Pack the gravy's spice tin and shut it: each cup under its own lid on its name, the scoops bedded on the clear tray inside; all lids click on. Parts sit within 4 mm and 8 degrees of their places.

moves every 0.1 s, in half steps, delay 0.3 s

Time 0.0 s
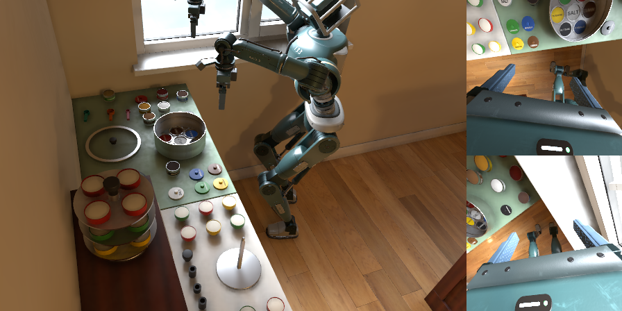C544 R473719670501600500501500600110e539677704 L507718547500600500501500600110e577674523

hold
B502501503
B506504511
B512507523
B519511534
B524515544
B529518553
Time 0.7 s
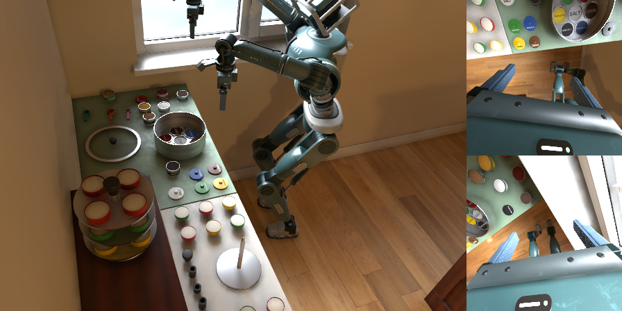C544 R471718666500600500499500600110e537677703 L508718544500600500499500600110e578674522

B533521561
B536523567
B538526573
B540527576
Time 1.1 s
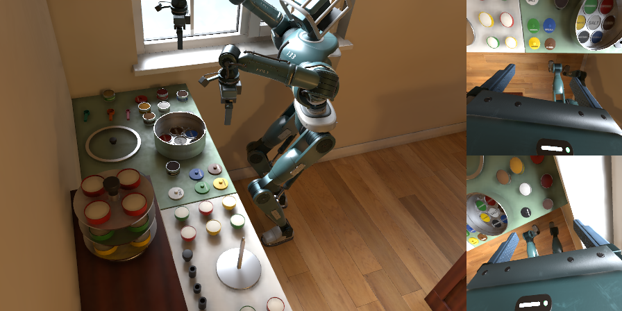C544 R457719639500600500485500599110e519677686 L511718522500600500485500599110e583674512

B541527578
B541527578
B540527576
B539526573
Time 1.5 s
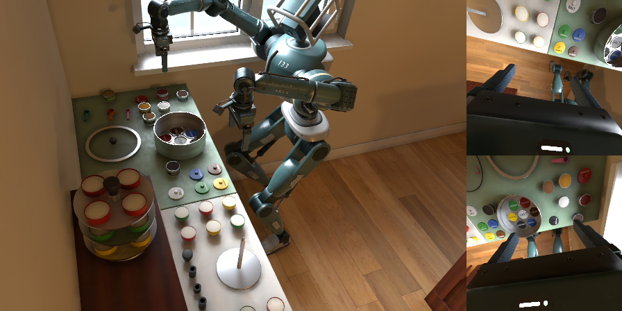C544 R444719592501600500463500593110e495677653 L523718490500600500463500593110e595674497

B536524569
B532521562
B528518554
B524515544
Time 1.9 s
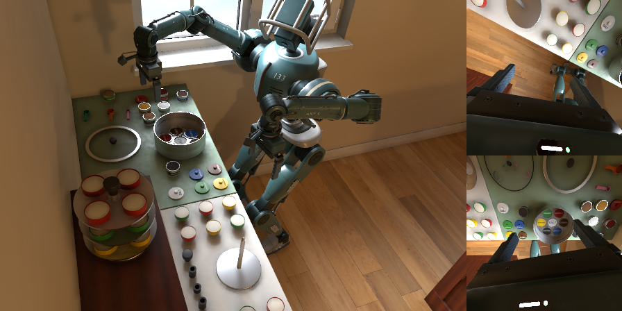C544 R442719542500600501443500582110e477677613 L542718461500600500443500582110e611674484

B518511534
B513507524
B507504513
hold
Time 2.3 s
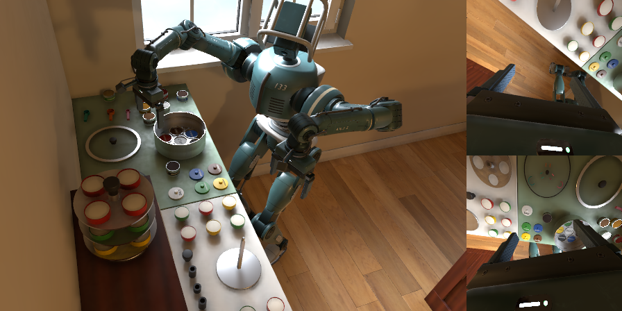C544 R448719509500600501431500572110e471677582 L558718444500600500431500572110e624674477

hold
hold
hold
hold
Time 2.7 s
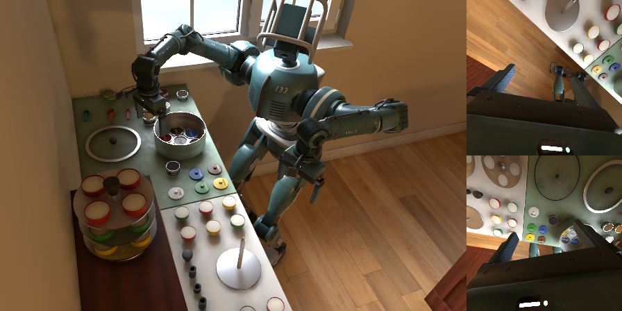C544 R450719502500600501429500570110e470677573 L562718441500600500429500570110e628674476

R517516499498506503492
R538532499494514506478
R557546501490520508500
R569558501489524510477
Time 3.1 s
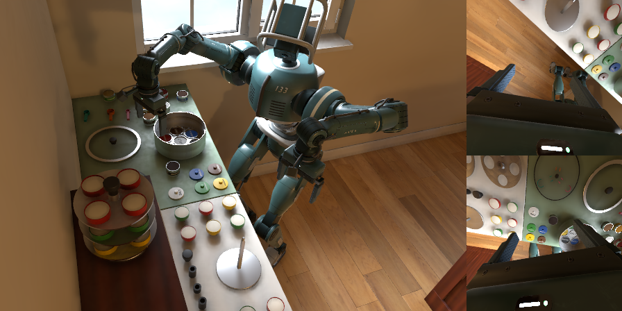C544 R450719502500600500429500571110e470677573 L562718442500600500429500570110e628674476

R574564500491526511500e513474517
R577564499493526512481
R577564499493526512500
R576564501492526514481
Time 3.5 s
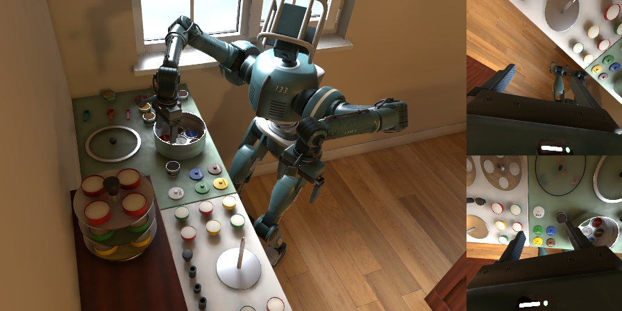C544 R463730502492600494441500581075e468673580 L562718442500600500429500570110e628674476

R573564502492528514500e550478471
R571566502495528513484e558482460
R562574502495524513500e558494453
R550582502496520511500e539514449
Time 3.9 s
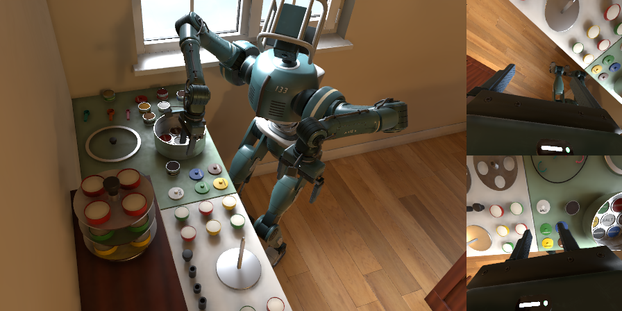C544 R479744502480598491458500591048e475668579 L562718442500600500429500570110e628674476

R532584500497512505500e511532453
R516582500e488544461
R506566501e479544473
R502542501e484530484
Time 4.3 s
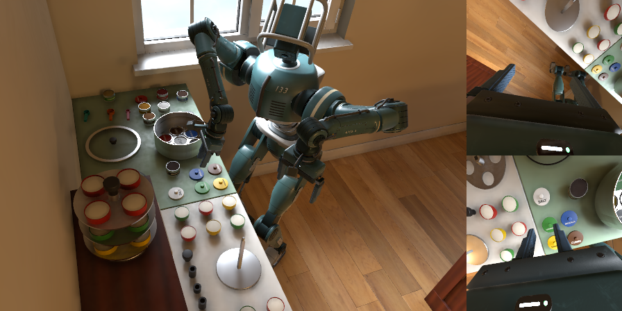C544 R492761503470595492474500596036e486667568 L562718441500600500429500570110e628674476

R500520500
R500508500
hold
hold
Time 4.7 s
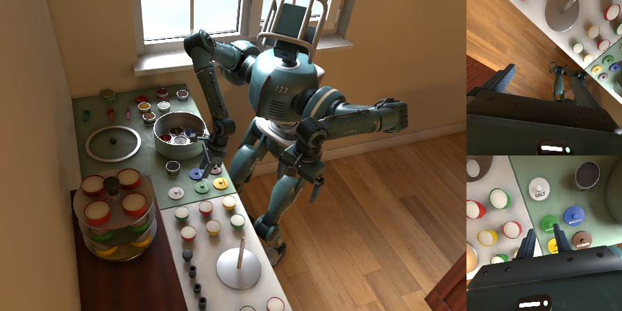C544 R493773503470595492474500597036e484675562 L562718441500600500429500570110e628674476

R498520503e490518494
R499542506502500501497e477538488
R497560510e469554486
R497564510e474552485
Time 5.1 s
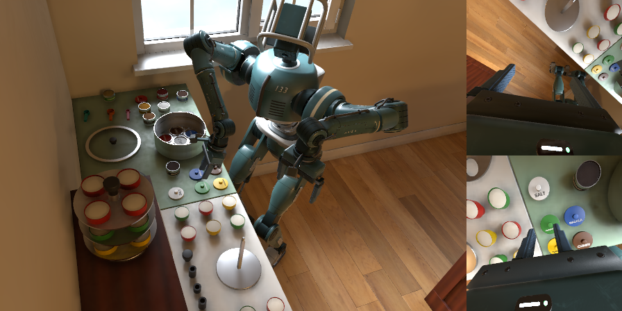C544 R493774503470595492474500597036e483676562 L562718442500600500429500570110e628674476

R499560509e478550487
R499552506500500500497e480546491
R498542503e486538492
R499532502e487532495
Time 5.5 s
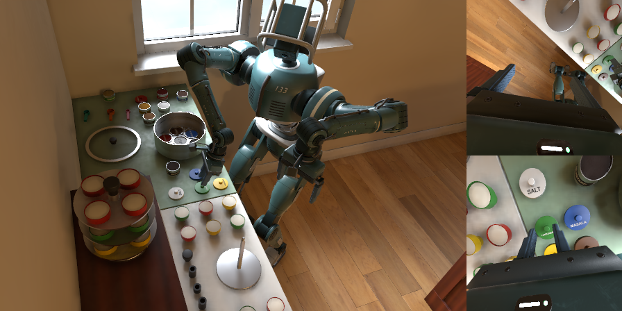C544 R493787505470595493474499597033e478685559 L562718442500600500429500570110e628674476

R500516500e492520498
hold
R500508500500500500470
hold
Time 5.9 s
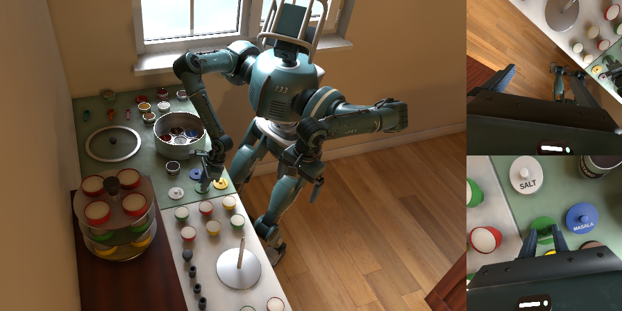C544 R493794506470595492474500597030e475694557 L562718442500600500429500570110e628674476

hold
hold
hold
hold
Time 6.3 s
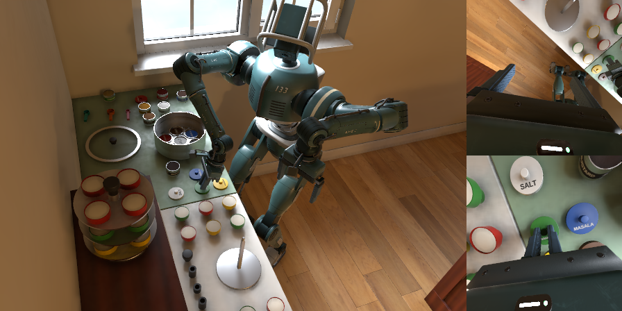C544 R493794506469595492474500597013e474695557 L562718442500600500429500570110e628674476

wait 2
R499482502501502498500
R499452502499504497500
R493420508498506499500
R485406521500506500500e491440543
R465416540502510501500
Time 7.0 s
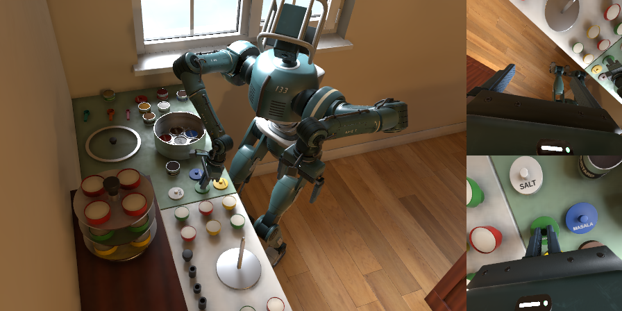C544 R493793506470595493475499597012e474694558 L562718441500600500429500570110e628674476

R448440557500512500500
R435468571500512500500
R431488578502512501500
R430498579503512499500
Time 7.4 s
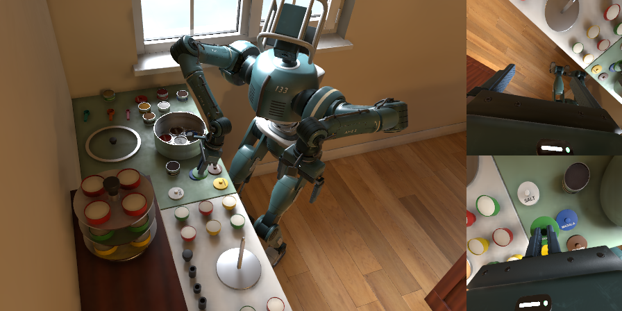C544 R488775510469595494480500598012e471682568 L562718442500600500429500570110e628674476

R426500582501512498500e440528597
R427502580500512500500e438546605
R426502582500512500500e448552608
R428500578502512501500e459552608
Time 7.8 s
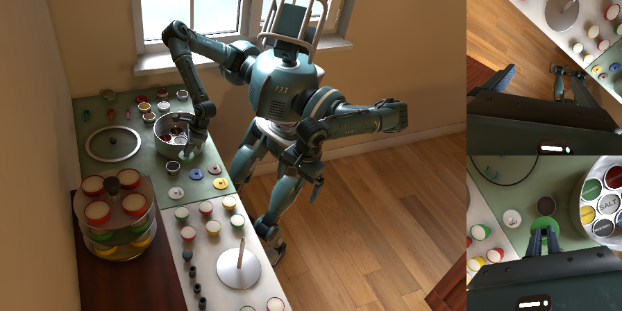C544 R474770527469595497489500599012e461679586 L562718441500600500429500570110e628674476

R428500578502512501500e472556607
R426502582500512500500e484560609
R426502582500512500500
R429500581502512501500e506546599
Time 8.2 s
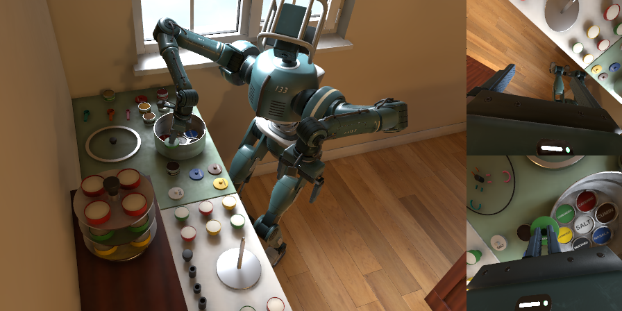C544 R458770544470595499498500600012e449690610 L562718442500600500429500570110e628674476

R430500579502512501500e513548591
R428500578500512500500
R425500579500512500500
R427500580502512501500
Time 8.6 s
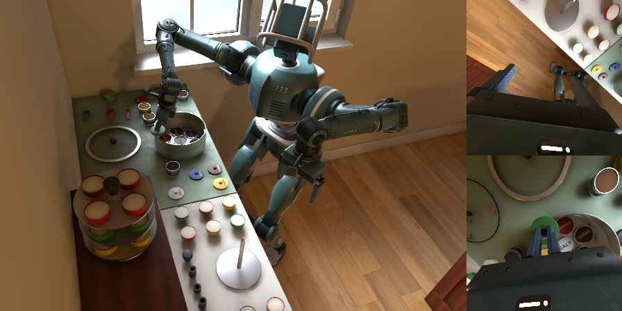C544 R442771562470595502507500600012e448701634 L562718442500600500429500570110e628674476

R427500580502512501500
R427500580499512502500
R428500578499512502500
R428500578502512501500
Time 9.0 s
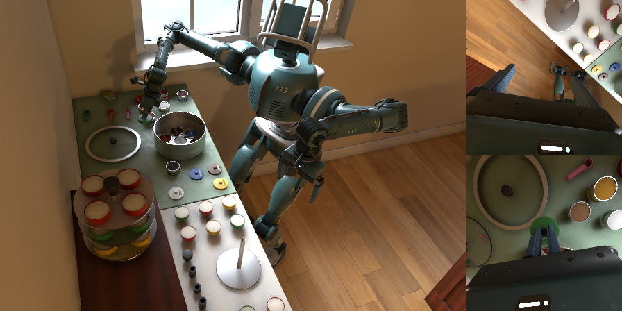C544 R426771579470595505516500599012e453710651 L562718442500600500429500570110e628674476

R427500580502510501500
R427500580500510500500
R430502579500512500500
R428500578500512500500
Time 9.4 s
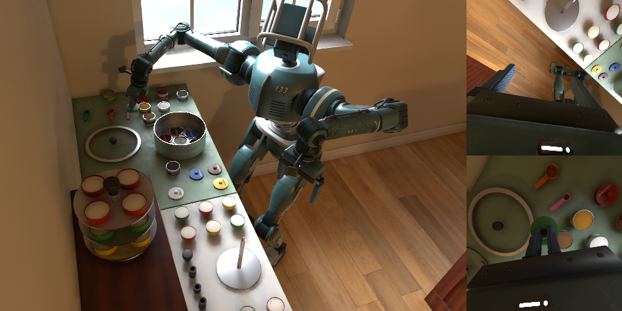C544 R410771597471595507524500597012e459716661 L562718442500600500429500570110e628674476

R427500580502512501500
R427500580501512503500
R429500577501512503500
R438508577502510501500
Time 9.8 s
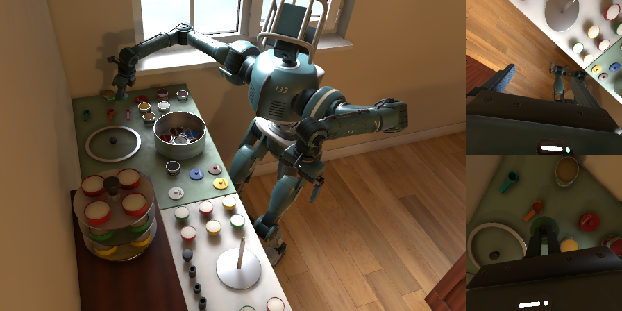C544 R394771615472596509532500595012e461718664 L562718442500600500429500570110e628674476

R448516572500506500500
R467520555
R485518537
R496512519
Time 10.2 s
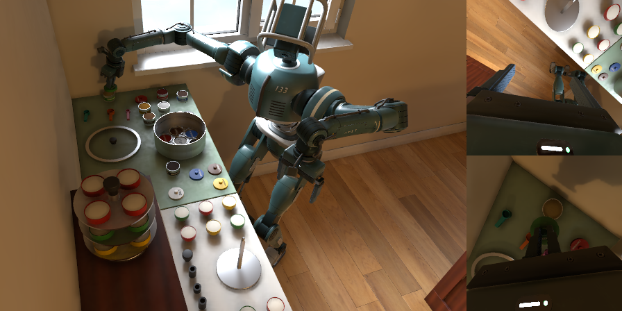C544 R379772632473595512540500591012e460718662 L562718442500600500429500570110e628674476

R500506504
hold
hold
hold
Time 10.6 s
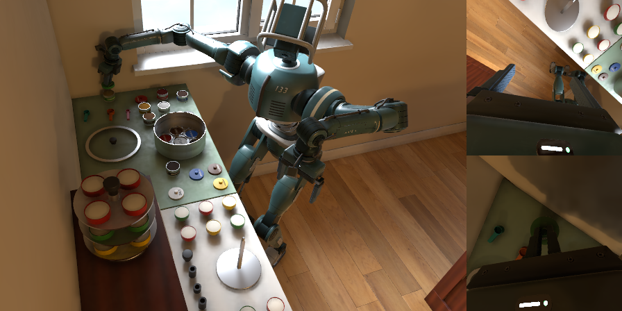C544 R374775641473595512541500591012e459718662 L562718442500600500429500570110e628674476

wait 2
R501518494506502510500
R504536489510502522500
R505540491510500522500
R506534494508500518500
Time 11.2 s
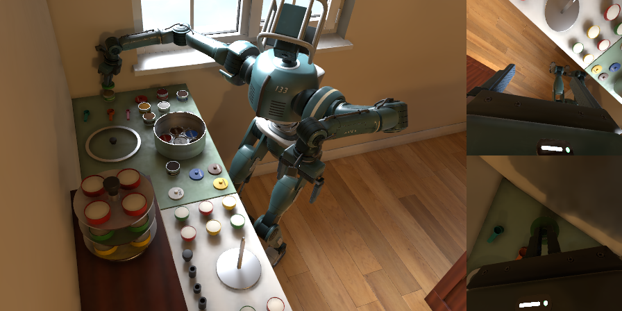C544 R374776641472595513542500591012e459718662 L562718442500600500429500570110e628674476

R503522499505500512500
R499510502
R494502503
R491502504
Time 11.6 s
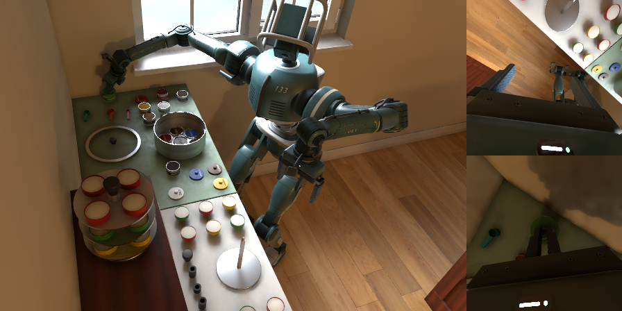C544 R376784639458588520542500591012e462720665 L562718442500600500429500570110e628674476

R491504504496500491500
R494508503492500482500
R496510502492500479500
R497512501492500482500
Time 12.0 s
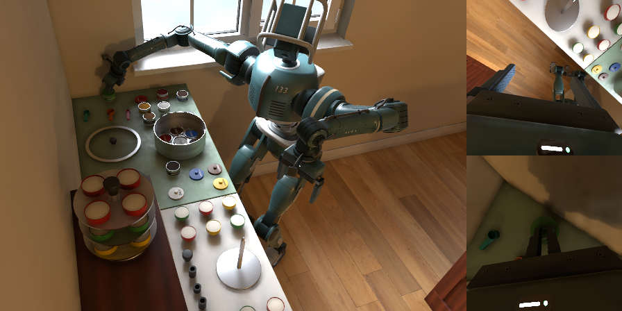C544 R374785640458589519542500591012e462720665 L562718441500600500429500570110e628674476

R498516499494500490500
R500522500498500496500
R500528500
R500532500
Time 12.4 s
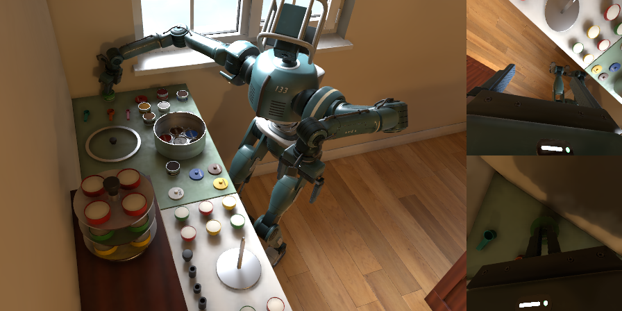C544 R373787640471595514542500591012e458719660 L562718441500600500429500570110e628674476

hold
hold
R499506502499498497500
R500476500499496497500
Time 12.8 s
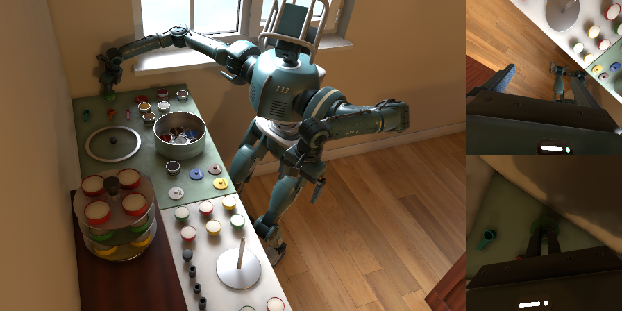C544 R373787640470594514542500591012e457719659 L563718441500600500429500570110e628674476

R501434498499494497500
R507400492500492500500
R522398478500488500500
R537414461500486500500
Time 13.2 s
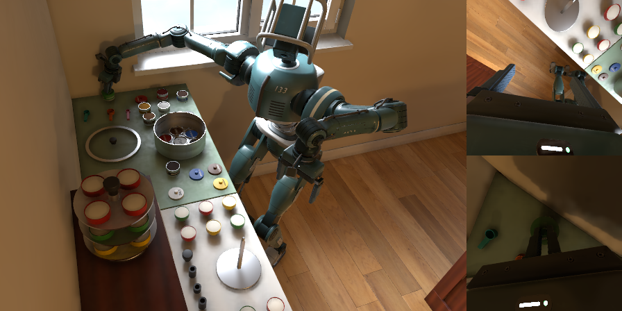C544 R373784640472595513540500592012e458719660 L562718442500600500429500570110e628674476

R554442444500484500500
R567468430500482500500
R573486424500482500500
R576498422500482500500
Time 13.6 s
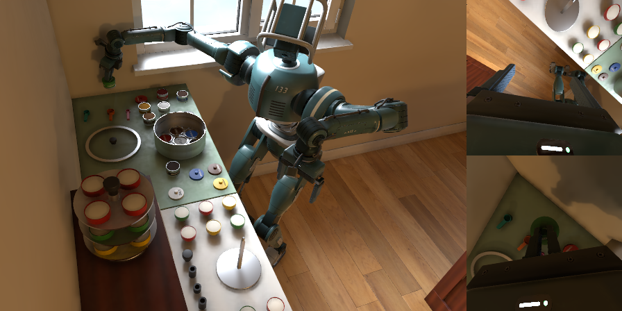C544 R379763634470595510532500595012e461718664 L562718442500600500429500570110e628674476

R579502421498482499500
R577502420498484499500
R577502420499484497500
R577502420501484498500
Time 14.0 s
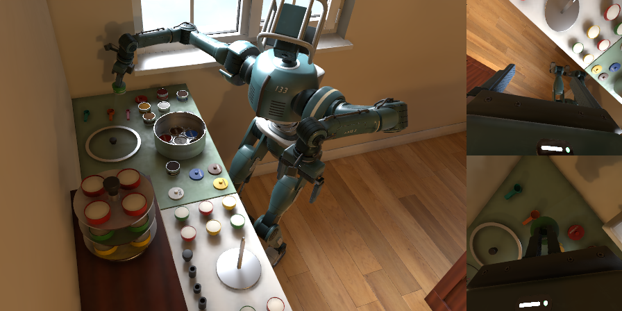C544 R395761618469595506518500598012e464720667 L562718442500600500429500570110e628674476

R577500420500484500500
R577500420498482499500
R576502422498482499500e477480472 Le498500499
R576500422500484500500
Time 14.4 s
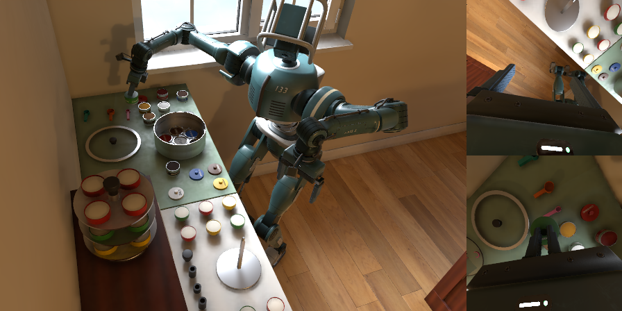C544 R412761601468595502506499600012e463719667 L562718442500600500429500570110e628674476

R578498419500484500500
R579502421501482498500
R576500422499482497500
R576498422498484499500e469462431
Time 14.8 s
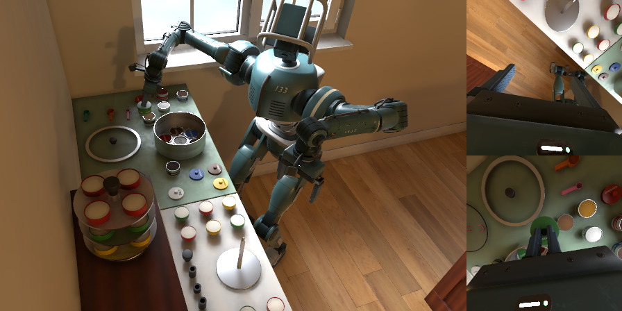C544 R428760584468595498493500600012e458715660 L562718442500600500429500570110e628674476

R574500425500484500500e471460423
R565500434500486500500e478466424
R548504450498490499500
R529506471498494499500
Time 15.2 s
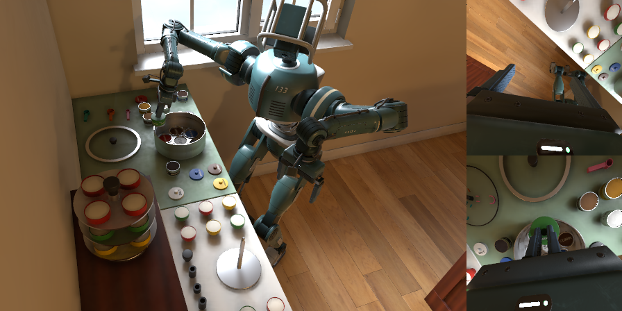C544 R445761567469595494481499598012e451708646 L562718442500600500429500570110e628674476

R513504487500496500500
R502502497
R500502500
hold
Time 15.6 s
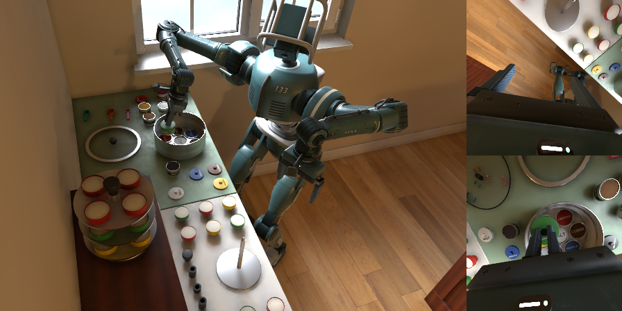C544 R454762557470595492474500597012e447703633 L562718442500600500429500570110e628674476

hold
hold
R500518500498500499500
R500540500
R499556502
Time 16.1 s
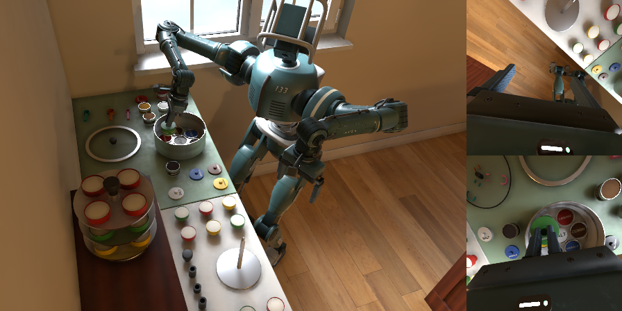C544 R455762557470595492474500597012e447702633 L562718442500600500429500570110e628674476

R500562500500498500500
R500550500
R500532500e498508492
R500516500e499496497
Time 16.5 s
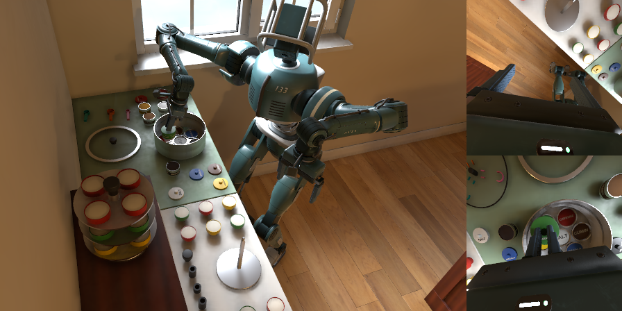C544 R455769557470595492474500597012e446706632 L562718442500600500429500570110e628674476

R500506500e500500496
hold
hold
hold
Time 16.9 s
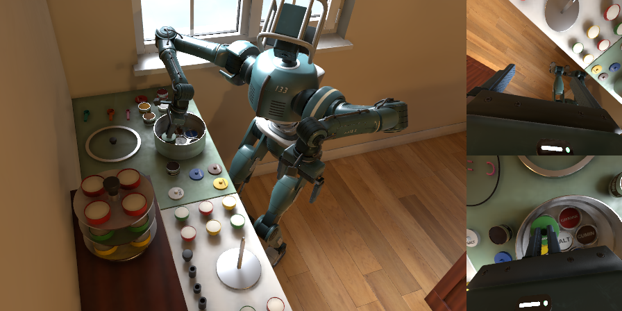C544 R455778557470595491473500596012e446708631 L562718442500600500429500570110e628674476

hold
hold
R500512500
R501524498
R499526497
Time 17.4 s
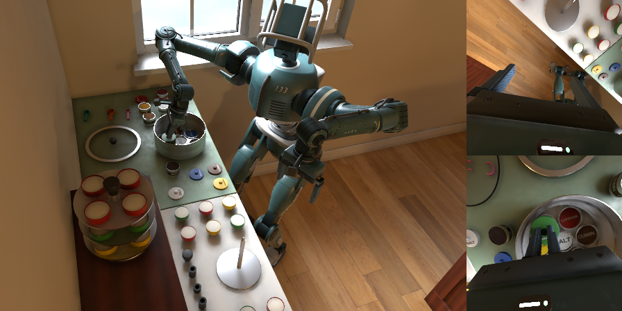C544 R455778557470595491473500596012e446708631 L562718442500600500429500570110e628674476

R501522498
R500518500
R500516500
R500510500
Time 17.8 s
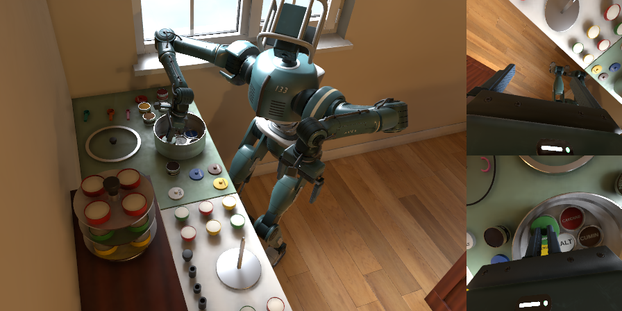C544 R454782557470595491473500596012e445710630 L562718441500600500429500570110e628674476

R503504499501500498500
hold
hold
R502500501500500500510
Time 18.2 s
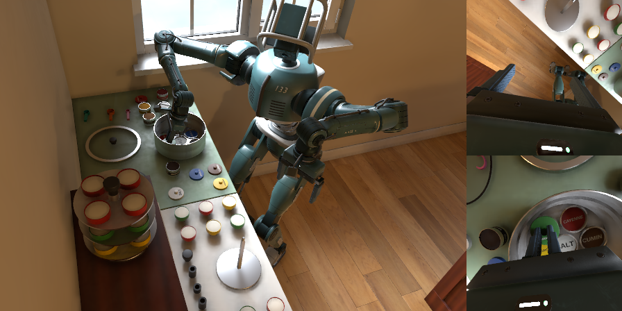C544 R454785557470595491473500596012e445711629 L562718442500600500429500570110e628674476

R502500501500500500509
hold
hold
hold
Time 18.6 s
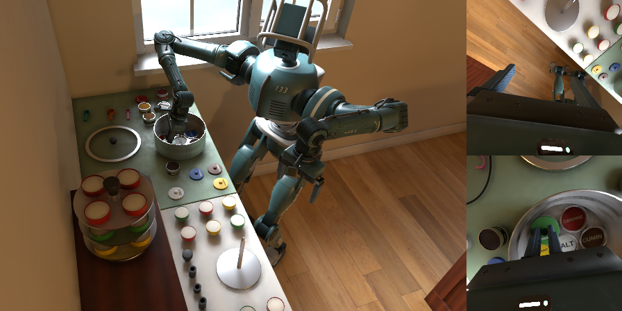C544 R455785557470595492473500596019e445711629 L562718442500600500429500570110e628674476

hold
R500480500
R500460500
R501446498e505472512
R500442500
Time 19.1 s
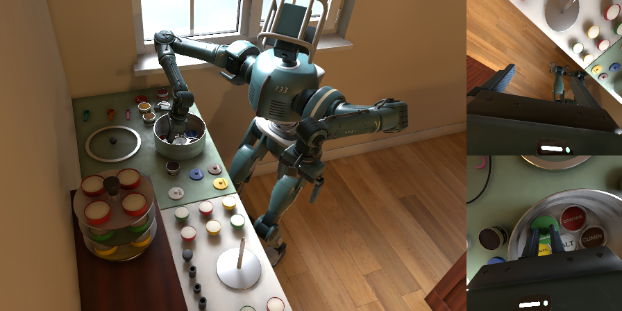C544 R455785557470595492473500596021e445711629 L562718442500600500429500570110e628674476

R500450500
R500468500
R500484500
hold
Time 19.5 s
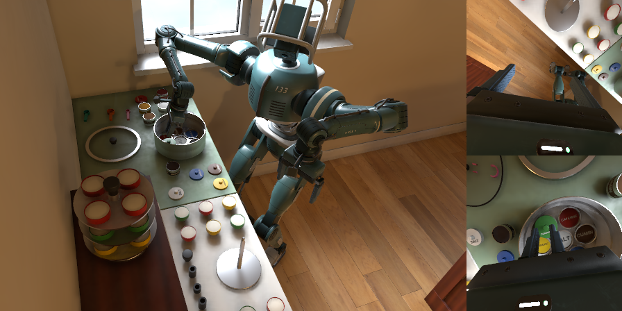C544 R455773557470595492473500596021e446707631 L562718441500600500429500570110e628674476

hold
hold
B499502500
B498507499
B497514499
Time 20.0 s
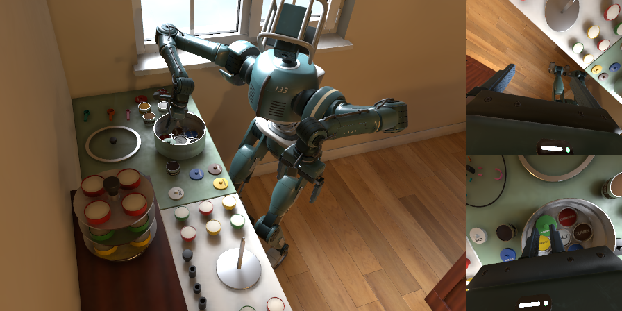C544 R455770557470595492473500596021e446705632 L562718442500600500429500570110e628674476

B495521499
B494526498
B493531498
B493533498
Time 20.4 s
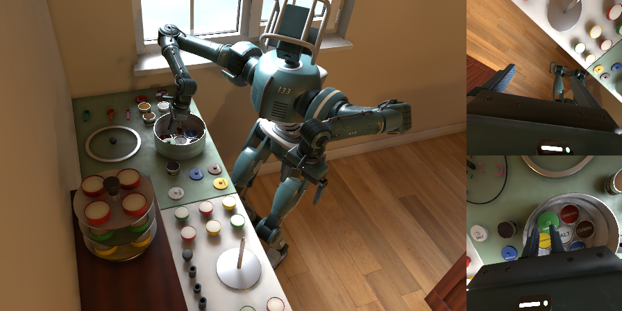C544 R458770555470595492473500596021e449705630 L565718439500600500429500570110e630674474

B493532498
B493529497
B494526498
B496520499
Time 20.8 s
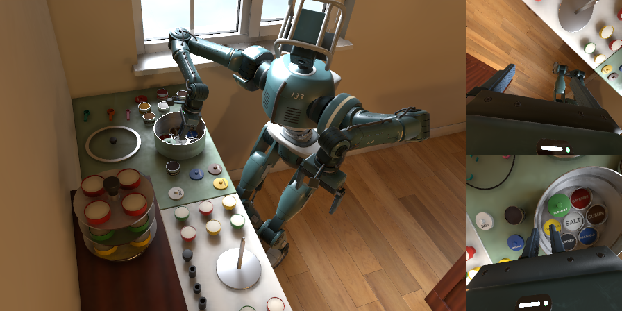C544 R470770548470595492474500597021e461705624 L577718432500600500429500571110e641674467

B497514499
B498507499
hold
hold
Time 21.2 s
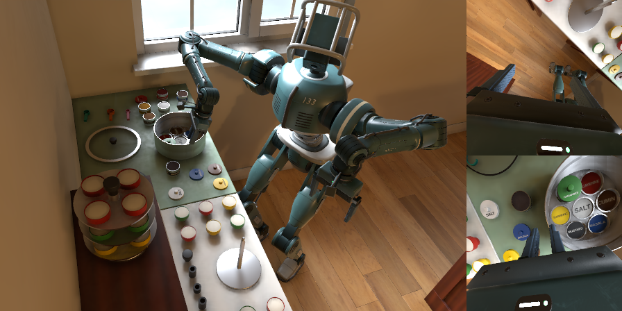C544 R479770543470595492475500597021e471705618 L585718426500600500430500571110e650674460

hold
hold
hold
R518506492501500494503
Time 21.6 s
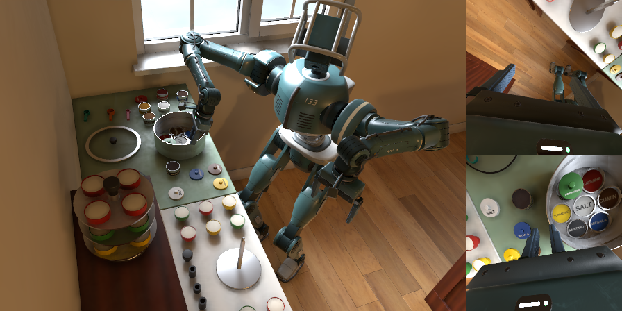C544 R480770543470595492475500597021e472705617 L585718426500600500430500571110e652674459

R539512481504500486508
R561518471506500478500
R573522467506500474506
R576528466507500472500
R569534469507500472500e494508443
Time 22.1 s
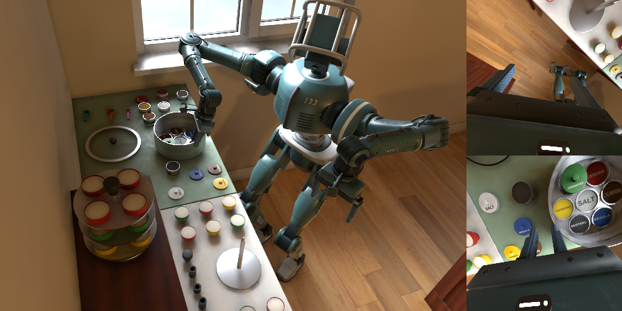C544 R484772541475597494475500597029e472705614 L585718426500600500430500571110e652674459

R554546476505500480500
R535554484502498489500
R516548493
R505532499
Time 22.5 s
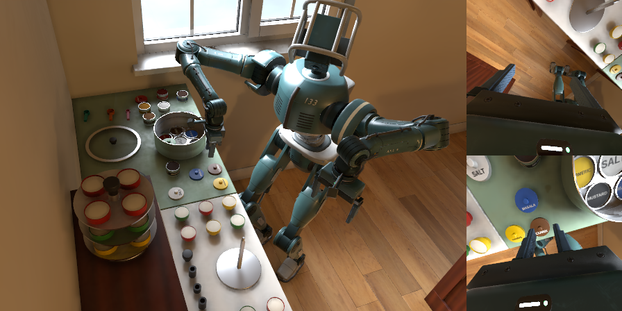C544 R500778534495600499475500597035e470706601 L585718426500600500430500571110e652674459

R503518499
R500508500
hold
hold
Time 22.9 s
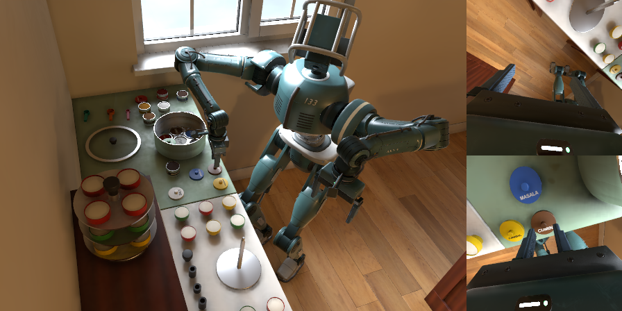C544 R504787532500600500474500597035e469711595 L585718426500600500430500571110e652674459

hold
R498514499501500498497
R498528496
R498532496
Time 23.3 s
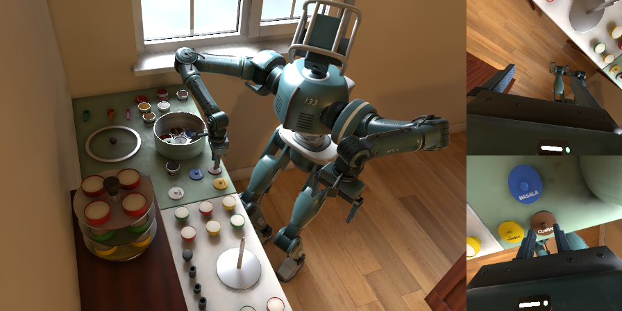C544 R504788532500600500474500597035e469712595 L585718426500600500430500571110e652674459

R498526499
R500516500
hold
R500502500500502500497
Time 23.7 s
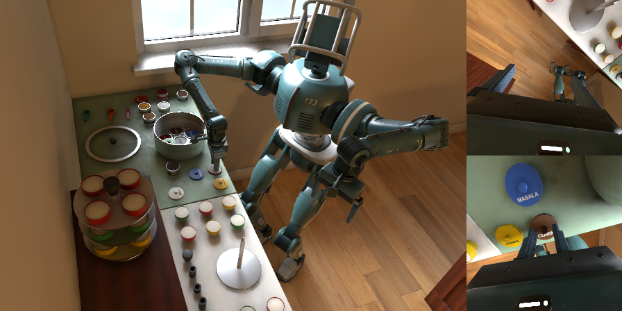C544 R504793531500600500474500597032e469714594 L585718426500600500430500571110e652674459

R500502500500502500468
R500502500500500500500
hold
hold
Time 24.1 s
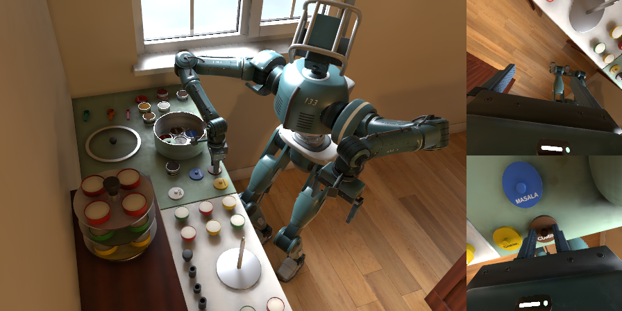C544 R504795531500600500475500597030e469715593 L586718426500600500430500571110e652674459

hold
hold
R500476500e502480501
R499446502
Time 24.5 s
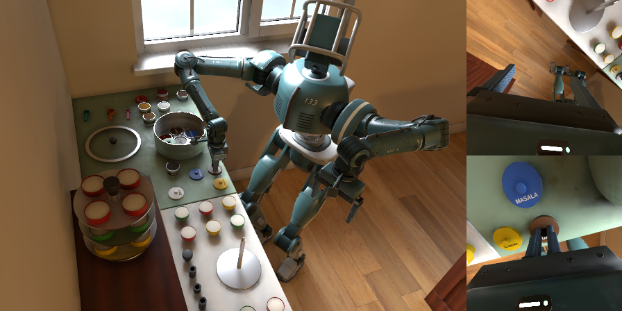C544 R504795531500600500475500597012e469715593 L586718426500600500430500571110e652674459

R494418506
R487404513
R467412529
R446432547
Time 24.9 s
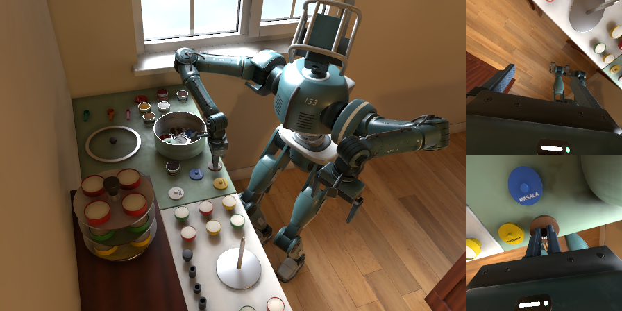C544 R504787532500600500475500597012e469711594 L585718426500600500430500571110e652674459

R430460563
R423484571
R420496573e523516595
R418500572
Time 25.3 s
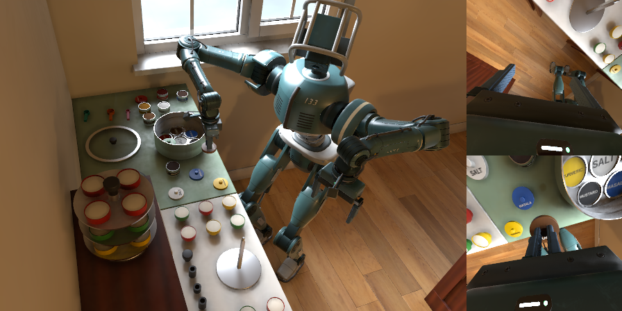C544 R495770539500600500475500597012e471705608 L586718426500600500430500571110e652674459

R418502572
R420502573
R418500572
R419500571
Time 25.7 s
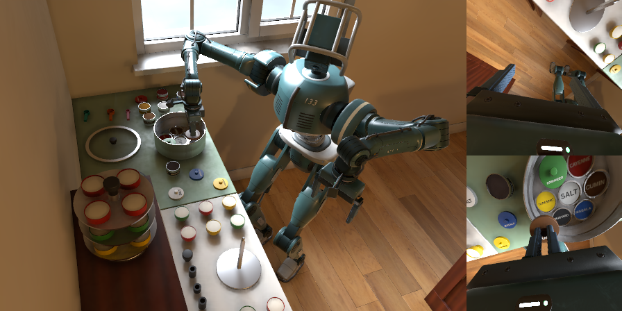C544 R477769555501600500475500597012e475709628 L586718426500600500430500571110e652674459

R421500572
R420500573
R420500573
R419500571
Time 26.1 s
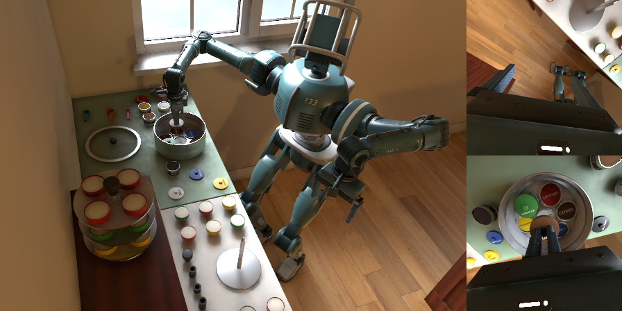C544 R460769571501600500475500597012e482715642 L585718426500600500430500571110e652674459

R419500571
R421502572
R425512567
R436520557
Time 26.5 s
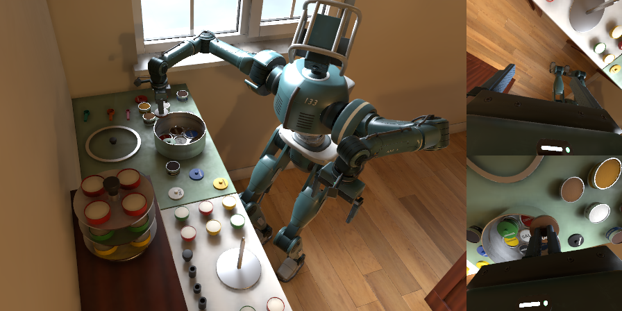C544 R442769587501600500475500597012e486717647 L585718426500600500430500571110e652674459

R459528534501500503500
R483532513
R496522502
R500510500
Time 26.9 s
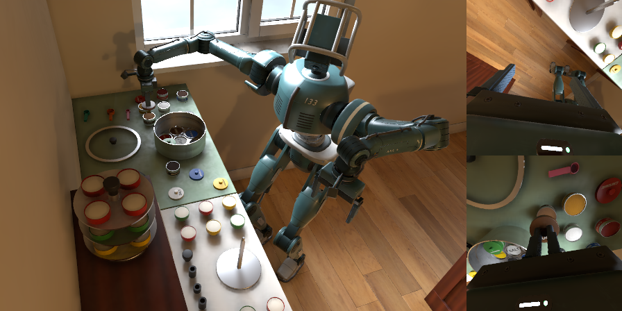C544 R427772601501600500475500597012e486718647 L585718426500600500430500571110e652674459

hold
hold
hold
hold
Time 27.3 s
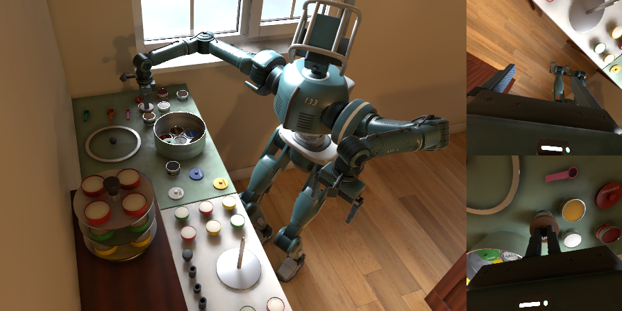C544 R426776601500600500475500597012e486718647 L585718426500600500430500571110e652674459

hold
R505520499497500510500
R511540497493500519500
R513544501494500522500
R511532502493500519500
R506522501496500511500
R500510500
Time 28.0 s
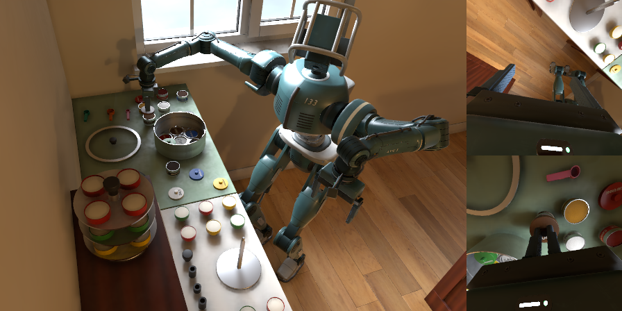C544 R427780601493600498475500597012e489720651 L585718426500600500430500571110e652674459

R492504498
R490502497501500498500
R492504498502500492500
R496506500505500484500
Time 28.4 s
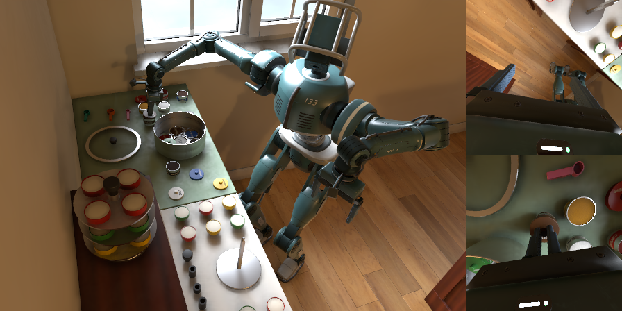C544 R428785601483598495475500597012e492721655 L586718426500600500430500571110e652674459

R497510498506500478500
R498512499506500478500
R498518499
R500524500
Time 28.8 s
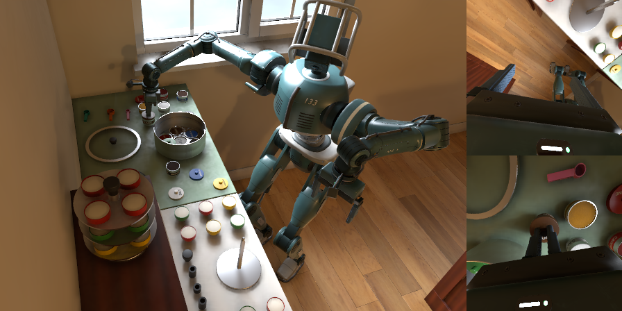C544 R427786601490599497475500597012e489720651 L586718426500600500430500571110e652674459

R500528500500500500500
R500532500
R500534500
hold
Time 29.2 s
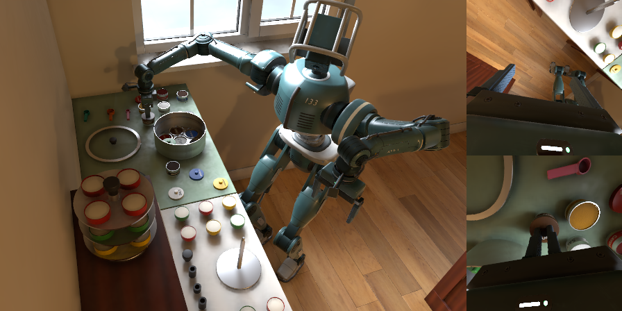C544 R426788601499600500475500597012e485719646 L586718426500600500430500571110e652674459

hold
R500508500
R500478500
R500436500
R504398500
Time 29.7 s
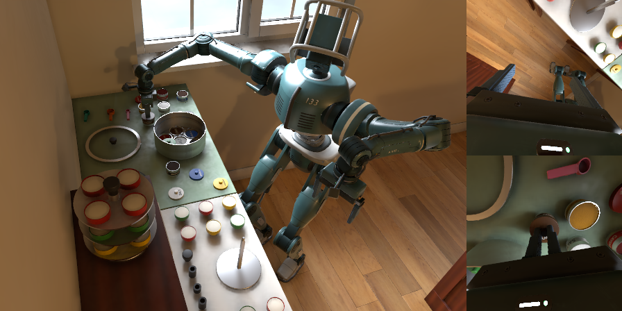C544 R426788601499600500475500597012e485719646 L586718426500600500430500571110e652674459

R509392496
R518406492
R550442478
R582478463
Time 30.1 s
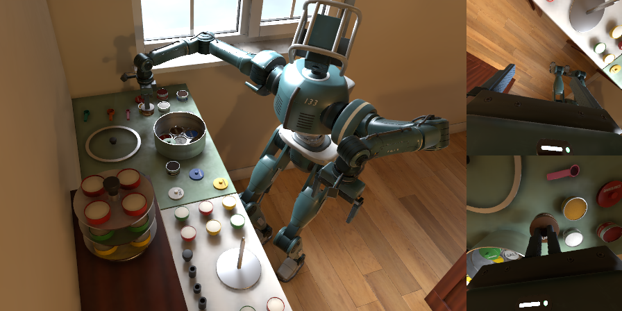C544 R427772600499600500475500597012e486719647 L586718426500600500430500571110e652674459

R596496455
R598502456499500497500
R594510458
R586522460
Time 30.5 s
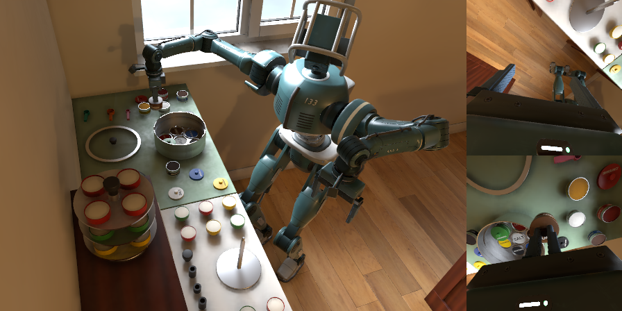C544 R440762595499600500475499597012e488718650 L586718426500600500430500571110e652674459

R555554474
R519578491
R503572499
R499548502
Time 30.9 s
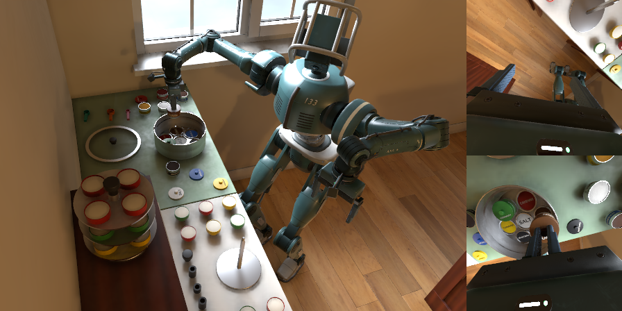C544 R458765586499600500475500597012e491719653 L586718426500600500430500571110e652674459

R500524500
R500510500
hold
hold
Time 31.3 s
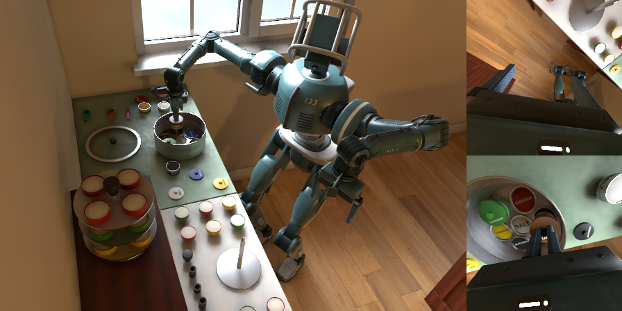C544 R459778586500600500475500597012e492720654 L585718426500600500430500571110e652674459

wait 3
R498512499
R498524499
R500526500
R500522500
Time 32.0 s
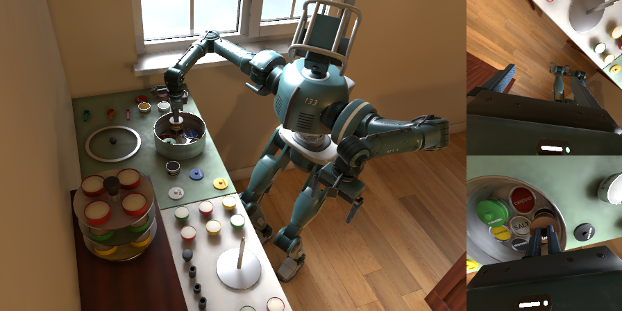C544 R459779586500600500475500597012e492720654 L585718426500600500430500571110e652674459

R500520500
R500516500
hold
R500502500
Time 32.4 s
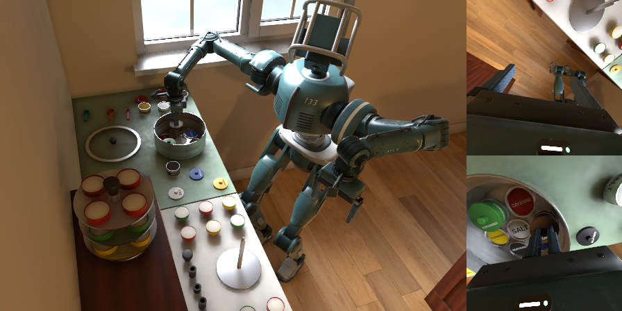C544 R459785586500600500475500597012e491720653 L585718426500600500430500571110e652674459

hold
hold
R500502500500500500510
R500502500500500500509
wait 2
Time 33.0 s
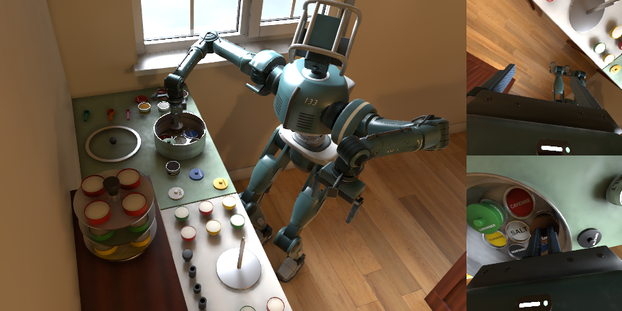C544 R459786586500600500475500597012e491720653 L586718426500600500430500571110e652674459

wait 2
R500474500500494500500
R499448502500488500503
R492428509500482500500
R483428520502476497504
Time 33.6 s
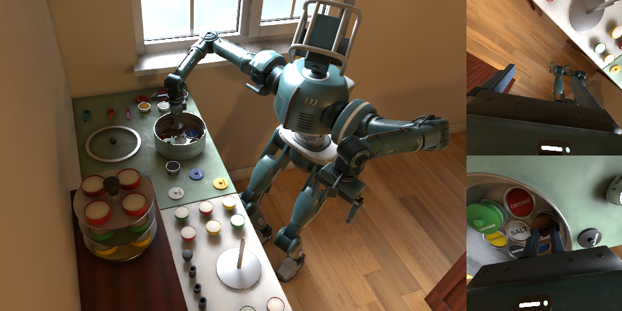C544 R459786586500600500475500597021e491720653 L586718426500600500430500571110e652674459

R467452541504470493500
R449484558505466491500
R441500568506466490500
R441502572506466490504
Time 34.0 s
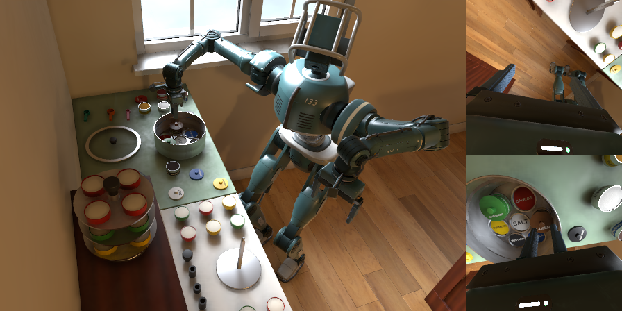C544 R457773588501600500462500593026e492720654 L586718426500600500430500571110e652674459

R441500572507466492500
R440500569509466493500
R439500571509464493500
R439500571509464493503
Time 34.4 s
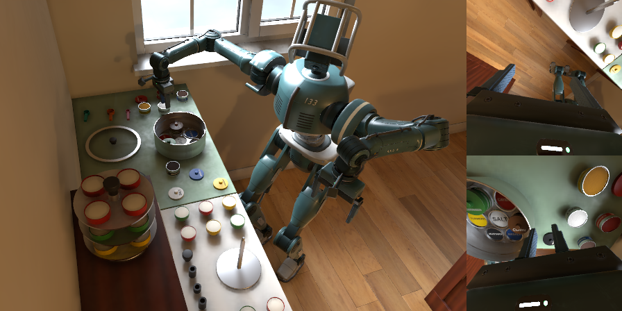C544 R446771602508600505440501580030e492719655 L585718426500600500430500571110e652674459

R438500573510464494500
R439500571512466495500
R438500570512466495500
R438502570512466495503
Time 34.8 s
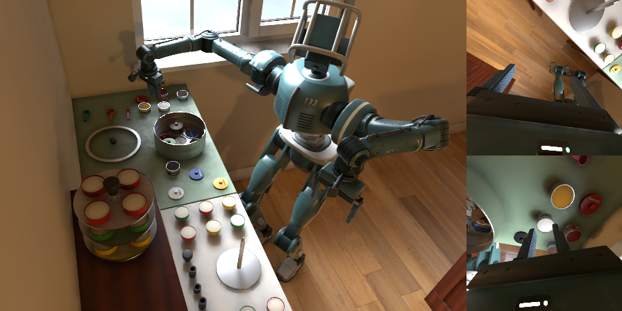C544 R433770618511598513421501562033e489719652 L585718426500600500430500571110e652674459

R441508568511466497500e477494468 Le498500499
R447520559510468499500
R464550537506480501500
R484578516
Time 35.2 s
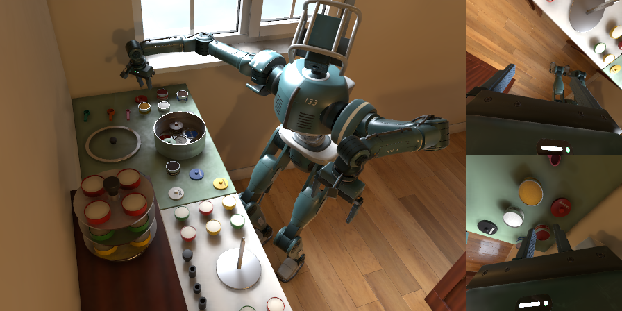C544 R419771633512597523409501540036e484719645 L585718426500600500430500571110e652674459

R495570504
R498544499502500501500
R499522497
R498510499
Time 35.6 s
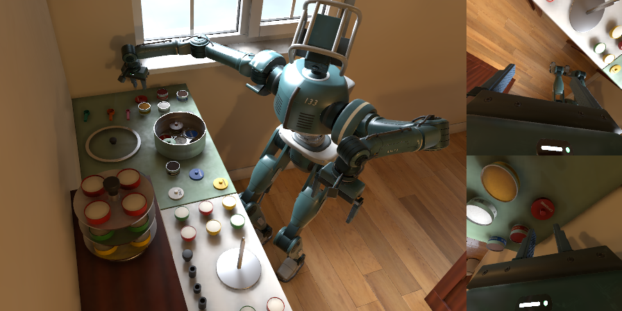C544 R412781642509595529404501526036e481720640 L585718426500600500430500571110e652674459

hold
R500500500
hold
hold
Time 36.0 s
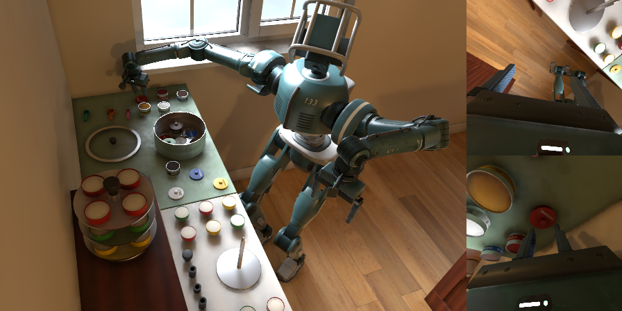C544 R412787642509595530404501526036e480722639 L585718426500600500430500571110e652674459

R501514498499500502497
R502528497501500503494
R501532498
R500528500
R500516500
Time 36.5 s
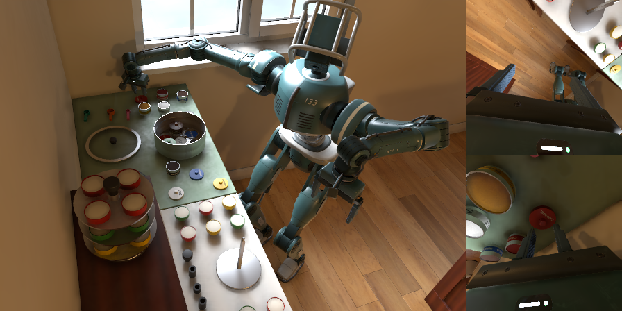C544 R412788641508595529404500526033e480722639 L586718426500600500430500571110e652674459

R500504500
hold
R500500500500500500470
hold
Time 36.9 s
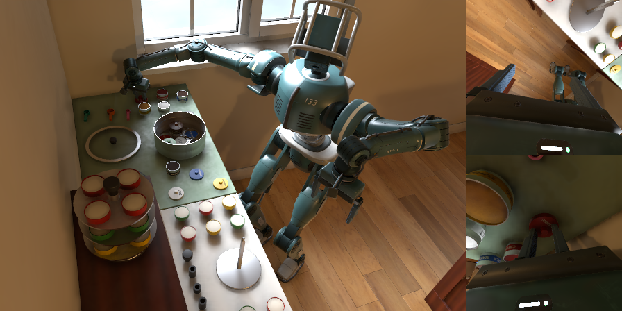C544 R412794641507595530404499526030e480723638 L585718426500600500430500571110e652674459

hold
hold
hold
hold
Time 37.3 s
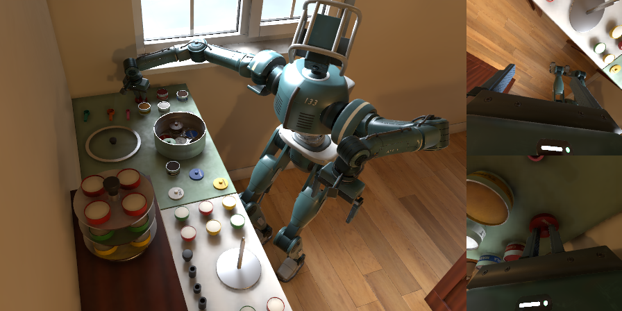C544 R412794641507595530404499526016e480723638 L585718426500600500430500571110e652674459

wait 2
R502478501499500497500
R502452501
R509426501
R521412501
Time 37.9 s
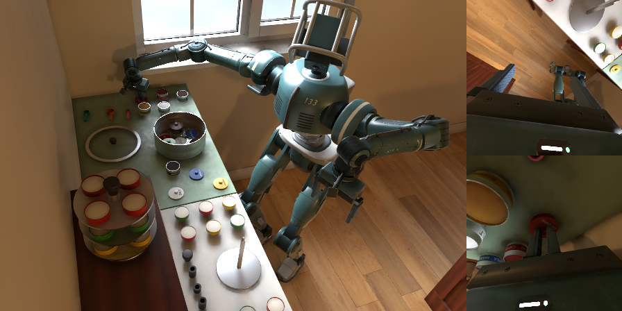C544 R412794641507595530404499526011e480723638 L585718426500600500430500571110e652674459

R546424504
R570444507
R584472508
R582494507
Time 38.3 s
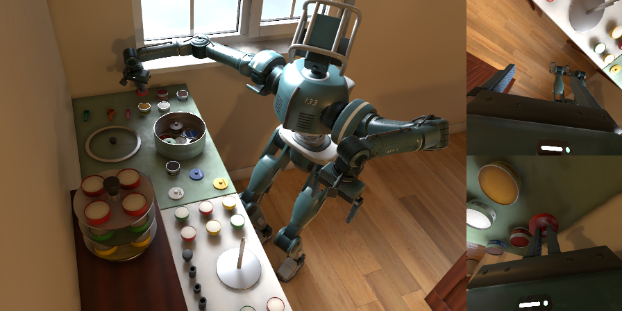C544 R414780641508595530404500526011e482720643 L585718426500600500430500571110e652674459

R558512504499502497500
R531520502e520508517
R512518500
hold
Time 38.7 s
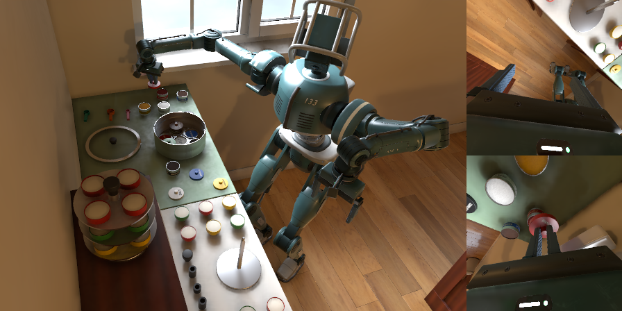C544 R430772643507595530403499526011e495720657 L586718426500600500430500571110e652674459

hold
R500502500
hold
hold
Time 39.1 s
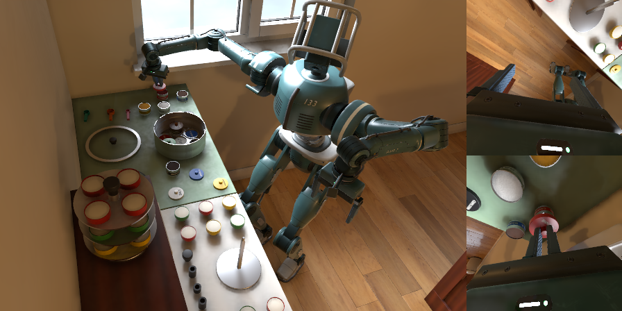C544 R434775643509595530404500527011e498721659 L585718426500600500430500571110e651675459

hold
R502520508510500499500
R504540516521498496500
R505544519524498495500
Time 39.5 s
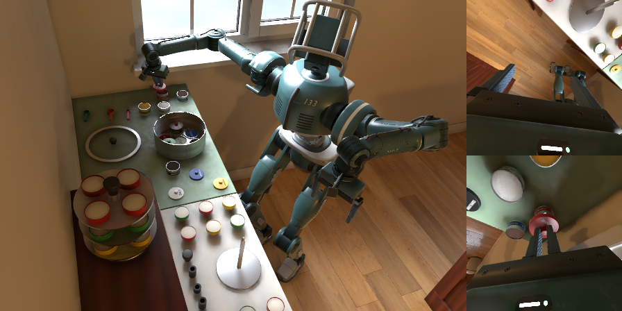C544 R434775643509595530404501527011e498721659 L585718426500600500430500571110e651675459

R507534520519500495500
R504520514511500497500
R502510508
R503504506
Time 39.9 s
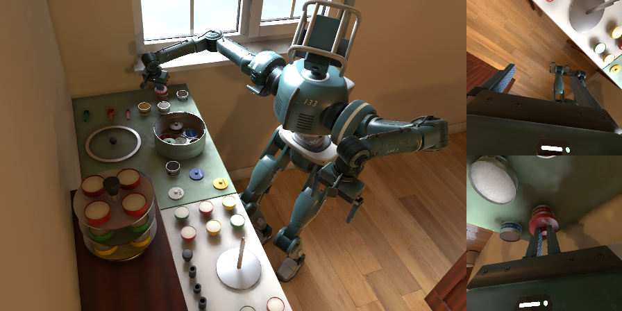C544 R435782646511590542403500526011e496720658 L585718426500600500430500571110e651675459

R504502509
R502504508492500502500
R501506505481502505500
R501510503478502506500
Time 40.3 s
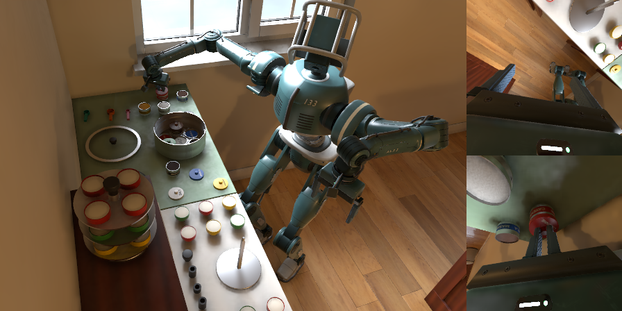C544 R436785648512588545403500526011e495721657 L585718426500600500430500571110e651675459

R501512503480500507500
R499518502486500504500
R500524500
R500528500
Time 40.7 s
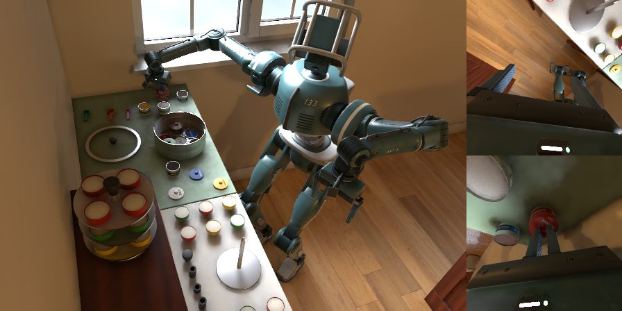C544 R436786650509594534404500527011e499720660 L586718426500600500430500571110e651675459

R500534500
hold
hold
hold
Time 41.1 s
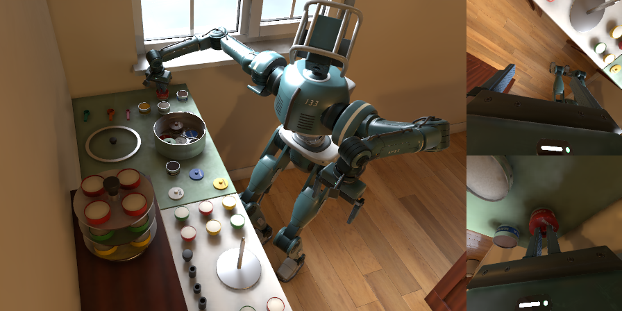C544 R436787650508595530404499527011e500720661 L586718425500600500430500571110e651675459

R502508497
R501480494
R502436489
R506398485
R506390485
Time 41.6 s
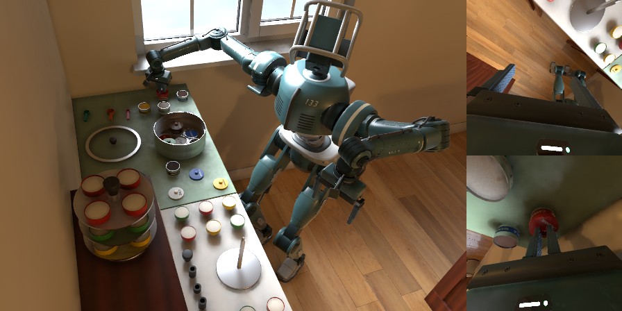C544 R436787650508595531404499527011e500720661 L586718426500600500430500571110e652675459

R503398488
R502422489
R502448489
R502462492
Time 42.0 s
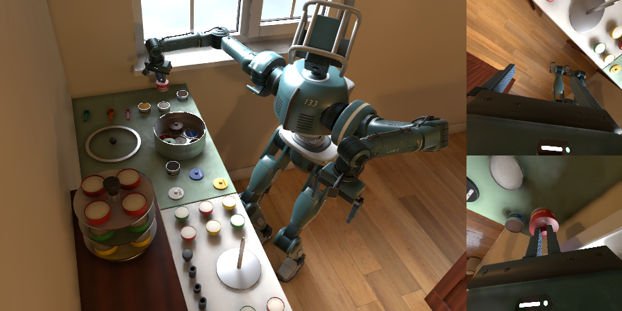C544 R437769647508595530404500527011e501719662 L586718426500600500430500571110e651675459

R501464494e496484495 Le502500501
R501462494e498468496 Le502500501
R503462488e499464495
R504462474e498458492
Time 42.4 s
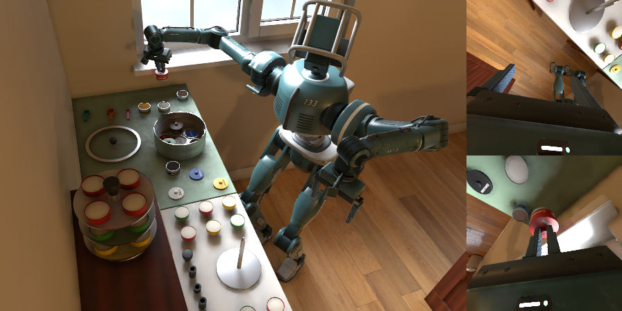C544 R438755645508595530404500527011e499719661 L585718426500600500430500571110e651675459

R503464467e494462490
R505464464e494458487
R506464459e494462487
R510472436e488470481
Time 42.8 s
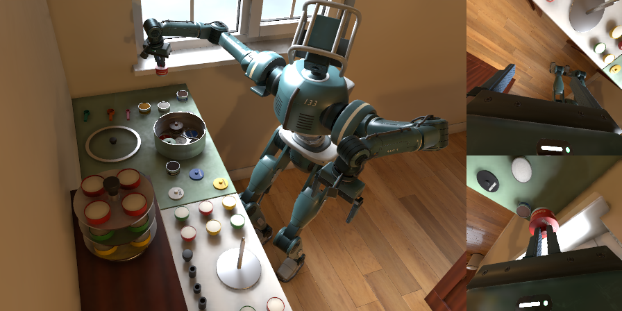C544 R438747642509595530404500527011e499711659 L585718426500600500430500571110e651675459

R513482415e480466472
R514490406e477458463
R513494403e484436456
R514498397499500502500e490414443
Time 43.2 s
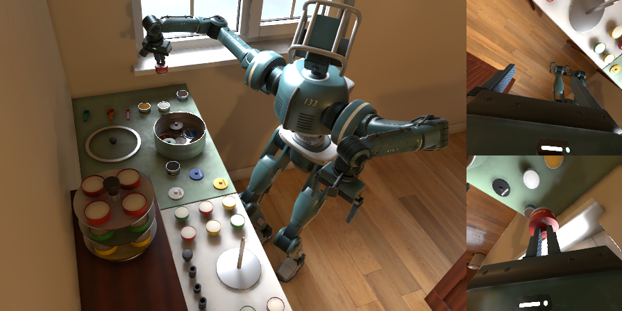C544 R440740632508595530404500527011e496704656 L586718426500600500430500571110e651674459

R516500394e491410429
R517500392e486430425
R516500391e481450422
R515504393
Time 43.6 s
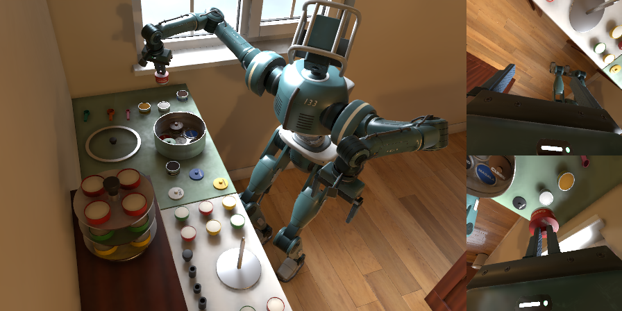C544 R443739611509595530404500527011e493690646 L585718426500600500430500571110e651675459

R515512395
R513538415e475498436
R507570441500498500500e473518456
R502594469e472526472
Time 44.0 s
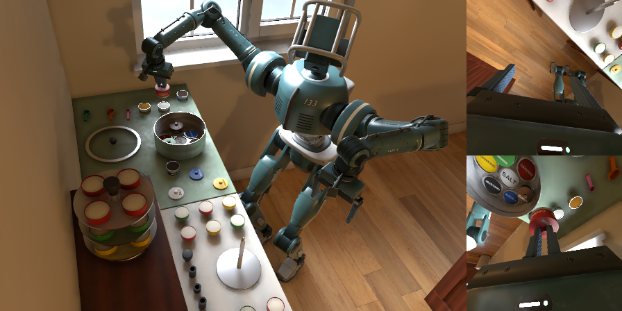C544 R447740587508595530404500527011e489678629 L585718426500600500430500571110e651675459

R500604488e475530483
R498602499e478532487
R499598502e479532485
R499578502e484526488
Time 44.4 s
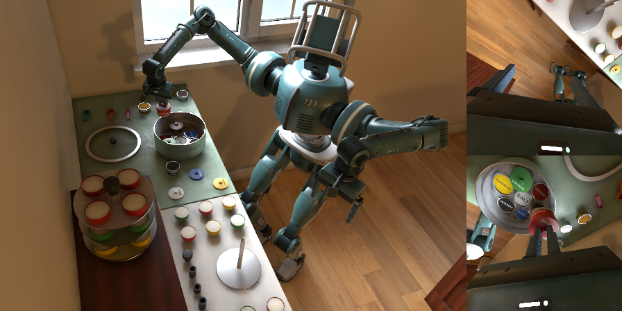C544 R449754573509595531403500526011e483680617 L585718426500600500430500571110e651675459

R499552502e489518491
R500526500
R500510500
hold
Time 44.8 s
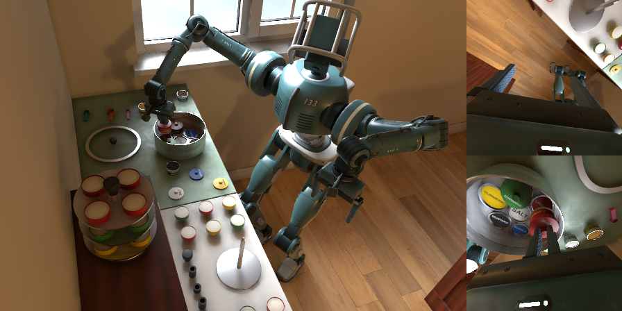C544 R449774573508595530404500526011e478687614 L585718426500600500430500571110e651675459

hold
hold
hold
hold
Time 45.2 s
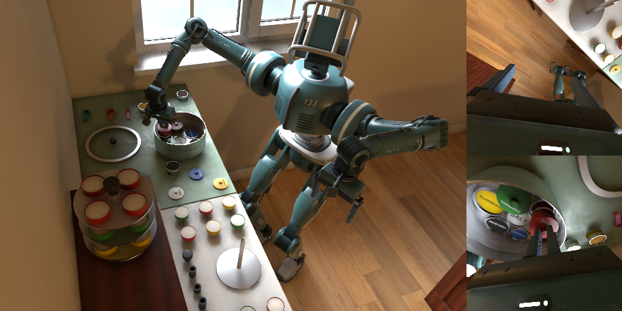C544 R449778573508595530404500526011e477688613 L585718426500600500430500571110e651675459

R500476500
R500450500
R500426500
R502410501
R504400498
R509400493
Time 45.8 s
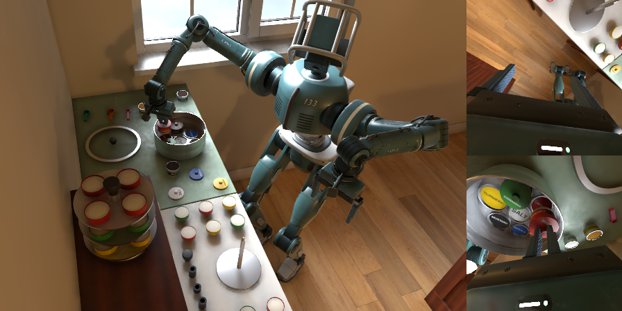C544 R449771573508595530404500526011e478686614 L585718426500600500430500571110e651675459

R521410480
R538424467500500500500
R556448452
R567474442
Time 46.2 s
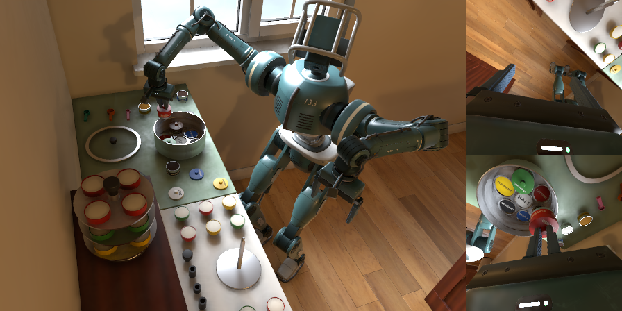C544 R450750572508595530404500526011e483679618 L585718426500600500430500571110e651675459

R568492440e501492470
R564498443e492506474
R548500459e488510481
R532500473e494504487
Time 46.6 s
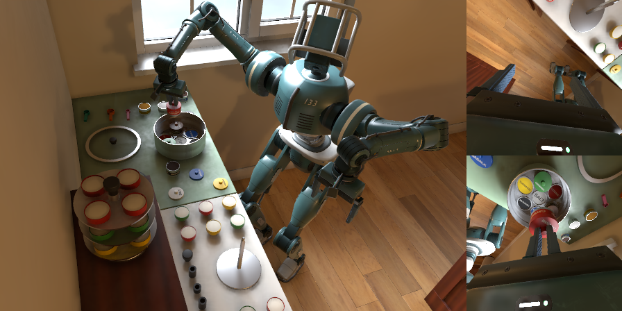C544 R463740561507595530403499526011e487672613 L586718426500600500430500571110e651675459

R517502487
hold
hold
hold
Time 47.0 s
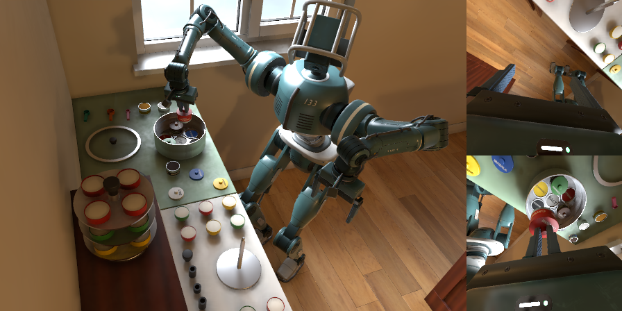C544 R472740553508595530403500526011e485673608 L585718426500600500430500571110e651675459

hold
R483512513
R468528527
R451544543
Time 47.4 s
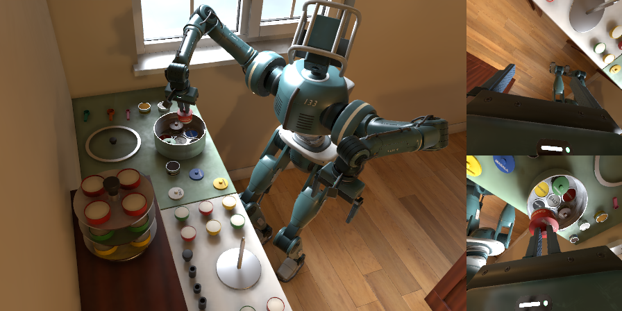C544 R472740553508595530404500526011e485673608 L585718426500600500430500571110e651675459

R441552553
R435556555
R436558553
R443562550
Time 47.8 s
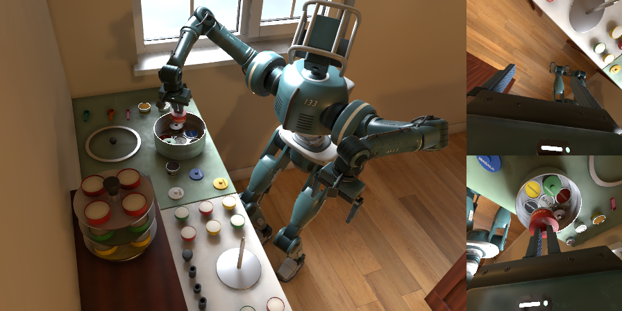C544 R464747560508595530404500526011e483677612 L585718426500600500430500571110e651675459

R453568544
R471578525
R490580506
R498564499
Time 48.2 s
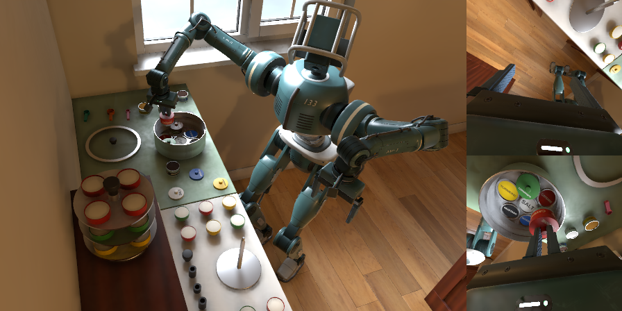C544 R451761571508595530404500527011e480685618 L585718426500600500430500571110e651675459

R501540498
R503522499
hold
R500500500
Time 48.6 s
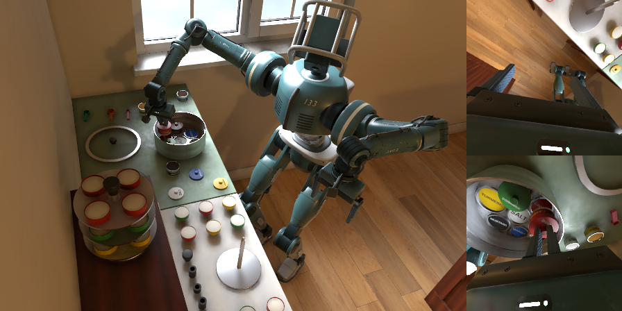C544 R449776573508595530404500526011e477691617 L585718426500600500430500571110e651675459

hold
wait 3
R499514502
R501528503
R501530503
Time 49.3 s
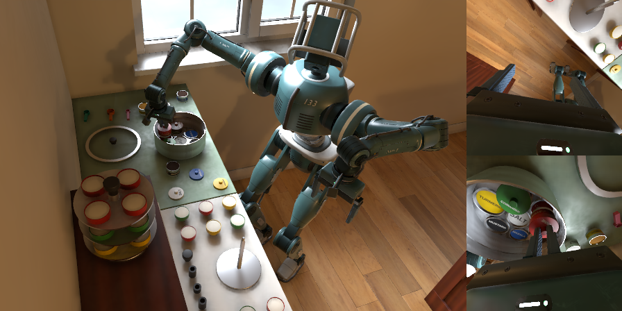C544 R449778573508595530404500526011e476692616 L585718426500600500430500571110e651675459

R500522500
R500518500
R500516500
R500510500
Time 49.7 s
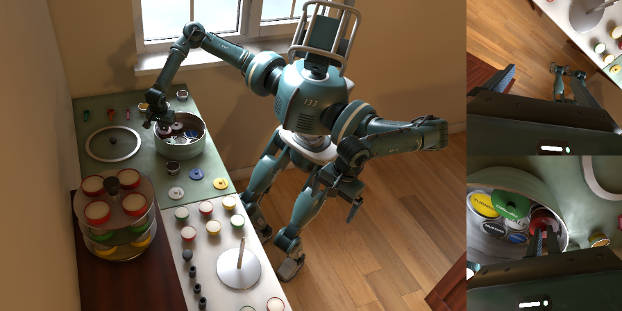C544 R449783574508595530404500526011e475694615 L585718426500600500430500571110e651675459

hold
R500502500498500499500
hold
R500502500500500500510
R500502500500500500509
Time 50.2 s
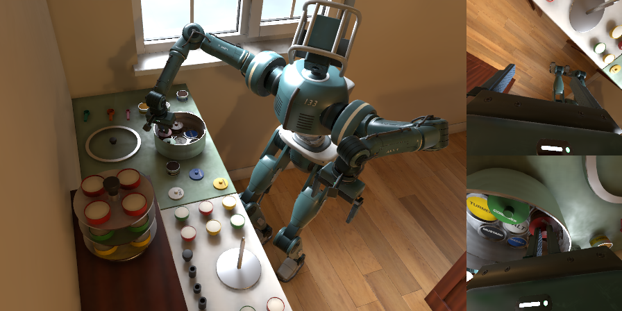C544 R449786574508595530404500527011e475695614 L586718426500600500430500571110e651675459

R500502500
hold
hold
hold
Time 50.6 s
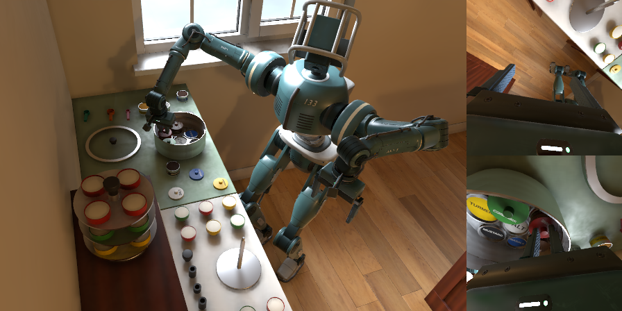C544 R449786574508595530404500527021e475695614 L586718426500600500430500571110e651675459

R502474504
R506446513497502501506
R516432535494502503500
R528436558489500503508
R528460558489500503500
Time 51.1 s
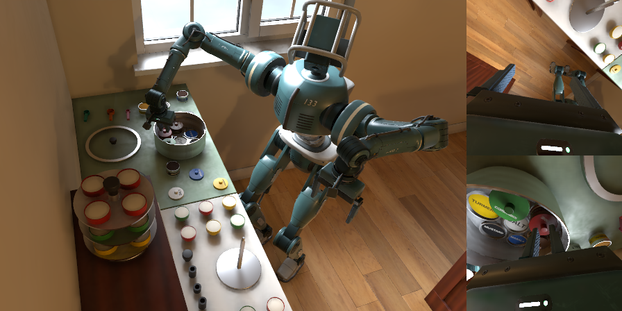C544 R449782574508595529404500527020e475695615 L585718426500600500430500571110e651675459

R524486549490500501500
R522496545493500500500
R522498545492500502500e531618577
R522500538492498502500e529674557
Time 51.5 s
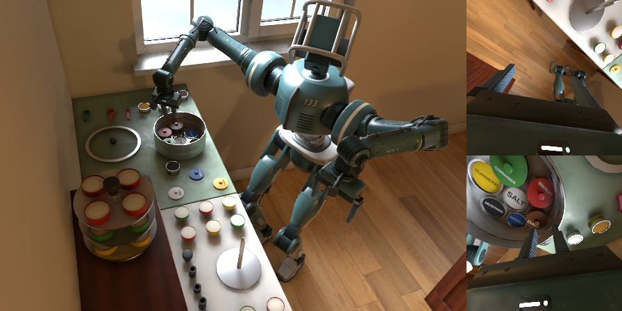C544 R454771585506598521404500527030e483696636 L586718426500600500430500571110e651675459

R519502530493498500503e528678523
R517504534496500500500e531610514
R516502535496502502500e534550520
R516500535496502502500e534522525
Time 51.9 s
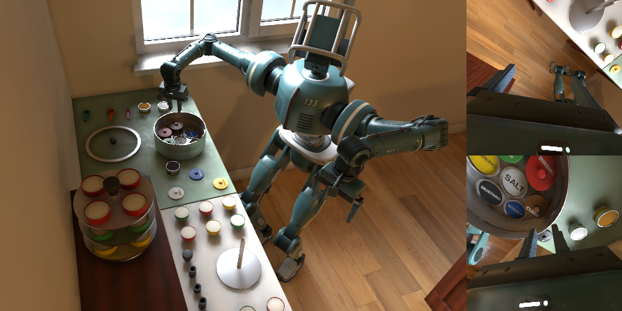C544 R459771593504599514403500526030e489723651 L585718426500600500430500571110e651675459

R516502535495500501503e538518527
R525510552487498502500e566540537
R536518572482500503500e601560546
R535544570486502504500e607540547
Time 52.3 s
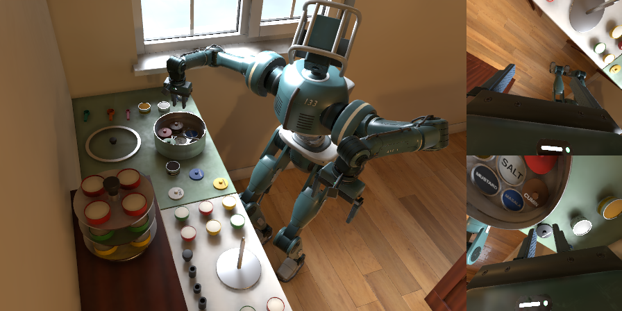C544 R462771601503599510404500527036e497739655 L586718426500600500430500571110e651675459

R524572546494500503500e584520531
R510572522e553512517
R503550506
R499528502
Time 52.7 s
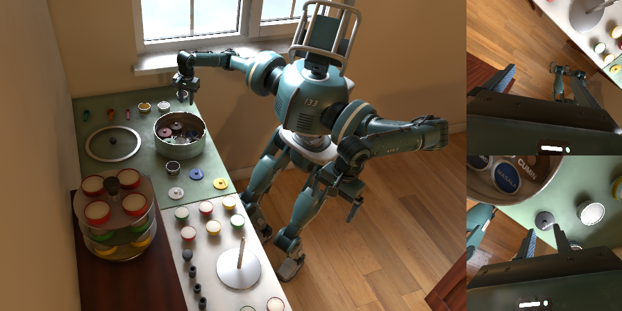C544 R469778614500600499404501527036e515749664 L586718426500600500430500571110e651675459

R500514500
hold
hold
R499514502502500501497
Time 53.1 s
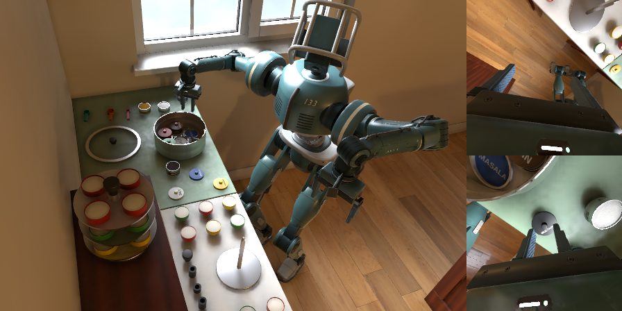C544 R470788616500600499404500527036e523751666 L585718426500600500430500571110e651675459

R501530503502500501494
R501536503
R500530500
R500516500
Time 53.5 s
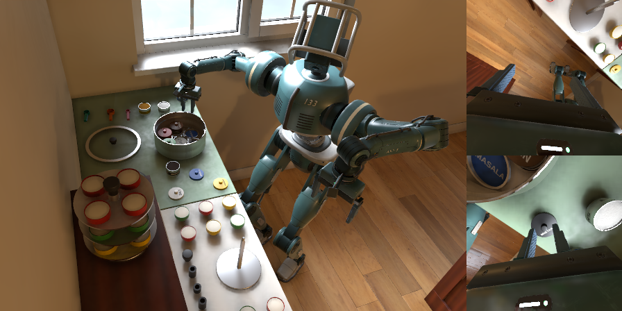C544 R470790616500600500404500527030e523751666 L586718426500600500430500571110e651675459

hold
R500506500501500498470
hold
R499506502500500500500
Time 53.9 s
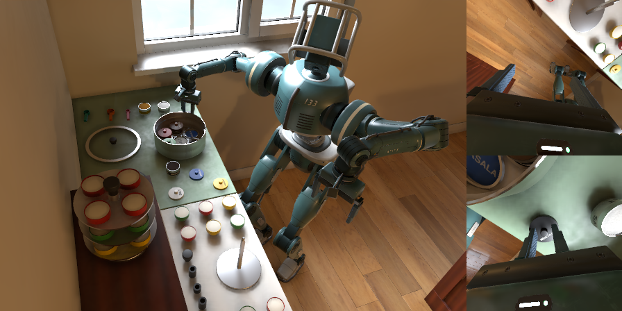C544 R470795616500600500404500527030e524751666 L586718426500600500430500571110e651675459

hold
hold
hold
hold
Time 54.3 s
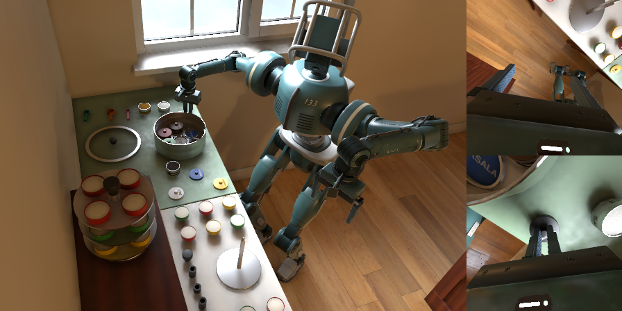C544 R470795616500600500404500527012e524751666 L586718426500600500430500571110e651675459

hold
R500484500
R500458500
R500428500
R499414497
R498414480e456472495
R496426460e444448497
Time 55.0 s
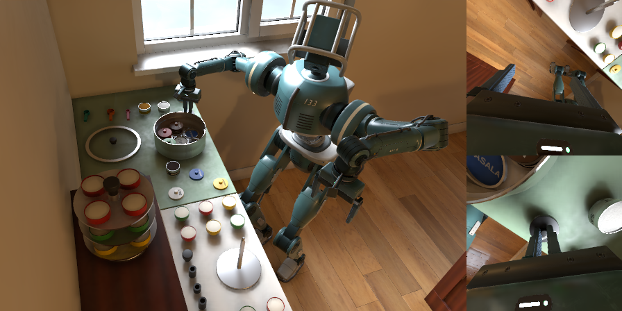C544 R470791616500600500404500527012e523751666 L585718426500600500430500571110e651675459

R495454434e433440488
R494482413
R494496413
R493500421
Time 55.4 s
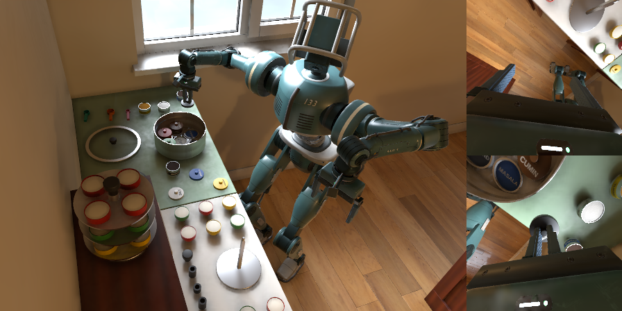C544 R470773612500600500404500527012e515745665 L585718426500600500430500571110e651675459

R493500440
R496500460
R498502480
hold
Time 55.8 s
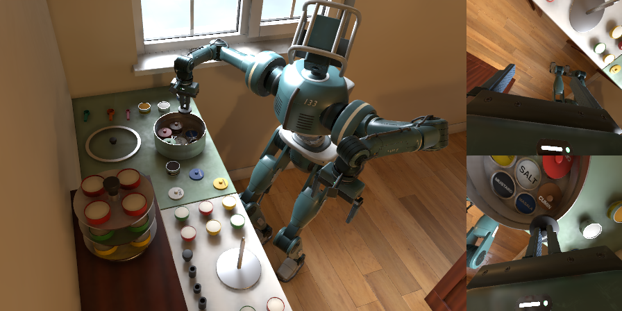C544 R468770594500600501404500527012e499732659 L585718426500600500430500571110e651675459

R500500500
hold
hold
Re499508497
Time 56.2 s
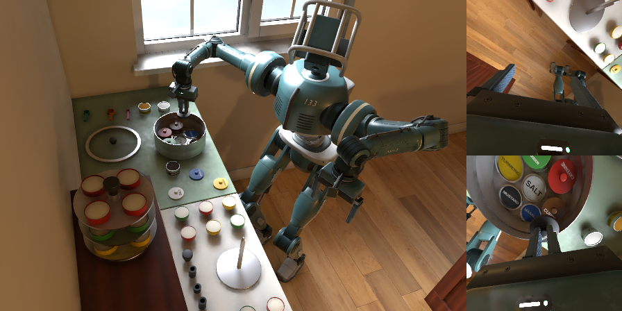C544 R468771589500600500404500527012e495728657 L585718426500600500430500571110e651675459

Re501522498
hold
Re499522495
Re498530492
Re499536490
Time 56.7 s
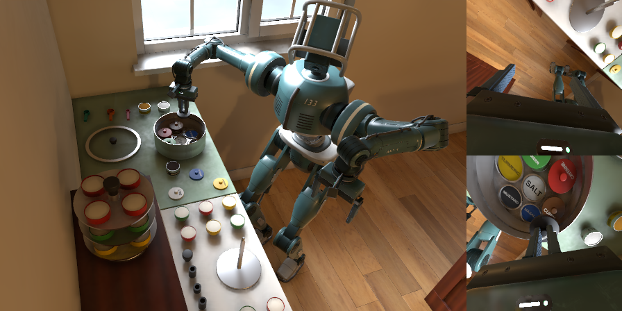C544 R468770589500600500404500527012e495730656 L585718426500600500430500571110e651675459

Re501536491
Re500538488
Re501542487
Re500544481
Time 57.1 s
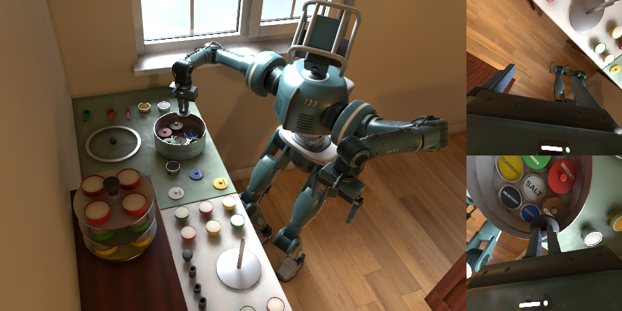C544 R468770588500600500404500527012e495736655 L585718426500600500430500571110e651675459

hold
hold
R498498476e482450503
R496496451e465410500
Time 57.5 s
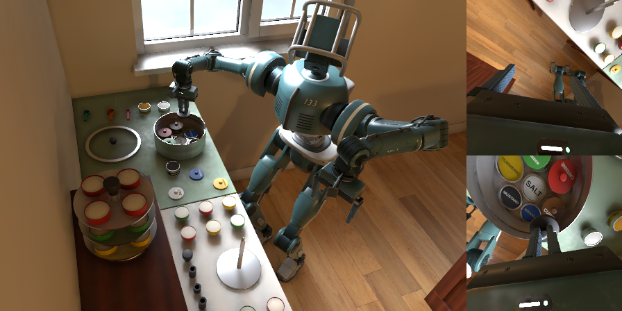C544 R468771588500600500404500526012e495745652 L585718426500600500430500571110e651675459

R496496451e465416489
R496498463e476452486
R495498469497502501500e482490483
R495500469e481524470
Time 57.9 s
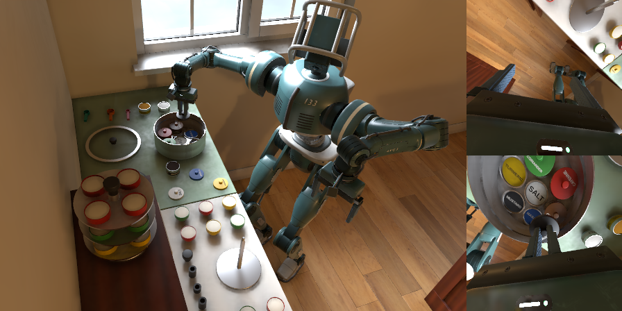C544 R467770583500600501403500526012e491736651 L585718426500600500430500571110e651675459

R496500467500500500500e479548460
R496500467e482556457
R497500459e480556444
R494500431e469554414
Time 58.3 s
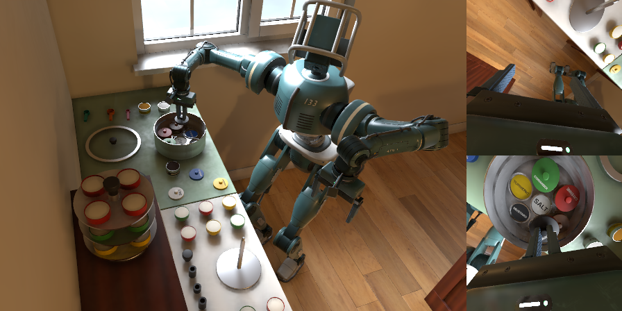C544 R466770576500600500404500527012e486732646 L585718426500600500430500571110e651675459

R491500404e461530398
R491500393e462508396
R490498394e468496400
R490498394e477496401
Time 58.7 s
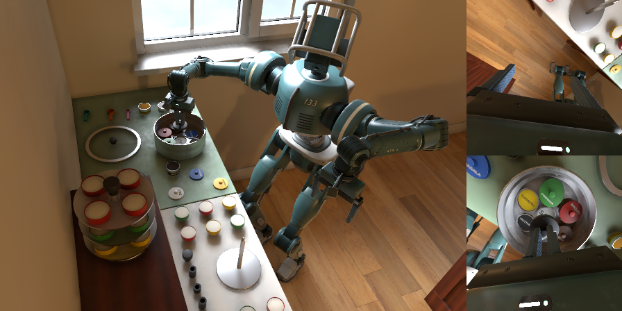C544 R465770566500600500404500527012e481745633 L586718426500600500430500571110e651675459

R490502394e486498401
R490506399
R493510414
R496522449
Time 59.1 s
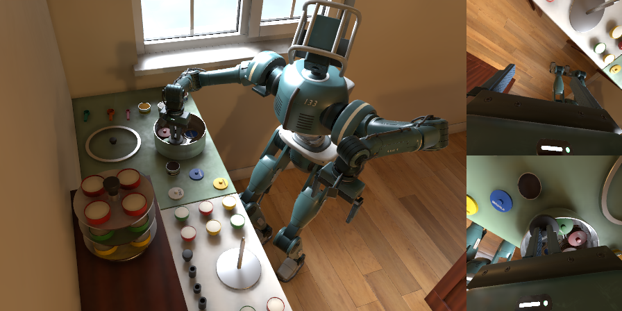C544 R464770542500600501404500526012e474745610 L585718426500600500430500571110e651675459

R496528479
R498520496
R500508500
hold
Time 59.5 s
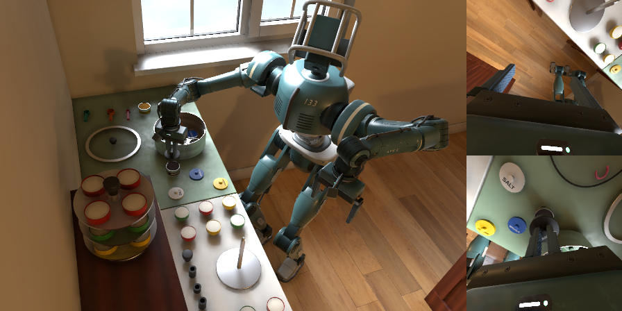C544 R462772525500600501404500526012e473745593 L586718426500600500430500571110e651674459

hold
hold
hold
hold
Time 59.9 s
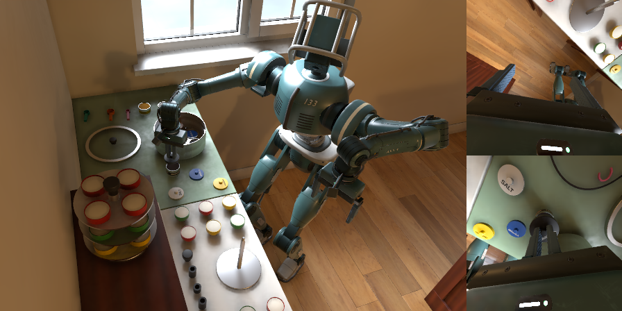C544 R462775524500600500404500527012e474747593 L585718426500600500430500571110e651675459

Re496492502
Re489474510
Re485456517
Re485450517
Re487450513
Re490454513
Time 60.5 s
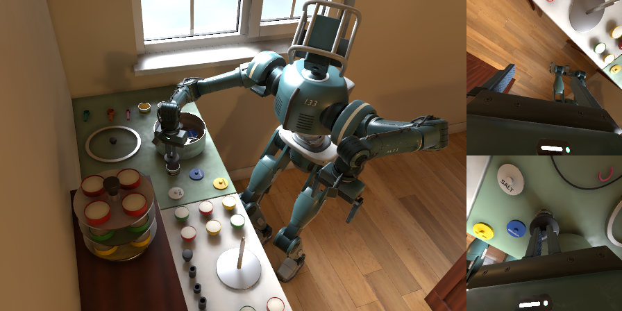C544 R462775524500600500404500526012e473744594 L585718426500600500430500571110e651675459

Re491448511
Re493450508
Re495452504
Re497452505
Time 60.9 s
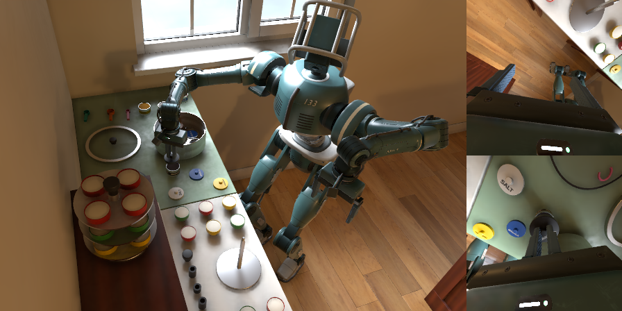C544 R462775524500600500404500526012e470734598 L585718426500600500430500571110e651675459

Re499450502 Le500500500
Re500450500 Le498500499
Re502452497
Re504452498
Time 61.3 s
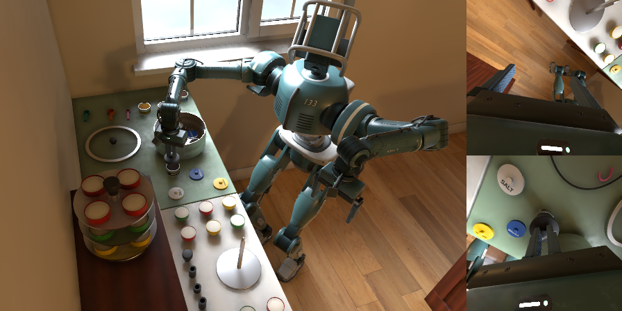C544 R462775524500600500404500526012e469723599 L585718426500600500430500571110e651675459

Re506450494
Re507454492
hold
hold
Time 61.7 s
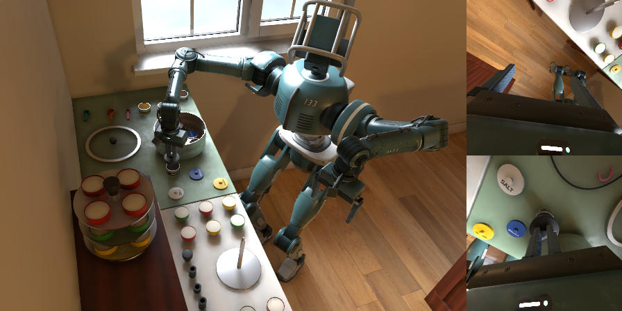C544 R462775524500600500404500526012e469712599 L585718426500600500430500571110e651675459

hold
R501522505489500503500
R505544512479500504500
R505548515478502506500
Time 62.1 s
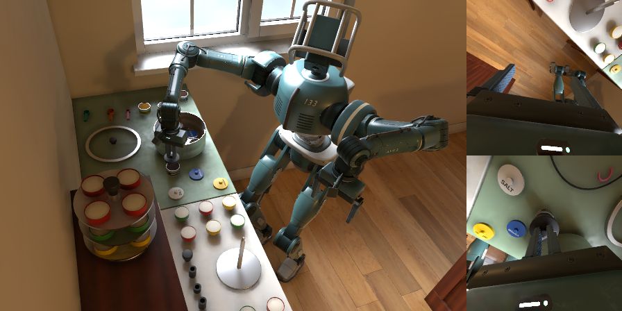C544 R462775524500600500404500526012e470706598 L586718426500600500430500571110e651675459

R504538514481500505500
R501522505486500504500
R501510498
R498504492500500500500
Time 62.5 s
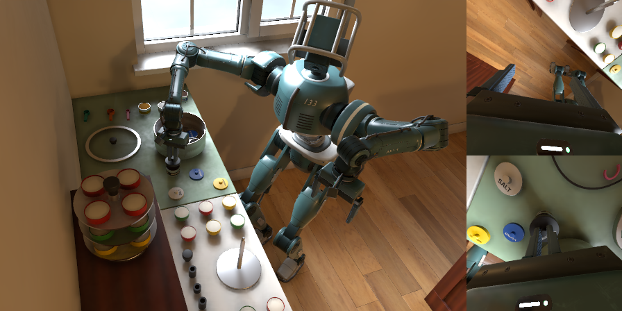C544 R463782526497599489404500527012e470710606 L585718426500600500430500571110e651675459

R496502491503500499500
R498502492511500497500
R499504495516500496500
R498508496522500494500
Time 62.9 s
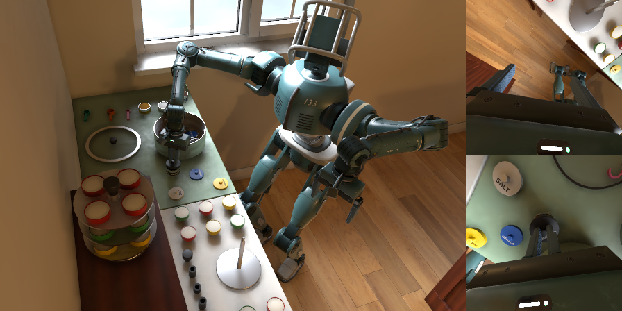C544 R463785526496598483404500527012e470712608 L585718426500600500430500571110e651675459

R499514497522500494500
R501520498
R500522500e500502488
R499526502500500500500
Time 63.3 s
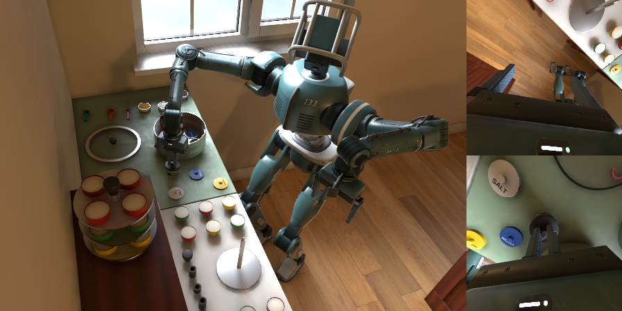C544 R462786525499600494404500527012e469712601 L586718426500600500430500571110e651675459

R499530502
hold
hold
R499506502
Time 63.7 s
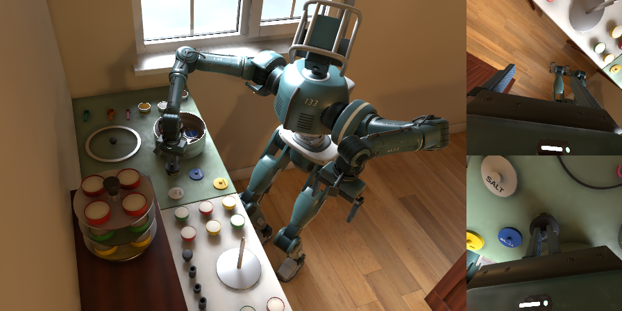C544 R462788525500600500404500527012e469711596 L586718426500600500430500571110e651674459

R499480502
R500440500
R503404502
R505396508e508456518
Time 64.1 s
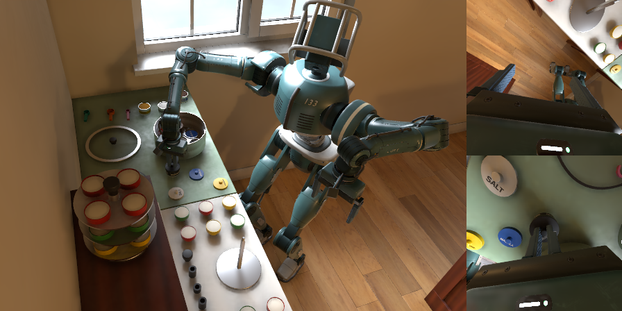C544 R462788525500600500404500527012e469712597 L586718426500600500430500571110e652675459

R509406519e509456524
R523436548
R534468576
R540490589501500498500
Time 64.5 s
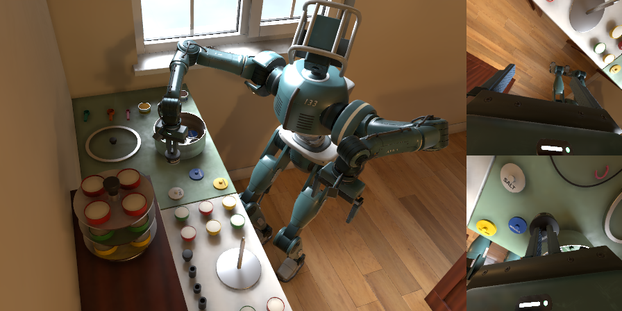C544 R463768526500600500404500527012e470705600 L585718426500600500430500571110e651675459

R542498590
R543500593
R543504593
R542518590
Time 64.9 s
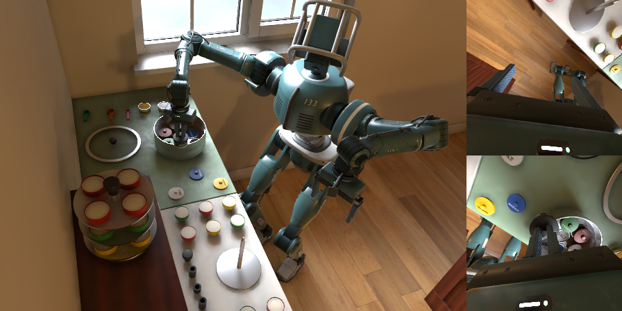C544 R470762542500600500404500527012e472703615 L585718426500600500430500571110e651675459

R538534581
R526556555
R513570529
R506562513
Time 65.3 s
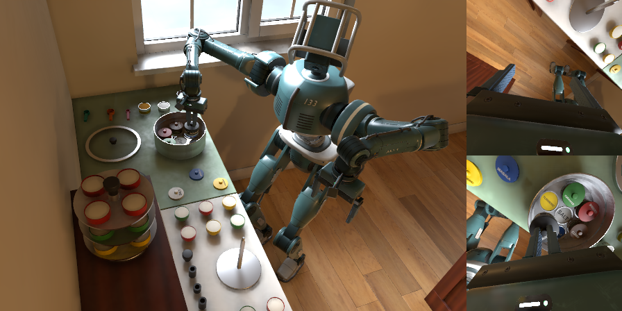C544 R479764562500600500404500527012e479710635 L585718426500600500430500571110e651675459

R502542504
R500520500
R500508500
hold
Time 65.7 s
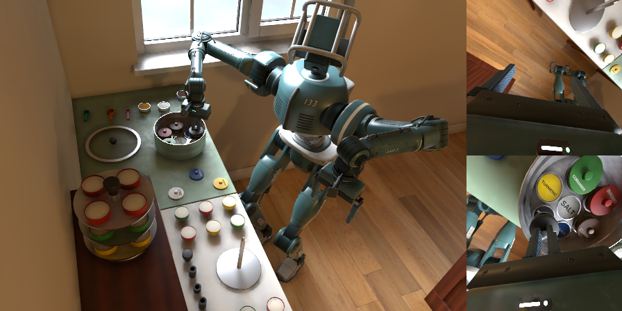C544 R482777568500600500404500527012e483716643 L585718426500600500430500571110e651675459

hold
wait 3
R499512497
R500524496e496494491
R499526497
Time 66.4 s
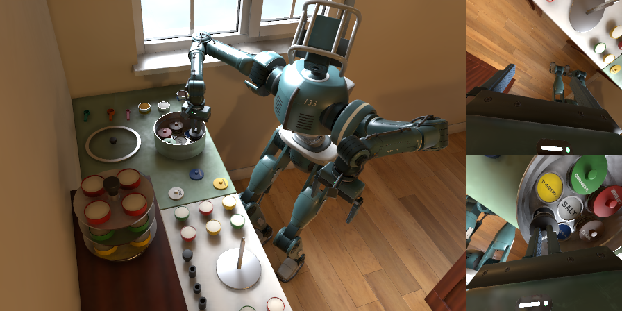C544 R482779568500600500404500527012e482717643 L585718426500600500430500571110e651675459

R499520497
R500518500
R500516500
R500510500
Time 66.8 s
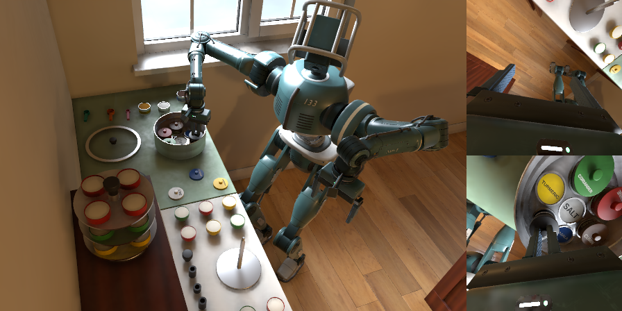C544 R482783567500600500404500527012e482716642 L585718426500600500430500571110e651675459

hold
hold
R500500500500500500510
R500500500500500500509
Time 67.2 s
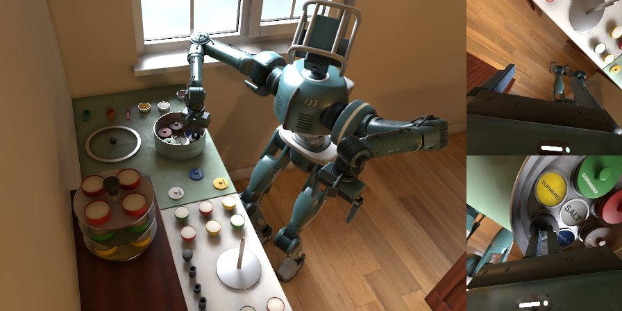C544 R482786567500600500404500527012e481717641 L585718426500600500430500571110e651675459

hold
hold
hold
hold
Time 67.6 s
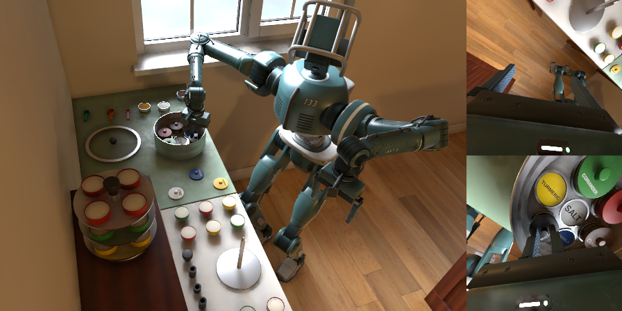C544 R482786567500600500404500527021e481717641 L585718426500600500430500571110e651675459

R500474500
R500446496500500500505
R503430476
R504430449500500500506
R507454421e463452420
R510484401500500500503
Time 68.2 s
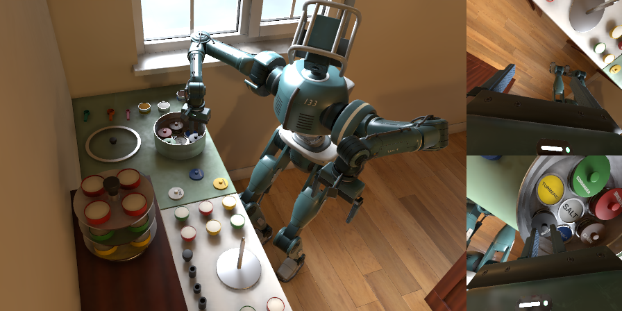C544 R482779566500600500404500527026e482716641 L585718426500600500430500571110e651675459

R509498394
R509502394500500500503
R508512396
R508526400
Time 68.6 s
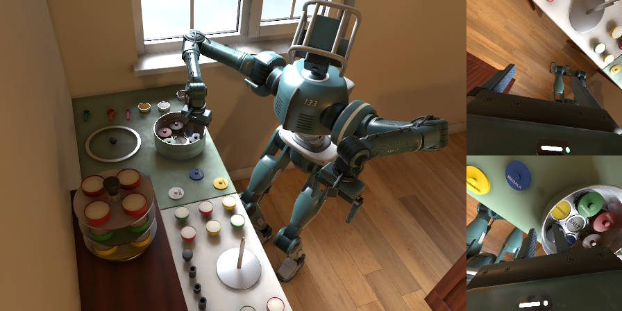C544 R484771548500600500404500527033e475707625 L586718426500600500430500571110e651675459

R505554429e495510423
R501574459e497522447
R500568484
R499548497
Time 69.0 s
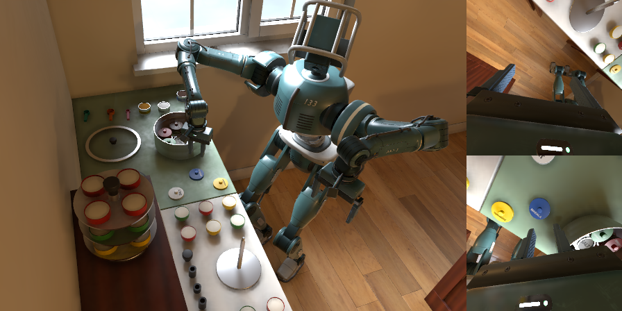C544 R486775526500600501404500527036e471704601 L586718426500600500430500571110e651675459

R500524500
R500510500
hold
hold
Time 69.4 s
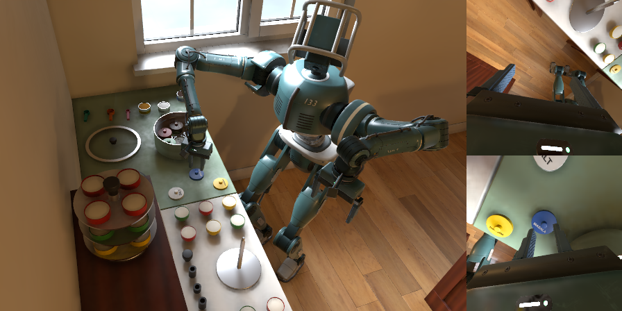C544 R486787523500600500404500527036e470709593 L585718426500600500430500571110e651674459

hold
hold
R499514502500500500497
R499528502
R500532500
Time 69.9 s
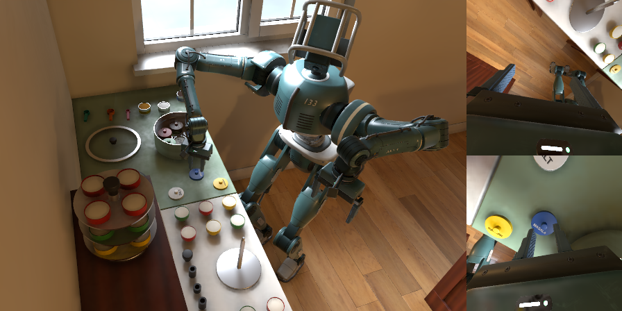C544 R486788523500600500404500527036e470709593 L585718426500600500430500571110e651675459

R500528500
R500516500
hold
hold
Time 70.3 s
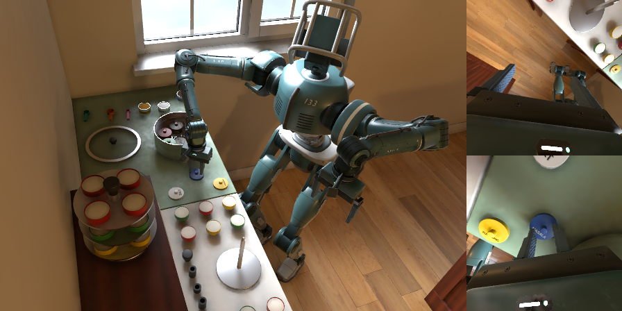C544 R486793523500600500404500527033e470712592 L585718426500600500430500571110e651675459

R500500500500500500467
hold
hold
hold
hold
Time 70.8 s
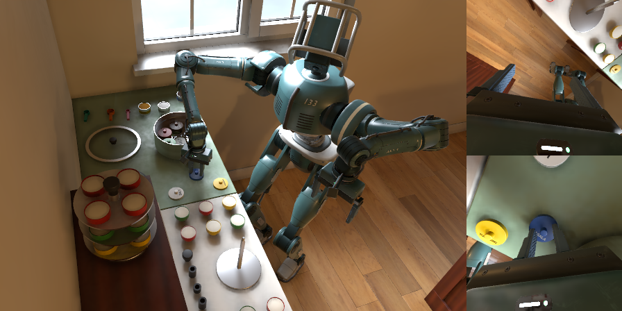C544 R486795523500600500404500527028e470713592 L585718426500600500430500571110e651675459

hold
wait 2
R500474500
R500446500e503470511
R500420507e505458519
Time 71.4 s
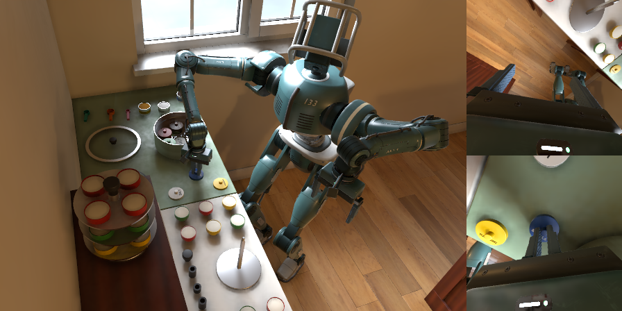C544 R486795523500600500404500527012e470713592 L585718426500600500430500571110e651675459

R496406519
R492410542
R487432569
R482460589
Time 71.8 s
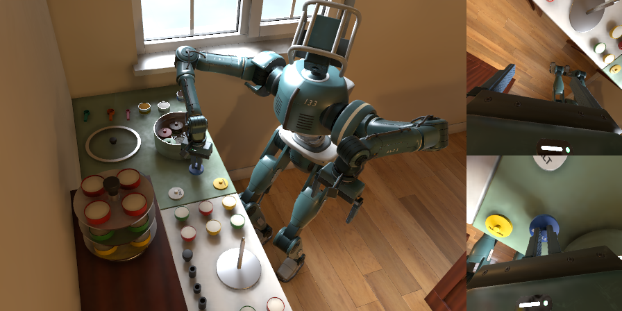C544 R486784523500600500404500527012e470707594 L586718426500600500430500571110e651675459

R480484600
R477496605
R477500605e533528610
R479502606
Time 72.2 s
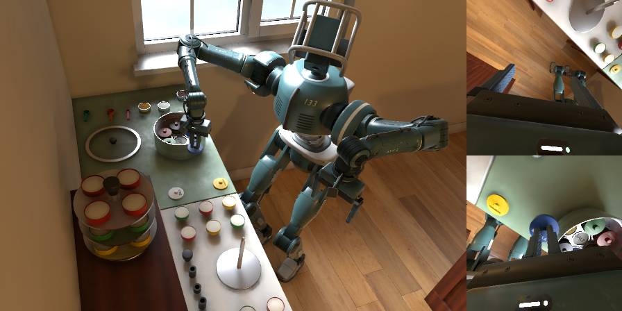C544 R483769537500600500404500527012e472704611 L586718426500600500430500571110e651675459

R478500603
R477502605
R477502605
R477500605
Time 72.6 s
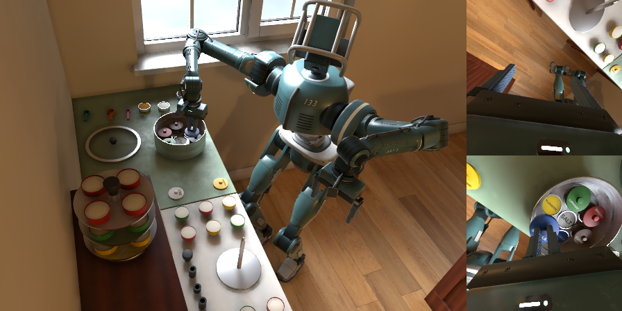C544 R478768560500600500404500527012e479711635 L585718426500600500430500571110e651675459

R477500605
R477502605e576558556
R477502605500500500500e576548548
R476502604e573524541
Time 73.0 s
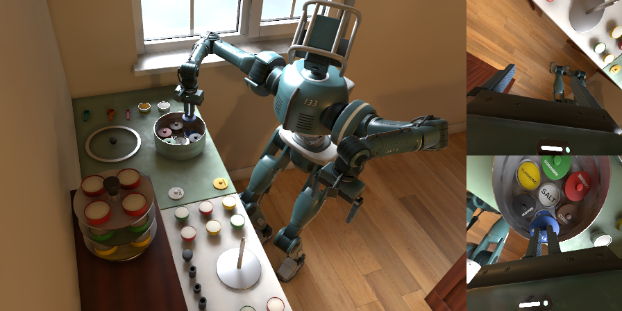C544 R474768583500600500404500527012e493723655 L585718426500600500430500571110e651675459

R476500604e570496539
R476500607e567478535
R476500607e562466529
R477500605502500501500e552470522
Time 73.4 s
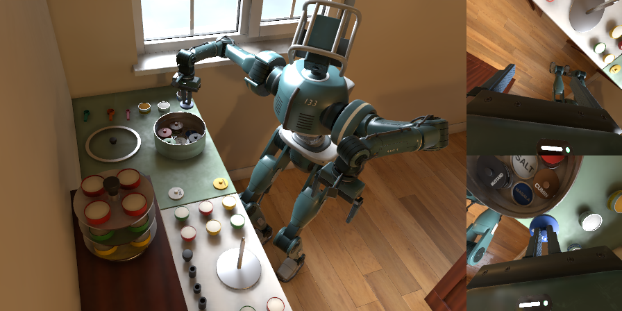C544 R469769605500600499404501527012e510732666 L585718426500600500430500571110e651675459

R478500601
R479510594
R482522582
R488530551
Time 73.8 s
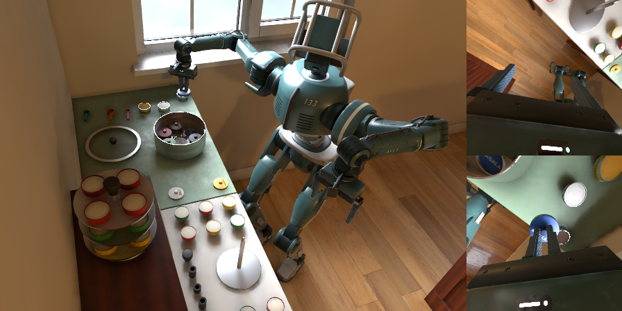C544 R464769629500600499404501527012e524727673 L586718426500600500430500571110e651675459

R495532520
R500522504
R500510500
hold
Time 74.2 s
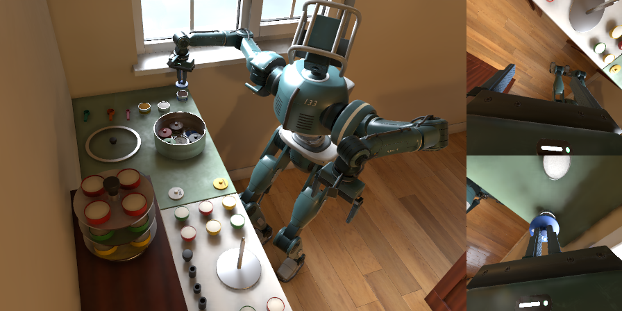C544 R460773646500600499404500527012e529726674 L585718426500600500430500571110e651675459

hold
hold
hold
hold
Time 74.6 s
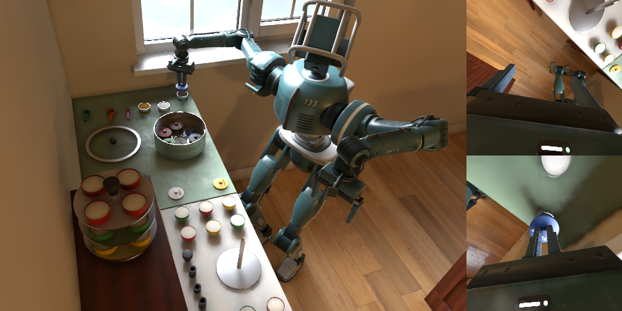C544 R460776646500600500404500527012e530726675 L585718426500600500430500571110e651675459

R500520500511500497500e486500496
R500540500522500494500e474494494
R498542499522500494500e474494494
R499536502519500495500e472490493
R501522503511500497500e486492496
R502510504
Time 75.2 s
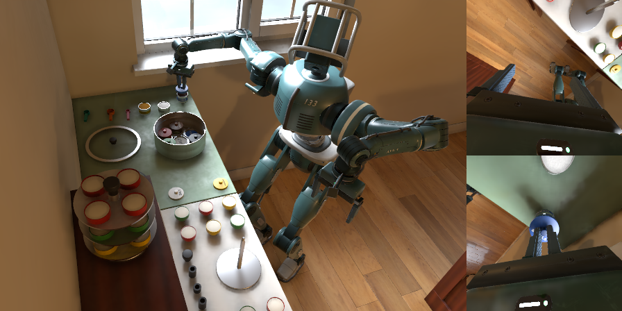C544 R460780646502600508404500527012e527726674 L586718426500600500430500571110e651675459

R503504506500500500500
R503502511
R502502508492500502500
R501506505481500505500
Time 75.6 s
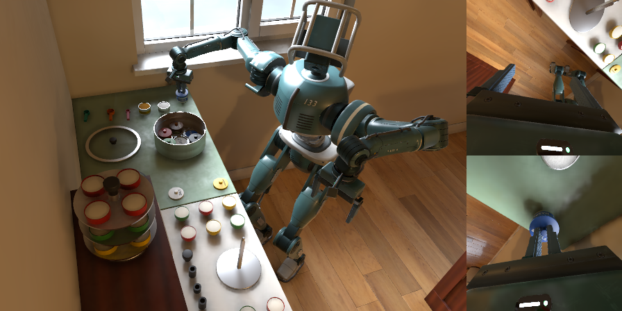C544 R460785647505599517404500527012e524725673 L585718426500600500430500571110e651675459

R501510503477500507500
R501514503480500507500
R500518500488500505500
R500526500
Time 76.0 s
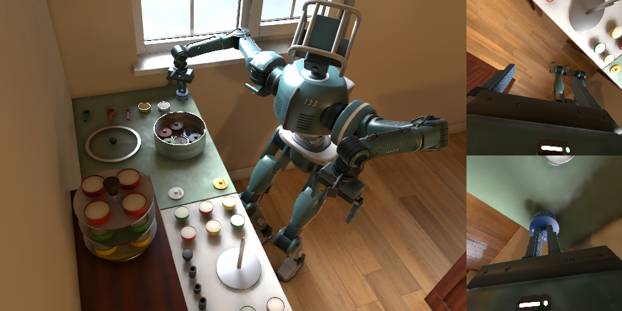C544 R461786648503599510404500526012e527725674 L585718426500600500430500571110e651675459

R500530500499500497500
R500534500e498510499
hold
R500534500
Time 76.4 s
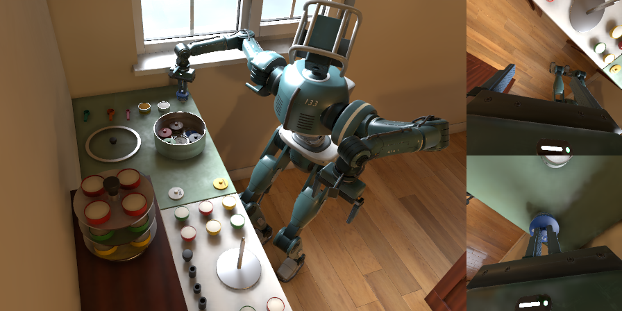C544 R461787649499600501404499527012e531727675 L586718426500600500430500571110e651675459

hold
hold
R500510500
R500482500
R500440500e502494501
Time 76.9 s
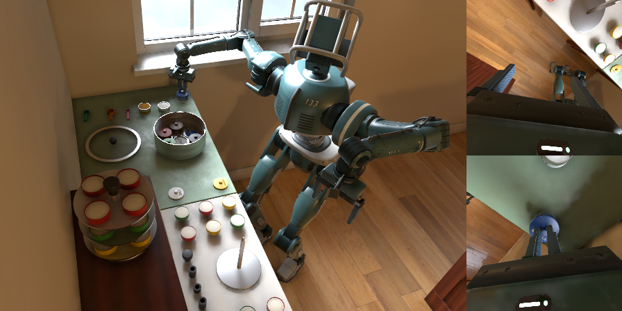C544 R461787648499600500404499527012e531728675 L586718425500600500430500571110e651675459

R501404498e496492500
R503394495e491482499
R504402486500500500500e488462500
R511436453e489450498 Le501502498
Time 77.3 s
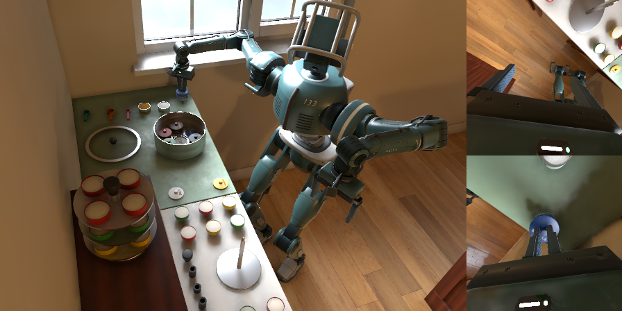C544 R460782649500600500404500527012e531727675 L585718426500600500430500571110e651675459

R519474416e481466496
R522494399
R523500398
R524500400
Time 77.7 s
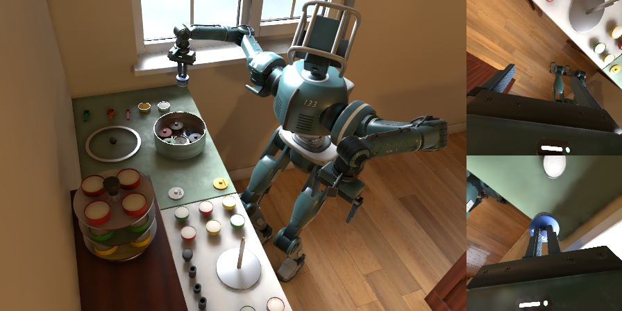C544 R462763644500600500404500527012e529720675 L585718426500600500430500571110e651675459

R524500400
R525500399e438504475
R524500400e432504466
R523500398e424504460
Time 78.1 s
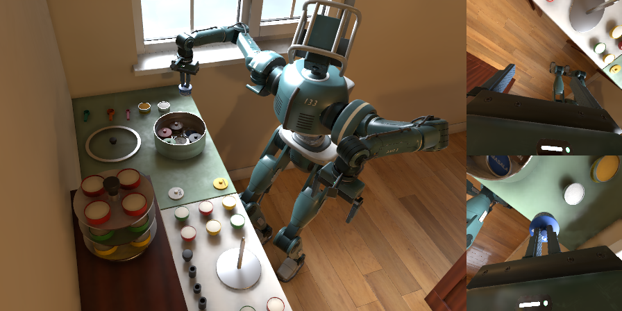C544 R467762622500600500404500527012e522718672 L585718426500600500430500571110e651675459

R524502400
R523510407
R520524419
R512552452
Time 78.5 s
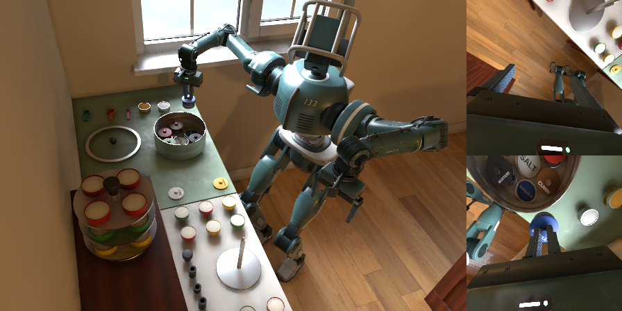C544 R472762600500600500404500527012e507719666 L585718426500600500430500571110e651675459

R502574485
R499566502
R499542502
R500522500
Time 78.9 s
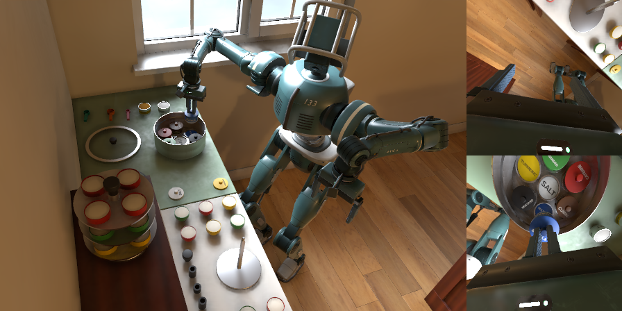C544 R476768583500600500404500527012e494719656 L585718426500600500430500571110e651675459

hold
hold
R500500500
R500500500
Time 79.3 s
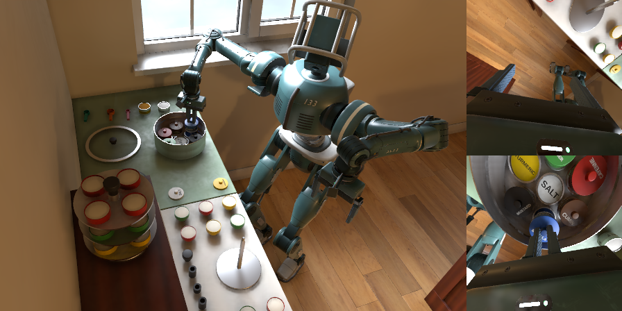C544 R476779583500600500404500527012e494719656 L585718426500600500430500571110e651675459

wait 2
R500514500
R500526500
R502528501
R502522501
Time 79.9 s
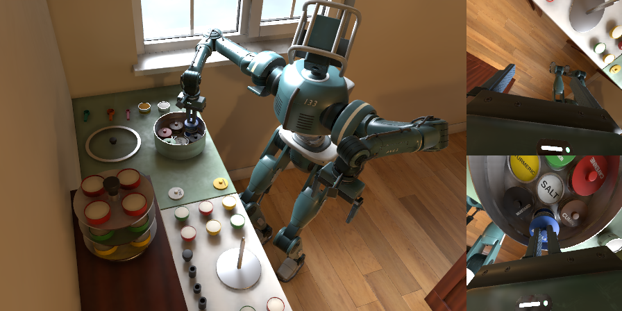C544 R476779583500600500404500527012e494719656 L585718426500600500430500571110e651675459

R500520500
R500516500502500501500
R500510500
hold
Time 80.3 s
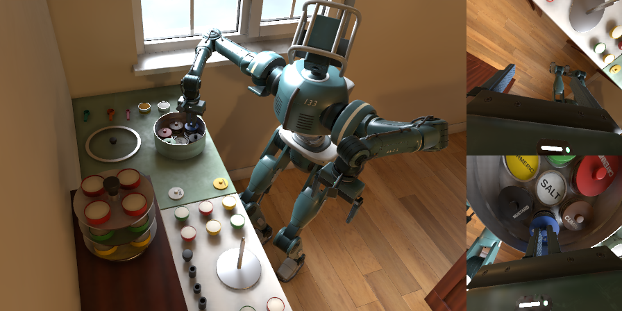C544 R477784583500600500404500527012e494719656 L585718426500600500430500571110e651675459

hold
hold
R500504500500500500510
R500504500500500500509
R500504500
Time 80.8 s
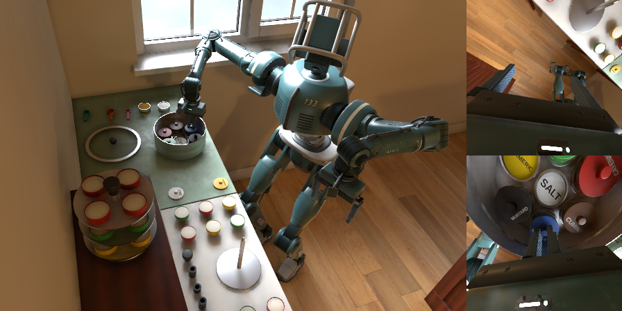C544 R477786583500600500404499527012e493720655 L586718426500600500430500571110e651675459

hold
hold
hold
R500476496
R499448486501500498504
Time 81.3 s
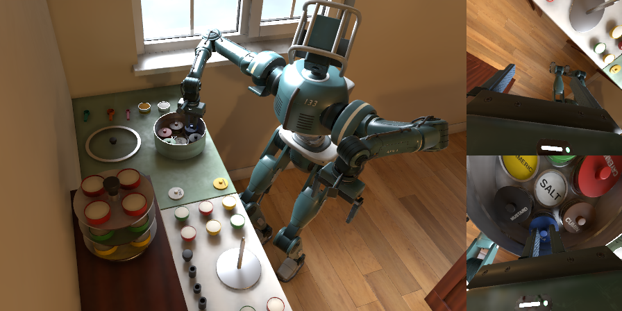C544 R476786583499600500404499527021e493720655 L586718426500600500430500571110e651675459

R498432460
R494432431
R491454409
R490480394500500500504e431508401
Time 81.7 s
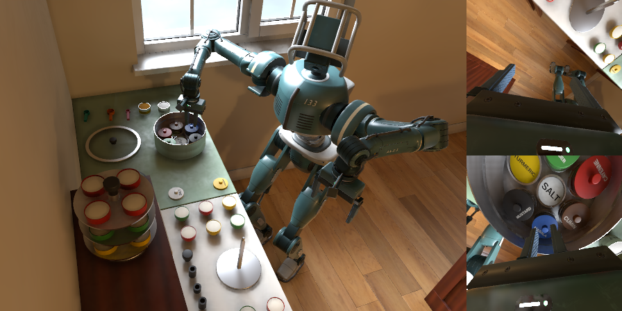C544 R476779581500600501404500527025e493720655 L586718426500600500430500571110e651675459

R489494389e439500394
R489498389e451502394
R489500389
R491502390499500502503
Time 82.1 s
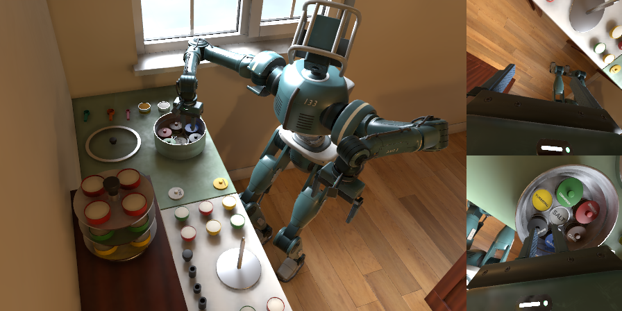C544 R474771560500600501404500526029e479722638 L585718426500600500430500571110e651675459

R489502389
R489500389
R489500389
R491502390497500501504
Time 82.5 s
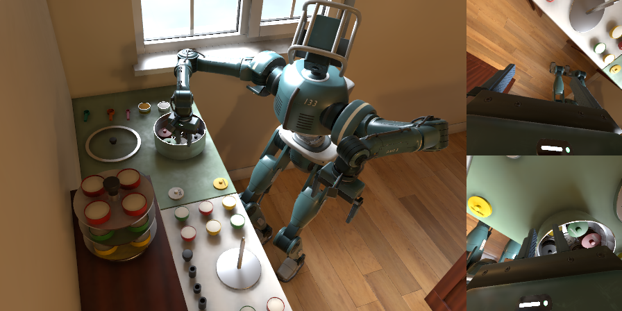C544 R472771536500600501404500526032e470723613 L585718426500600500430500571110e651675459

R489510393
R488522398e520498403
R492552423
R494574452
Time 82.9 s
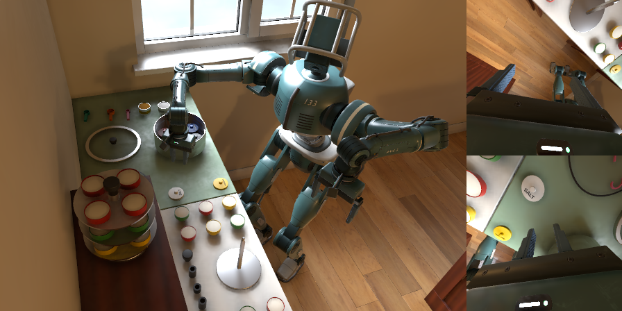C544 R470771511500600501404500527036e470723589 L585718426500600500430500571110e651675459

R493570480
R496550495
R500526500
R500510500
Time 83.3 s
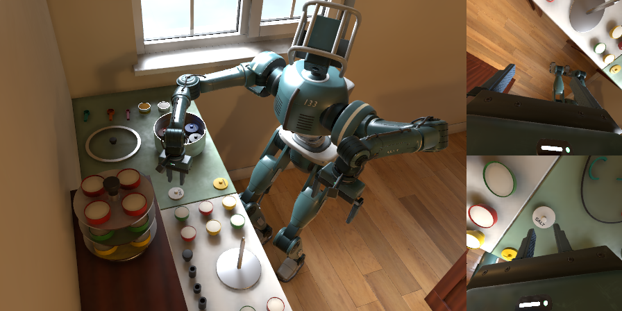C544 R469783497500600501404500527036e474726572 L586718426500600500430500571110e651675459

R500504500500500500500
hold
R500500500
hold
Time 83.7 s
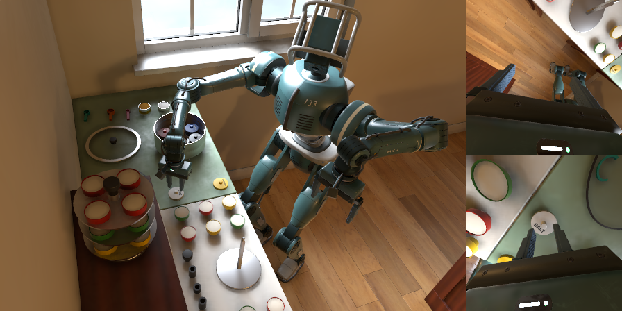C544 R468788497500600500404500527036e474730572 L586718426500600500430500571110e651675459

R500502500500500500497
R500514500
R500528500500500500497
R500532500
R500528500
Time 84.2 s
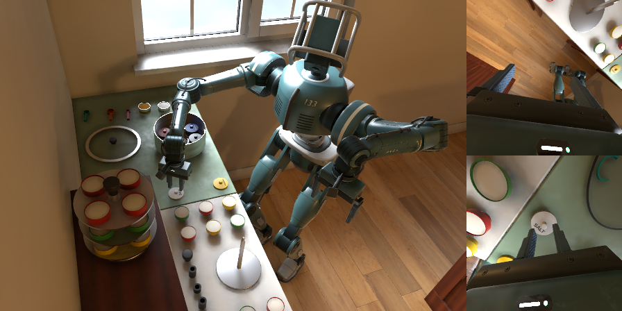C544 R469788497500600500404500527033e474730572 L585718426500600500430500571110e651675459

R500516500
R500506500
hold
R500500500500500500470
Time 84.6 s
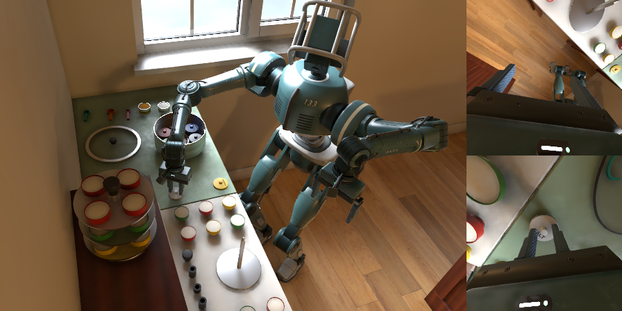C544 R469795496500600500404500527031e475733571 L585718426500600500430500571110e651675459

hold
hold
hold
hold
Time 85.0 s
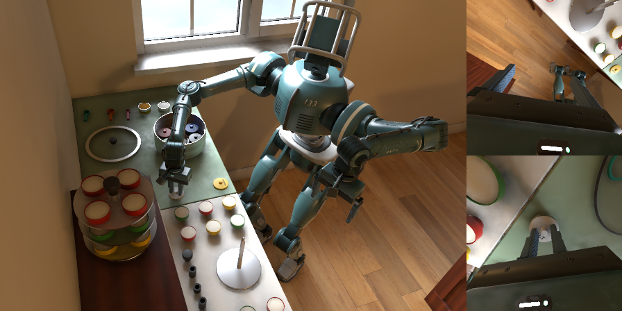C544 R469795496500600500404500527020e475733571 L585718426500600500430500571110e651675459

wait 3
R500474500
R501444503
R499418506
R497404517e490454517
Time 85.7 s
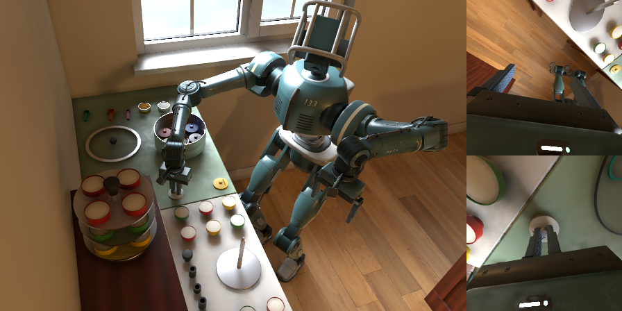C544 R469795496500600500404500527012e475733571 L585718426500600500430500571110e651675459

R491410543e483452541
R485432568
R480462588
R478480601
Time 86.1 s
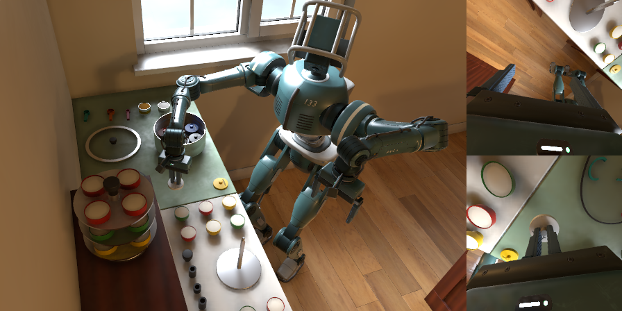C544 R468779498500600500404500527012e473726574 L585718426500600500430500571110e651675459

R477496605
R476500607
R476502607
R476500607e512492605
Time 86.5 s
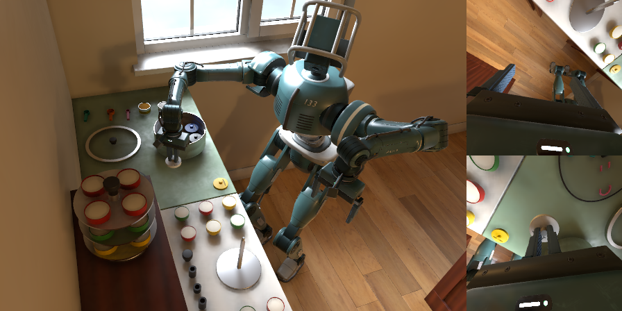C544 R464768516499600500404500527012e469722591 L585718426500600500430500571110e651675459

R477500605
R477500605
R477502605
R477500605
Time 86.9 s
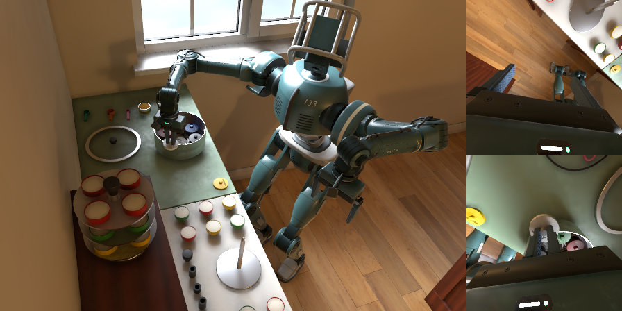C544 R459768540500600500404500527012e470722614 L585718426500600500430500571110e651675459

R477500605
R476500604
R476500604500500500500
R476500607
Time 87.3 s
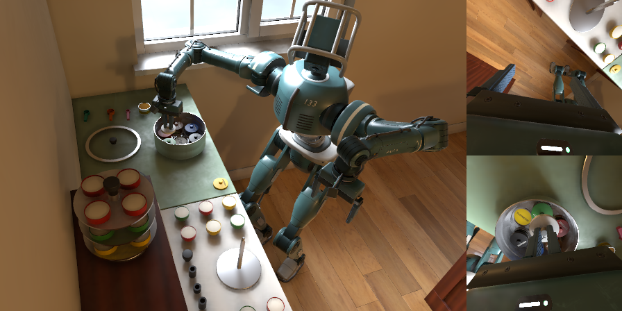C544 R454768563500600500404500527012e477721634 L585718426500600500430500571110e651675459

R477500605
R478500603
R476500604
R476502604500500500500
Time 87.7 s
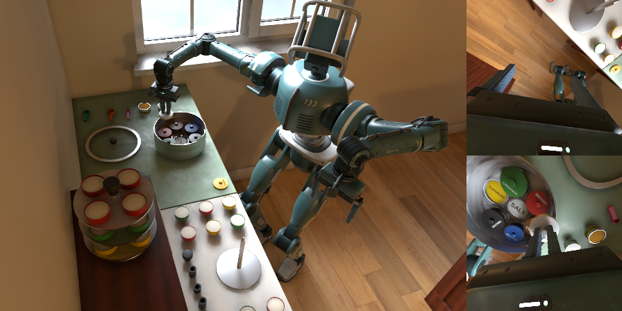C544 R449768586500600500404500526012e488720650 L585718426500600500430500571110e651675459

R478512596
R483520583
R489528554
R495532520
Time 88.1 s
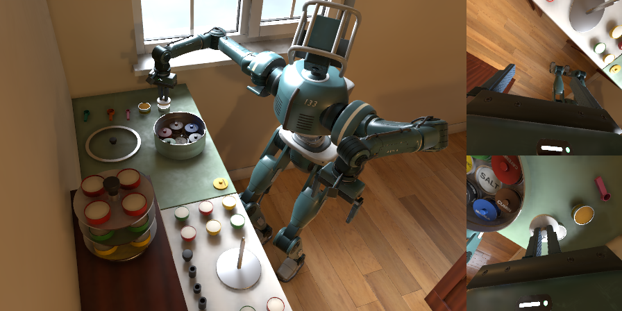C544 R444768609500600499404500526012e499719660 L586718426500600500430500571110e651675459

R498522503
R500510500
hold
hold
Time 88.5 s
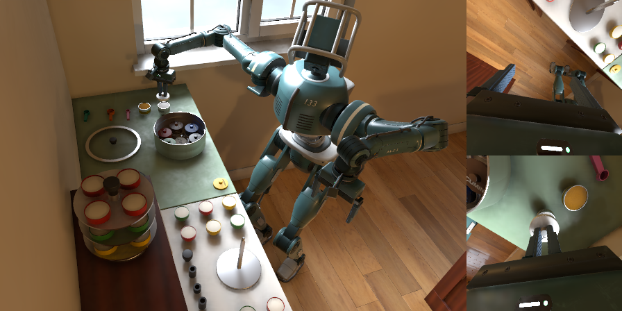C544 R441774621500600500404500526012e504717664 L586718426500600500430500571110e651675459

hold
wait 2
R500522504491500504500e513506510
R501544510481500505500
R503546515478500506500
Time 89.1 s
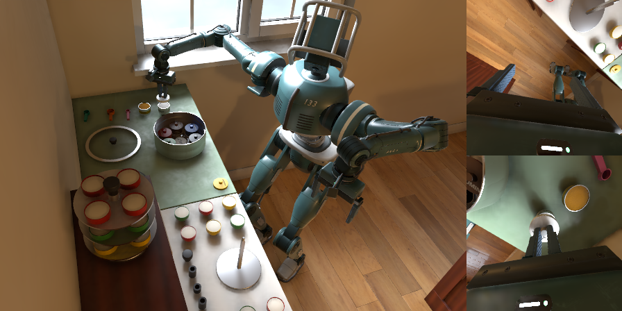C544 R441775621500600500404500526012e504717664 L585718426500600500430500571110e651675459

R502536513480500507500
R501522505
R501510498495500501500
R498504492
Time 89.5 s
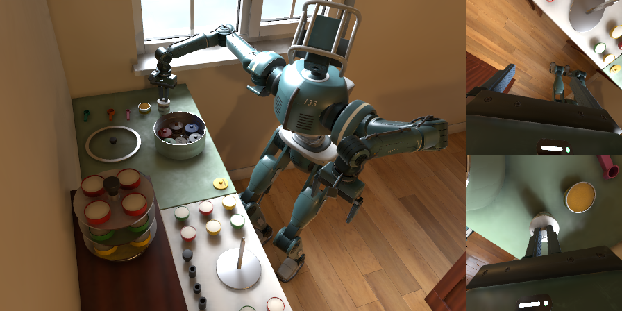C544 R442784623497599487404500526012e508718666 L585718426500600500430500571110e651675459

R497502489503500499500
R498502492511500497500
R499506495517500494500
R499510497520500493500
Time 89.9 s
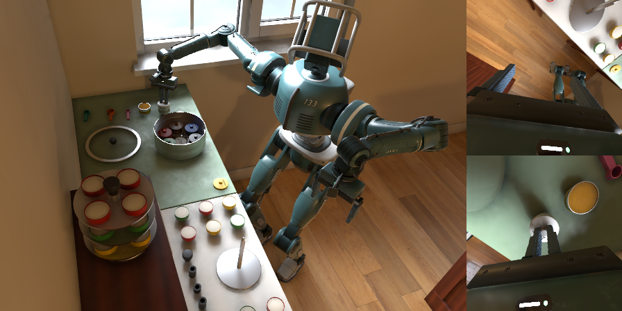C544 R441786623495598483404500526012e510718667 L585718426500600500430500571110e651675459

R499514497521500496500
R500518500514500496500
R500526500
R500530500
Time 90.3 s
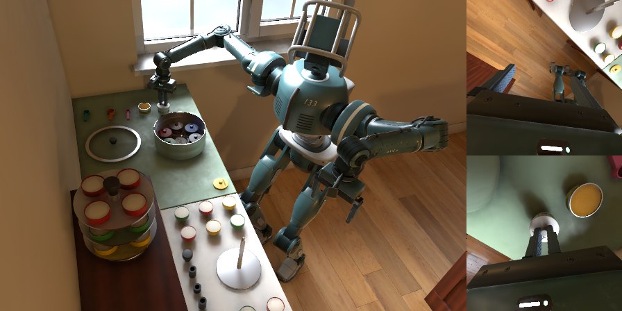C544 R441787622499600496404500526012e505718664 L586718426500600500430500571110e651675459

R500536500
hold
hold
hold
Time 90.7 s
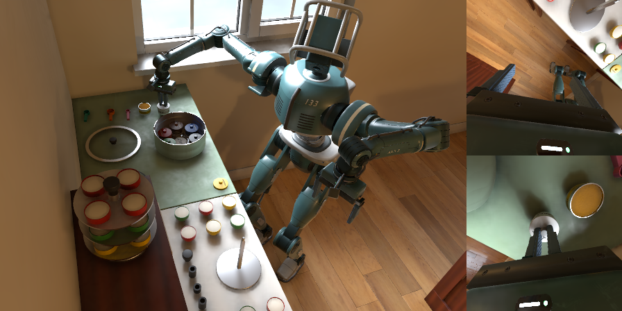C544 R441788621499600500404499526012e502718663 L586718426500600500430500571110e651675459

R500510500
R500480500
R501436498
R505400491
R516400472e497506501
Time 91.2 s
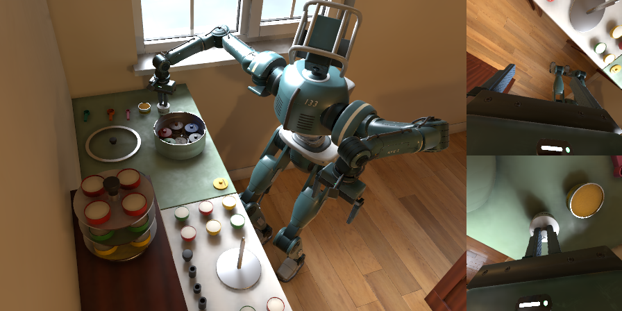C544 R441787621500600500404500526012e502718663 L586718426500600500430500571110e652675459

R522416450
R531442428
R542468413
R545486404
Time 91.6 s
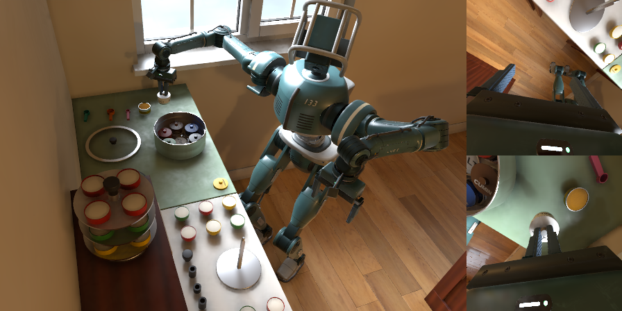C544 R443768617500600500404500527012e503718663 L586718426500600500430500571110e651675459

R545498404
R547502400
R546502402
R544510405
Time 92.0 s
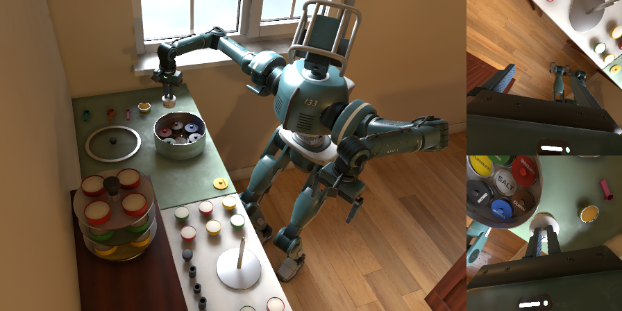C544 R452762598500600500404500526012e497719659 L586718426500600500430500571110e651675459

R541526411
R529552436
R518572462
R507564483
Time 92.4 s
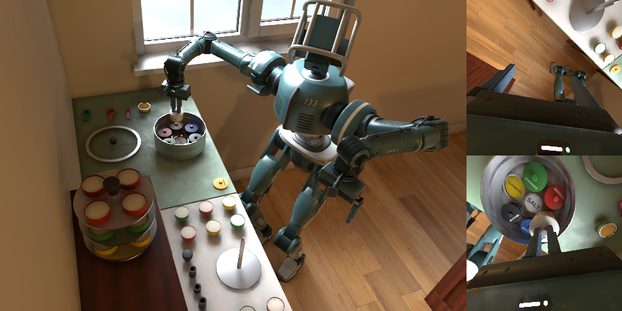C544 R462764577500600500404500526012e487719649 L585718426500600500430500571110e651675459

R502544497
R500524500
R499510502
hold
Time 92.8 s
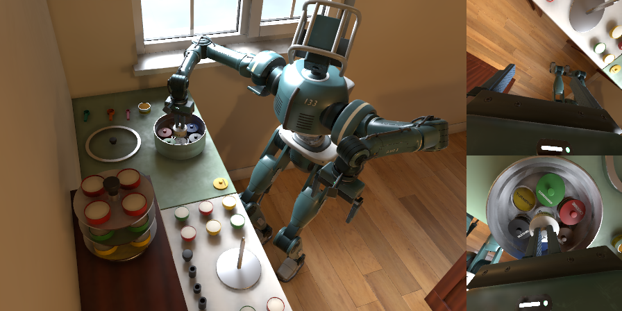C544 R466777570500600500404500526012e483722643 L585718426500600500430500571110e651675459

hold
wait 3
R500512500
R500526500
R500528500
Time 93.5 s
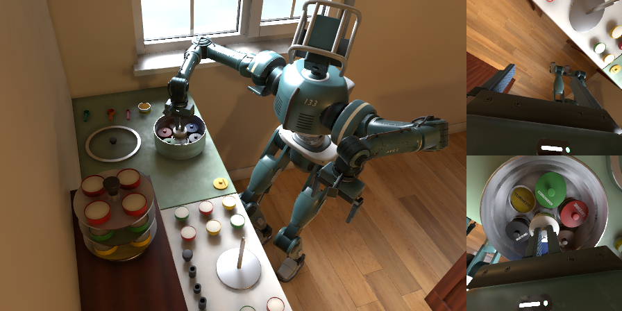C544 R465779570500600500404500526012e483722643 L585718426500600500430500571110e652675459

R500522500
R502518501
R500516500
hold
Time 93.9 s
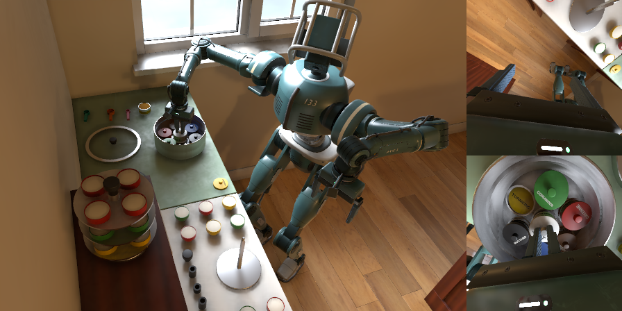C544 R465783570500600500404500526012e483723643 L585718426500600500430500571110e652675459

R500502500
hold
hold
R500502500500500500510
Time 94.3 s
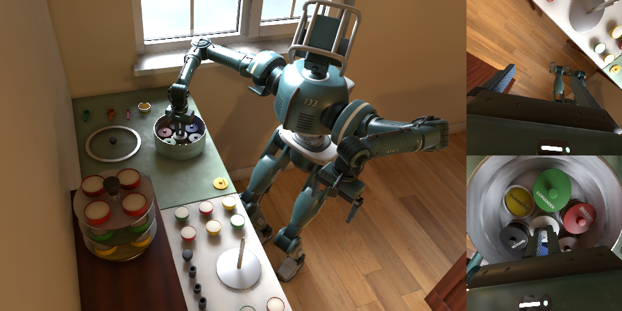C544 R465786570500600500404500526012e483724643 L586718426500600500430500571110e652675459

R500502500500500500509
hold
hold
hold
hold
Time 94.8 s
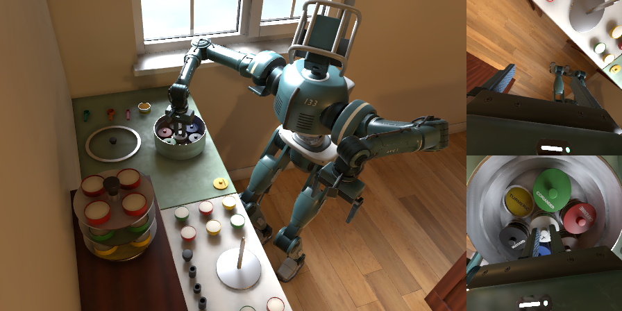C544 R465786570500600500404500526021e483724643 L586718426500600500430500571110e651675459

R502476497
R509448489500500500504
R526430469
R540432447500500500505e472492458
R554454428e463492434
R563480417
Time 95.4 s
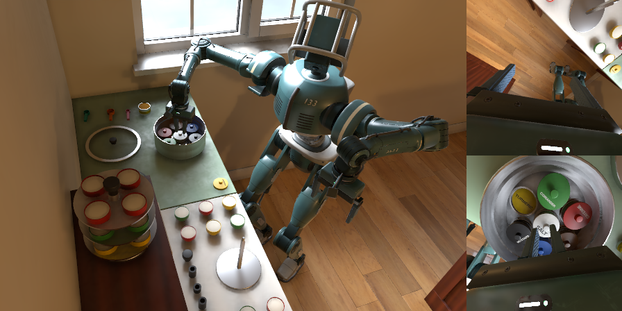C544 R467779568500600500404500527025e482723643 L585718426500600500430500571110e651675459

R568494412
R568500412500500500504
R567500414
R568500412
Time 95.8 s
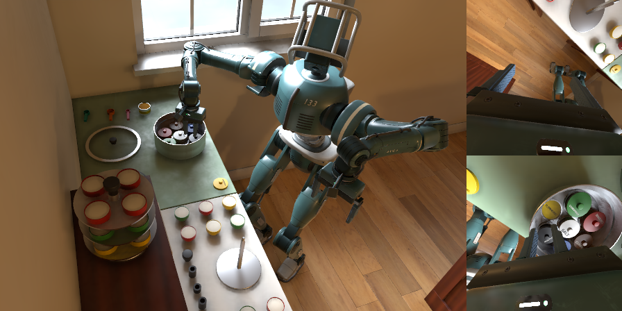C544 R479771552500600500404500527028e475722629 L585718426500600500430500571110e651675459

R565500413
R566502411500500500504e499498388
R567510414e508500393
R564524419e516508398
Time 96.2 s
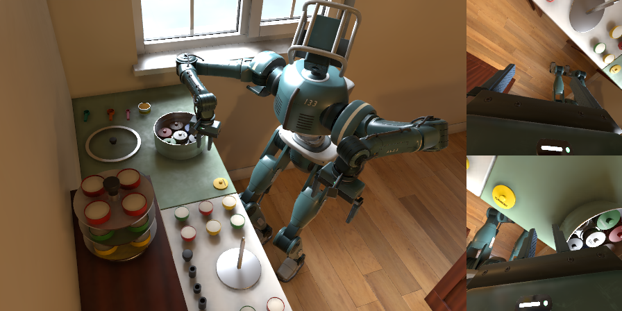C544 R494771533499600500404499527032e469724606 L585718426500600500430500571110e651675459

R545552440
R526574464
R511566486
R504548498
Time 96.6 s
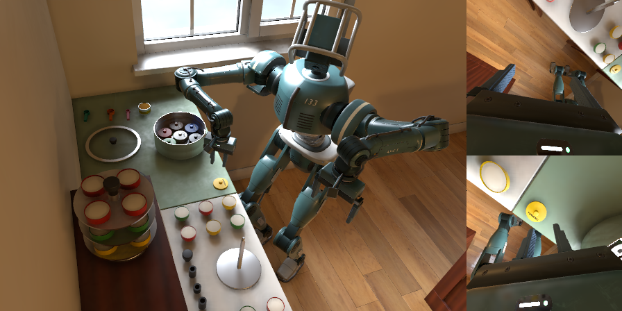C544 R508775515499600501404499527036e471724582 L586718426500600500430500571110e652675459

R500524500
R498510499
hold
R500500500
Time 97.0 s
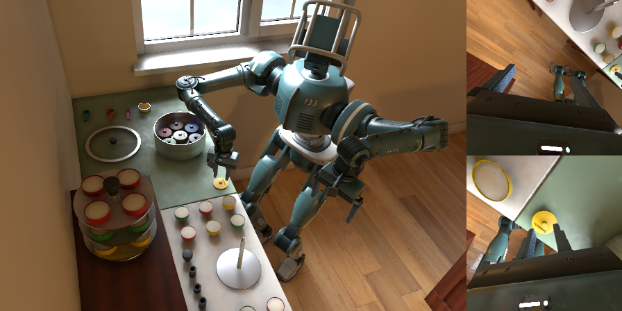C544 R511787512500600501404499527036e473731577 L585718426500600500430500571110e651675459

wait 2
R502514501500500500497
R502528501499500497494
R500532500
R499526502500500500500
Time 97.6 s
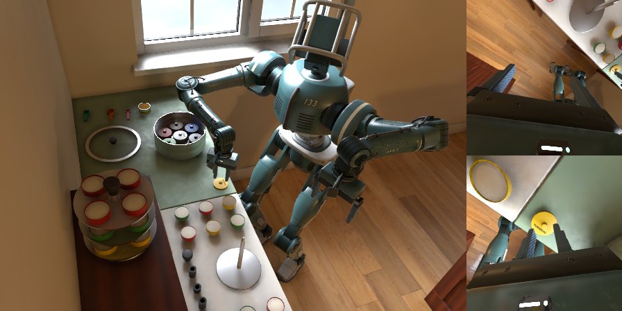C544 R510788512500600500404500527036e473732577 L585718426500600500430500571110e651675459

R500514500
R500504500
hold
R500500500500500500470
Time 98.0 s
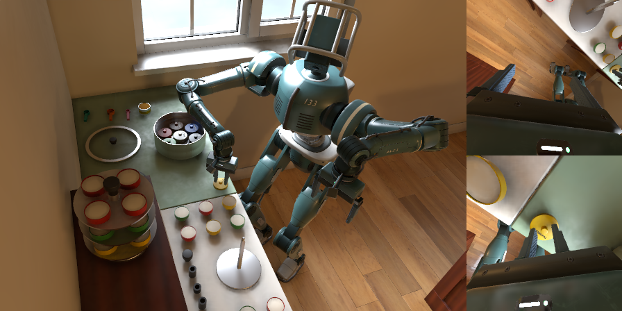C544 R511794512501600500404501527030e473735578 L585718426500600500430500571110e651675459

R500500500
hold
hold
hold
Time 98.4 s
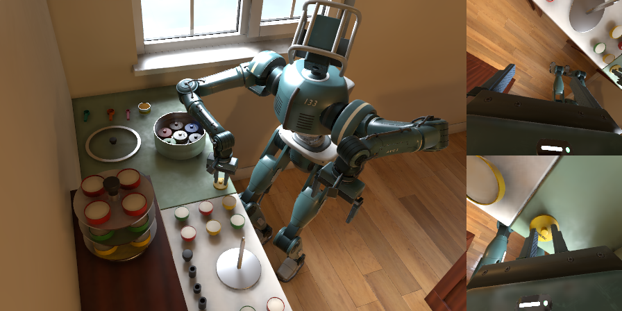C544 R511794512500600500404500527023e473735578 L585718426500600500430500571110e652675459

hold
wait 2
R500474500
R499444502
R494418506e493452500
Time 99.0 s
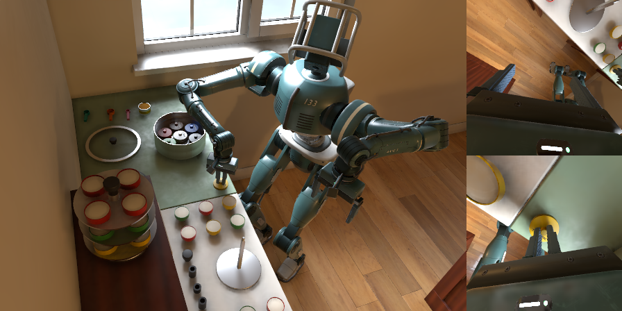C544 R511794512500600500404500527012e473736578 L585718426500600500430500571110e651675459

R487406513e489450514
R471414534e488458537
R453434556
R438460573
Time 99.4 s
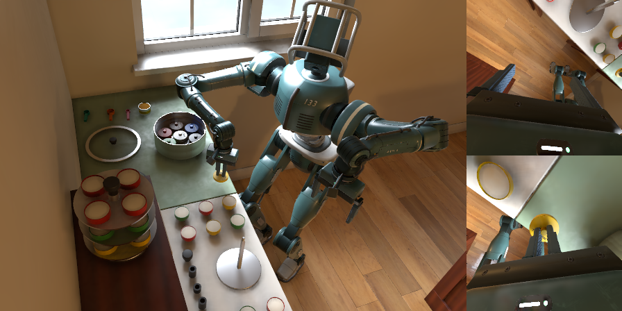C544 R510781513500600500404500527012e472730578 L586718426500600500430500571110e651675459

R434484577
R429496581
R429500581
R429502581
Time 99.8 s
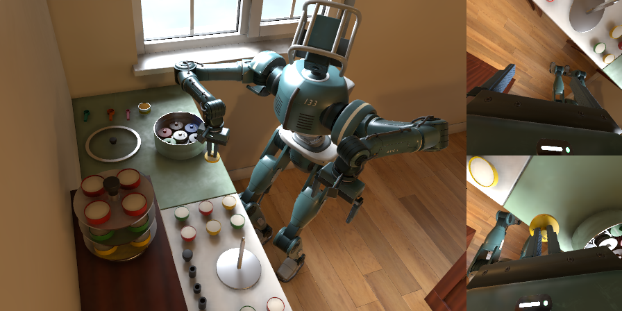C544 R499769525500600499404500527012e469723592 L585718426500600500430500571110e651675459

R432502580
R431500582
R430500579
R429500581
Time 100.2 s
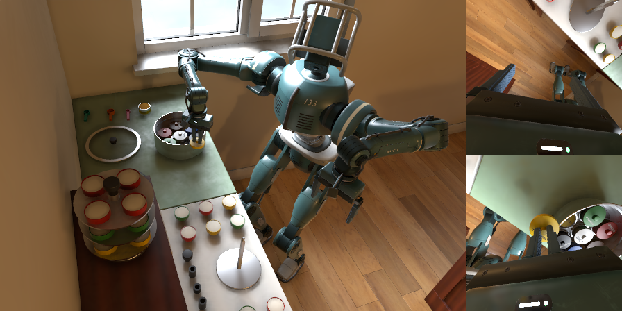C544 R483769543500600500404500526012e471723615 L585718426500600500430500571110e652675459

R429500581
R429500581
R430500579
R430500579
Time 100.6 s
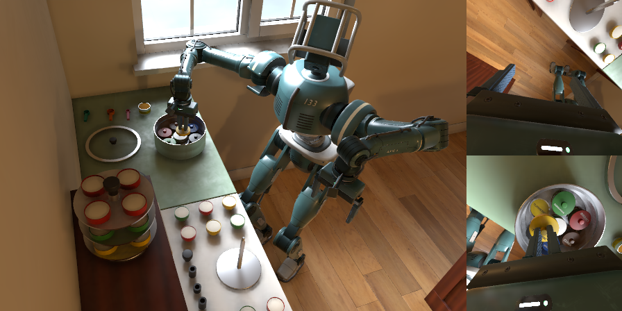C544 R468769561500600500404500526012e477722634 L585718426500600500430500571110e652675459

R430500579
R432500580
R429500581
R429500581
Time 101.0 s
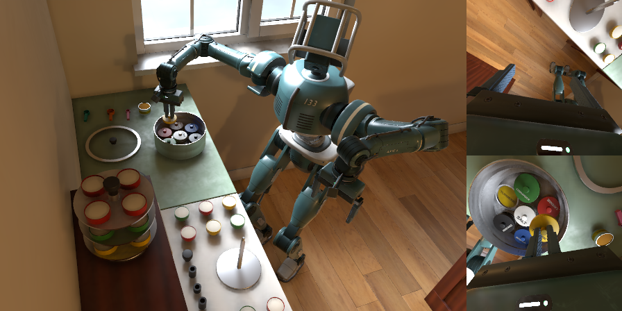C544 R452769579501600500404501527012e484721645 L585718426500600500430500571110e652675459

R431500582
R431500582
R430502579
R436510573
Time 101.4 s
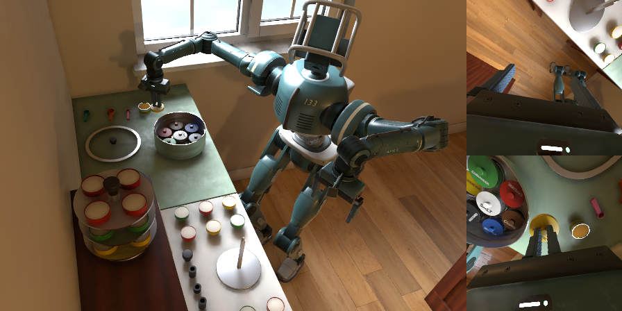C544 R437769597501600500404501527012e488720650 L585718426500600500430500571110e652675459

R445520562
R466530538
R485532514
R496522502
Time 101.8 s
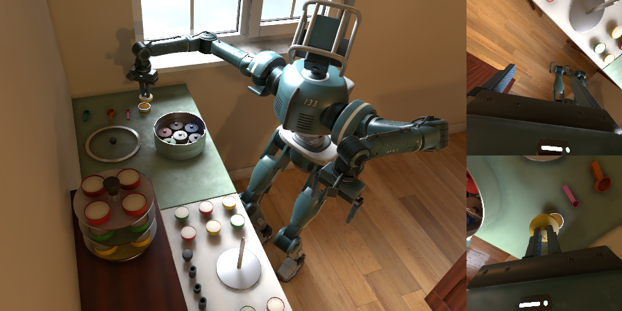C544 R422770614501600500404501527012e488720650 L585718426500600500430500571110e652675459

R499508497
R501502498
hold
hold
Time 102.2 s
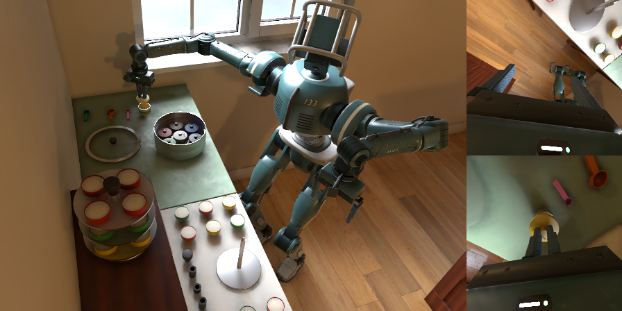C544 R419775617500600500404500526012e487721649 L585718426500600500430500571110e652675459

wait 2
R501522505489500503500
R503542511480500507500
R505542515477500507500
R505534512480500507500
R501522505488500505500
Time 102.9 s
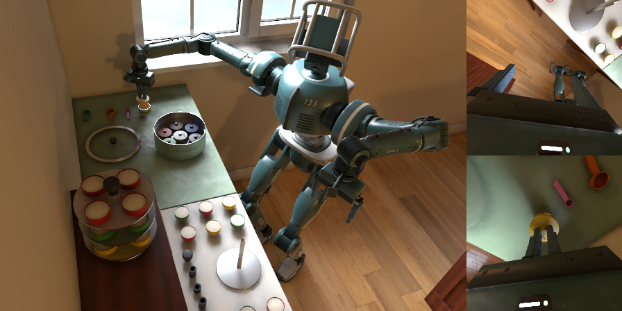C544 R419777617500600497404500526012e488721650 L585718426500600500430500571110e651675459

R498510499
R499504495
R499502490
R498504492509500496500
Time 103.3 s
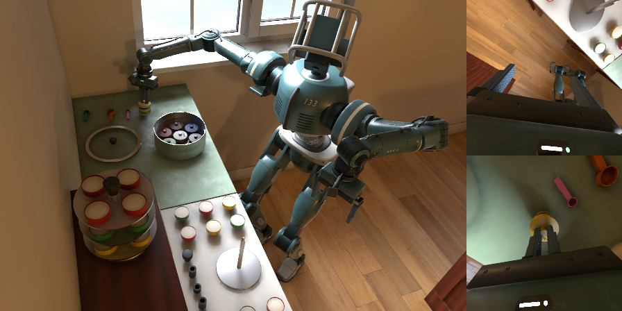C544 R420785620495598483404500526012e493719655 L586718426500600500430500571110e651675459

R499506495517500494500
R499508495522500494500
R499512497522500494500
R500518500
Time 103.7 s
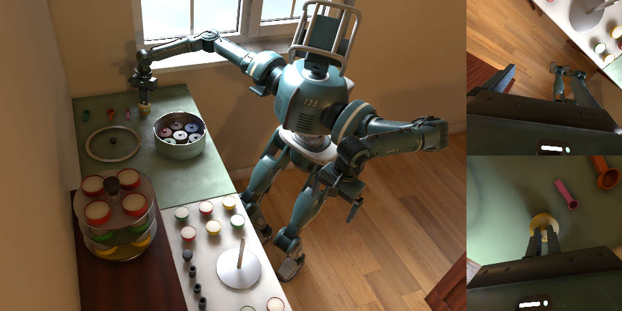C544 R420786618496599486404500526012e491720653 L586718426500600500430500571110e651675459

R500524500
R499530502500500500500
R500534500
hold
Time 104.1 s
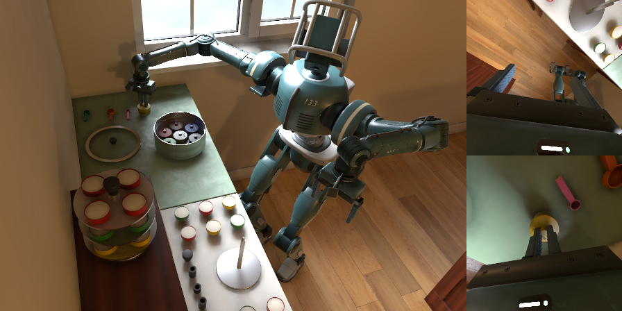C544 R419787618499600499404500526012e487722649 L586718426500600500430500571110e651675459

hold
hold
R500508500502500497500
R500478500
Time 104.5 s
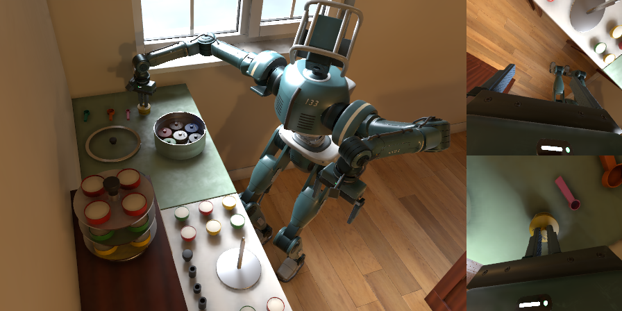C544 R419788618498600499404499527012e487722649 L586718426500600500430500571110e652675459

R501434498
R509398493
R521396476
R535416456
R551446437
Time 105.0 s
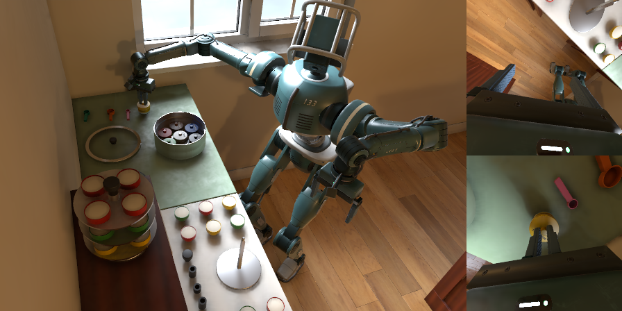C544 R419782618500600500404500527012e488721650 L585718426500600500430500571110e651675459

R564470424
R568488417
R569498415
R570502413
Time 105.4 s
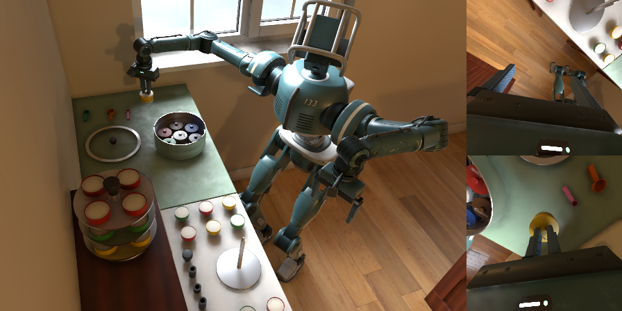C544 R427763609499600500404499527012e489719651 L585718426500600500430500571110e651675459

R570502413
R569500415
R569500415
R569500415e469504458
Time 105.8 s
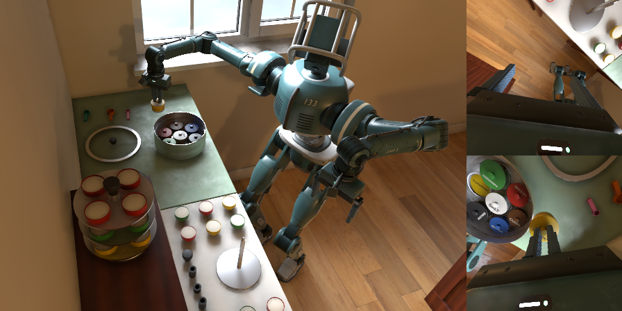C544 R442762591499600500404499527012e487720649 L585718426500600500430500571110e651675459

R569502415e467502453
R568510417
R562526423
R546552441
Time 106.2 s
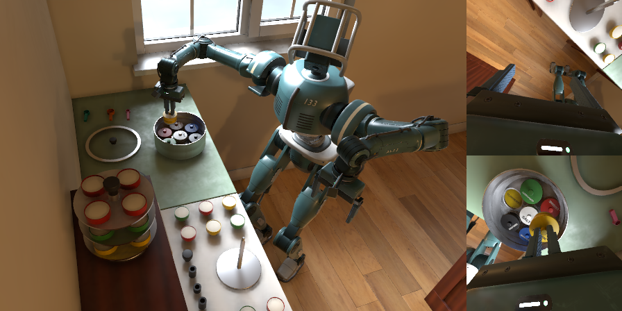C544 R457762572499600500404499527012e482722642 L585718426500600500430500571110e652675459

R528572465
R513566487
R504546498
R500524500
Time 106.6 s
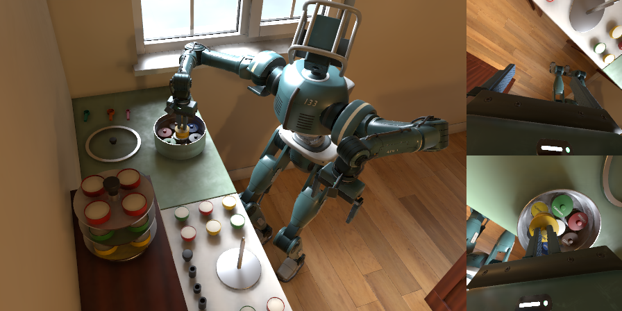C544 R470768556499600500404499527012e476725630 L586718426500600500430500571110e651675459

R498510499
hold
R500500500500498500500
hold
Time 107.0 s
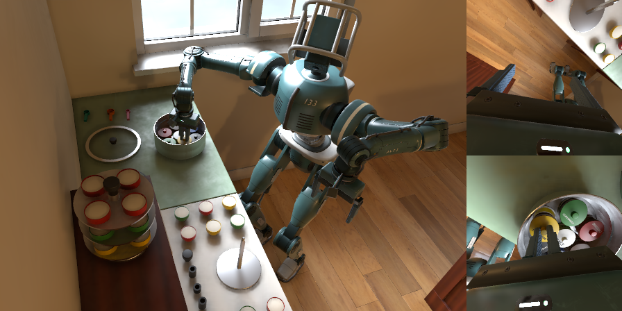C544 R472779554500600500404500527012e475728629 L585718426500600500430500571110e651675459

hold
hold
R499512502
R501524503
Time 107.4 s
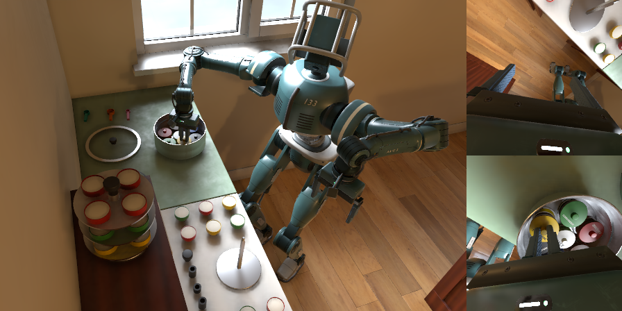C544 R471779554500600500403500526012e475728629 L585718426500600500430500571110e651675459

R501526503501500498500
R500520500
R500518500
R500516500
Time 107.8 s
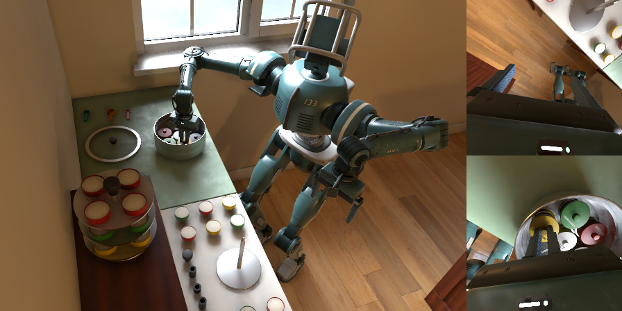C544 R471782554500600500403500526012e476729630 L585718426500600500430500571110e652675459

R500510500
hold
hold
R500502500500500500510
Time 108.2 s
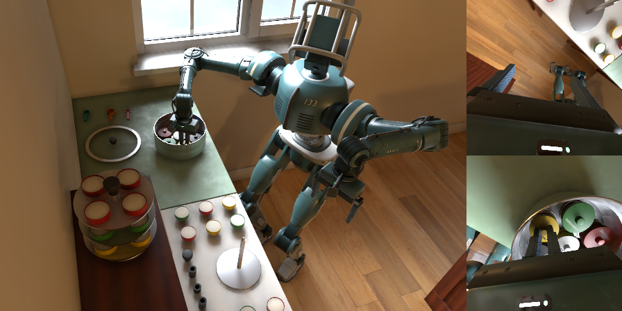C544 R471786554500600500403500526012e476730629 L585718426500600500430500571110e652675459

R500502500500500500509
hold
hold
hold
hold
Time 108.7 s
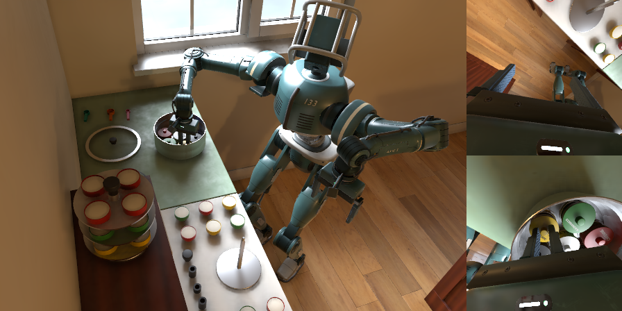C544 R471786554500600500403500526021e476730630 L585718426500600500430500571110e652675459

R500480500
R500458500
R500440500
R500436500
R500446500
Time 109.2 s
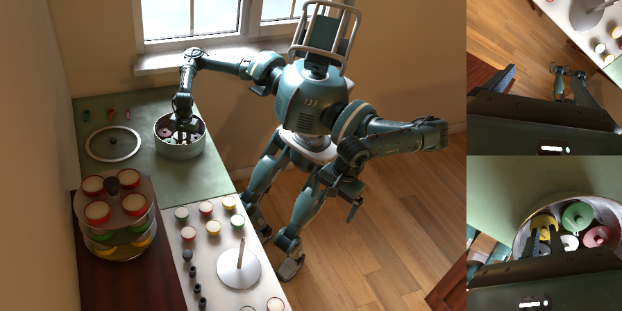C544 R471783554500600500403500526021e476729630 L585718426500600500430500571110e652675459

R500464500
R500482500
hold
hold
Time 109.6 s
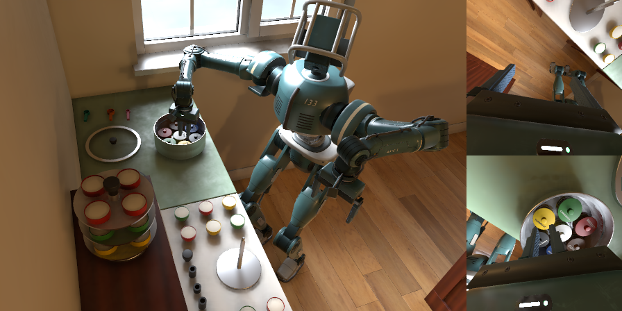C544 R471771554500600500403500526021e475727629 L586718426500600500430500571110e651675459

hold
B500498501
B500494505
B499488511
B498482516
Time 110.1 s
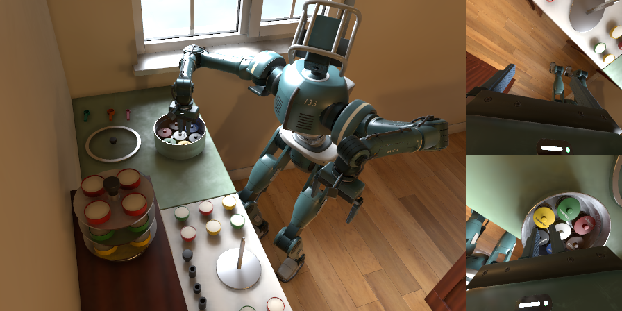C544 R471770554500600500403500526021e475726629 L585718426500600500430500571110e651675459

B498477521
B498473525
B498469529
B497466531
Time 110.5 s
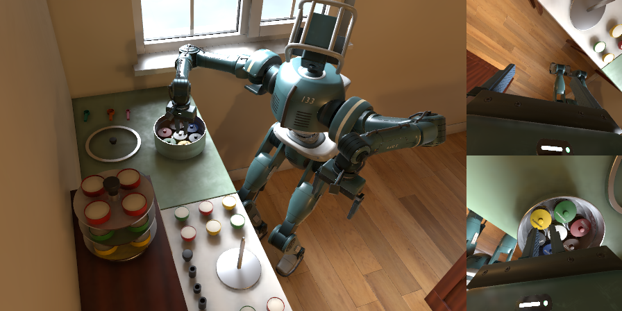C544 R468770554500600500403500523021e470726629 L587718430500600500427500568110e652675464

B497465532
B497465531
B498467531
B498468530
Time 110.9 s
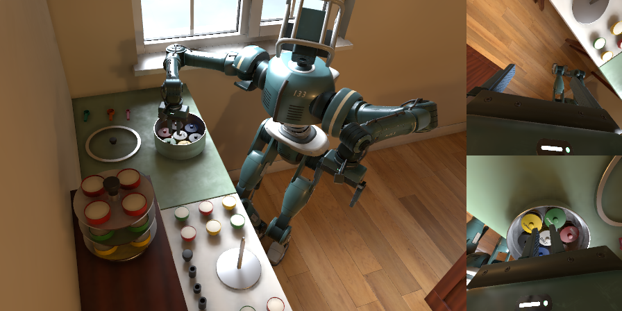C544 R461770554500600500401500514021e457726628 L590718440500600500421500562110e651675480

B498471527
B498475523
B498480518
R501500498 B499486513
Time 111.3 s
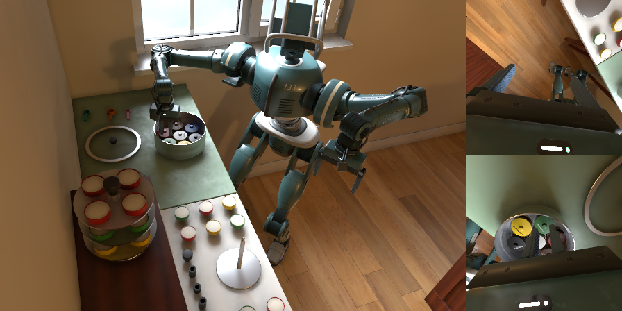C544 R453770552500600500400500505021e442726626 L592718451500600500416500554110e650675496

B499491508
hold
hold
hold
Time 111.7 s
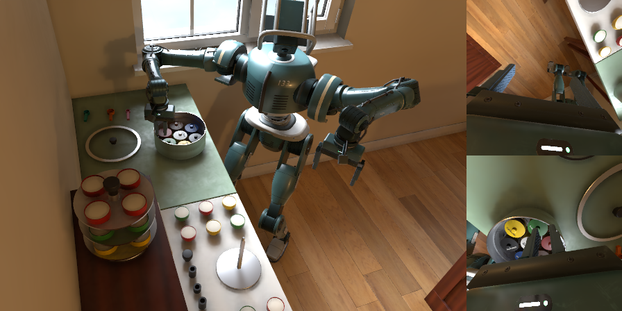C544 R448770551500600500400500499021e433726624 L593718458500600500413500550110e648675507

hold
hold
R488506481
R474510457500500500504
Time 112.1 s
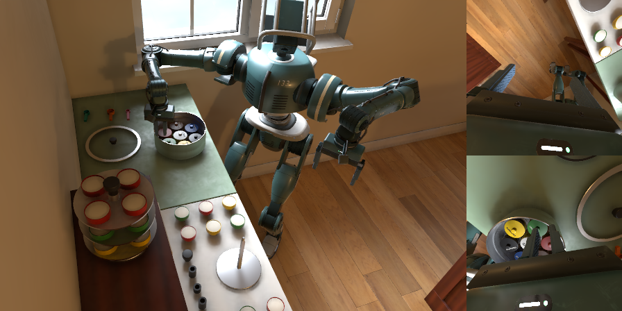C544 R448770551500600500400500499021e432726624 L593718458500600500413500550110e648675508

R463516434
R452520420500500500503
R449522414
R448522411499500502503
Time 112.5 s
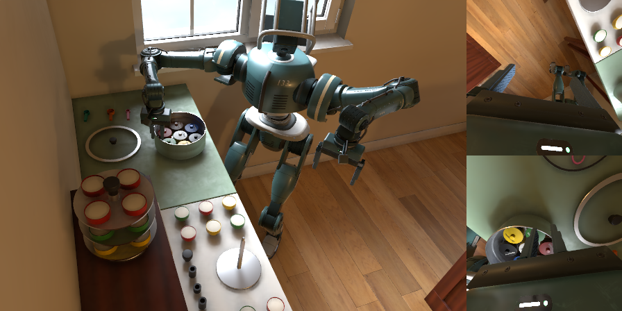C544 R445771545500600500400500499025e432727620 L593718458500600500413500550110e648675508

R448522411
R449522414e518500418
R449522414e525494415
R447520413497502501505
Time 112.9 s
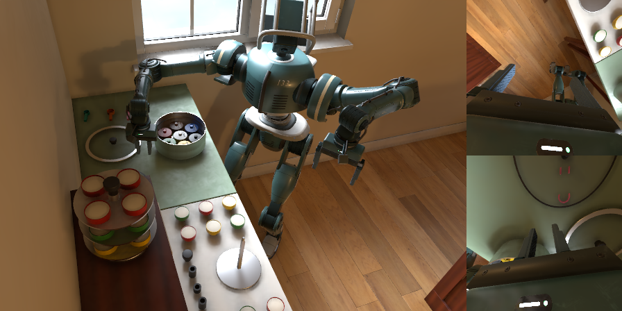C544 R434776526501600501400501499031e433730603 L593718458500600500413500550110e647675508

R452522420
R459526432
R471530455
R487530478
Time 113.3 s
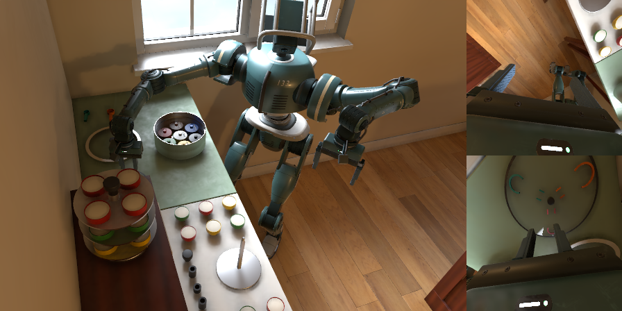C544 R423781508501600500400501500036e438730583 L593718458500600500413500550110e647675508

R494522494
hold
R498502499499500502500
hold
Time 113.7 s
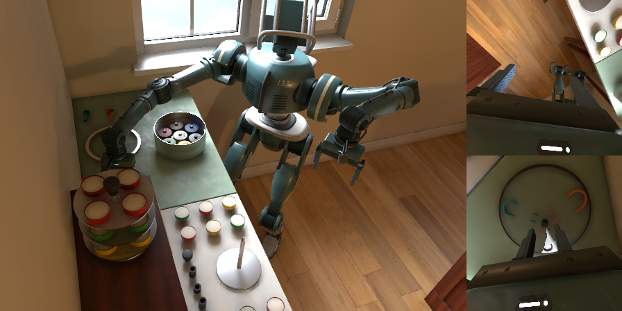C544 R418788500501600500400501500036e446731569 L593718458500600500413500550110e647675508

hold
hold
R501514498500500500497
R501528498500500500494
R501532498
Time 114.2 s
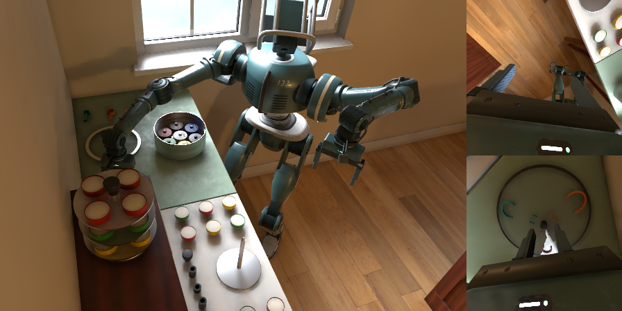C544 R418788500500600500400500500036e446731569 L593718458500600500413500550110e647675508

R500526500
R502516501
hold
hold
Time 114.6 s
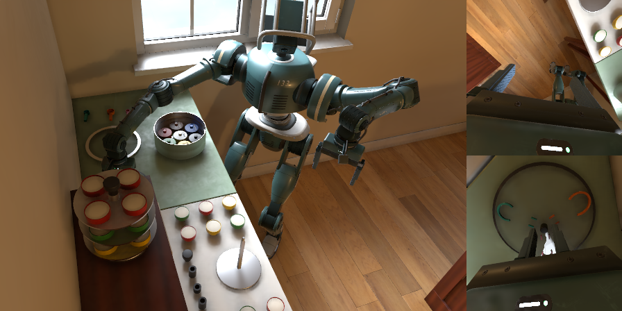C544 R418793499500600500400500500030e447733569 L593718458500600500413500550110e647675508

R498500499500500500470
hold
hold
hold
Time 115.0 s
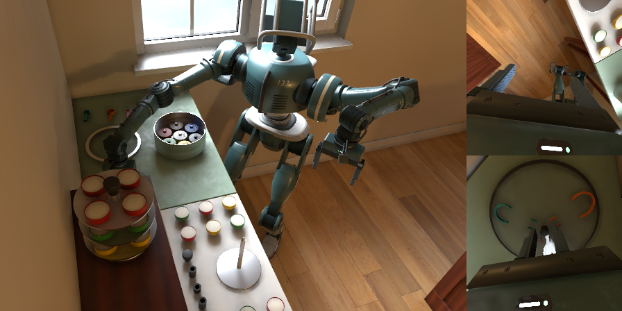C544 R418795500500600500400500500030e447735569 L593718458500600500413500550110e647675508

hold
hold
hold
hold
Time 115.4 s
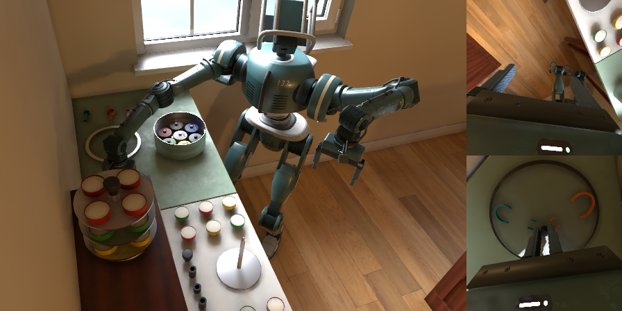C544 R418795499500600500400500500015e448734568 L593718458500600500413500550110e647675508

R500472500
R502440501
R504410505
R509398512
R521404531e467462543
R537422555e458476568
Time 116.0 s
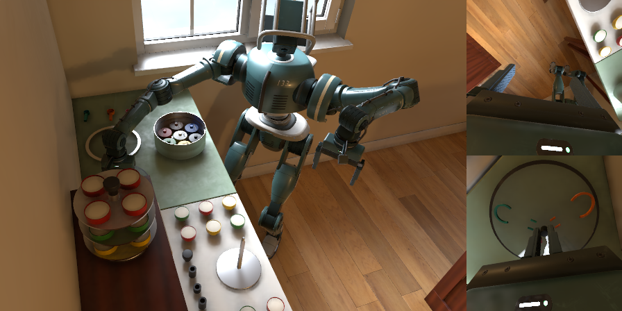C544 R418787500500600500400500500015e447732569 L593718458500600500413500550110e647675508

R550452576e455492587
R559476588501502498500
R563494593
R564500592
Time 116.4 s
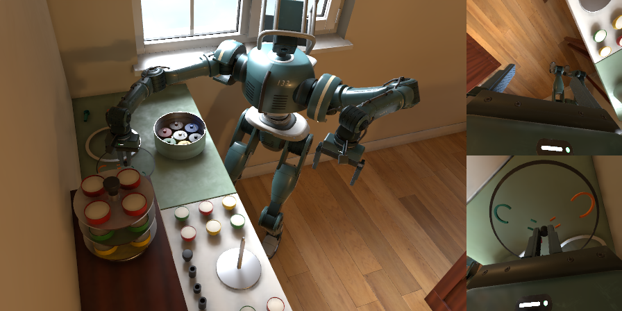C544 R424768508499600499400499500015e440725579 L593718458500600500413500550110e647675508

R563502593
R563502593501502498500
R565502594
R563502593
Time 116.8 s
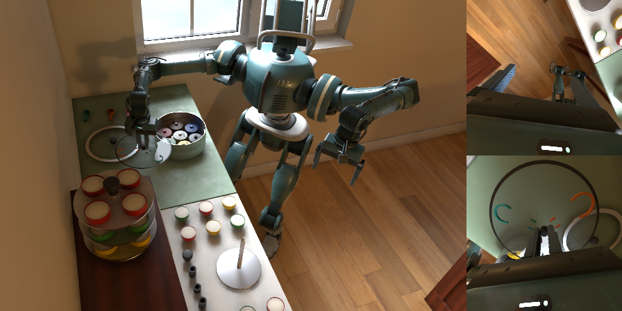C544 R437766528499600499400499501015e433727600 L593718458500600500413500550110e647675508

R563500593
R563500590e507482574
R562502588503502499500
R556502582
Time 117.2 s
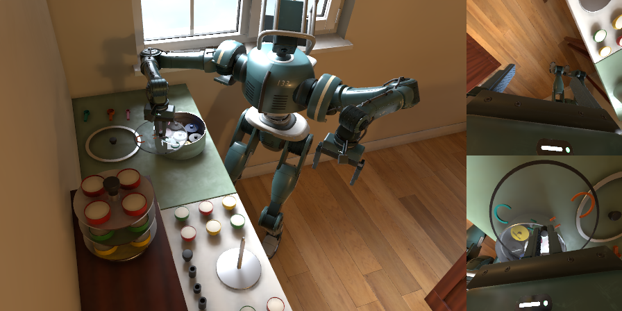C544 R451766548499600499400499502015e431727618 L593718458500600500413500550110e647675508

R542504562
R527506537
R513506517
R502504504
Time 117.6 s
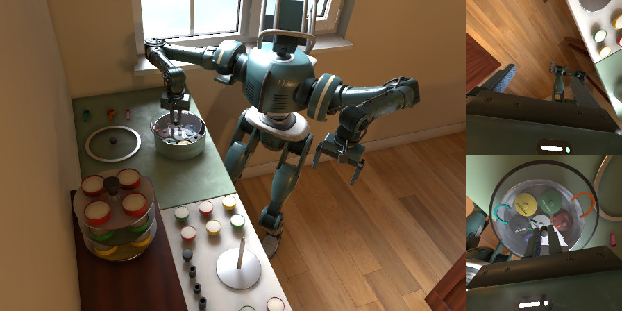C544 R463766567499600500400499503015e434723633 L593718458500600500413500550110e648675508

hold
hold
hold
hold
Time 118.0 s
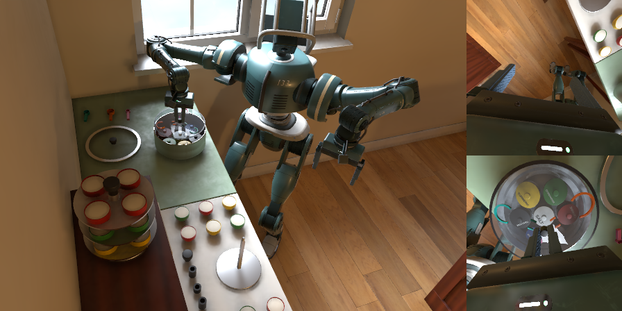C544 R465767570499600500400499503015e435723638 L593718458500600500413500550110e648675508

R500500500
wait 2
R502514501498502499500
R502530501499504497500
R500530500
R500526500500502500500
R500524500
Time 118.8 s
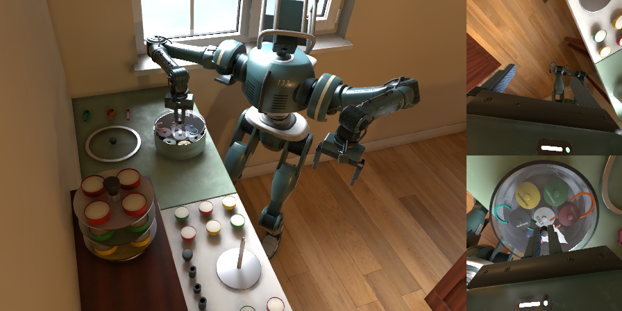C544 R466770570500600500400500504015e435723638 L593718458500600500413500550110e648675508

R500526500
R500526500
R500526500
R500516500
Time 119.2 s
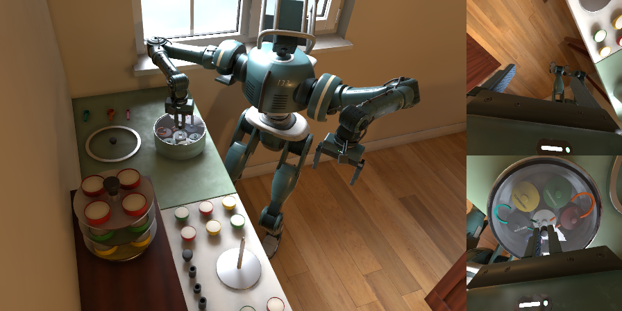C544 R466776570500600500400500505015e435724639 L593718458500600500413500550110e648675508

hold
hold
R500504500500500500510
R500504500500500500509
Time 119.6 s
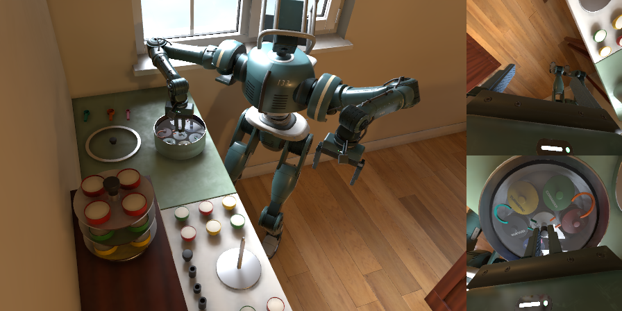C544 R465780570500600500400500505015e435725639 L593718458500600500413500550110e648675508

hold
hold
hold
hold
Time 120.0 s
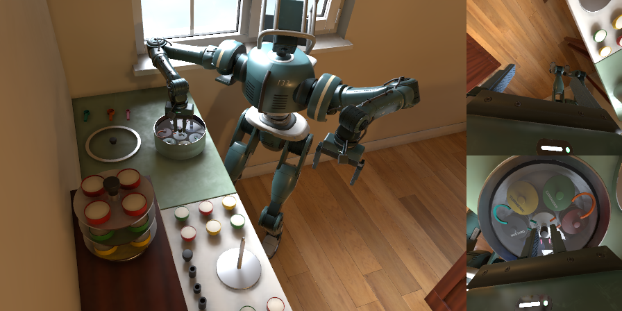C544 R465780570500600500400500505024e435725639 L593718458500600500413500550110e648675508

R496476502
R487454506500498500500
R459454518500494500500
R429466530500492500503
R412482539500492500500
R408494541500492500500
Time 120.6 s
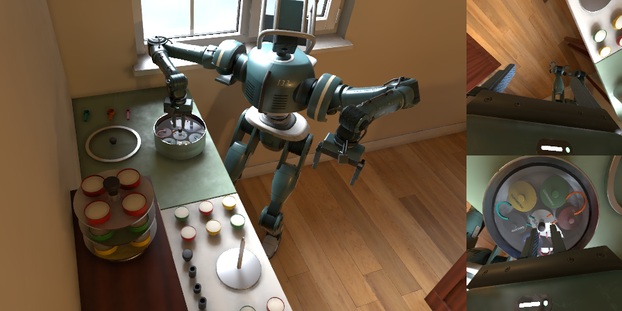C544 R463774571500600500400500503024e436723640 L593718458500600500413500550110e648675508

R407500540500492500500
R406500542500492500500e523490537
R407500540500492500500
R405500539499492502500
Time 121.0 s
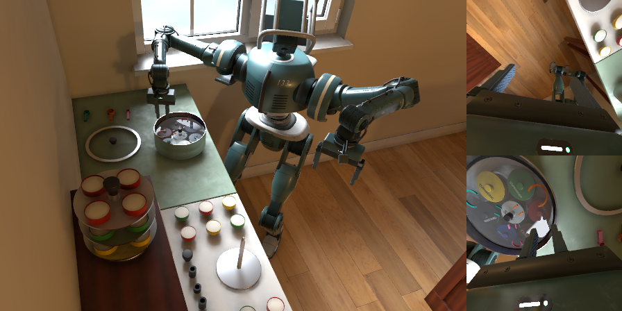C544 R444771579501600500400501498027e442718653 L593718458500600500413500550110e648675508

R407500540501492503500
R407500540502492501500
R407500540500492500500
R407500540499492502503
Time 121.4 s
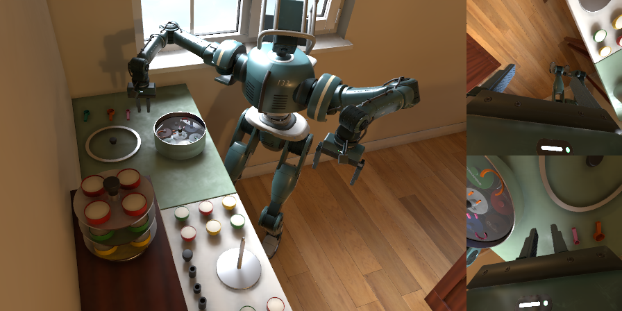C544 R423771588501600499400501492027e446716660 L593718458500600500413500550110e648675508

R407500540501492503500
R408504538501492503500
R414522535502492501500
R423542531502492501500
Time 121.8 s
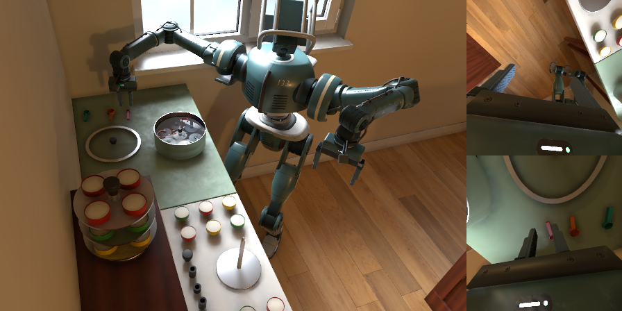C544 R403771597501600499401501486030e446715660 L593718458500600500413500550110e648675508

R449566519
R474578508499498502500
R492564502
R500542500
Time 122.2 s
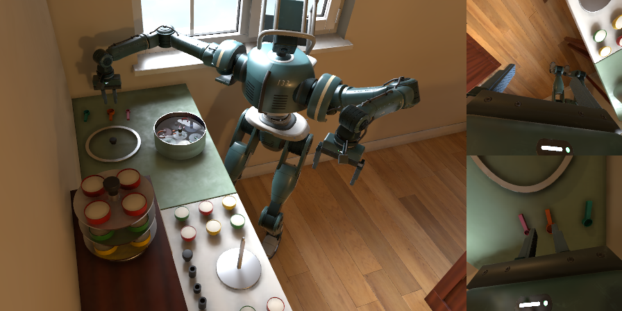C544 R385777605501600500402501480030e442718654 L593718458500600500413500550110e648675508

R501522498
R501508498
R500502500
hold
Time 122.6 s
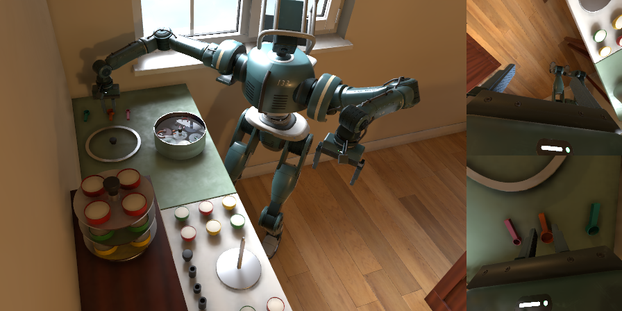C544 R383789605501600500402501480030e441719652 L593718458500600500413500550110e648675508

hold
R500514500502498501497
R500528500502498501494
R500534500
R500528500
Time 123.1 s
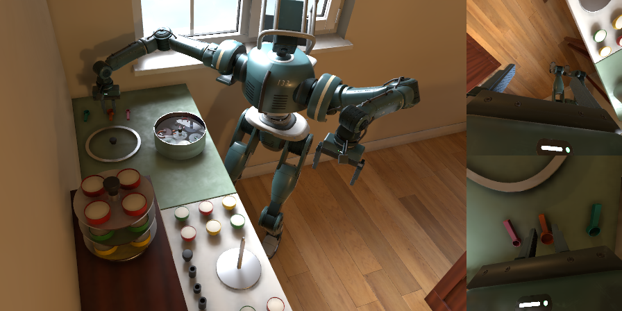C544 R383790605501600500402501480030e441719652 L593718458500600500413500550110e648675508

hold
R501504498
hold
R500500500500498500485
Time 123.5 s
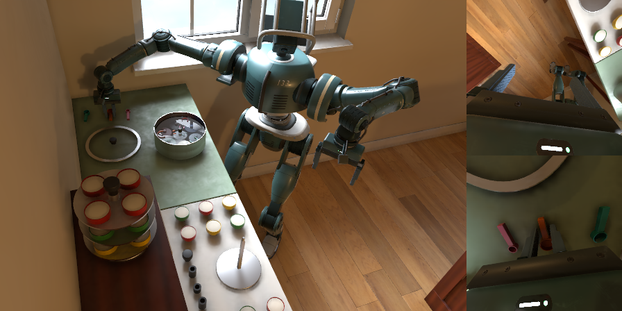C544 R383796605500600500402500479024e440721650 L593718458500600500413500550110e648675508

hold
hold
hold
hold
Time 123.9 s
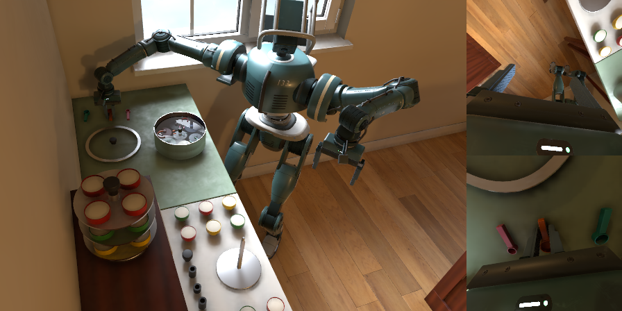C544 R383797605500600500402500478014e440721650 L593718458500600500413500550110e647675508

R500500500500502500497
hold
hold
R500474500499492502500
R501446498499484502500
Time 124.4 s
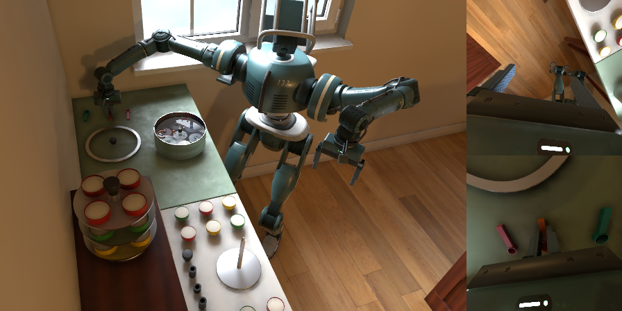C544 R383797605500600500402500479011e440721650 L593718458500600500413500550110e647675508

R506420497500476500500
R516408493500470500500
R527422486500466500500
R537444480500464500500
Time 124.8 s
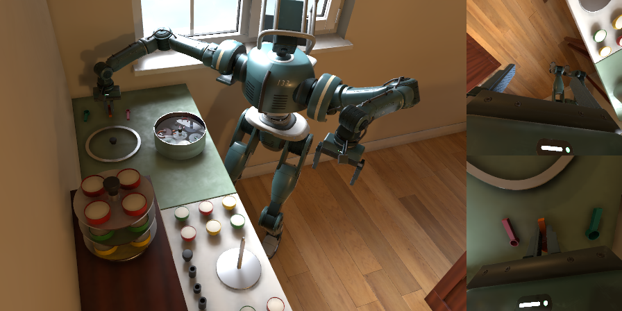C544 R384789605499600500404499471011e441719652 L593718458500600500413500550110e647675508

R542466476500464500500
R545478475500464500500e505502512
R551490472501464498500
R555496470500464500500
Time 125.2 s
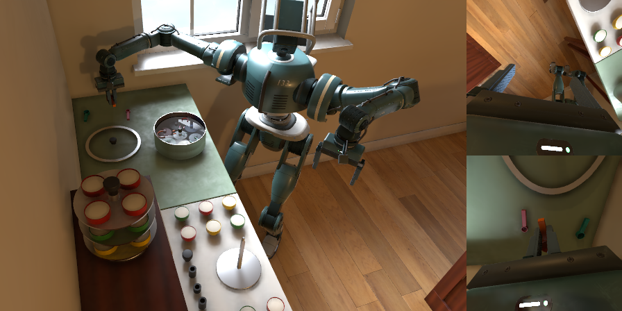C544 R390773602499600500415499447011e443717655 L593718458500600500413500550110e647675508

R559500467500464500500
R560498466500464500500
R562500467501464498500
R562500467501464498500
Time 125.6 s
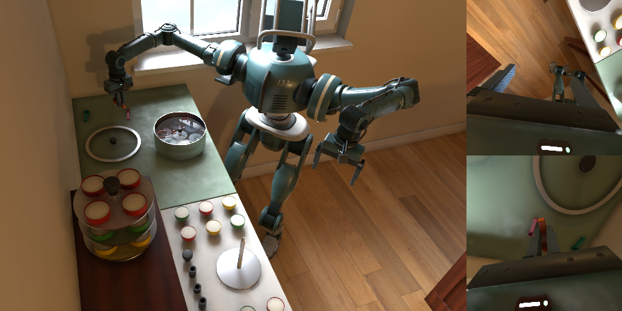C544 R402771595499600500433499426011e445716658 L593718458500600500413500550110e647675508

R562500467498464499500
R560500466498464499500
R562500467500464500500
R562500467501466498500
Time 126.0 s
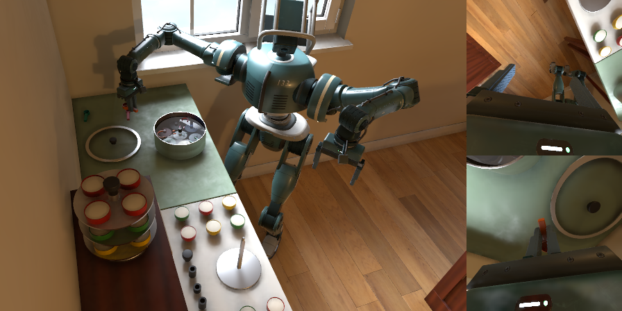C544 R415771588499600500455500411011e445716658 L593718458500600500413500550110e647675508

R562500467501464498500
R560500466500464500500
R560500466498464499500
R562500467498464499500
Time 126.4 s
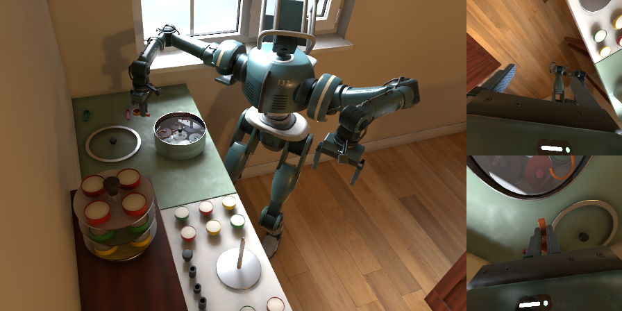C544 R428771581500600500481500402011e443717656 L593718458500600500413500550110e647675508

R562500467500464500500
R562500467500464500500
R558502469501466498500
R551504472501470498500
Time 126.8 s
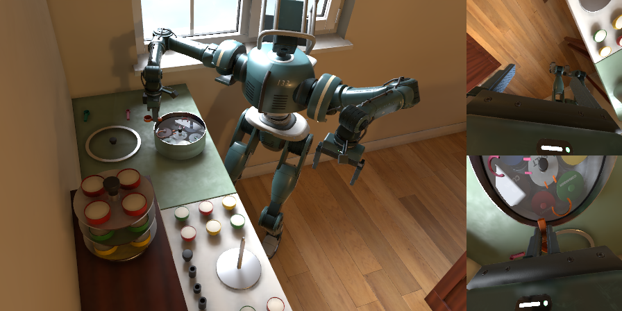C544 R442771573499600499509499400011e440719650 L593718458500600500413500550110e647675508

R535510481500480500500
R518516490500490500500
R506514497
R501508498
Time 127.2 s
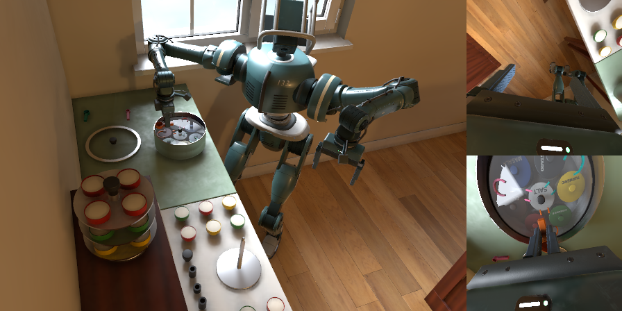C544 R454772567500600500532500405011e436723641 L593718458500600500413500550110e647675508

hold
R500500500
hold
hold
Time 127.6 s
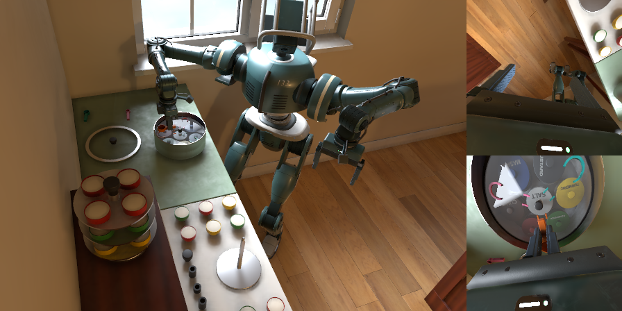C544 R455774566500600500535500406011e435724639 L593718458500600500413500550110e647675508

hold
R500512500
R499524502
R499526502
R500522500
R498518499
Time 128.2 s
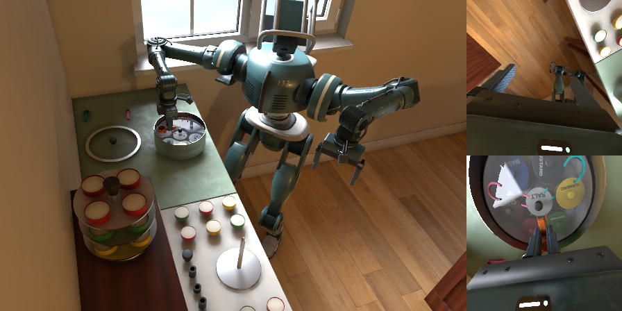C544 R455776566500600500535500406011e435724639 L593718458500600500413500550110e647675508

R500514500
R500508500
hold
hold
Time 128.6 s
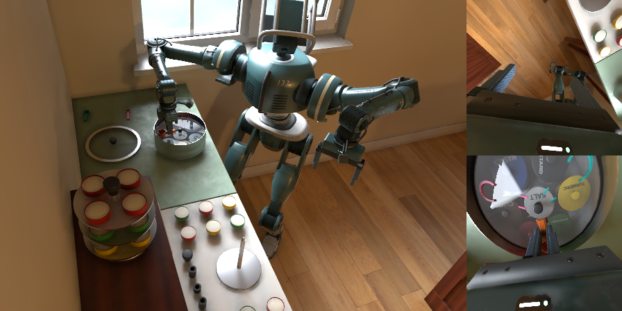C544 R455780566500600500535500406011e435725639 L593718458500600500413500550110e647675508

R500502500500500500509
hold
hold
hold
hold
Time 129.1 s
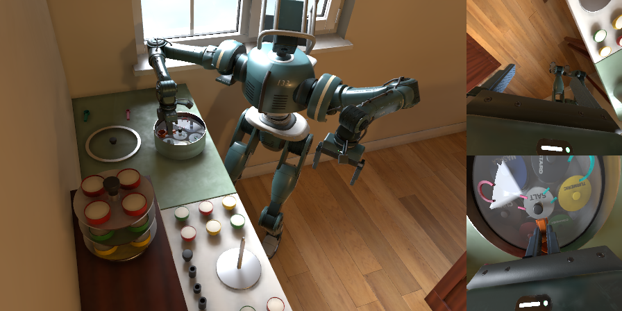C544 R455781566500600500535500406015e435725639 L593718458500600500413500550110e647675508

hold
R495480501500508500500
R488460505500518500503
R478460510501526498500
R467472513501532494500
R458484517501536494500
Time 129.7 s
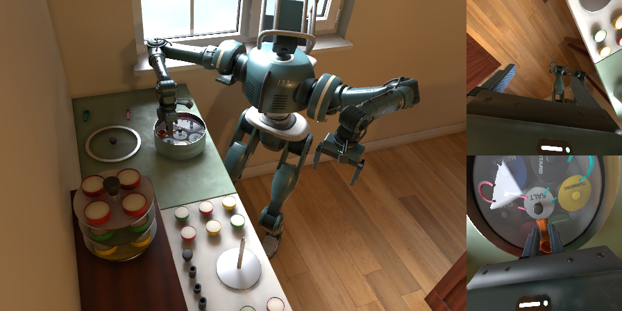C544 R454779566500600500532500405020e435725640 L593718458500600500413500550110e647675508

R451494520501536494500
R446498521500536493500
R447500520500534493500
R447500520500534493500
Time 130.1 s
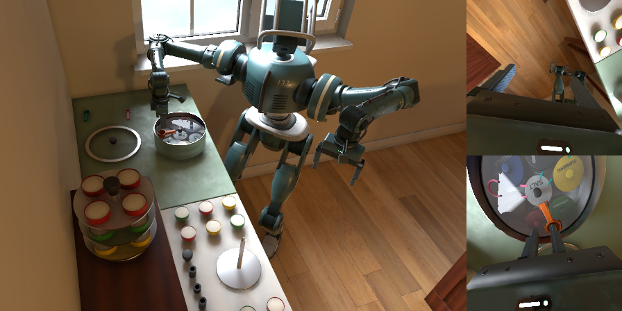C544 R448773569503600500510500401023e437722644 L593718458500600500413500550110e647675508

R446500521499534495503
R446500521499536495500
R444500520499536495500
R445500519497534494500
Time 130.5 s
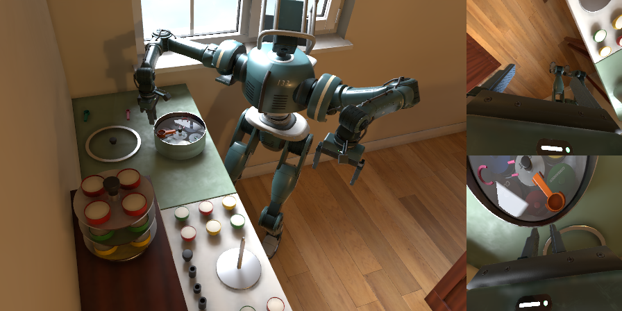C544 R436773574509600498483500401023e439720649 L593718458500600500413500550110e647675508

R447500520497534494500
R447500520496536495500
R445500519496536495500
R445500519496534495503
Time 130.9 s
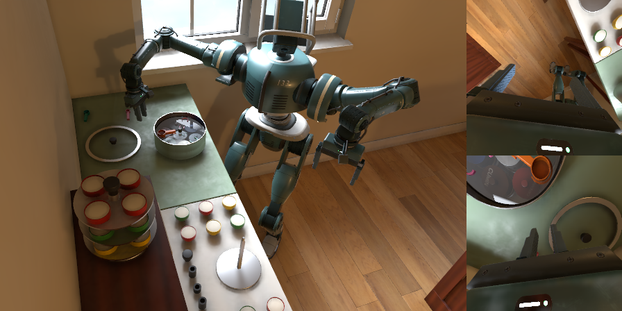C544 R424773578513599494458500409026e441718653 L593718458500600500413500550110e647675508

R445500519496534495500
R445500519496536495500
R445500519495534497500
R443498518495534497500
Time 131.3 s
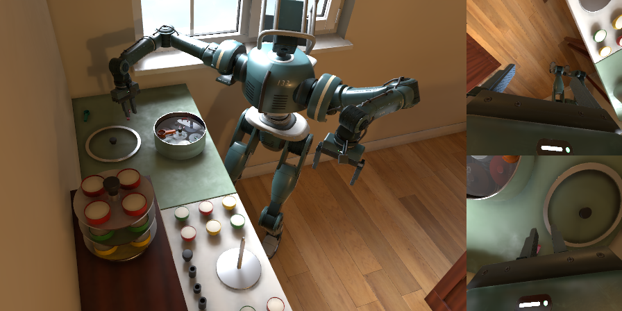C544 R412773582514598487435500424029e442717654 L593718458500600500413500550110e647675508

R443498518495534497500
R443500518495536497503
R442500519495536497500
R443500518494534499500
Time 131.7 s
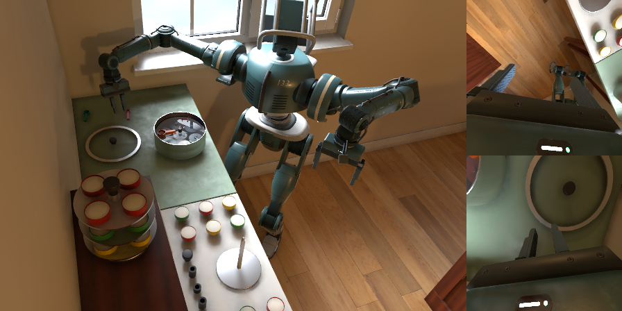C544 R399772586513597480417500444029e442717654 L593718458500600500413500550110e647675508

R442500519494534499500
R444500520494534499500
R442500519493536500500
R440498518493536500503
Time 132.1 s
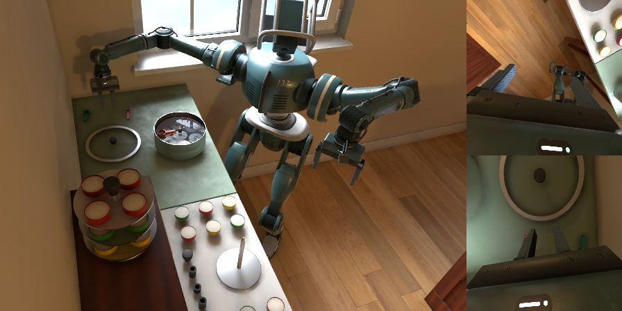C544 R387772590509596473405500468032e441718652 L593718458500600500413500550110e647675508

R442498519493534500500
R445502519493534500500
R446506517493536500500
R451512515494536503500
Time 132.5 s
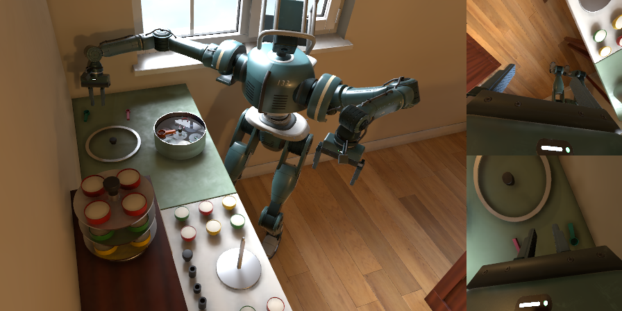C544 R374772595502594466400500494035e439720649 L593718458500600500413500550110e647675508

R457522514494534503500
R467548513497520501500
R473570510e486514469
R483566506e491512472
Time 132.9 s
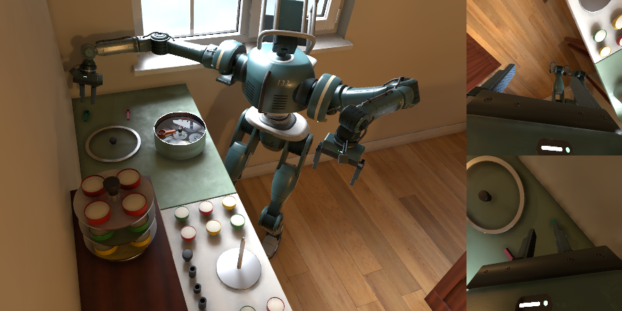C544 R362774598492592462402500521035e438722645 L593718458500600500413500550110e647675508

R492544502e497508485
R500526500e501506494
Re503502499
R500502500
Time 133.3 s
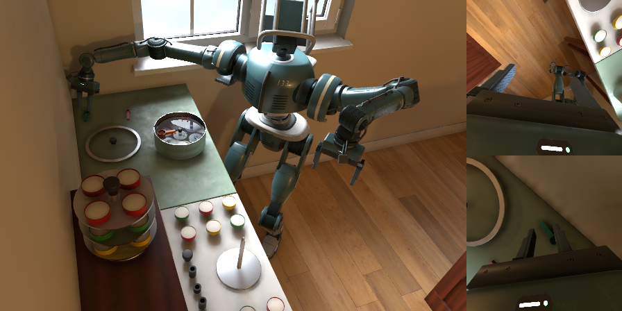C544 R357786600488591461404500530035e436725640 L593718458500600500413500550110e647675508

hold
hold
R500516500499502502497
R499530502499502502495
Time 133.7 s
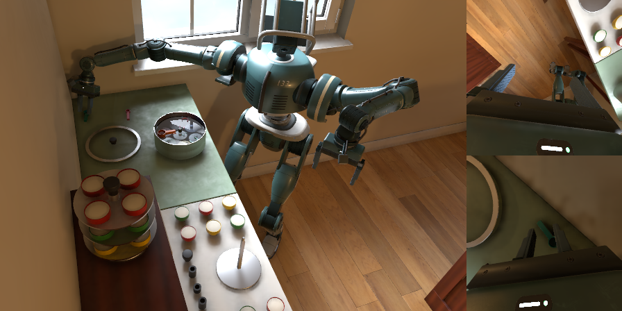C544 R357789600488591461404500530035e435726639 L593718458500600500413500550110e647675508

R499534502
R500528500
R501516498
hold
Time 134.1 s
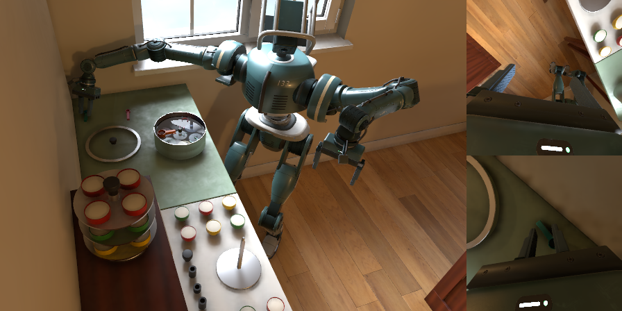C544 R357792601487591461405500530030e435727639 L593718458500600500413500550110e647675508

hold
R499500502500500500478
hold
hold
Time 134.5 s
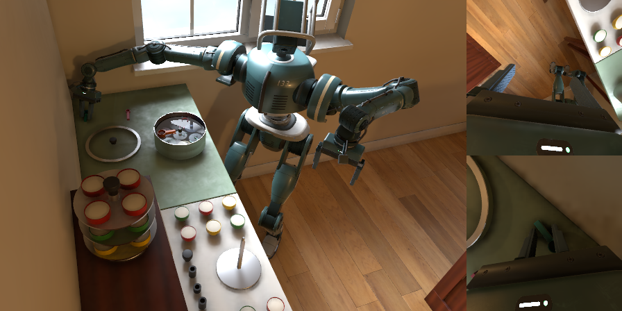C544 R357796600487591461405500530030e435728638 L593718458500600500413500550110e647675508

hold
hold
hold
hold
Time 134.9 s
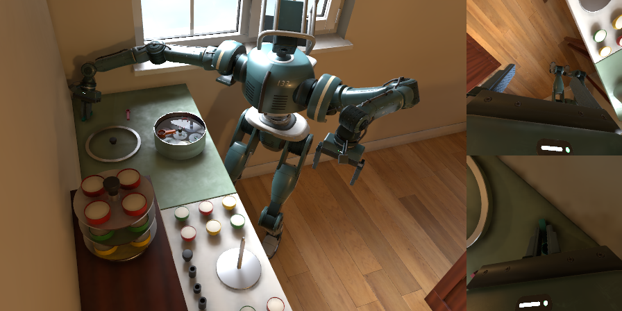C544 R357796601487591461405500530012e435728637 L593718458500600500413500550110e647675508

hold
R500482500
R500466500
R502452501
R503448499501500498500
R500456500
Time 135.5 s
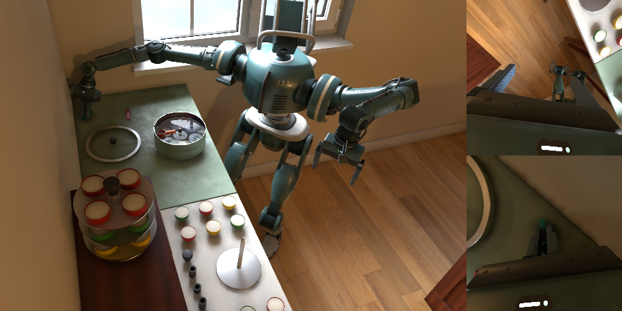C544 R356794601487591461405499530011e435728638 L593718458500600500413500550110e647675508

R500470500
R500484500
hold
hold
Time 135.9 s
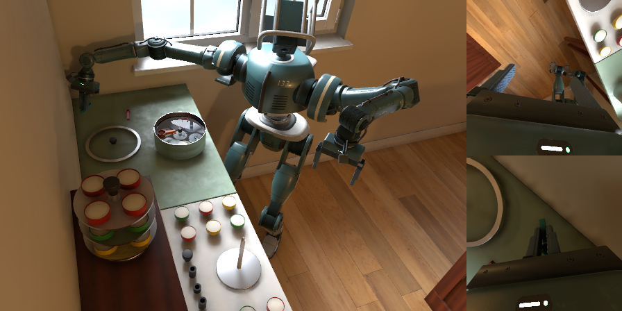C544 R357784601488591462405500530011e436725640 L593718458500600500413500550110e647675508

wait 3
B499504501
B498511504
B497518507
B496524509
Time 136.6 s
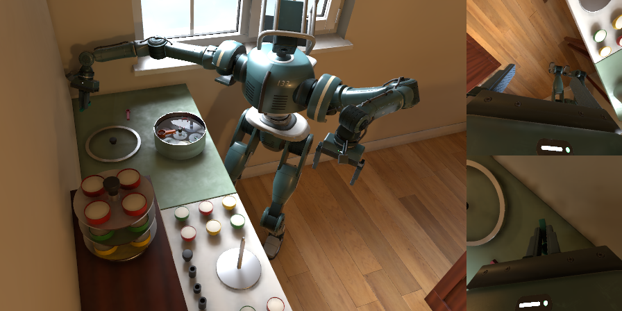C544 R357783601488591462405500530011e436724641 L593718458500600500413500550110e647675508

B495528510
B494531511
B494532512
B494533512
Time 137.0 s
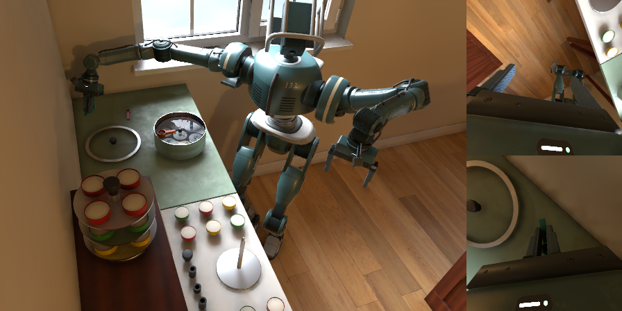C544 R365783593489591461404500528011e442724636 L604718456500600500412500548110e656675507

B495530511
B496525510
B497520508
B498514505
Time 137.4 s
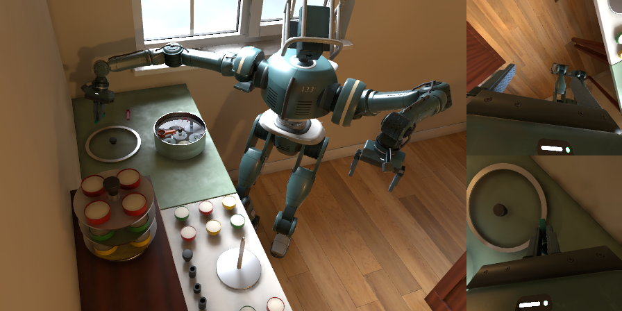C544 R379783581490592461403500525011e454724627 L623718452500600500410500545110e672675505

B499507502
hold
hold
hold
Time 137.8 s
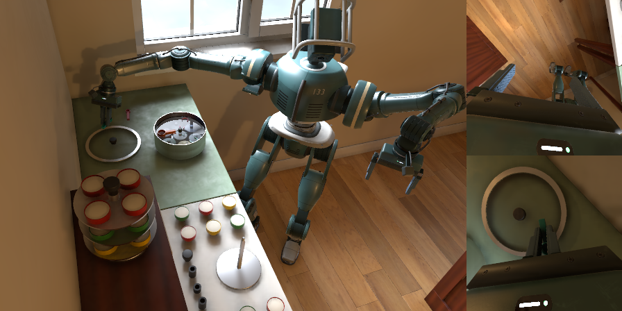C544 R387782574491592461403500523011e462724621 L633718451500600500410500543110e683675505

hold
hold
hold
R503482499500508500500
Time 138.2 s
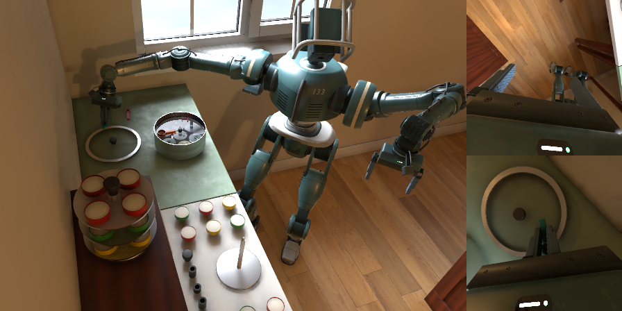C544 R386783575491591461403500523011e462724621 L633718451500600500410500543110e684675505

R507462500500520500500
R516454500500528500500
R528460496500532500500
R536468494500536500500
R544478493498538499500
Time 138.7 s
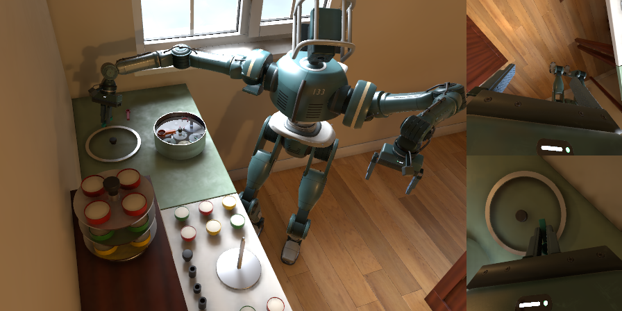C544 R387779574488591461405500530011e463723624 L633718451500600500410500543110e684675505

R551486493498538499500
R554492490498536499500
R556498491501536498500
R558500492501536498500
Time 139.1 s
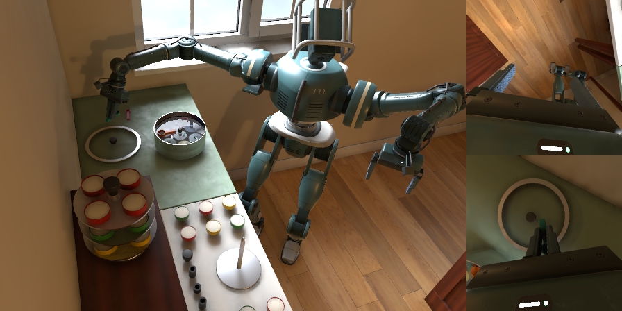C544 R395771573478591466416500554011e468718636 L633718451500600500410500543110e684675505

R559500491498536499500
R559500491498538499500
R556500491499538497500
R558502492501536498500e505500508
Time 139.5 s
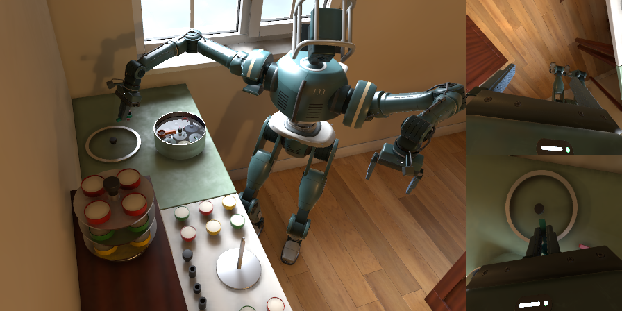C544 R407770572469591474433499574011e473715643 L633718451500600500410500543110e684675505

R557502494500536500500e502502504
R558500492498538499500e498504496
R558500492499538497500
R559500491500536500500
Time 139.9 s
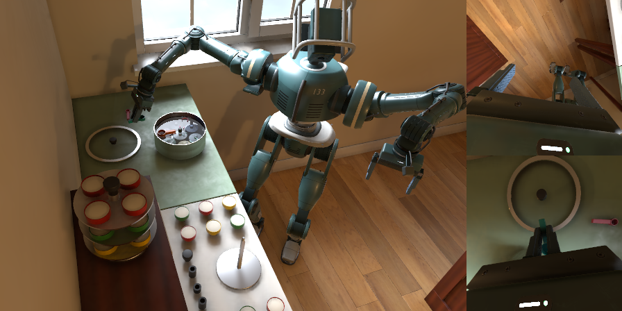C544 R420770570463591483456500590011e475713646 L633718451500600500410500543110e684675505

R558502492500536500500
R560502493501538498500
R560500493501538498500
R561500492498536499500
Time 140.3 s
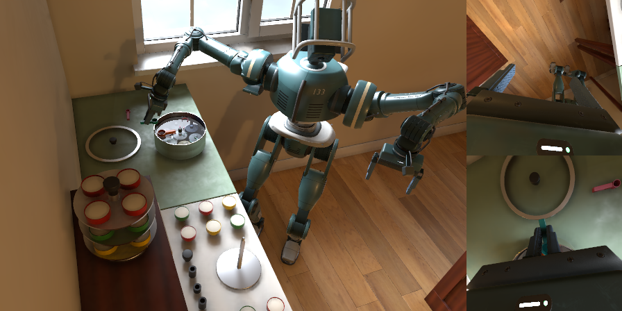C544 R432770568460591493483500598011e474714645 L633718451500600500410500543110e684675505

R558500492498536499500
R560502493500536500500
R561502492500538500500
R561500492501538498500
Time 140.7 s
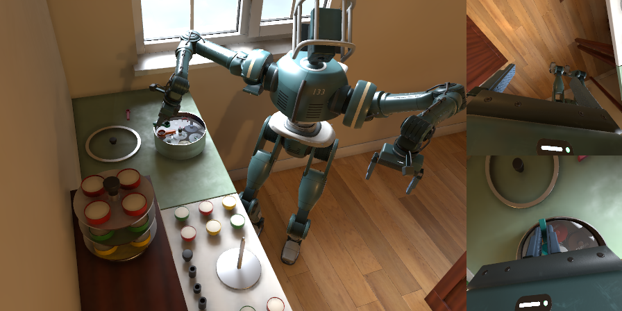C544 R446770567459591504511500599011e470716640 L633718451500600500410500543110e684675505

R561500492501538498500
R560500493500536500500
R558500492500534500500
R552502494500532500500
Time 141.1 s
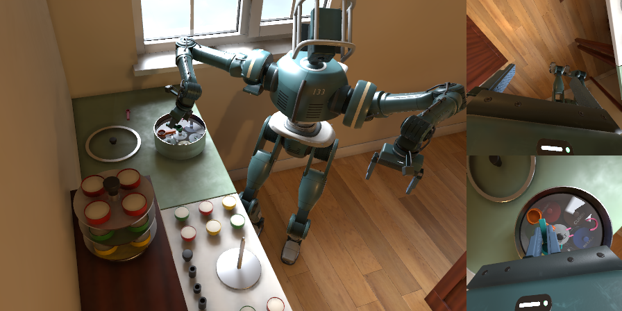C544 R459770565462591515538500593011e466720631 L633718451500600500410500543110e684675505

R537512496500522500500
R520518498500512500500
R507514500
R501508498
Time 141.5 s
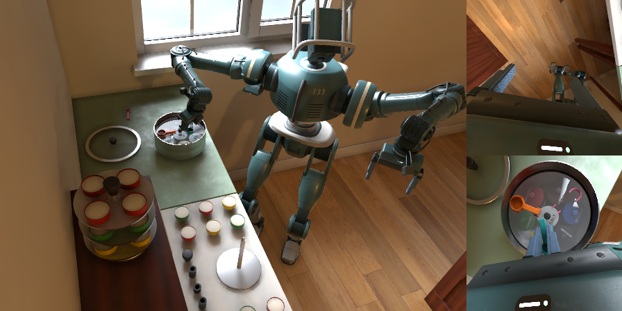C544 R471770564467591525560500580011e462724620 L633718451500600500410500543110e684675505

hold
hold
hold
hold
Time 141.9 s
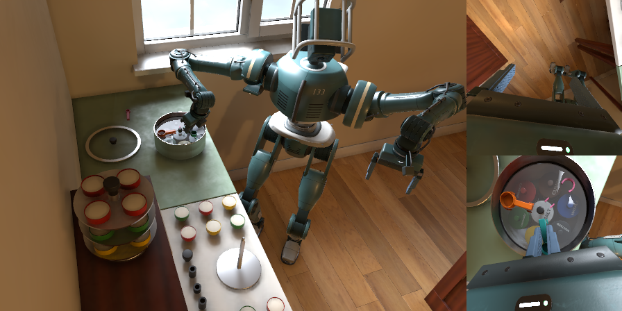C544 R474773563469591526564500576011e462726618 L633718451500600500410500543110e684675505

hold
R500512500
R498524499
R498526499
R500522500
R500518500
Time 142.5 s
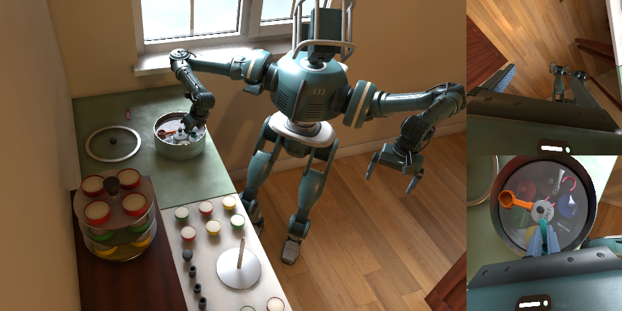C544 R474775563469591526564500577011e462726618 L633718451500600500410500543110e684675505

R500516500
R500510500
hold
hold
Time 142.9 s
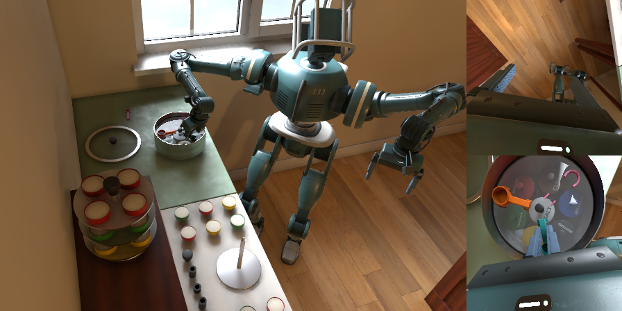C544 R474780563469591526564500577011e462727618 L633718451500600500410500543110e684675505

R500504500498500499509
hold
hold
hold
hold
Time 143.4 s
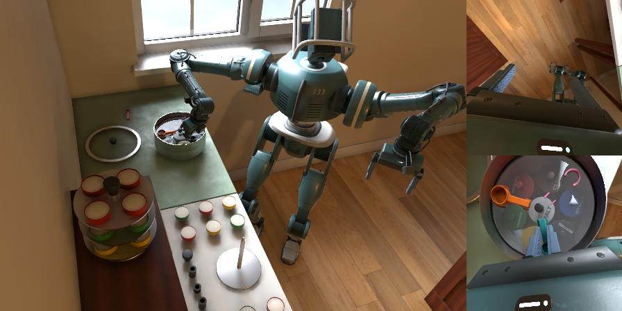C544 R474780563469591526564500577016e462727618 L633718451500600500410500543110e684675505

hold
R499488502501492498500
R494474503501482498500
R484466504500472500500
R478466506498466499500
R473474507498466496500
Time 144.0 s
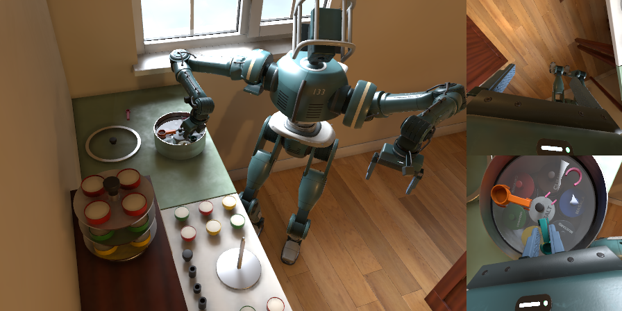C544 R473780563469592525563500578020e462727619 L633718451500600500410500543110e684675505

R470482508498466496503
R466486510499466495500
R462490513499464495500
R457494514499464495500
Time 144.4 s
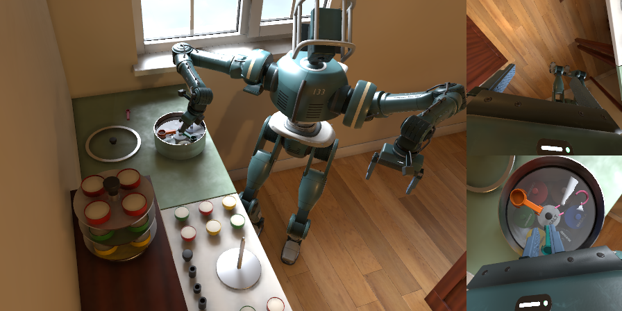C544 R469773564465592516543500590020e464722627 L633718451500600500410500543110e684675505

R455498517500464493500e529484552
R455500517500466493500
R456500516499464495500
R458500517499464495500
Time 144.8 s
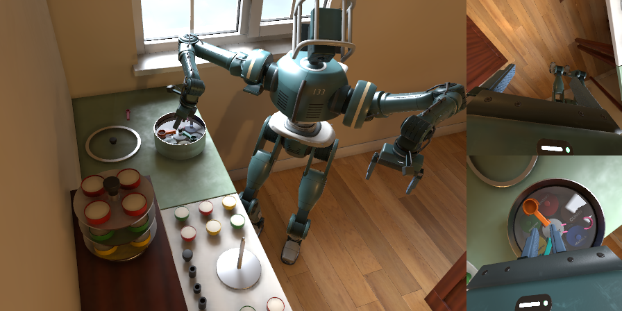C544 R461771567466594506517500599023e470716638 L633718451500600500410500543110e684675505

R458500517501466494500
R455500517501464494500
R457500518501464494503
R458500519503464495500
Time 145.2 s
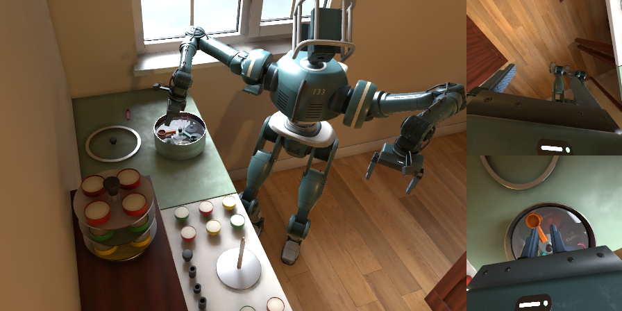C544 R451771570470595497491500600023e476713647 L633718451500600500410500543110e684675505

R460500521503464495500
R459500522503464495500
R461500523503464495500
R462500524503464495500
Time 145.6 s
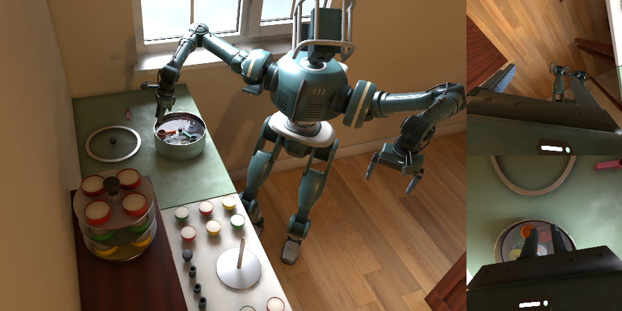C544 R441771574477597491465500594026e479711650 L633718451500600500410500543110e684675505

R462500524503464495500
R463500523505464496500
R465502524505464496500
R466500526505464496500
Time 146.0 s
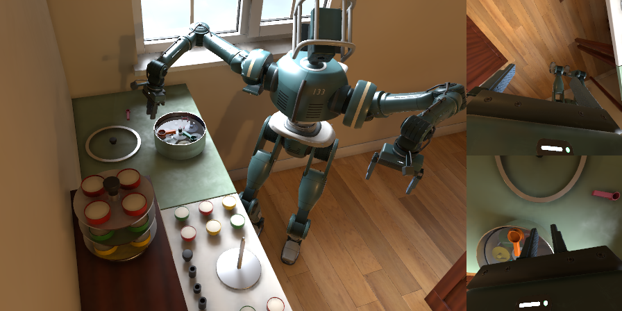C544 R433771580484598488441500581026e480711651 L633718451500600500410500543110e684675505

R468500527505466499500
R469500528505466499500
R469500528506464497500
R469500528506464497500
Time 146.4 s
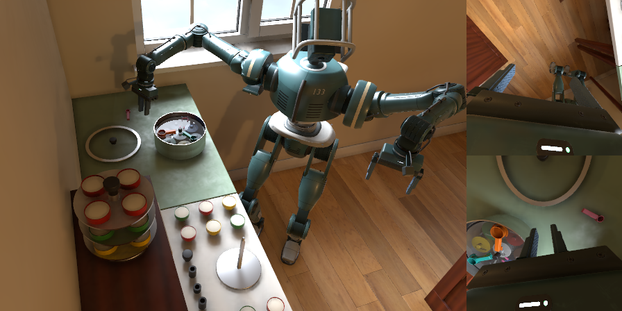C544 R425771585491599487421501562026e478712650 L633718451500600500410500543110e684675505

R471502529505464499503
R472500532507464500500
R469500533507466500500
R467502532507466500500
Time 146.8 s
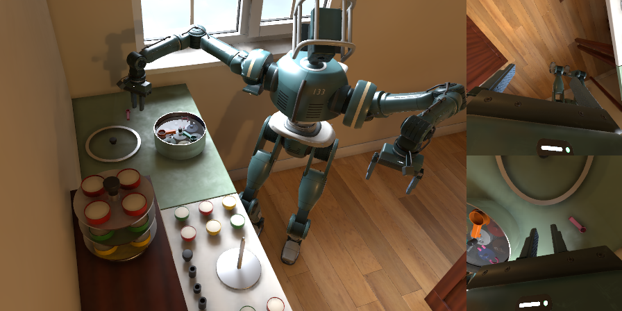C544 R418771591496599490408501539026e476713647 L633718451500600500410500543110e684675505

R468504535507464500500
R472506532506464501500
R474508529506466501500
R475518527506466501500
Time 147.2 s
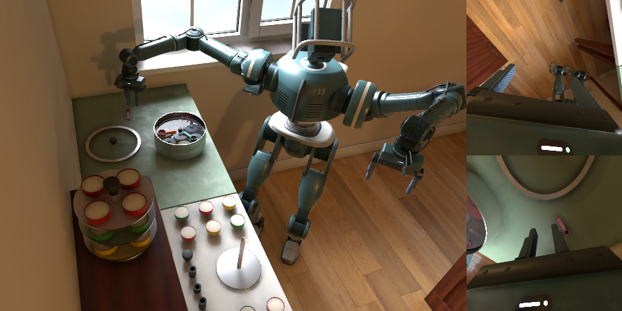C544 R411771598500600494401500514029e474714644 L633718451500600500410500543110e684675505

R476530525506470501500
R481556521504482500500
R486576512
R491566507
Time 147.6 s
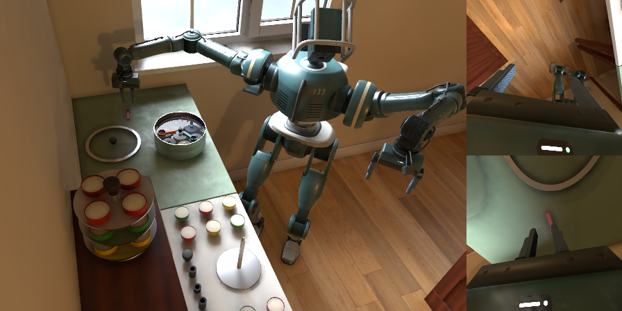C544 R406773605500600498401500487029e472715641 L633718451500600500410500543110e684675505

R496544502
R500522500
R501508498
hold
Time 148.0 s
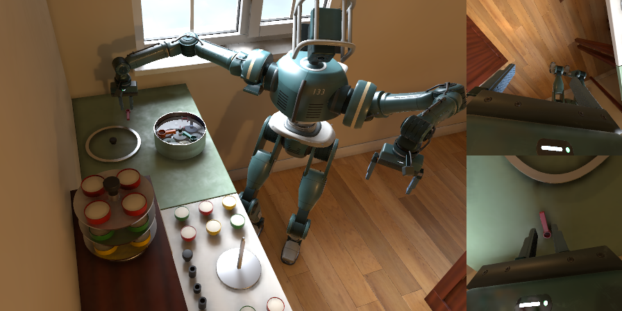C544 R402787608501600500402501479029e469717638 L633718451500600500410500543110e684675505

R500500500
hold
hold
R502514501499500502497
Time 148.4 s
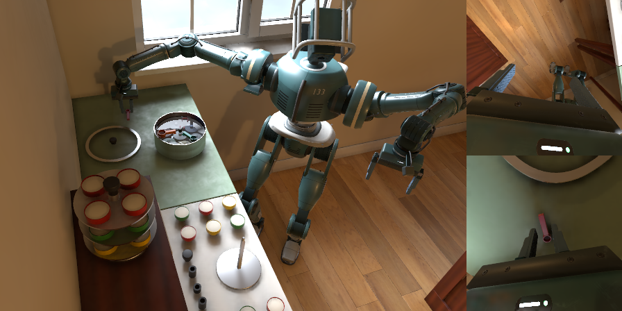C544 R402790608501600500402501479029e469717637 L633718451500600500410500543110e684675505

R503528499
R502532501
R500528500
R500516500
hold
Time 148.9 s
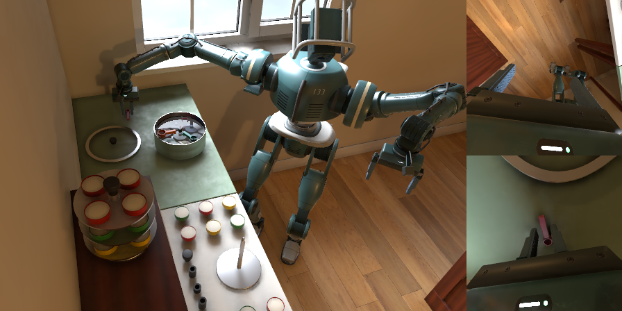C544 R403794608500600500402500479026e469717637 L633718451500600500410500543110e684675505

R500500500500500500497
R500500500500500500482
hold
hold
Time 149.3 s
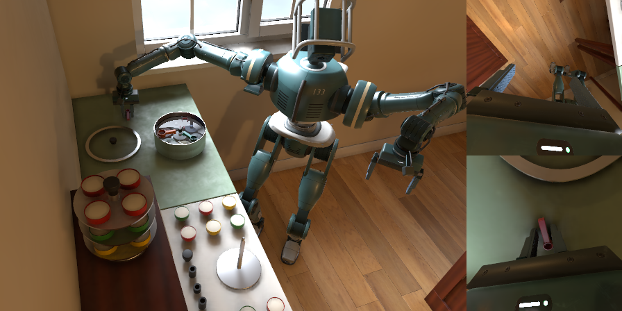C544 R403797608500600500402500479026e468718636 L633718451500600500410500543110e684675505

hold
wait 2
R500474500
R501446498500504500500
R509420496500506500500
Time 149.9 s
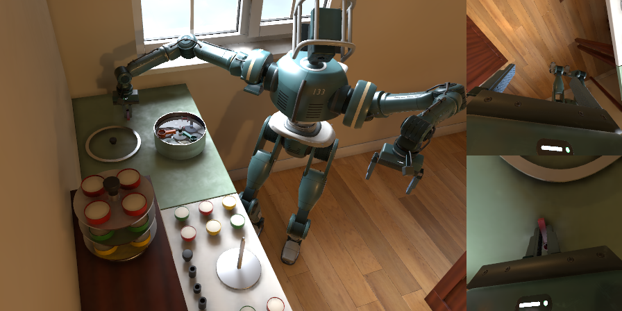C544 R403797608500600500402500479011e468718636 L633718451500600500410500543110e684675505

R518408492500508500500e518490529
R542414483500512500500
R567434472500514500500
R585462467501514498500
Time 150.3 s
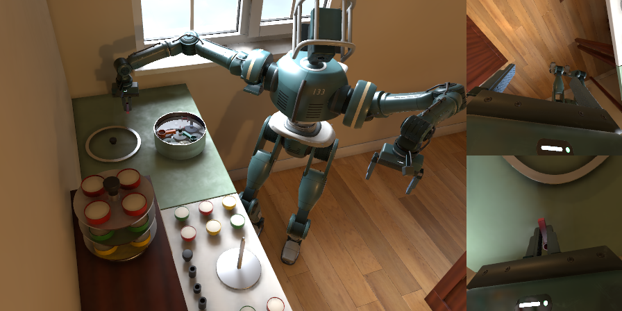C544 R404784607500600500402500482011e470716639 L633718451500600500410500543110e684675505

R595484461499516497500
R599498459499516497500
R599502459499514497500e524492526
R599504459499514497500e520498521
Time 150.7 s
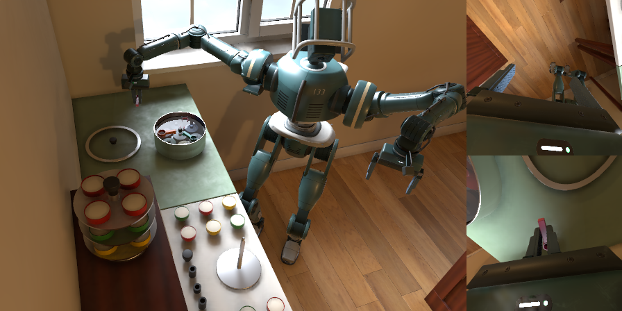C544 R419771601499600500400499493011e477712648 L633718451500600500410500543110e684675505

R599504459499514497500
R603502456500514500500
R602502458500514500500
R595502461499512497500
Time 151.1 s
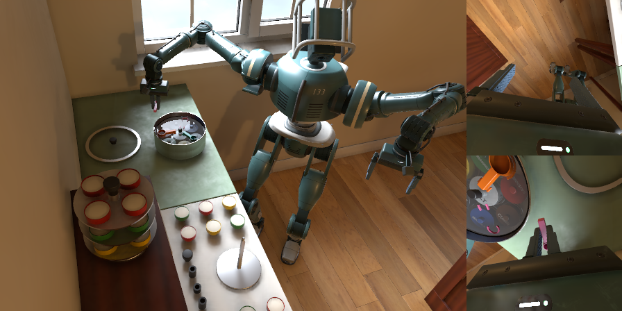C544 R440771592499600500400499504011e482710654 L633718451500600500410500543110e684675505

R586504465499512497500
R559512475499508497500
R532518484499504497500
R513516494
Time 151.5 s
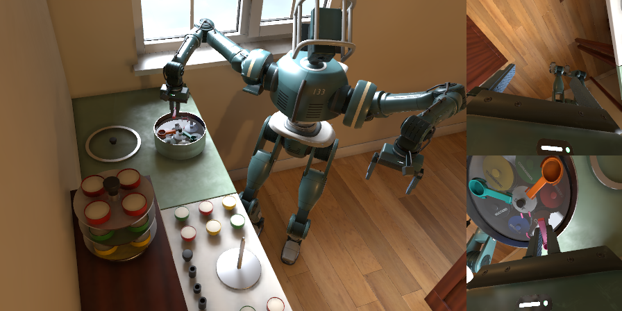C544 R461771584499600500401499514011e484709655 L633718451500600500410500543110e684675505

R503508499e498508499
R500502500
R500500500
hold
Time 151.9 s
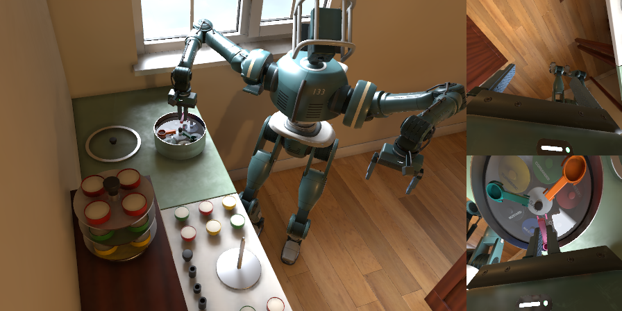C544 R467774581500600500401500517011e483709654 L633718451500600500410500543110e684675505

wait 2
R500512500
R501524503
R501526503
R502522501
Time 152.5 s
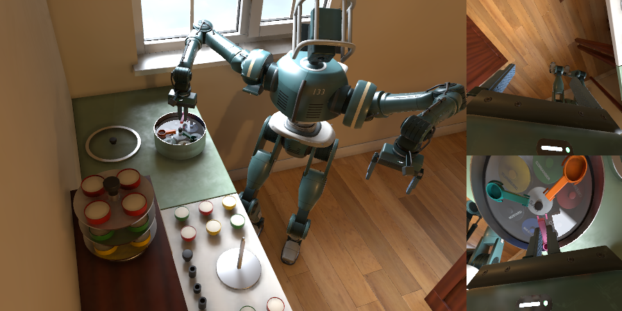C544 R467774581500600500401500517011e483709654 L633718451500600500410500543110e684675505

R500518500
R500514500
R500508500
R500504500500500500506
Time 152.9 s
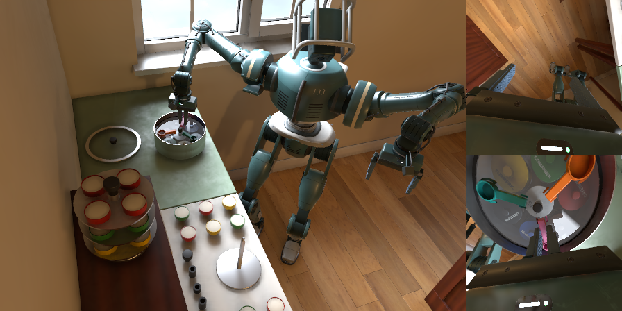C544 R468780581500600500401500517011e482709654 L633718451500600500410500543110e684675505

hold
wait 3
R500504500500500500510
R500504500500500500509
hold
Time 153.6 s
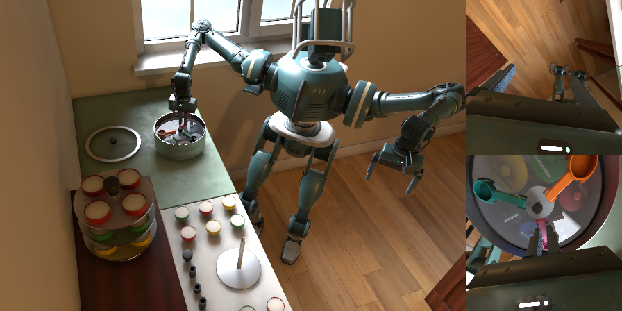C544 R468781581500600500401500517011e482709653 L633718451500600500410500543110e684675505

hold
hold
hold
R494476499500500500503
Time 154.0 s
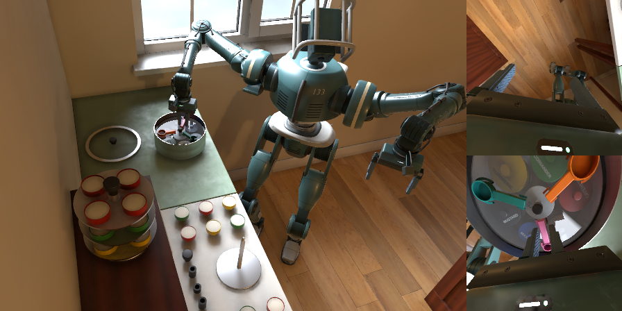C544 R468781581500600500401500517020e482709653 L633718451500600500410500543110e684675505

R484454495500500500508
R454454487
R425468477500500500505
R408484471
R402496470500500500505
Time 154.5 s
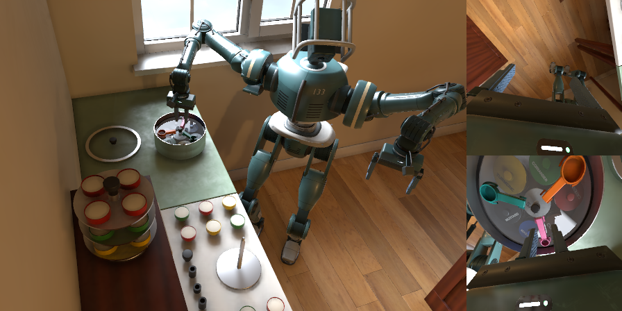C544 R465775581500600500401500517028e482709654 L633718451500600500410500543110e684675505

R399500470
R402500470499500502504
R401500471
R399500470501500503505
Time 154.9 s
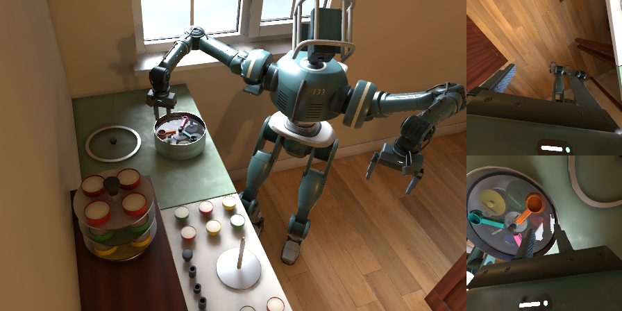C544 R445772575501600500401501517038e475713645 L633718451500600500410500543110e684675505

R399502470
R399502470502500501505
R399504470
R403512471e478516399
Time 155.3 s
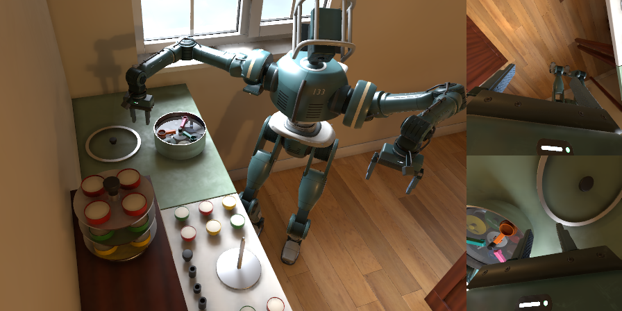C544 R423772568501600500401501517047e466719632 L633718451500600500410500543110e684675505

R422536475e488512410
R443554483
R467556492
R485542498500500504503
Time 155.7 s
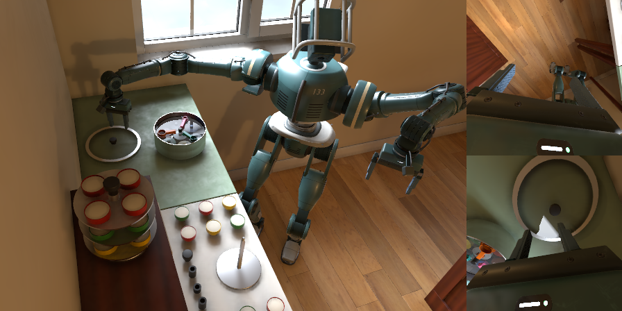C544 R402774562502600500401501517052e460725612 L633718451500600500410500543110e684675505

R496522500
R499508502
R500502500500500500500
hold
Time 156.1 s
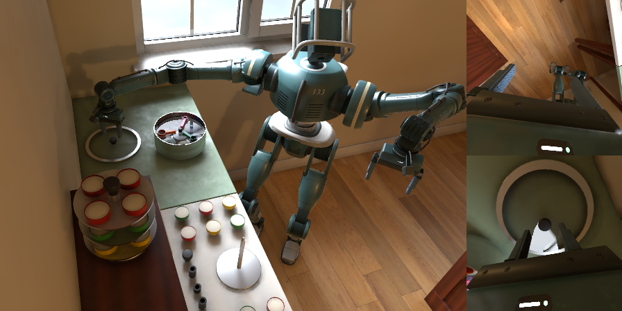C544 R397785560500600500401500517055e460728601 L633718451500600500410500543110e684675505

hold
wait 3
R498512499500500500497
R498524499500500500495
R498530499
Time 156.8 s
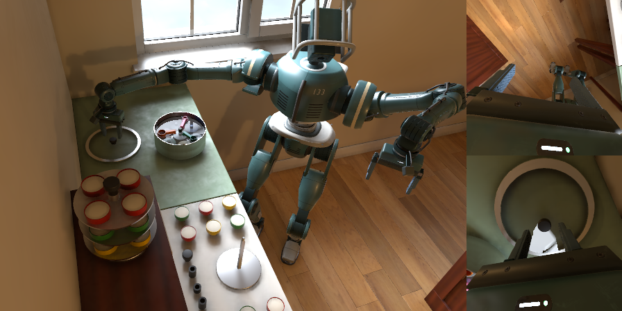C544 R397785560500600500401500517055e460729601 L633718451500600500410500543110e684675505

R500528500
R500524500
R500522500
hold
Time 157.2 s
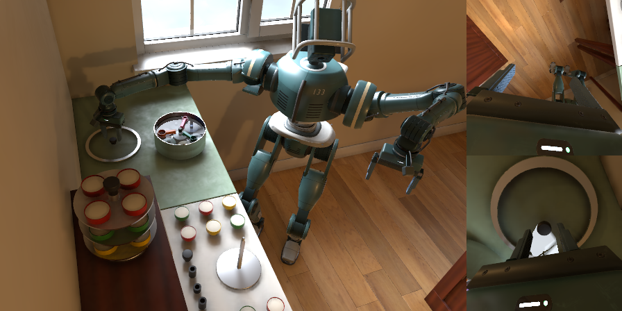C544 R396789560500600500401500517050e460730600 L633718451500600500410500543110e684675505

R500504500500500500497
hold
R500500500500500500460
R500500500500500500460
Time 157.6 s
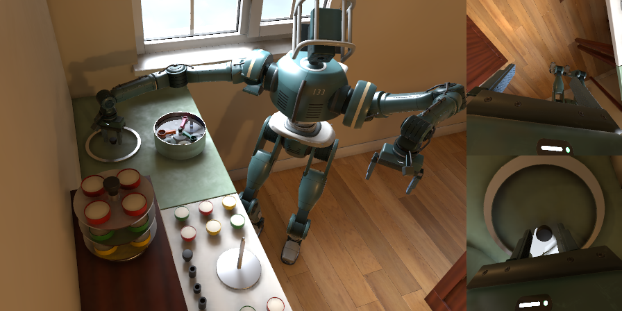C544 R396794560500600500401500517050e460732599 L633718451500600500410500543110e684675505

R500500500500500500462
hold
hold
hold
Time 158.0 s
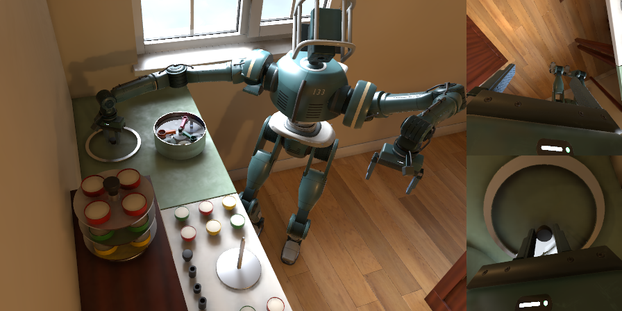C544 R396794560500600500401500517030e460732599 L633718451500600500410500543110e684675505

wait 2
R500474500
R500444500
R504416500
R513400501
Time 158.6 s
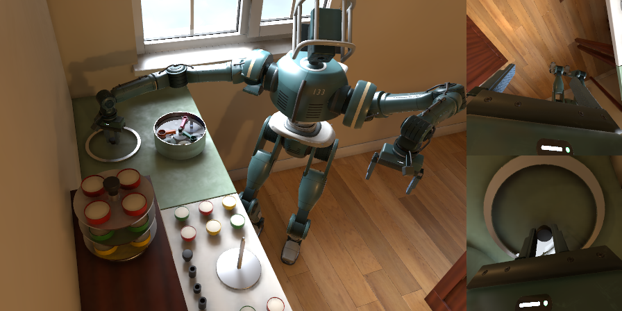C544 R396793560500600500401500517029e460732599 L633718451500600500410500543110e684675505

R536402505
R562420509
R585448513
R600476515
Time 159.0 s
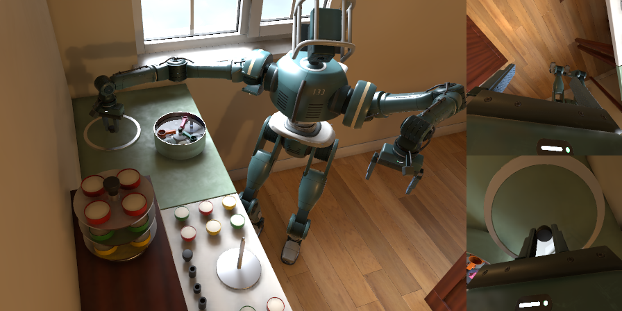C544 R398775560500600500401500517029e460727603 L633718451500600500410500543110e684675505

R606492516
R607498515
R609500516
R610502514
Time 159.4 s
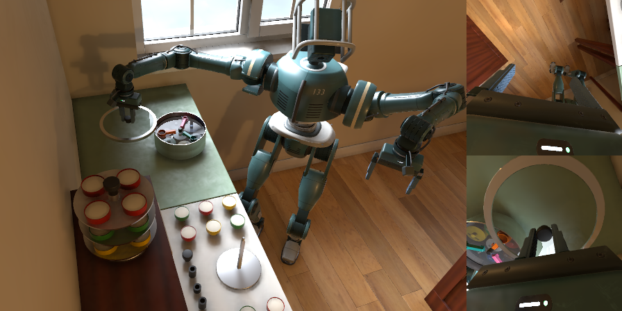C544 R417765563499600500401499517029e462723620 L633718451500600500410500543110e683675505

R608500513
R607500515e524486542
R605500515e523492537
R593500511
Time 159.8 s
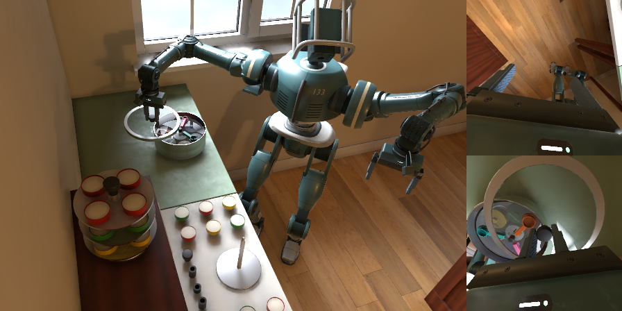C544 R441765566499600500401499517029e468717635 L633718451500600500410500543110e683675505

R569504508
R542506504
R520506502
R507504500
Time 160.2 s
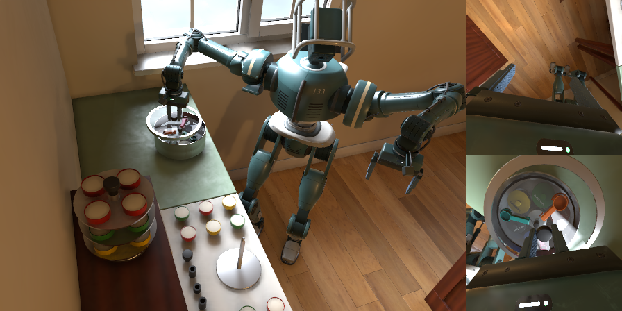C544 R462765570499600500401499517029e473715644 L633718451500600500410500543110e684675505

hold
hold
hold
hold
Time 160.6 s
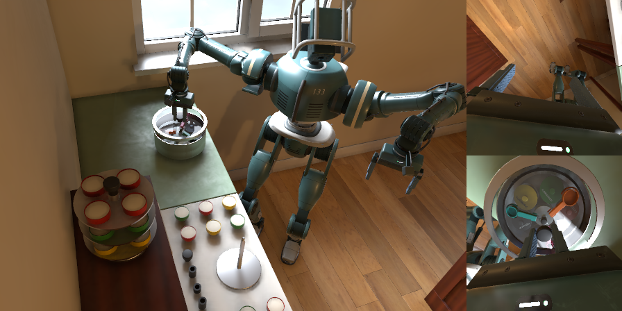C544 R465767570500600500401500517029e474714645 L633718451500600500410500543110e684675505

hold
R500512500
R500524500
R499526502
R499520502
R500516500
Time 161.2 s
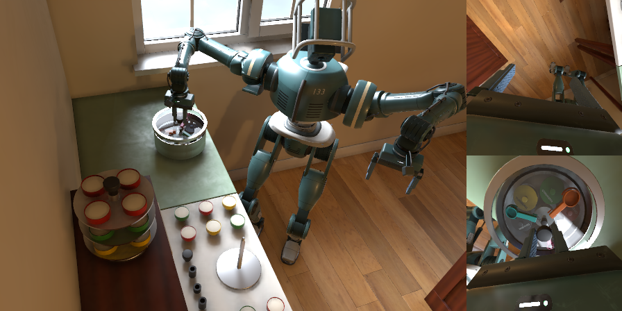C544 R465769570500600500401500517029e474714645 L633718451500600500410500543110e684675505

R500514500
R500508500
hold
R500500500
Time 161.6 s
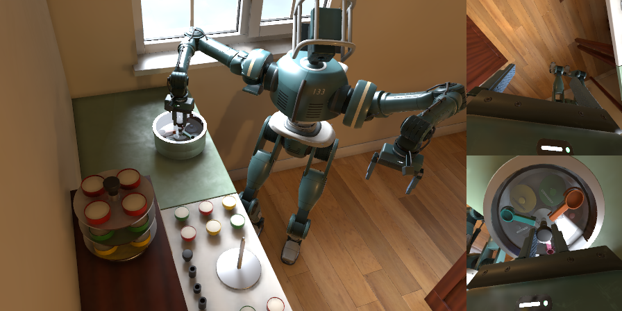C544 R465773570500600500401500517029e474714645 L633718451500600500410500543110e684675505

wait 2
R500508500
R500518500
R499524502
R499528502501500498500
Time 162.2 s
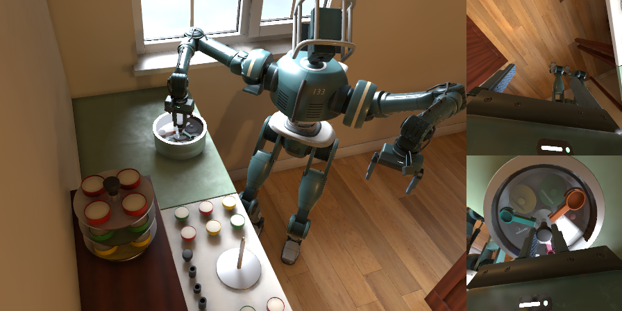C544 R465774570500600500401500517029e474714645 L633718451500600500410500543110e684675505

R499530502
R499532502
hold
hold
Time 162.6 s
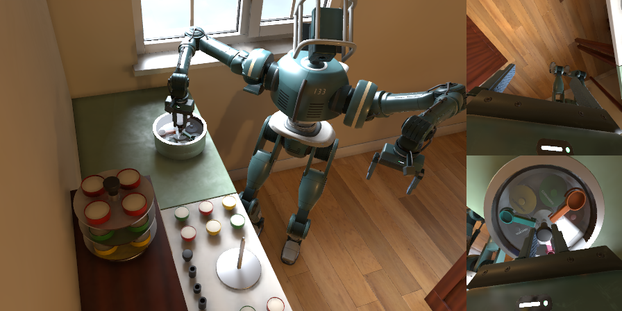C544 R465775570499600499401499517029e474714645 L634718451500600500410500543110e684675505

hold
R499514502
R502502501
R502496501
R500490500
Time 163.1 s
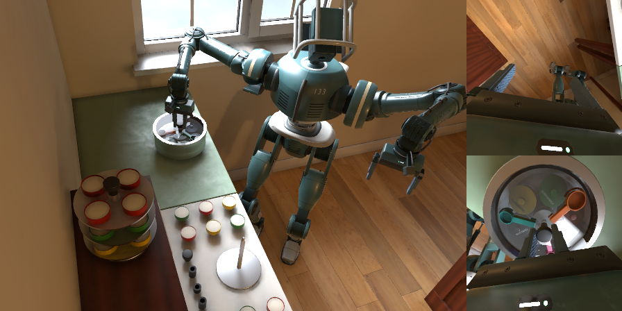C544 R465775570499600499401499517029e474714645 L634718451500600500410500543110e684675505

hold
hold
R500496500
R500502500500500500514
hold
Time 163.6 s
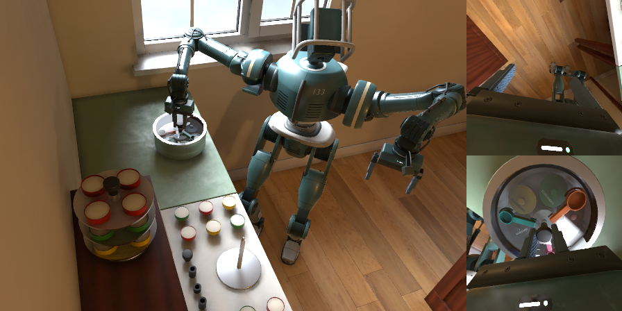C544 R465775570500600500401500517029e474714645 L633718451500600500410500543110e684675505

hold
R502502501
hold
hold
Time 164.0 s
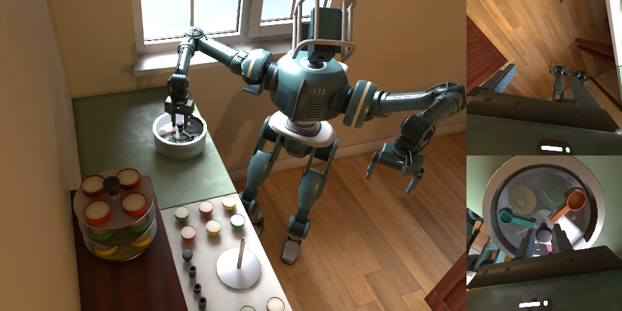C544 R465775570500600500401500517043e474714644 L633718451500600500410500543110e684675505

R502480501
R502456501
R501430498
R506416494
R526422480
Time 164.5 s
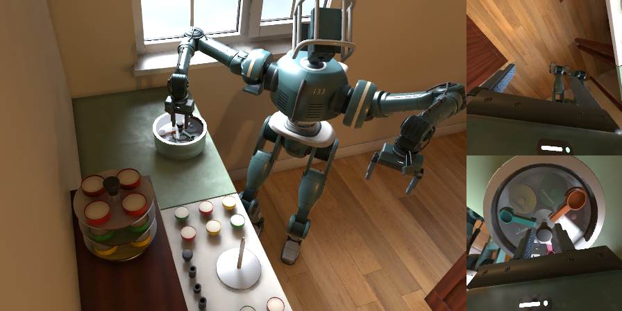C544 R466774570500600500401500517043e474714645 L633718451500600500410500543110e684675505

R545436466501500498500
R561450455
R569462450
R566470451
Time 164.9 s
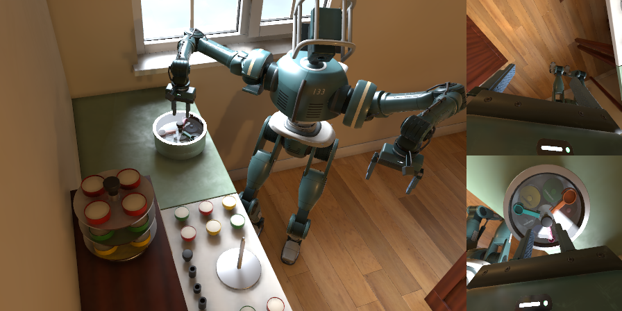C544 R468757568500600500401500517043e472715642 L633718451500600500410500543110e684675505

R560472457
R547478467
R532486477
R516494489
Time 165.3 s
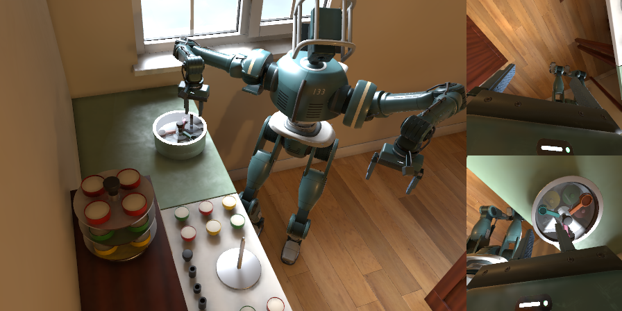C544 R482748558500600500401500517043e464719626 L633718451500600500410500543110e684675505

hold
hold
hold
hold
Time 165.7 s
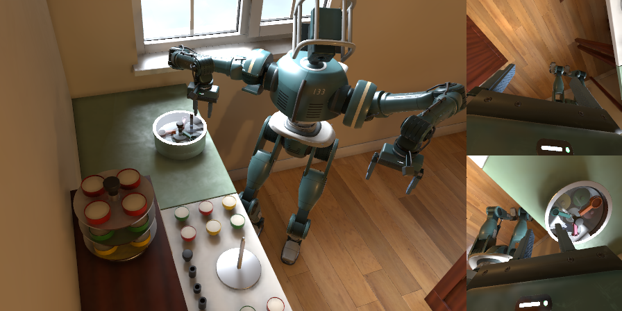C544 R489745553500600501401500517043e461721615 L633718451500600500410500543110e684675505

hold
hold
hold
hold
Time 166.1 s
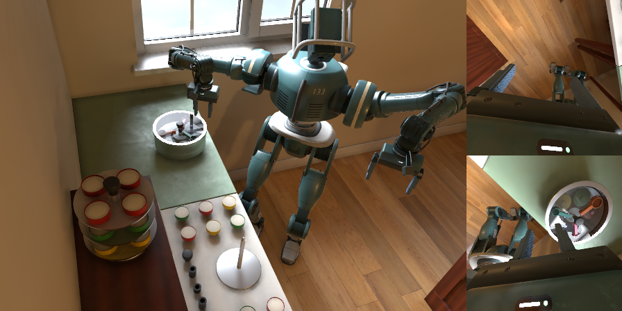C544 R489745553500600500401500517043e461721615 L633718451500600500410500543110e684675505

hold
hold
hold
hold
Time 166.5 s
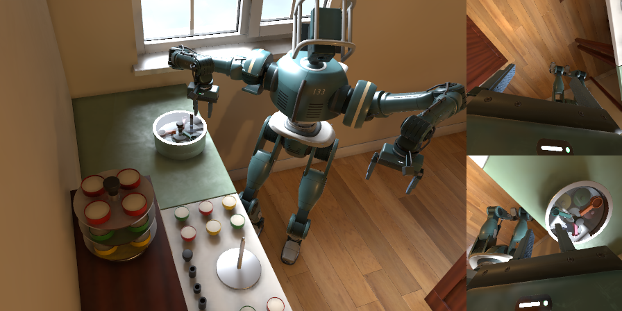C544 R489745553500600500401500517043e461721615 L633718451500600500410500543110e684675505

done
